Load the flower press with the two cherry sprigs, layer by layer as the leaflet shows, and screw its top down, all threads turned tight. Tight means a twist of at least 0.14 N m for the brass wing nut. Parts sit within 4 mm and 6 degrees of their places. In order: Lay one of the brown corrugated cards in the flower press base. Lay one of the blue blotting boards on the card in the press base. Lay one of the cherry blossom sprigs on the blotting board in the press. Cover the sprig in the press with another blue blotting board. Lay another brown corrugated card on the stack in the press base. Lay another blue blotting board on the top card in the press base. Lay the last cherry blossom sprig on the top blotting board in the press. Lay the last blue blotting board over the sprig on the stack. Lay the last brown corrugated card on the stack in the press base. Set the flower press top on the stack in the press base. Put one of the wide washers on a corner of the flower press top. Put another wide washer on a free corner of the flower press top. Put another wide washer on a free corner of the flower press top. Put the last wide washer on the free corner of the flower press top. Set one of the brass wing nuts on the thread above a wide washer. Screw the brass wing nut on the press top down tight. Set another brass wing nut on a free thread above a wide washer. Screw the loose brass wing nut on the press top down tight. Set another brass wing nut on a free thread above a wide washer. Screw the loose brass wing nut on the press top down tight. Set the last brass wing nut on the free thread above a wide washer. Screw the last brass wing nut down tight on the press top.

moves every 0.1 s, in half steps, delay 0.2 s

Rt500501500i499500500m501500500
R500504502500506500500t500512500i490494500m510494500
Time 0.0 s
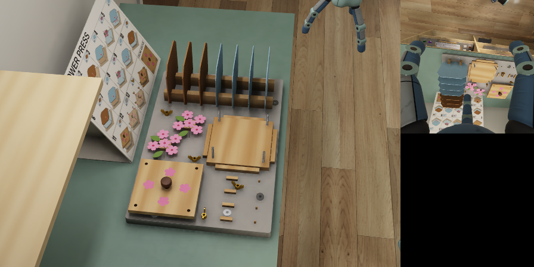C548 R576745552500600501449500414142t500418647i571541647m429541647e644667499

R499508508500514500500
R501512514500522500500t500510499i491495499m509495499
R500516518500530500500t500507499i491495499m509495499
R500518520500534500500t500506500i490495500m510495500
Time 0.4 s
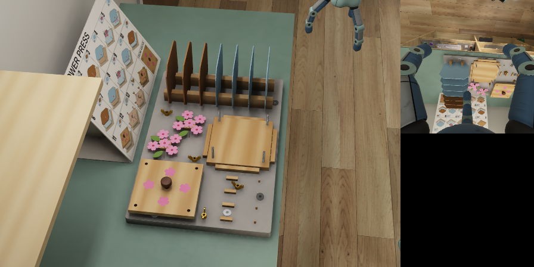C548 R576746553500600501443500418125t500429647i561535647m439535647e643667499

R500518522500536500500t500505500i490494500m510494500
R500518520500536500500t500506500i489494500m511494500
R500518520500536500500t500507500i490494500m510494500
R500518520500536500500t500508500i490494500m510494500
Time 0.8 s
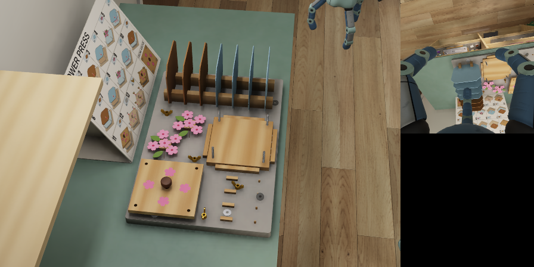C548 R576750558500600500424500435103t500437647i550529647m450529647e641669502

R500518520500536500500t500509500i490494500m510494500
R500518520500534500500t500509500i490494500m510494500
R500518520500534500500t500509500i490494500m510494500
R500520520500536500500t500511500i490494500m510494500
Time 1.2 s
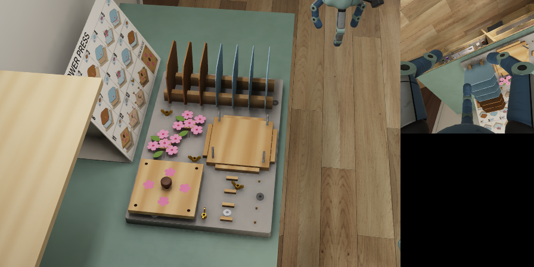C548 R576754562500600500409500457077t500447646i538522647m462522647e639670504

R500518522500536500500t500512500i489494500m511494500
R500518522500534500500t500512500i489494500m511494500
R500518520500536500500t500512500i489494500m511494500
R500518520502536500500t500512500i490494500m510494500
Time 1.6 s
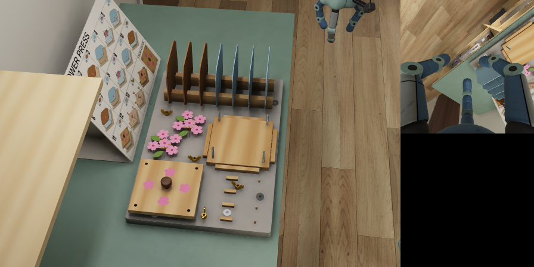C548 R576758566500600500401500483049t500461647i525515647m475515647e637672508

R500518520502534500500t500512500i495497500m505497500
R502518520500534500500t500512500i496498500m504498500
R500518520500534500500t500503499i494496498m506496498
R500516518500530500500t500511494i483490490m518490490
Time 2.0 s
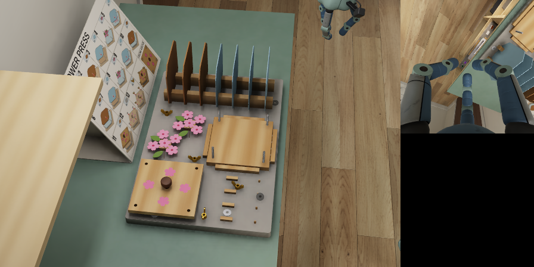C548 R576762571500600500400500510024t500476647i515509647m485509647e635674511

R501512512500522500500t500504499i495497498m505497498
R499506506500512500500t500511496i491494494m509495494
R500502502t500513494i485492489m515492489
Rt500496502i503503502m496503502
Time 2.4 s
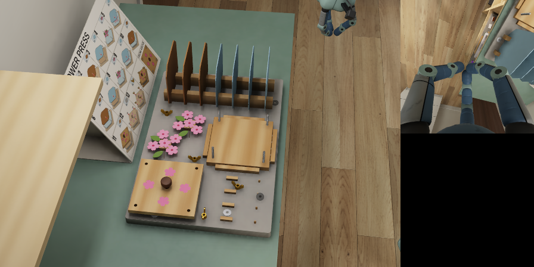C548 R576765574500600500404500529004t500485644i507503643m493503643e633676513

Rt500494505i508507505m492506505
Rt500495504
B504499505
B514498517
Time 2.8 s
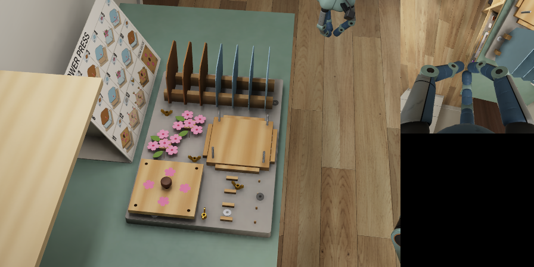C548 R576765574500600500405500530010t500485646i510506645m490505645e633676514

Rm499501500 B529496533
B542495547
B553494560
B559494567
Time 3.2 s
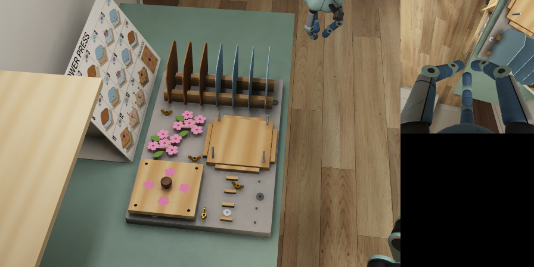C548 R564765573499600500403499523015t500484647i513508647m487508647e627676516

B560495568
B559495568
B552495560
B544495551
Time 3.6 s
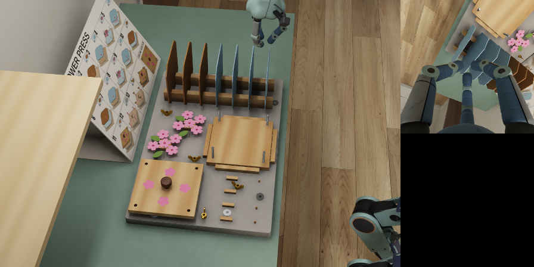C548 R532765568500600500400500506015t500484647i514508647m486508646e602676522

B532496537
B517498520
hold
hold
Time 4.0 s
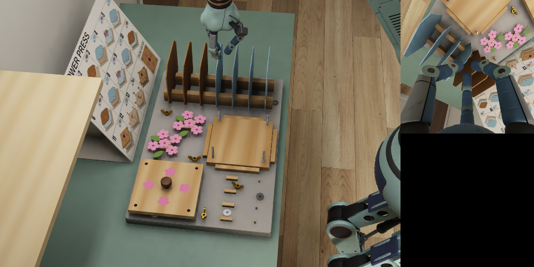C548 R502765557500600500401500490016t500484647i514508647m486508646e581676524

hold
hold
hold
hold
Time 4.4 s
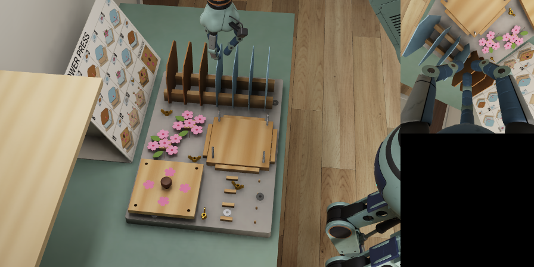C548 R503765556500600500401500489016t500484647i514508647m486508646e579676523

hold
R478506516500504500500
R455512532500510500500
R433520547500514500500
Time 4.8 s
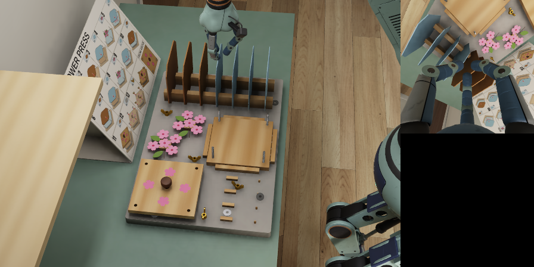C548 R502765557500600500401500490016t500484647i514508647m486508646e579676524

R418522558500516500500
R413524561500516500500
R413526561502516500500
R422524556502516502500
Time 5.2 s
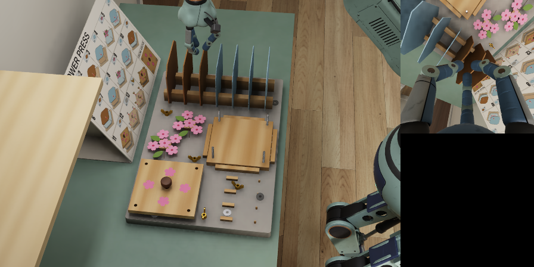C548 R487769567501600499400501500016t500484647i514508647m486508646e567687531

R433522547502514502500
R444524540500512502500
R465536525
R483540510
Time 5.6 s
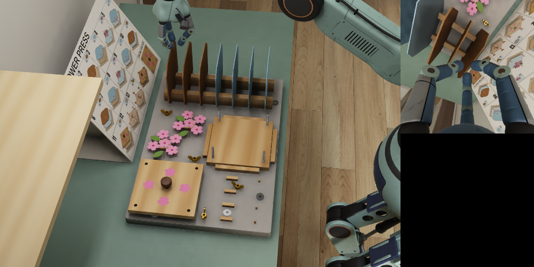C548 R473773578501600500401501510016t500484647i514508647m486508646e551710541

R494522501502500502500
hold
hold
hold
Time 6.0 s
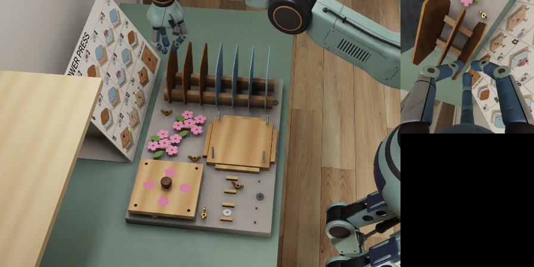C548 R468780581500600500401500513016t500484647i514508647m486508646e547721544

R500514500
R502530500t500505500i496497500m504498500
R502534500
R502530498500502498500t500505500i495497500m504498500
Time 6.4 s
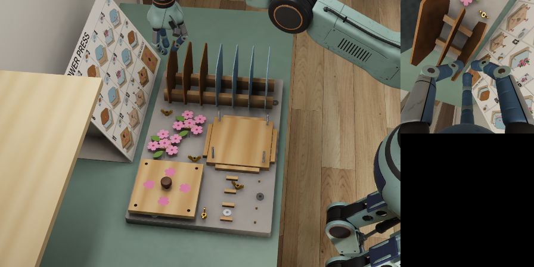C548 R468781581500600500401500513016t500484647i514508647m486508646e547721544

R502518498t500505500i495497500m504497500
R502508500500500500500t500500499i499499500m504497500
Rt500499500m505497500
Ri501500499m505497499
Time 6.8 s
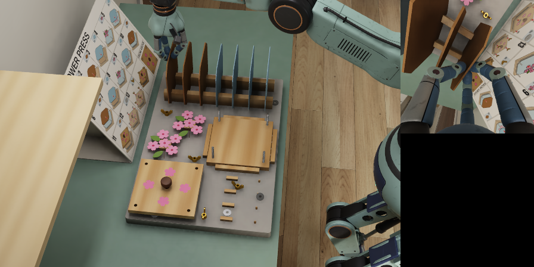C548 R469787581501600500401500514005t500489647i508506647m491506647e547721543

R498498500t500506498i494496497m505497497
R498486500t500510496i489493494m509494494
R498470498t500513493i485491491m512492490
R499444488t500512494
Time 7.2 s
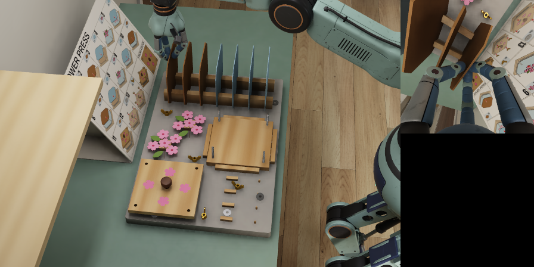C548 R469787581500600500401500514002t500489647i508505646m494504647e547720543

R497426472m512492491
R492426441m512492492
R488446416
R486466400
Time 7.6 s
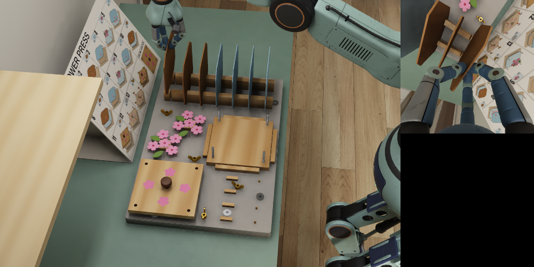C548 R468774576500600500401500514000t500490646i506504646m494504646e547718542

R489486394
R497498391499500494500
R513504395497500488500
R539510416496500478500
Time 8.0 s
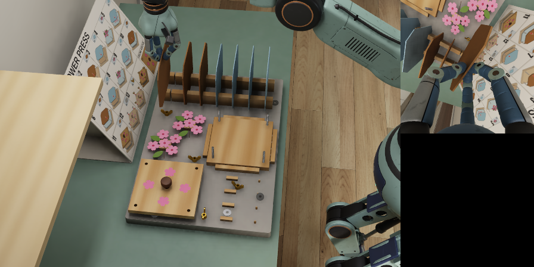C548 R465768555501600500401500514000t500490646i506504646m494504646e548709531

R565512438495500467500
R578518460494500463500
R581518472494500461500
R583518476494500461500
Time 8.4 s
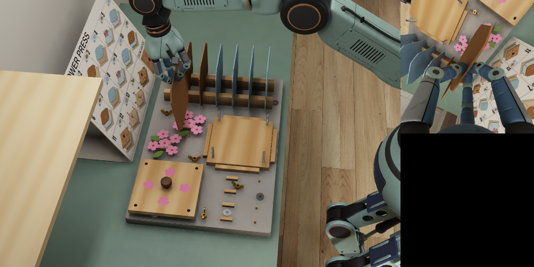C548 R476771538519598498403519514000t500490646i506504646m494504646e549704523

R585520477494500461500
R583520478494500461500m512493492
R580518480494500461500
R566514483495500469500m512492492
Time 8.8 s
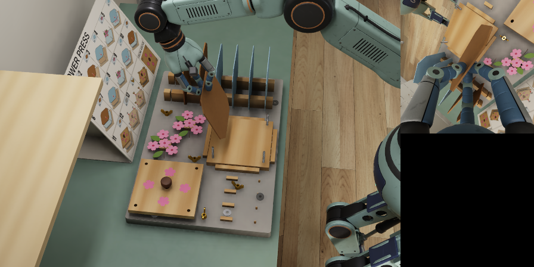C548 R495775532545589494412545512000t500490646i506504646m494504646e551702521

R545510489496500478500
R523506494
hold
hold
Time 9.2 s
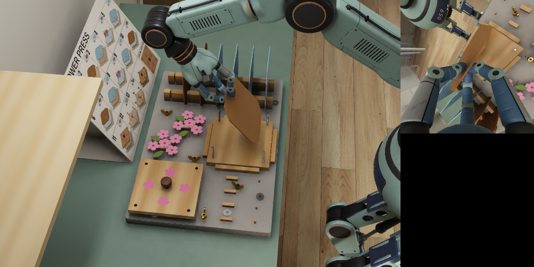C548 R508777529562578492423562511000t500490646i506504646m494504646e551701520

hold
R500524500498502496500
R500548498497502494500
R500558498497502494500
R500554498496502496500
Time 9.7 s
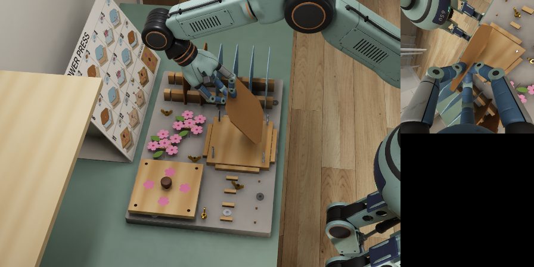C548 R508779529563577491423563511000t500490646i506504646m494504646e550702520

R502546498
R500538500500500502500
R490540501501500506500t500505496i494495495m506496495
R478546502503500510500t500494499i505502499m494502499
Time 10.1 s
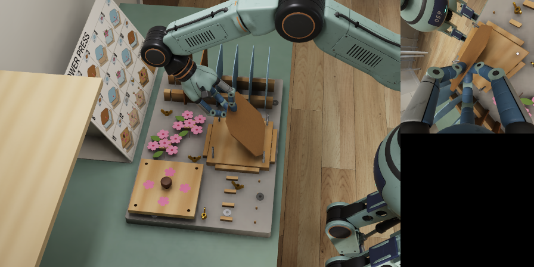C548 R508790528566575489426567510000t500490646i506504646m494504646e546709521

R476552504503500512500t500487500i514507500m486507500
R479554504503498512500t500486501i515508501m485507501
R486552503503498510500m489506502
R488548501503500510500t500497500i505503501
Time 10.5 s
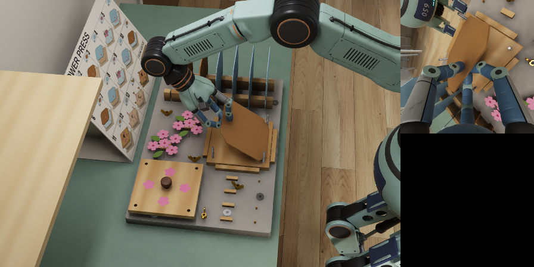C548 R505801529561579490422562511011t500484646i510506645m490506645e544713522

R490542501503500508500
R494534501501498506500
R492522501
R490510501
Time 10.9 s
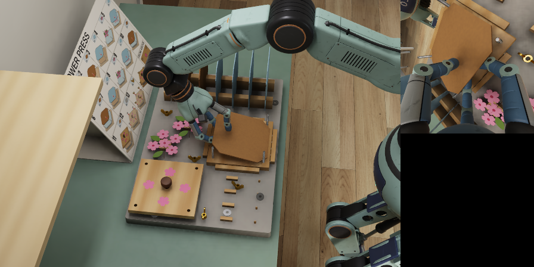C548 R502811529556583492418556512033t500475646i521512646m479512647e542717521

R488502501
R486500501
R486500503
R486500503
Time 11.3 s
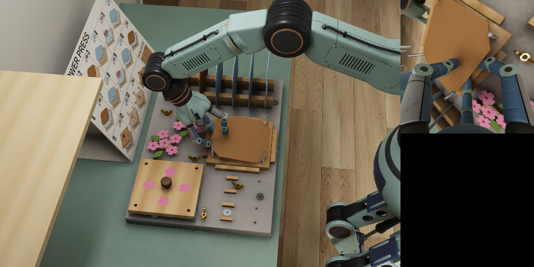C548 R500814529554584493417555511033t500476646i521512646m479512647e541719522

R488500503
R488500501
R492500501
hold
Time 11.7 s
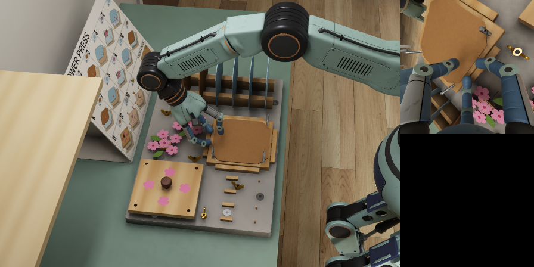C548 R497814530554584493417555511033t500476646i521512646m479512647e540723522

hold
R500476500t500504500i496498500m505497500
R500448500502500502500
R502420504501500506500t500504500i496497500m505497500
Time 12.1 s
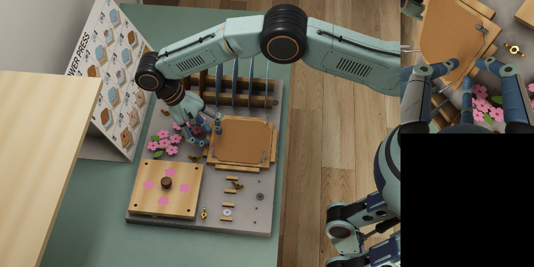C548 R496814530554584493417555511033t500476646i521512646m479512647e539724522

R505408511501500512500t500504500i496497500m504498499
R506416523504500522500t500504500i496497500m503498500
R507432531505500531500t500502500i497498499m504498499
R509440533504502535500t500505498i493496496m508495496
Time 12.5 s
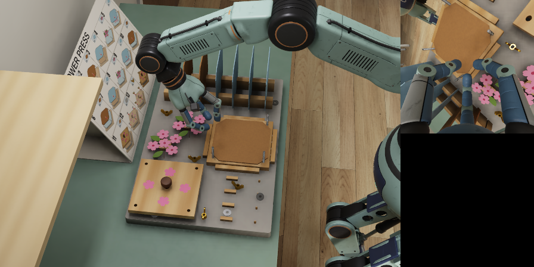C548 R496799531550586493414550511022t500481646i517510647m484509647e544712521

R511444533504500535500t500502500i497499499m503498499
R510444537506500537500t500504498i494497497m505497497
R510446541506500535500t500498501i504502502m496502502
R512452562505500533500t500498501i503502502m496503502
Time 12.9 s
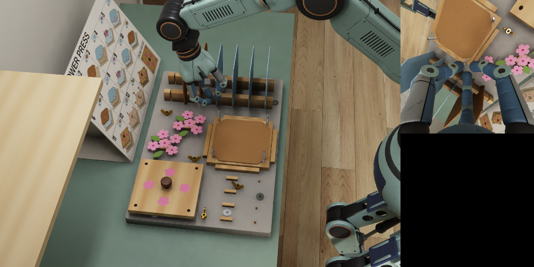C548 R496787537530595496406531513011t500485645i512506645m490506645e559692522

R514462582503500526500
R516478598502500516500
R514492600501500508500
R514504602
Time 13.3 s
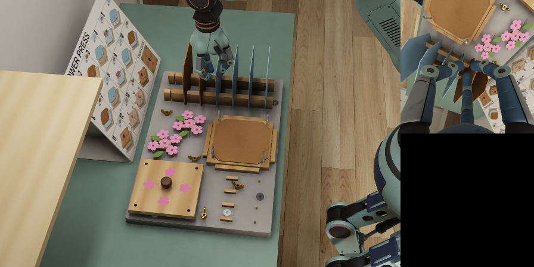C548 R499775551503600500401503514014t500484646i513508646m487508646e573680524

R513512594
R510526561
R505536529
R501526506
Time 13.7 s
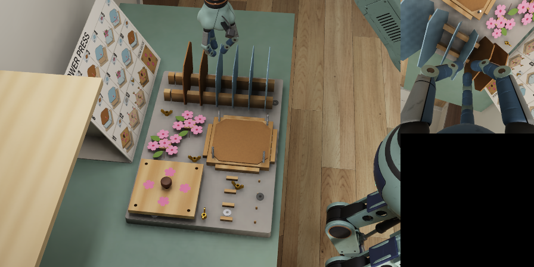C548 R501775570500600500401500514015t500484646i513508646m487508646e573682532

R500508500
hold
hold
R500516498
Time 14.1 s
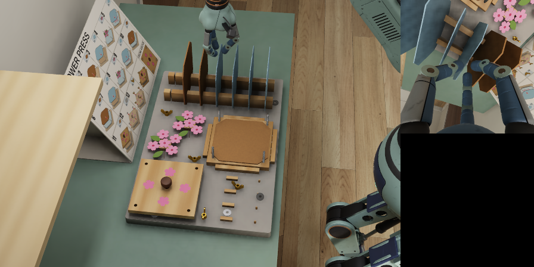C548 R502780576500600500401500514015t500484646i513508646m487508646e571684534

R500530498t500504500i496498500m504498500
R498534500
R498530500t500505500i496498500m504497500
R500518498t500505500i496497500m504497500
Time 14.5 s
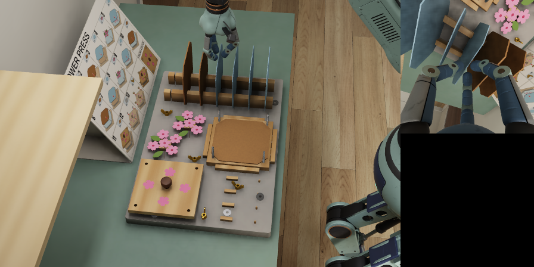C548 R502784576500600500401500514012t500486646i512507646m488507647e570685535

Rt500504500i496497500m504497500
Rt500501500i496497500m504497500
Ri499499499
R500498502t500505497i495497496m505496496
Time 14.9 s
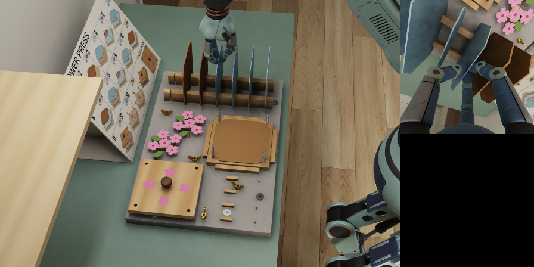C548 R502787576500600500401500514003t500490647i508505647m492505647e569686535

R500488500t500510495i490494493m510494493
R500472498t500513494i487492492m513492491
R499446488t500511494m512493492
R497424472i488492492m511492492
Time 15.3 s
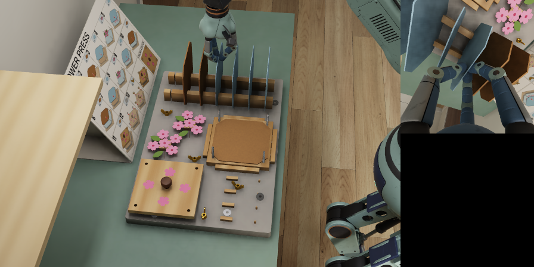C548 R502786576500600500401500514000t500491646i506504646m494504646e569686535

R492428443
R488444418t500510495
R486468402500500498500
R485484394
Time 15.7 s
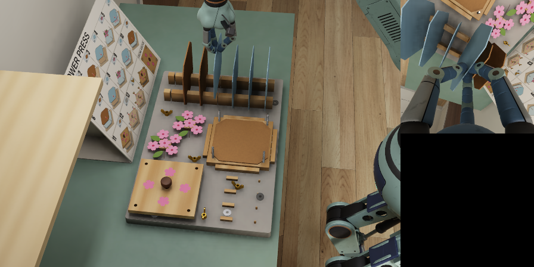C548 R501771567500600501401499514000t500491646i506504646m494504646e574681530

R487498392499500494500
R492504399497500488500
R500512418494500475500
R510516443493500467500
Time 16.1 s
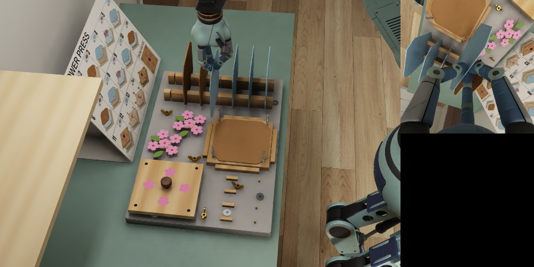C548 R498768544503600501401503514000t500491646i506504646m494504646e576677521

R514518465494500463500
R518518480494500463500
R518518484494500461500
R518518484494500461500
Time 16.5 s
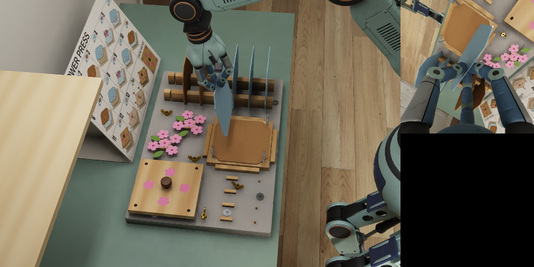C548 R501772533526596497405527513000t500491646i506504646m494504646e568683519

R518520484494500463500
R520520486494500463500
R515516489495500469500
R509510491498500480500
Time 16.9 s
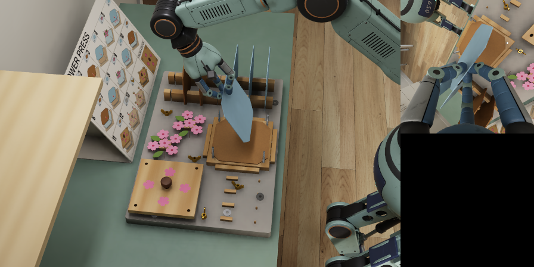C548 R506775529552585493416552512000t500491646i506504646m494504646e557694519

R507506495499500490500
R502502498
hold
hold
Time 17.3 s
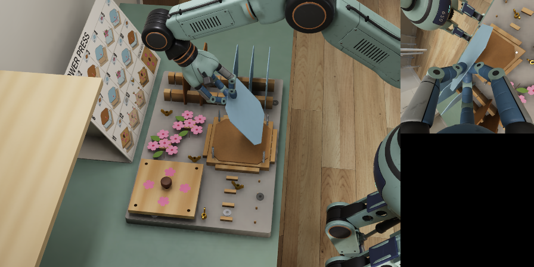C548 R508777528563578492423563511000t500491646i506504646m494504646e551701520

R500524500498500498500
R498546502496500496500
R498556502497500494500
R500554500498498496500
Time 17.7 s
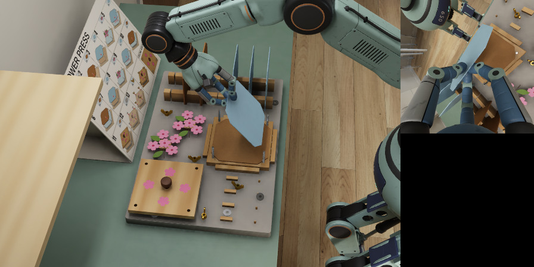C548 R508779528563577492423563510000t500491646i506504646m494504646e550702520

R502546500
R500538500500500502500t500508496i491494495m508493495
R490540503501502506500t500503498i497498498m503498498
R478546504503502510500t500499500i501501500m499501500
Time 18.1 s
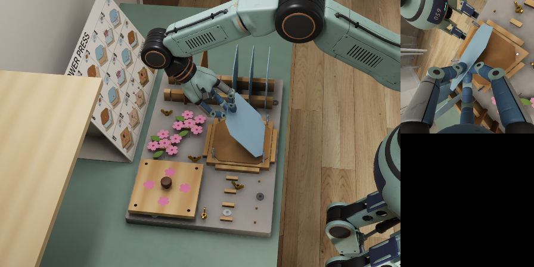C548 R508791528565575491425566509000t500491646i506504646m494504646e546708521

R476552504503500512500t500497500i503501500m497502500
R482554502503500512500t500495500i504502500m496502500
R486552501503500510500t500485500i514507500m486507500
R488548501501500508500t500484500i516508500
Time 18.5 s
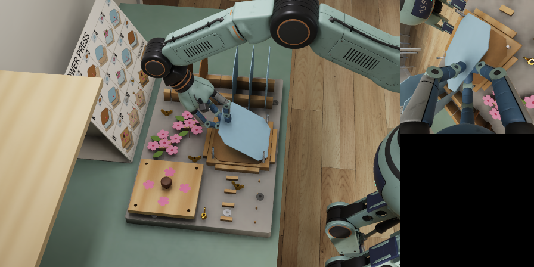C548 R504801529560580492421560510005t500488646i508506646m492506646e544713521

R490542501501500508500t500492500i510505500m491505500
R494534501501500508500t500499500i504501501
R494520501t500502500m499500500
R490508503
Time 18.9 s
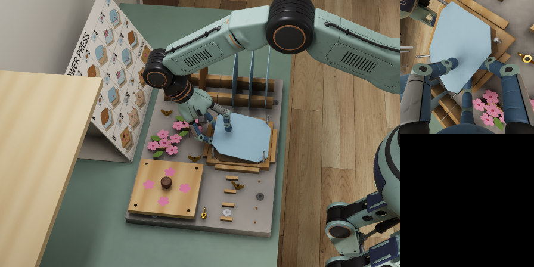C548 R501812529555583493418556511033t500474646i521513646m480512646e542716521

R486502503i499500500
R488500501
R488500501
R486500503
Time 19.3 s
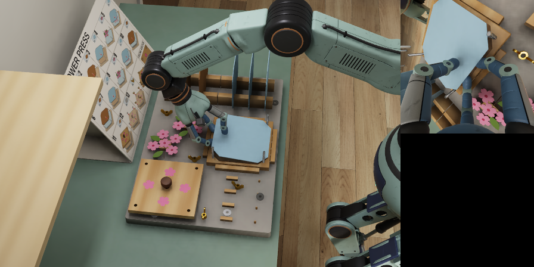C548 R499813529554584493417554511032t500476647i521512647m479512646e541719522

R486500503
R488500503
R492500501
hold
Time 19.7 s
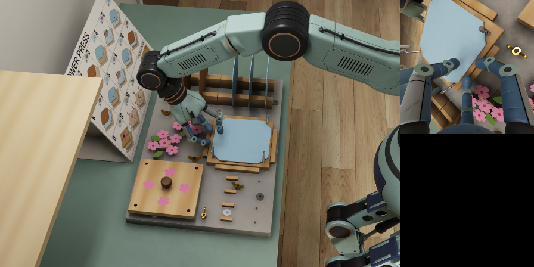C548 R496813530554584493417554511032t500476647i521512647m479512646e540722522

hold
R482492496501500510500t500494500i505503500m495503500
R462484494502498520500t500482500i516509500m484509500
R444486492503498528500t500479500i518510500m482511500
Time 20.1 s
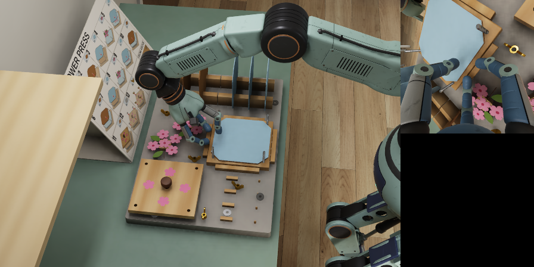C548 R495813530553584493416554511032t500476647i521512647m479512646e539723522

R435494489505496533500
R429496489504496537500t500494500m493504500
R429498489504496539500
R431500491504496537500
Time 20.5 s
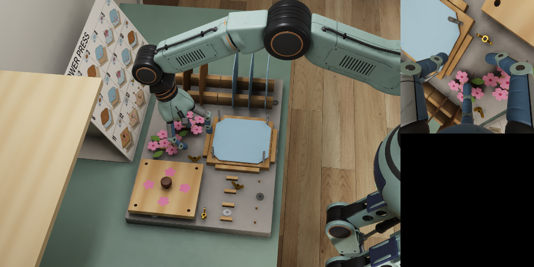C548 R482811528534594496407534510073t500455647i538522647m462522647e540720520

R435500491504496535500
R443500492503498530500
R458500494504498524500
R478500496503498514500
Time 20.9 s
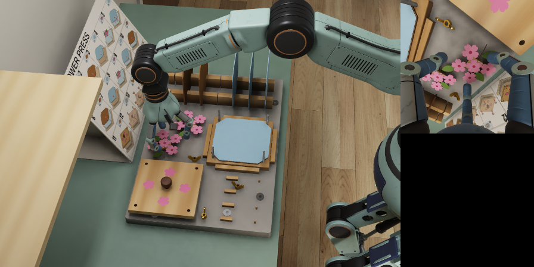C548 R467811526509600499401509508075t500454647i539523647m460523647e542716518

hold
R498500500
hold
hold
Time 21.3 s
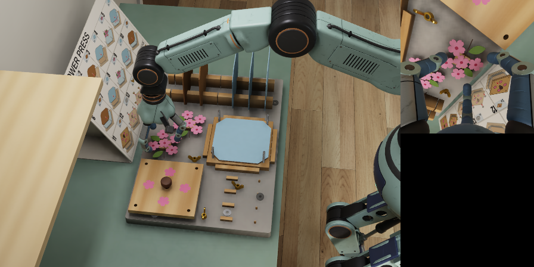C548 R462811525500600501400500507075t500454647i539523647m460523647e542715517

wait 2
R502512502
R501524506
R502526504
R500520502
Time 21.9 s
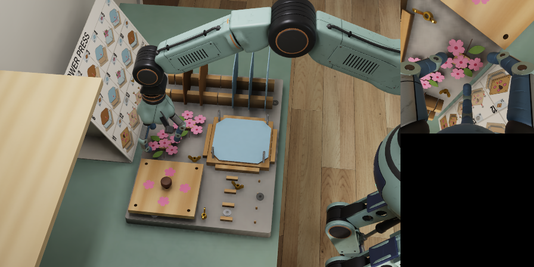C548 R462812525500600501400500507075t500454647i539523647m460523647e542715517

R500512500
R500506500
hold
hold
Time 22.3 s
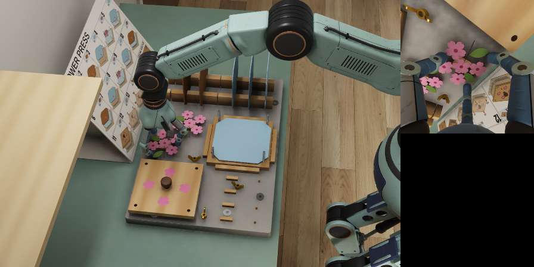C548 R462816526500600501400500507075t500454647i539523647m460523647e541717517

R500500500t500505500i496497500m504497500
hold
Rt500505500i495498500m505498500
Rt500505500i495498500m505498500
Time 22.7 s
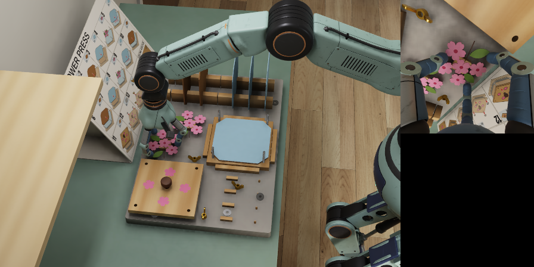C548 R462817526500600501400500507071t500457647i538522647m462522647e541717517

Rt500502500i498499500m502499500
Rt500502500i498499500m502499500
Rt500502499i498499499m502499499
hold
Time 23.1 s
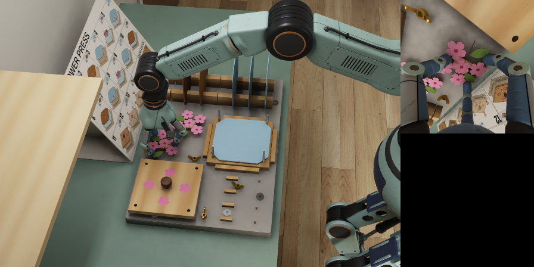C548 R462817526500600501400500507062t500461647i534520647m466520647e541717517

hold
hold
hold
hold
hold
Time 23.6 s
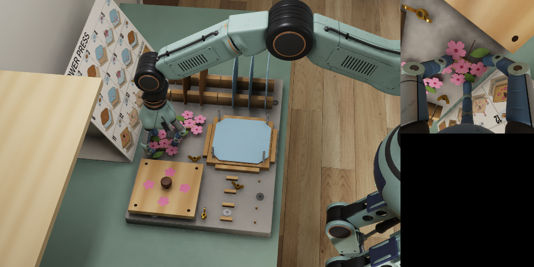C548 R462817526500600501400500507058t500463646i532519646m468519646e541717517

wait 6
R500498500
hold
hold
hold
hold
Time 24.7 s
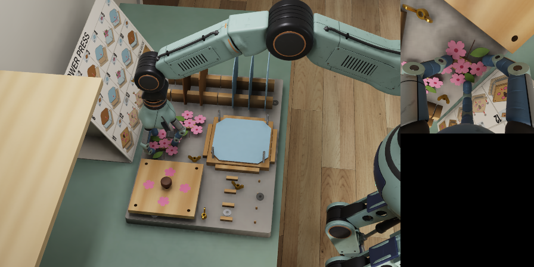C548 R462817526500600501400500507058t500463646i532519646m468519646e541717517

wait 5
R500496500
R500494500
R500492500
R500490500
R500484500t500503501i497498501m503498501
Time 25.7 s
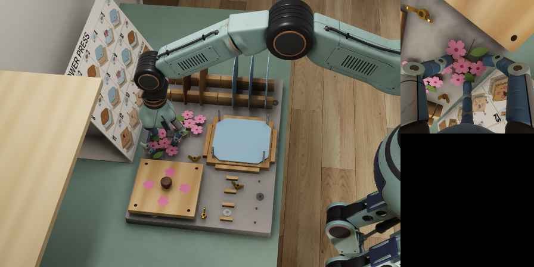C548 R462816526500600501400500507057t500463646i532519646m468519646e541717517

R500478500t500504501
R500466500i497498500m503498500
R506452501t500501500
R532446501t500501500i498499500m502499500
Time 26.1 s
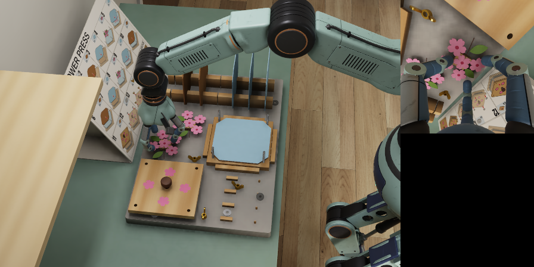C548 R462813526500600501400500507053t500466647i530517647m470518647e542715517

R536466500t500502500i499499500m501499500
hold
Rt500501500
R498502500500500500500t500498500i501500500m499500500
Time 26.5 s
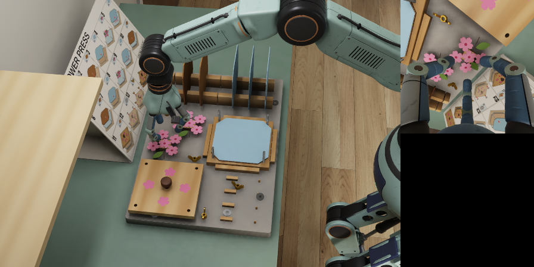C548 R467803526500600501400500507048t500468647i528516646m472516646e547706517

R496506500t500487500i510506500m490506500
R492514499
R488522499
R486524499
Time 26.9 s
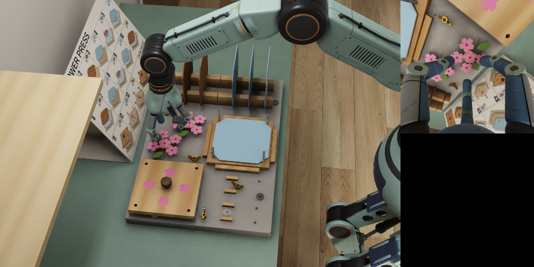C548 R467803526500600501400499507054t500465647i530517647m470517647e547706517

R488526497
R486524497498498500500
R488524497
R488522499
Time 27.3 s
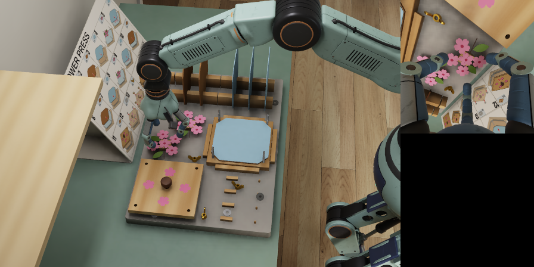C548 R464809526500600501400500507071t500456647i538522646m462522646e544711517

R490516499
hold
hold
hold
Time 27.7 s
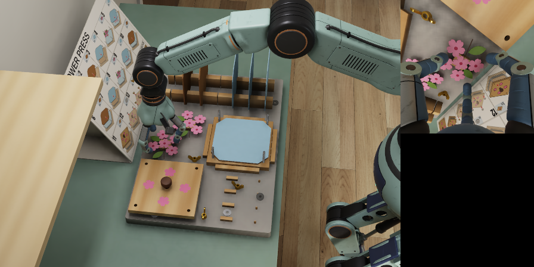C548 R462813525500600500400500507071t500456647i538522646m462522646e542716517

R502512500
R502522502
R502518502
R500508502
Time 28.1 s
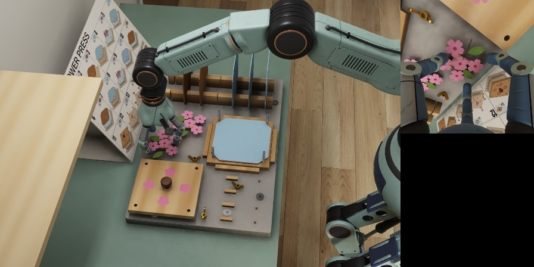C548 R462814525500600500400500507071t500456647i538522646m462522646e541717517

hold
hold
Rt500505500i496498500m504498500
hold
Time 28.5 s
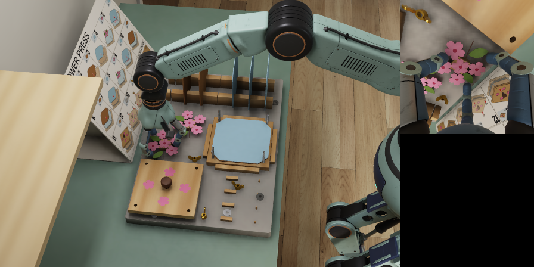C548 R462817525500600500400500507071t500456647i538522646m462522646e541718517

Rt500505500i496498500m504498500
Rt500502500i498499500m501499500
Rt500502500m502499500
Ri499499500
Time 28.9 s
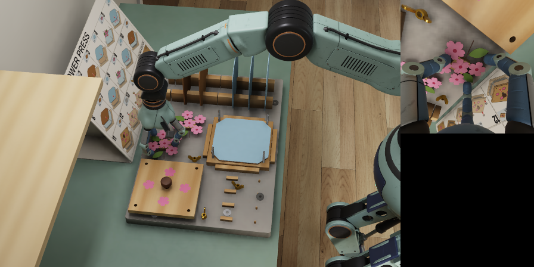C548 R462817525500600500400500507063t500461647i534520647m466520647e541718517

Rt500502500i498499500
Rm501499500
Rt500502500m501499500
Ri499499500m502499500
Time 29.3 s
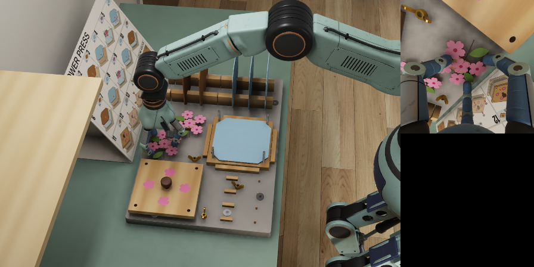C548 R462817525500600500400500507060t500463647i533519647m467519647e541718517

Rt500502500i498499500
hold
hold
hold
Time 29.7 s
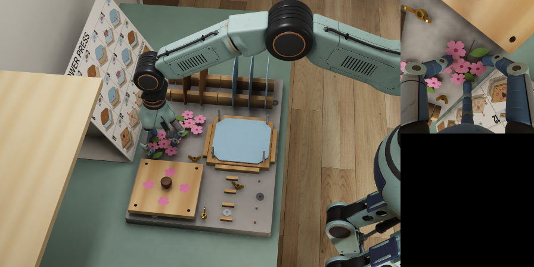C548 R462817525500600500400500507057t500464647i532518647m468519647e541718517

hold
R500496500
R500492500
R500488500
R500484500
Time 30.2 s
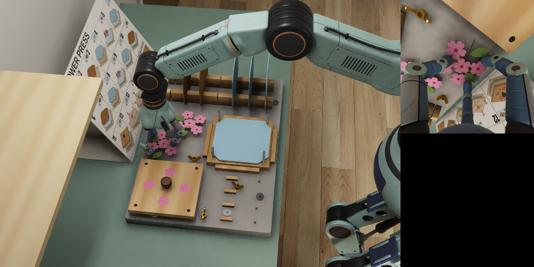C548 R462816525500600500400500507056t500465647i530518647m468519647e541718517

R502478500
R502464498
R506452499
R530446501
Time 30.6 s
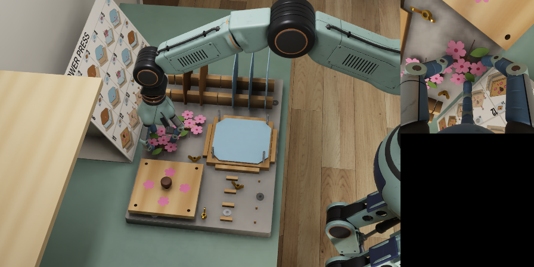C548 R462813525500600500400500507056t500465647i530518647m468519647e542716517

R562452502500502498500
R586468501
R598490502
R600502502500502500500
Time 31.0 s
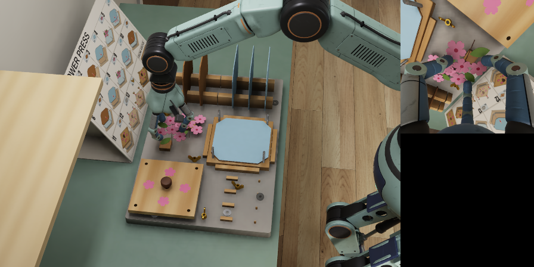C548 R471801526500600500400500507056t500465647i530518647m468519647e548704517

R602502502
R602500502
R602502502500502498500
R598510502
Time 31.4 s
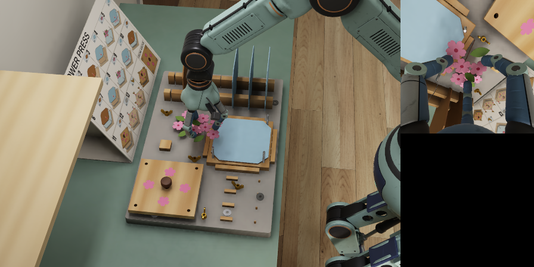C548 R493801526499600500400499508056t500465647i530518647m468519647e561688516

R584518501
R554530502
R520536500
R502526500
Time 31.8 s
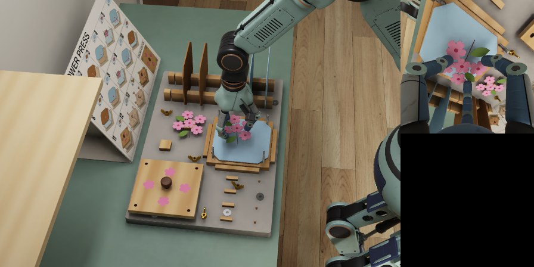C548 R512804527499600500400499509056t500465647i530518647m468519647e573679516

hold
hold
hold
R498512498
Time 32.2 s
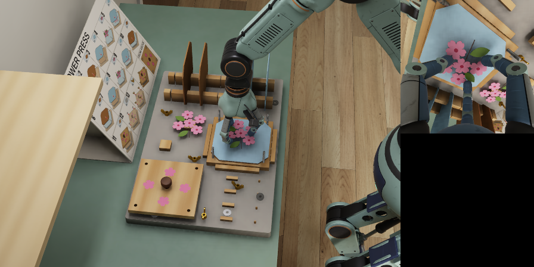C548 R513808527500600500400500509056t500465647i530518647m468519647e571680517

R498524496
R498526498
R500522500
R500512500
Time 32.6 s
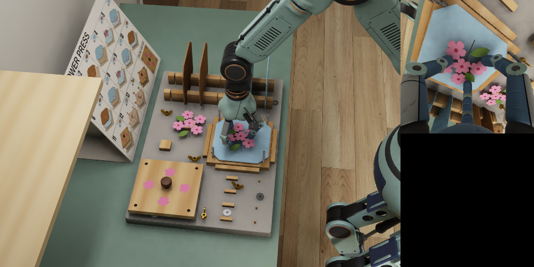C548 R513811526500600500400500509056t500465647i530518647m468519647e569681517

R500506500
Rt500500499i501500500m500499500
Rt500497500i503501500m499500500
Rt500496500i504502500m497501500
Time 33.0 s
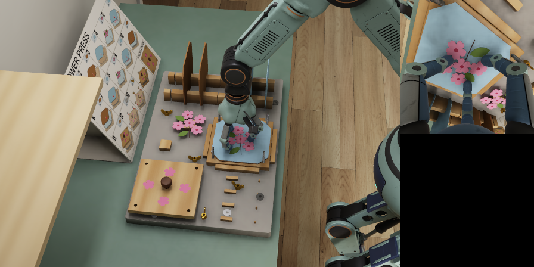C548 R513814526500600500400500509056t500465647i530518647m468519647e567683517

Rt500496500
hold
hold
hold
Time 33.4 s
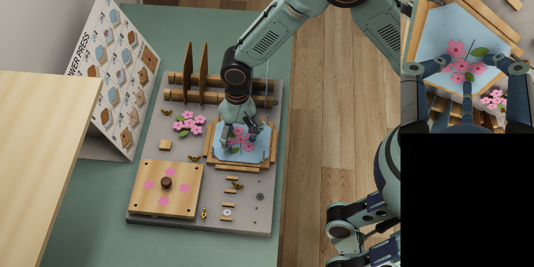C548 R513814526500600500400500509063t500460647i534519647m466520647e567683517

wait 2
R500496500
R500492500
R500488500
R500484500
R500482500
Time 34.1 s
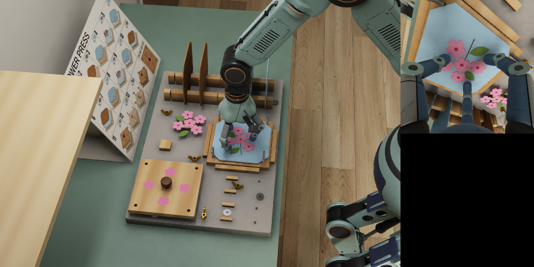C548 R513813526500600500400500509064t500460647i534520647m465520647e568683517

hold
hold
R500500500
hold
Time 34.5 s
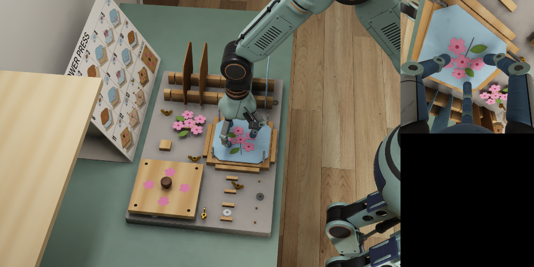C548 R513810526500600500400500509064t500460647i534520647m465520647e570681517

R500496498t500506500i495497500m505497500
R500478500t500512500i490494500m510494500
R500454502t500512500i490494500m511494500
R501430512t500512500i489494500m511494500
R500416524t500512500i489494500m511494500
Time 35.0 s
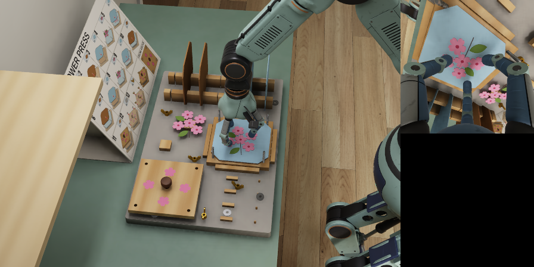C548 R513808526500600500400500509053t500466647i530517647m470518647e571680516

R496410538500502500500i492496500
R495416550500504498500t500502499i498499499m502498499
R496422562500504498500t500503500i496498500m504497500
R497432570500504500500t500501499i498499499m502499499
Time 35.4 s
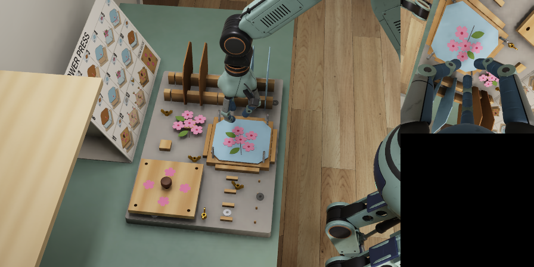C548 R513791531500600500400500510024t500481647i518510647m482511647e580674516

R498448580500504500500t500502500
R501462589m502499500
R502480597i499500500m501499500
R502494597t500501501i499499501
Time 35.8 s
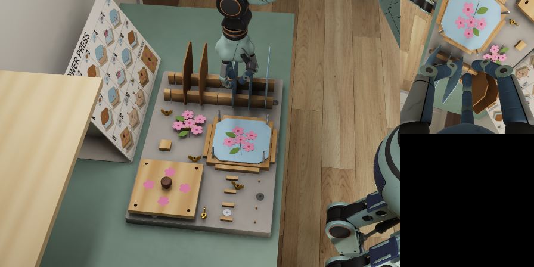C548 R512776546500600500401500513019t500482646i515509646m485509646e584672519

R502506595t500501500i500500501
R501514587t500501500i499499500
R502528559
R502534522
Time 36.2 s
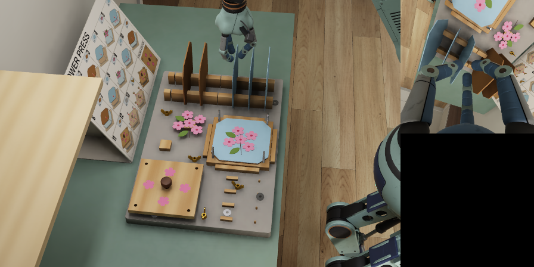C548 R513774564500600499401500513017t500483647i515509646m486508646e581675527

R500524504
hold
hold
hold
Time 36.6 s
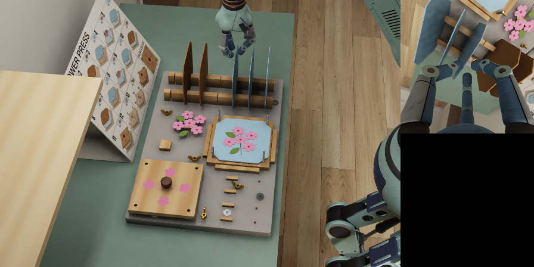C548 R513780575500600500401500513016t500484647i514508646m486508646e578679531

R500514500
R500530500t500505500i496498500m504498500
R502534500
R502530500t500505500
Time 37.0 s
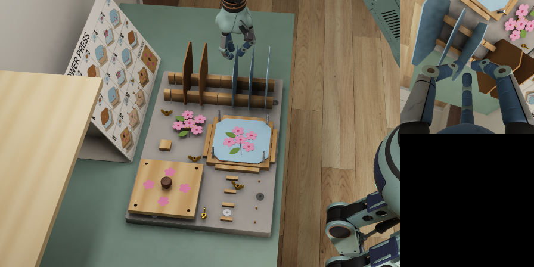C548 R513782575500600500401500513016t500484647i514508646m486508646e578679532

R500518500t500505500i496498500m504498500
Rt500505500i496498500m504498500
Rt500500499i496497500m504498500
Rt500499500i496497500m499500500
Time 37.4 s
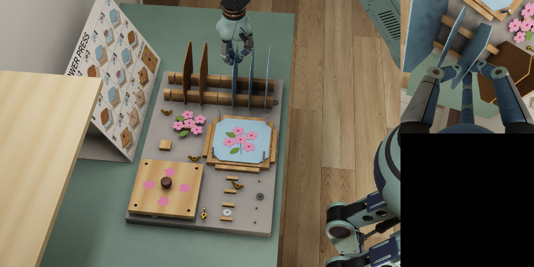C548 R513787575500600500401500513005t500491647i509506647m490506647e576680533

R500498500i495496500
R500488498t500506498i495496497m505496497
R500472498t500511495i491494493m511493494
R499444488t500513493i488492490m515491491
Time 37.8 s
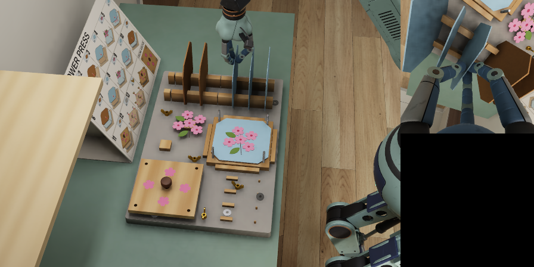C548 R513787575500600500401500513003t500489647i506504648m491506647e576680533

R497424472t500512494m513492492
R494430443500502500500
R488446418
R486468402
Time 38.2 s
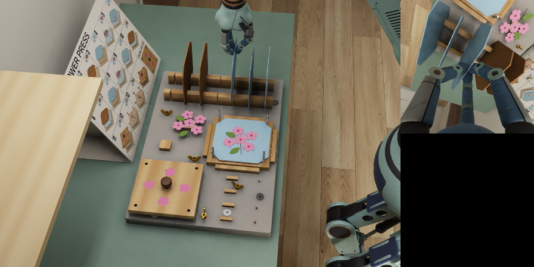C548 R512774570500600500401500513000t500492646i505504646m494504645e580677529

R485486396
R485496394499500494500
R484504398497500488500
R486510418496500478500
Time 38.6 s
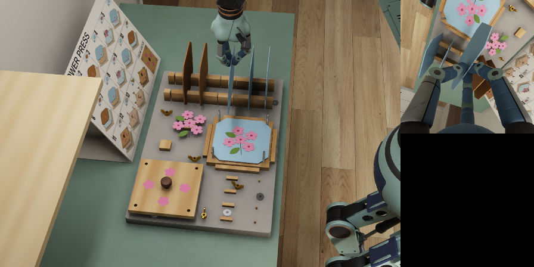C548 R510768549501600501401500514000t500492647i505504646m494504645e585672521

R491514447495500467500
R493518471492500463500
R496520483492500461500i489493492
R497520488494500461500
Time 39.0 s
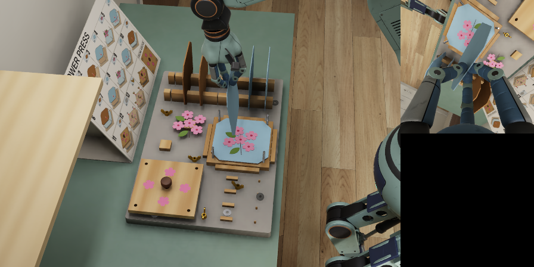C548 R508770533519598499403519514000t500492647i505504646m494504645e577676517

R497518488494500463500
R497518488494500463500
R497518488496500465500
R497516490497500472500
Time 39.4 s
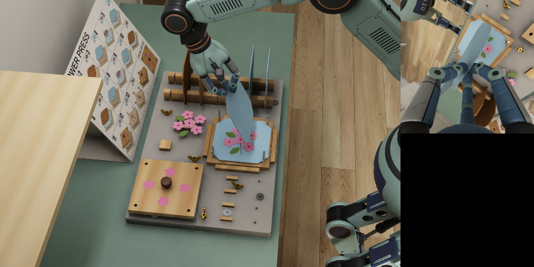C548 R508774530546589494412546512000t500492646i506504646m494505645e562688519

R499512492496500479500
hold
R500502500500500496500
hold
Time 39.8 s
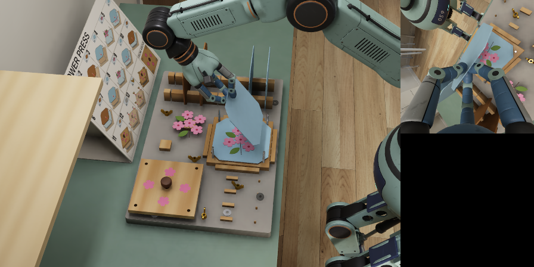C548 R508777528562578492423563511000t500492646i506504646m494505645e552700520

hold
R502522500500500498500
R502546500501500494500
R502554500501500494500
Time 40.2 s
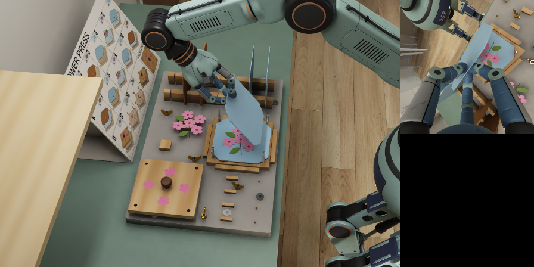C548 R508777528563578492423563511000t500492646i506504646m494505645e551701520

R502550500500500496500
R500544500i489494493
R496540502502500502500t500509496i491495495m509494495
R486540503501500508500t500503498i497498498m503498498
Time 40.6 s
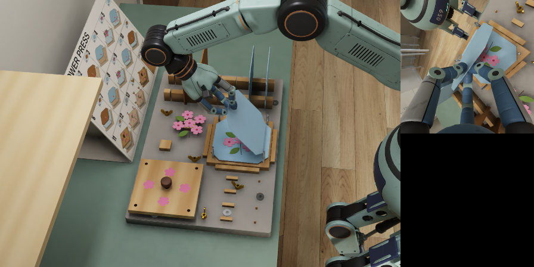C548 R509788528566575492426566511000t500492646i506504646m494505645e547706520

R478546504501500512500t500499500i501500500m499500500
R476552504499500512500t500497500i503501500m497501500
R479554504499500510500t500495500i504502500m496502500
R484550502501500510500t500484500i515507500m486507500
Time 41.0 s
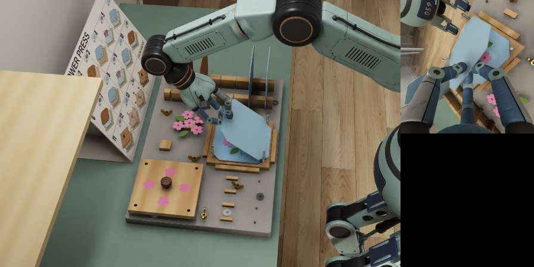C548 R505798529561579493422562512002t500490647i507506647m493506646e545710520

R488548501501500510500t500483499i516507499m484507500
R492542501501500508500t500490500i510504500m490504501
R494536501499500506500t500499500i503501500m497501501
R492522501500500504500
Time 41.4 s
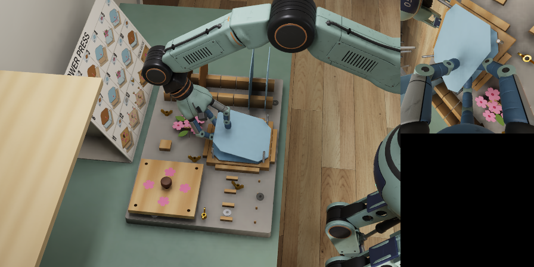C548 R502809529556583493418556512032t500475646i520512646m480512646e543715521

R490508503
R488502503500500502500t500501500
R488502503
R488500501
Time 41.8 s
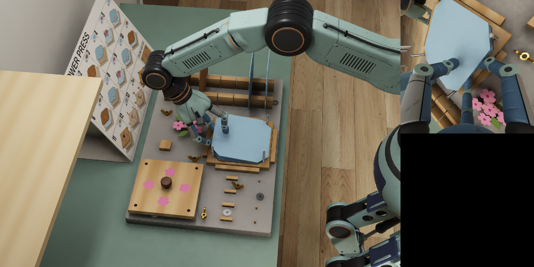C548 R500813529554584493417555512032t500476647i521512646m479512647e541718521

R486500501
R486500501
R488500503
R492500501
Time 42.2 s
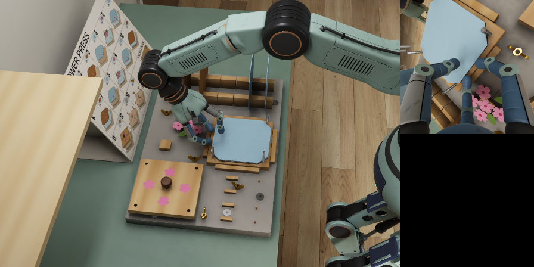C548 R497813530554584493417554512032t500476647i521512646m479512647e540721522

hold
hold
hold
R500468504502500504500t500505500i496498500m505497500
R497434510501500510500
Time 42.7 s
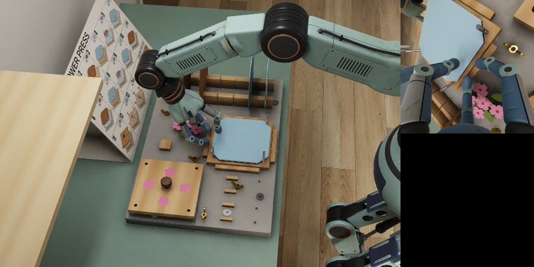C548 R495813530554584493417554512032t500476647i521512646m479512647e539723522

R492418521502500520500t500505500i496498500m505497500
R487418533505500531500t500504500i496498500m504498499
R484420539506500537500t500501500i499500500m502499499
R484424539506500537500t500504498i495497498m506497497
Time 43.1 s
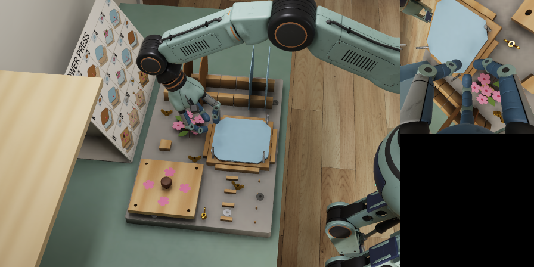C548 R494802532547588493413547512023t500481647i517510646m483510647e544713522

R482424540506500537500t500501500i498499500m501499500
R481428546504500537500t500503499i496497499m504498499
R479436566505500533500t500506497i493495496m507496496
R477448586505500527500t500499501i501500501m499501501
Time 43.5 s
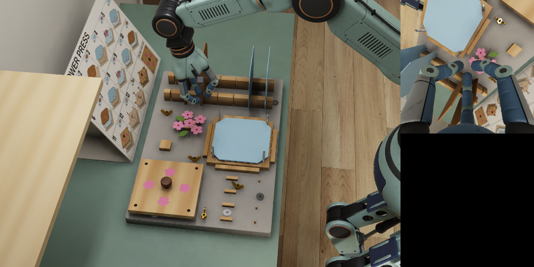C548 R490785541521598498403521514014t500485646i514508645m488507645e556695523

R476470600502500516500m496502502
R475490604501500508500
R477504608
R480510600
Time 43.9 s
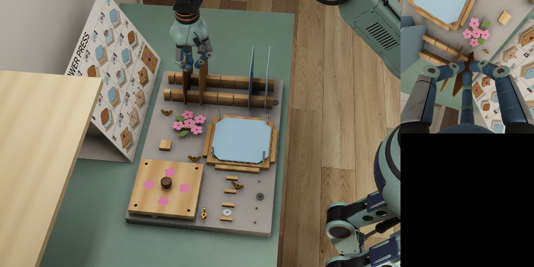C548 R485774555502600500401502514009t500486645i511506645m490506645e562690529

R487526567
R495538530
R499526508
hold
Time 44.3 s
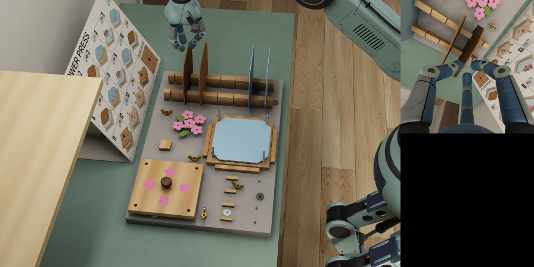C548 R480777578501600500401501514016t500484647i514508647m486508646e557701539

R500502500
hold
R500504500
R500516500
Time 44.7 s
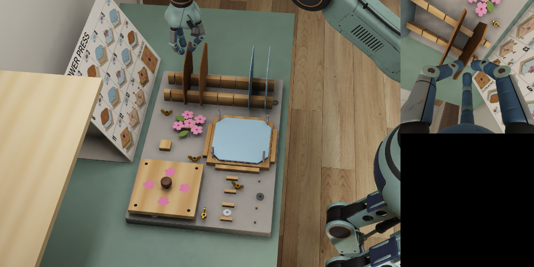C548 R480780579500600500401500514016t500484647i514508647m486508646e556702540

R500528500t500506500i496498500m504498500
R500534500
R498532500t500506500i495498500m504498500
R500520500t500506500i495497500m504498500
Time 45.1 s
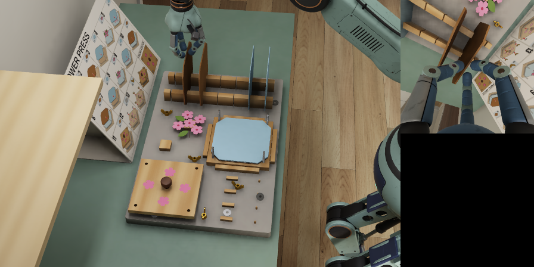C548 R480783579500600500401500514014t500485647i513507647m487508646e556703540

R500506500t500500499i500499500m504497500
R500500500m504497500
Rm505496499
R500498500t500505498i496497498m502498498
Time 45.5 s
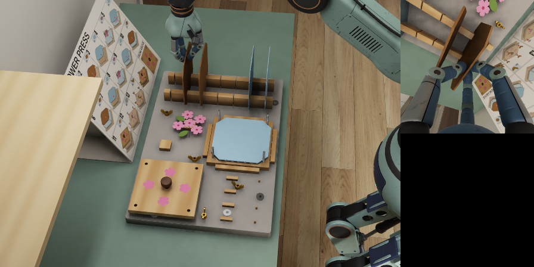C548 R480787579500600500401500514005t500489647i509506647m492506647e555704540

R500486500t500510496i490494495m506495495
R500470498t500513494i486492492m510493492
R499444488t500513494m512491492
R497426472t500512494i489492493
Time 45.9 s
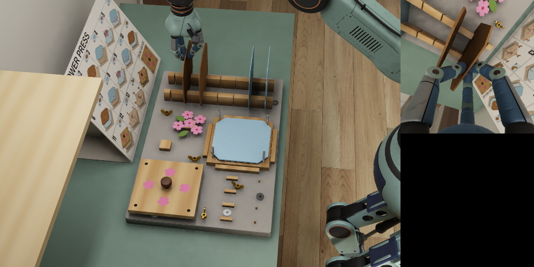C548 R480786579500600500401500514001t500490646i507505646m494505646e555704540

R492428443i490491493m511491492
R488444416
R486468400
R487486394
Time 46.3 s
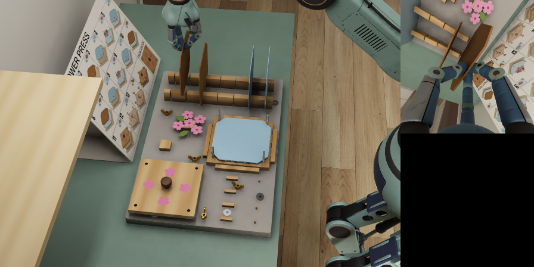C548 R478771570500600501401500514000t500491646i506505646m494505646e557699536

R495498393498500496500
R506504398497500488500
R527510416496500478500
R546514440493500467500
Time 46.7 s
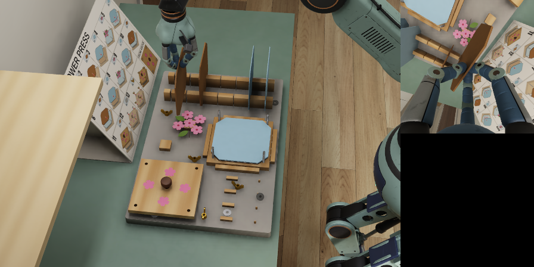C548 R477769547503600500401502514000t500491646i506505646m494505646e559693526

R556516460494500463500
R559518472494500461500i490490492m510490492
R563520476494500461500
R563520478494500461500
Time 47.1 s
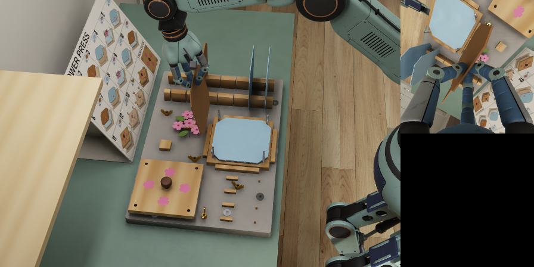C548 R488772535525597497404525513000t500491646i506505646m494505646e556694521

R560518480494500461500
R560518480494500461500
R548516483495500469500i491490493
R533510489496500479500
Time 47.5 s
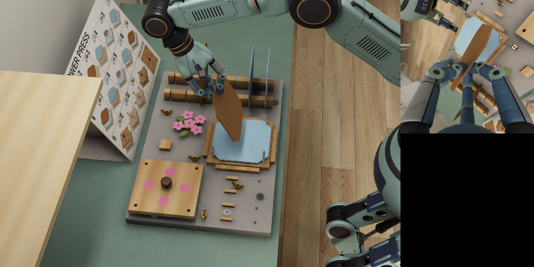C548 R502775530551586494415552512000t500491647i506504646m494504646e553698520

R519506494497500488500
hold
Rm509490493
hold
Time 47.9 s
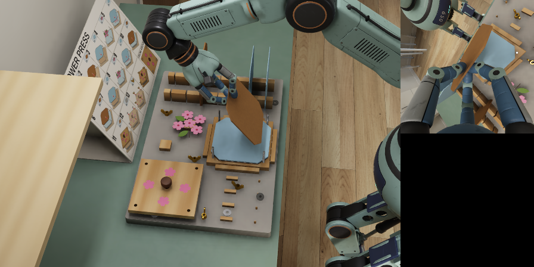C548 R509777528563578492423563510000t500491647i507504646m494504646e551701520

R500504500
R500524502500502498500
R500544502500502496500
R502550500501502494500
R504546500500502496500t500509495i493493495m507493495
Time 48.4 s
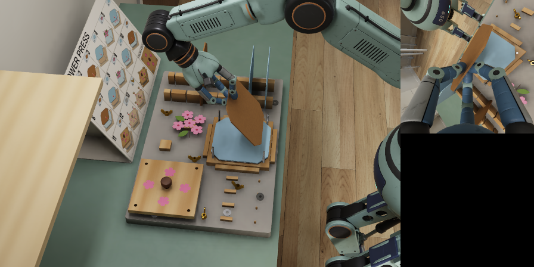C548 R509779528563577491424564511000t500490647i507504646m494504646e550702520

R498540500500502500500t500503499i498497499m502497499
R492538501500500504500t500499500i501501500m499501500
R484542502501500508500t500497500i503502500m497502500
R478548504501500510500t500496499i504502499m496502499
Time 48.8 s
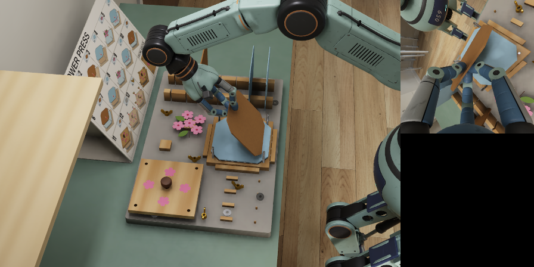C548 R509789528565575491426566512001t500490647i507504646m494504646e547707521

R476552504501498512500t500486499i514507500m486507500
R479554504501498512500i512506501
R484552502503498510500t500492500
R488546501501500508500t500499501m496502501
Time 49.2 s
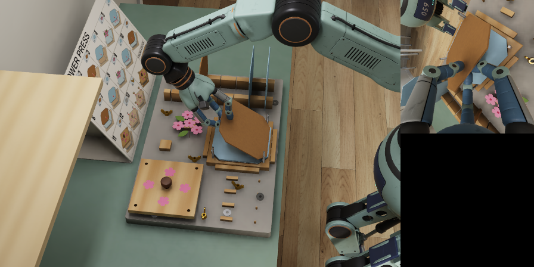C548 R504799529560580491421561512014t500483646i512508645m489508646e544712521

R492538501501500508500t500501500
R494532501501500506500
R492520501
R488508501500500502500
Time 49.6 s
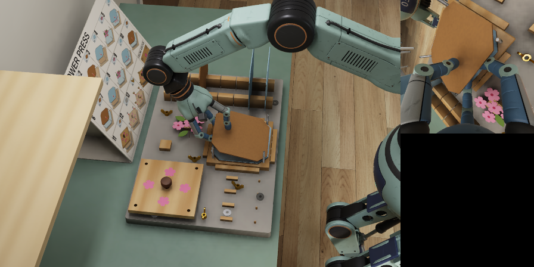C548 R501810529555583492418555512032t500476647i521512646m479513647e543715521

R488500503
R488500503
R488500503
R486500501
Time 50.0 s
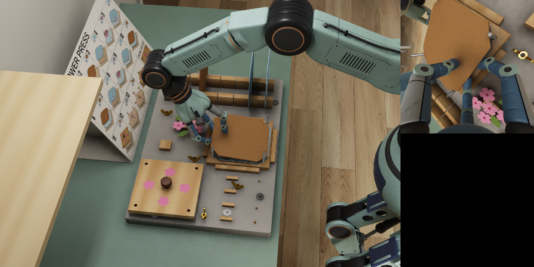C548 R499812529554584493417554512032t500476646i521512646m479512647e541718522

R486500501
R488500503
R494500501
R498500500
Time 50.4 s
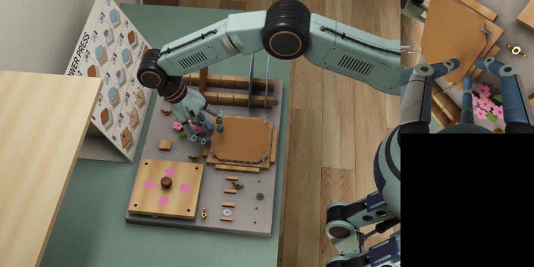C548 R496812530553584493417554512032t500476646i521512647m479512647e540721522

hold
hold
R500474500t500504500i496497500m505497500
R500446502500500502500
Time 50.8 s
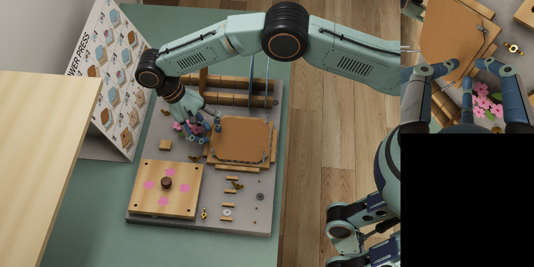C548 R495812530553584493417554512032t500476646i521512647m479512647e540722522

R507424507501500508500t500504500i496497500m505497499
R517412514502500516500t500504500i496498500m504497499
R526418523503498526500t500501500i498499499m502498499
R531434527505498533500t500504498i494497497m506496497
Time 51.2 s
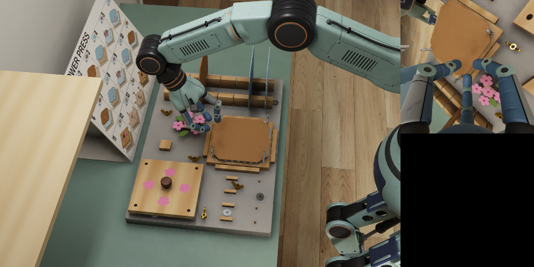C548 R496800531550586493414550512022t500481646i517509647m484510647e543715522

R533442530506500535500t500501499i497499499m502499499
R535442532506500537500t500505498i494497497m506497497
R539442536504500537500t500508497i491495495m509495495
R540446542504500535500t500508497i490494495m510495495
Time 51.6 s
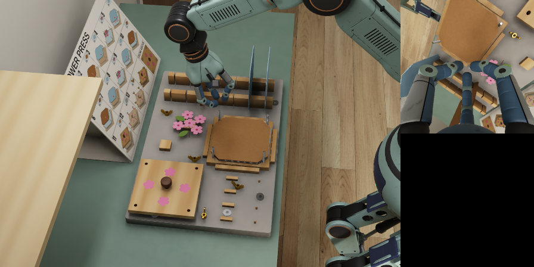C548 R502786537527596497405527513013t500484645i512507645m488507645e559691521

R544456559505500529500t500497503i505503504m494503504
R550468578504500521500t500496502i503502503m497502503
R553482588501500512500t500495503i506504504m493504504
R551496590
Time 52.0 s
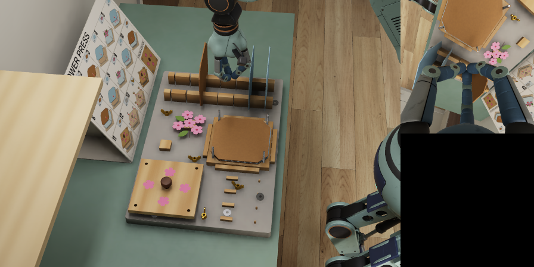C548 R511775548503600500401503513006t500488645i509505644m491505644e580675521

R549504589
R544512583
R529526555502500500500
R513536526
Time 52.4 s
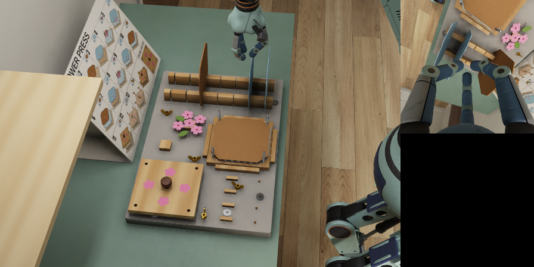C548 R521775568500600499401500513015t500484647i513507647m486507646e587672525

R504526504
hold
hold
hold
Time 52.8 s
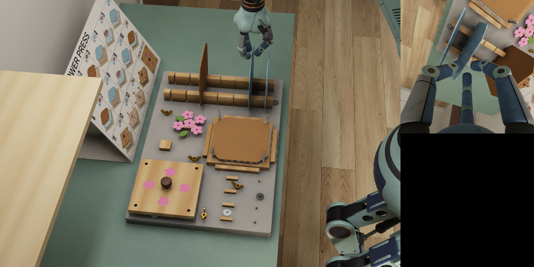C548 R524780573500600500401500513015t500484647i513508647m486508647e585673528

R498514500
R498530500t500505500i495497500m504498500
R498534500
R500530500t500505500i495497500m505498500
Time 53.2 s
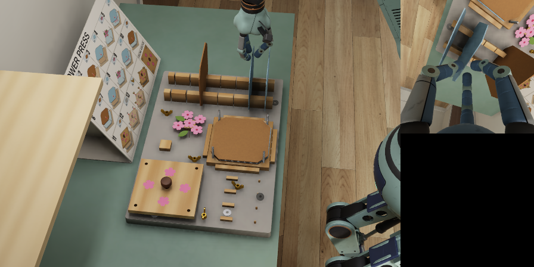C548 R524781573500600500401500513015t500484647i513508647m486508647e585674528

R500516500t500505500i495497500m505498500
Rt500505500i495497500m505497500
Rt500500499i500499500m505497500
Rt500504498i495496497m504497498
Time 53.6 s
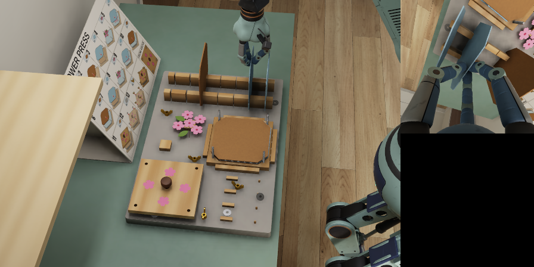C548 R524787573500600500401500513003t500490647i508505648m491506647e582675530

Rt500508495i490493493m508495494
R500488500t500513494i485491490m511493491
R500472498m512492491
R499446488
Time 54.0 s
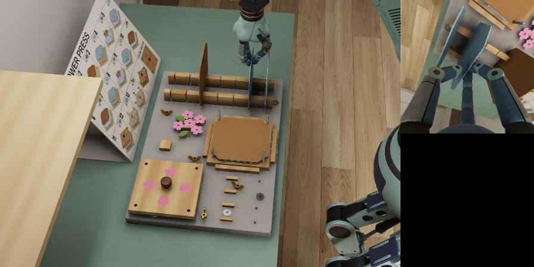C548 R524787573500600500401500513000t500491647i506504647m494504647e582675530

R497424474t500511494i487491491
R492428445
R488444416500500498500
R486468402
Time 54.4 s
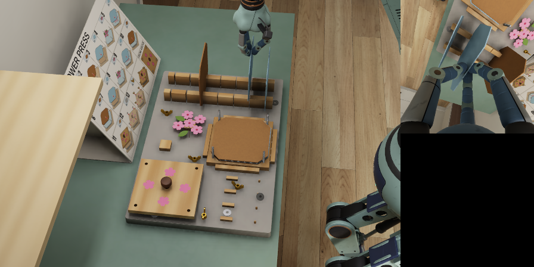C548 R524774569499600501401499514000t500492647i506504647m494504646e587672526

R484486398
R483498394497500494500
R478502397497500488500
R474510419494500477500
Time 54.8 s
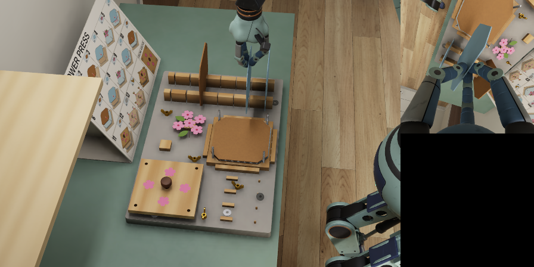C548 R521768548501600501401500513000t500492646i506504647m494504646e593668518

R471516447493500467500
R471520473494500461500
R473520485494500463500
R477520490494500463500
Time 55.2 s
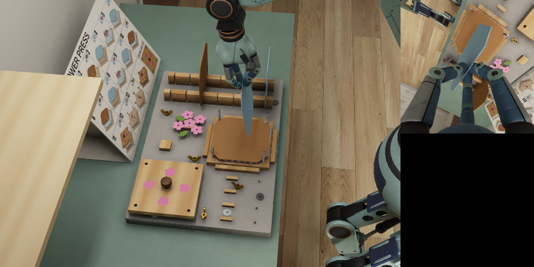C548 R516770532520598498403520513000t500492646i506504647m494504646e584672516

R477520492494500463500
R475520491494500463500m512491491
R477518492494500465500
R483516492497500472500
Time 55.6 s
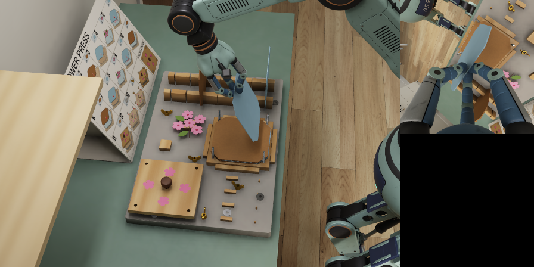C548 R511774530546588494412547512000t500492646i506504647m494504646e565686518

R488512495498500480500
R494506497
hold
R500500500500500500500
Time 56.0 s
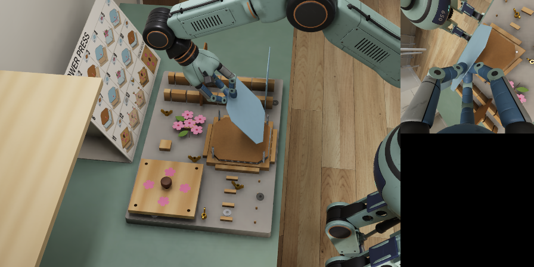C548 R508777528562578492423563511000t500492646i506504647m494504646e551700520

hold
hold
R498522500498502498500i488490491
R496544502496502496500
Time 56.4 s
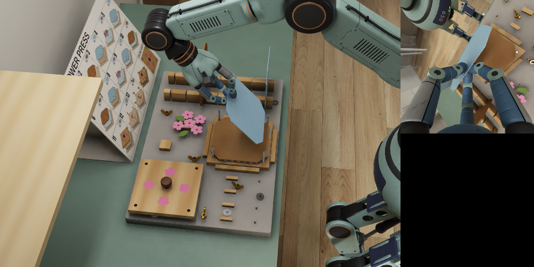C548 R508777528562578492423563511000t500492646i506504647m494504646e551701520

R496552502497502494500
R498548500496502496500
R498542500498502500500
R496536502500500504500t500508496i491493494m509493494
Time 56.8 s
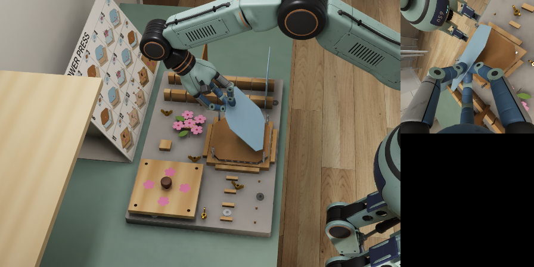C548 R508786528565575490426566510000t500492647i506504647m494504646e548706521

R488540503501500508500t500503499i497498498m503498498
R480546502503500510500t500499500i501501500m499501500
R480552502505498511500t500497500i503501500m497501500
R484552502503498510500t500495500i504501500m496501500
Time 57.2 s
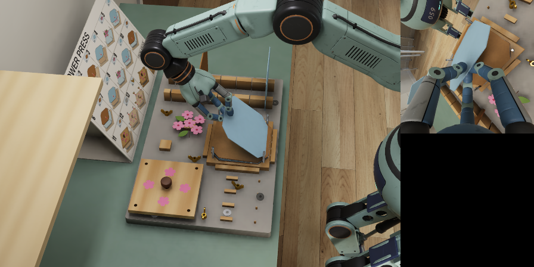C548 R506795528562577489423563511001t500491647i506505647m493505646e545710521

R486550501503500510500t500484499i515507499m486507499
R490546501503500510500t500483499i517508499m484508500
R492540501t500490499i511505499m490505500
R494532501501500506500t500499500i503502500
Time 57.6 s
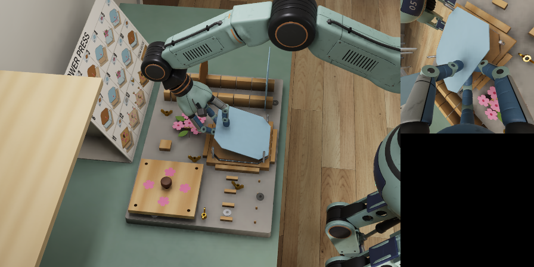C548 R502806529557582492419557512020t500480646i515509646m485509646e543714521

R492520501i499500501m501499501
R490506501
R488502503m501499500
R486500503
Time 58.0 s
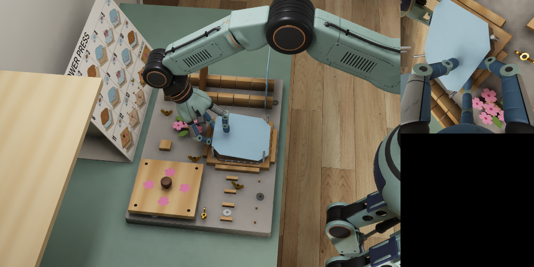C548 R500812529554584492417555512033t500475646i521513647m479513647e542717521

R488500503
R488500501
R488500501
R488500501
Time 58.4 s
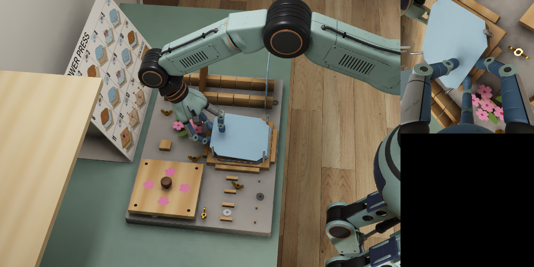C548 R497812530554584492417554512032t500475646i521512647m480512646e541720522

R492500501
hold
hold
hold
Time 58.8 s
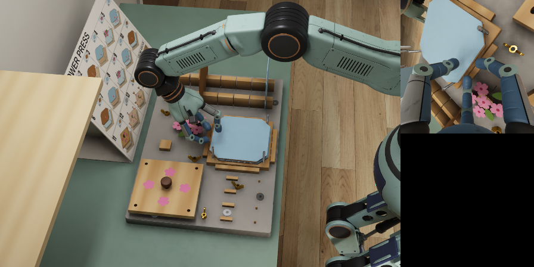C548 R495812530554584492417554512032t500475646i521512647m480512646e540722522

R491496507501498510500t500488500i511506500m489507500
R480492516502496520500t500478500i519511500m481511500
R473492523503496528500t500481500
R471498525504496535500
R469498527504496537500
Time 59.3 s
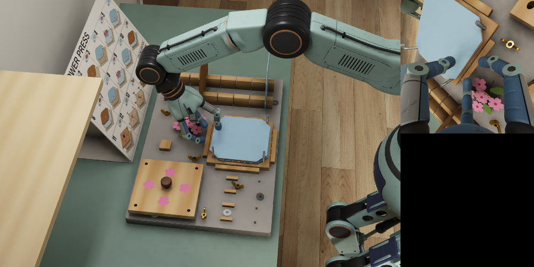C548 R493811531548588494413548511053t500464647i529517647m471517647e541719522

R467498529504496537500m498501500
R467500529504496537500
R467500527504496537500
R474498521503498530500
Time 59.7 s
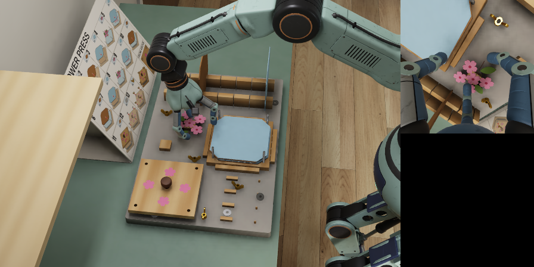C548 R487811536527596497404528510075t500454646i539523647m461523646e546709523

R480498518502498522500
R489500509503498512500
hold
R500500500
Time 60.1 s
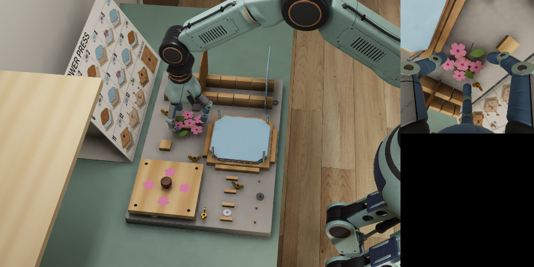C548 R479811542502600500400502508076t500454646i540523647m460523647e550703525

hold
R500502502t500501500i499499500m501499500
R500512504i498499500
R501524506i499499500
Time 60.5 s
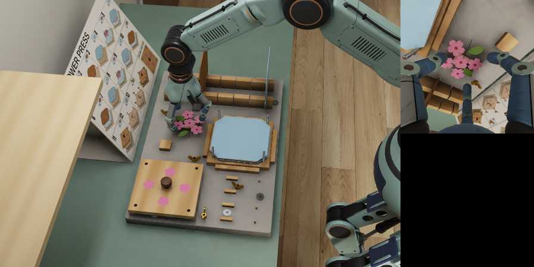C548 R478811543500600501400500507076t500454646i540523647m460523647e551702525

R501526506t500501500i499499500m502499500
R502522504m501500500
R500512502t500501500i498499500m501499500
R500508500i499500500m501500500
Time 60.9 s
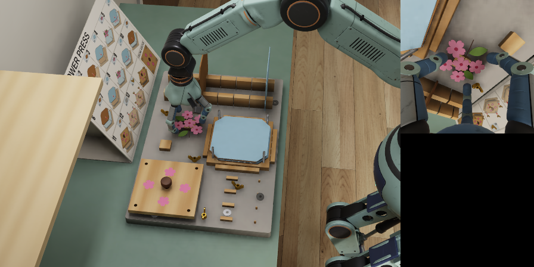C548 R479815544500600501400500507073t500455646i539522647m461522647e550704525

Rm501500500
Ri501500500m500501500
Rt500505500i495497500m504497500
Rm504497500
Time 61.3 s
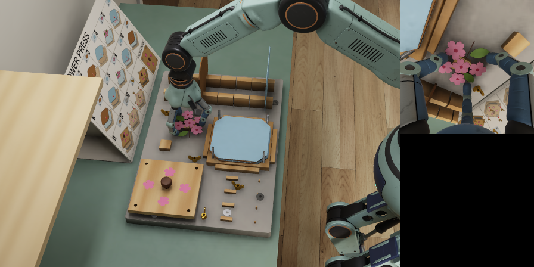C548 R479817544500600501400500507072t500455646i537522647m462522647e549705526

Rt500505500m504497500
Rt500501500i498499499m501499500
Rt500501500i498499499m502499500
Rt500502500
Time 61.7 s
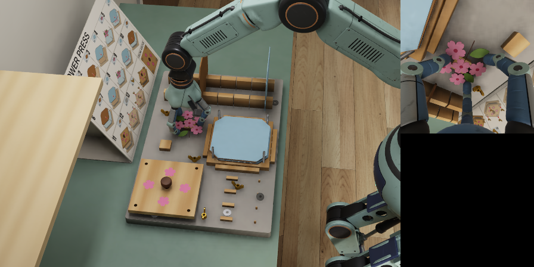C548 R479817544500600501400500507062t500461646i533519647m466519647e549705526

Rt500501500i499499500
Rt500501500i499499500m501499500
Rt500501500m502499500
hold
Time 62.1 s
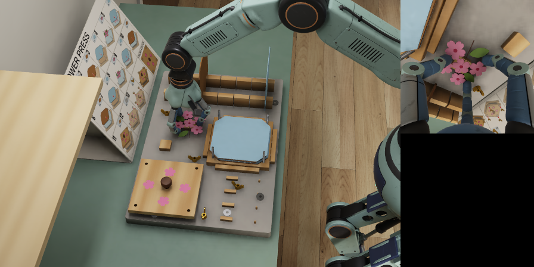C548 R479817544500600501400500507059t500462646i532518646m467519647e549705526

Rt500501500i499500500
Rt500501500m501499500
Rm502499500
hold
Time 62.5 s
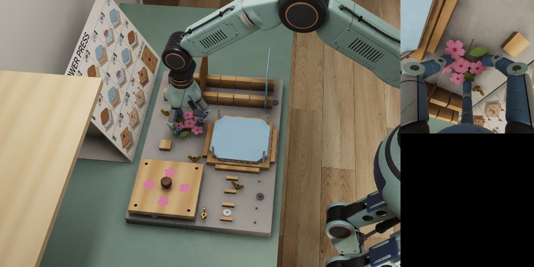C548 R479817544500600501400500507056t500463646i531518646m469518647e549705526

Rt500501500
Ri499499500
hold
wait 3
R500498500
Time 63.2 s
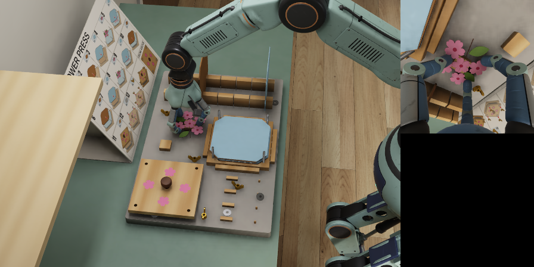C548 R479817544500600501400500507055t500463647i530517646m470518647e549705526

R500496500
R500492500
R500488500
R500484500
R500480500
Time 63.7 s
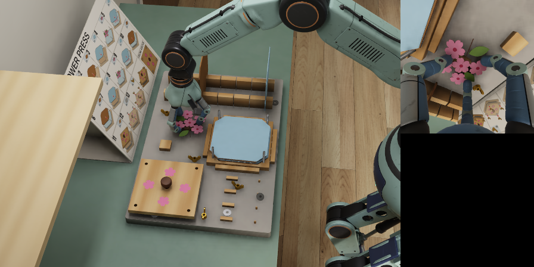C548 R479815544500600501400500507055t500463647i530517646m470518647e549705526

R500466500
R504452498
R525446489498502500500
R549448475
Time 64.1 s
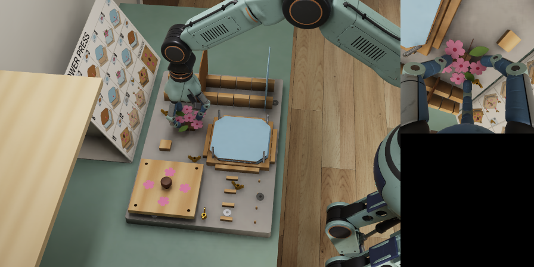C548 R479809544500600501400500507055t500463647i530517646m470518647e551702525

R570466465
R581490458
R587500455
R587502457
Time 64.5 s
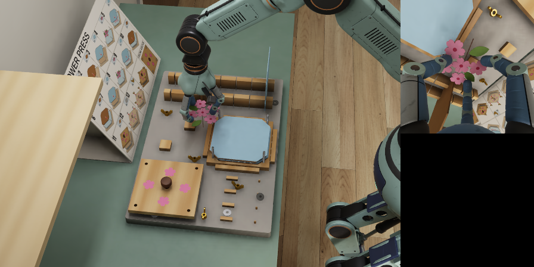C548 R490801538500600500400500508055t500463647i530517646m470518647e560691522

R585504458500502500500
R578510462
R551522475
R521530490
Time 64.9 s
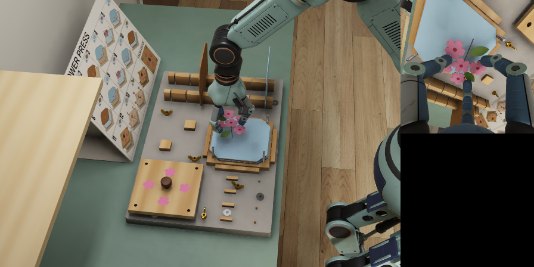C548 R509801529499600500400499509055t500463647i530517646m470518647e571680517

R504522498
hold
hold
hold
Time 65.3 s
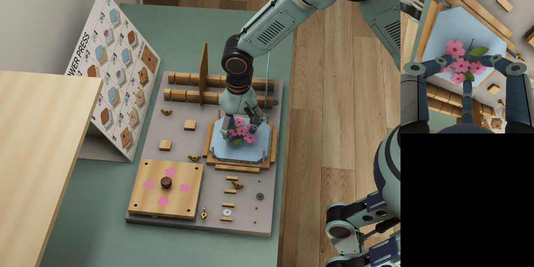C548 R514806527500600500400500509055t500463647i530517646m470518647e573679516

R496514500500502498500
R494528499
R496528500500502500500
R498520500
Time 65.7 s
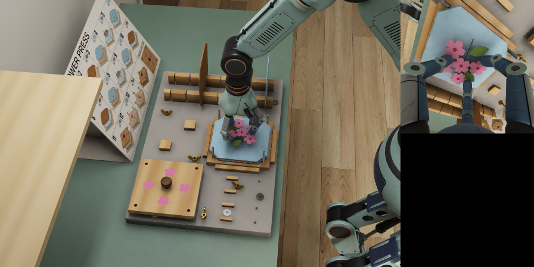C548 R513808527501600500400501510055t500463647i530517646m470518647e571680517

R500514500
hold
R500502500i501501501m500499500
Rt500499500i503502501m497501500
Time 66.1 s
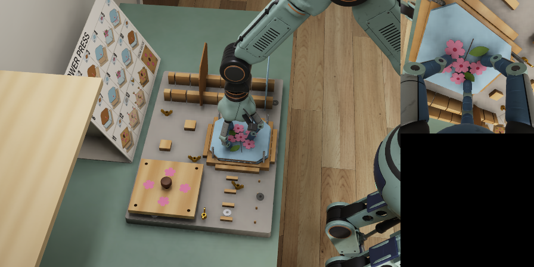C548 R513812527500600500401500510055t500463647i530517646m470518647e568682517

Rt500497500i504503500m496502500
Ri504502500m496502500
hold
hold
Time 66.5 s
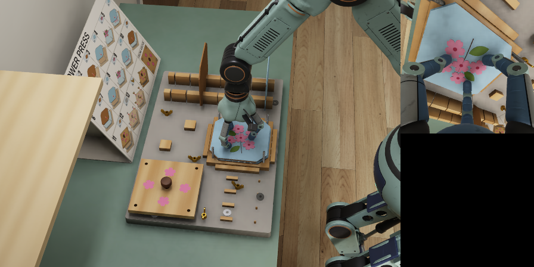C548 R513812527500600500401500510060t500461647i533519647m467519647e568682517

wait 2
R500498500
R500496500
R500492500
R500490500
R498486500
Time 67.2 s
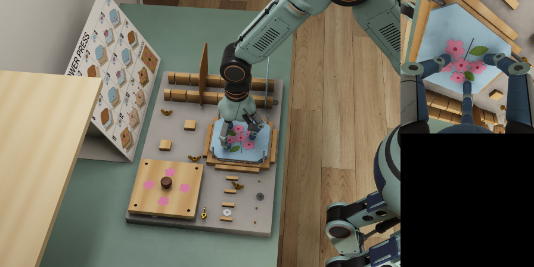C548 R513812527500600500401500510063t500460647i534520647m466520647e568682517

R498482500
R500488500
hold
hold
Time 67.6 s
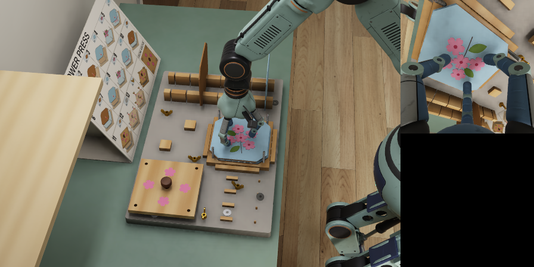C548 R513809527500600500401500510063t500460647i534520647m466520647e570681517

R502472500t500506500i495497500m506497500
R504442504t500512500i489494500m511494500
R514418520500502500500t500512500i489494500m511494500
R524406537t500512500i489494500m511493500
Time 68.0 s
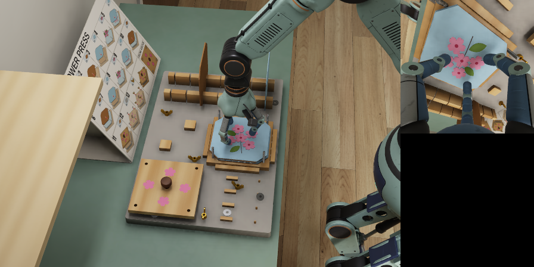C548 R513806527500600500401500510061t500461647i534519647m467519647e572679516

R533406550500504500500t500512500i489494500m511493500
R536414558t500501499i498499499m502498499
R539428570500502498500t500502499i497498499m503498499
R544442583500502498500t500501500i498499499m502499499
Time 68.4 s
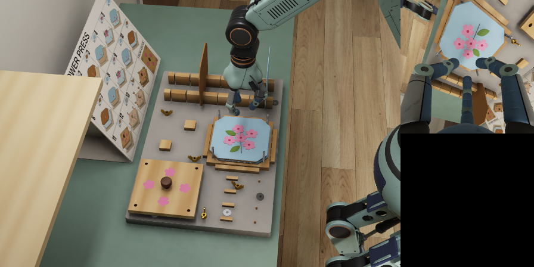C548 R518787534499600500401499512030t500478647i520512647m480511647e585671516

R545466593t500503500
R544486599m502499500
R542500601
R540508599
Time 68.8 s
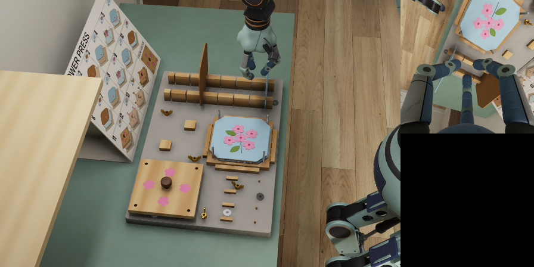C548 R527774551500600500401500513023t500480646i517510646m483509646e595668518

R527526567
R513540531
R503530508m501500500
hold
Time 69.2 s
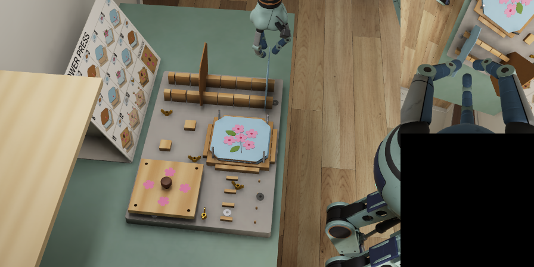C548 R535776570500600499401500513022t500480646i517510646m484509646e593669523

R500502500
hold
R500500500
hold
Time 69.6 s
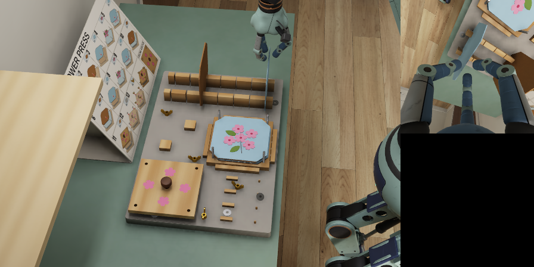C548 R535780572500600500401500513021t500480646i517510646m485509646e592670525

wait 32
R500516500t500502500i498499500m502499499
R500530500t500504501i498498501m503498501
R500534500i497498501
R500528500t500504500i497498500m503498500
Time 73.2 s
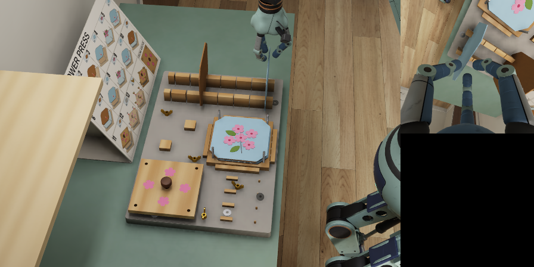C548 R535781571500600500401500513021t500481646i516510646m485509646e591670525

R500516500t500506500i495498500m505497500
R500506500i496498500m505497500
Rt500505500i496498500m505497500
Rt500506500i496497500m505497500
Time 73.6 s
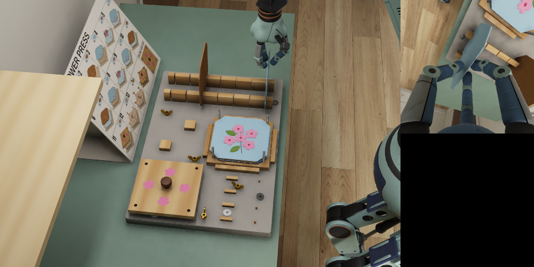C548 R535787572500600500401500513011t500486647i513507647m489506647e589672527

R500498500t500501500i496497500m501499500
R500488500t500500499i495497500m500499499
R500472498t500503498i498499499m503497498
R499444488t500509496i495497496m509495495
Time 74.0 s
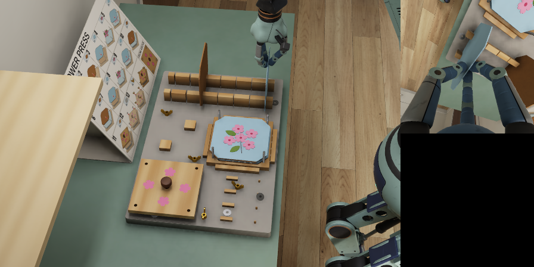C548 R535787571500600500401500513003t500490648i509505647m493505648e589671527

R495424471t500513494i491494493m514492492
R486430444499500494500t500514493i487491491m515490490
R476450423497500488500t500512494
R460478422496500476500m513490491
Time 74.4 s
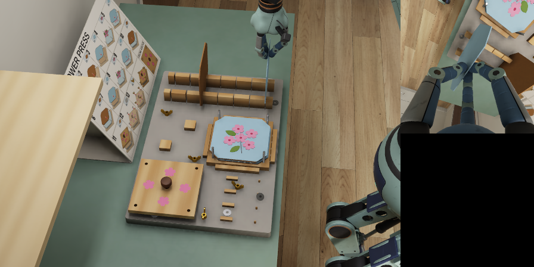C548 R535776569500600500401500513000t500492647i507505646m495505647e594668522

R449502428495500467500
R444518438494502463500
R444520438494502461500
R446520438494500461500
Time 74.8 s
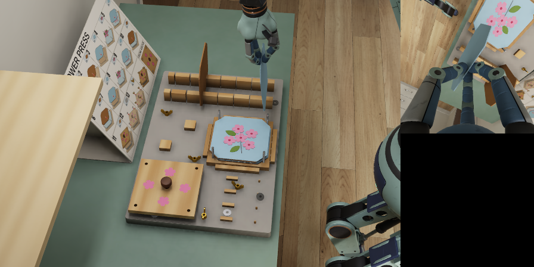C548 R528770553516599499402516513000t500492647i507504646m495504647e589670520

R448520438494500463500
R448520440494500465500
R450518443494500465500
R459516454495500471500
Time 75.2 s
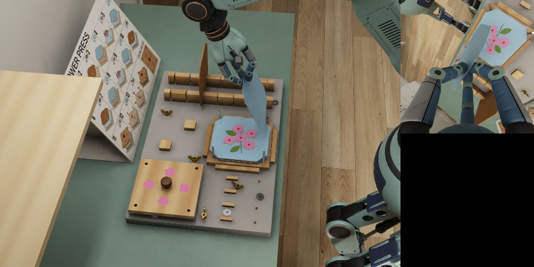C548 R517774539544590495411544513000t500492647i507504646m495504647e567684521

R471512467496500479500
R487506485497500490500
Rm512489491
R500500500
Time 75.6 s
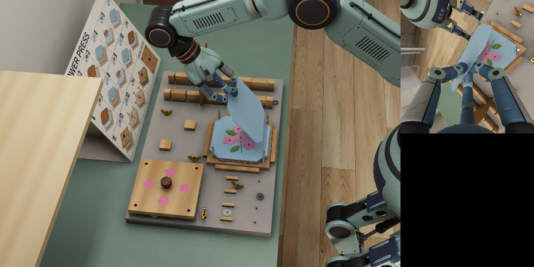C548 R508777529562578492422562511000t500492647i507504646m495504647e552700520

R500500500
R500504500
R498522502498502498500
R496542502498504496500
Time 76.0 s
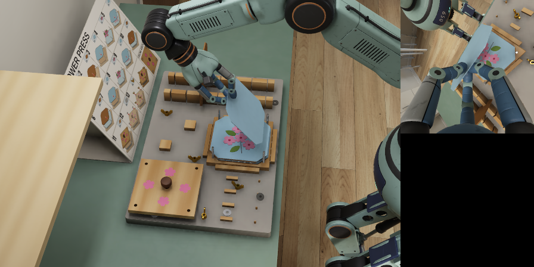C548 R508777528563578492423563511000t500492647i507504646m495504647e551701520

R498548502499504494500
R500542500498502496500t500509496i491493494m509492494
R498540500498500500500t500503498i497498498m503497498
R494538501500500504500t500499500i501501500m499501500
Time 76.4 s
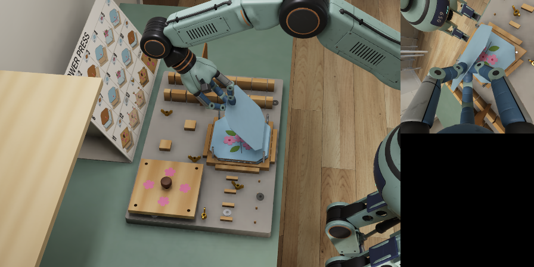C548 R508784528565576490425565512000t500492647i507504646m495504647e548706521

R486542503501500508500t500497500i503502500m497502500
R479546504503498510500t500495500i504502500m496502500
R479550504503498512500t500484499i513507500m484508499
R482552502503500510500t500487499m486507499
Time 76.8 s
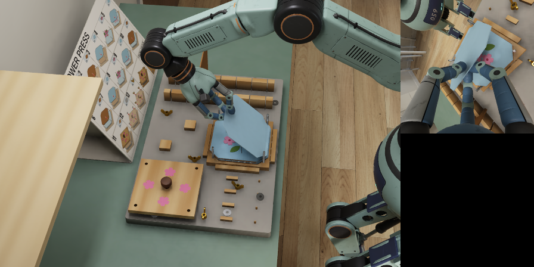C548 R506793528563577489424564511003t500489647i508506647m493506647e545710521

R486548501503500510500i509504500m490505500
R490546501501498508500t500499500
R494536501501498508500i501500500
R494530501501500506500m500499500
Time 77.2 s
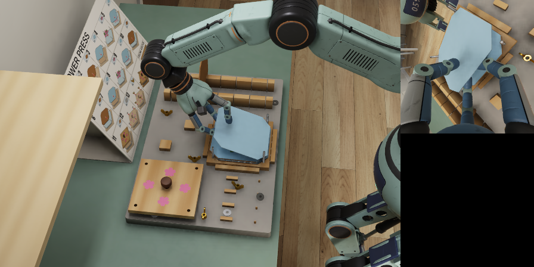C548 R502804529557582492419558512031t500476646i520512646m480512646e543714521

R492518501
R490508501500500502500
R488502503
R486500503
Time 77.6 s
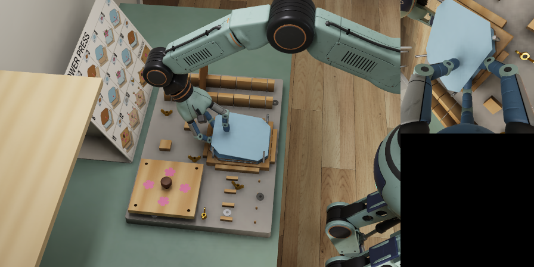C548 R500811529554584492417555512032t500476646i521512646m479512646e542716521

R488500501
R488500501
R488500503
R488500503
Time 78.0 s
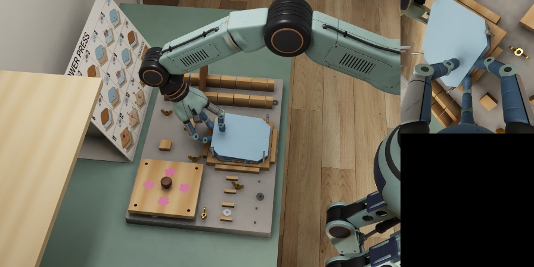C548 R498811530554584492417554512032t500476646i521512646m479512646e541719522

R492500501
hold
hold
hold
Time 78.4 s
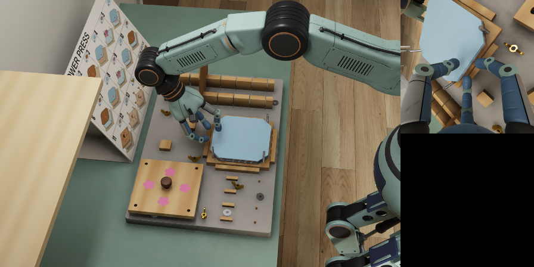C548 R495811530554584492417554512032t500476646i521512646m479512646e540722522

R500470504502500504500t500505500i496498500m504498500
R499440512503500512500
R500426522504500522500t500505500i496498500m504498500
R499422532505500531500t500504500i496498500m504498500
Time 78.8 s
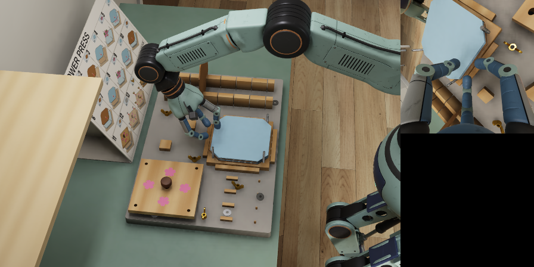C548 R495807531552585493416552512027t500479647i519511647m481511647e541720522

R496424536504500535500t500502499i497498499m503498499
R496426536504500537500t500506498i493496497m507496497
R496426538506498537500t500502499i498499499m502499499
R498430544506500535500t500504499i494497498m505497498
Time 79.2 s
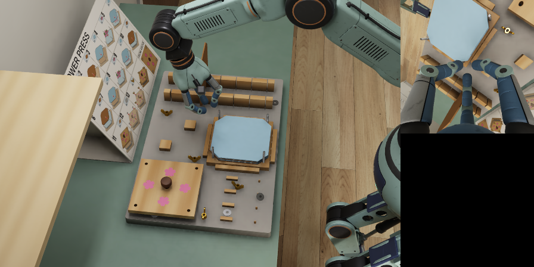C548 R494791537530595496406531513018t500484646i515509646m485509646e552701523

R496440562505500531500t500497502i503502502m497502502
R495450584503500526500t500501500i498499500m502499500
R496470598502500516500t500498501i503501502m498501502
R497488604501500508500
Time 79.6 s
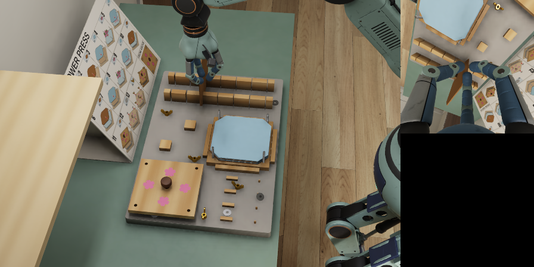C548 R492777549506600499401506514012t500485646i512507645m488507645e565686524

R495502604t500498501i502501501m498501501
R496510596
R499526564
R501538530
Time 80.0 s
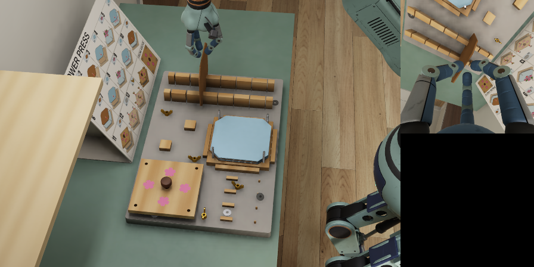C548 R491774571500600500401500514015t500484647i513508647m487508647e566687532

R499526506
hold
R500500498
hold
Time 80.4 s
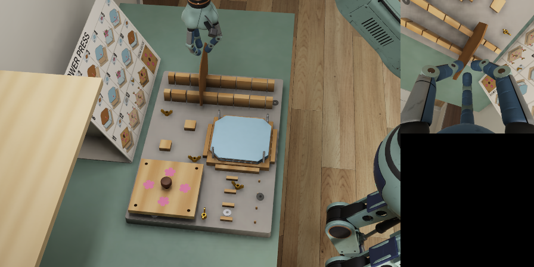C548 R491780578500600500401500514015t500484647i514508647m486508647e564692537

R500502500
R500516500
R500530500t500505500i496498500m504498500
R500534500
R500532500t500505500i496497500m504497500
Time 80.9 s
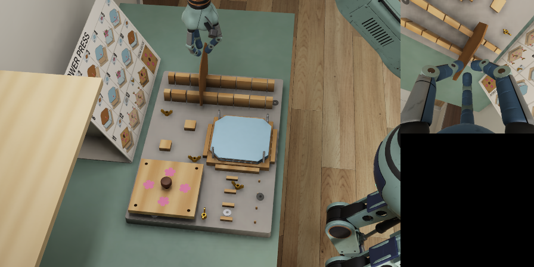C548 R491781578500600500401500514015t500484647i514508647m486508647e564692537

R500520500t500505500i495497500m505497500
Rt500501500i495497500m505497500
Rt500500499i500500499m505497499
Rt500504498i497497498m503497498
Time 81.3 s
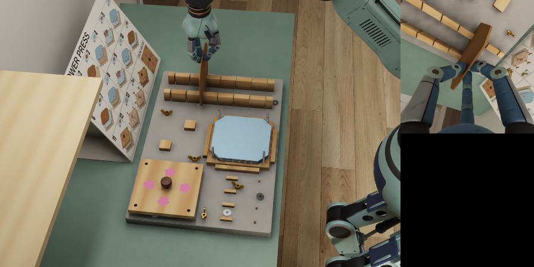C548 R491787578500600500401500514006t500489647i509506647m491506647e562694538

R500498500t500510496i492495495m507495495
R500486500t500513494i487492492m512492491
R500470498t500513493i486491491m513491490
R497446488t500512494m513491491
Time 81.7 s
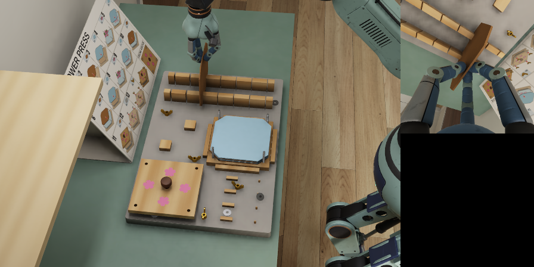C548 R491787578500600500401500514002t500490647i507505646m493505647e562694538

R497428472i488491492
R500430442500498496500m512492492
R502448418499498488500
R515478415496500476500
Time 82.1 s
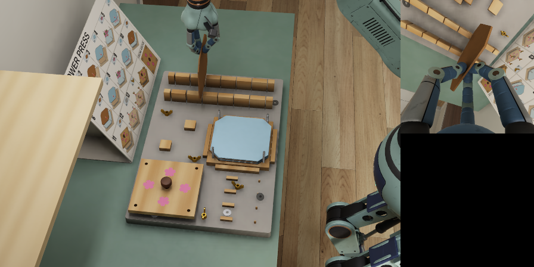C548 R491777575500600500401500514000t500491647i506505646m494505646e565690535

R524502418493502467500
R530516423494500461500
R532518427494500461500
R534518427494500461500
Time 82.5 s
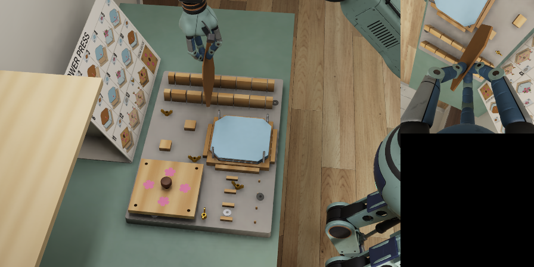C548 R494770557516599498402516513000t500491647i506505646m494505646e564688528

R534518427494500461500
R534520427494500461500
R529518431494500463500
R524514444495500471500
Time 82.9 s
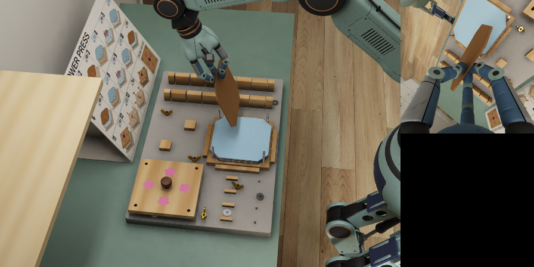C548 R502774541543590495410543512000t500491647i506505646m494505646e557694524

R518510462496502479500
R510506481
R503502494498500496500
hold
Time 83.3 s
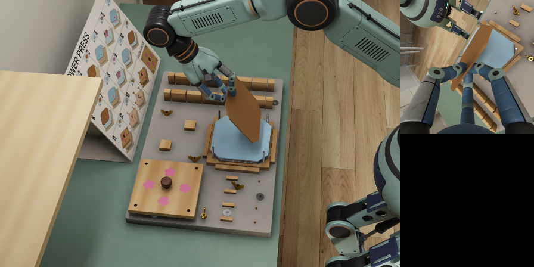C548 R508777529561579492422561511000t500491647i506505646m494505646e552700520

hold
R500522500498502498500
R500544502499502494500
R502548502499502494500
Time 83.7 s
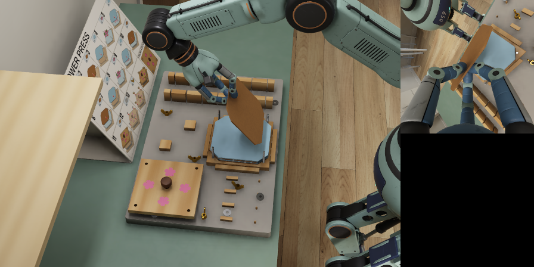C548 R508777528562578492423563510000t500491647i506505646m494505646e551701520

R502542500t500509495i491494494m509494494
R498536500500500502500t500503498i497498498m503498498
R488536501499500506500t500499500i501500500m499500500
R480542502501500508500t500497500i503501500m497501500
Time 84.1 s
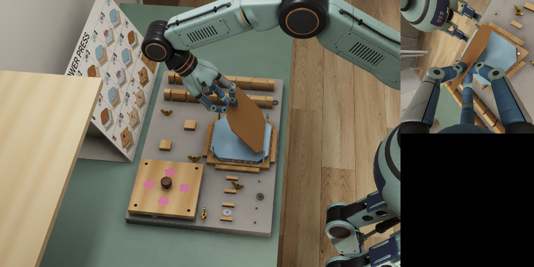C548 R509786528565575490425566511000t500491647i506505646m494505646e548706521

R478548504503500510500t500495500i504502500m496502500
R479552504503500510500t500485500i514507500m486507500
R482552502503498510500t500486499
R486550503501498510500t500493499i509504500m491504500
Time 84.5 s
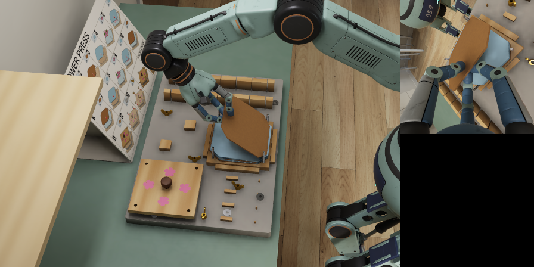C548 R505795529561579491422562511007t500487647i509506646m492506646e545710521

R490542501501500508500
R494538501501500506500t500501500
R494530501501500506500
R492518501
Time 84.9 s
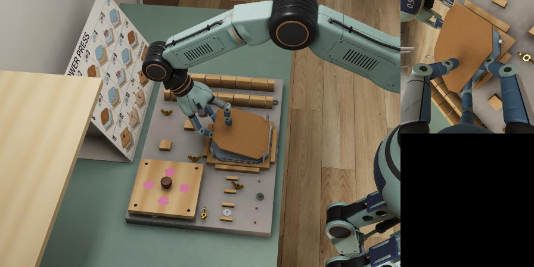C548 R502806529556583492418556512032t500475646i520512646m480512646e543714521

R490506501
R488502501
R486500503
R486500503
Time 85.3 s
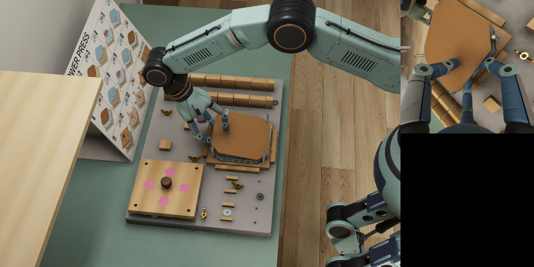C548 R500810529554584493417554512032t500476646i520512646m480512646e542716521

R488500503
R488500501
R488500501
R492500501
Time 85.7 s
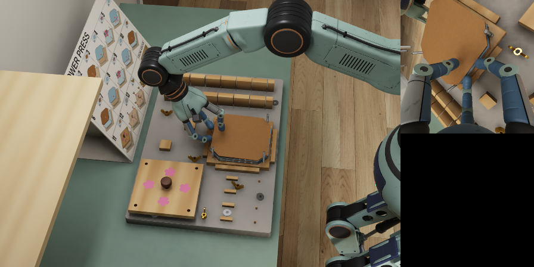C548 R497811530554584493417554512032t500476646i520512646m480512646e541719522

hold
hold
hold
R493480487502504504500t500495500i505502500m495503500
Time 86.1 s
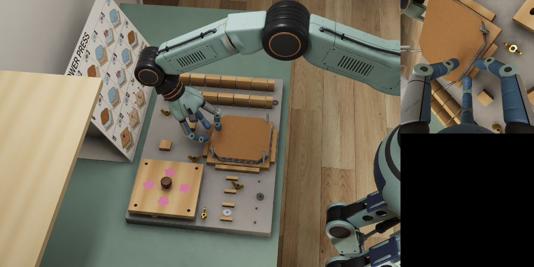C548 R495810530554584493417554512032t500476646i520512646m480512646e540721522

R485462472505508511500
R472464455508514517500m496502500
R464478442510520521500
R459490433509522525500
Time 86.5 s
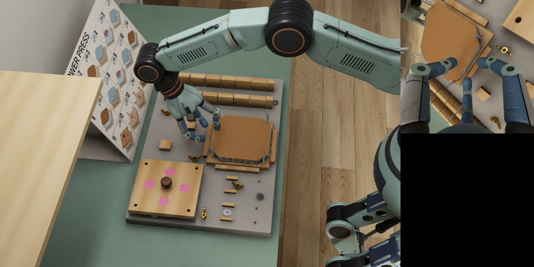C548 R493806526549587493415549517040t500471646i524514646m476514646e541718520

R459496433509524525500
R459498431509524525500
R459500433509522525500
R461500434509522525500
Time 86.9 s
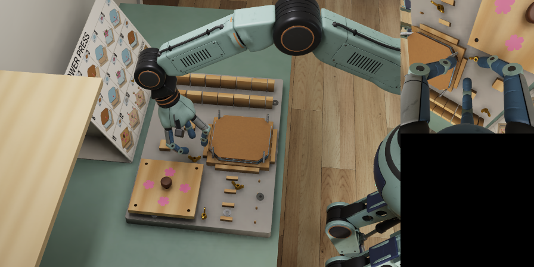C548 R485804514534594493412534532042t500471646i525514646m475515646e544711514

R459500433509522525500
R461500434509522525500
R462502438509522525500
R471504453508518519500
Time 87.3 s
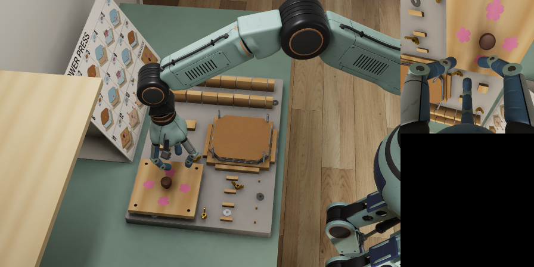C548 R474804497513599496415513551042t500471646i525514646m475515646e546707506

R481508470505512513500
R489506485
R498502496500502502500
hold
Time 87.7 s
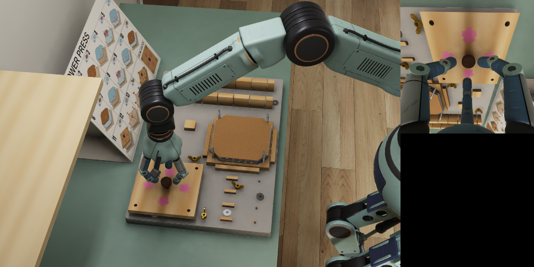C548 R468805488500600500420500561042t500471646i525514646m475515646e547706500

hold
R498516502
R496532504t500504500i496498500m504498500
R496538502
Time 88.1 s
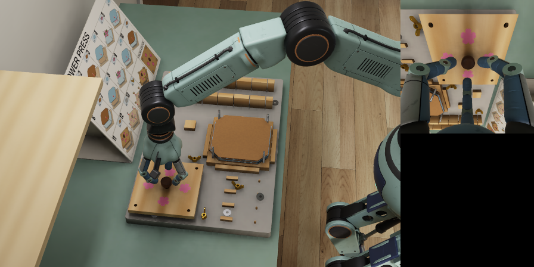C548 R468805488500600500421500561042t500471646i525514646m475515646e547706500

R498534500t500504500m504498500
R500518500t500504500i496498500m504498500
R502506500t500504500i496498500m504498500
Rt500504500i496498500m504498500
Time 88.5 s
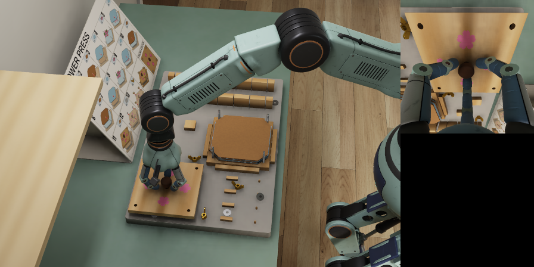C548 R468813488500600500421500561034t500475646i522512646m479513646e545710500

R500500500t500504500i496498500m504497500
Rt500504500i496498500m504497500
R500496500t500499500i499499500m504497500
R500490500t500505498i493496497m507496497
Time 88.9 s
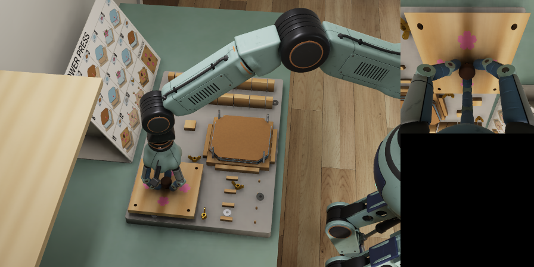C548 R468813488500600500421500561025t500479647i518510647m483510647e545710500

R500470500t500512495i486492492m514492492
R500442500t500518492i480489488m519489488
R519430508t500516492
R552442521
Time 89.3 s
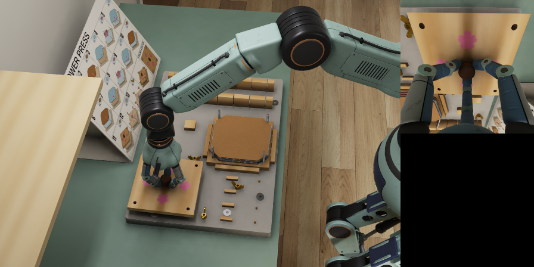C548 R468809489500600500421500561020t500481646i516509646m485509646e545709500

R577464532i483489490
R593482538
R600494540
R600498540
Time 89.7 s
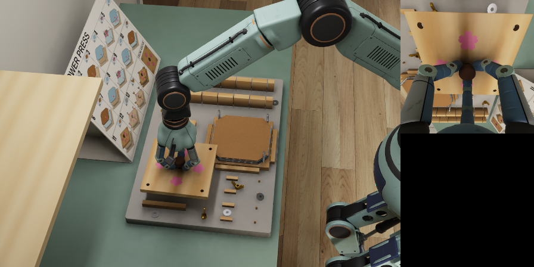C548 R480798493499600500421500561018t500482646i515509645m486509646e554696502

R600500540
R598498540
R587498535
R564498527
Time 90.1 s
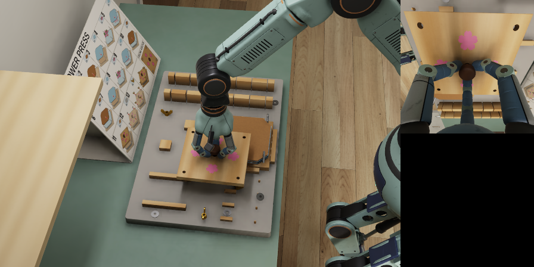C548 R501798502499600500421500561018t500482646i515509645m486509646e568682507

R539500516
hold
hold
R500498500
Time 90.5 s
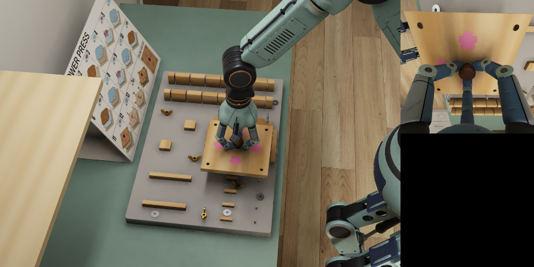C548 R513798507500600500421500561018t500482646i515509645m486509646e577676509

hold
R501500510
R503502530
R505502547i484488490
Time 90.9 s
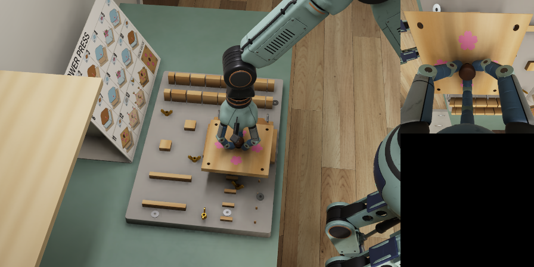C548 R513798508500600500421500561018t500482646i515509645m486509646e577675509

R506504557500498500500
R506504559
R506504559500498498500
R505506549
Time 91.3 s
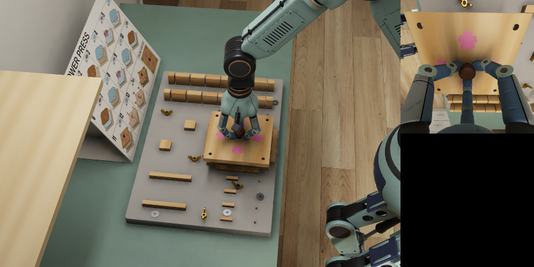C548 R515799518500600500420500560018t500482646i515509645m486509645e577676512

R505512531
R503512514500500500500
R502510504
R500508500
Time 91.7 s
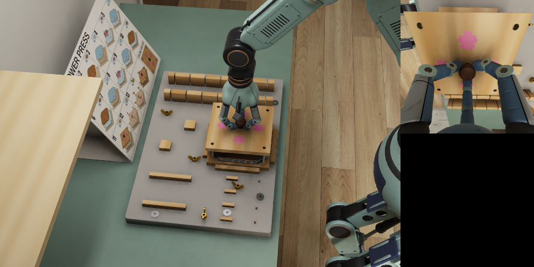C548 R516801527501600500420501560018t500482646i515509645m486509645e576677516

R500508500
R500506500
hold
hold
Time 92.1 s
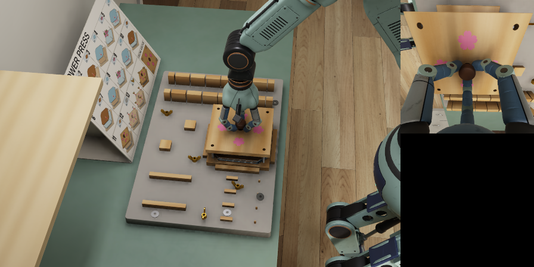C548 R516803527501600500420501560018t500482646i515509645m486509645e575678516

hold
R500506500
R500516500
R500518500
R500516500
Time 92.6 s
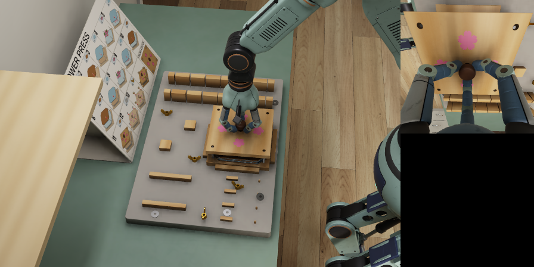C548 R516805527501600500420501560018t500482646i515509645m486509645e574678516

R500510500
R500506500
hold
R500502500t500510495i488490493m512492493
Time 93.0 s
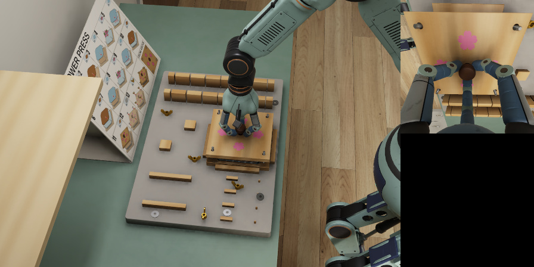C548 R516808527501600500420501560018t500482646i515509645m486508645e572680517

Rt500504499i496497498m504497498
Rt500499500i501501500m499501500
Rt500497500i503502500m497502500
Rt500495500i504502500m496502500
Rt500487500i511506500m487507500
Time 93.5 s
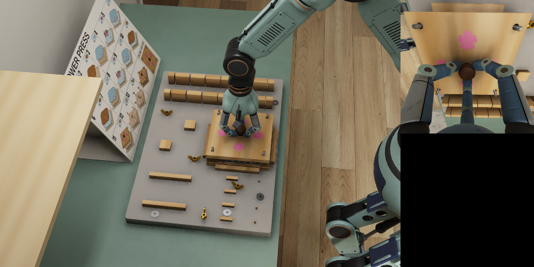C548 R516808527501600500420501560021t500481646i516509646m485509646e571680517

Rt500489501i513507501m486507501
Rt500494500i508505501m491505501
Rt500499500
Ri502501501
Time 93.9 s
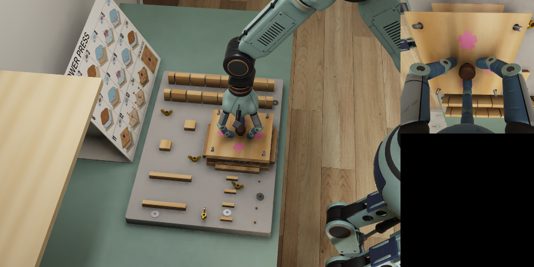C548 R516808527501600500420501560043t500469646i525514646m475515646e572680517

R500498500
R500486500
R500472500
R500466500i499500500
R500470500i499499500m501500500
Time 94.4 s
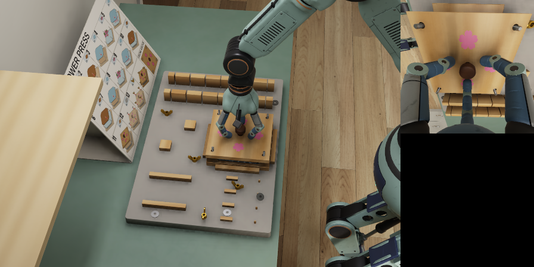C548 R516807527501600500420501560049t500468646i529517647m472516647e572679517

R500484500
hold
hold
R516494522500510500500t500506500i494497500m505497500
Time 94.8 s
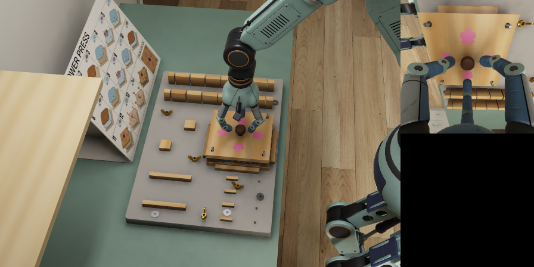C548 R516801527501600500420501560048t500468646i528516647m472516647e576677516

R533490548500520500500t500512500i489494500m510494500
R547492569500528500500t500512500i489494500m510494500
R556496580500534500500t500511500i489494500m510493500
R558498584500536500500t500503499i495497498m504497498
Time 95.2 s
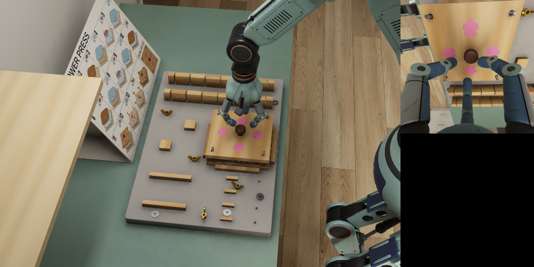C548 R519800532501600500424501565037t500474647i523513647m477514647e578675518

R560500587500536500500t500508497i489494495m510494495
R558502584500536498500t500502500i496498499m503498499
R556508580502538498500t500507498i491495496m509495497
R549522567502538498500t500510495i487493492m513493493
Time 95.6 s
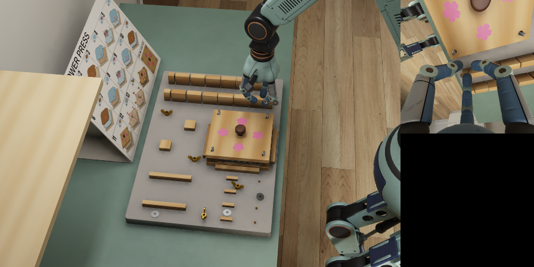C548 R531800550500600499444501583014t500484645i513507645m486508645e584673523

R537536552502534500500t500500501i500500501m499501501
R519544530502526500500t500502499i497498499m502499499
R505542511502518500500t500496502i504503503m497503503
R500528500502510498500t500496502i506504503m496503503
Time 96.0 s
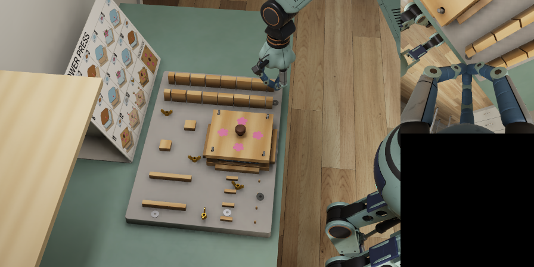C548 R542804565500600499469501595000t500491644i506503642m493503643e584674530

R500510498
R500500500502500500500
hold
hold
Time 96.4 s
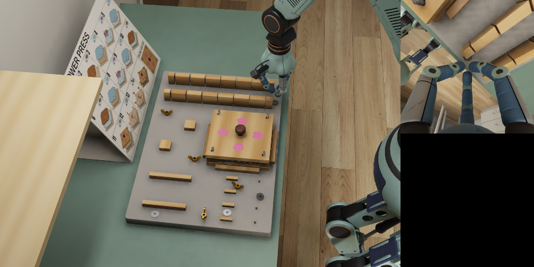C548 R542810567501600500477500597010t500486646i511506646m489507646e581677532

R500516500
R500530502
R500534502
R500532502
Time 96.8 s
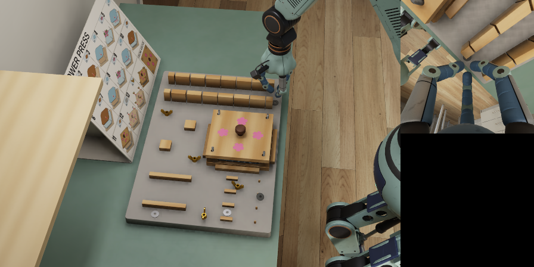C548 R542811567500600500477500597012t500486646i512507646m488507646e580677533

R500528500
R500522500
R500512500
hold
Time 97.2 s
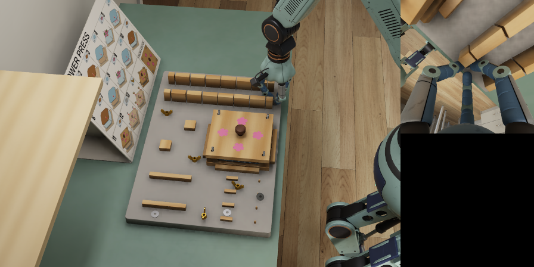C548 R542818567500600500477500597012t500486646i512507646m488507646e576681536

hold
Rt500505500i496498500m504498500
hold
Rt500505500i496498500m504498500
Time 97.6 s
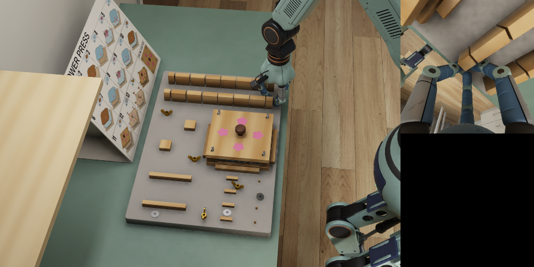C548 R542819567500600500477500597012t500486646i512507646m488507646e575682536

Rt500505500i496497500m504497500
Rt500499500i500499500m502499500
Rt500503498i496497497m504497497
Rt500506496i493495495m507496495
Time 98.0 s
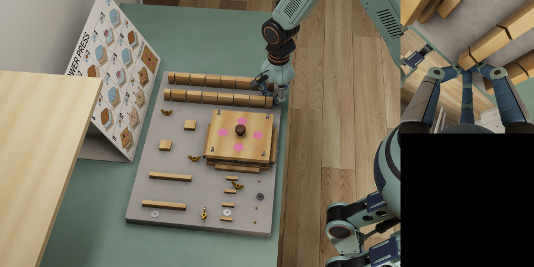C548 R542819567500600500477500597004t500490647i509506647m491505647e576682536

Rt500506497
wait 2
R500492500
R500480500
R500462500
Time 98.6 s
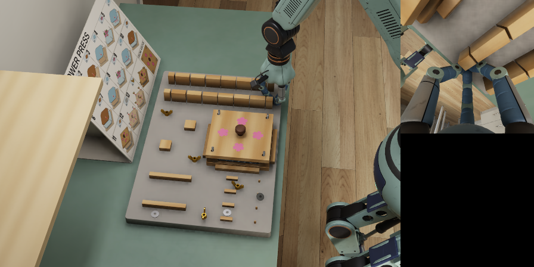C548 R542819567500600500477500597004t500490647i509506647m492505647e576682536

R500446498
R497428494
R494420481
R487428454
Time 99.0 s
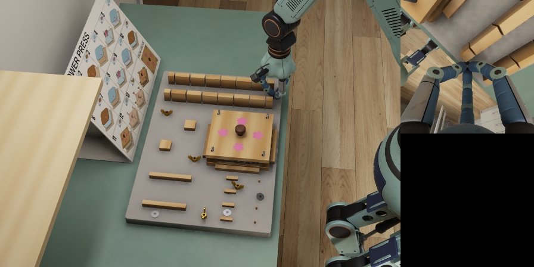C548 R542812567500600500477500597004t500490647i509506647m492505647e580678533

R481452428
R475476409
R473496411
R481514434
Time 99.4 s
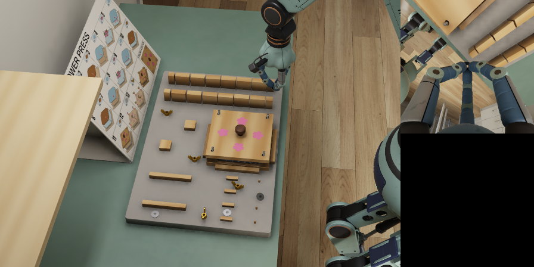C548 R540798560500600501477499597004t500490647i509506647m492505647e589671523

R490522463
R496516483
hold
hold
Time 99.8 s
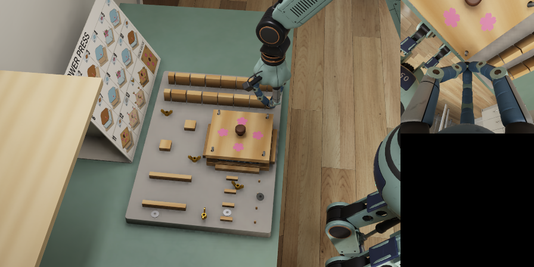C548 R536799543500600501477499597004t500490647i509506647m492505647e588670519

hold
R494514497
R490524495
R492524497
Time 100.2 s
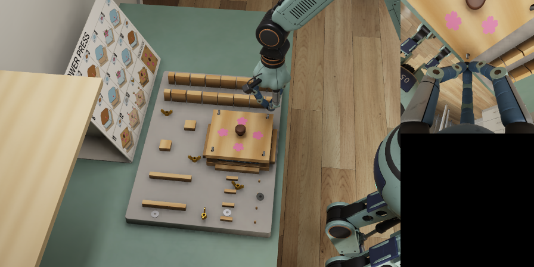C548 R536799542500600500477500597004t500490647i509506647m492505647e588671519

R498516500
R500512500
R502510498
R500508498
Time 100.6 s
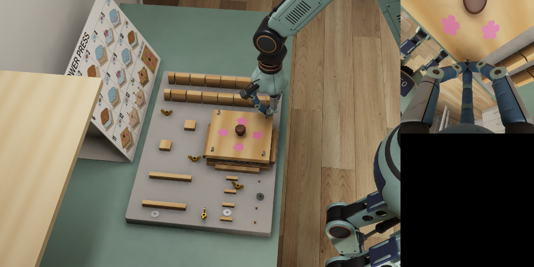C548 R534804542500600500477500597004t500490647i509506647m492505647e584673520

R500506500
hold
hold
hold
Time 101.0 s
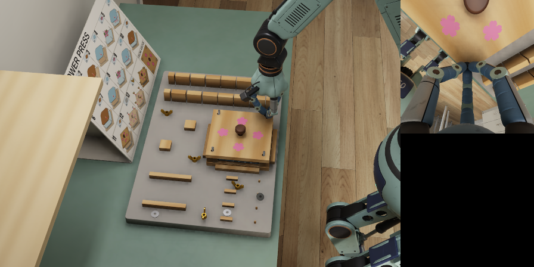C548 R534806542500600500477500597004t500490647i509506647m492505647e583673521

Rt500505497i494496496m506496496
Rt500501498i497498498m502499498
Rt500497500i502501500m497501500
Rt500496500i503502500m496502500
Rt500496501m496502501
hold
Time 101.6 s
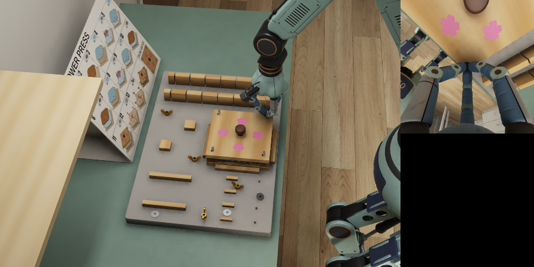C548 R534806542500600500477500597005t500489646i509505646m491505646e583673521

R499490490t500496500i504502500m496502500
R497472472500496500500
R492466445500492500500
R488476416500490500500
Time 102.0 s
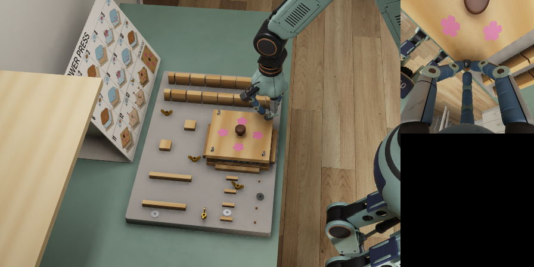C548 R534805541500600500477500597013t500485647i512507646m488507647e583673520

R486488400500488500500
R485496396498488500500
R485498394498488500500
R485500394498486500500
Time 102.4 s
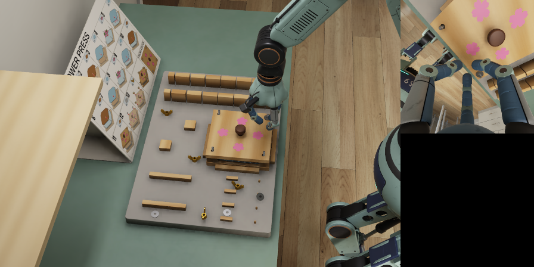C548 R532800525500600501470499595019t500482646i515509646m485509646e588670514

R483502394498486500500
R483504394498486500500
R486518404498486500500
R488538416498484500500
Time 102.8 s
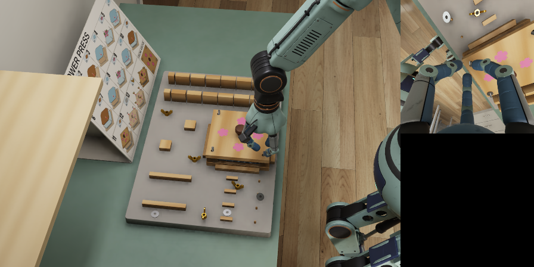C548 R529799502500600501461500592019t500482646i516509646m485509646e586671508

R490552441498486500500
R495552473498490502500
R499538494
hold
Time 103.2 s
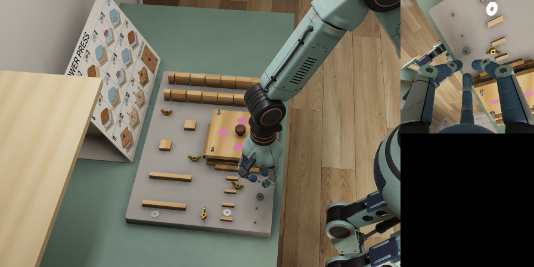C548 R526807484501600500451500587019t500482646i516509646m485509646e578675501

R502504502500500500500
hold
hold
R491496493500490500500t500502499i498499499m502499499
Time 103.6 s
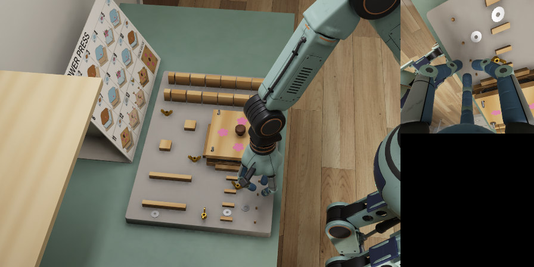C548 R526811483500600500449500586019t500482646i516509646m485509646e574678500

R483490486500480500500t500505498i494497497m506497497
R476492479500472500500t500501500i498499500m501499500
R472496475500468500500t500503499i496498498m504498498
R470498475500466500500t500503499i496498499m504498499
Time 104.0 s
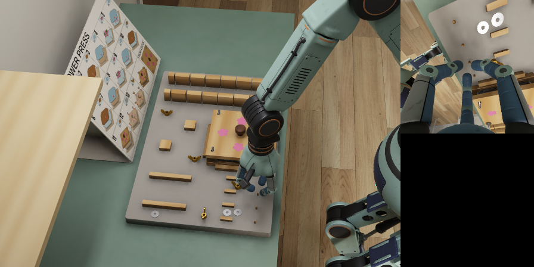C548 R525811482500600500443500582015t500484646i514508645m487508645e574678499

R472500475500466500500t500499501i501500501m499501501
R478500480500472500500t500501500i498499500m502499500
R483500486500480500500t500499501i501501501m498501501
R491500493498488500500t500503499i496498499m504498499
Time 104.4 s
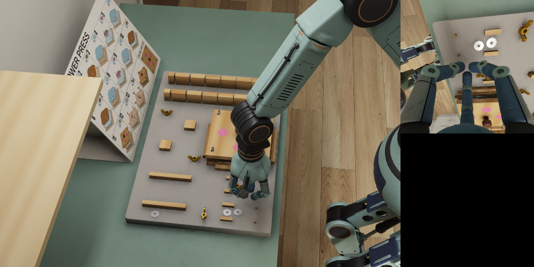C548 R519810476500600500424500565008t500487645i510506645m490506644e571680497

Rt500500501i501500501m499500501
Rt500503499i496498499m503498499
Rt500498501i503502502m497502502
R498500500
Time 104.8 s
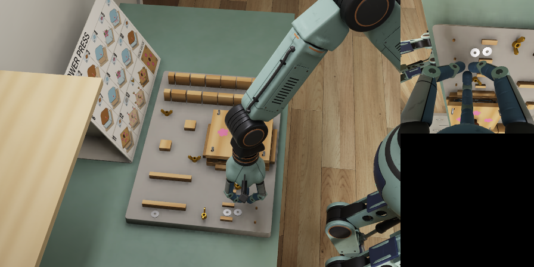C548 R516810475500600500418501558006t500487645i509505645m491506645e570682496

R489500493
R481500488
R479500486502500500500
R483500488
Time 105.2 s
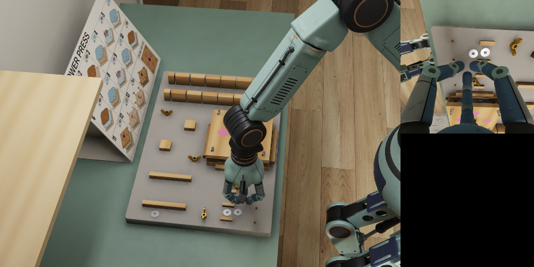C548 R515810474500600500418500558012t500486646i512507647m488507647e569682496

R491500493i501500500
hold
hold
hold
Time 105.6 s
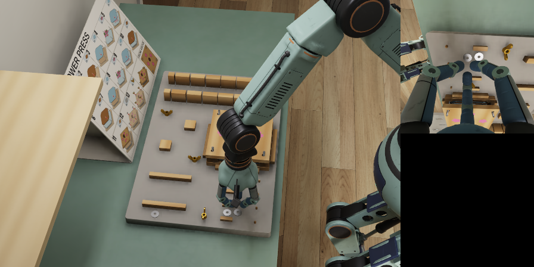C548 R512810472500600501418500558012t500486646i512507647m488507647e567684494

R500516500
R500530500
R502534500
R500530498
R500528498
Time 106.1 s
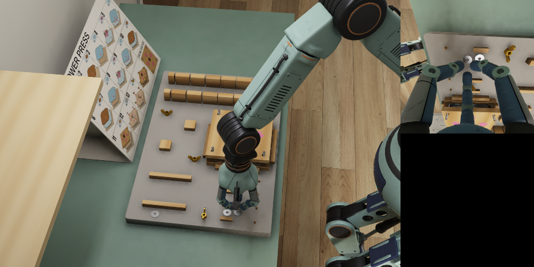C548 R512813472500600501418500558012t500486646i513507647m488507647e566685494

R500524500
hold
R500504500
Rt500505500i496498500m504497500
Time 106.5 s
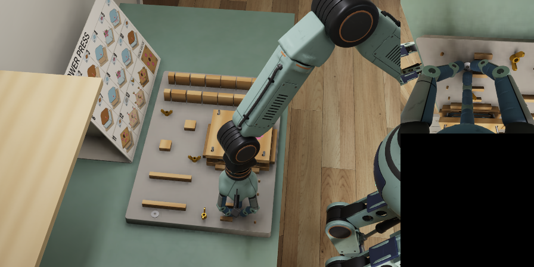C548 R512819471500600500418500558012t500486646i513507647m488507647e562688492

hold
Rt500505500i495498500m505497500
Rt500505500i495498500m505497500
Rt500505500i499500500m501500500
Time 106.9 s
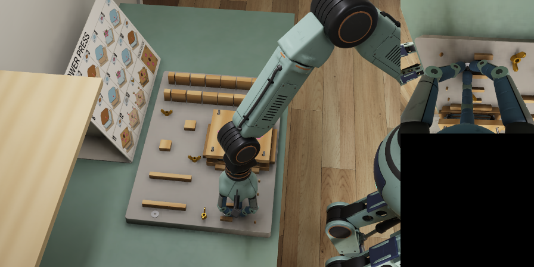C548 R512819471500600500418500558007t500489647i511506647m490506647e562688492

Rt500503498i496498497m505498497
Rt500505496i492495495m508495495
Ri492495495
hold
hold
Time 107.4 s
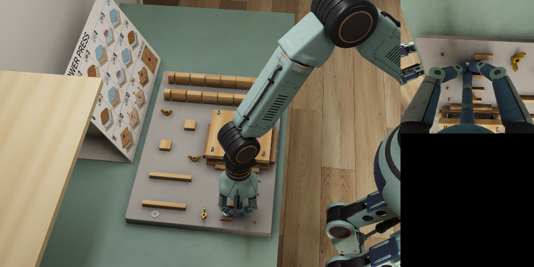C548 R512819471500600500418500558004t500491647i509505647m491505647e562688492

R502492500
R502478500
R503450506
R506426517
R520420540
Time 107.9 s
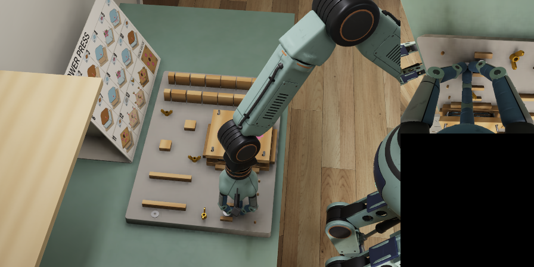C548 R512817471500600500418500558004t500490647i509505647m491505647e564687493

R531432566
R539456586
R543482595
R546496601
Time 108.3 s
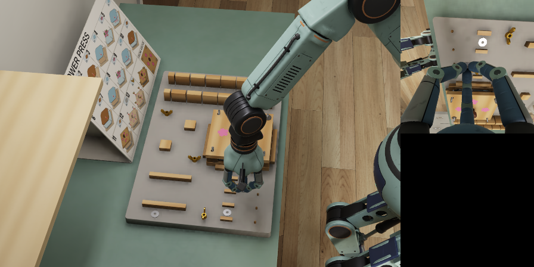C548 R516802480500600500418500558004t500490647i509505647m491505647e575677499

R546500599500500500500
R540500582
R530500563
R515502534
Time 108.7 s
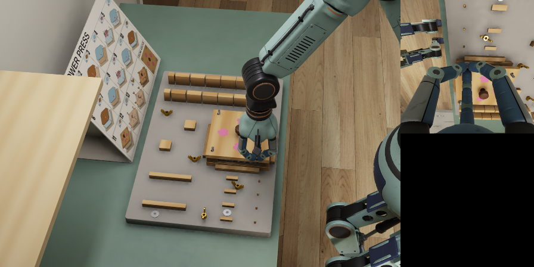C548 R526799501499600500418500558004t500490647i509505647m491505647e584672508

hold
R500500500
hold
R500502500
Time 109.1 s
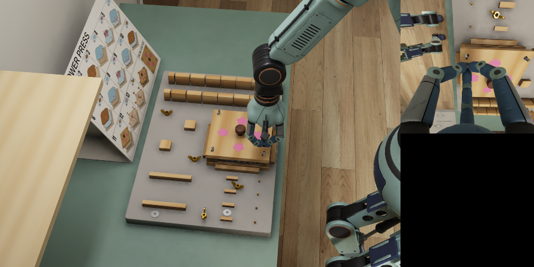C548 R530799510500600500418500558004t500490647i509505647m491505647e587670510

R499514494
R499524488
R501524490
R500516498
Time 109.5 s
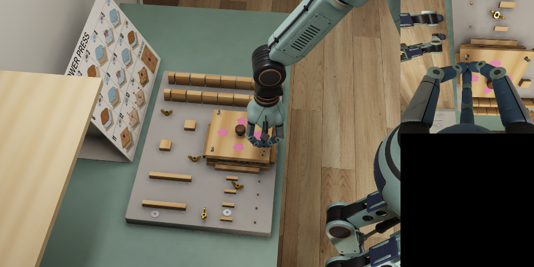C548 R530800510500600500418500558004t500490647i509505647m491505647e586671510

R500510500
R500508500
R500508500
R500506500
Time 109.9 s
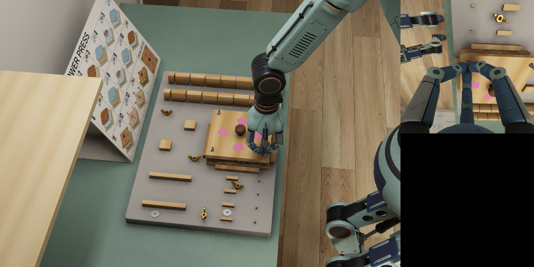C548 R530804508500600500418500558004t500490647i509505647m491505647e583672510

hold
R500502500
hold
hold
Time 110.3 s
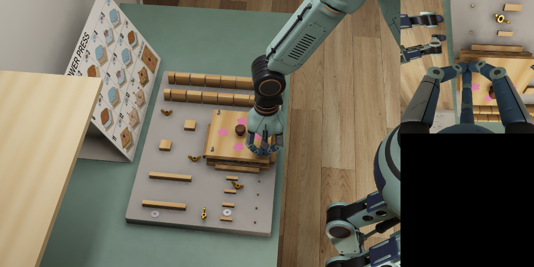C548 R530806508500600500418500558004t500490646i509505647m491505647e582673510

hold
Rt500503498i495497497m506497496
Rt500498499i500500498m501500498
Rt500495500i503502500m497502499
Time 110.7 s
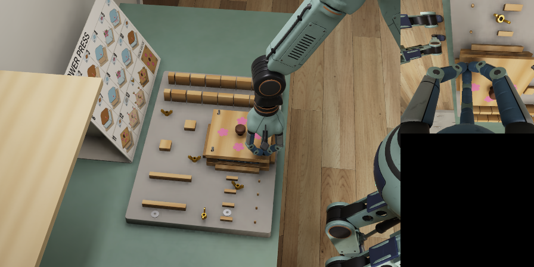C548 R530806508500600500418500558004t500490646i509505647m491505647e582673510

Ri504502500m497503500
Rm496503501
R498496498t500494500i506503500m494504500
R489480485500506500500t500484500i514508500m486508500
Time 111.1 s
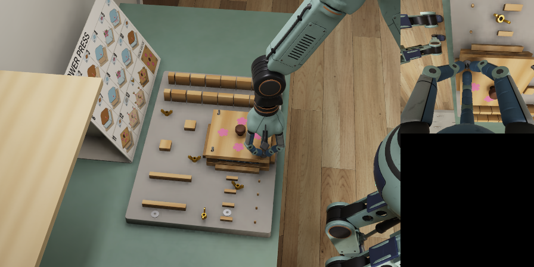C548 R530806508500600500418500558011t500486646i512507646m488507646e582673510

R481466468500514500500
R468470442500522500500
R454482423500530500500
R448492414500534500500i501501500
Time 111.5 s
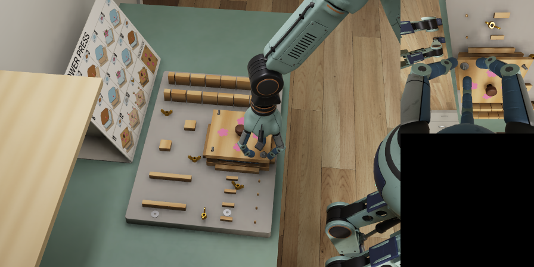C548 R527801503500600500423500563039t500471646i524514646m476514647e583672509

R449498412500534500500
R449502412500534500500
R452508417498534500500
R462526436498534500500
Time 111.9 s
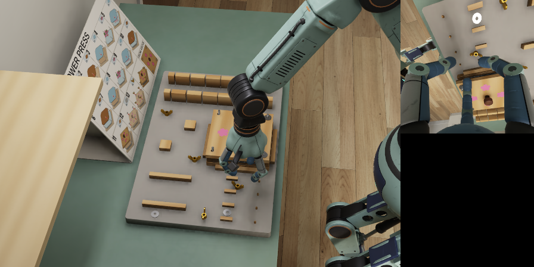C548 R516799485500600501441499581044t500470646i526515646m474515647e577675502

R472540455498532496500
R484536478498518484500
R491526491497506474500
R496514500496500478500
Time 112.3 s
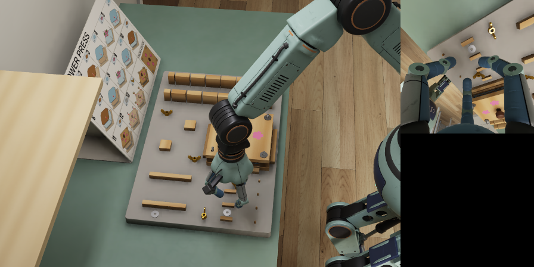C548 R509805472504600500461501592044t500470646i526515646m474515647e568683495

R500508500496500483500
R502504500
R500502500498500496500
hold
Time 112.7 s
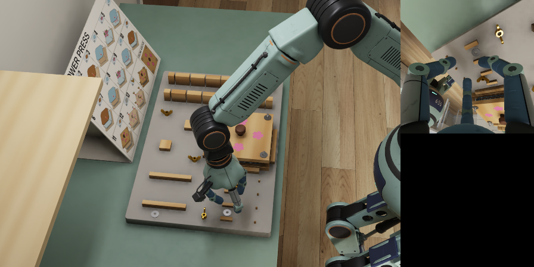C548 R508808471519598498463510592044t500470646i526515646m474515647e560690494

hold
R498524502
R498548502
R498548500
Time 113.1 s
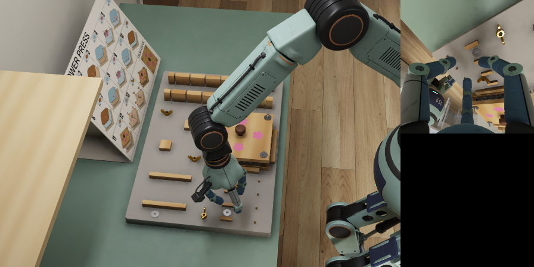C548 R508809471520598497463510592044t500470646i526515646m474515647e559691494

R502534500
R510518499
R518506498
R524500496
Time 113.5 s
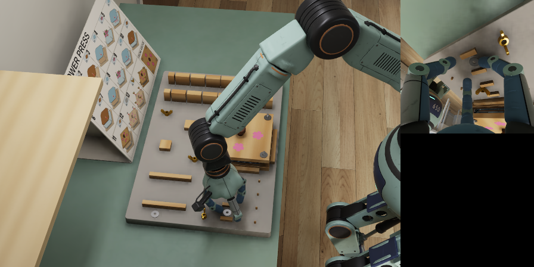C548 R509818471520598497463510592044t500470646i526515646m474515647e555696493

R524500496
R522500496
R518500498500500500500
R508496499i500500501
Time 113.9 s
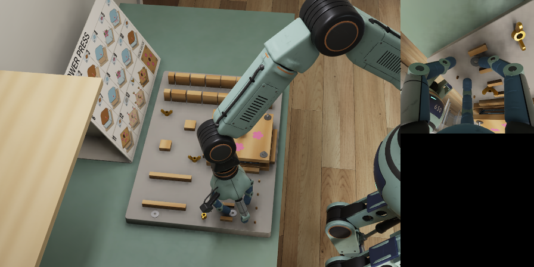C548 R513818471520598497463510592044t500470646i526515646m474515647e557694493

R498490500
R494492501
hold
R500500500
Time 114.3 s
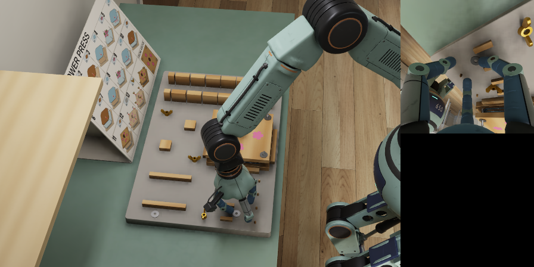C548 R515817471520598497463510592044t500470646i526515647m474515647e559692493

hold
R500496500t500506500i494496499m505497500
R494472501t500512500i489493499m510494500
R488452501502500504500t500512500i489493500m510494500
R488464501502502516500t500504500i498499500m503498500
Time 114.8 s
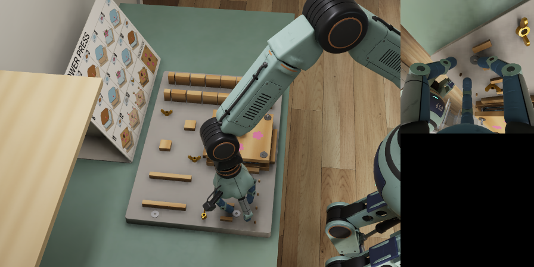C548 R514816471520598497463510592038t500473646i523513647m476514647e559692493

R492488501505502527500t500504498i494497497m506496497
R498500502505500527500t500504500i496498500m504497500
R500500500502500518500t500503500i496498499m504498499
R500500500501500510500t500504499i495497498m505497498
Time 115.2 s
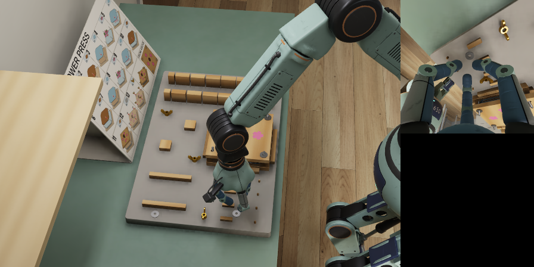C548 R512810471507600500463503593019t500482646i515509645m485509646e564686494

R500500500t500501500i499500500m501500500
Rt500503499i496498499m504498499
Rt500499501i501501501m499501501
R500502500t500498501i502501501m498501501
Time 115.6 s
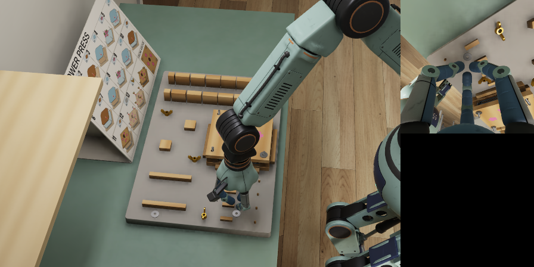C548 R511810471500600500463500593010t500486646i511507645m489506645e567684494

R498516500t500501500i499499500m501499500
R498530500t500500501i502501501m499501501
R498534502
R498532502i502501501
R500528500
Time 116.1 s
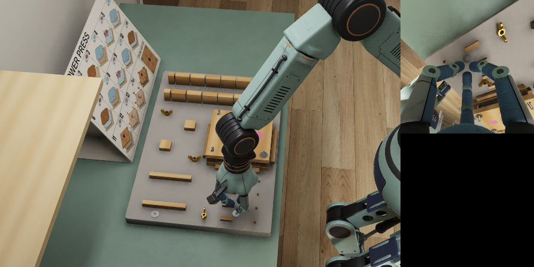C548 R511813471500600500463500593010t500486646i511506646m489506646e565686493

R500522498
R500512500
R500504500
hold
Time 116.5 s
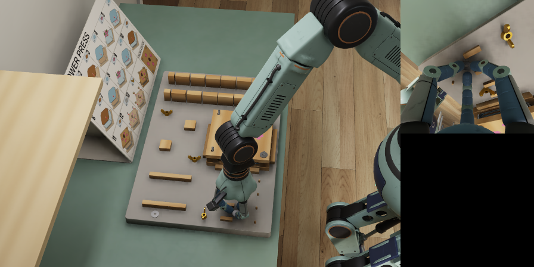C548 R511819471500600500463500593013t500485647i513507646m488507646e562689492

Rt500506500i496498500m504498500
hold
Rt500506499i496497500m504497500
Rt500506499i496497500
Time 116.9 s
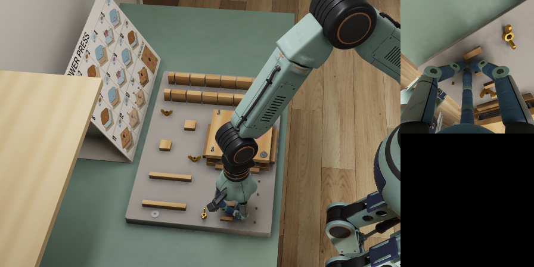C548 R511819471500600500463500593009t500488647i511507647m489507647e562689492

Rt500502499i498499499m502499499
Rt500505497i494497496m507497496
Ri493496495m508496495
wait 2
R500494500
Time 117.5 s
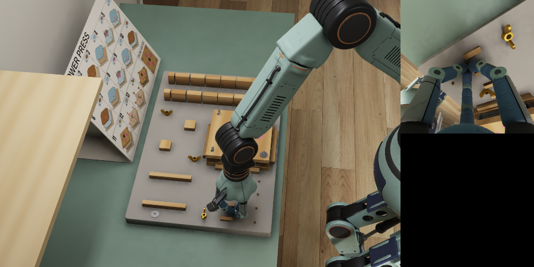C548 R511819471500600500463500593005t500491647i510505647m490505647e562689492

R500482500
R500462502
R499444508
R493430527
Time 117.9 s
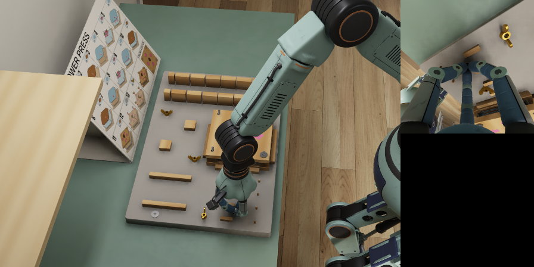C548 R511817471500600500463500593005t500491646i510505647m490505647e563688493

R485426549
R479446568
R473468584
R470486593
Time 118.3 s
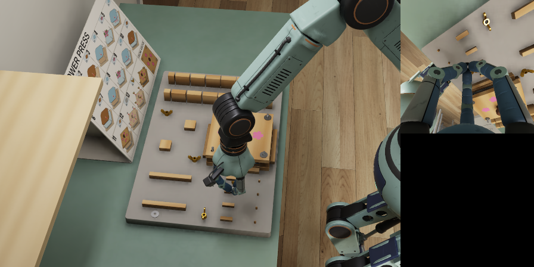C548 R509802479500600500463500593005t500491646i510505647m490505647e570681497

R472496596500500500500
R472500598
R473500592
R476500578
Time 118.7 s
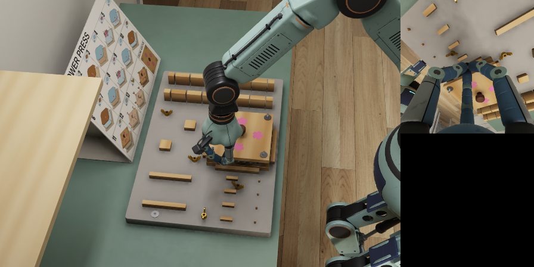C548 R503799499500600500463500593005t500491646i510505647m490505647e570681505

R482500558
R491500531
hold
R500500500
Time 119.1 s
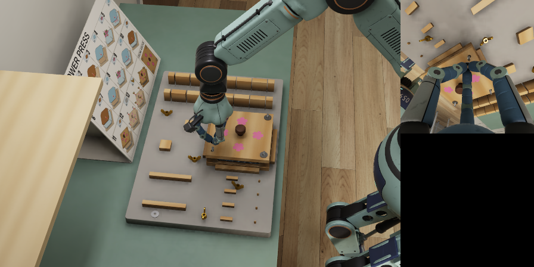C548 R498799514500600500463500593005t500491646i510505647m490505647e567683511

hold
R500502500
R496514496
R495524491
R495524491
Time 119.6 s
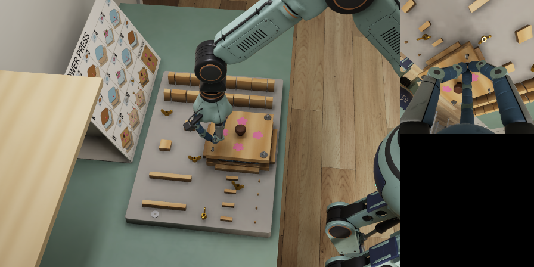C548 R498799514500600500463500593005t500491646i510505647m490505647e567683512

R498518496
R500512500
R500510500
R500508500
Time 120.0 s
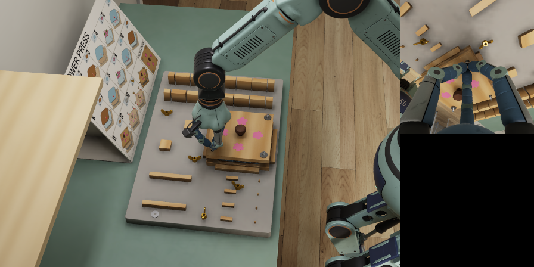C548 R497804513500600500463500593005t500491646i510505647m490505647e564685511

R500506500
hold
hold
hold
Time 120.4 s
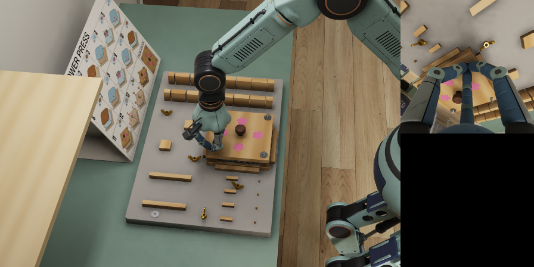C548 R497806513500600500463500593005t500491646i510505647m490505647e563686511

Ri493497497m507496497
Rt500500499i497499498m503499498
Rt500496500i501501500m499501500
Rt500494500i503502500m497502500
hold
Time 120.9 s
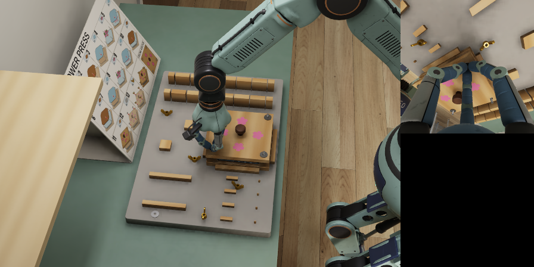C548 R497806513500600500463500593005t500491646i510505646m490505647e563686511

hold
R495490493500502500500
R484472480500506500500
R468466463500512500500
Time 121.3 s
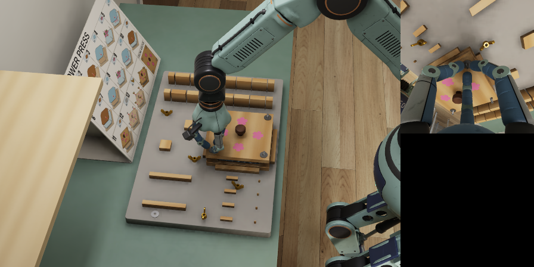C548 R497806513500600500463500593013t500485646i513507647m487507647e563686511

R450474443500520500500
R439488429500524500500
R433496425500524500500
R433500425500524500500
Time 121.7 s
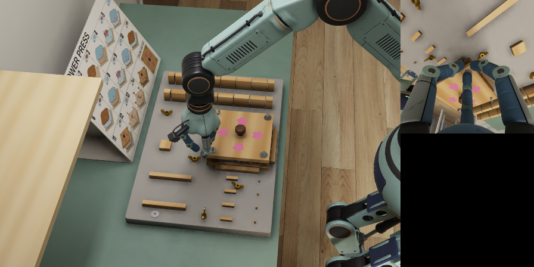C548 R489800503500600500474500596013t500485646i513507647m487507647e562687508

R433500425500524500500
R433502425500524502500
R435504425500526502500
R439516429500528502500
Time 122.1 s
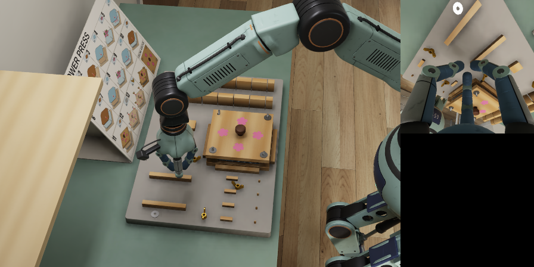C548 R475799487501600501491499600013t500485646i513507647m487507647e553697501

R446534438500528502500
R460544458500524502500
R482544480498516500500
R496532498498510502500
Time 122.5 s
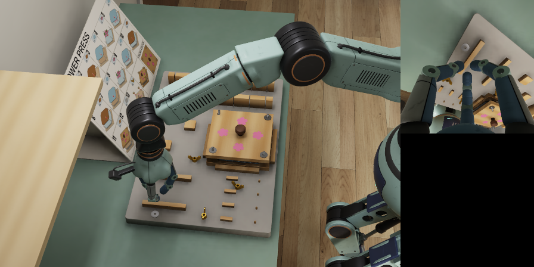C548 R463805473500600501512499599013t500485646i513507647m487507647e544713493

R500516502
hold
hold
R498516500
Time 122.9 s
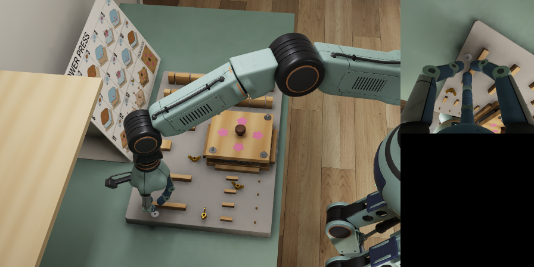C548 R461810471500600500518500598013t500485646i513507647m487507647e541719491

R498530498
R498536498
R498532500
R498526500
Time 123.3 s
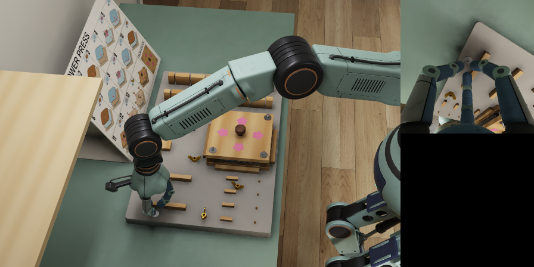C548 R461814471500600500518500598013t500485646i513507647m487507647e541721491

R500524500
R500514500
hold
R500502500t500504500i496498500m505498500
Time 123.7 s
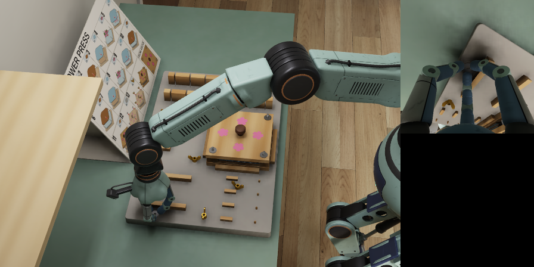C548 R461820471500600500518500598013t500485646i513507647m487507647e540724490

hold
Rt500504500i495498500m505497500
Rt500504501i495498500m505497500
Rt500504500i499500500m505497500
Rt500503500m501500499
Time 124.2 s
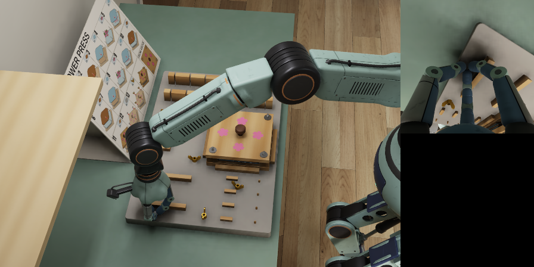C548 R461820471500600500518500598007t500489646i510505647m490506647e540724491

Rt500503498i494497497m506497497
Rt500506497i490494495m508496495
hold
Rt500506497
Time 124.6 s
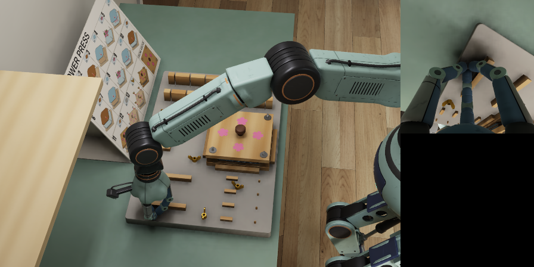C548 R461819471500600500518500598004t500491647i510506647m491505647e540724491

hold
R500504500500500498500
hold
hold
Ri491495495
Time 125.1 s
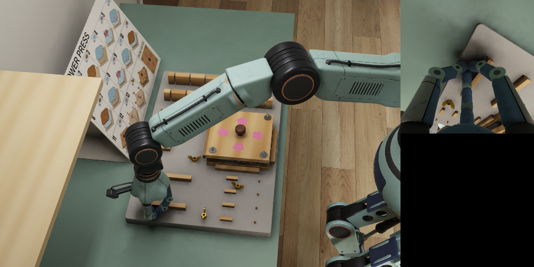C548 R461819471500600500518500598004t500491647i510506648m491504647e539724490

Rt500503497i494496496m506498496
Rt500498499i499499498m500501498
Rt500495499i503501499m497503499
Rt500495500i503502500m496503500
Ri504503501
R500498500t500497501i502502501
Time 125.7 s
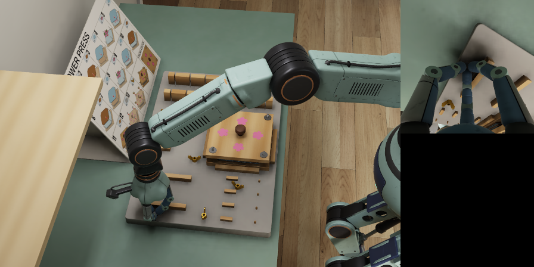C548 R461820471500600500518500598007t500488646i510506646m490506646e539725490

R500480500
R500460500t500500501
R502454500t500501500
R504460502
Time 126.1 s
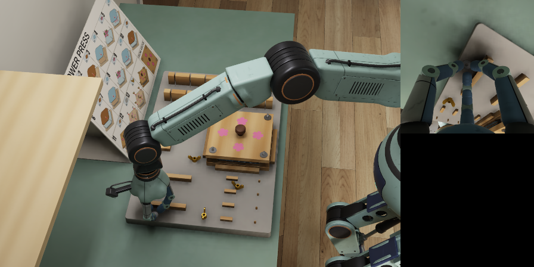C548 R461817471500600500518500598014t500484647i513508647m487507647e540724491

R502476502
hold
hold
hold
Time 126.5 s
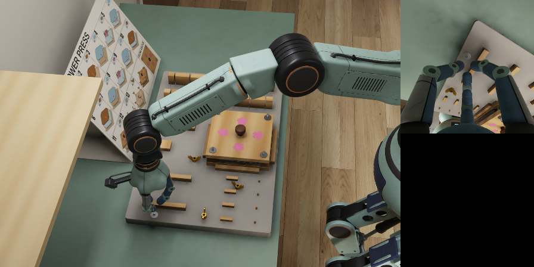C548 R461810472500600500518500598013t500485647i513508647m487507647e541719491

R498516496
R497530494
R495536493
R496534496
R498528500
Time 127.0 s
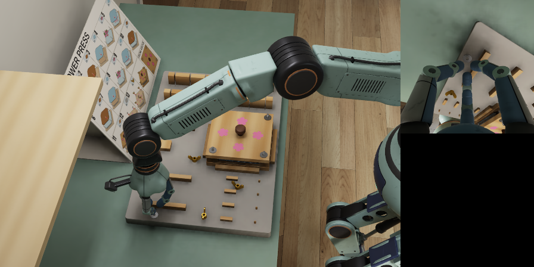C548 R461813471500600500518500598013t500485647i513508647m487507647e541722491

R500522500
R500512500
hold
hold
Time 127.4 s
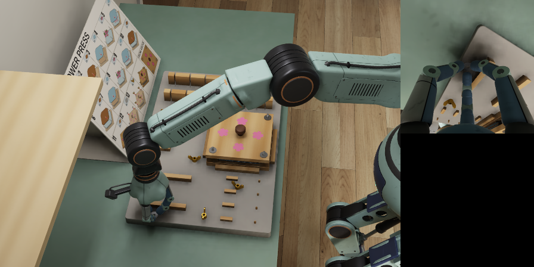C548 R460819470500600500518500598013t500485647i513508647m487507647e539725490

Rt500505500i496497500m504498500
hold
Rt500505500i495497500m505498500
Rt500505500i495497500m505497500
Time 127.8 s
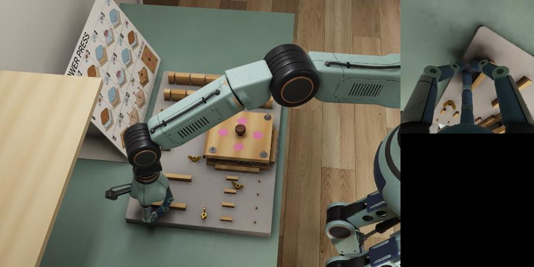C548 R460819470500600500518500598010t500488647i511507647m489506647e539725490

R500504500t500505500i494497499m501500499
Rt500501499i497498498m503498498
R500506500500500500500t500504496i493496495m508496495
Rt500505496i492495494m509495495
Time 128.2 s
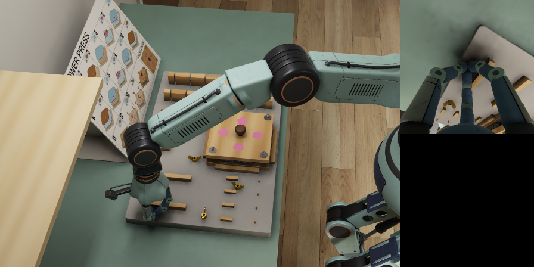C548 R460819470500600500518500598004t500492648i509505648m490506648e539725490

Rt500506497i492495495
hold
hold
R500494498
R500480500
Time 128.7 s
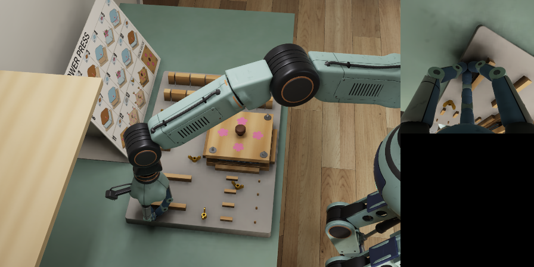C548 R460819471500600500518500598004t500491647i509505647m490505647e539725490

R502454502
R505432509
R517424530
R531430555
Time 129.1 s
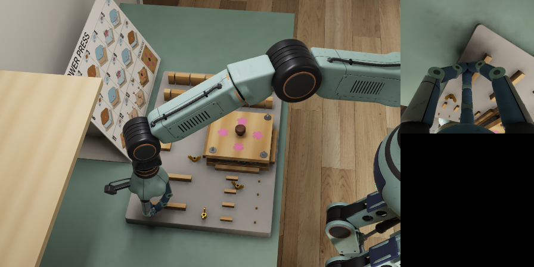C548 R461813471500600500518500598004t500491647i509505647m490505647e540722490

R545452575
R551476588
R553492594
R555498596
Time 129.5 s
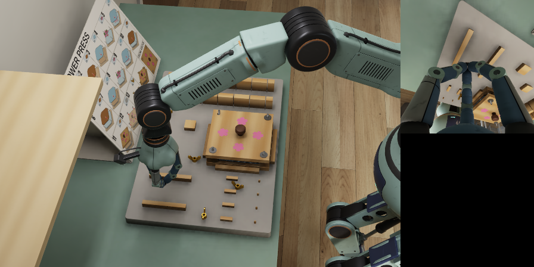C548 R468800484500600500518500598004t500491647i509505647m490505647e547707497

R556498598
R555498596
R553500594
R553502594
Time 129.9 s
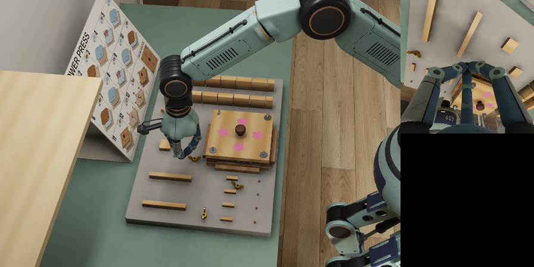C548 R480799505500600500518500598004t500491647i509505647m490505647e555695507

R555500594
R555500594
R553500594
R551500592
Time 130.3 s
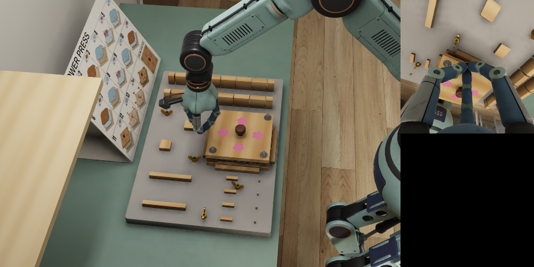C548 R491799525500600500518500598004t500491647i509505647m490505647e562688515

R544498579
R536500560
R519500532
hold
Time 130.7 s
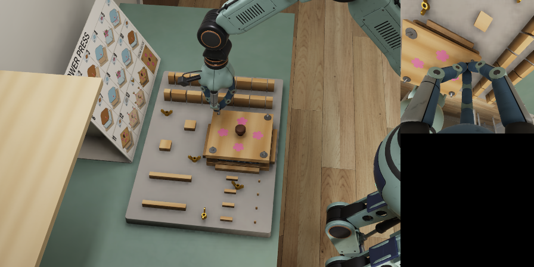C548 R502799544500600500518500598004t500491647i509505647m490505647e567684522

hold
hold
R494514497
R490526495
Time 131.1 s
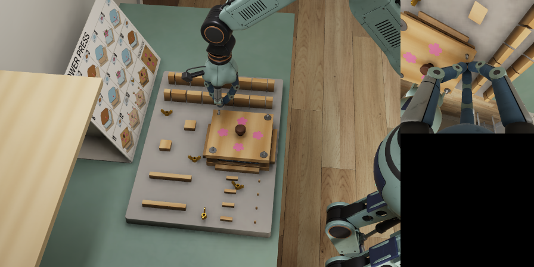C548 R503799546500600500518500598004t500491647i509505647m490505647e569683524

R492526497
R496518500
R500512500
R500508500
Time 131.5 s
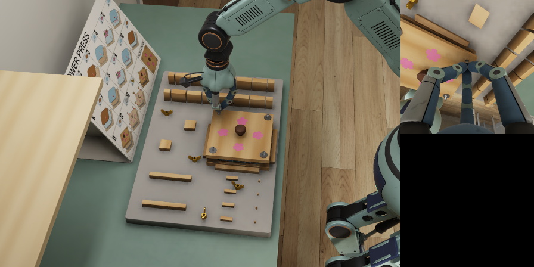C548 R502804546500600500518500598004t500491647i509505647m490505647e566685524

R500508500
R500506500
R500504500
hold
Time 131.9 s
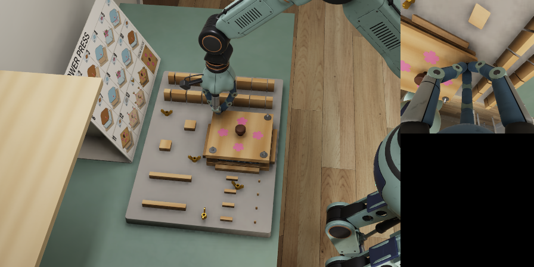C548 R502806546500600500518500598004t500491647i509505647m490505647e565687525

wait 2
Rt500503498i495497497m506497497
Rt500499499i500500498m501500498
Rt500495500i503502500m498502500
Rt500495500i504503500m497502500
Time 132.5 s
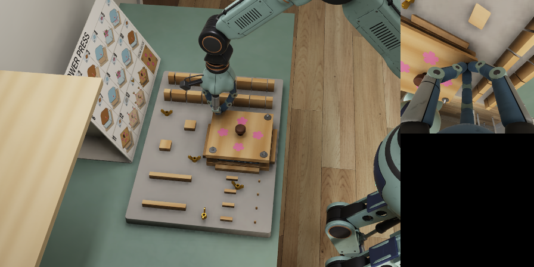C548 R502806546500600500518500598004t500490647i509505647m490505647e565687525

hold
R498496500t500494500i505503500m495503500
R481480506t500493500i506504500m494504500
R461464512
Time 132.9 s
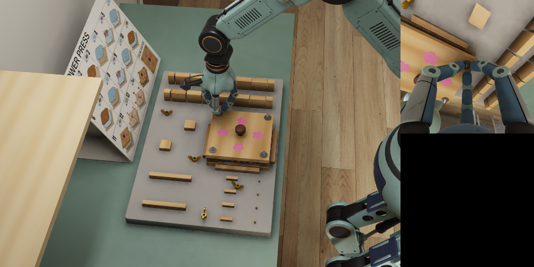C548 R502806546500600500518500598013t500485646i513507646m487507647e565687525

R431468521500498500500
R409482529
R396494532500498500500
R396504532
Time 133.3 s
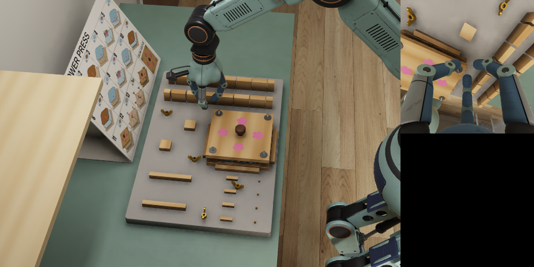C548 R491800549500600500517500599026t500479646i518510646m482510647e562689526

R405522528500498502500
R415536527500498502500
R448546517500498502500
R481546506
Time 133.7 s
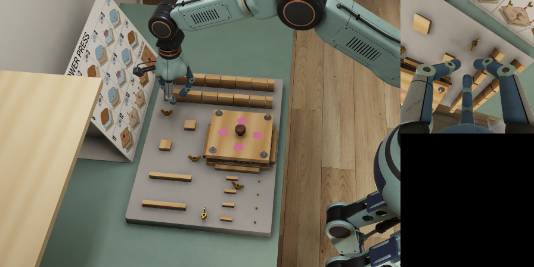C548 R470803556501600500516500599026t500479646i518511646m482511647e549707530

R498526500
R500508500
hold
hold
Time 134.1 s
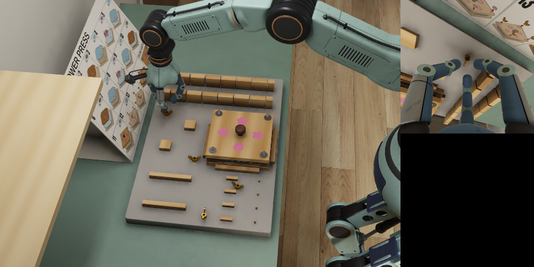C548 R465810557500600500515500599026t500479646i518511646m482511647e544719532

R500516500
R500532502
R500536502500502500500
R500532502
R502528502
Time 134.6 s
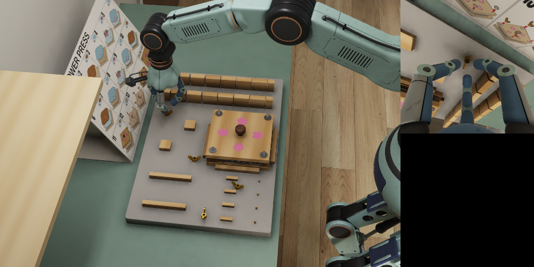C548 R465813557500600500515500599026t500479646i518511646m482511647e543720532

R500524500
R500512500
R500504500
hold
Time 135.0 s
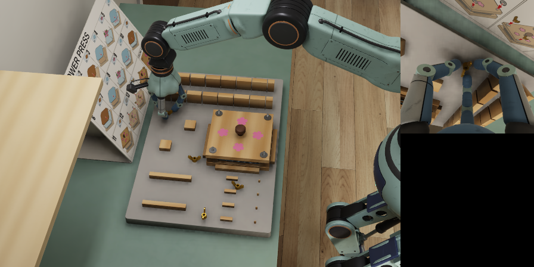C548 R465819558500600500516500599026t500479646i518511646m482511647e542723533

Rt500505500i496498500m504498500
hold
Rt500505500i496498500
Rt500505500i496497500m505497500
Rt500505500i496497500
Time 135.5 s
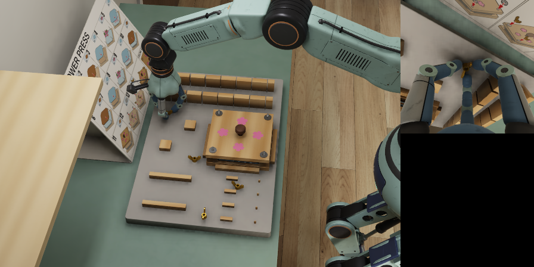C548 R465820558500600500516500599021t500482647i516509646m483510647e542723533

Rt500505500i496497500m505497500
Rt500499500i500500499m505497500
Rt500499499i501500499m506496499
Rm506496499
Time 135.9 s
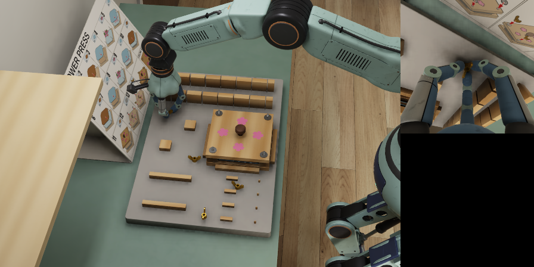C548 R465819558500600500516500599014t500486647i513508647m486508647e542723533

Rt500503499i498499500m503498499
Rt500505498i497498499m502498498
Rt500505499
Rt500503499i498497499
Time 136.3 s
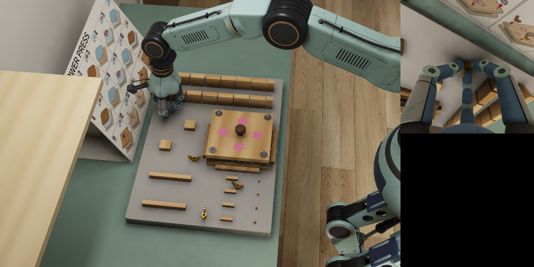C548 R465819558500600500516500599012t500485647i513508646m490506647e542723533

hold
hold
R500494500
R500480500
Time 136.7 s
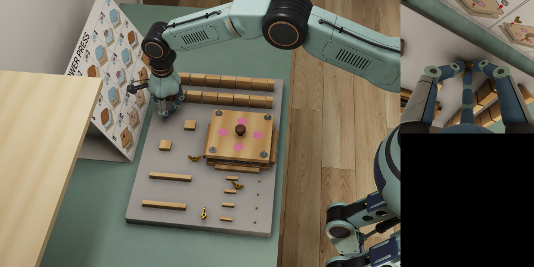C548 R465820558500600500516500599010t500487647i512508646m490506646e542723533

R500456500500498500500
R504434498500496500500
R515422495500486500500
R523424492500476500500
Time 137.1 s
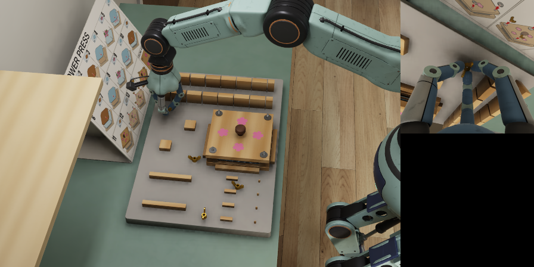C548 R465815558500600500516500599011t500486647i512508647m490506646e543721533

R531448491500468500500
R535478492500466498500
R535492490500464498500
R533498489500464500500
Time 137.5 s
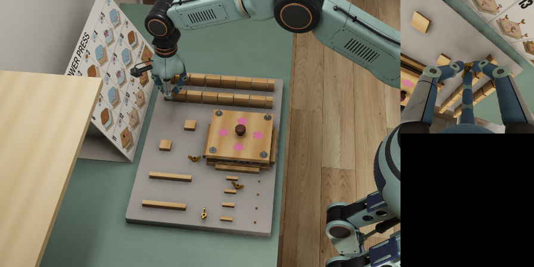C548 R469801556499600500503500600011t500486647i512508647m490506646e548709531

R535500490500464500500
R537500490500464498500
R535500490500464498500
R535500490498462500500
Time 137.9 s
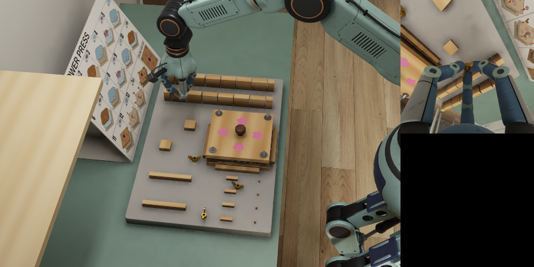C548 R477800554500600501473499596011t500486647i512508647m490506646e553701529

R535500490498464500500
R535500492500466500500
R535500490500464500500
R535500490500464498500
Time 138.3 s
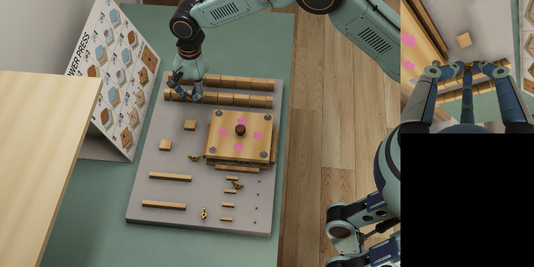C548 R485800552500600500447500585011t500486647i512508647m490506646e558694528

R535500492500464498500
R535500490500462500500
R535500490500464500500
R535500490498466498500
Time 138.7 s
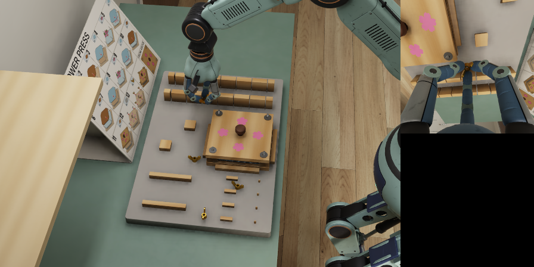C548 R493800550500600500426500568011t500486647i512508647m490506646e562689526

R529500491498470498500
R521500494500478500500
R510500497500488500500
hold
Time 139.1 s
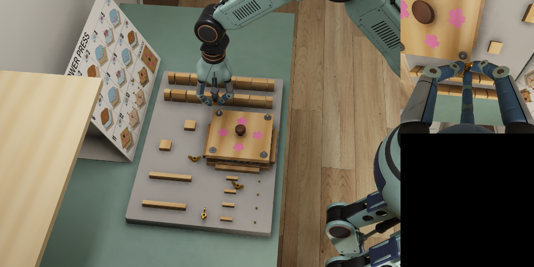C548 R500800548500600500412500547011t500486647i512508647m490506646e566685525

hold
hold
R502514496
R503526494
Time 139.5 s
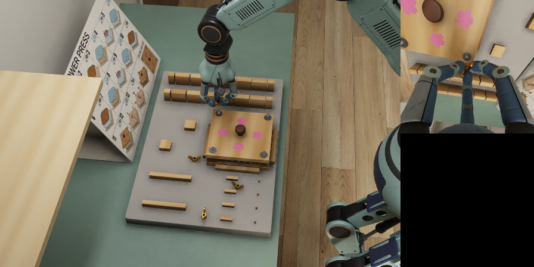C548 R501800547500600500409500542011t500486647i512508647m490506646e567684524

R500524496
R500516498
R500510500
R500510500
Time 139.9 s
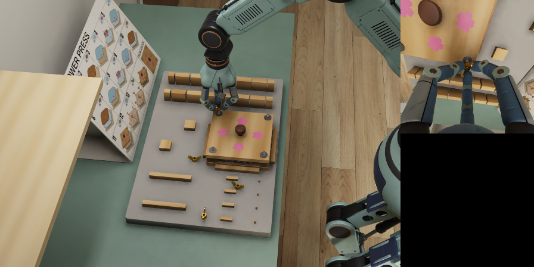C548 R502804546500600500409500542011t500486647i512508647m490506646e566686525

R500508500
R500506500
hold
hold
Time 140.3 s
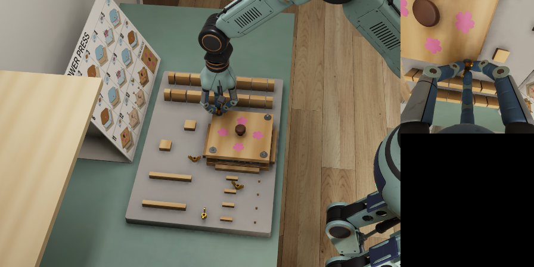C548 R502806546500600500409500542011t500486647i512508647m490506646e565687525

hold
R500502500t500505498i496495497m502497499
R500504500t500506498i495495497
R500504500
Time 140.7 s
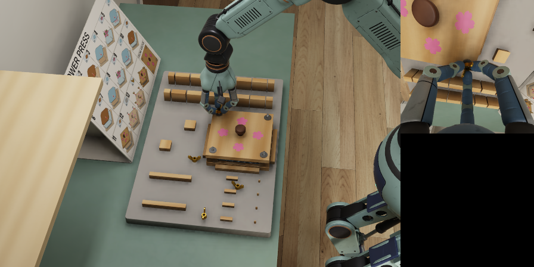C548 R502806546500600500409500542010t500486647i512508647m490506646e565687525

R500504500500506500500t500506497
R502502500502542500500i496495497
R502502500502580500500m502497499
R500502500500596500500t500507497i494494496m503495498
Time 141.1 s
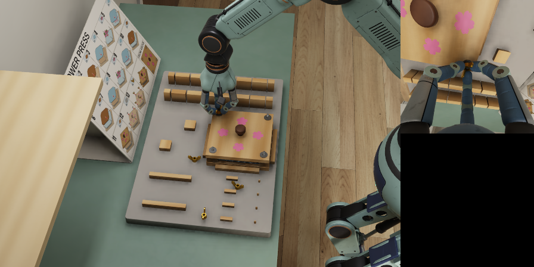C548 R502807546500600500410500544009t500487647i511507646m490506646e564687525

R500502500500600500500
R500502500500600500500i493494496m504494497
R500502498500602500500
R500502498502600500500i494494496m503494497
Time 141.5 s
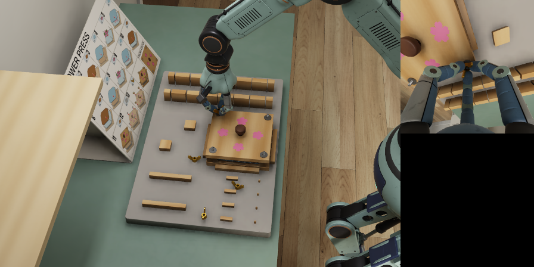C548 R502807546500600500455500589009t500486647i511506646m491506646e564687525

R500502498502598500500m503494498
R498502498502602500500
R498502500500600500500
R498502500500602500500
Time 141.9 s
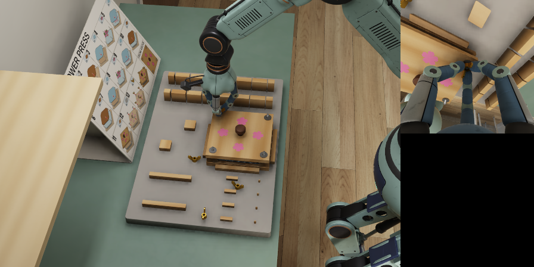C548 R502807546500600500528500596009t500486647i511506646m490506646e565687525

R498502500502600500500
R498502500502602500500
R498502500500590500500t500506497i496495497m502495498
R498500502500542500500t500502499i499498499m501498499
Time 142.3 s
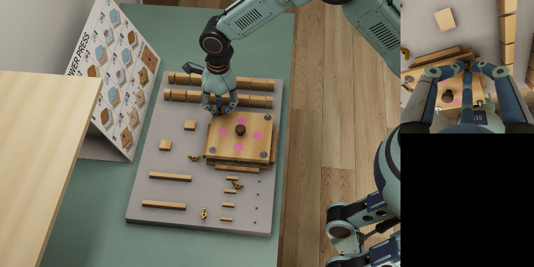C548 R502807546500600500586500551009t500486647i511506645m490506647e564687525

R496500502500486500500t500499500i501500500m499501500
R496500502500438500500t500497500i503501500m497501500
R498500502500408502500t500495500i505501500m496502500
R498500502500394502500t500487500i515505501m487507500
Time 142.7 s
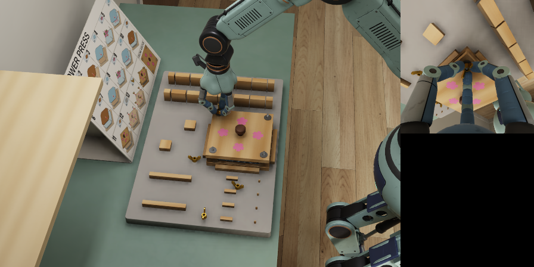C548 R502807546500600500598500520011t500486647i511508646m489507647e564687525

R498500502500392500500t500489500i517506501m489506500
R498500500500390500500t500493500i517505501
R500500500500394500500i506502500
R502500500500396500500i498499500
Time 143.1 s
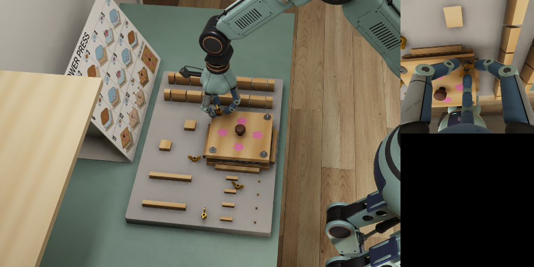C548 R502807546500600500560500580033t500475647i522513646m480512647e564687525

R500500500498394500500i495498500
R500500500498392500500
R500500500500396500500
R500500500500394500500
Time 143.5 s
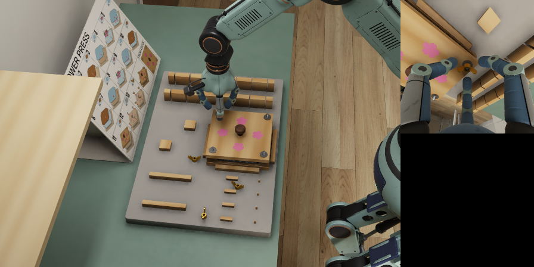C548 R502807546500600500484500599040t500473647i526514646m477513647e564687525

R500500500500394500500
R500500500498394500500
R500500500498392500500
R500500500500394500500
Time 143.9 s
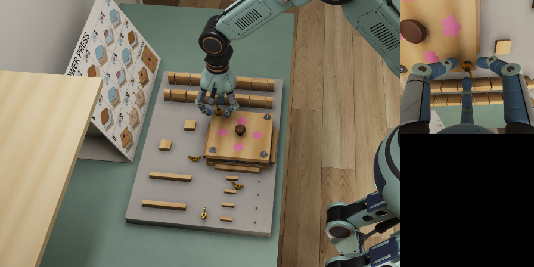C548 R502807546500600500425500567038t500473647i524513646m477513647e564687525

R500500500500396500500
R500500500500394500500
R500500500500394500500
R500500500500394500500
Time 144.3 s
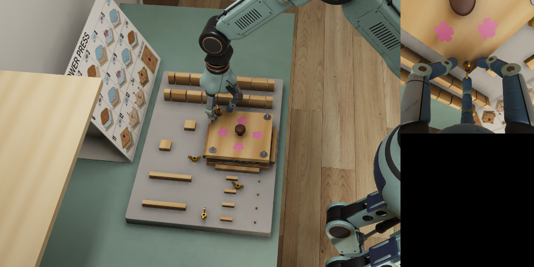C548 R502807546500600500401500484038t500473647i524513646m477513647e564687525

R500500500500394500500
R500500500500394500500
R500500500500394500500
R500500500500396500500
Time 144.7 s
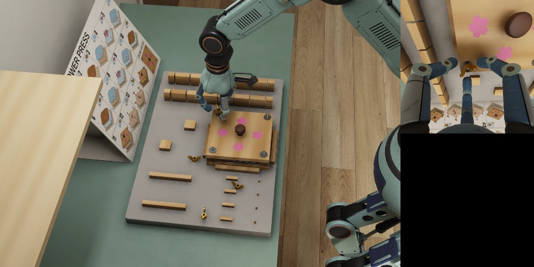C548 R502807546500600500442500419038t500473647i524513646m477513647e564687525

R500500500498394500500
R500500500498392500500
R500500500500396500500t500506500i496498500m505497500
R498500498500394500500
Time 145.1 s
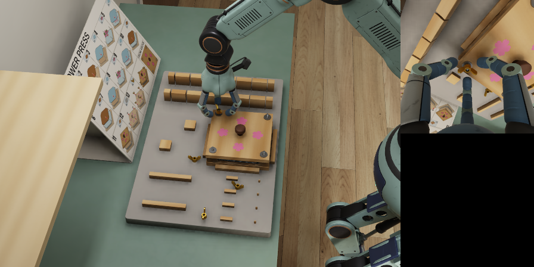C548 R502807546500600500518500402038t500473647i524513646m477513647e564687525

R498500498500400500500t500506500i496498500
R498500500500438500500t500506500i496498500m505497500
Rt500506500i496498500m505497500
Rt500506500i496498500m505497500
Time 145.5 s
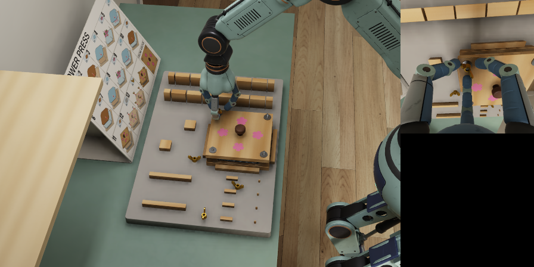C548 R501807546500600500581500441029t500479647i520512646m481511647e564687525

Rt500506500i496498500m505497500
R500500500500500500500t500506500i496498500m501500500
R500500500500502500500t500506499i496498500
R502500500500538500500t500500499i496498500
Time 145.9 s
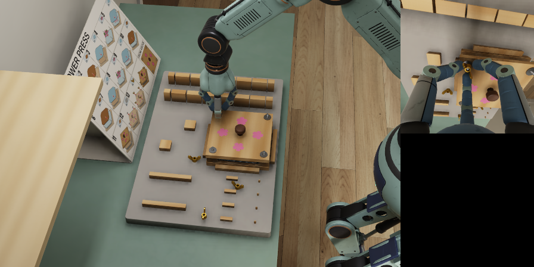C548 R501807546500600500586500449017t500486647i516509646m485508647e564687525

R502500500500582500500i496497500
R502500500500606500500t500504499i498499499m503498499
R502502500502610500500t500508497i494497496m507496496
R502502500502612500500t500510496i492496495m510494495
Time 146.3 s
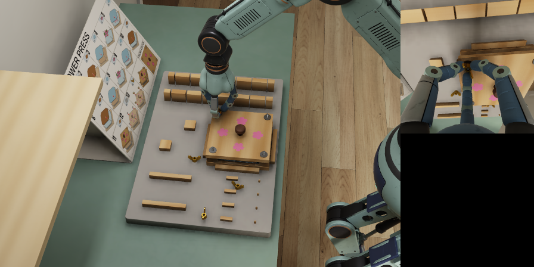C548 R501807546500600500568500426014t500487647i513507647m486508647e564687525

R502500500500612500500m507496496
R502500498500614500500m506498498
R502500498500612500500
R502500498500612500500i492495496
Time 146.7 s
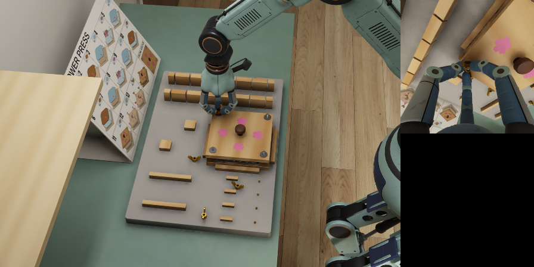C548 R501807546500600501492500400009t500489647i512507646m489506645e564687525

R502500498500612500500
R500500496500610500500
R500500496500614500500
R500500498500614500500
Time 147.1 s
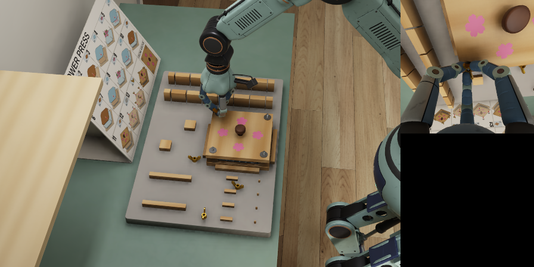C548 R502807546500600501421500439009t500489647i512507646m489506646e565687525

R500500498500612500500
R498500498500612500500
R498500498500612500500
R498500498500614500500
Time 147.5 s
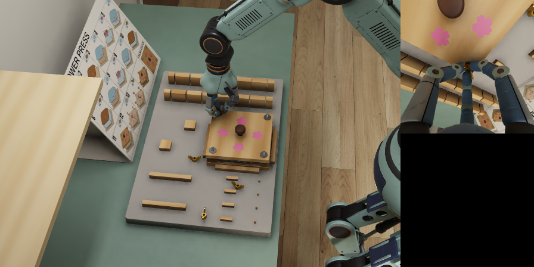C548 R502807546500600501402500519009t500490647i512506646m489506646e565687525

R498500500500612500500
R498500500500610500500
R498500500502612500500
R498500502502612500500
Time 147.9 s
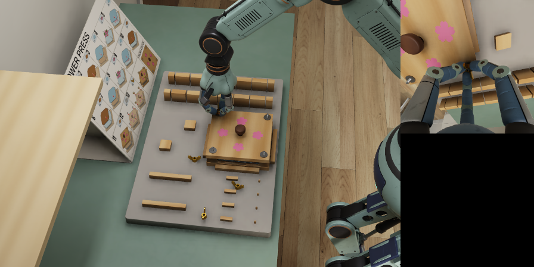C548 R502807545500600500448500585009t500489647i512506646m489506646e564687525

R498500502500612500500
R498500502500612500500m506499497
R500500502502612500500
R500500502502614500500
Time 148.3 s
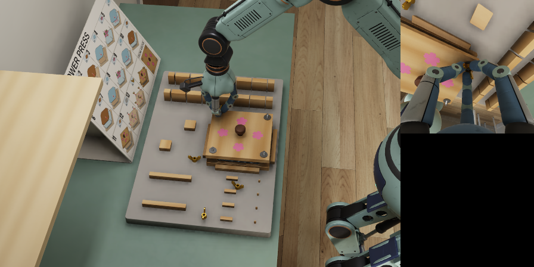C548 R502807545500600500529500596009t500489647i512506646m489506646e564687525

R500500502500612500500
R500500502500610500500
R502500502502606500500t501506497i493496496m505498498
R502500500502564500500t500503499i497499499m502499499
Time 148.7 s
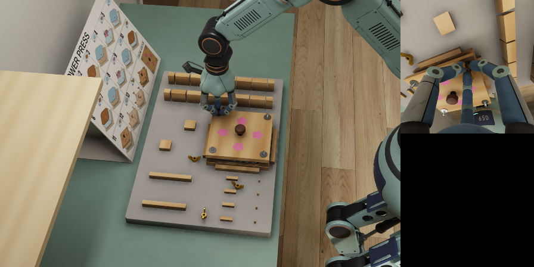C548 R501807545500600500591500543009t500490647i513506646m489507646e564687525

R502500500500500500500t500499500i501500500m499500500
R504500500498446500500t500497500i502501500m497502500
R502500500500412500500t500495500i504502500m496503500
R502500500500400500500t500484500i511507500m487510501
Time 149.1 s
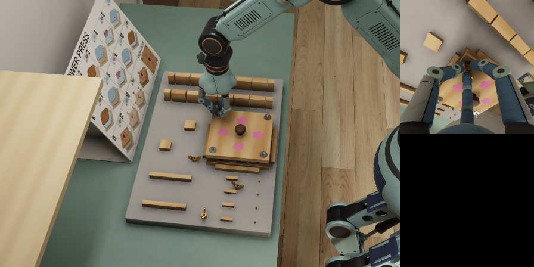C548 R501807546500600500600500501010t500489647i514507647m489506646e564687525

R502500500500394500500t500486500i509506500m486512501
R500500500500392500500t500491499i506504500m487512500
R500500500500394500500m496504500
R500500500500396500500m502498500
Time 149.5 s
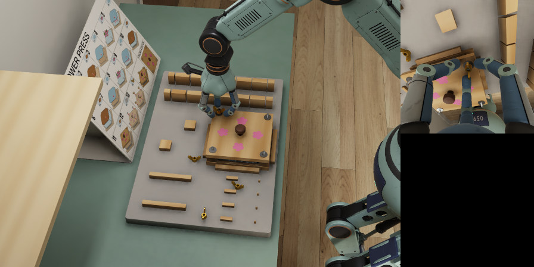C548 R502807546500600500575500566034t500475647i522512646m478513646e564687525

R500500500500396500500
R500500500498394500500
R500500500498394500500
R500500502500394500500
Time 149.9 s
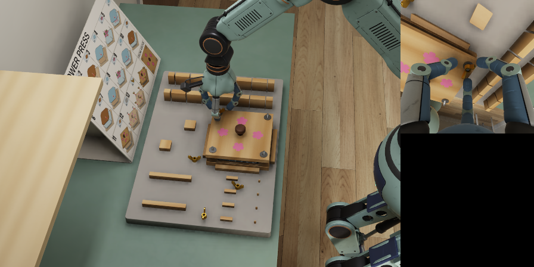C548 R502807546500600501507499600039t500473646i524513647m475515646e564687525

R500500500500394500500
R500500500500396500500
R500500500500394500500
R500500500500392500500
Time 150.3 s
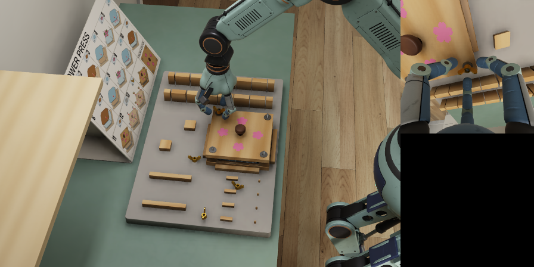C548 R502807546500600500434500575039t500473646i524513647m476514646e564687525

R500500500500392500500
R500500500500394500500
R500500500500396500500
R498500500500394500500
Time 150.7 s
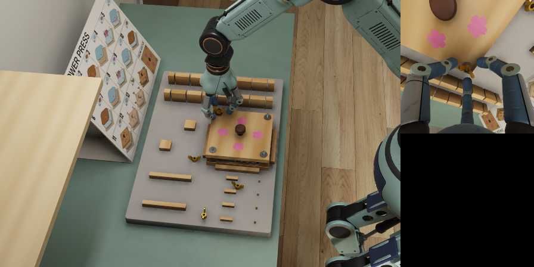C548 R502807546500600500400500505038t500473646i524513647m476514646e564687525

R498500500500392500500
R500500500500392498500
R502500500500392498500
R500500500498394500500
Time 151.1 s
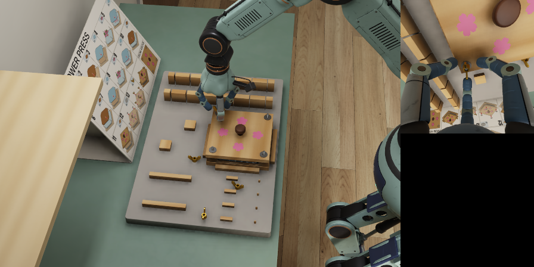C548 R501807546500600500425500434038t500473646i524513647m476514646e564687525

R500500500498396500500
R500500500500394500500
R500500500500396502500t500502500i497499500m502499500
R500500500500394502500t500504500i495498500m503498500
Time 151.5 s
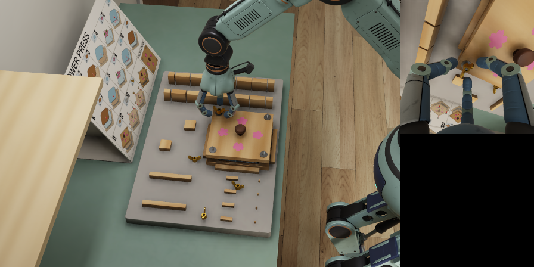C548 R502807546500600500496500400038t500473646i524513647m476514646e564687525

R502500502500396500500
R502500502500428500500t500504500i496498500m503498500
R500500502500472500500t500504500i496498500m503498500
Rt500504500i496498500m503498500
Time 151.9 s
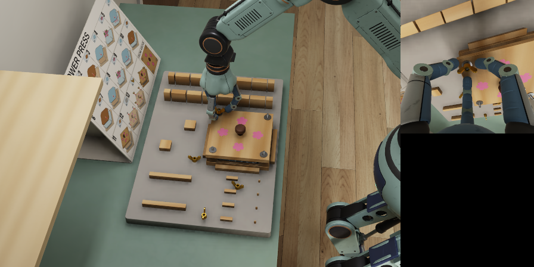C548 R502807546500600500567500426032t500476646i520511647m478513646e564687525

Rt500504500i496497500m503498500
Rt500499500i496497500m503498500
Ri496497500m503498500
R500500500500510500500i495498500m503498500
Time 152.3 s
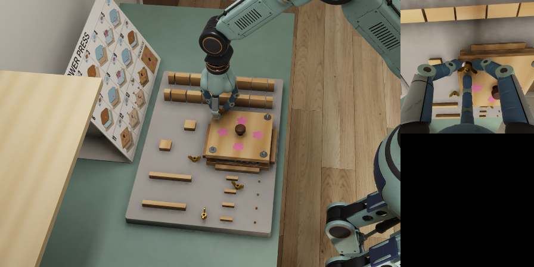C548 R502807546500600500576500435023t500480646i516509647m482511646e564687525

R500500500500548500500i495498500m504498500
R502500500500586500500i499500499
R502502498500602500500i499501499m504498500
R500502498500606500500i499502499m504498500
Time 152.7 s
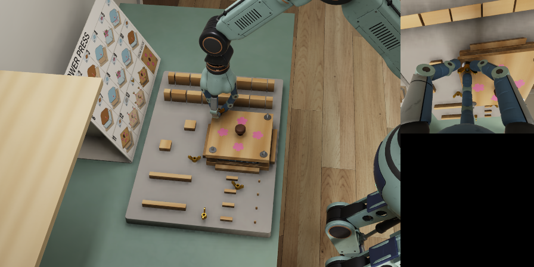C548 R502807546500600500565500424019t500478646i512506647m485508646e564687525

R498500498500606500500i497501499m501500500
R500500498500606500500t500504499i492499497m504497497
R500500498500606500500t500506497i489497495m507496495
R500500498500606498500t500506498
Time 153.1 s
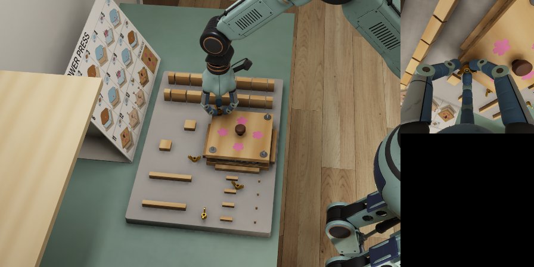C548 R502807546500600500495500400017t500478646i513504647m488507647e565687525

R500500500500604498500m508496496
R500500500500606500500
R500500500502608500500
R500500500502604500500
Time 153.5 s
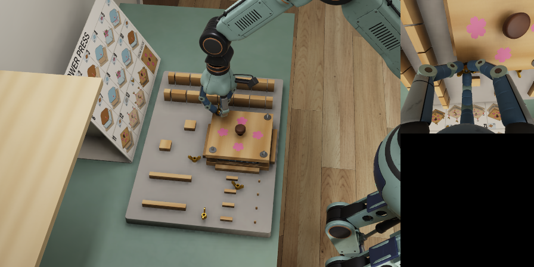C548 R502807546500600500426500433011t500485644i511502645m488507646e564687525

R500500500500604500500
R500500500500606500500
R500500500500606500500
R500500500500606500500
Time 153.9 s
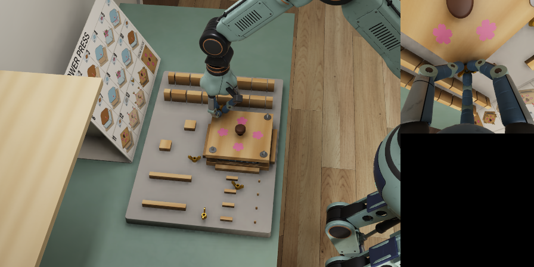C548 R502807546500600501400500505011t500485644i511502645m488507646e564687525

R500500500500604500500
R500500500500606500500
R500500500500606500500
R502500498500606500500
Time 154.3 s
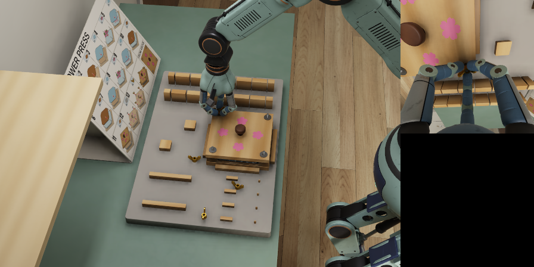C548 R501807546500600500433500574011t500485644i511502645m488508646e564687525

R502500498500606500500
R500500500502606500500
R500500500502604500500
R500500500500606500500
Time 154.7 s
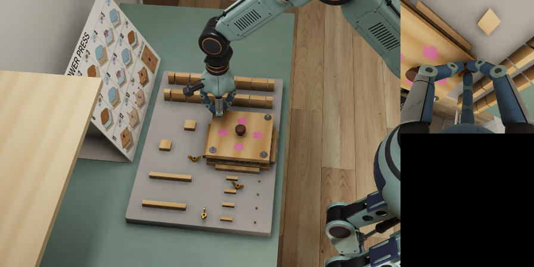C548 R501807546500600500506500600011t500485644i511502645m488508646e564687525

R500500500500606500500
R500500500500606500500
R500500498500606500500
R500500498500592500500i492499497m507495497
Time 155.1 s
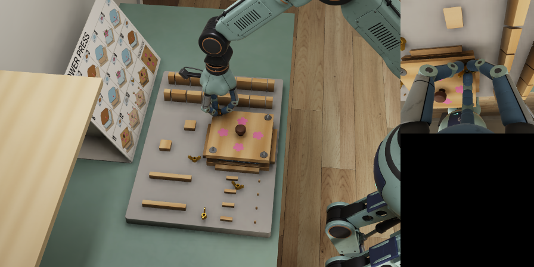C548 R501808546500600500575500567010t500485644i511501645m488508646e564687525

R500500498500540500500t500497501i498503499m502498498
R502498498500482500500t500491502i507508501m493503500
R502500498500434500500t500489502i512511501m489506500
R502500500500406500500i512511501m488506501
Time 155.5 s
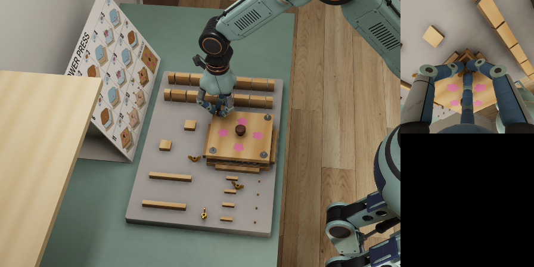C548 R502808546500600500599500514011t500484644i512501645m489508646e564687525

R500500500500396500500t500496501i509509501m493504501
R498500500500394500500i503504501
R500500500500396500500
R500500500500396500500
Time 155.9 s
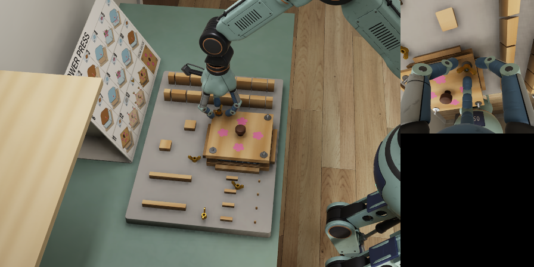C548 R502807546500600500572500569036t500474646i523512646m477513646e564687525

R500500500498394500500i499499500
R500500500498394500500
R500500500500396500500
R500500500500396500500
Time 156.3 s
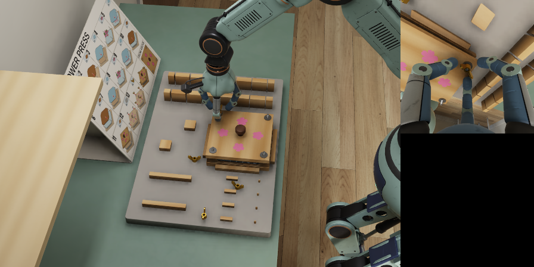C548 R502807546500600500502500600038t500473647i524514647m477514646e564687525

R500500500498392500500
R500500500498394500500
R500500500500394500500
R500500500500394500500
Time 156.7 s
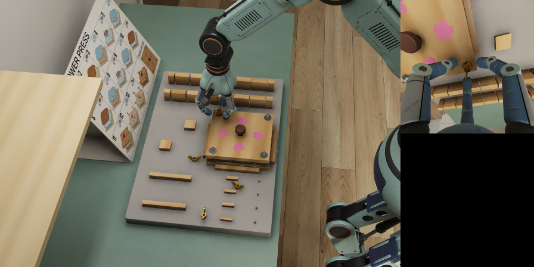C548 R502807546500600500431500572038t500473647i523513647m477514646e564687525

R500500500500394500500
R500500500500396500500
R500500500500396500500
R500500500500394500500
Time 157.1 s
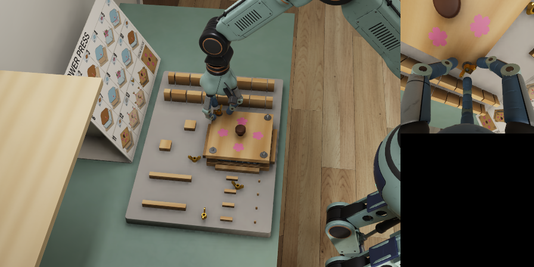C548 R502807546500600500400500501038t500473647i523513647m477514646e564687525

R500500500498394500500
R500500500498394500500
R500500500500394500500
R500500500500392500500
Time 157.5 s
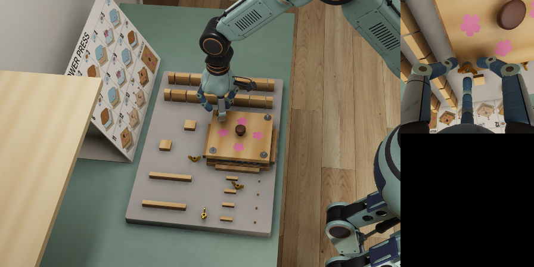C548 R502807546500600500422500438038t500473647i523513647m477514646e564687525

R500500500500394500500
R500500500500396500500
R500500500500394500500
R500500500500392500500t500506500i495497500m504498500
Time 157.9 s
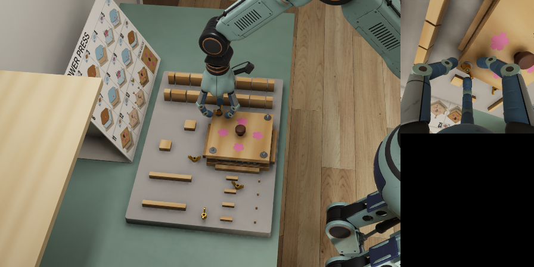C548 R502807546500600500499500400038t500473647i523513647m477514646e564687525

R502500500500394500500
R502500498500404500500t500506500i495497500m504497500
R502500498500442500500t500506500i495497500m504497500
R500500498500480500500t500506500i495497500m504497500
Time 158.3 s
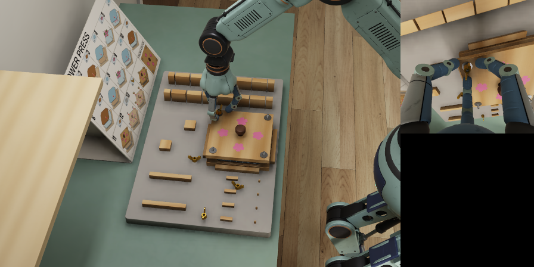C548 R502807546500600501570500429030t500478647i520511647m479512646e564687525

R500500500t500506500i495497500m504498500
Rt500506500i495497500m504498500
Rt500504500i495497500m504498500
R500500500498506500500t500500499i499499499m504498500
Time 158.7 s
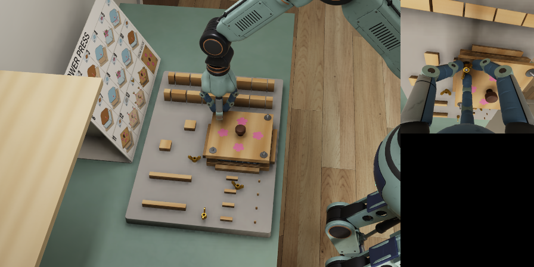C548 R502807545500600501586500450018t500485647i515508647m484509647e564687525

R500500498500542500500m504497500
R500500498500584500500m505497500
R500500500500606500500m505496499
R500500502500614500500m505495499
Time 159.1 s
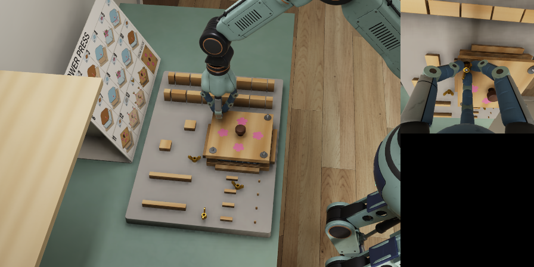C548 R502807545500600500579500439013t500485647i512507647m488508647e564687525

R500502502502614500500m506494499
R500500500502612500500
R500500500500610500500t500502499i499500499m503495497
R500502500500610500500t500506498i495497498m506493495
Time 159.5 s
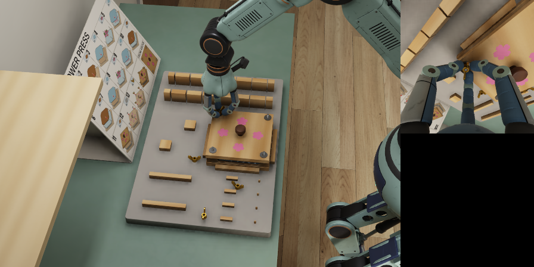C548 R502807545500600500509500400012t500484647i512507646m491508648e564687525

R500502500500614500500t500508497i493496497m508492494
R500500500500614500500i493496497m508491494
R500500500500612500500t500507497i496498498
R500500500500612500500
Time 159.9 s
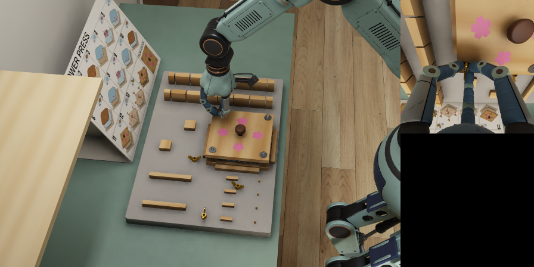C548 R502808545500600500433500426008t500485647i509505645m493508647e564687525

R500500498500614500500
R500500498500614500500
R502500498500612500500
R502500498500612500500
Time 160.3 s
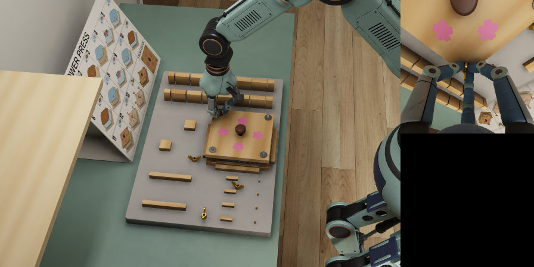C548 R501808546500600501400500500007t500485647i508505645m493508647e564687525

R502500498500610500500
R502500498500612500500i496497498m506489495
R500500498500614500500
R500500498500612500500
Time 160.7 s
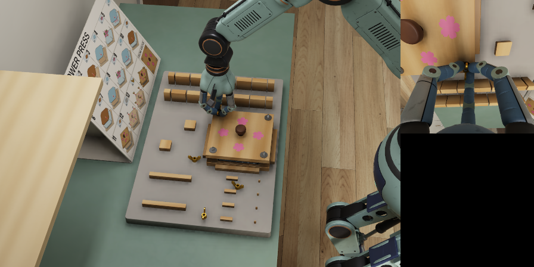C548 R501808546500600501432499573007t500486646i509505645m493509647e564687525

R502500498500612500500
R500500498500612500500
R500500498500614500500
R500500498500612500500
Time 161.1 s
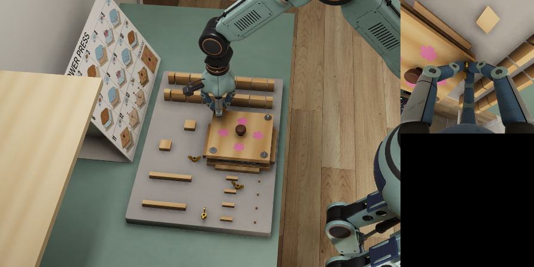C548 R502808546500600500510500600007t500486646i509506645m493509647e564687525

R500500498502614500500
R500500498502612500500
R500500498500612500500
R500500498500606500500t500505497m505493496
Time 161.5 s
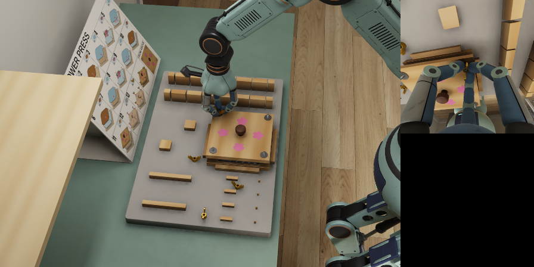C548 R502808546500600500581500559007t500486647i509505645m493509647e564687525

R498498498500558500500t500502499i499499499m501497499
R496498498500496500500t500499500i501501500m499500500
R496498498500442500500t500497500i502502500m497501500
R498498498500410500500t500495500i504502500m495502500
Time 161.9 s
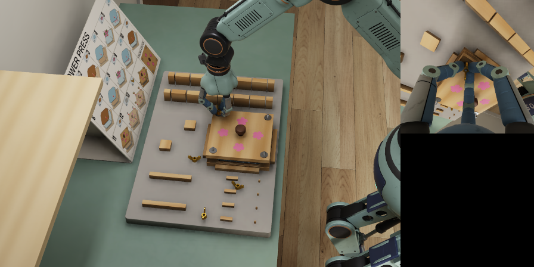C548 R502808546500600500600500497008t500485646i509505645m494509647e564687525

R498500500500396502500t500488500i513507500m483507499
R500500500500392502500t500490500i515507500m485505499
R500500500500394500500i516506501m489502500
R500500500500396500500
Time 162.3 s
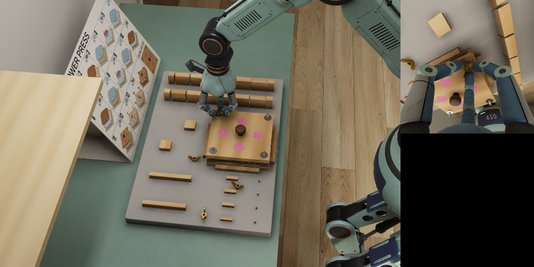C548 R502808545500600500586500551021t500479647i514510645m487512647e564687525

R500500500498394500500i500500501m499499500
R500500500498394500500i496498500
R500500500500394500500i495498500
R500500500500394500500
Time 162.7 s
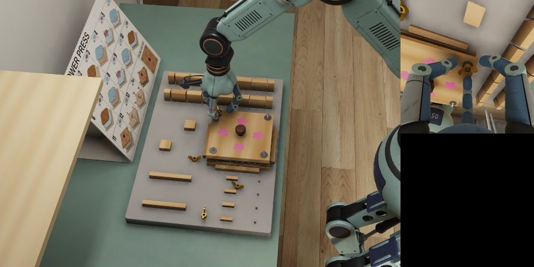C548 R502807545500600500524500597042t500473646i528516646m477514647e564687525

R500500500500394500500
R500500500500394500500
R500500500500392500500
R500500500500392500500
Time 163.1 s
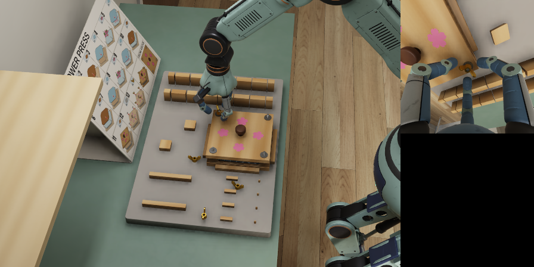C548 R502807545500600500449500586038t500473646i524514646m477514647e564687525

R500500500500392500500
R500500500498394500500
R500500500498396500500
R500500500500396500500
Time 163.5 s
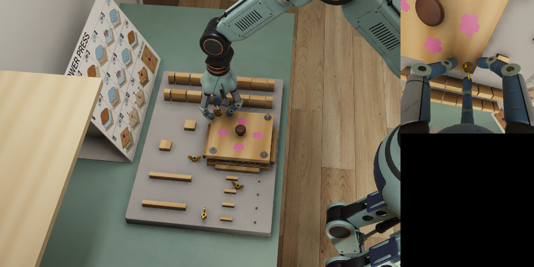C548 R502807545500600501403500523038t500473646i523514646m477514647e564687525

R500500500500392500500
R500500500500394500500
R500502500500392500500
R500500500500394500500
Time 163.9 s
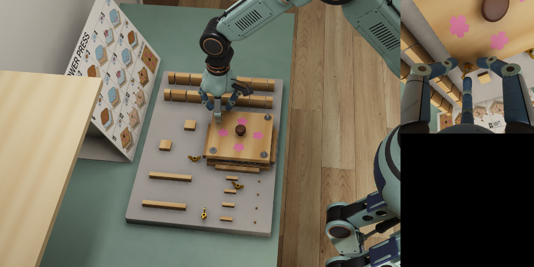C548 R502807545500600500415500448038t500473646i523514646m477514647e564687525

R500500500500396500500
R500500500500394500500
R500500500500396500500
R500500500500394500500t500504500i496498500m504497500
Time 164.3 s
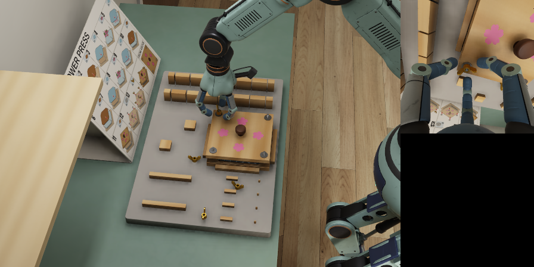C548 R502808545500600500478500402038t500473646i523514646m477514647e564687525

R498500500500392500500t500505500
R496500500500400500500i496498500m504497500
R498500500500432500500t500505500i496498500m504498500
Rt500505500i496498500m504498500
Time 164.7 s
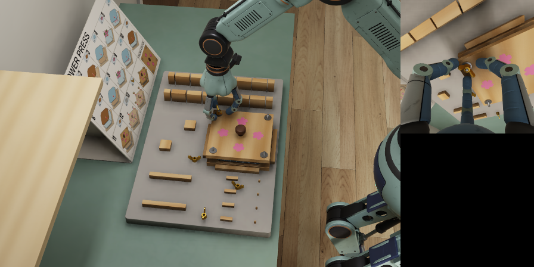C548 R502808545500600500553500415032t500476646i521512646m479512647e564687525

R500500498500496500500t500505500i496497500m505498500
Rt500505500i496497500m505497500
R500500500t500505500i496497500m505497500
Rt500505500i496498500m505497500
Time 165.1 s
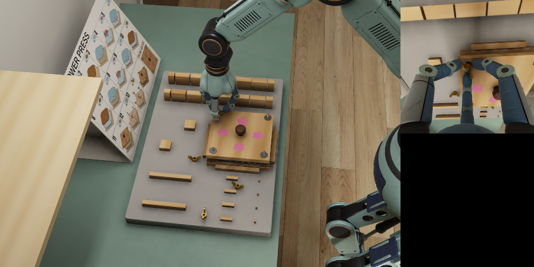C548 R501808545500600501576500435021t500482646i517510646m484509647e564687525

Rt500505500i496498500m505497500
R500500500500518500500t500506500i499500500m505497500
R500500500500560500500t500506499m501500499
R502502502500596500500t500507499i500500499
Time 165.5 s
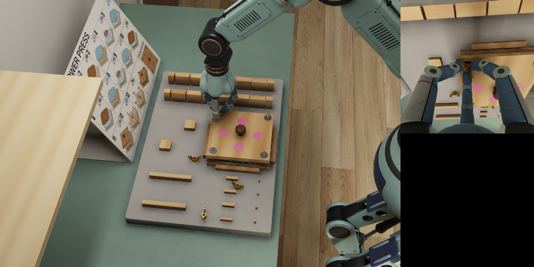C548 R501808545500600501576500435012t500486647i513508647m489506647e564687525

R502502502500610500500t500504498i496498498m504497498
R502500500500614500500t500506496i492495496m509494496
R502500498500612500500t500508495i489493495m511493495
R502500500500614500500t500509495i490494495
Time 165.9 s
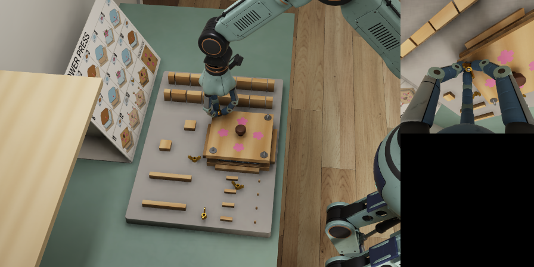C548 R501808546500600500525500403010t500489648i514508647m490506647e564687525

R502500500500612500500m509496496
R502500500500610500500t500509496
R502500498500610500500
R502500498500614500500
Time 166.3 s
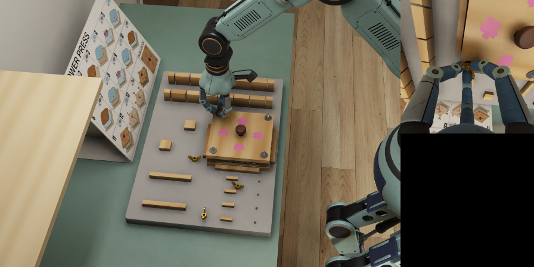C548 R501808546500600500445500417008t500488647i513507647m492504647e564687525

R502500498500614500500
R500500496500610500500
R500500496500610500500
R500500496500612500500
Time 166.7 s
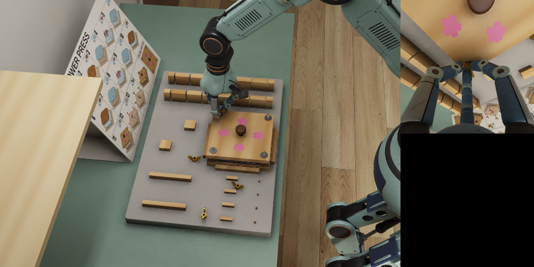C548 R502808546500600500401500485008t500488647i513507647m491505647e564687525

R498500496500612500500
R496500496500612500500
R496500496500610500500
R498500498500610500500
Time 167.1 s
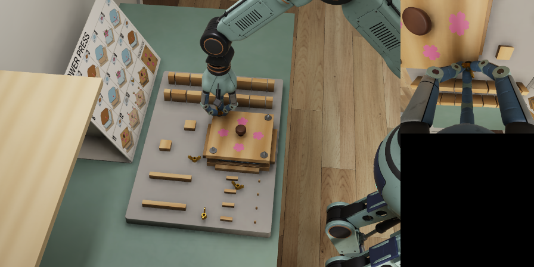C548 R502808546500600500423500563008t500489647i512508647m491505647e564687525

R498502498500612500500
R496502498502614500500
R496500498502614500500
R496500500502612502500
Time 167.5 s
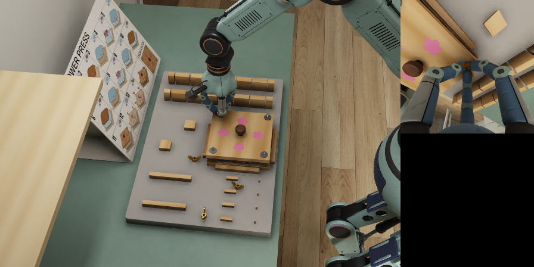C548 R502808545501600500494500600008t500489647i513508647m492505647e564687525

R496500500500612502500
R498500502500614500500
R498502502500612500500
R498500502502588500500t500505498i495496498m506497497
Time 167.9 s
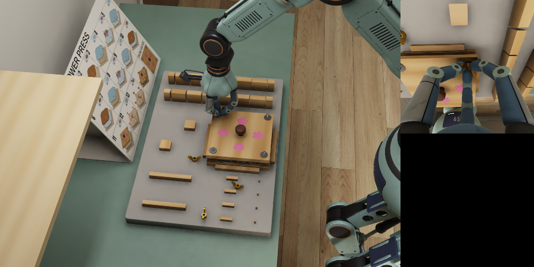C548 R502808545500600500571500571008t500489647i513508647m492505647e564687525

R500500504502530500500t500501500i499499500m501500500
R500500504500472500500t500498500i501501500m498501500
R500500502500426500500t500496500i503502500m497502500
R500500502500400500500t500492499i507504499m491505499
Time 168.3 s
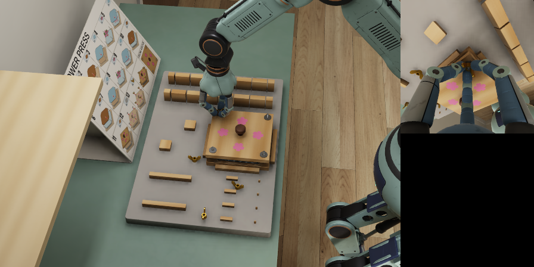C548 R502808545500600500598500521009t500488648i514508647m491505648e564687525

R500500500500390500500t500485499i513507499m484510498
R502500502498390500500t500488499i508504499m485512498
R502500502498392500500i504502500m488511498
R500500500500390500500t500499500m497503500
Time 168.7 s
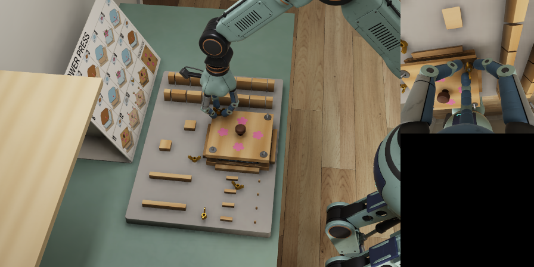C548 R501808545500600501564500577026t500479647i520512647m482508647e564687525

R500500498500390500500m502498501
R500500500500390500500m504497501
R500500500500392500500
R500500500500390500500i499500500
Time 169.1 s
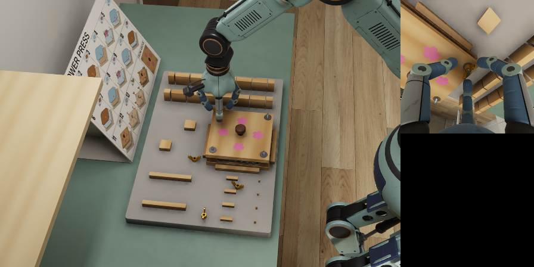C548 R502808545500600500488500599041t500473647i524514646m473516646e564687525

R500500500500392500500
R500500500500390500500
R500500500498390500500
R500500500498390500500
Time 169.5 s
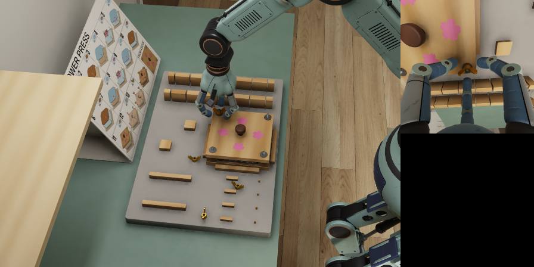C548 R502808545500600501420499560039t500473647i524514646m476514646e564687525

R500500500500392500500
R500500500500392500500
R500500500500390500500
R500500500500388500500
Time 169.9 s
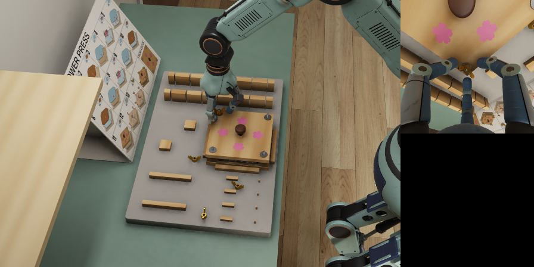C548 R502808545500600500402500483038t500473647i523514646m476514646e564687525

R500500500500390500500
R500500500500392500500t500505500i496497500m503498500
R500500498500390500500
R500500496500410500500t500505500i496497500m503498500
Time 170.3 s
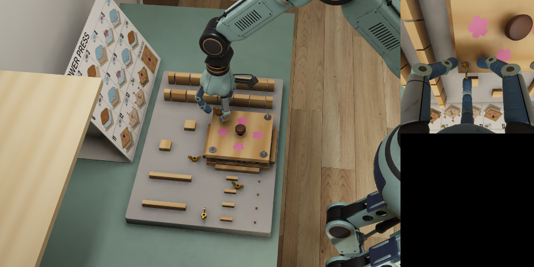C548 R502808545500600500445500417038t500473647i523514646m476514646e564687525

R500500498500450500500t500505500i496498500m503498500
R500500500500484500500t500505500i496498500m503498500
R500500500500498500500t500505500i496498500m503498500
Rt500505500i496497500m503498500
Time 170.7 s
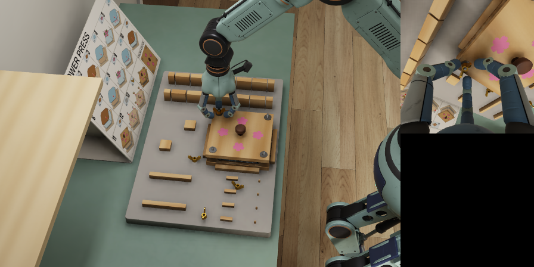C548 R502808545500600500504500400028t500479647i519511647m479512646e564687525

Rt500501500i496497500m504498501
Rt500500499i496497500
R498500500500528500500i495498500m504498500
R498500500500570500500i495498500m505497500
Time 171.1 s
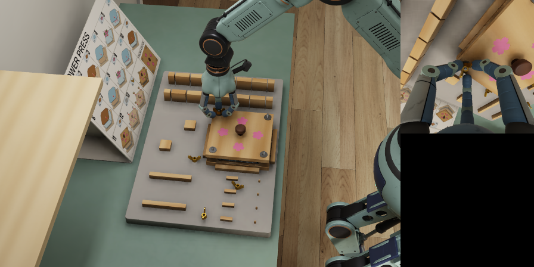C548 R502808545500600500505500400019t500483647i514508647m483510646e564687525

R498500500500596500500i495498500m505497500
R498500500500606500500i495497500m505497500
R498502502500606500500i495497499m506496499
R498502504500606500500i499499499m506495499
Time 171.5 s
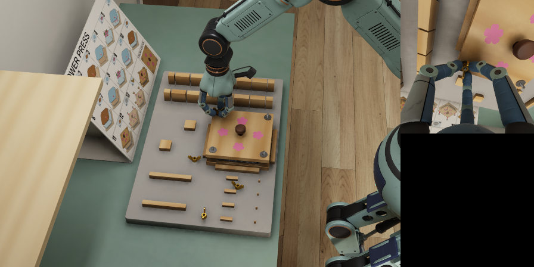C548 R501808545500600500462500407013t500482646i509506647m488508647e564687525

R498500504500606500500m506494499
R500500504500606498500i497498498m502496498
R500500504500606498500t500505498i491495495m506494495
R502500504502606500500t500509496i486492492m510491492
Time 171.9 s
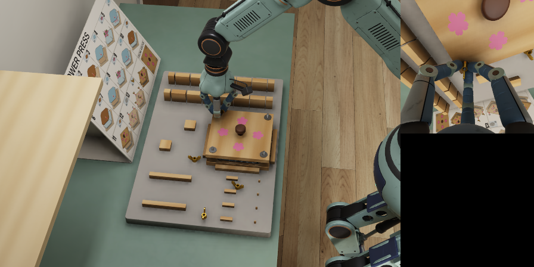C548 R501808545500600500408500462009t500482647i508505647m493507648e564688525

R502500502502608500500t500511495i485491491m513490491
R502498502500606500500m512490492
R502498502500608500500m511490492
R504498502500608500500m510489492
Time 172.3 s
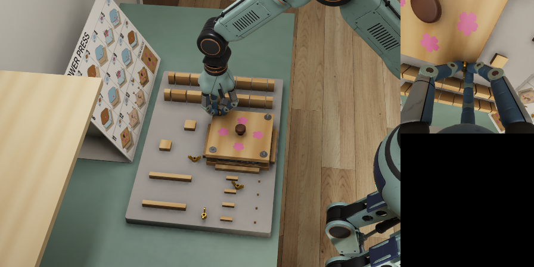C548 R501808546500600501408500539006t500483646i506504646m494507647e563688525

R506498503500606500500m508487493
R504498500502606500500m505486493
R504498500502580500500i484494491m503486495
R502498498500538500500m500485496
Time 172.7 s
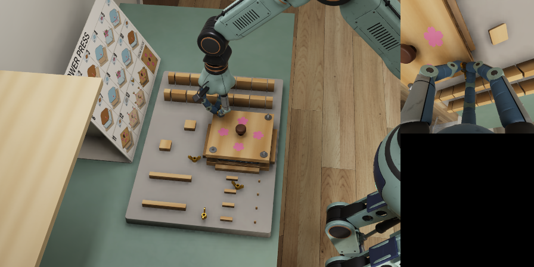C548 R501808547500600500463500593006t500483646i507502647m499509645e564688525

R498500498500512502500i482495490m495484498
R498500498
hold
Rt501512495i482495490m497485498
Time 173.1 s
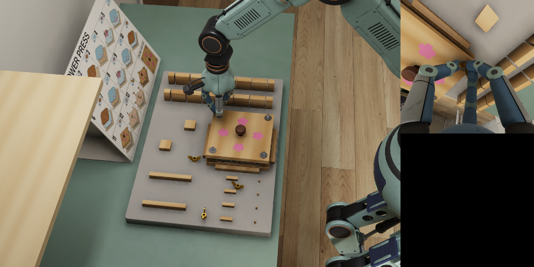C548 R502808547500600500498500600009t500481647i509501647m503510643e564688526

R498500498500474500500t500506498i491498496m500495499
R498500498500428500500t500499500i500501500m499500500
R498500498500398500500t500497500i502501500m498501500
R500500498500390500500t500497500
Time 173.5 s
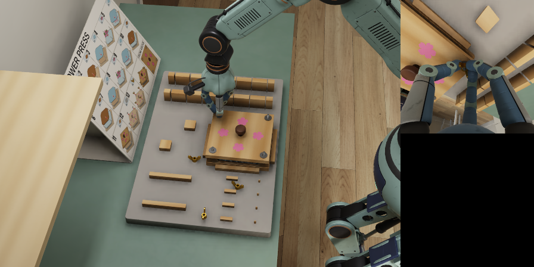C548 R502808547500600500495500600009t500482647i509501648m503510644e564688526

R503484492500414500500
R504460482500452500500t500490500i513509499m485505501
R508454465500468500500t500491500i515512497m480504502
R511468447500468500500t500497500i514511497m481503502
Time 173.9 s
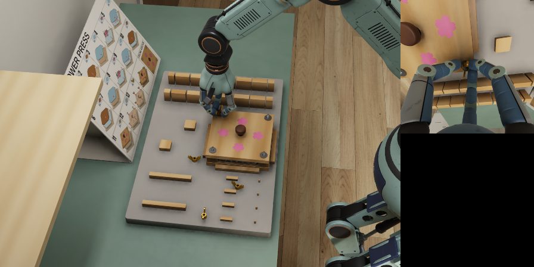C548 R501808547500600500431500572013t500479647i512503648m500511644e564687525

R510486441500464500500t500501500i505505500m488500502
R510496439500462500500i499500501
R512500439500462500500
R512500439500460500500
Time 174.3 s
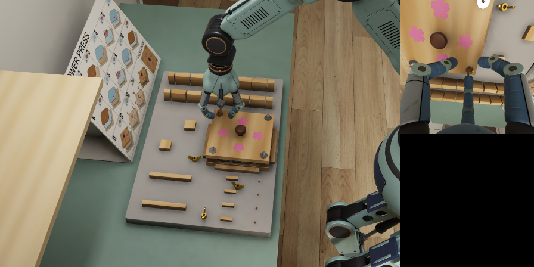C548 R504800536500600501412500547038t500473647i526515646m480514646e569682520

R512500439498460500500m499500500
R512500439498462500500i499500500
R512502439500462500500
R510500439500460500500
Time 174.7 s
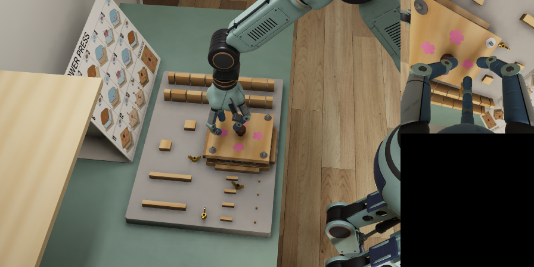C548 R506800523500600501402499519037t500473647i524513647m478513647e572679515

R510500439498462500500
R512500439498462500500
R512500441500462498500
R512500441500462498500
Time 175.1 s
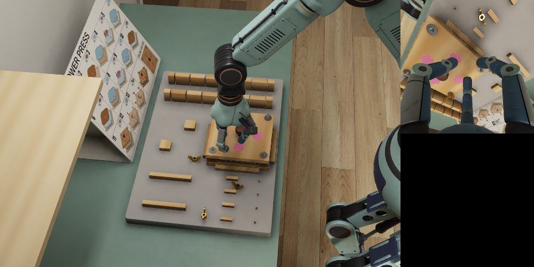C548 R509800510499600500400499490037t500473647i523513647m477513647e573678510

R510506445498462500500
R509512451498462500500
R508524461500460500500
R504536476500462500500
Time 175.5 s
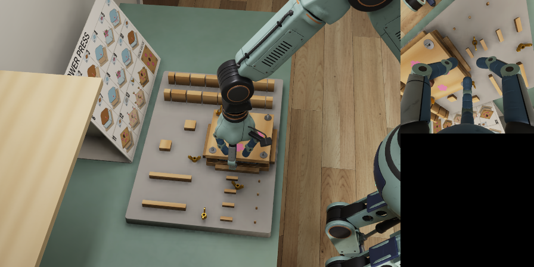C548 R511800497500600501407500462037t500473647i523513647m477513647e574677505

R501540488498466500500
R498534496498476500500
R500524500500486500500
R500510502500494500500
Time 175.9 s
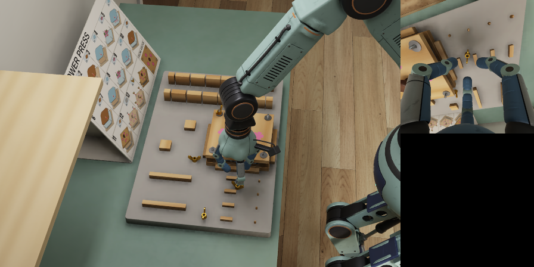C548 R512807491500600500422500438037t500473647i523513647m477513647e571680503

hold
hold
R500502500
R500516498
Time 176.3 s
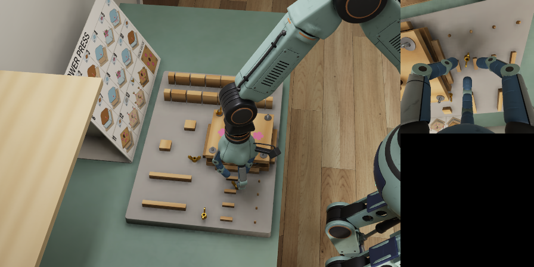C548 R512810491500600500426500433037t500473647i523513647m477513647e569682503

R500530496
R500534496
R500532498
R500526498
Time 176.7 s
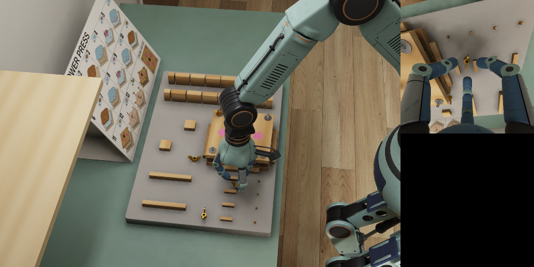C548 R512813491500600500426500433037t500473647i523513647m477513647e567683502

R500522500
R500512500
hold
Rt500505500i496498500m504498500
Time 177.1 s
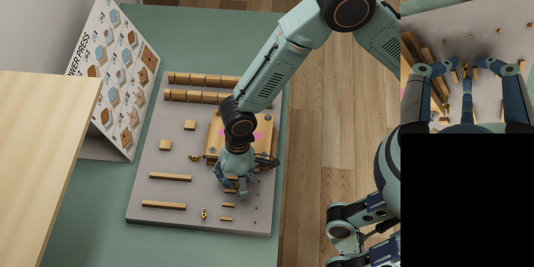C548 R512819490500600500426500433037t500473647i523513647m477513647e563686501

hold
Rt500505500i496497500m504497500
Rt500505500i495497500m504497500
Rt500505500m504497500
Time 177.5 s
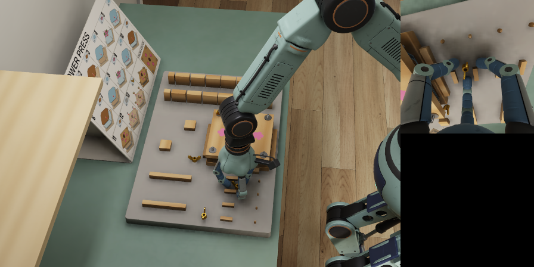C548 R512819490500600500426500433031t500477647i521512647m480512647e563686501

Rt500505500i495497500m504498500
Rt500505500i495497500m504498500
Rt500505500i495497500m504498500
Rt500505500i495497500m504497500
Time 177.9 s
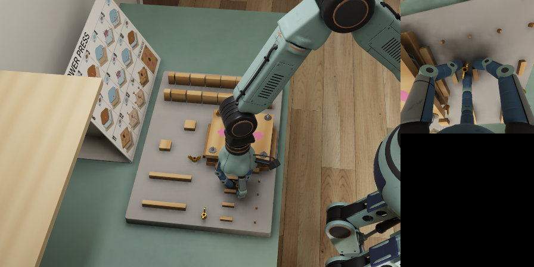C548 R512819490500600500426500433021t500483647i517510647m484509647e563686501

Ri494497500m505497500
Rt500500499i494497499m500500499
Ri493496499m500500499
Rt500505498i496498498m505496498
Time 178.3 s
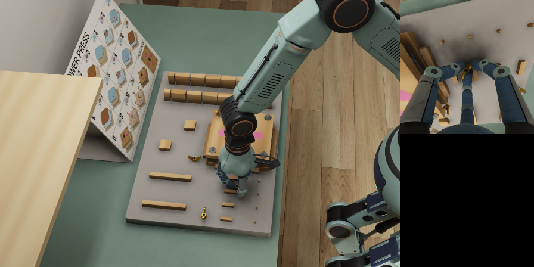C548 R512819490500600500426500433013t500487647i514508648m487508648e563686501

Ri498499498m505496498
hold
Rm503496498
R502502500
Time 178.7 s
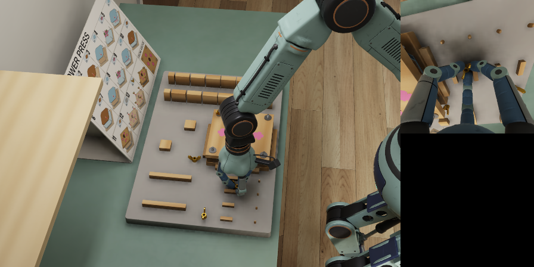C548 R513819490500600500426500433011t500487647i511506647m488508647e563686501

Rm502495498
R502502500
hold
R502502500
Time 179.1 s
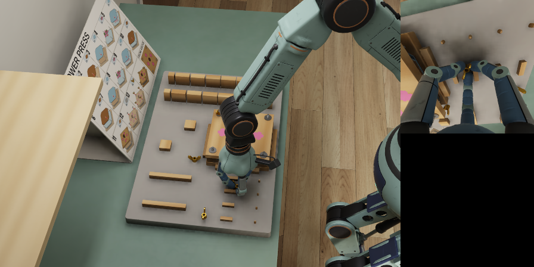C548 R513819490500600500426500433011t500488647i511507647m488509647e563686501

hold
R504502500
hold
hold
R502502498
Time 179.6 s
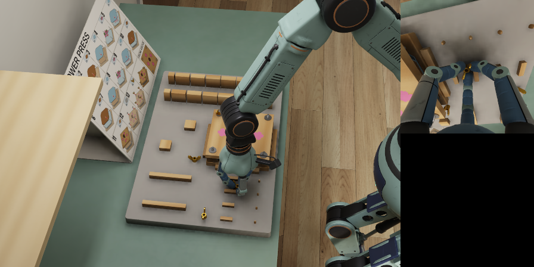C548 R513819490500600500426500433011t500488647i511507646m488509647e563686501

hold
hold
hold
hold
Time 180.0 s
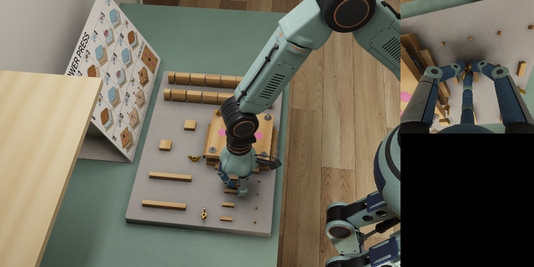C548 R513819490500600500426500433011t500488647i511507646m488508647e563686501

R502492500
R502478500
R502452500500498500500
R502432502500496500500
R507424507500486500500
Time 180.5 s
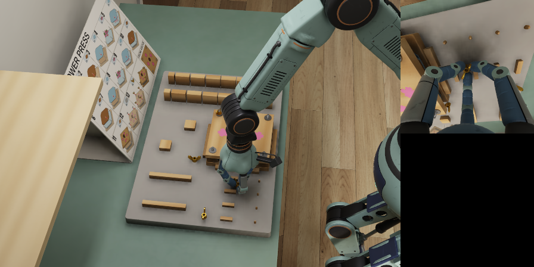C548 R513816490500600500426500433011t500488647i511507646m488508647e565685502

R511426513500474500500
R514452516500466500500
R514482516500466500500
R514496516500464498500
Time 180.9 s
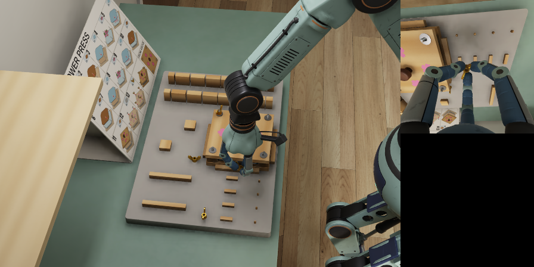C548 R515800492499600500436500423011t500488647i511507646m488508647e575677504

R514500516500464498500
R514500518500464500500
R514500518500464500500
R514500516500464500500
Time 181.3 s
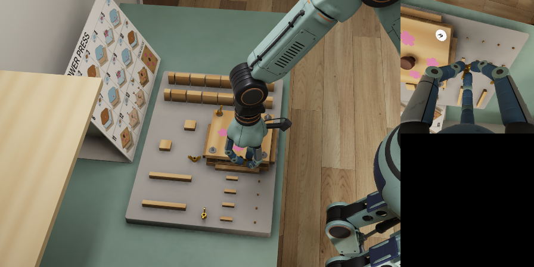C548 R518799495500600500459500409011t500488647i511507646m488508647e579675505

R514500516500464500500
R516500516500464500500
R516500516500464500500
R514500516500464500500
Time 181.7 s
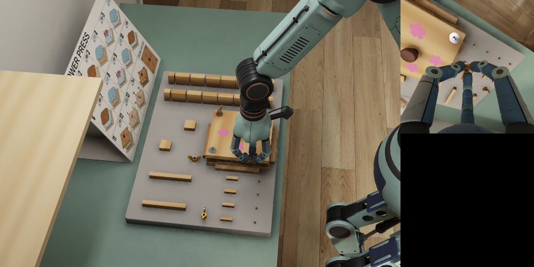C548 R522799499500600500485500401011t500488647i511507646m488508647e581673507

R514500518500464500500
R514500518500464500500
R516500518502464500500
R516500516502464498500
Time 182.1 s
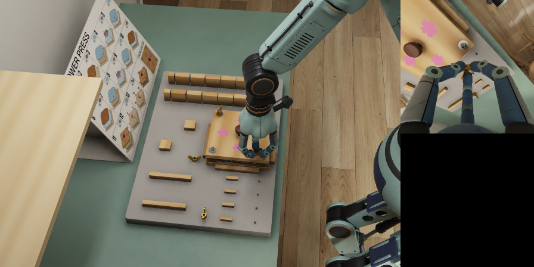C548 R525799503500600500512500401011t500488647i511507646m488508647e583672508

R514500516500466498500
R513500513500472500500
R509500511500478500500
R504500504500486500500
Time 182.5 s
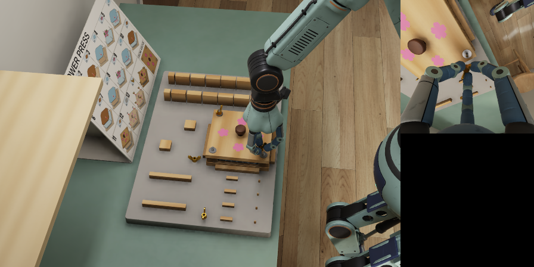C548 R528799506500600500537500407011t500488647i511507646m488508647e585671509

hold
R500500500
hold
R502502502
R506514505
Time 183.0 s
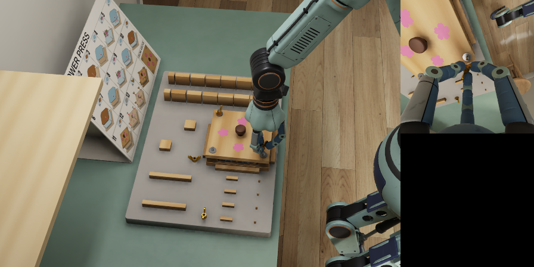C548 R529799507500600500545500411011t500488647i511507646m488508647e586671509

R507524507
R505522507
R502516502
R500512500
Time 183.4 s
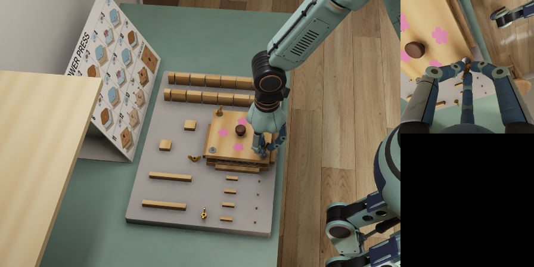C548 R530803508500600500545500411011t500488647i511507646m488508647e585671510

R500510500
R500508500
R500506500
hold
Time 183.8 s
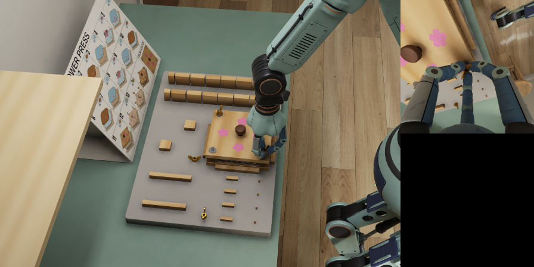C548 R530805508500600500545500411011t500488647i511507646m488508647e582672510

hold
hold
R500502500t500507497i496495498m508493496
Rt500509496i495494497m509492495
R500504500
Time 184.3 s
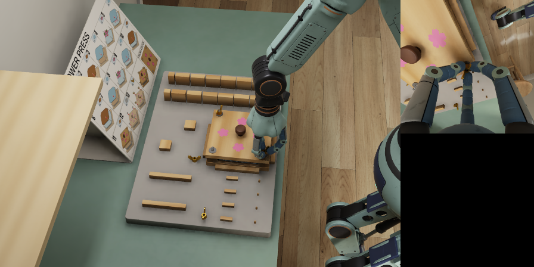C548 R530806508500600500545500411011t500488647i511507646m488508647e582673510

R500504500500508500500m508491495
R500502500500544500500i496496498
R500502498500582500500
R500502498500602500500
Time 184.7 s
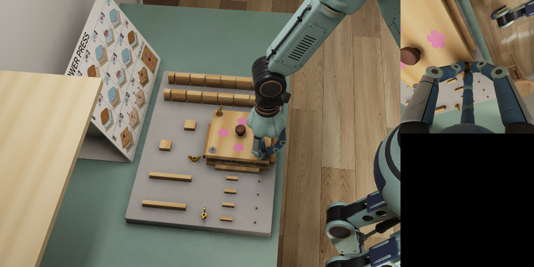C548 R530806508500600500539500408008t500488647i510506646m489509647e581673510

R500502498500604500500i496498498m506489495
R500502498500606500500
R500502498500604500500
R500502498500608500500
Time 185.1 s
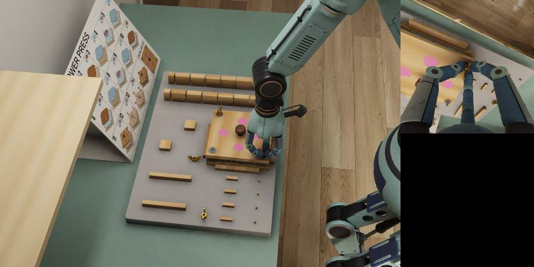C548 R530806508500600500467500406008t500488647i510505646m489508646e581673510

R498502498500606500500
R498502498500606500500
R498502498500606500500
R498502498500608500500i498498499
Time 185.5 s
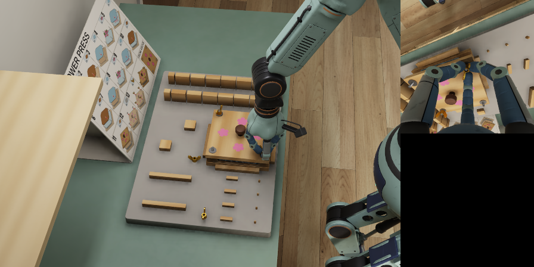C548 R530807507500600500410500457008t500488647i509506646m489508647e581673509

R498502498500606500500
R498502498500606500500
R498502500500606500500
R498502500500606500500
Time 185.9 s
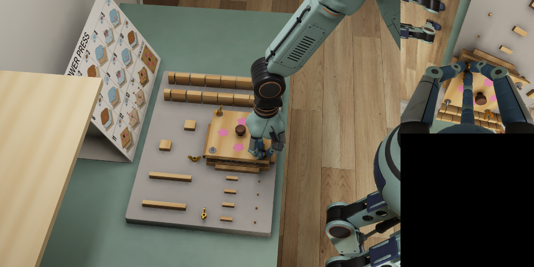C548 R529807507500600500406500533008t500488647i509506646m489508647e581673509

R498502500500606500500
R498502500500606500500
R498502500500606500500
R498502500500604500500
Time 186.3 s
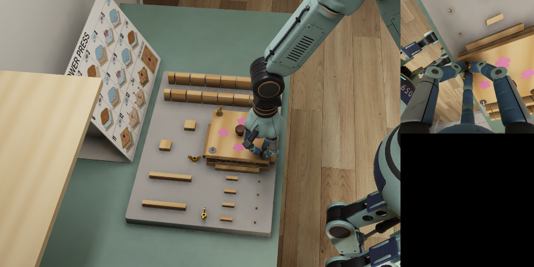C548 R529807508500600500458500591008t500488647i509506646m489508647e581673509

R498502502500608500500
R498502502502606500500
R498502500502604500500
R500502500500604502500
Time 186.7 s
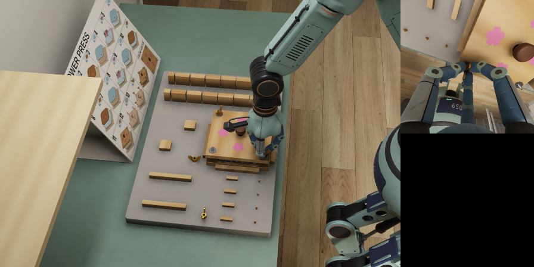C548 R529807508500600500535500594008t500489647i509506646m489509647e580674510

R500502500500596502500t499506497i499498499m506493496
R500502498500546500500t500502499i499499500m502497499
R500502496500488500500t500499500i501501500m499500500
R500502496500438500500t500497500i502502500m496501500
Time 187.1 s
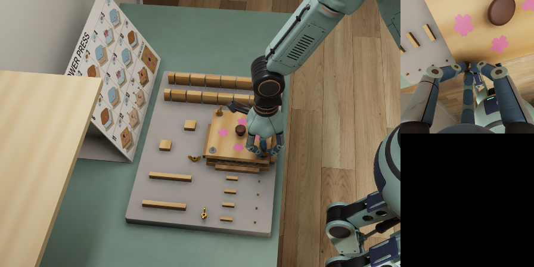C548 R529807508500600500587500549009t500489647i510506646m489509647e581673510

R500502498500408500500t500495500i504502500m494502500
R500500498500396500500t500484499i514506499m487506500
R498500500500396500500t500487499i516505499m490504500
R498500500500396500500t500492500i516504500m493502500
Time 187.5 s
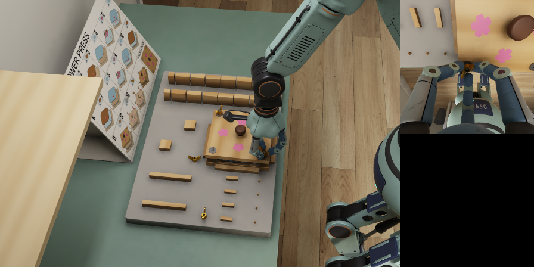C548 R530807508500600500553500585018t500484647i512511646m485511646e581673510

R500500500500394500500i508501500
R500500500498392500500i500499500
R500500500498394500500i496499501
R500500500500394500500
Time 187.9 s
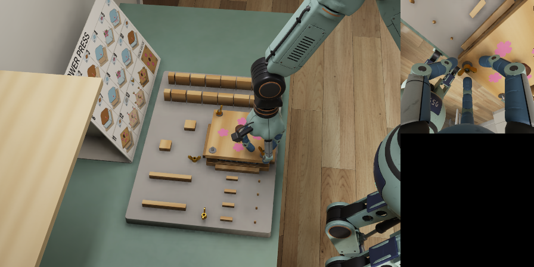C548 R530807508500600500477499597041t500473647i528515646m477514647e581673509

R500500500500392500500
R500500500500394500500
R500500500500396500500i499499500
R500500500500394500500
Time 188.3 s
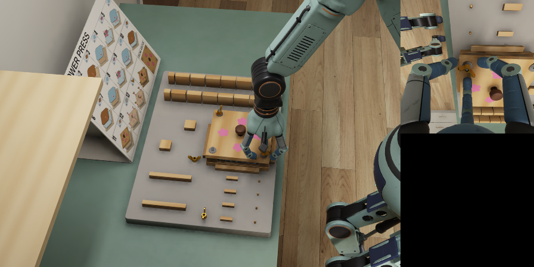C548 R529807508500600500415500552039t500473647i524514647m476514647e581673510

R500500500500394500500
R500500500500394500500
R500500500500394498500
R500500500500394498500
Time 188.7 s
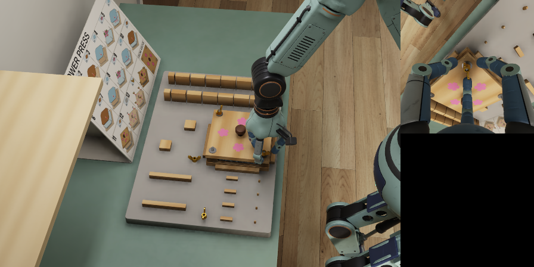C548 R530807508499600500403499476038t500473647i523513647m476514647e581673509

R500500500500392500500
R500500500498394500500
R500500500500396500500
R500500500500394500500
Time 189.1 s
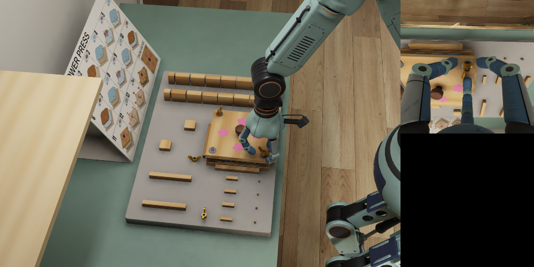C548 R530807508500600500449500414038t500473647i523513647m476514647e581673509

R500500500500394500500
R500500500500396500500
R500500500500396500500
R500500500500394500500
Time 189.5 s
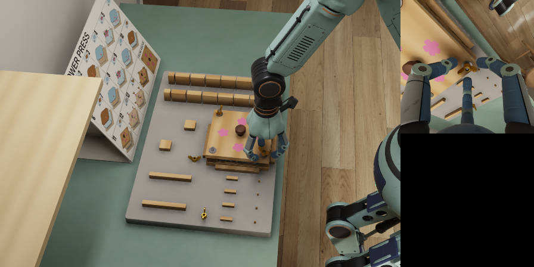C548 R529807508500600500524500403038t500473647i523513647m476514647e581673510

R500500500500394500500t500506500i495497500m504497500
R498500500500394500500
R498500498500402500500t500506500i495497500m504497500
R498500498500440500500t500506500i495497500m504497500
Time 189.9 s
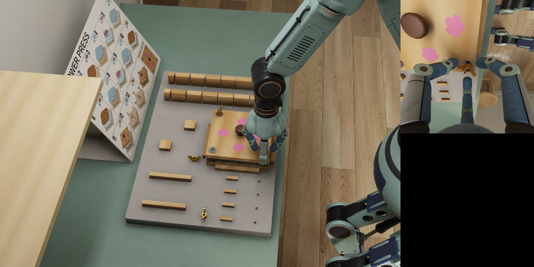C548 R529807508500600500586500450033t500476647i521512647m478513647e581673509

R500500498500478500500t500506500i495497500m504498500
R500500500t500506500i495497500m505498500
Rt500506500i495497500m505498500
Rt500506500i494497500m505497500
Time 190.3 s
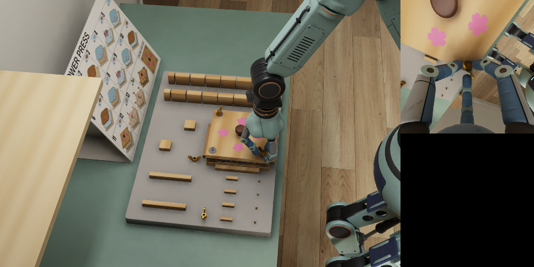C548 R529807507500600500599500484020t500483647i515509647m483510647e581673509

Rt500506500i499500499m505497500
R500500500500514500500t500506500m505497500
R500502500500556500500t500503499m505497500
R500502502500594500500t500504498i497498499m501499499
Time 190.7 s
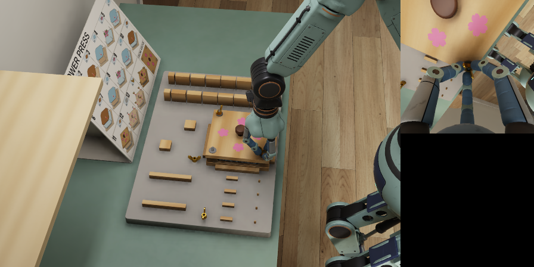C548 R529807508500600500599501483011t500489648i514508648m488507647e581673509

R502502504500610500500t500507497i492495497m504497497
R502500502500614500500t500510495i488493494m508495495
R504500502500612500500m508496495
R504500502500612500500m508497496
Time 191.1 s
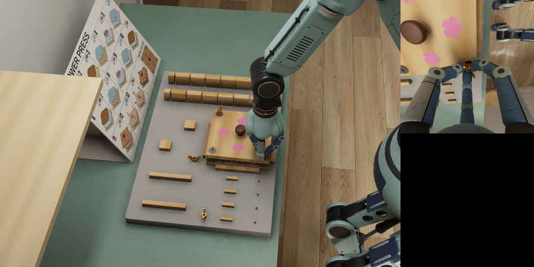C548 R529807508499600500566501425009t500490648i514508647m490505647e581673510

R504500500500614500500
R502500500500612500500
R502500500500610500500
R502500498500612500500
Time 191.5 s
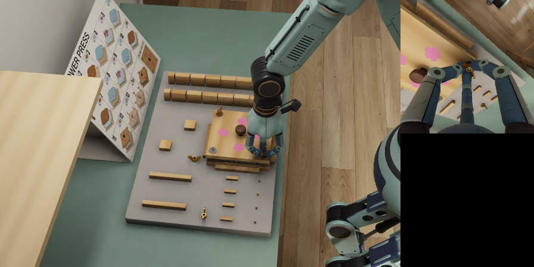C548 R529807509500600500489500401008t500490647i514508647m491505646e581673510

R502500498500614500500
R502500496500610500500
R500500496500610500500
R500500496500612500500
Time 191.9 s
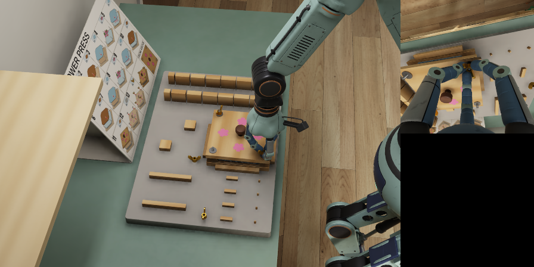C548 R530807509500600500419500442008t500491647i514508647m491505646e581673510

R500500496500612500500m508499496
R498500496500614502500
R498500496500614502500
R498500496500614500500
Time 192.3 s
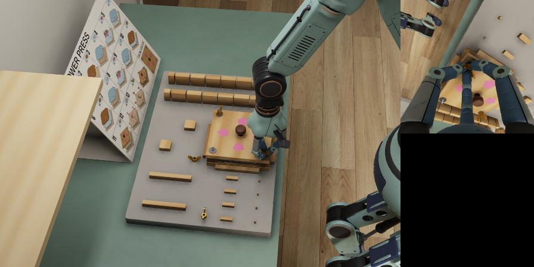C548 R531807508500600500402500520008t500491647i514508647m490505646e581673510

R496500498500612500500
R496500498502612500500
R496500498502612500500
R498500498500612500500
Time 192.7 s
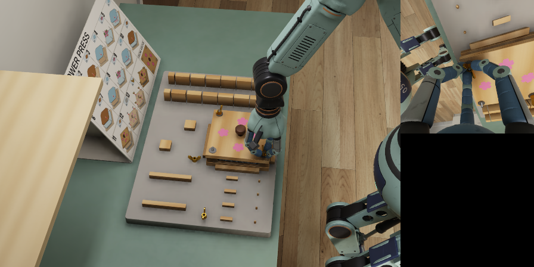C548 R530807508500600500450500587008t500491647i514508647m491505646e581673510

R498500500500612500500
R498500500502610500500
R498500500502614500500
R498500502500614500500
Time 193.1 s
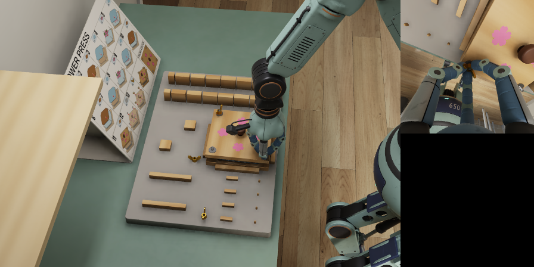C548 R530807507500600500530500595008t500491647i514508647m491506646e581673509

R498500502500612500500
R500500502502594500500t500505498i492496496m504499498
R502500504500538500500t500501499i498499499m501500499
R504500504500478500500t500498500i501501500m499501500
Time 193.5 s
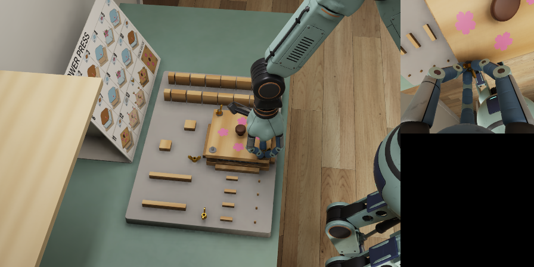C548 R529807507500600500591500542008t500491647i514508647m491506646e580674509

R502500504500432500500t500497500i503502500m497502500
R500500502500404500500t500492500i506503500m495504500
R500500500500392500500t500482499i511507500m485509500
R500500500500394500500t500486499i507504499m485511500
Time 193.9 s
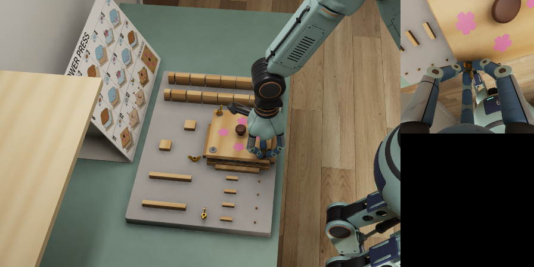C548 R530807508500600500578500562014t500488647i516509647m488506646e581673509

R500500502498394500500m486511500
R500500502498394500500t500499500m494505500
R500500500500396500500m502499500
R500500498500392500500i499500500m505497500
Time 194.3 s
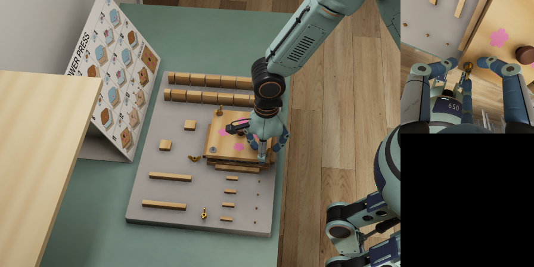C548 R530807508500600500511500599042t500473646i524514646m472516646e581673510

R500500500500394500500
R500500500500396500500
R500500500500396500500m501499501
R500500500498394500500
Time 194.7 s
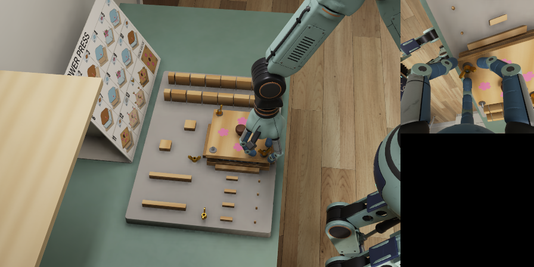C548 R530807508500600500437499577039t500473647i523514646m476514646e581673509

R500500500498394500500
R500500500500394500500
R500500500500396500500
R500500500500394500500
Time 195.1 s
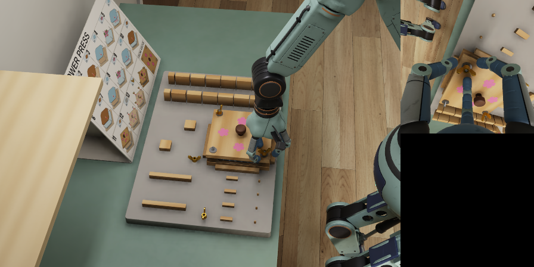C548 R530807508500600500400500510038t500473647i523514646m476514647e581673510

R500500500500394500500
R500500500500392500500
R500500500500394500500
R500500500500394500500
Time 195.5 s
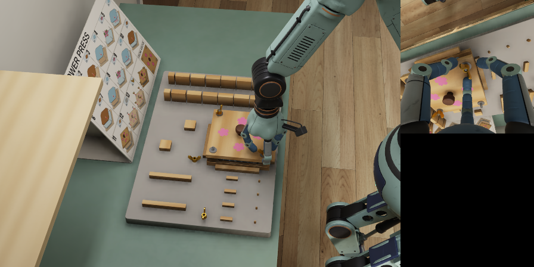C548 R530807508500600500423500436038t500473647i523514646m476514647e581673510

R500500500500394500500
R500500500500394500500
R500500500500394500500
R500500500500394500500
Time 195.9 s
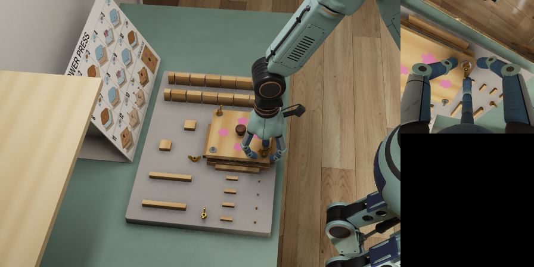C548 R530807508500600500491500400038t500473647i523514646m476514647e581673510

R500500500500392500500
R500500500500392500500t500505500i496498500m505497500
R500500502500394500500
R500500504500408500500t500505500i496498500m505497500
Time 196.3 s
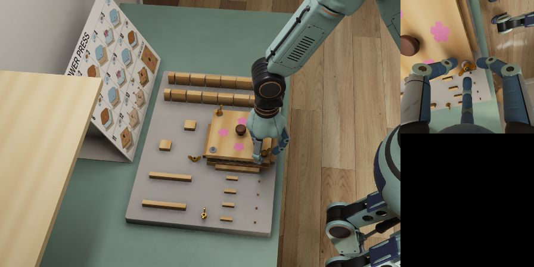C548 R530807508500600500564500423038t500473647i523513646m477514647e581673510

R500500502500448500500t500505500i496497500m505497500
Rt500505500i496497500m505497500
Rt500505500i496497500m505497500
Rt500501500i496498500m505497500
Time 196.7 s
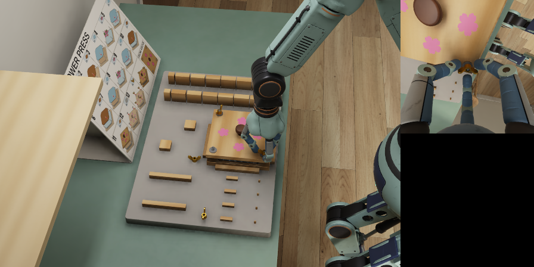C548 R530807508500600500594500467024t500480647i518511646m483510647e581673510

R500500500i496498500m505497499
Rt500499499i496498500m505497499
R500500500500522500500i498499500m505497500
R500500500500564500500t500504498i497499498m503498498
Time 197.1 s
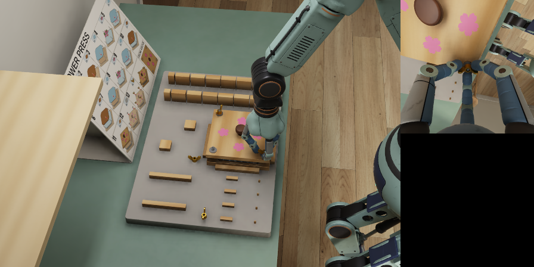C548 R530807508500600500594500467016t500481647i514508647m488507647e581673510

R500500502500594500500t500507498i493497496m507496496
R500500502500606500500t500508497i490497495m508495494
R500500500500604500500t500505498i491497496
R500500500502606500500t500503499
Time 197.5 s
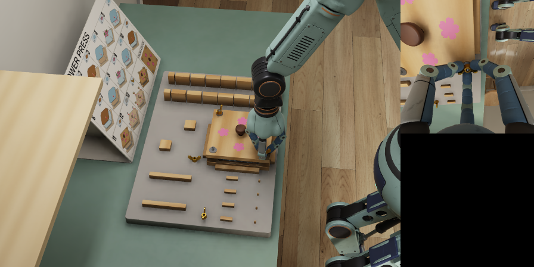C548 R530807509500600500567500425012t500486645i514506646m489506647e581673510

R502500500502606500500i492499497
R502500500500608500500i492500497
R502500500500604500500
R502500500500606500500i492501497
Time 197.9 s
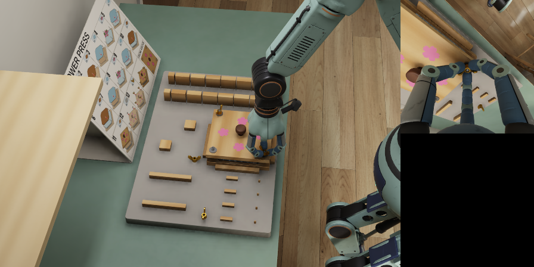C548 R530807509500600500494500400010t500487645i513504645m489506646e581673510

R502500500500604500500m509495495
R502500500500608500500t500501500i493501498m508495496
R502500498500606500500t500502499i492500497
R502500498500604500500
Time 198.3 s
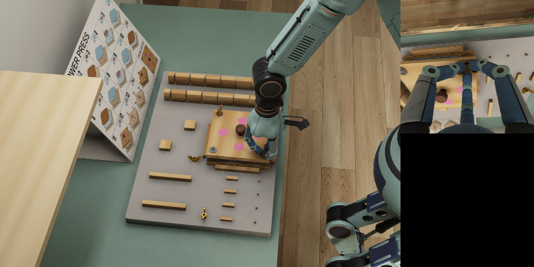C548 R530807509500600500425500434009t500488645i513504645m489506646e581673510

R502500498500604500500m509495495
R500500498500606500500i493500497
R500500498500608500500
R500500498500606500500
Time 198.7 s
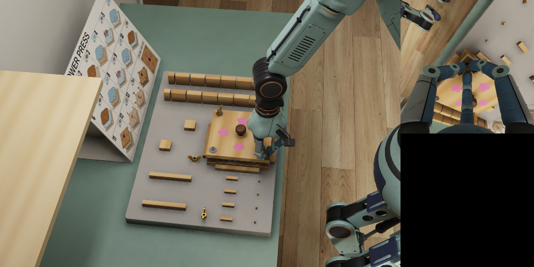C548 R530807508500600500400500506009t500488644i512505645m489507647e581673510

R500500498500604500500
R500500498500604500500i492501497
R500500498500606500500
R500500498500606500500m508494495
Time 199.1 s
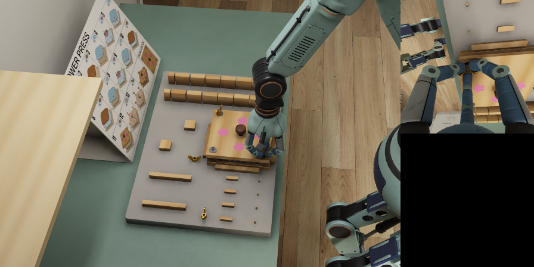C548 R530807508500600500433500574009t500488644i513505645m489507647e581673510

R500500500500604500500
R498500500500606500500
R498500500502608500500m509494495
R500500500502608500500
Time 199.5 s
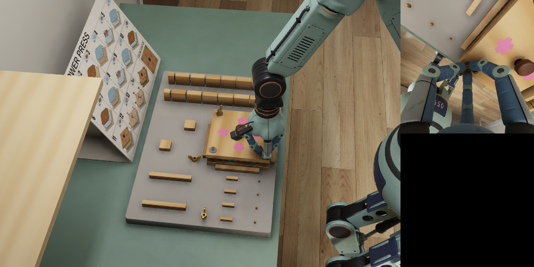C548 R530808508500600500505500600009t500488644i513505646m489507646e581673510

R500500500500606500500
R500500500500604500500
R500500500500574500500t500501500i496500499m505497498
R502498500500518500500t500501500i500501500m500501500
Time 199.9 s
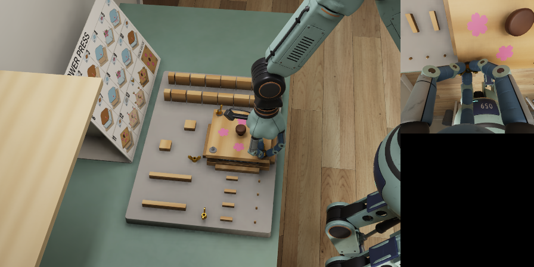C548 R530808508500600500574500567009t500488644i513505646m489507646e580674510

R502498500500460500500t500498500i502502500m498501500
R502500500500420500500t500496500i503503500m496502500
R502500500500400500500t500488500i509507500m489506499
R500500500500396500500t500485501m489506500
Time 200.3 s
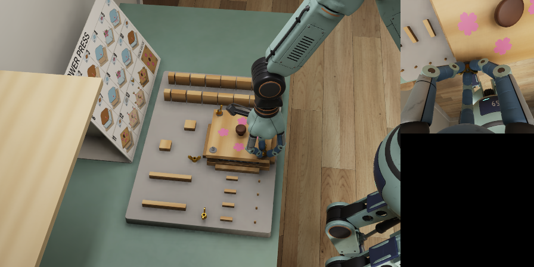C548 R530807508500600500575500566013t500486645i514505646m488508647e581673510

R500500498500396500500t500485501i506505501
R500500500498394500500t500493501i503503501
R500500500498392500500t500501501
R500500500500392500500
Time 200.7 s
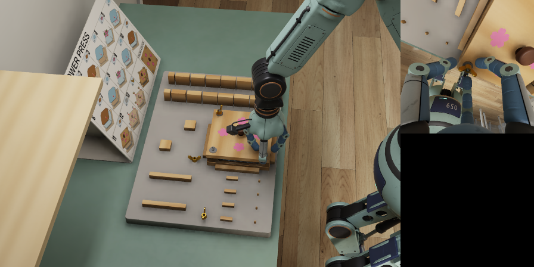C548 R530807508500600501517499599036t500471646i522511646m478513647e581673510

R500500500500394500500t500503500
R500500500500396500500
R500500500498394500500
R500500500498394500500
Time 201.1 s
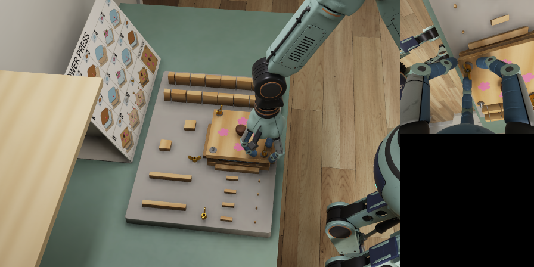C548 R530807508500600500434500575038t500472646i523513647m476514647e581673510

R500500502500394500500
R500500500500392500500
R500500500500392500500
R500500500500396500500
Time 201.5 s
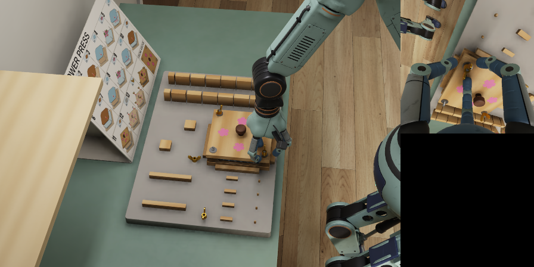C548 R530807508500600500400500506038t500473646i523513647m476514647e581673510

R500500500500394500500
R500500500500396500500
R500500500500394500500
R500500500500396500500
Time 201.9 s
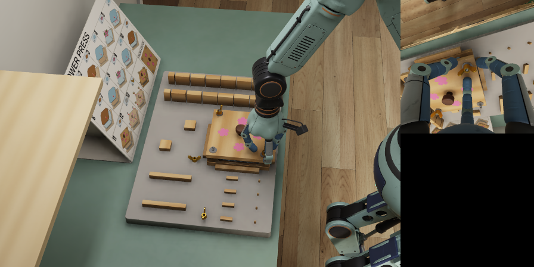C548 R530807508500600500426500433038t500473646i523513647m476514647e581673510

R500500500500394500500
R500500500500394500500
R500500500500394500500
R500500500500396500500
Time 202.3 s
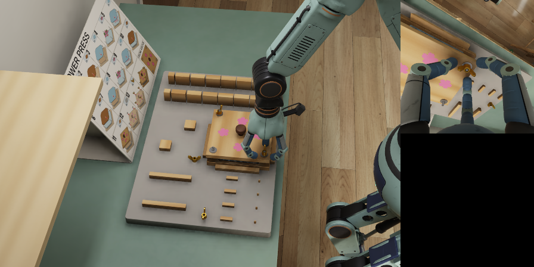C548 R530807508500600500496500400038t500473646i523513647m476514647e581673510

R500500500500394500500
R500500500500394500500
R500500500500396500500t500504500i495498500m505497500
R502500498500394500500
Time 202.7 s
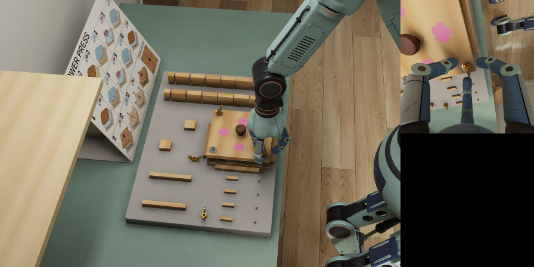C548 R530807508500600500567500426038t500473646i523513647m476514647e581673510

R502500498500416500500t500504500i495498500
R502500500500460500500t500504500i495497500m505497500
Rt500504500i496497500m505497500
Rt500504500i495497500m505497500
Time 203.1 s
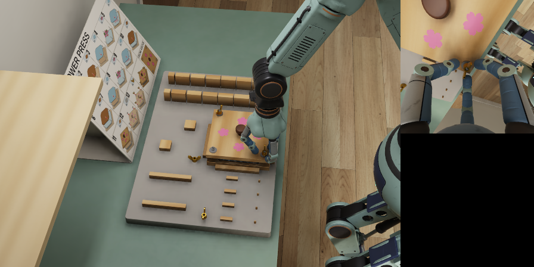C548 R530807508500600500599500483028t500477646i518511647m481511647e581673510

Rt500504501i495497500m505497500
Rt500504501i495497500m505497500
R500500500500502500500t500505500i495497500m505497500
R500500500500534500500t500506499i495497499m501499499
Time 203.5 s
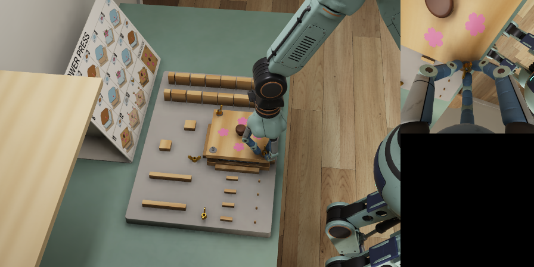C548 R530807508500600500599500484016t500482647i513507647m487508647e581673510

R500500500500578500500t500502499i498499499m502498499
R498500500500604500500t500504498i494497497m506495497
R498500498500612500500t500507496i491495494m510491494
R498500498500614500500
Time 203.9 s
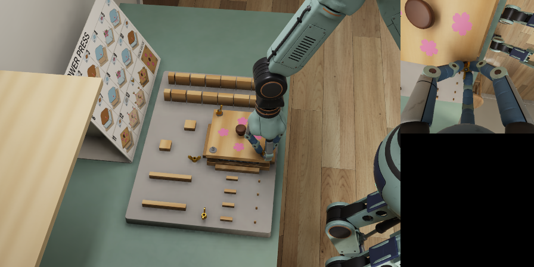C548 R531807508500600500586500449011t500485647i510506647m489509647e581673510

R498500500500614500500t500507497m506492496
R498498500500610500500i492496496
R498498502502610500500m505492496
R498500502502612500500t500508497
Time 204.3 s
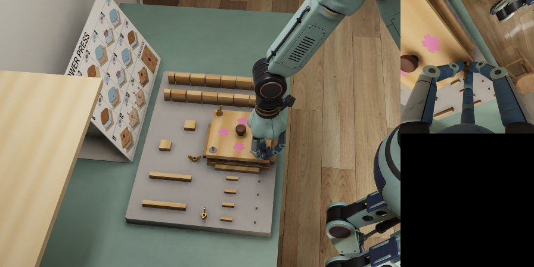C548 R530808508500600500520500402008t500485647i509505646m492507646e581673510

R500500502500614500500
R500500502500614500500
R500500502500614500500i493495496m505490496
R500500502500614500500
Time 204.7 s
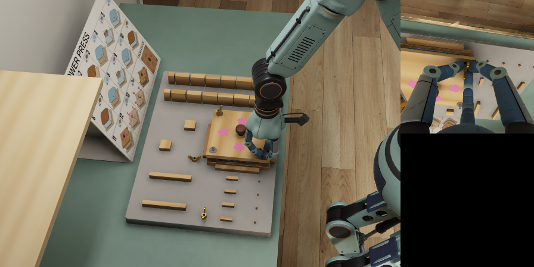C548 R530808508500600500441500419008t500486647i508506646m492508646e581673509

R502500502500614500500
R502500502500612500500
R502500500500614500500
R504500500500610500500
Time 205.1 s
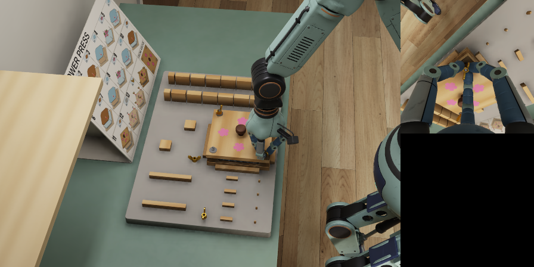C548 R530808508500600500400500490008t500486647i508506646m491507647e580674510

R504500500500614500500
R504500500500614500500t500508496i494495496
R504500500500612500500
R504500498500614500500
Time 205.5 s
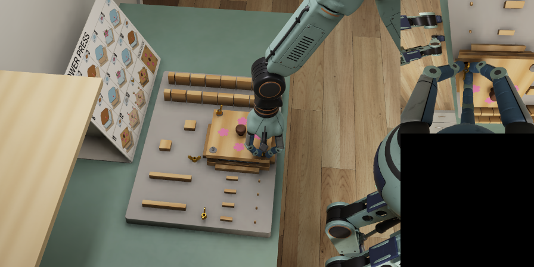C548 R530808509500600500426500567008t500486647i508506646m491507647e580674510

R504500498500610500500
R504500498500614500500
R502500496500612500500
R502500496500614500500
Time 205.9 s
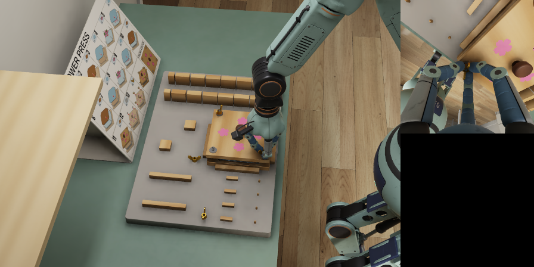C548 R530808509500600500500500600008t500486647i509506646m491508647e581673510

R502500496500612500500
R502500498500610500500
R500500498500610500500t500506497i495495497m505493496
R500500496500570500500t500503499i498498499m502496499
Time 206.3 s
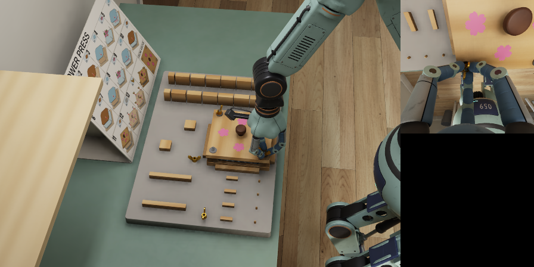C548 R530808509500600500574500567008t500486647i509506646m492507647e581673510

R498500498500508500500t500499500i500501500m499500500
R498498498500452500500t500498500i502502500m497501500
R498500498500418500500t500496500i503502500m495502500
R498500500500402500500t500488499i512506499m486506499
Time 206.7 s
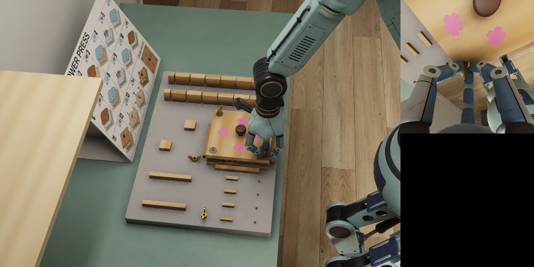C548 R530808508500600500591500541010t500485647i510507647m491508647e581673510

R500500500500398500500t500490500i515507499m487506500
R500500500500398500500i516506499m490504500
R500500500500396500500i512503499m496501500
R500500500500398500500i502500500
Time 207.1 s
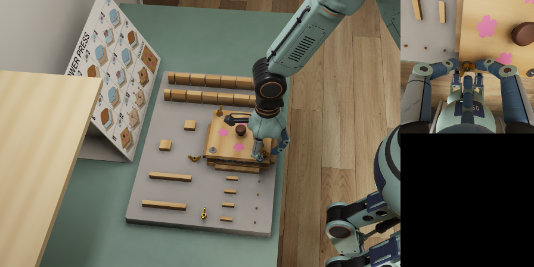C548 R530807508500600500542500591035t500474647i521514646m479513646e581673510

R500500500500398500500i497498501
R500500500500398498500i495498501
R500500500500398498500
R500500500498396500500
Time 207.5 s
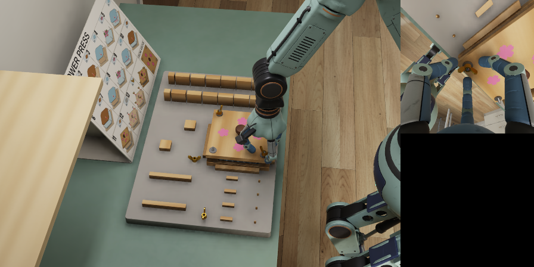C548 R530807508499600500476499597040t500473647i527515646m477514646e581673510

R500500500498400500500
R500500502500398500500
R500500500500398500500
R500500500500400500500
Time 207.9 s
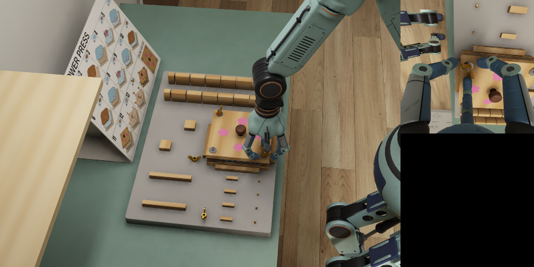C548 R530807508500600500411500546038t500473647i524514646m477514646e581673510

R500500500500400500500t500503499i499499500m501499500
R498500500500398500500t500506499i496498500m503498500
R498500498500398500500t500505500
R498500498500428500500t500504500i496498500m504498500
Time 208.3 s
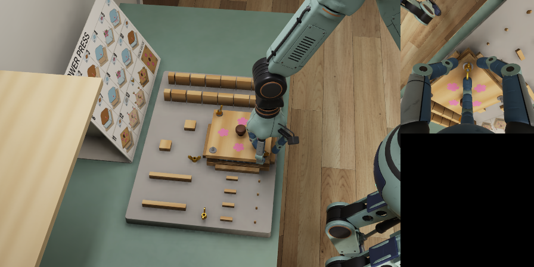C548 R530807508500600500404500472036t500475646i523513646m477513646e581673510

R498500498500470498500t500504500i496498500m504498500
R500500500t500505500i496498500m504498500
R500500500500500500500t500504500i496498500m504497500
Rt500504500i496497500m504497500
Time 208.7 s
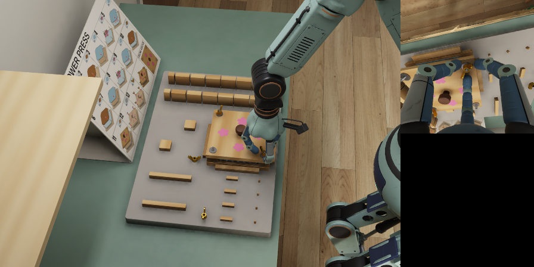C548 R530807508500600500424500435026t500480646i519511646m481511646e580674509

Rt500504500i496497500m504497500
R500500500500508500500t500504500i496497500m504498500
R500500500500546500500t500499500i501500500m504498500
R498500500500588500500t500499500m504498500
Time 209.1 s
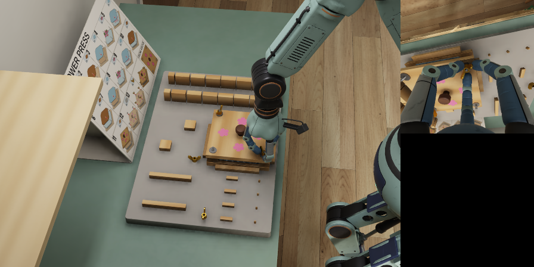C548 R530807508500600500424500435015t500486647i514509647m486508646e580674509

R498500500500608500500t500503499i496497498m503497498
R500502500500612500500t500508497i491495496m506494495
R500502500500614500500t500508497i490494496m507493495
R500500500500612500500t500507497
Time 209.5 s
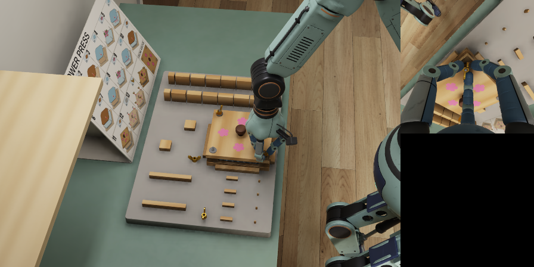C548 R529807508500600500400500494013t500486647i513507646m489509647e580674509

R500500502502614500500i496498498
R500500502502612500500
R500500500500612500500
R500500500500612500500
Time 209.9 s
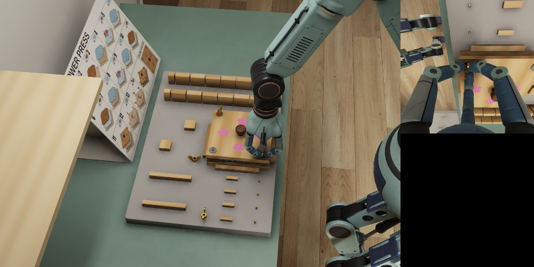C548 R529808508500600500428500570008t500487646i509505645m491509646e580674510

R500500500500614500500
R500500500502612500500
R500500500502612500500i495497497m504492496
R500500500502612502500
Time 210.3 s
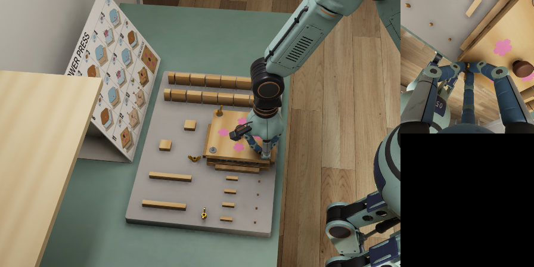C548 R529808508500600500504500600008t500487646i509506645m491510646e580674510

R500500500500610502500
R500500498500602500500t500504498i497498498m504494497
R500498498500550500500t500501499i499499499m501498499
R500498498500490500500t500499500i501500500m499501500
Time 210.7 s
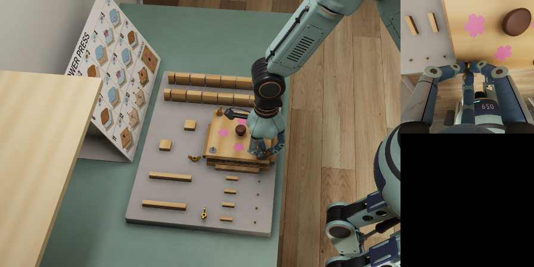C548 R530808509500600500576500565008t500488646i509506645m490510646e580674510

R500498498500440500500t500497500i502501500m497501500
R500500498500412500500t500495500i504502500m495502500
R500500500500398500500t500486500i513507501m489504501
R498500500500398500500t500489500i515506501m489503501
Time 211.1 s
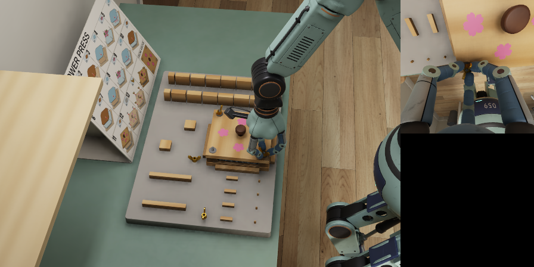C548 R530808508500600500565500576013t500485646i511508645m489511646e580674510

R498500500500398500500i516505501
R500500500500396500500i508502500
R500500500500396500500i500500501
R500500500498400500500i496499500m499500500
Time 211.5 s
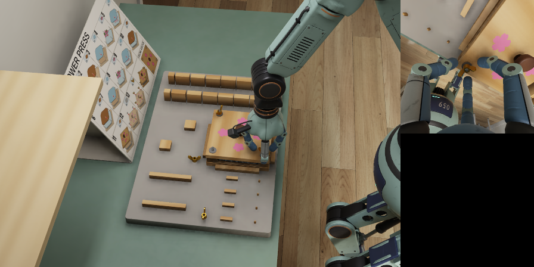C548 R530808508500600500494500600039t500473646i526515646m478514647e580674510

R500500500498398498500
R500500500500398500500
R500500500500396500500
R500500500500400500500
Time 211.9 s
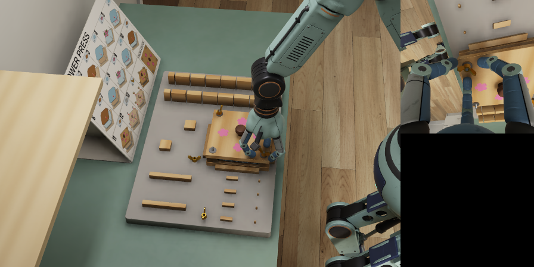C548 R530808508500600500427500568038t500473646i524514647m477514647e580674510

R500500500500398500500
R500500500500396500500
R500500500500398500500
R500500500500398500500t500504500i496498500m504497500
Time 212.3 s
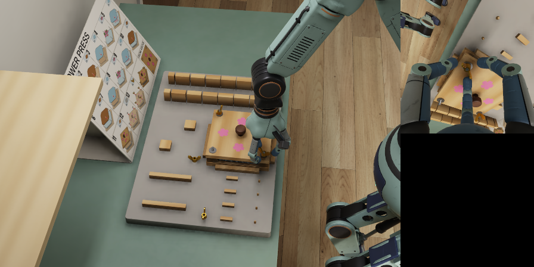C548 R530807508500600500400500499038t500473646i524514646m477514647e580674510

R500500498500400500500
R498500498500404500500t500504500i496498500m504497500
R498500498500438498500t500504500i496497500m505497500
R498500500500478498500t500504500i496497500m505498500
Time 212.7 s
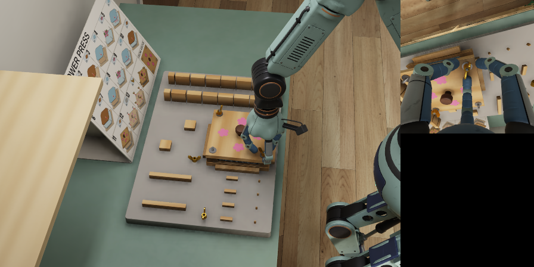C548 R530807508499600500427500431031t500477646i521512646m480512647e580674510

Rt500504500i496497500m505497500
Rt500504500i496498500m505497500
Rt500504500i496498500m505497500
Rt500504500i496498500m505497500
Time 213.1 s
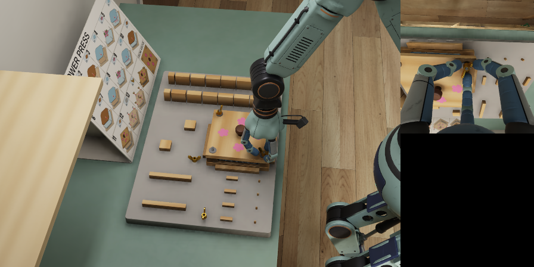C548 R529808508500600500441500419020t500481646i516509647m485509647e580674509

R500500500500510500500t500504500i496497500m505497500
R500500500500546500500t500500501i496497500m501499499
R502500500500582500500t500499500i495497500
R502500500500600500500t500503499i498499499m503496498
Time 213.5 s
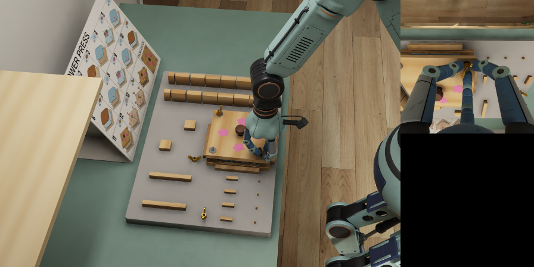C548 R529807508500600500439500421012t500485647i513507647m489507648e580674509

R500500502500602500500t500507497i493497496m509493496
R500500502502604500500t500511495i489494493m514489492
R502500502502602500500t500512494i487493492m514489491
R502500502500604500500
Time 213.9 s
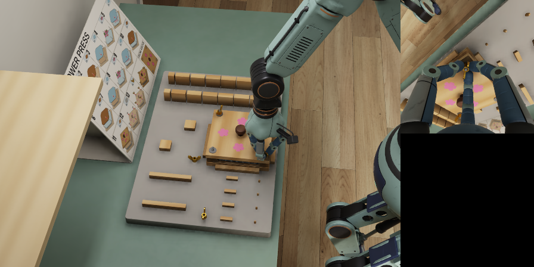C548 R529808508500600500401500486008t500485647i510505646m492508647e580674510

R502500500500602500500m511488492
R502500500500600500500m510488493
R502500500500604500500
R502498498502602500500
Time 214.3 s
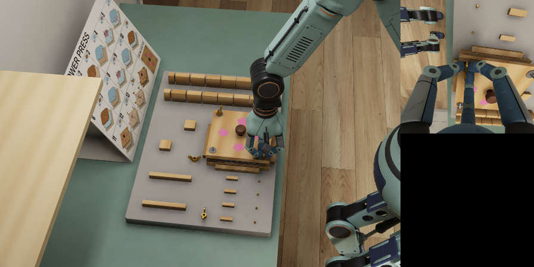C548 R529808508500600500419500559007t500486646i509505646m494508646e580674510

R502500498502600500500m509487493
R502500498500602502500
R502498498500604502500m506485493
R502498498500604500500m504483494
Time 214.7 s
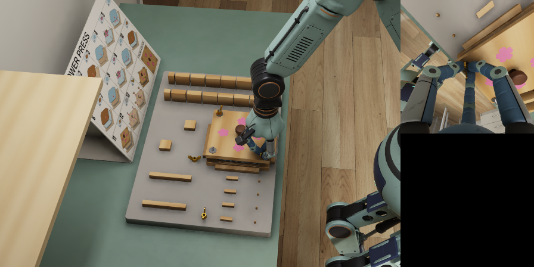C548 R530808509500600500481500598007t500486646i510504646m497510646e580674510

R504500496500592500500i488497494m500481495
R502500496502556500500
R498498496502524500500
Rt501513494i485501493m494479497
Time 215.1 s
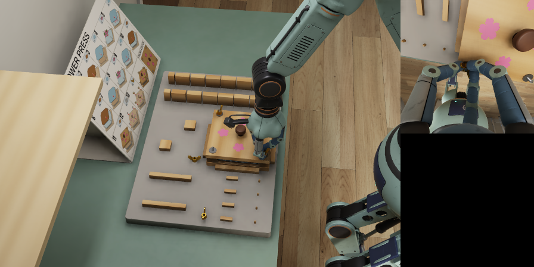C548 R530808509500600500548500588010t500485647i511501646m504513643e580674510

R498498498500502500500t502513494i484501493
Rt500512494i485498492m500484496
hold
R498500498502492500500t500509496i490498495m500489497
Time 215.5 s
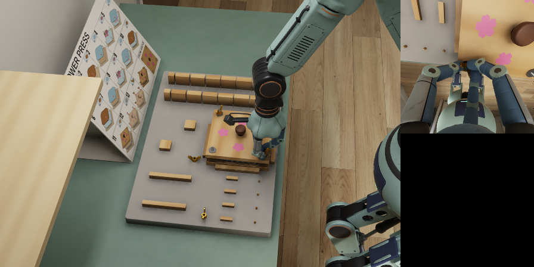C548 R530808509500600500551500586011t500485647i512501646m505513642e581674510

R498500498502452500500t500502499i497500499m499497500
R498498498500410500500t500498500i501501500m498501501
R500500498500392500500t500496500i503502500m496502501
R500494498500396500500t500498500i501500500m499501500
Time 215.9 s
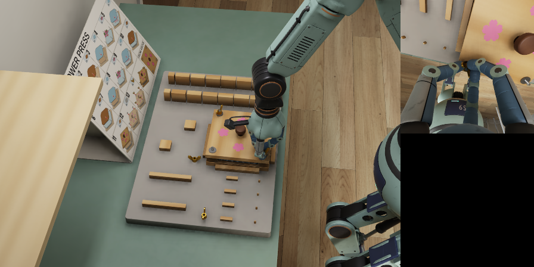C548 R530808508500600500530500596011t500486646i513501646m506513642e580674510

R500474498500436500500t500497500i501501500m498501500
R496456496500476500500t500495500i505504500m487503502
R480460478500482500500t500497500i504506499m483500503
R462478462500474500500i503506500m484499503
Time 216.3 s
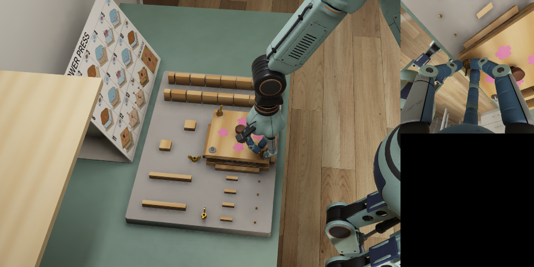C548 R530804508500600500471500596017t500482646i516504647m503514642e582673510

R451492453500468498500m489497502
R447498450500466498500i500501500m494497501
R449500449500466500500
R449500449498464502500m498499501
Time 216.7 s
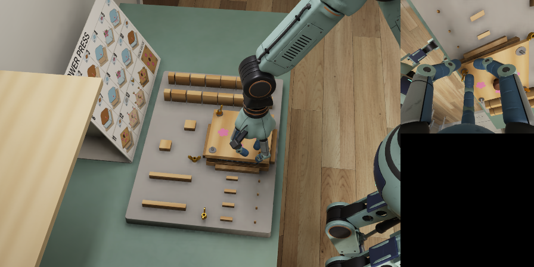C548 R521799500500600501452500588025t500479646i519510646m485512646e582673507

R449500449498464500500
R447500450500464500500
R449500451500466502500
R449500449498464502500
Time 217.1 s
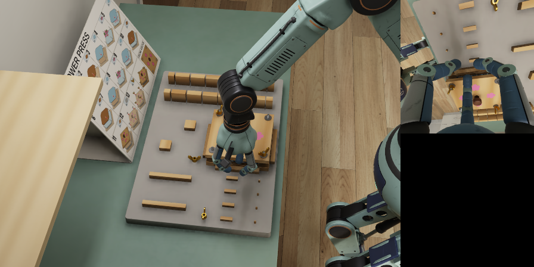C548 R510799488501600500431500572026t500479646i519510646m482511647e574677503

R449500449498464500500
R451502451500466500500
R453504453500466500500
R458512458500464502500
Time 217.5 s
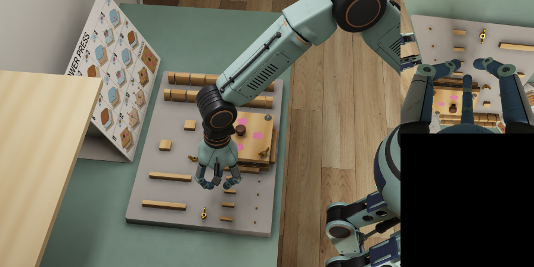C548 R499799477500600500414500551026t500479646i519510646m482511647e567683498

R471530471498464502500
R484546484498466500500
R494544495500474500500
R498532500500484502500
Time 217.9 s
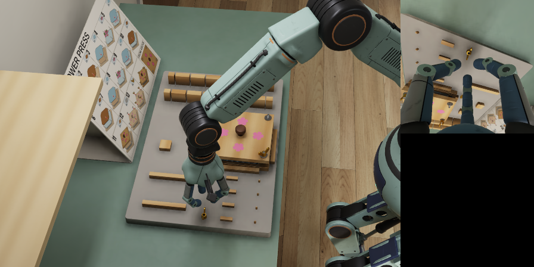C548 R492804469500600500403500526026t500479646i519510646m482511647e560691493

R500516500500492502500
hold
hold
R500516502
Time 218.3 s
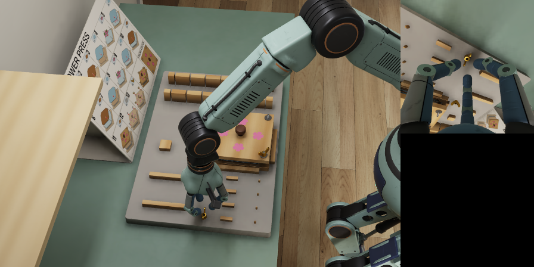C548 R491810469500600500401500516026t500479646i519510646m482511647e557694492

R498532502500498498500
R498538500
R498534500
R498528500
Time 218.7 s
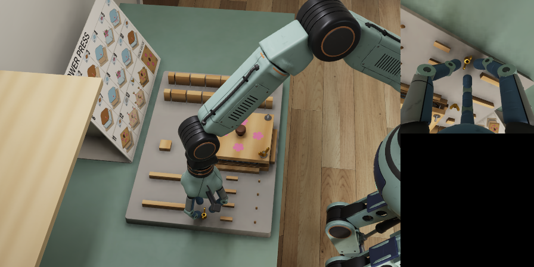C548 R491814469500600500401500515026t500479646i519510646m482511647e556696492

R500522500
R500512500
hold
Rt500505500i496499500m504497500
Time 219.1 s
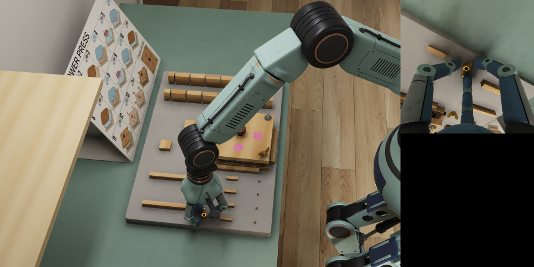C548 R491820469500600500401500515026t500479646i519510646m482511646e553700491

hold
Rt500505500i496498500m504497500
Rt500505500i496498500m505497500
Rt500505500
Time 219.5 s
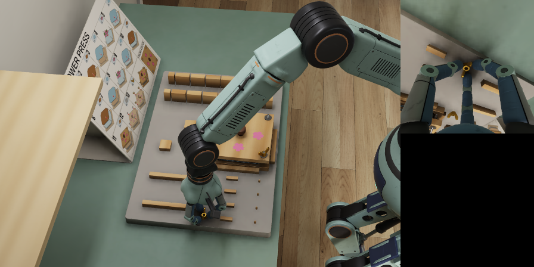C548 R491820469500600501401500515019t500483647i516509646m484509647e553700491

Rt500503500i496498500m505497500
Rt500501499i499499499m502498499
Rt500502499i498498499m504498498
Rm503498498
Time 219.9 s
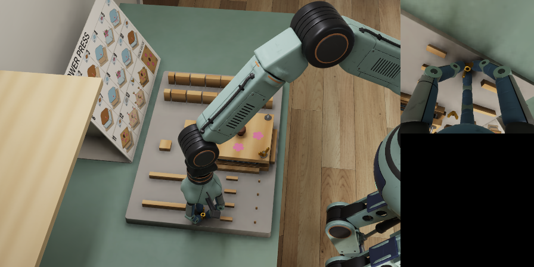C548 R491819469500600501401500515013t500487647i513508647m487508648e553700491

Rt500504499i498497499
hold
hold
R500494500
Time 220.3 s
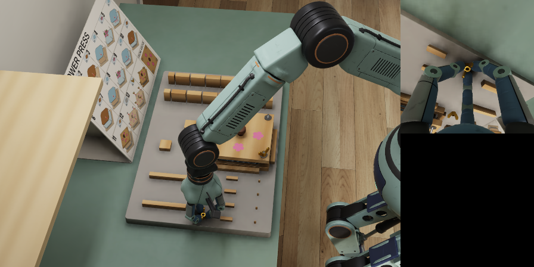C548 R491820469500600501401500515012t500487647i512508646m488508646e553700491

R500480500
R500454502498498502500
R500432504498494500500
R502422516500486500500
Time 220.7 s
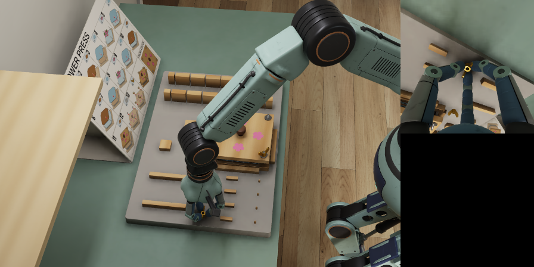C548 R491817469500600500401500514012t500487647i512508646m488508646e554699491

R503428528500476500500m500497500
R504450539500468500500
R506478541500464498500
R506494541500464498500
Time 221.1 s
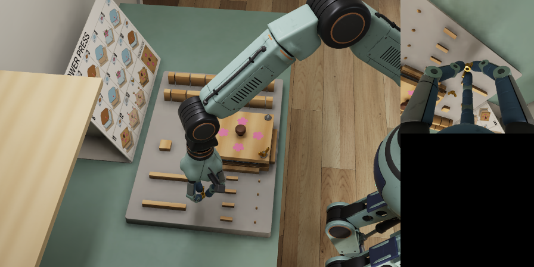C548 R491801474499600499400499501012t500487647i512508646m488507647e560690495

R506498543500464500500
R506500543500464500500
R506500543502464500500
R504500541502464500500
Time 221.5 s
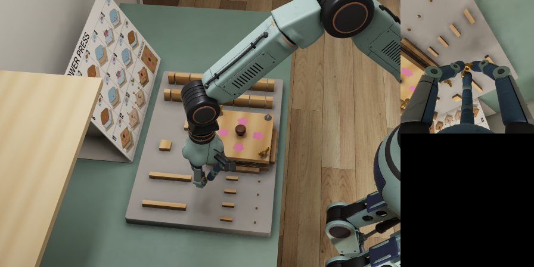C548 R492799483500600499403500474012t500487647i512508646m488507647e562687499

R504500541500464500500
R504500543500464500500
R506500543500464500500
R506500543500464500500
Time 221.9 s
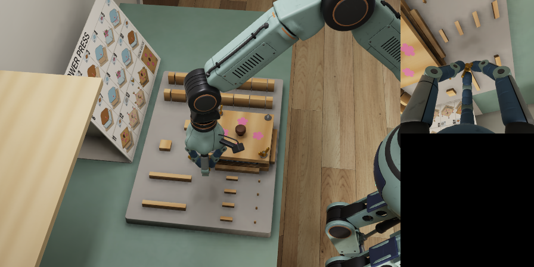C548 R493799492500600500414500449012t500487647i512508646m488507647e563686502

R506500541500464500500
R506500541500464500500
R506500543500464500500
R504500543500464500500
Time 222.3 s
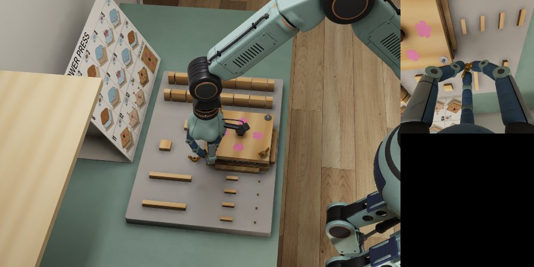C548 R494799501500600500431500428012t500487647i512508646m488507647e564685506

R504500541502464500500
R504500535502470500500
R503500526500478500500
R501500514500488500500
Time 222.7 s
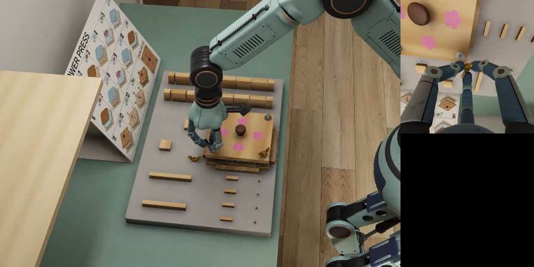C548 R495799510500600500453500412012t500487647i512508646m488507647e565684510

hold
hold
hold
R506512501
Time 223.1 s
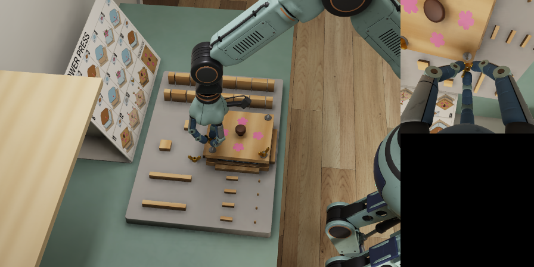C548 R496800513500600500460500409012t500487647i512508646m488507647e565684511

R510524503
R508524503
R502516500
R500512500
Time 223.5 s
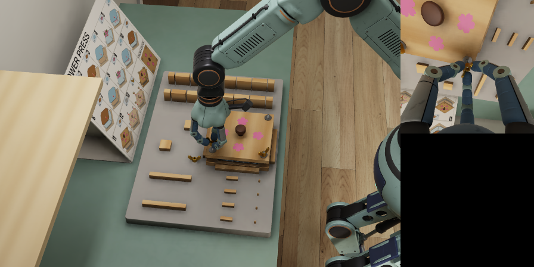C548 R497803513500600500459500409012t500487647i512508646m488507647e565685511

R500510500
R500508500
R500506500
hold
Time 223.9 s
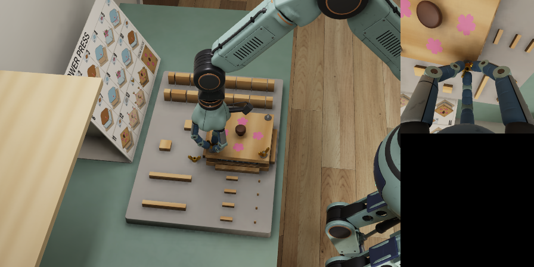C548 R497805513500600500459500409012t500487647i512508646m488507647e564686511

hold
hold
R500502500t500506497i497495498m503497498
Rm504497498
R500504500t500507497
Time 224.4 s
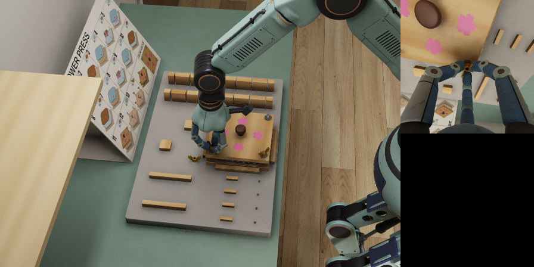C548 R497806513500600500459500409012t500487647i512508646m488507647e563686511

R500504500500506500500m504496498
R500502500500542500500t500506497m503496498
R502502500500582500500i496494498
R502502500500602500500m503494498
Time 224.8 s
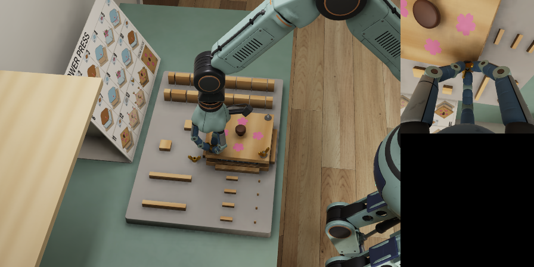C548 R497807513500600500458500409011t500488647i512508646m489508647e563686511

R502500500500602500500t500507496i496495497m503493497
R502502498500606500500i495495496m504492496
R502502498500604500500t500508496m505492496
R500500498500604500500i495495497
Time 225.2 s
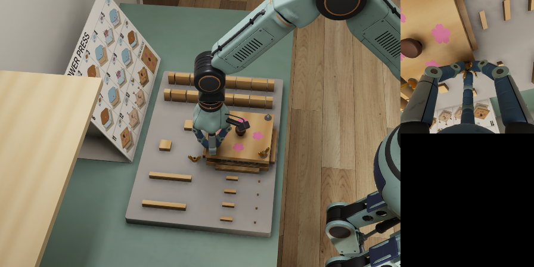C548 R497806513500600500410500456010t500488647i512507646m489509647e563686511

R500500500500606500500m504492497
R500500498500604500500
R500500498500606500500
R500500498500604500500
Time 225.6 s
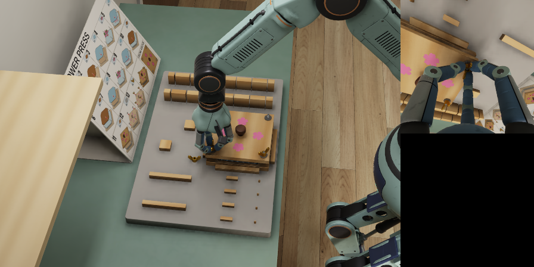C548 R497807513500600500405500532010t500488646i511507646m489508646e563686511

R500500498500604500500
R500500498500606500500m504491497
R500500498500606500500
R498500498500604500500
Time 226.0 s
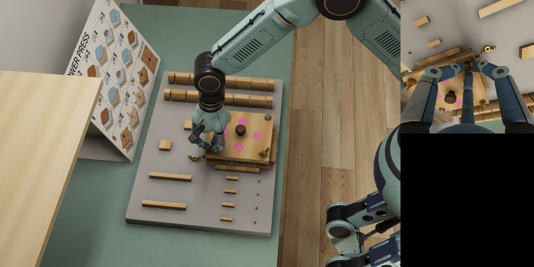C548 R497807513500600500455500589010t500488646i511507646m489508646e563686511

R498502498500606500500
R498502500502604500500
R498500500502606500500
R498500498500604500500
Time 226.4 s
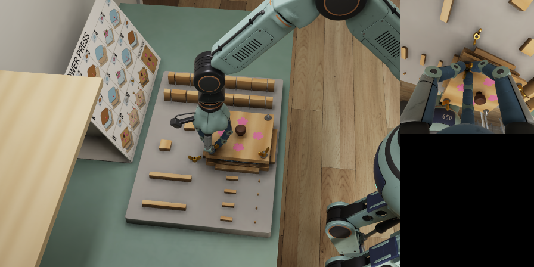C548 R497807513500600500531500595010t500488646i511507646m489508647e563687511

R498502500500594500500t500505498i497496498m503494497
R498500500500544500500t500502499i499499499m501498499
R498500500500488500500t500499500i501501500m499501500
R500500500500440500500t500497500i503501500m497501500
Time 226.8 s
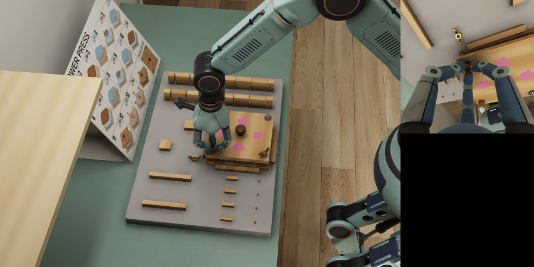C548 R497807513500600500588500548010t500488646i511507646m489508647e563687511

R500500500500410500500t500495500i504501500m495502500
R498500500500398502500t500486500i514505500m488505500
R498500500498392502500t500488500i516505500
R500500500498392500500i516504500m493503500
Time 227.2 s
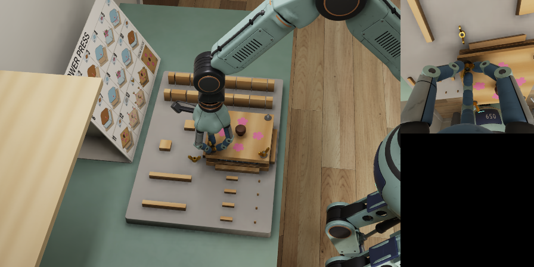C548 R497807513500600500567500574016t500485646i512511646m487510647e563687511

R500500500500392500500t500498500i506501500
R500500500500394500500i498499501
R500500500500396500500
R500500500500392500500i496499500
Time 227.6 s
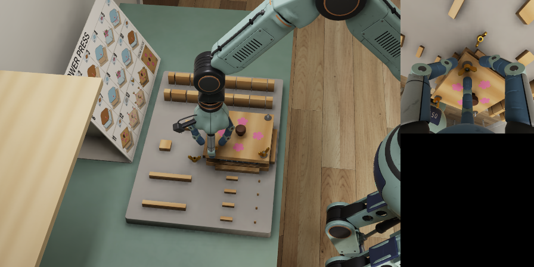C548 R497807513500600500493500600041t500473646i528515646m477514647e563686511

R500500500500392500500
R500500500498394500500
R500500500498396500500
R500500500500396500500
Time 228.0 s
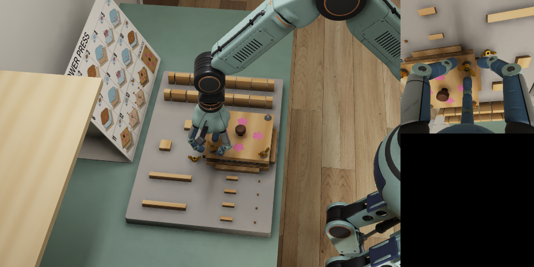C548 R497807513500600500424500565038t500473647i524514646m477514647e563686511

R500500500500394500500
R500500500500394500500
R500500502500394500500
R500500500500392500500
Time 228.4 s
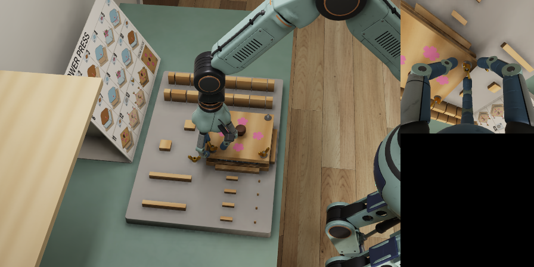C548 R497807513500600500400500492038t500473647i524514646m477514647e563686511

R500500500500396500500
R500500500500394500500
R500500500498394500500
R500500500498396500500
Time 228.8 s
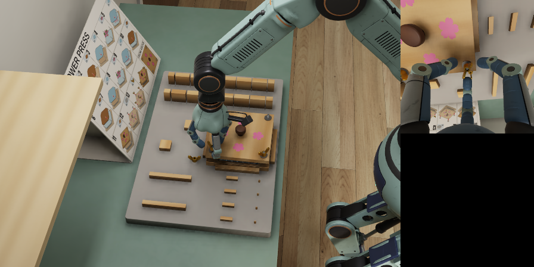C548 R497807513500600500436500424038t500473647i524514646m477514647e563686511

R500500500500394500500
R500500500500394500500
R500500500500394500500
R500500500500394500500
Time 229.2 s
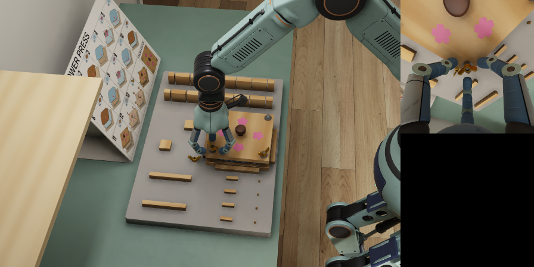C548 R497807513500600500509500400038t500473647i524514646m477514647e563687511

R500500500500394500500t500505500i496498500m504497500
R498500498498394500500
R498500498498402500500t500505500i496498500m504497500
R498502498500438502500t500505500i496497500m505497500
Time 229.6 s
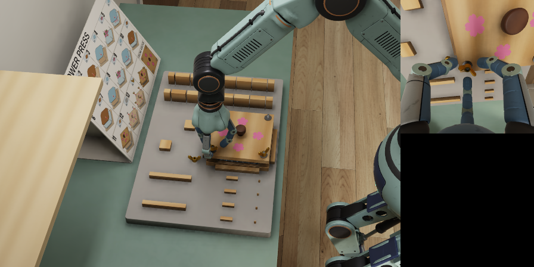C548 R497807513500600500577500436036t500474647i523514646m477513647e563687511

R500502500500476502500t500505500
R500500500t500505500i496498500m505497500
Rt500505500i496498500m505497500
Rt500505500i496498500m505497500
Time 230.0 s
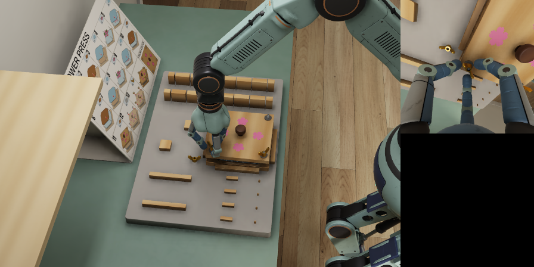C548 R497807513500600500598500479024t500481647i518511646m483510647e562687511

Rt500505500i496497500m505497500
R500500500500518500500t500505500i496497500m505497500
R500500502500560500500t500505500i498499500m505497500
R500500502500596498500t500502499i497499499m503498498
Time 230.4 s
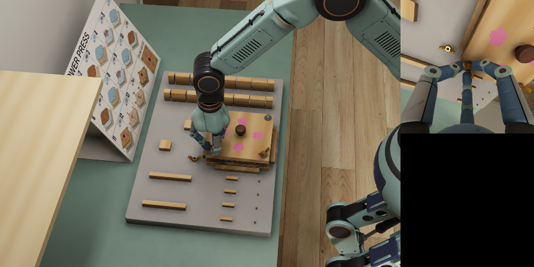C548 R497807513500600500598500478012t500487647i514508647m488507647e563687511

R502500502500612498500t500505497i493496496m507496495
R502502502502612500500t500507496i491495495m509495494
R502500502502614500500
R504500502500610500500
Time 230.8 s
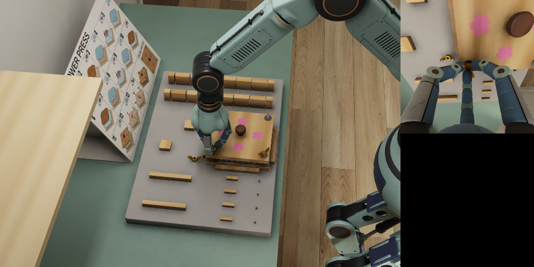C548 R496807513500600500568500427010t500488647i514508647m490505647e562687511

R504500500500612500500
R504500500500614498500
R504500500500612498500
R504500500500610500500
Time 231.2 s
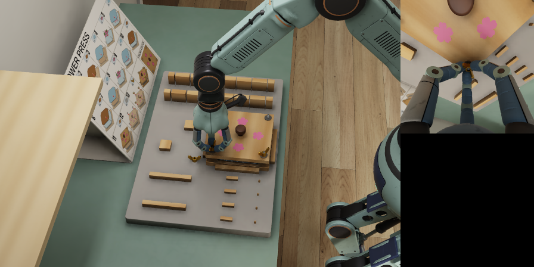C548 R497807513500600500491500400008t500489647i513507646m490505647e563687512

R504500498500614500500
R502500498500612500500
R502500498500610500500
R502500496500612500500
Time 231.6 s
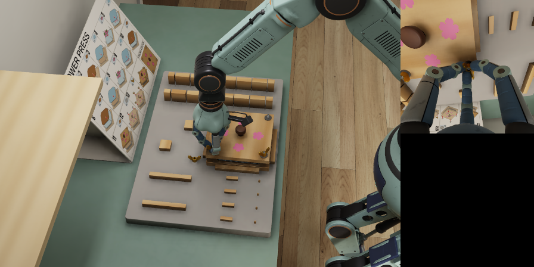C548 R497807514500600500420500440008t500489647i513507646m490505647e563686512

R500500496500612498500
R500500496500612498500
R500500496502610500500
R498500496502610500500
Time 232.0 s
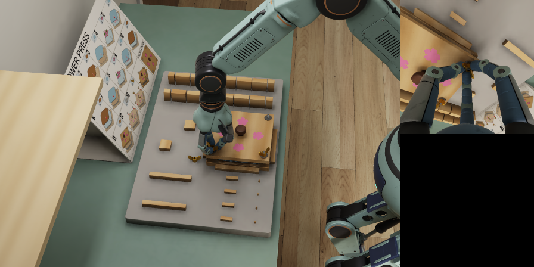C548 R498807513500600500402500520008t500489647i513507646m490505647e563686512

R498500496500614500500
R496500498500614500500
R496500498502614500500m509497495
R496500498502612500500
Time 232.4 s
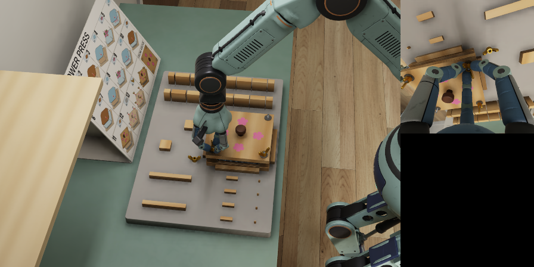C548 R498807513500600500448500585008t500489647i513507646m490505647e563686511

R496500500500610502500
R496500500500614502500
R496500500502612500500
R496500502502612500500
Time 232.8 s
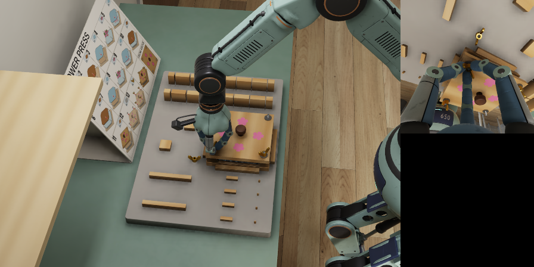C548 R497807512500600500529500596008t500489647i513507646m490505646e563686511

R496500502500612500500
R498500502500590500500t500503498i495497497m506498497
R502498504500532500500t500501500i499499500m501500500
R502498504500472500500t500498500i501501500m498501500
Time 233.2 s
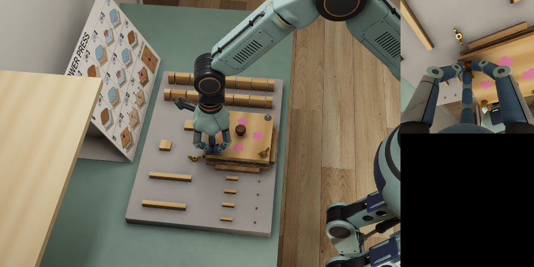C548 R497807512500600500590500543008t500489647i513508646m491506646e562687511

R502500502500428500500t500497500i503502500m497502500
R502500502500402500500t500491500i507504500m493505500
R502500500500394500500t500486500i510506500m487510500
R502500500500392500500i507504500m486511500
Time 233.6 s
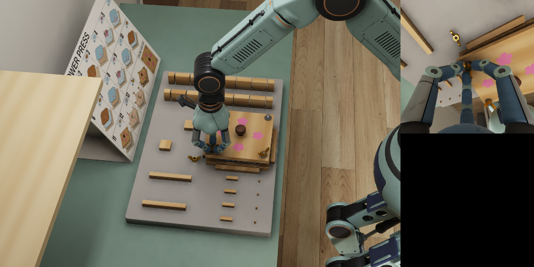C548 R497807513500600500586500551013t500487647i515508647m488505647e563687511

R500500500498396500500m489510499
R500500500498394500500m497503500
R500500500500394500500m502499500
R500500500500394500500
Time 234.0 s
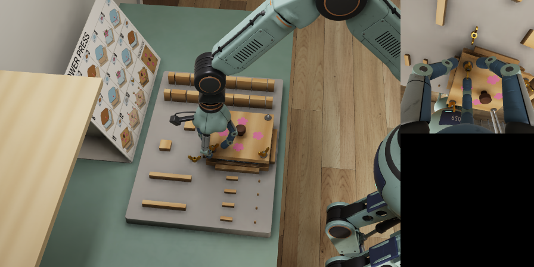C548 R497807513500600500524500597039t500473647i523513647m474515646e563687511

R500500500500394500500m503498500
R500500500500396500500
R500500500498392500500
R500500500498396500500
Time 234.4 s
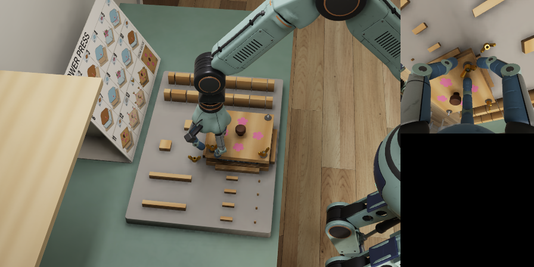C548 R497807513500600500449500586039t500473647i523513647m476514646e563687511

R500500500500396500500
R500500500500394500500
R500500500500392500500
R500500500500394500500
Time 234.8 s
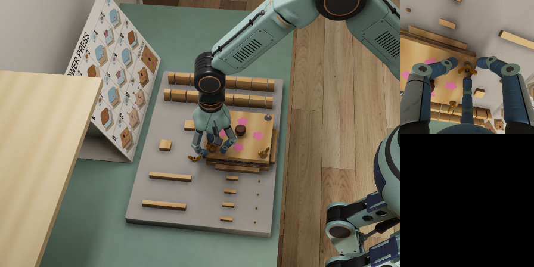C548 R497807513500600500403500525038t500473647i523513647m477514646e563686511

R500500500500394500500
R500500500498394500500
R500500500498394500500
R500500500500396500500
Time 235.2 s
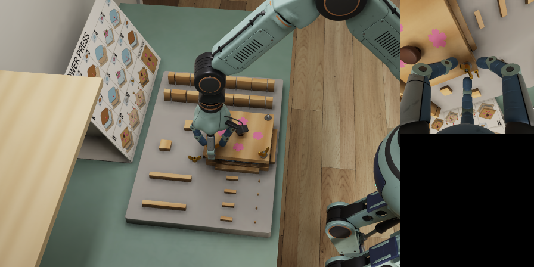C548 R497807513500600500415500448038t500473647i523513647m477514646e563686511

R500500500500394500500
R500500500500392500500
R500500500500396500500
R500500500500396500500
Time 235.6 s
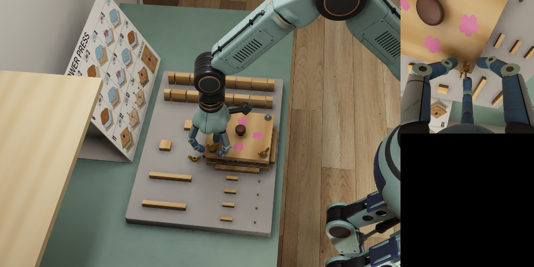C548 R497807513500600500478500403038t500473647i523513647m477514646e563687511

R500500500500396500500
R500500500498392500500t500506500i496498500m503498500
R500500502498392500500
R500500504500410502500t500506500i496498500m503498500
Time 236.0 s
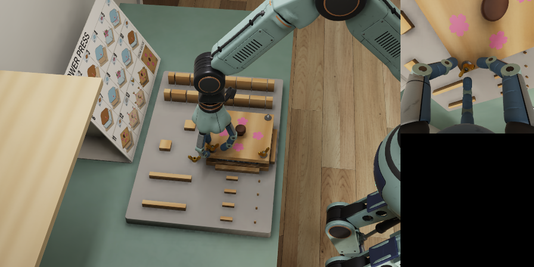C548 R497807513500600500552500415038t500473647i523513647m477514646e563687511

R500500502500452502500t500506500i496497500m503498500
Rt500506500i496497500m503498500
Rt500506500i496497500m504498500
Rt500500499i495498500m504498500
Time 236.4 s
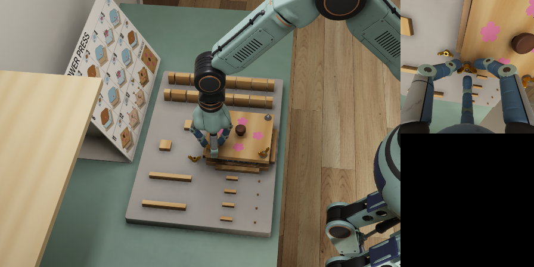C548 R497807513500600500592500461027t500480647i519511647m480512646e563686511

R500500500t500499499i495498500m504498500
Ri495498500m504498500
R500500500500524500500i495497500m504497500
R500500500500564500500i499500499m504497500
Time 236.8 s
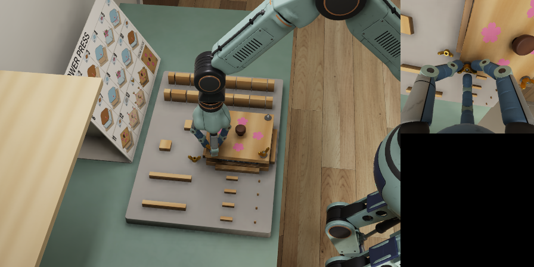C548 R497807513500600500592500461018t500482647i514508647m484509646e563686512

R500500498500594500500m504497500
R500500498500604498500t500502500i495499498m502499499
R500500498500608498500t500505498i490496496m505497496
R500500500502606500500t500506497i487495495m508495495
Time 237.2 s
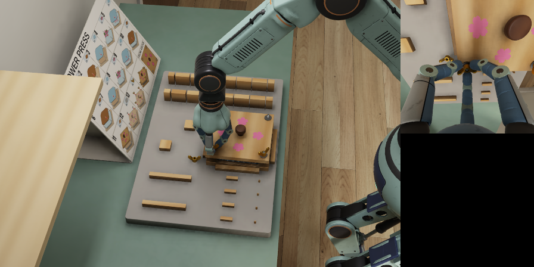C548 R497807513500600500570500428015t500482647i514506647m488507647e563686512

R498500500502604500500
R498500500500606500500t500503499
R498500500500606500500
R498500500500606500500i490499496
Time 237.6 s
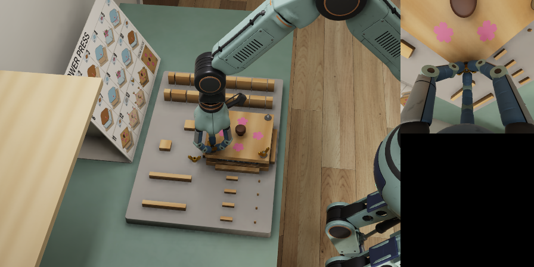C548 R497807513500600500498500400009t500486645i511503646m489507646e563687511

R498500500500608500500
R498500500500608500500
R500500500500608500500
R500500502500606500500
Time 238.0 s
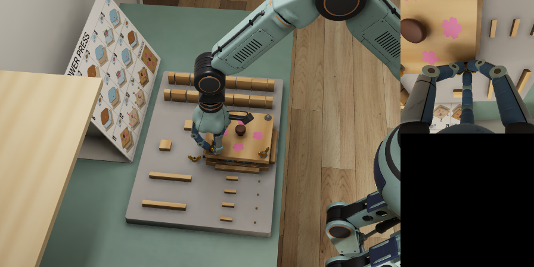C548 R497807513500600500428500430009t500486645i511502646m489507646e563687511

R500500502500604498500
R500500500500604498500
R500500500502606500500
R500500502502608500500i489500496
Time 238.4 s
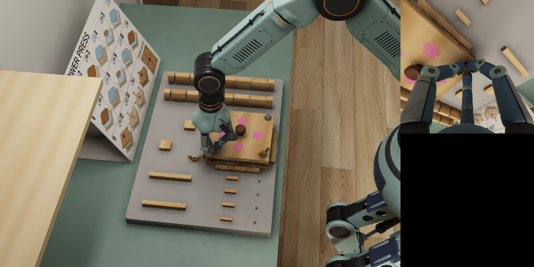C548 R497807513500600500400500502009t500487645i511502646m489507646e562687511

R500500502500606500500
R500500500500604500500
R502500500500606500500
R502500500500606500500
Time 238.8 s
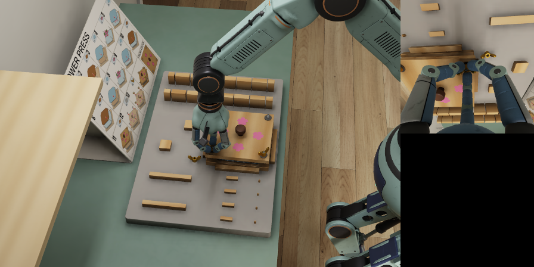C548 R497807513500600500431500572009t500487645i511503646m488507646e562687511

R502500500500606500500m508494495
R502500500502604500500i489499495
R502500500502606498500
R502500500500606498500
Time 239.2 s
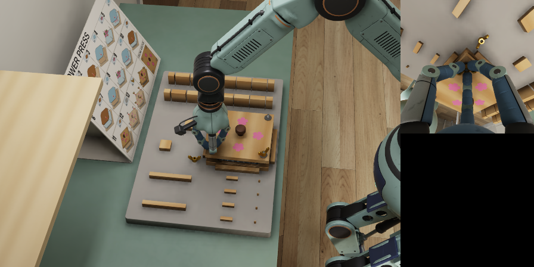C548 R497807513500600500502500600009t500487645i511503647m488507646e562687512

R500500500500604500500t500502499m508495496
R500500498500606500500
R500500498500574500500t500501500i495500498m504498498
R500500498500518500500t500499500i500500501m500499500
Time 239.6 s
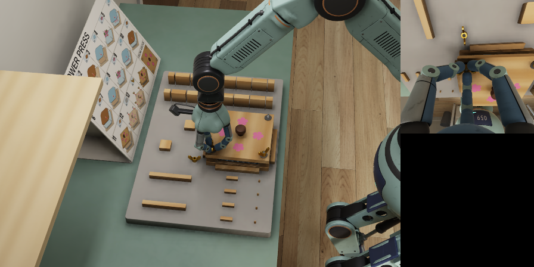C548 R497807514500600500572500569009t500487645i510503646m488507646e562687512

R500500498500462500500t500498500i502501500m498501500
R500500498500420500500t500496500i503502500m496502500
R500500500500400500500t500489501i512508499m491505500
R500500500500392500500t500485501i512509499m490506500
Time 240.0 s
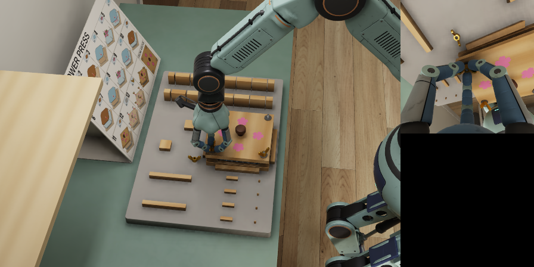C548 R497807513500600500584500555012t500486645i512503647m487507647e562687512

R502500498500396500500t500485501i509508500m493504500
R502500498498394500500
R500500500498394500500t500501500i501502500
R498500502498394500500t500505500
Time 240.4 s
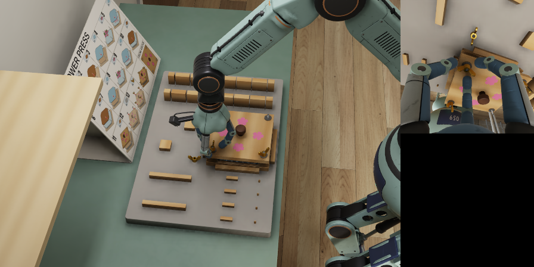C548 R497807513500600501522499597037t500471646i523512646m478513646e562687511

R500500500500396500500
R500500500500392502500
R500500500498392500500
R500500500498394500500
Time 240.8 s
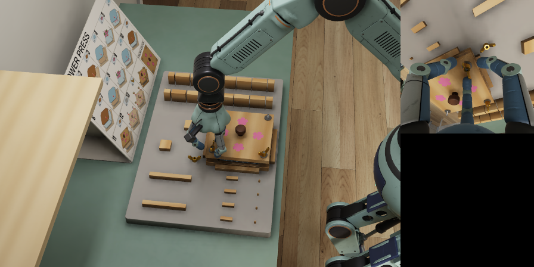C548 R497807513500600500447500585038t500472646i524513646m477513646e562687511

R500500500500396500500
R500500500500392500500
R500500500500392500500
R500500500500394500500
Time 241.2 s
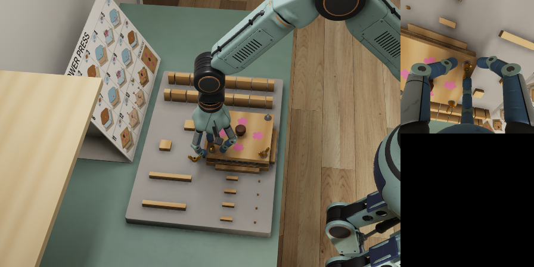C548 R497807513500600500403500523038t500473646i524513646m477513646e563687511

R500500500498394500500
R500500500498392500500
R500500500500394500500
R500500500500392500500
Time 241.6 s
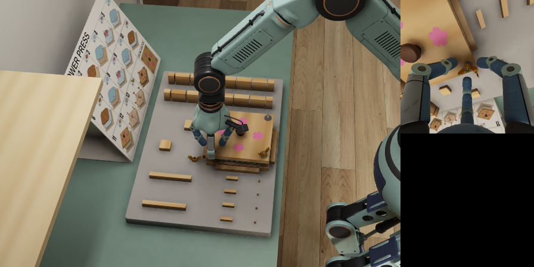C548 R497807513500600500416500446038t500473646i524513646m477513646e562687511

R500500500500396500500
R500500500500394500500
R500500500500392500500
R500500500498392500500
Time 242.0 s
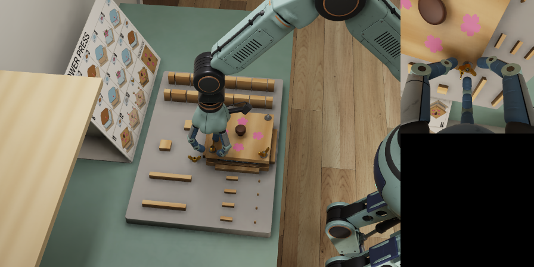C548 R497807513500600500478500402038t500473646i524513646m477513646e562687511

R500500500498394500500
R500500500500394500500
R500500500500394502500t500504500i496498500m504498500
R502500498500394502500
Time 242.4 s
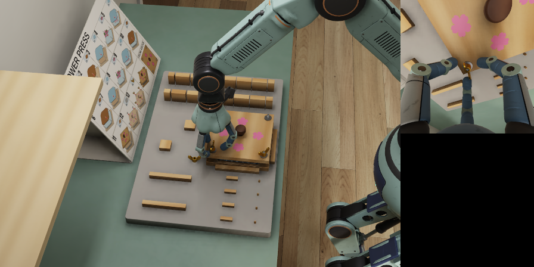C548 R497807513500600500555499416038t500473646i524513646m477513646e562687511

R504500500500416500500t500504500m504498500
R502500500500460500500t500504500i496498500m504498500
Rt500504500i496498500m504498500
Rt500504500i496498500m504498500
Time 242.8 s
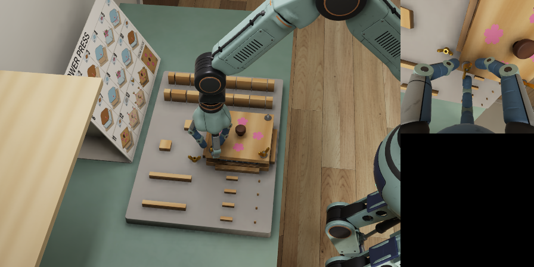C548 R497807513500600500597500474030t500477646i520512646m480511646e563686511

Rt500504500i496498500m504497500
Rt500504500i496498500m504497500
R500500500500504500500t500504500i496498500m504497500
R500500500500538500500t500504500i496498500m505498500
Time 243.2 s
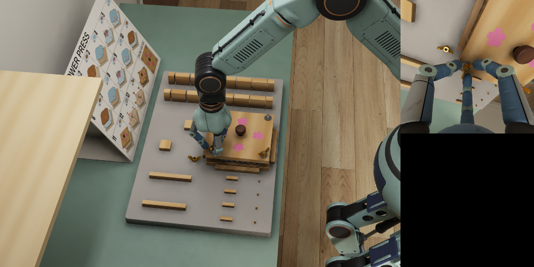C548 R497807513500600500598500479021t500481646i517510646m484509647e563686511

R500500498500582500500t500504500i496497500m501500500
R500500498500606500500t500499500i496497500
R500502500500610500500i496497500m499498499
R500502500500612498500t500502499i499500500m501496499
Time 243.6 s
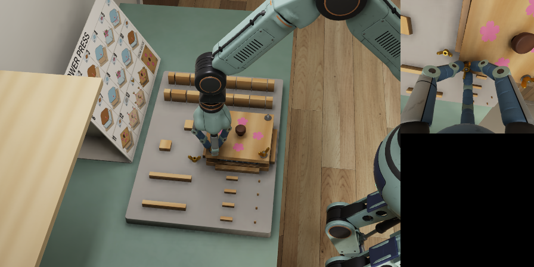C548 R497807513500600500587500450012t500485647i512507647m488509648e563686511

R498500500500614498500t500506498i496498497m506494497
R498500500502612500500t500509497i492496495m510491495
R498500500502614500500
R498500500500614500500i493495496m505493496
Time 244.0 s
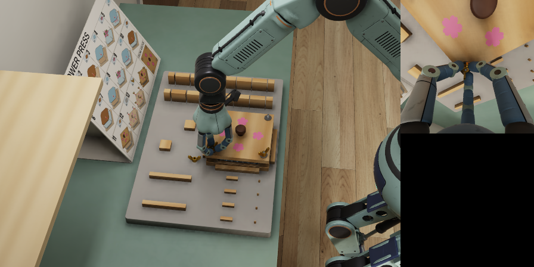C548 R497807513500600500523500403011t500485647i509506647m489510647e563687511

R498500500500612500500i494495496
R498500500500612500500
R500500500500612500500
R500500502500614500500
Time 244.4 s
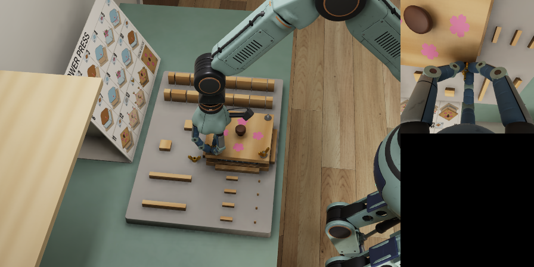C548 R497807512500600500442500418008t500486647i508505646m492509646e562687511

R500500502500610500500
R500500502500614500500
R500500500500614498500
R502500500500612498500
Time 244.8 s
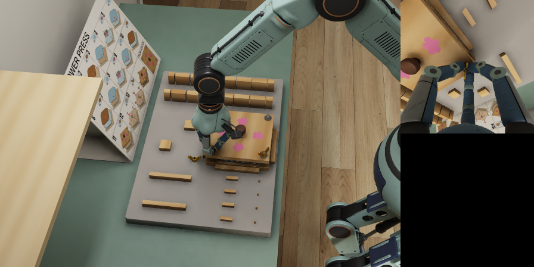C548 R497807513500600500401500487008t500486647i508505646m492509646e562687511

R502500500502612500500i495495497m504492497
R502500500502614500500
R502500500500614500500
R502500500500612500500
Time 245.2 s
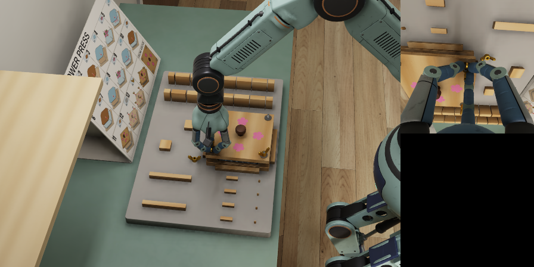C548 R496808513500600500424500565008t500487647i508505646m492509646e562687511

R502500500500614500500
R502500500500610500500t500508496i495494496
R502500498502610500500
R502500498502614500500
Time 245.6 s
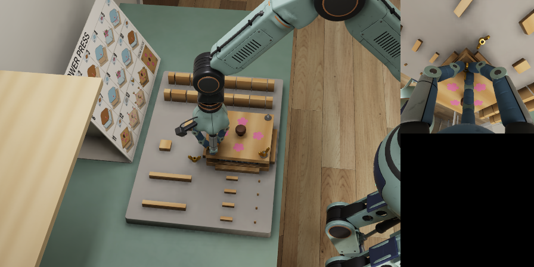C548 R497808513500600500499500600008t500487647i508505646m491509646e562687512

R502500498500612500500
R500500498500612500500
R500500498500608500500t500506497i495495497m503494498
R500500496500564500500t500503499i498498499m501497499
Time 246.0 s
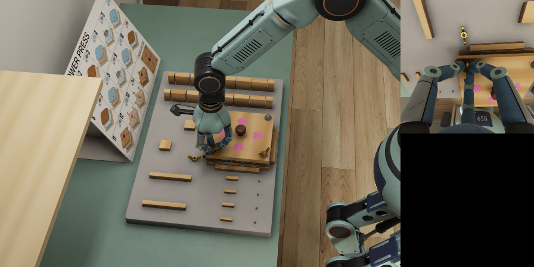C548 R497808513500600500573500569008t500487646i509505646m492509646e562687512

R498500496500500500500t500499500i501500500m499500500
R498500496500448500500t500497500i502501500m497501500
R498500498500412500500t500495500i504502500m495502500
R498500498500396500500t500487500i513507500m486505500
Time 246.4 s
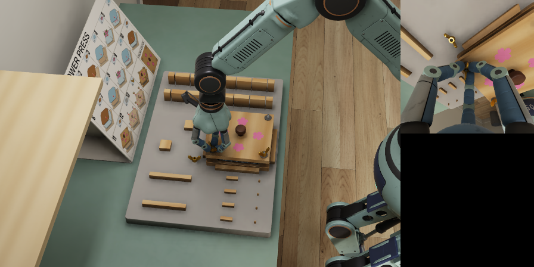C548 R497808513500600500595500531009t500486647i510506646m492510646e563687512

R498500500500394500500t500489500i515507499m487504500
R498500500498392500500t500493500i515506499m491502500
R500500500498394500500i510503500
R500500500500394500500i501500501
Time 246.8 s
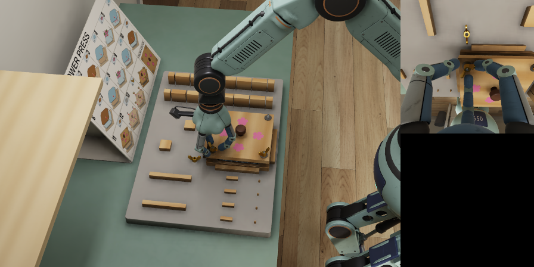C548 R497808513500600500552500586032t500475647i520513646m481514646e562687511

R500500500500394500500i497498501
R500500500498394500500
R500500500498394500500i497499500
R500500500500394500500
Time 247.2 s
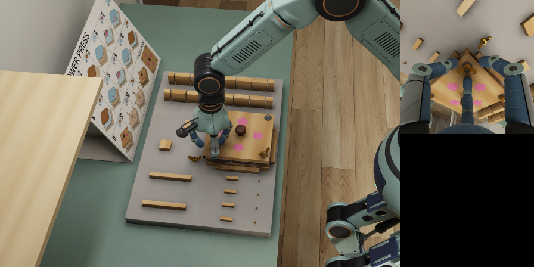C548 R497808513500600500476500597040t500473647i526515647m477514646e562687511

R500500500500394500500m499499500
R500500500498394500500
R500500500498394500500
R500500500500394500500
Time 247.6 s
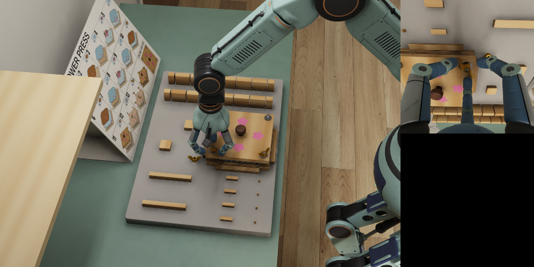C548 R497808513500600500414500552038t500473647i524514646m477514646e562687511

R500500500500394500500
R500500500498394500500
R500500500498392500500
R500500500500394500500
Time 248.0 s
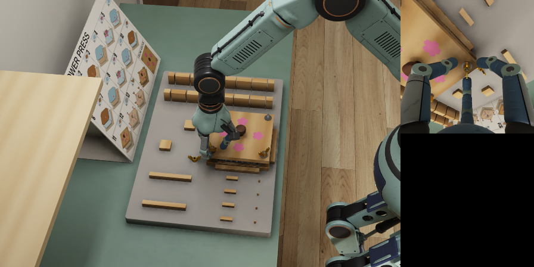C548 R497807513500600500403500476038t500473647i523514646m477513646e562687511

R500500500500394500500
R500500500500394500500
R500500500500396500500
R500500500500392500500
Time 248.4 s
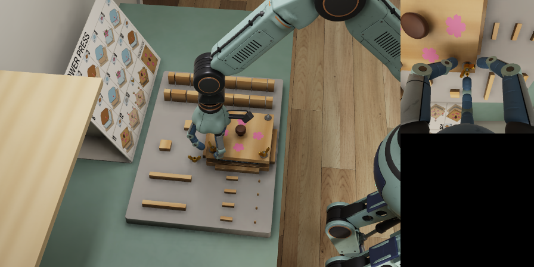C548 R497807513500600500450500413038t500473647i523514646m477513646e562687511

R500500500498394500500
R500500500498394500500
R500500500500396502500t500504500i497498500m503499500
R500500498500394502500t500505500i496498500m504498500
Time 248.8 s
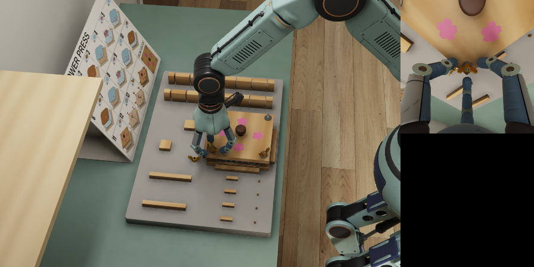C548 R497807513500600500526500404038t500473647i523514646m477513646e562687511

R498500498500398500500t500505500i496498500
R498500500500430500500t500505500i496498500m504498500
R498500500500470500500t500505500i496497500m504498500
Rt500505500i496497500m504498500
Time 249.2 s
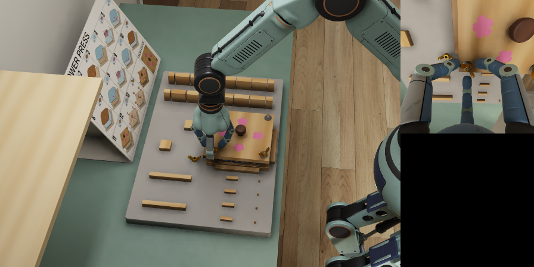C548 R497807513500600500586500449030t500478647i520512647m480512646e562687511

Rt500505500i496497500m504498500
Rt500505500i496498500m504498500
Rt500505500i495498500m504498500
R500500500500514500500t500505500i495498500m504498500
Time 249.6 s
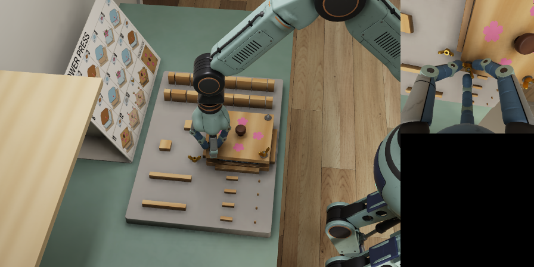C548 R497807513500600500592500461019t500484647i516509647m484509646e562687511

R500500500500554500500t500506499i500500499m504498500
R502500502500594500500t500506499i500500499m504497500
R502500502500608500500t500507499m504497500
R502500502500610500500t500504499m501499500
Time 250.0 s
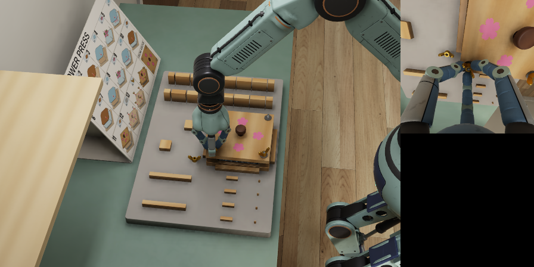C548 R496807513500600500584500445011t500488648i514508648m488507646e562687511

R504502500500614498500t500505497i494497497m504498497
R504502500500612498500t500508495i489494495m509495495
R504502500500612500500i490494495
R504500500500612500500m508496496
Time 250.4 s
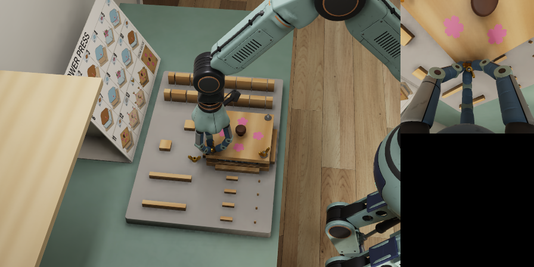C548 R497807513500600500517500401010t500490648i514508647m490506647e562687511

R502500500500612500500i491495496m507497496
R502500498500614498500
R502500498500612500500
R502500498502610500500
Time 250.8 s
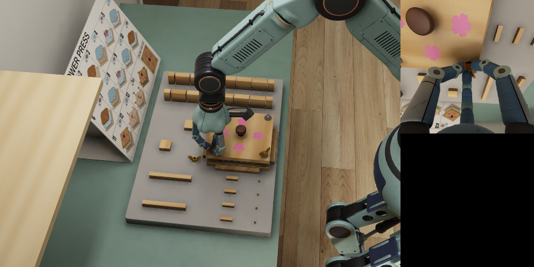C548 R497808514500600500439500421008t500490647i514508647m491505646e562687512

R500500496502612500500m507498496
R500500496500614500500
R500500498500612500500
R498500498500612500500
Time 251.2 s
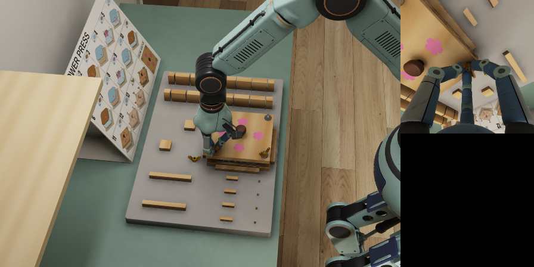C548 R498808513500600500402500482008t500490647i514508647m491505646e563687511

R498500498500612500500
R496500498500614500500i491494495m507499497
R496500498502614500500
R496500498502614500500
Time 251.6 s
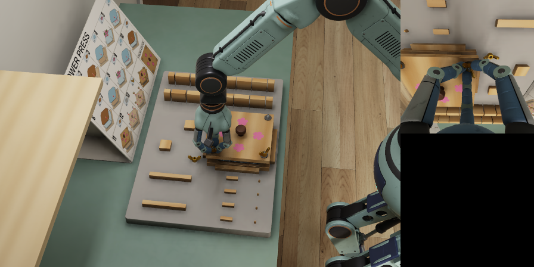C548 R498808513500600500427500568008t500490647i514508647m491505646e563687511

R496500500502610500500
R496500500500612500500
R498500500500614500500
R498500500502612500500
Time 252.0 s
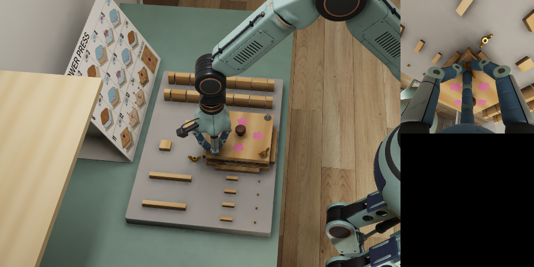C548 R498808512500600500501500600008t500490647i514507647m491505646e562687511

R498500502502614500500
R500500502500596500500t500505498i493497497m504499498
R502500504500538500500t500501500i498499500m501500500
R502498504500478500500t500499500i501501500m498501500
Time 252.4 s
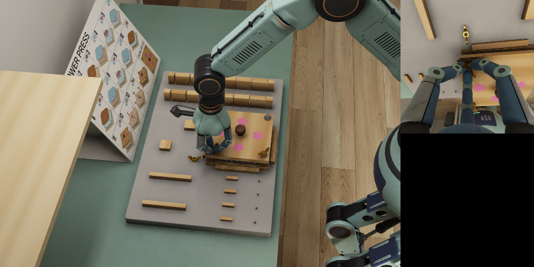C548 R497808512500600500575500566008t500490647i515507647m492505646e562687511

R502500504500430500500t500497500i503502500m497502500
R502500504500400500500t500492499i506503500m494504500
R502500502500390500500t500482499i511507500m486509500
R500500500500388500500t500486499i506504500m485511500
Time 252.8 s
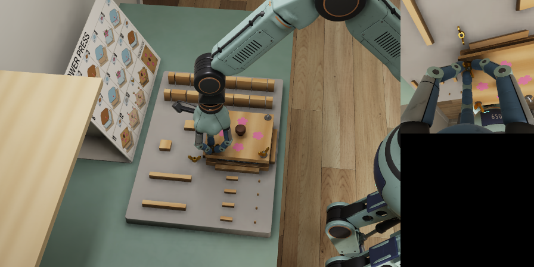C548 R497808513500600500572500569012t500488648i516508647m489506646e562687511

R500500500500388500500t500493500m487511500
R500500500498390500500m495504501
R500500500498392500500m501499501
R500500500500390500500m504497501
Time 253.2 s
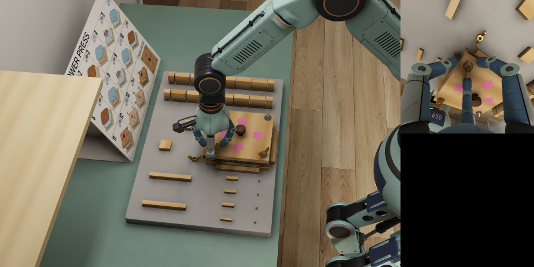C548 R497808513500600500498500600040t500472647i524513647m474515646e562687511

R500500500500388500500
R500500500498390500500m502499500
R500500500498392500500
R500500500500392500500
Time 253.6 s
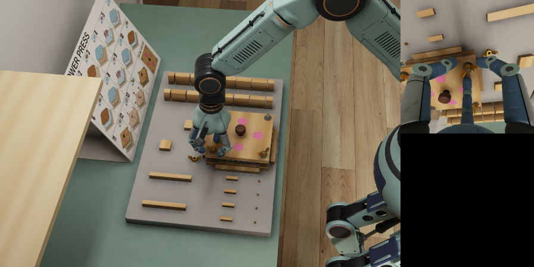C548 R497808513500600500426500567039t500473647i524513647m476514647e562687511

R500500500500392500500
R500500500500392500500
R500500500500392500500
R500500500498390500500
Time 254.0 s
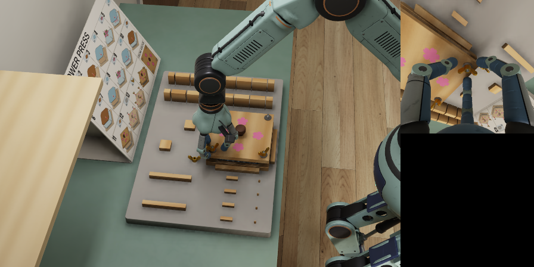C548 R497808513500600500400500492038t500473647i524513647m476514647e562687511

R500500500498390500500
R500500500500390500500
R500500500500390500500
R500500498500392500500t500506500i494497500m505497500
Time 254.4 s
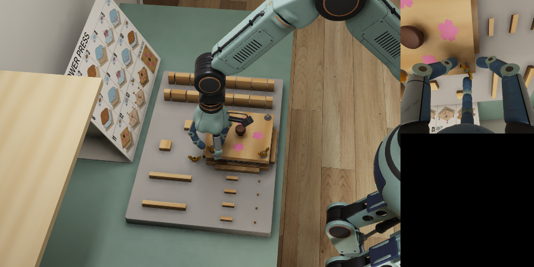C548 R497808513500600500437500423038t500473647i524513647m476514647e562687511

R500500498500392500500
R500500496500404500500t500506500i494497500m505497500
R500500498500446500500t500506500i494497500m505497500
Rt500506500i494497500m505497500
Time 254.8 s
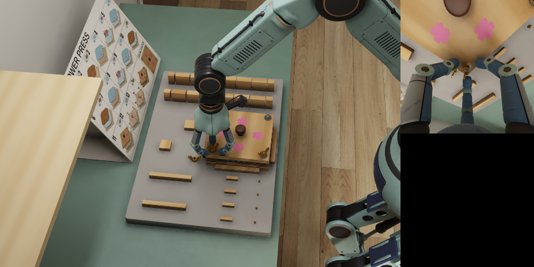C548 R497808513500600500514500401030t500477647i520511647m479512647e562687511

R500500500500498500500t500506499i494497499m505497499
Rt500502499i494497499m505497499
Ri495497500m505497500
Ri496497500
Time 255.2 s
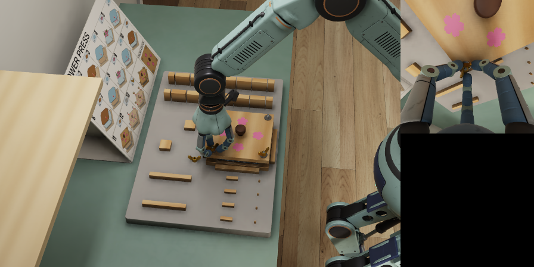C548 R497808512500600500537500407017t500483647i513508647m485509647e562687511

R500500500500520500500t500501500i495497500m504497500
R498500500500560500500t500501500i499500500m505497500
R498500500500590500500i500500499m503498500
R498500500500600500500t500505498i493496496m505496497
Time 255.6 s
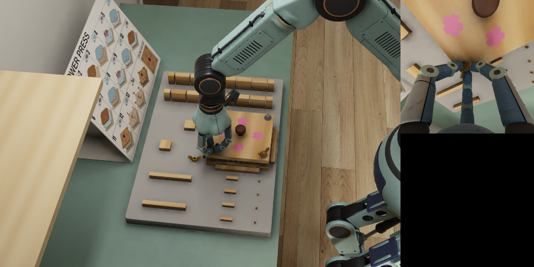C548 R497808512500600500531500405010t500483647i509505648m490506647e562687511

R498500502500604500500t500509496i488493493m509493493
R498500502500604500500t500512494i485491491m513490490
R498500502502606500500i487492492
R498500504502602500500m509489493
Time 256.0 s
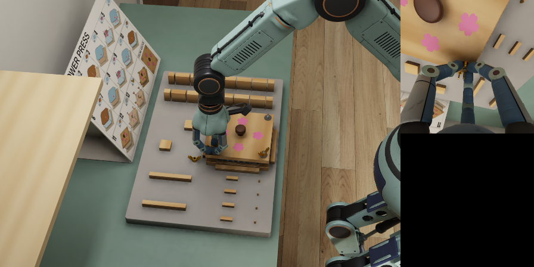C548 R497808512500600500462500407007t500484647i507504646m493507647e562687511

R498498504500604500500m505488495
R497498506500604500500i486495492m501487497
R500500504500588500500i485495491m499486497
R502500502500544500500i484496491m495485498
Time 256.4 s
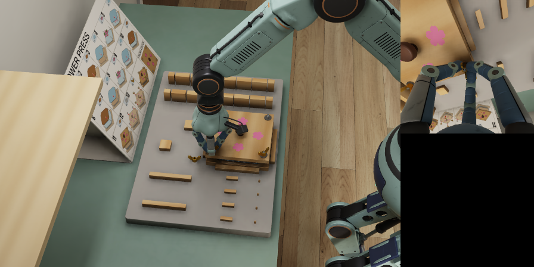C548 R496808512500600500408500460006t500484646i508502646m500509644e562687511

hold
Ri483495491m499487497
hold
R502500498498482500500t500511495i485495492m499490498
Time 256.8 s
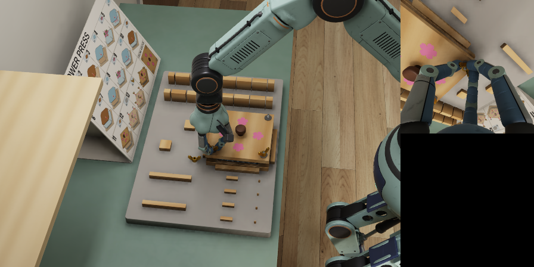C548 R496808513500600500400500498010t500482647i511501647m505511642e562688511

R502500498498438500500t500503497i495501496m490495501
R502500498500404502500t500494499i508509499m479502504
R502498500500390502500t500489500i514512500m475506504
R496492504500404500500t500492501i511510501m480507504
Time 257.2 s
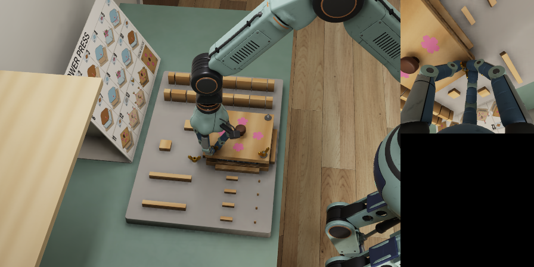C548 R496808513501600500405501469009t500483646i510502646m501510642e562688511

R484480502500444500500t500497501m484503503
R470476503500466500500m494499501
R457486504500472500500m499497500
R455504505498470500500m502498500
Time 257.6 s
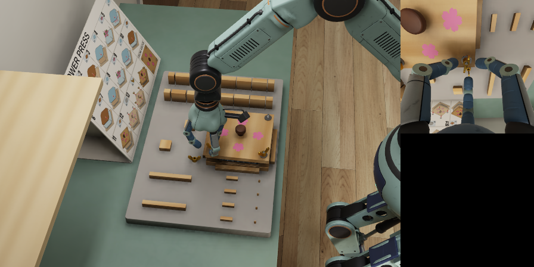C548 R494805513500600500438500422036t500474647i522512646m477515647e562687511

R463520504498468500500
R480528502500470500500
R492526501500478502500m501500500
R498518500500488502500
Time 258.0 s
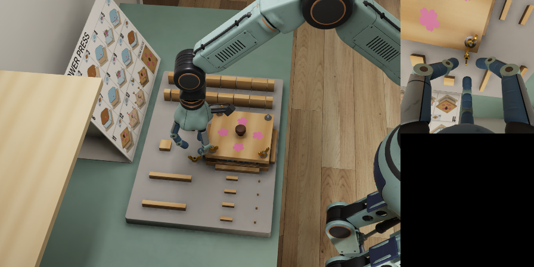C548 R486807514501600500457500410035t500475647i522513646m478513647e557692512

R500510500
hold
hold
hold
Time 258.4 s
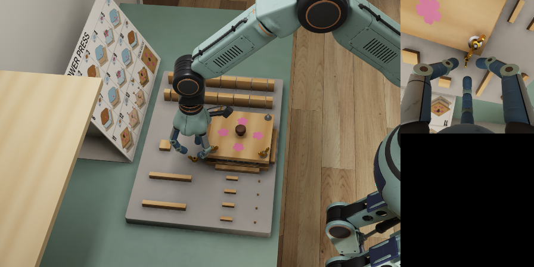C548 R485810514500600500465500406035t500475647i522513646m478513647e555695512

R500516498500498500500
R500530498500496500500
R500536498
R500532498502498500500
R500528498
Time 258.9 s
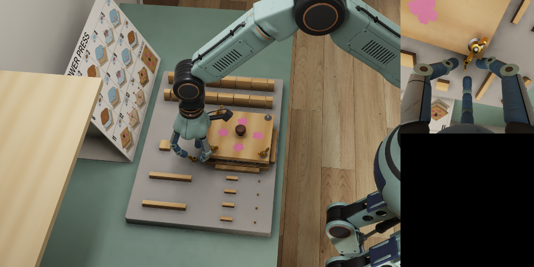C548 R485814514500600500466500406035t500475647i522513646m478513647e554696512

R500522500
R500512500
R500504500
hold
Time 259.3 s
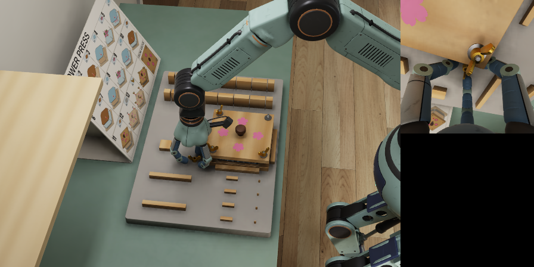C548 R485819514500600501467501406035t500475647i522513646m478513647e551699512

Rt500505500i496498500m504498500
hold
Rt500506500i496498500m504497500
Rt500505500i496497500m504497500
Rt500505500i496497500m504497500
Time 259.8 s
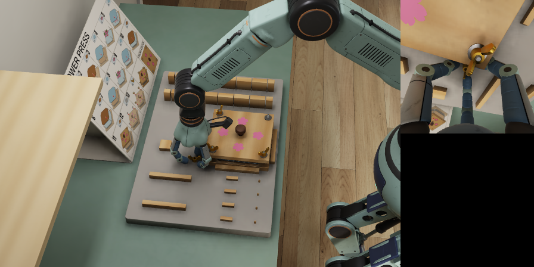C548 R485820514500600501467500406029t500478647i520512646m480512647e551699512

Rt500506500i496497500m505497500
Rt500506500i496498500m505497500
Rt500506500i496498500m505497500
Rt500501500i496498500m505497500
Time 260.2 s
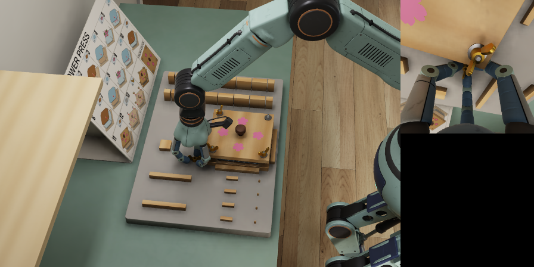C548 R485819514499600501467500406019t500484647i515509647m483509647e551699512

Rt500500499i500499500m506496499
Rm506496499
R502504500m507496499
hold
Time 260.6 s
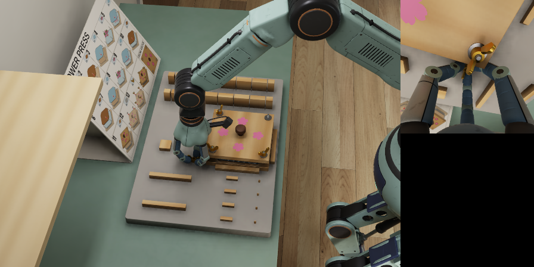C548 R485819514499600501467500406013t500486648i512508647m487508648e551699512

Rm505497499
Rt500504498i496498498m505497497
Rm504497497
hold
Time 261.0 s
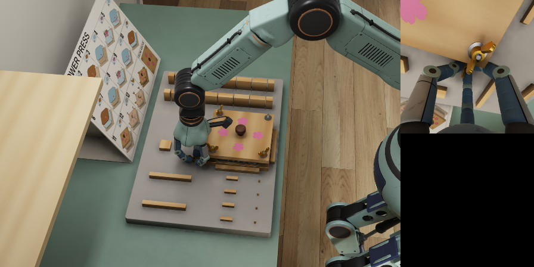C548 R485819514499600500467500406012t500485647i513507647m489507648e551699512

Rt500503499i499499500
hold
hold
R500494500
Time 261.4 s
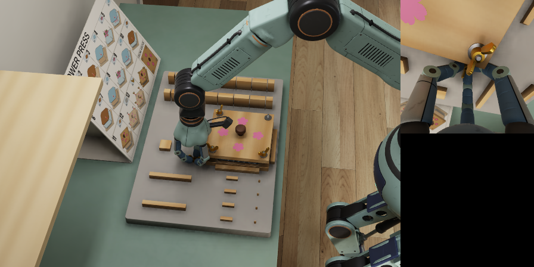C548 R485819514499600500467500406010t500485647i511507646m490507647e551699512

R498482500i499498499m502496498
R492462501
R488446501
R488432503
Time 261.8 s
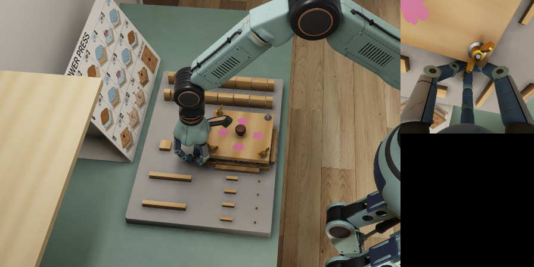C548 R485818514500600501467500406010t500485647i511507646m490507647e552699512

R494430503500498500500
R515442512500486500500
R540464520498472498500
R555482528498466498500
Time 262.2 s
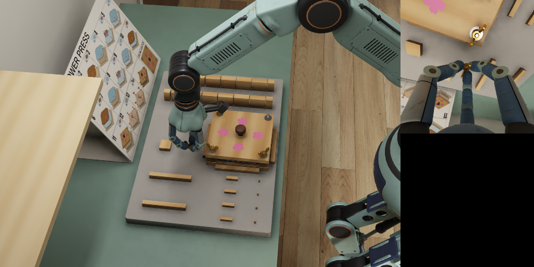C548 R483804514500600501467500405010t500485647i511506646m490506647e556694512

R557494530500464500500
R557498528500464500500
R557500528500464500500
R557500528500464500500
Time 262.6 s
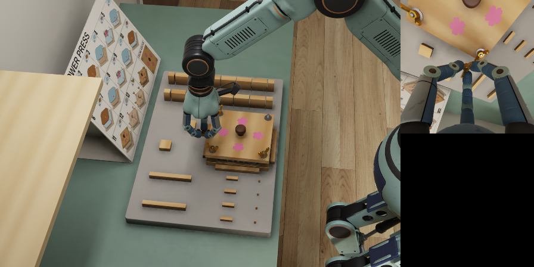C548 R493799519500600500490500400010t500485647i511506646m490506647e564686514

R557500528500464498500
R556500526500464498500
R556500526500464500500
R555500528500466500500
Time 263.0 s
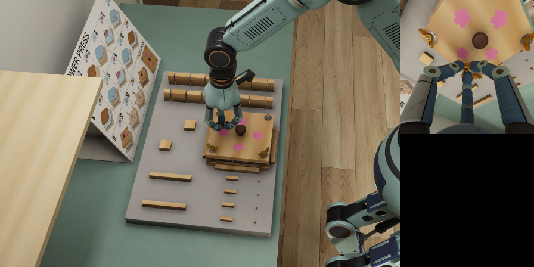C548 R505799526500600500517500401010t500485647i511506646m490506647e571680516

R557500528500464500500
R557500528500464498500
R557500528502464498500
R555500528502464500500
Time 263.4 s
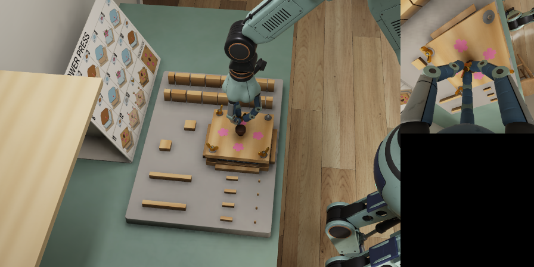C548 R517799532499600500543500410010t500485647i511506646m490506647e578675517

R556500526500464500500
R546500523500470500500
R535500516500478498500
R519500508
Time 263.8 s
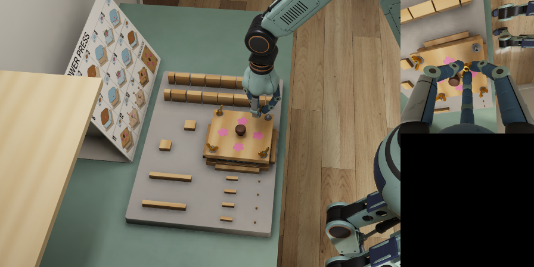C548 R530799538499600500565500424010t500485647i511506646m490506647e585672518

hold
R500500500500500500500
hold
hold
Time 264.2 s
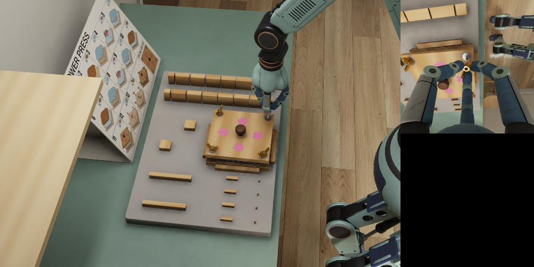C548 R534799540500600500572500431010t500485647i511506646m490506647e588671518

R502512504
R503524508
R501524506
R502516502
R502512500
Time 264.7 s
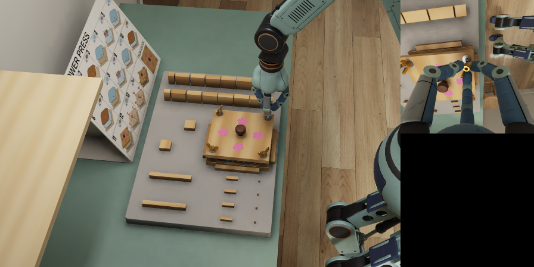C548 R535802541500600500572500431010t500485647i511506646m490506647e586671519

R500510500
R500508500
R500506500
hold
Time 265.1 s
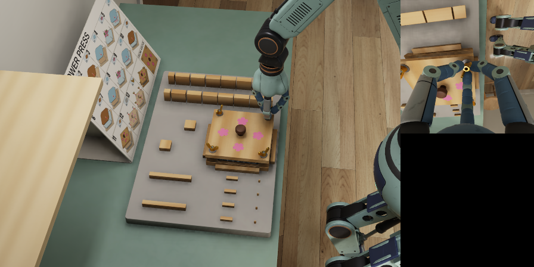C548 R535805541500600500572500431010t500485647i511506646m490506647e584673520

hold
hold
R500502500t500507497i498497499m504496498
Rm505495498
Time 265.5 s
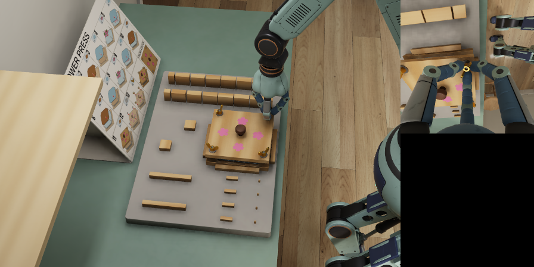C548 R535805541500600500572500431010t500485647i511506646m490506647e583673520

R500504500i498496499
R500504500500506500500t500507497i498496498
R500502500500544500500
R500500500500584500500
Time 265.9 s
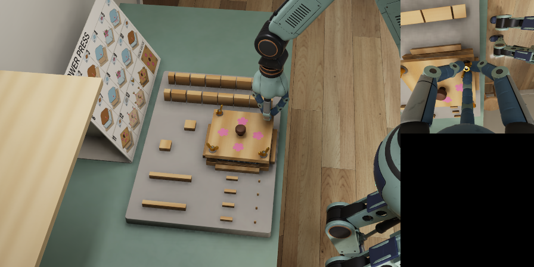C548 R535806541500600500572500431010t500486647i511506646m490506647e583673520

R500500500500600500500i497498499m504493497
R498502500500604500500t500507497m505491496
R498502500500606498500t500507496i496498498
R500500500500604498500m506490495
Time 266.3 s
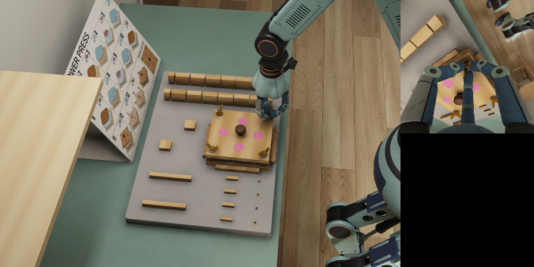C548 R535806541500600500520500402009t500486647i511505646m491508647e583673521

R500500500502606500500i495497497
R500502500502608500500t500507497m506489495
R500502500500606500500
R500500502500606500500
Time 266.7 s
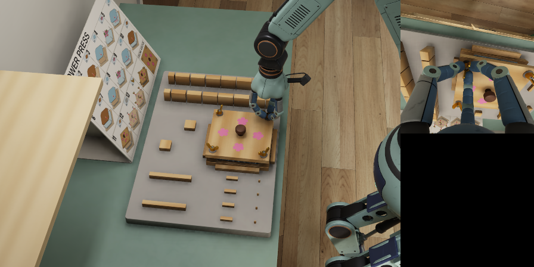C548 R535806541500600501445500416008t500487646i510505646m491507647e583673520

R500500502500606500500
R500500500500608500500
R500502500500606500500
R500502500500604500500i496498498
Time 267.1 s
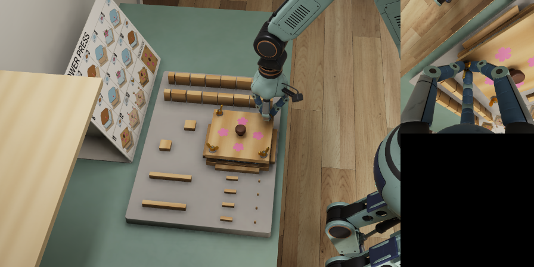C548 R534806541500600500402500481008t500486646i510505646m490507647e582673520

R500500500500604500500
R502500500500606500500
R502502500500606500500
R500502500500608500500
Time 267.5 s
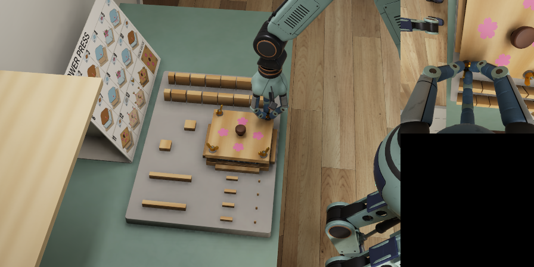C548 R534806541500600500417500555008t500486646i510505645m490507647e582674521

R500500500500606500500
R500500500500606500500
R500502500502606500500
R500502498502604500500
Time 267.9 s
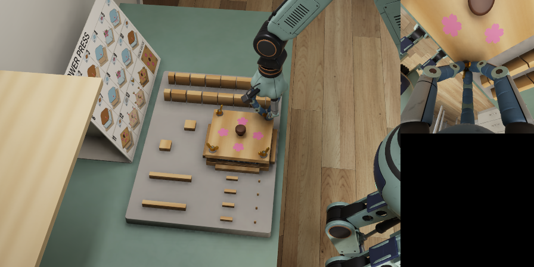C548 R534806541500600500471500596008t500487646i510505646m490507647e582674521

R500500498500606500500i497498499m507489494
R500500500500608500500
R500502500502606500500
R500502498502608500500
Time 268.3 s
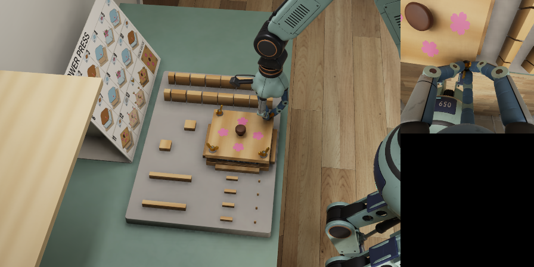C548 R535806541500600500556500583009t500487646i510506646m490507647e582674521

R500500498500606500500
R498502500500598500500t500506498i498499499m506493496
R498502500500546500500t500502499i499500499m502497498
R496500498500486500500t500499500i501500500m499500500
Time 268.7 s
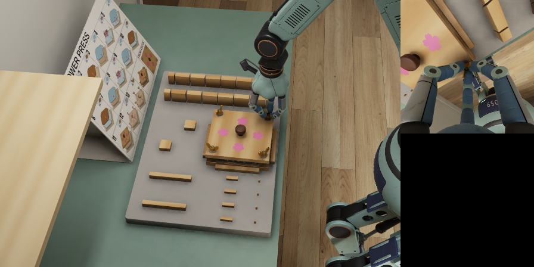C548 R535806541500600500598500518008t500487646i510505646m490507647e582673521

R498500500500438500500t500496500i503501500m497501500
R498500500500408500500t500495500i504502500m495502500
R498500500500396502500t500487500i513506500m486507499
R498500500500394502500t500490500i516506500m488505499
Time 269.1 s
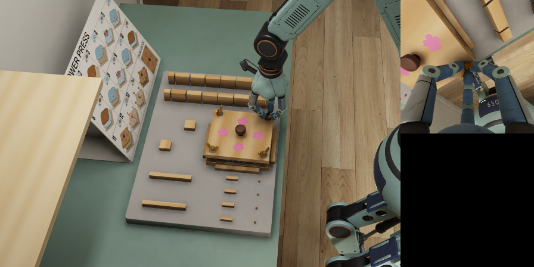C548 R535807541500600500594500535013t500484647i511509646m489508647e582674521

R498500500500394500500i516505500m492503500
R500500500500392500500i509502500
R500500500498394500500i500500501
R500500500498394500500i496498501
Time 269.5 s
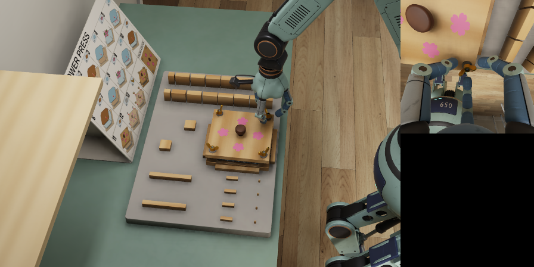C548 R534807541500600501541500591040t500473647i527515646m477513647e582673521

R500500500500394500500
R500500500500394500500i497499500
R500500500500394500500
R500500500500392500500
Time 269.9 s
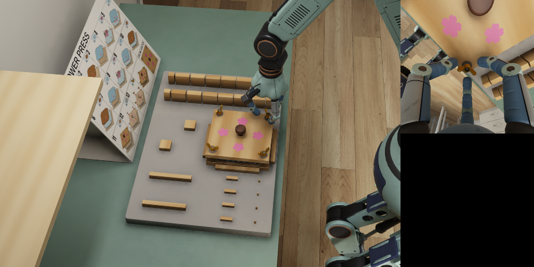C548 R534806541500600500465500594038t500473647i525514647m477514647e582673521

R500500500500392500500
R500500500500394500500
R500500500498394500500
R500500500498394500500
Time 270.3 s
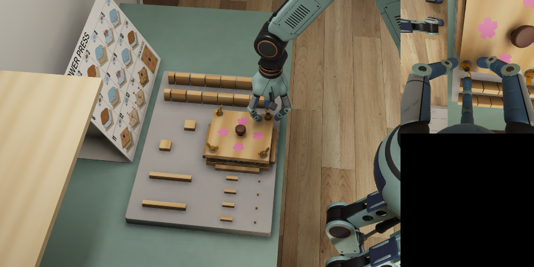C548 R534806541500600500408500540038t500473647i524514647m477514647e582673521

R500500500500394500500
R500500500500392500500
R500500500500392500500
R500500500500394500500
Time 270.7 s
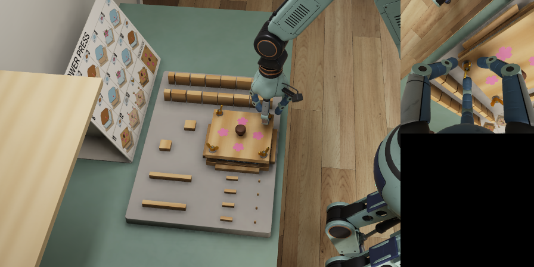C548 R534806541500600500407500463038t500473647i524514647m477514647e582673521

R500500500500394500500
R500500500500394500500
R500500500500394500500
R500500500500394500500
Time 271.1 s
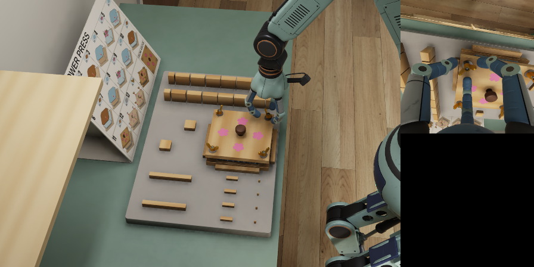C548 R534806541500600500461500408038t500473647i524514647m477514647e582674521

R500500500500394500500
R500500500500396500500t500505500i495497500m505497500
R500500500498396500500
R498500498498400500500t500505500i495497500m505497500
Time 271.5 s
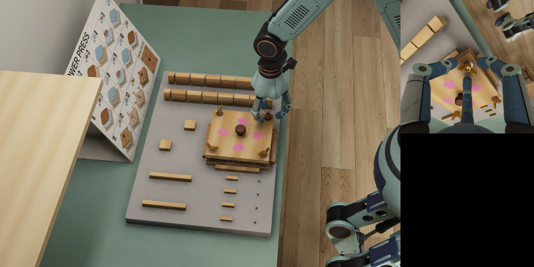C548 R534806541500600500537500407038t500473647i524514647m477514647e582674521

R498500498500440500500t500505500i495497500m505497500
R498500500500478502500t500505500i495497500m505497500
Rt500505500i495497500m505497500
Rt500505500i495497500m505497500
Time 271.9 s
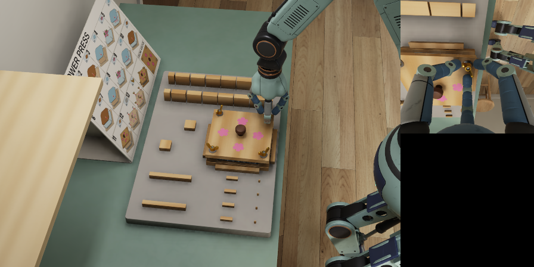C548 R534806541501600500581500441025t500479647i518510647m482510647e582674521

Rt500505500i495497500m505497500
Rt500505500i499499499m505497499
R500500500500522500500t500505500m506497499
R500502500500566498500t500506500m501499500
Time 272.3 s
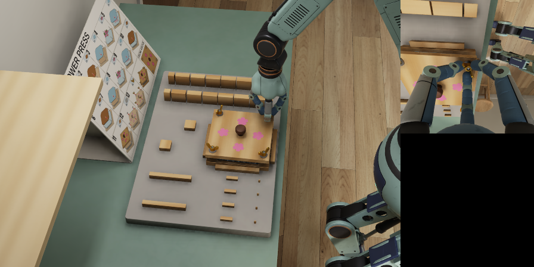C548 R534806541500600500582500443012t500486647i513508648m489507647e582674521

R502502502500600498500t500507499m501499499
R502500502502610500500t500508499
R502500502502612500500t500505497i494498498m506496497
R504502500500614500500t500507495i490495495m511494495
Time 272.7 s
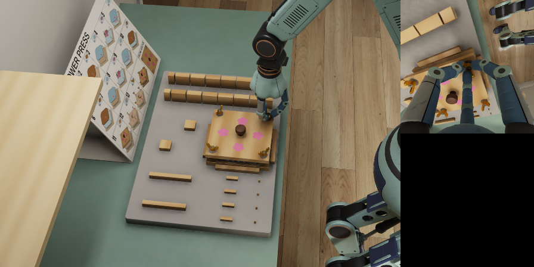C548 R534807541500600500543500410010t500489648i515508647m490506647e582674521

R504502500500612500500t500508495i489494495
R504500500500612498500m509496496
R504500498500614500500i491494495m509497495
R504500498500614500500
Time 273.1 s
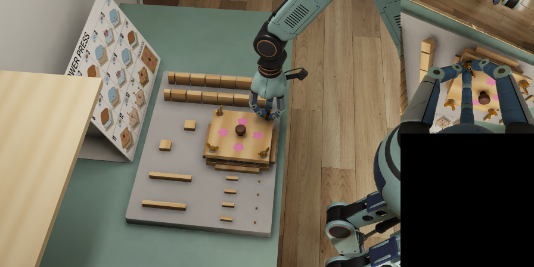C548 R534807542500600501462500408007t500490647i514508647m492504647e582674521

R504500498500614500500
R502500498500612500500
R502500496500614500500i490495495m509498496
R502500496500612500500
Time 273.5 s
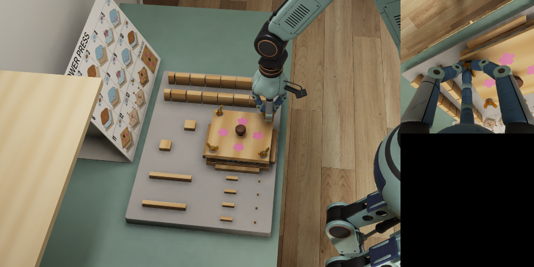C548 R535807542500600501406500467007t500490647i514507647m492504646e582674521

R500500496500614500500
R500500496500614500500
R498500496500612500500
R498500498500612500500
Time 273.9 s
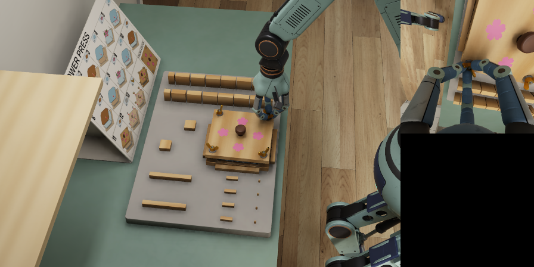C548 R536807541500600500412500548007t500490647i514508647m492505646e583673521

R496500498500614500500
R496500498502614500500
R496500500502612500500i490494495m509499496
R496500500502614502500
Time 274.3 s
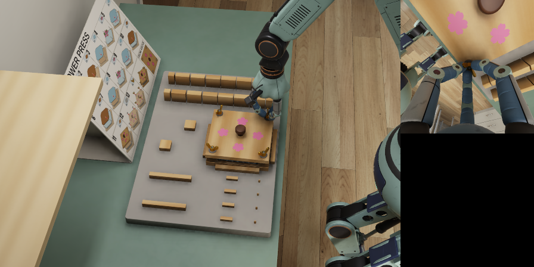C548 R536807541501600500477500597007t500490647i514508647m492505646e582673521

R496500500500614502500
R496500500500610500500
R498500502500610500500
R498500502500612500500m507498497
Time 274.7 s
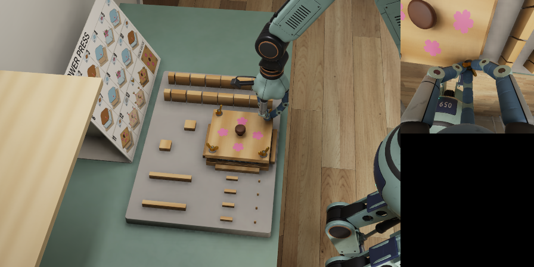C548 R535807540500600500557500582007t500490647i515507647m493506646e583673520

R498500502500614500500
R500500502502612498500
R502500502502584498500t500504498i494497497m504499498
R506500505500526500500t500501500i499500500m501500500
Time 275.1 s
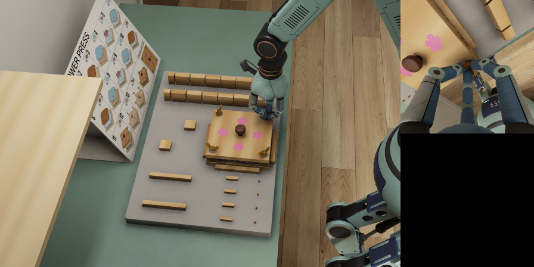C548 R534807540500600500599500514008t500490647i515507647m493506647e582674521

R508500505500468500500t500498500i502501500m498501500
R506500505500424500500t500497500i504502500m497503500
R504502502500400500500t500491499i508505500m492506499
R502502500500392500500t500483498i511507500m485510499
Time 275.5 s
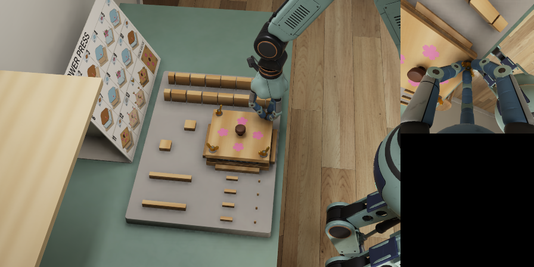C548 R534807541500600500600500506012t500487648i516508647m490505647e582674521

R502500500500392498500t500487499i506505500m485512499
R502500502500392500500t500494500i501502500m487510499
R500500500498392500500m496502500
R500500500498394500500t500501500m502498501
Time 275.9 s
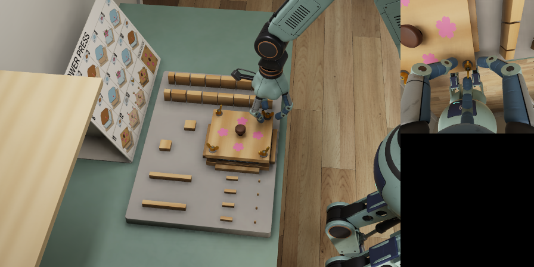C548 R535807541500600501566500575040t500472647i525514647m476515646e582674521

R500500500500392500500m504497501
R500500500500392500500
R500500500500394500500
R500500500500396500500
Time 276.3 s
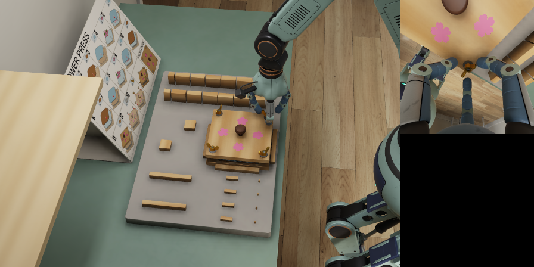C548 R535807541500600500492500600039t500473647i523513647m475514647e582674521

R500500500500394500500
R500500500498396500500
R500500500498396500500
R500500500500394500500
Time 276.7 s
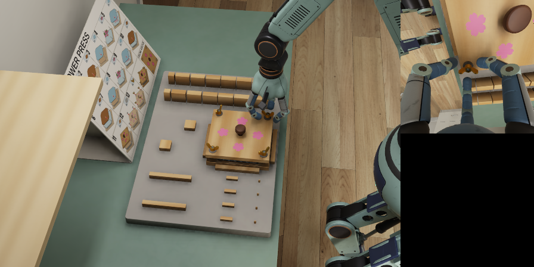C548 R535807541500600500424500565038t500473647i523513647m476514647e582674521

R500500500500392500500
R500500500500392500500
R500500500500394500500
R500500500500392500500
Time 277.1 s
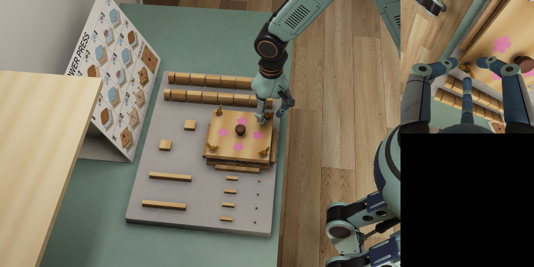C548 R535807541500600500400500493038t500473647i523513647m476514647e582674521

R500500500500392500500
R500500500500396500500
R500500500500396500500
R500500500500396500500
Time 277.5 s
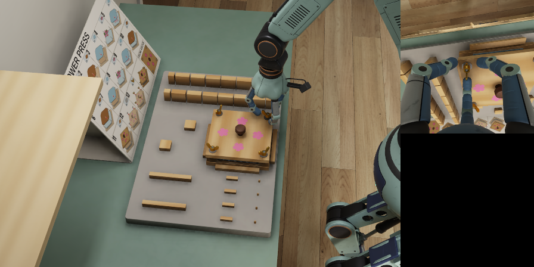C548 R535807541500600500436500423038t500473647i523513647m476514647e582674521

R500500500500394500500
R500500500500392500500
R500500500500394500500t500506500i495497500m504497500
R500500502498394500500
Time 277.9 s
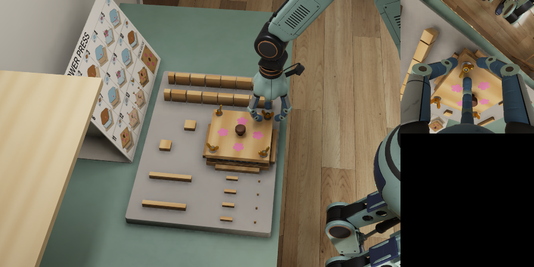C548 R535807541500600500508500400038t500473647i523513647m476514647e582674521

R502500502498416500500t500506500i495497500m504498500
R502500502500456500500t500506500i495497500m504498500
Rt500506500i495497500m504498500
Rt500506500i495497500m504498500
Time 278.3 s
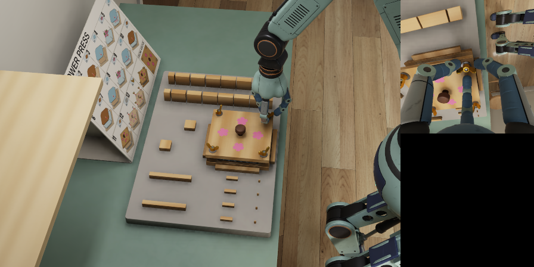C548 R535807541500600500566500425028t500479647i519511647m480511647e582674521

R500500500500500500500t500506500i494497500m504497500
Rt500506499i494497499m504497500
Rt500507499i496498499m505497500
R500500498500520500500t500502499i499500499m505498500
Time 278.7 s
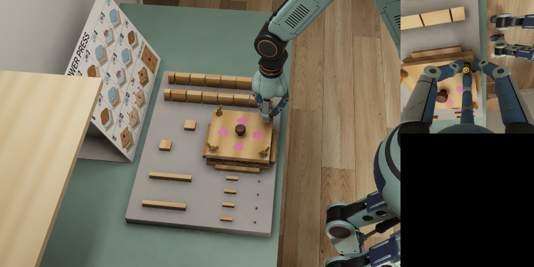C548 R535807542500600500570500429015t500486648i513507648m485509647e582674521

R500500498500560500500t500503499i497498499m503499499
R500500498500592500500t500506497i492496496m506496496
R500500498500604500500i490498496m505496496
R498500498500608500500t500507497
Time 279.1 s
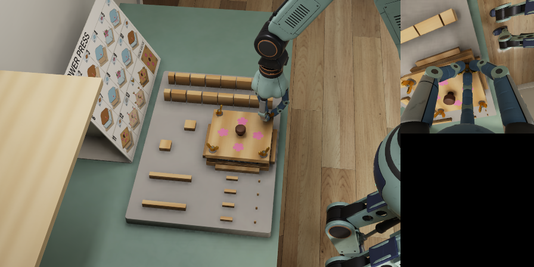C548 R535807542500600500547500412011t500487647i512505647m488508647e582674521

R498500496500608500500t500507496i490499496m506495496
R496500498500606500500t500507496m507494496
R496500498500606498500
R496500500500606500500
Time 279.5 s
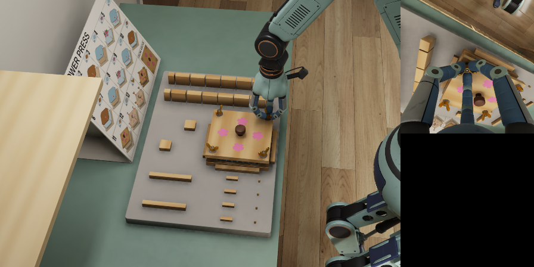C548 R535807541500600500471500404009t500489647i511504647m488508646e582674521

R496500500502604500500i490499496
R496500502502606500500
R494500501500606500500
R494500501500606500500
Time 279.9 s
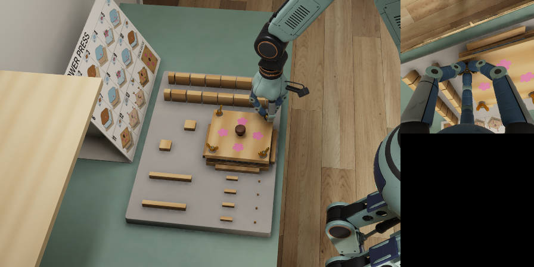C548 R535807541500600500412500453008t500489646i511504647m488507646e582674521

R496500502500604500500
R498500504500604500500i490500496m507494496
R498500504502606500500
R498500504502606500500
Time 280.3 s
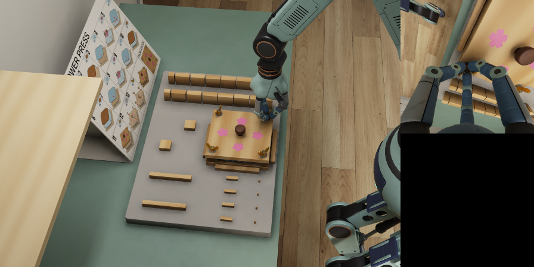C548 R534807541500600500404500529008t500488646i510504646m488507646e582674521

R498500504500604500500
R500500504500606500500
R502500504502604500500
R502500504502604500500
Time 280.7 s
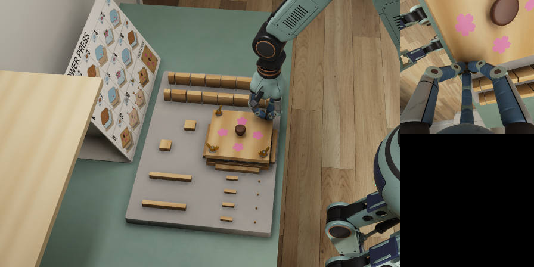C548 R534807541500600500453500588008t500488646i510504646m487506646e581674521

R502500504500606500500i490501496
R504500502500608500500
R504500502500606500500
R504500502500604500500
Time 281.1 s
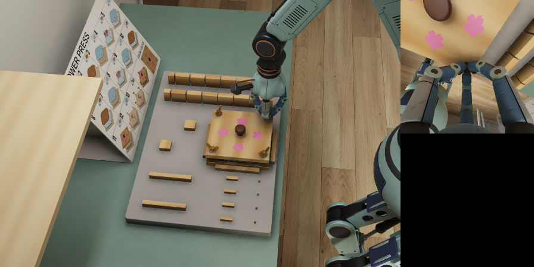C548 R534807542500600500529500596008t500488647i510505646m487506646e581674521

R504500502500606500500
R504500500500606498500
R504500498500608498500
R504500498502580498500t500504499i495500498m504497498
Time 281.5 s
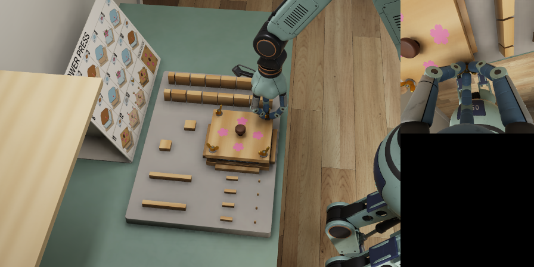C548 R534807542499600500588501548008t500488646i509505646m487506646e582674521

R502498498502524500500t500501500i499500500m501500500
R500498496500466500500t500498500i502501500m498501500
R500500496498424500500t500496500i503502500m497502500
R500500498500400500500t500490499i509505499m492505499
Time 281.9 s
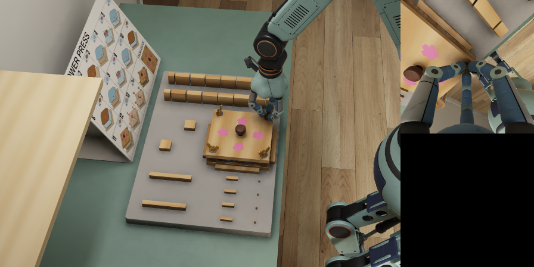C548 R534807542500600500599500511010t500488647i510505647m486507647e582674521

R500500500500394500500t500484499i513508500m490506500
R500500498500394500500t500484499i510506500m493505500
R500500500498394500500t500489499
R500500500498392500500t500499500
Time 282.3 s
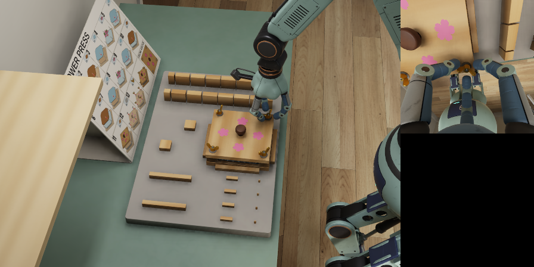C548 R534807541500600500568500573033t500474646i520511646m478511646e582674521

R500500500500394500500t500504501
R500500500500394500500t500505501
R500500500500394500500
R500500500498392500500
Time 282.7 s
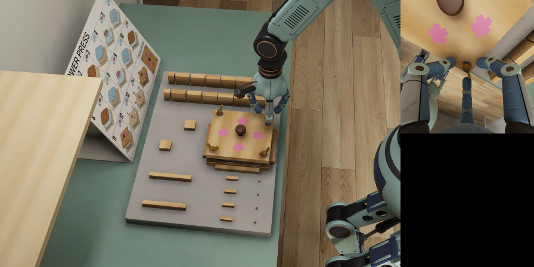C548 R534807541500600501495499600039t500471646i523513646m476513646e582674521

R500500500498394500500
R500500500500396500500
R500500500500394500500
R500500500500394500500
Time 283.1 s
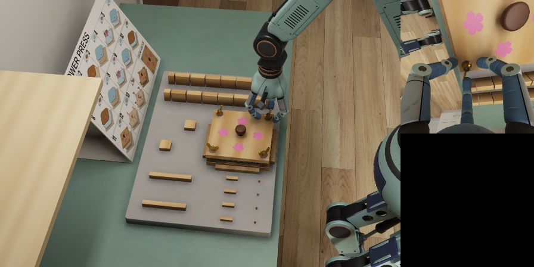C548 R534807541500600500426500567038t500473647i523513646m476513646e582674521

R500500500498394500500
R500500500498394500500
R500500500500394500500
R500500500500394500500
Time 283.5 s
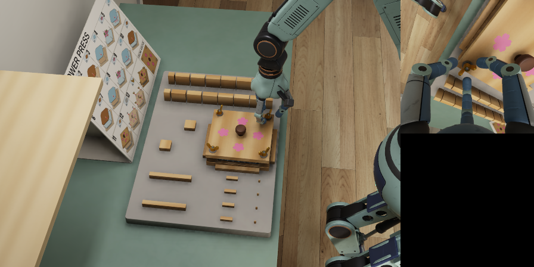C548 R534807541500600500400500494038t500473647i523513646m476513646e582674521

R500500500500394500500
R500500500500396500500
R500500500500394500500
R500500500500394500500
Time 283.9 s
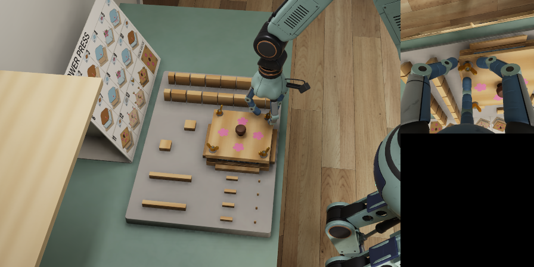C548 R534807541500600500434500425038t500473647i523513646m476513646e582674521

R500500500498394500500
R500500500498392500500
R500500500500392500500
R500500500500394502500t500505500i496498500m504498500
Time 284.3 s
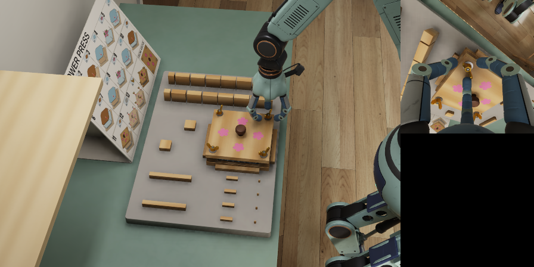C548 R534807541500600500507500400038t500473647i523513646m476513646e582674521

R502500498500394500500
R502500498500416500500t500505500i496498500m504498500
R500500498500454500500t500505500i496498500m504498500
R500500500t500505500i496498500m504498500
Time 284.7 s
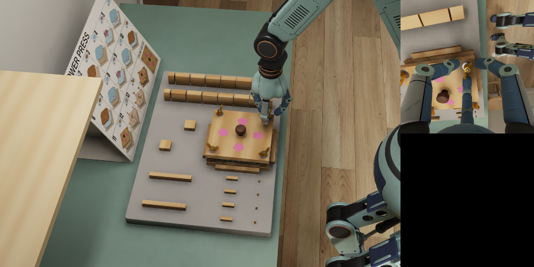C548 R535807541500600500575500433030t500477647i520512646m479512646e582674521

Rt500505500i496498500m504498500
Rt500505500i496498500m504498500
Rt500505500i496498500m504498500
Rt500505500i496497500m504498500
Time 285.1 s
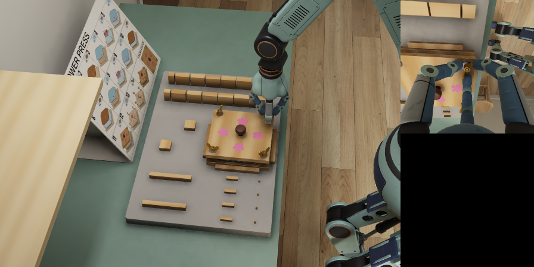C548 R535807541500600500582500443020t500483647i516509647m483509647e582674521

R500500500500528500500t500505500i496497500m504497500
R500500500500574500500t500500499i495497500m500499500
R500500500500604500500t500503498i497498498m503497498
R500500500500612500500t500507497i494496496m507494496
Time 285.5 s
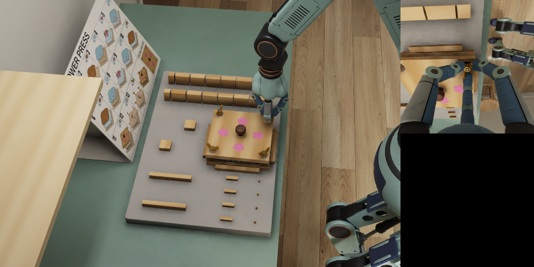C548 R535807541500600500572500431013t500487648i512507647m487509647e582674521

R500500502500612500500t500509496i493496495m509493495
R500500502500612500500
R500500500502612500500m505492497
R500500500502612500500t500507497m504492497
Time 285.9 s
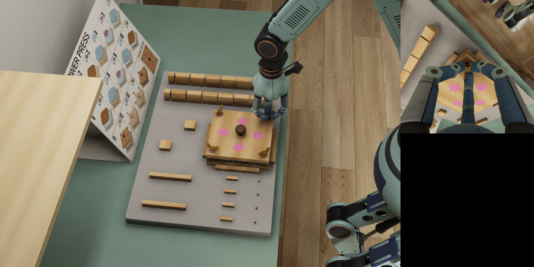C548 R535807541500600500497500400009t500488647i510507646m490510646e582674521

R498500500500612500500
R498500502500612500500
R500500502500612500500
R500500500500614500500
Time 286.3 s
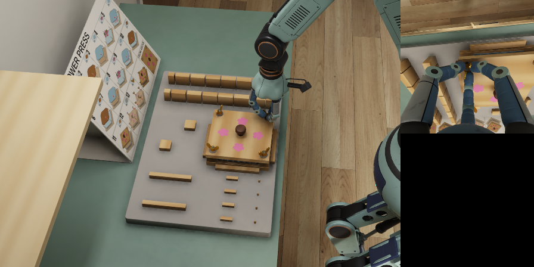C548 R535807541500600500425500434009t500488647i510506646m490509646e582674521

R500500500500612500500i495496497m503491497
R500500500500614500500
R502500500500610500500
R502500500500614500500
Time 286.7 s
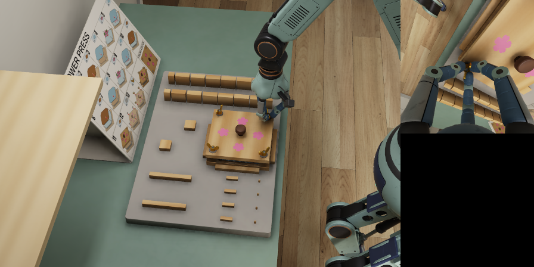C548 R535807541500600501401500512009t500488647i510506646m490509646e582674521

R502500500500614500500
R502500500500614500500
R502500500500614500500
R502500500500614500500
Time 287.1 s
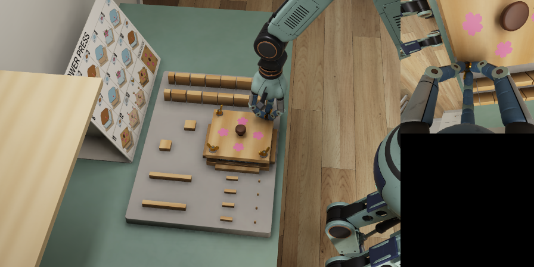C548 R534807541500600500442500582009t500488647i510506646m490509646e582674521

R502500498500612500500
R502500498500614500500
R502500498500612500500
R502500498500612500500
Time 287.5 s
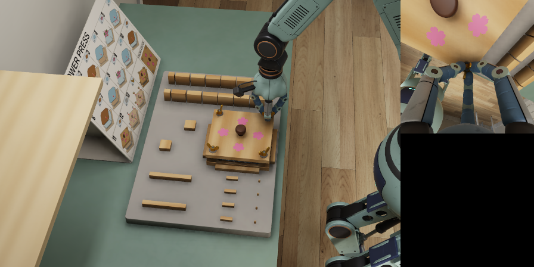C548 R535807541500600500522500597009t500488647i510506646m490509646e582674521

R502500498500612498500
R500500498500610498500i496495497m502491497
R500500498502612500500
R500500498502612500500m503493497
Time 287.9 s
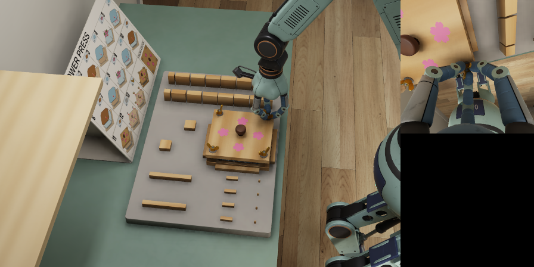C548 R535807541500600500587500549009t500488647i510506646m490509646e582674521

R500500498500574500500t500504498i498498499m501496499
R500498500500514500500t500500499i500501500m499500500
R500498500500458500500t500498500i502502500m498501500
R498500498500420500500t500496500i504502500m496502500
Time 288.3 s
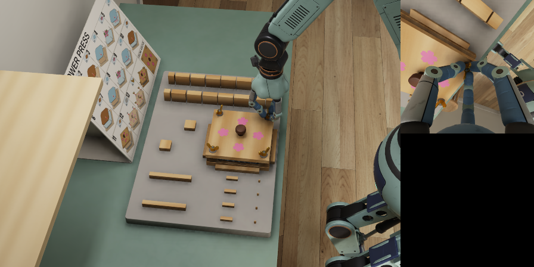C548 R535807541500600500599500489010t500487647i511506646m490509646e582674521

R500500500500402500500t500488500i511505500m489505500
R500500500500398500500t500487499i515506500m489504500
R498500500500398500500i516505500
R498500500498400500500t500497500i512503500
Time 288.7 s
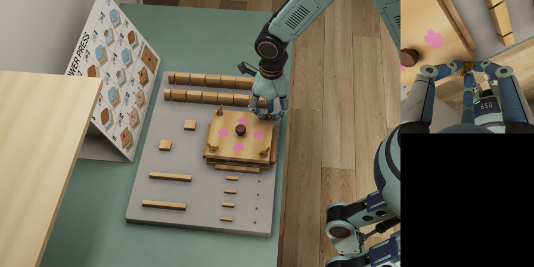C548 R535807541500600500589500546025t500478647i516512646m483512646e582674521

R500500500498396500500i501500500
R500500500500396500500i496499501m499500501
R500500500500398500500
R500500500500398500500
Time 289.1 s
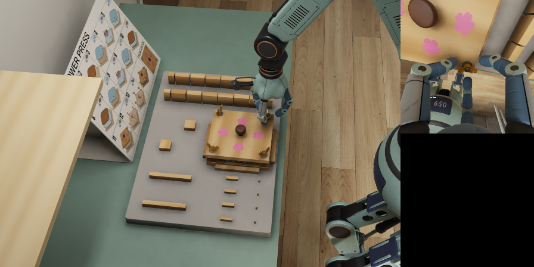C548 R535807541500600500532500595041t500473647i528515646m478514646e582674521

R500500500498398500500i498499500
R500500500498398500500
R500500502500398500500
R502500500500398500500
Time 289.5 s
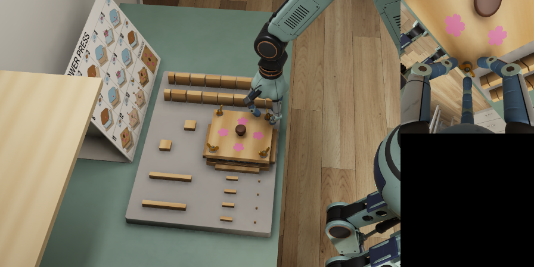C548 R535807541500600500459500591038t500473647i524514647m477514647e582674521

R500500500500398500500
R500500500500398500500t500502500i499499500m502499500
R498500500500396500500t500505500i495497500m505497500
R498500500498398500500t500505500
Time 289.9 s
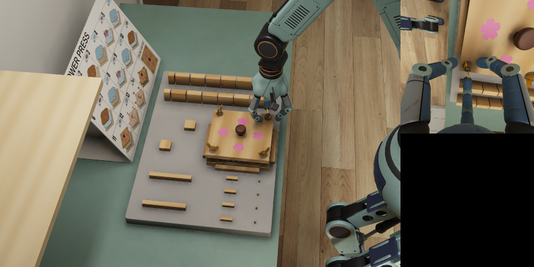C548 R535807541500600500407500537038t500473647i523514647m477514647e582674521

R498500500498426500500t500505500i495497500m505497500
R498500500500464500500t500505500i495497500m505497500
Rt500505500i495497500m505497500
Rt500505500i495497500m505497500
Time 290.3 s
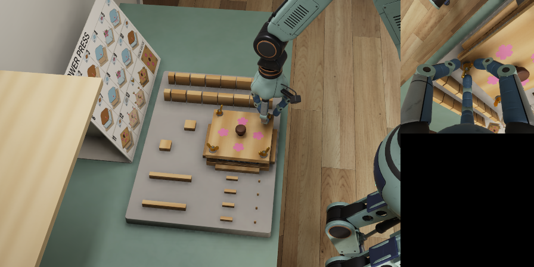C548 R534807541500600500403500476026t500479647i518510647m482511647e582674521

Rt500505500i495497500m505497500
Rt500505500i495497500m505497500
R500500500500504500500t500500499i494497499m506496499
R500500500500538500500t500500499i494496499m506496499
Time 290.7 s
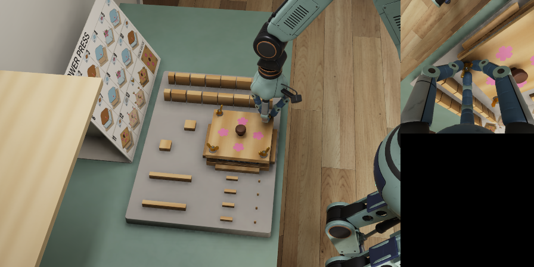C548 R534807541500600500403500475013t500485647i513508647m488507647e582674521

R502500500500582500500i494496499m501499499
R502500500500606500500t500503499i497498498m504497498
R504500502500612500500t500507497i493497495m507492494
R504502502500612500500t500508497i491496494m510490493
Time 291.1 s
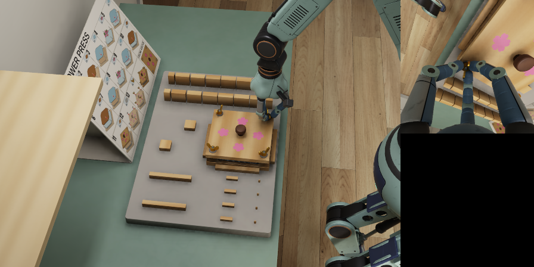C548 R534807541500600500401500514010t500484647i510505648m490508648e582674521

R504500500500614498500m509489494
R504500500500612498500m507490495
R504500500500612500500m506489495
R506500499502614500500t500506497
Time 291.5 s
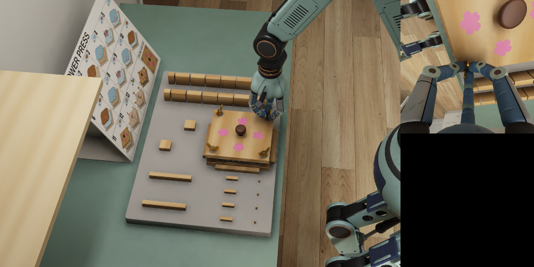C548 R534807542500600500444500583008t500486646i509506646m492508647e582674521

R504500498500614500500
R504500496500612500500
R504500496500612500500i492497496m506488494
R502500496500612500500
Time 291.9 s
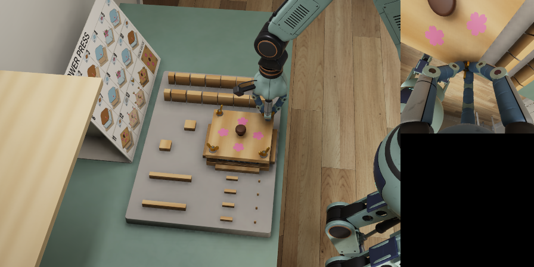C548 R535807542500600500524500597008t500486646i509506646m492508647e582674521

R502500496500614498500
R501500494500612498500
R500500496502608500500t500506498i494497497m505490496
R498500498502564500500t500502499i498499499m502496498
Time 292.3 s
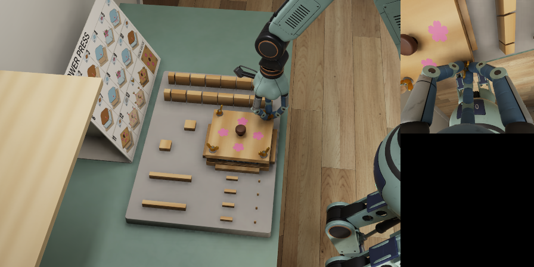C548 R535807541500600500588500548007t500485646i508506646m492507647e582674521

R496498498500502500500t500499500i501500500m500501500
R496498500498448500500t500498500i503501500m498502500
R496500500500416500500t500495500i504502500m496502500
R498500500500402500500t500487500i514507499m484507499
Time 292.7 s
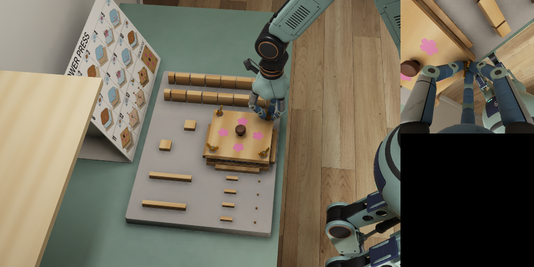C548 R535807541500600500598500521010t500484647i510507647m492508647e582674521

R500500500500396500500t500491500i516507499m485506499
R498500500498396502500i516506499m489504500
R498500500498398500500t500499500i512503500
R500500500500398500500i501500501m499499501
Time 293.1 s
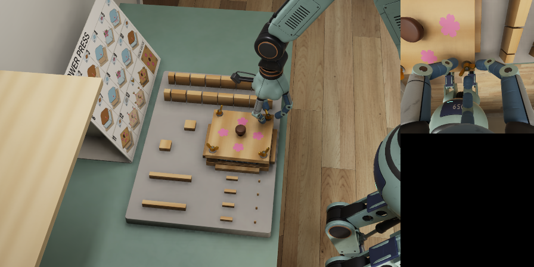C548 R535807541500600501559499581036t500473647i522514646m479514646e582674521

R502500500500398500500i496498501m500499500
R500500500500398500500
R500500500498396500500
R500500500498398500500
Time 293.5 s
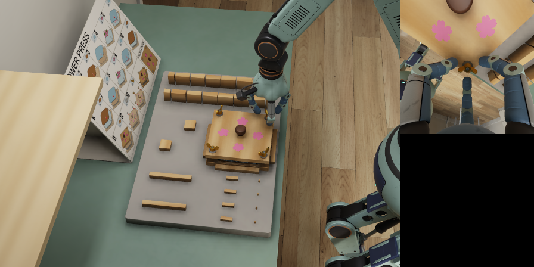C548 R535807541500600500487500599040t500473647i526515647m476514647e582674521

R500500500500398500500
R500500500500398500500
R500500500500396500500
R500500500500398500500
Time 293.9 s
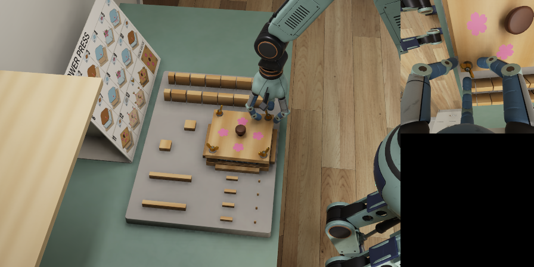C548 R535807541500600500422500562038t500473647i524514647m477513647e582674521

R500500500500396500500t500504500i497498500m503498500
R498500500498400500500t500505500i496498500m504498500
R496500500498400500500t500505500i496498500m504498500
R498500500500434500500t500505500i496497500m504498500
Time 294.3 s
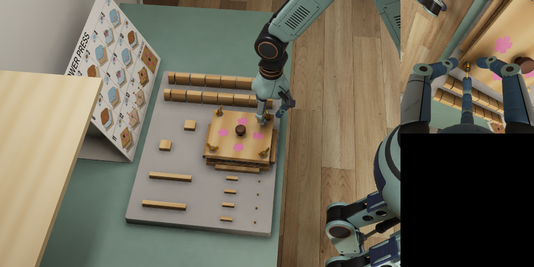C548 R535807541500600500400500491035t500475647i523513647m478513647e582674521

R500500498500472500500t500505500i496497500m504498500
Rt500505500i496497500m504498500
R500500500t500505500i495498500m504497500
Rt500505500i495498500m504497500
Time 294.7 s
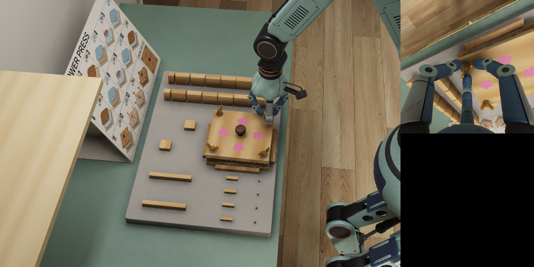C548 R534807541500600500412500453023t500482647i518510647m482510647e582674521

Rt500505500i495498500m504497500
R500500500500510500500t500500499i495497500m505498500
R500500500500546500500i495497500m505498500
R500500502502582500500t500500499i495496499m500500499
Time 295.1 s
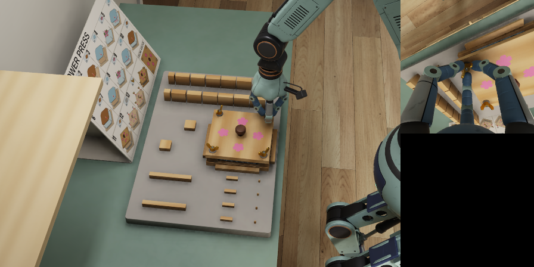C548 R534807541500600500411500454013t500486647i513508647m487507647e582674521

R500500502502600500500t500504499i497498498m503497498
R500500502500602500500t500508497i492496495m507493495
R500500502500604500500t500511495i488493492m512490492
R502500502500604500500t500512495i487493492m513490492
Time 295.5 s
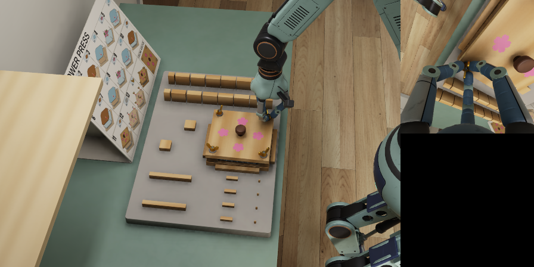C548 R534807541500600501400500502011t500485647i510506647m489509647e582674521

R502500502500602500500m509491494
R502500502500602500500t500511495
R502500500500604500500m505489495
R502500500500604500500t500510495i489495494m501489497
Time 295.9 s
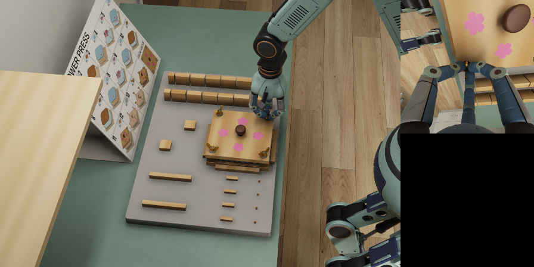C548 R534807541500600500437500578006t500487647i509505646m495509645e582674521

R502502500502604500500t500512494i488495493m501486497
R504502500502594500500m499483497
R502502498500558500500i490498495
R500502498t501513493m495481497
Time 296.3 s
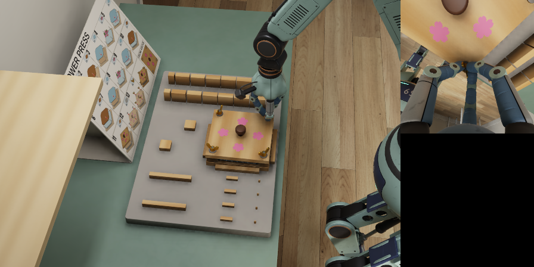C548 R534807542500600500507500600007t500486647i508502645m499512644e582674521

Rt501514493i487501495
Rt501510495i491504497m490484500
R498502500502492500500t500506497i496502499m495495501
R498502500502452500500t500502499i499500500m498498501
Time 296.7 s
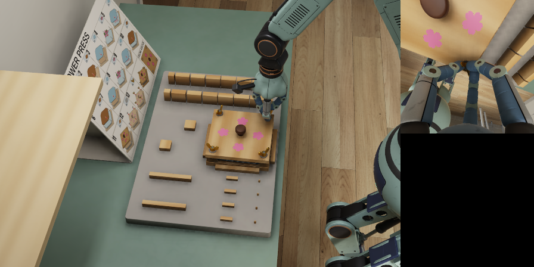C548 R535807542500600500523500597009t500485647i510501645m503513642e582674521

R498502500500412500500t500499500i501500500m499501500
R500502500500394500500t500496500i503501500m498502500
R502496500500402500500t500494500i505502500m495503500
R502474498500440500500t500486500i514509500m482504503
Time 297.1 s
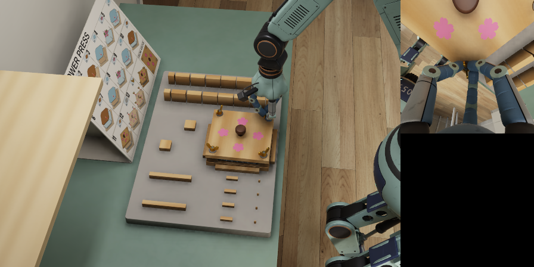C548 R534807541500600500478500598011t500484647i511503646m501513643e582674521

R502450498t500490500i513510500m480501503
R510426499i508508501m483499503
R520412498t500497500i504505501m488500502
R537410494t500486500i512508501m483506501
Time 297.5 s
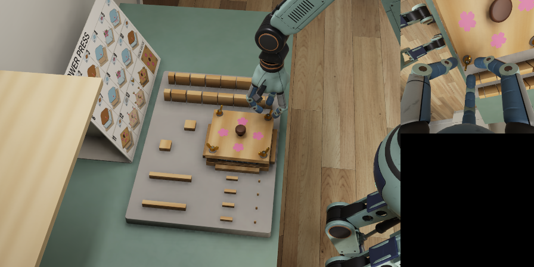C548 R535800541500600500444500583035t500472647i523511646m484516645e586671519

R547420493t500476499i521513500m476512500
R541442494t500479500m480510500
R527462495
R514482497t500496500
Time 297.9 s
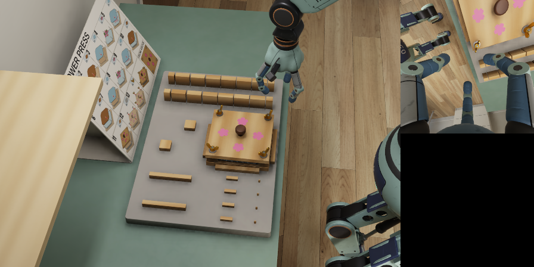C548 R543781540499600500444499583073t500454647i538522647m463523647e604664513

hold
hold
hold
hold
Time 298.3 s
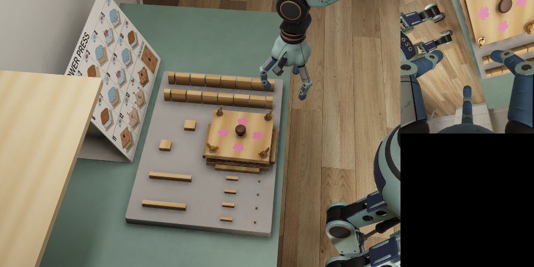C548 R546778540500600500444500583089t500447647i545526646m455526647e610663510

hold
hold
hold
hold
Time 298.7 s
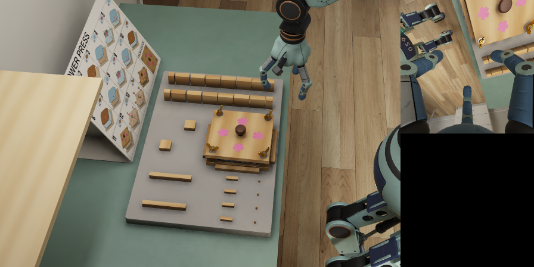C548 R546778540500600500444500583089t500447647i545526646m455526647e610663510

hold
hold
hold
hold
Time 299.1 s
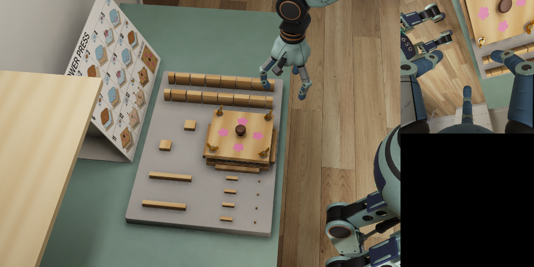C548 R546778540500600500444500583089t500447647i545526646m455526647e609663510

done
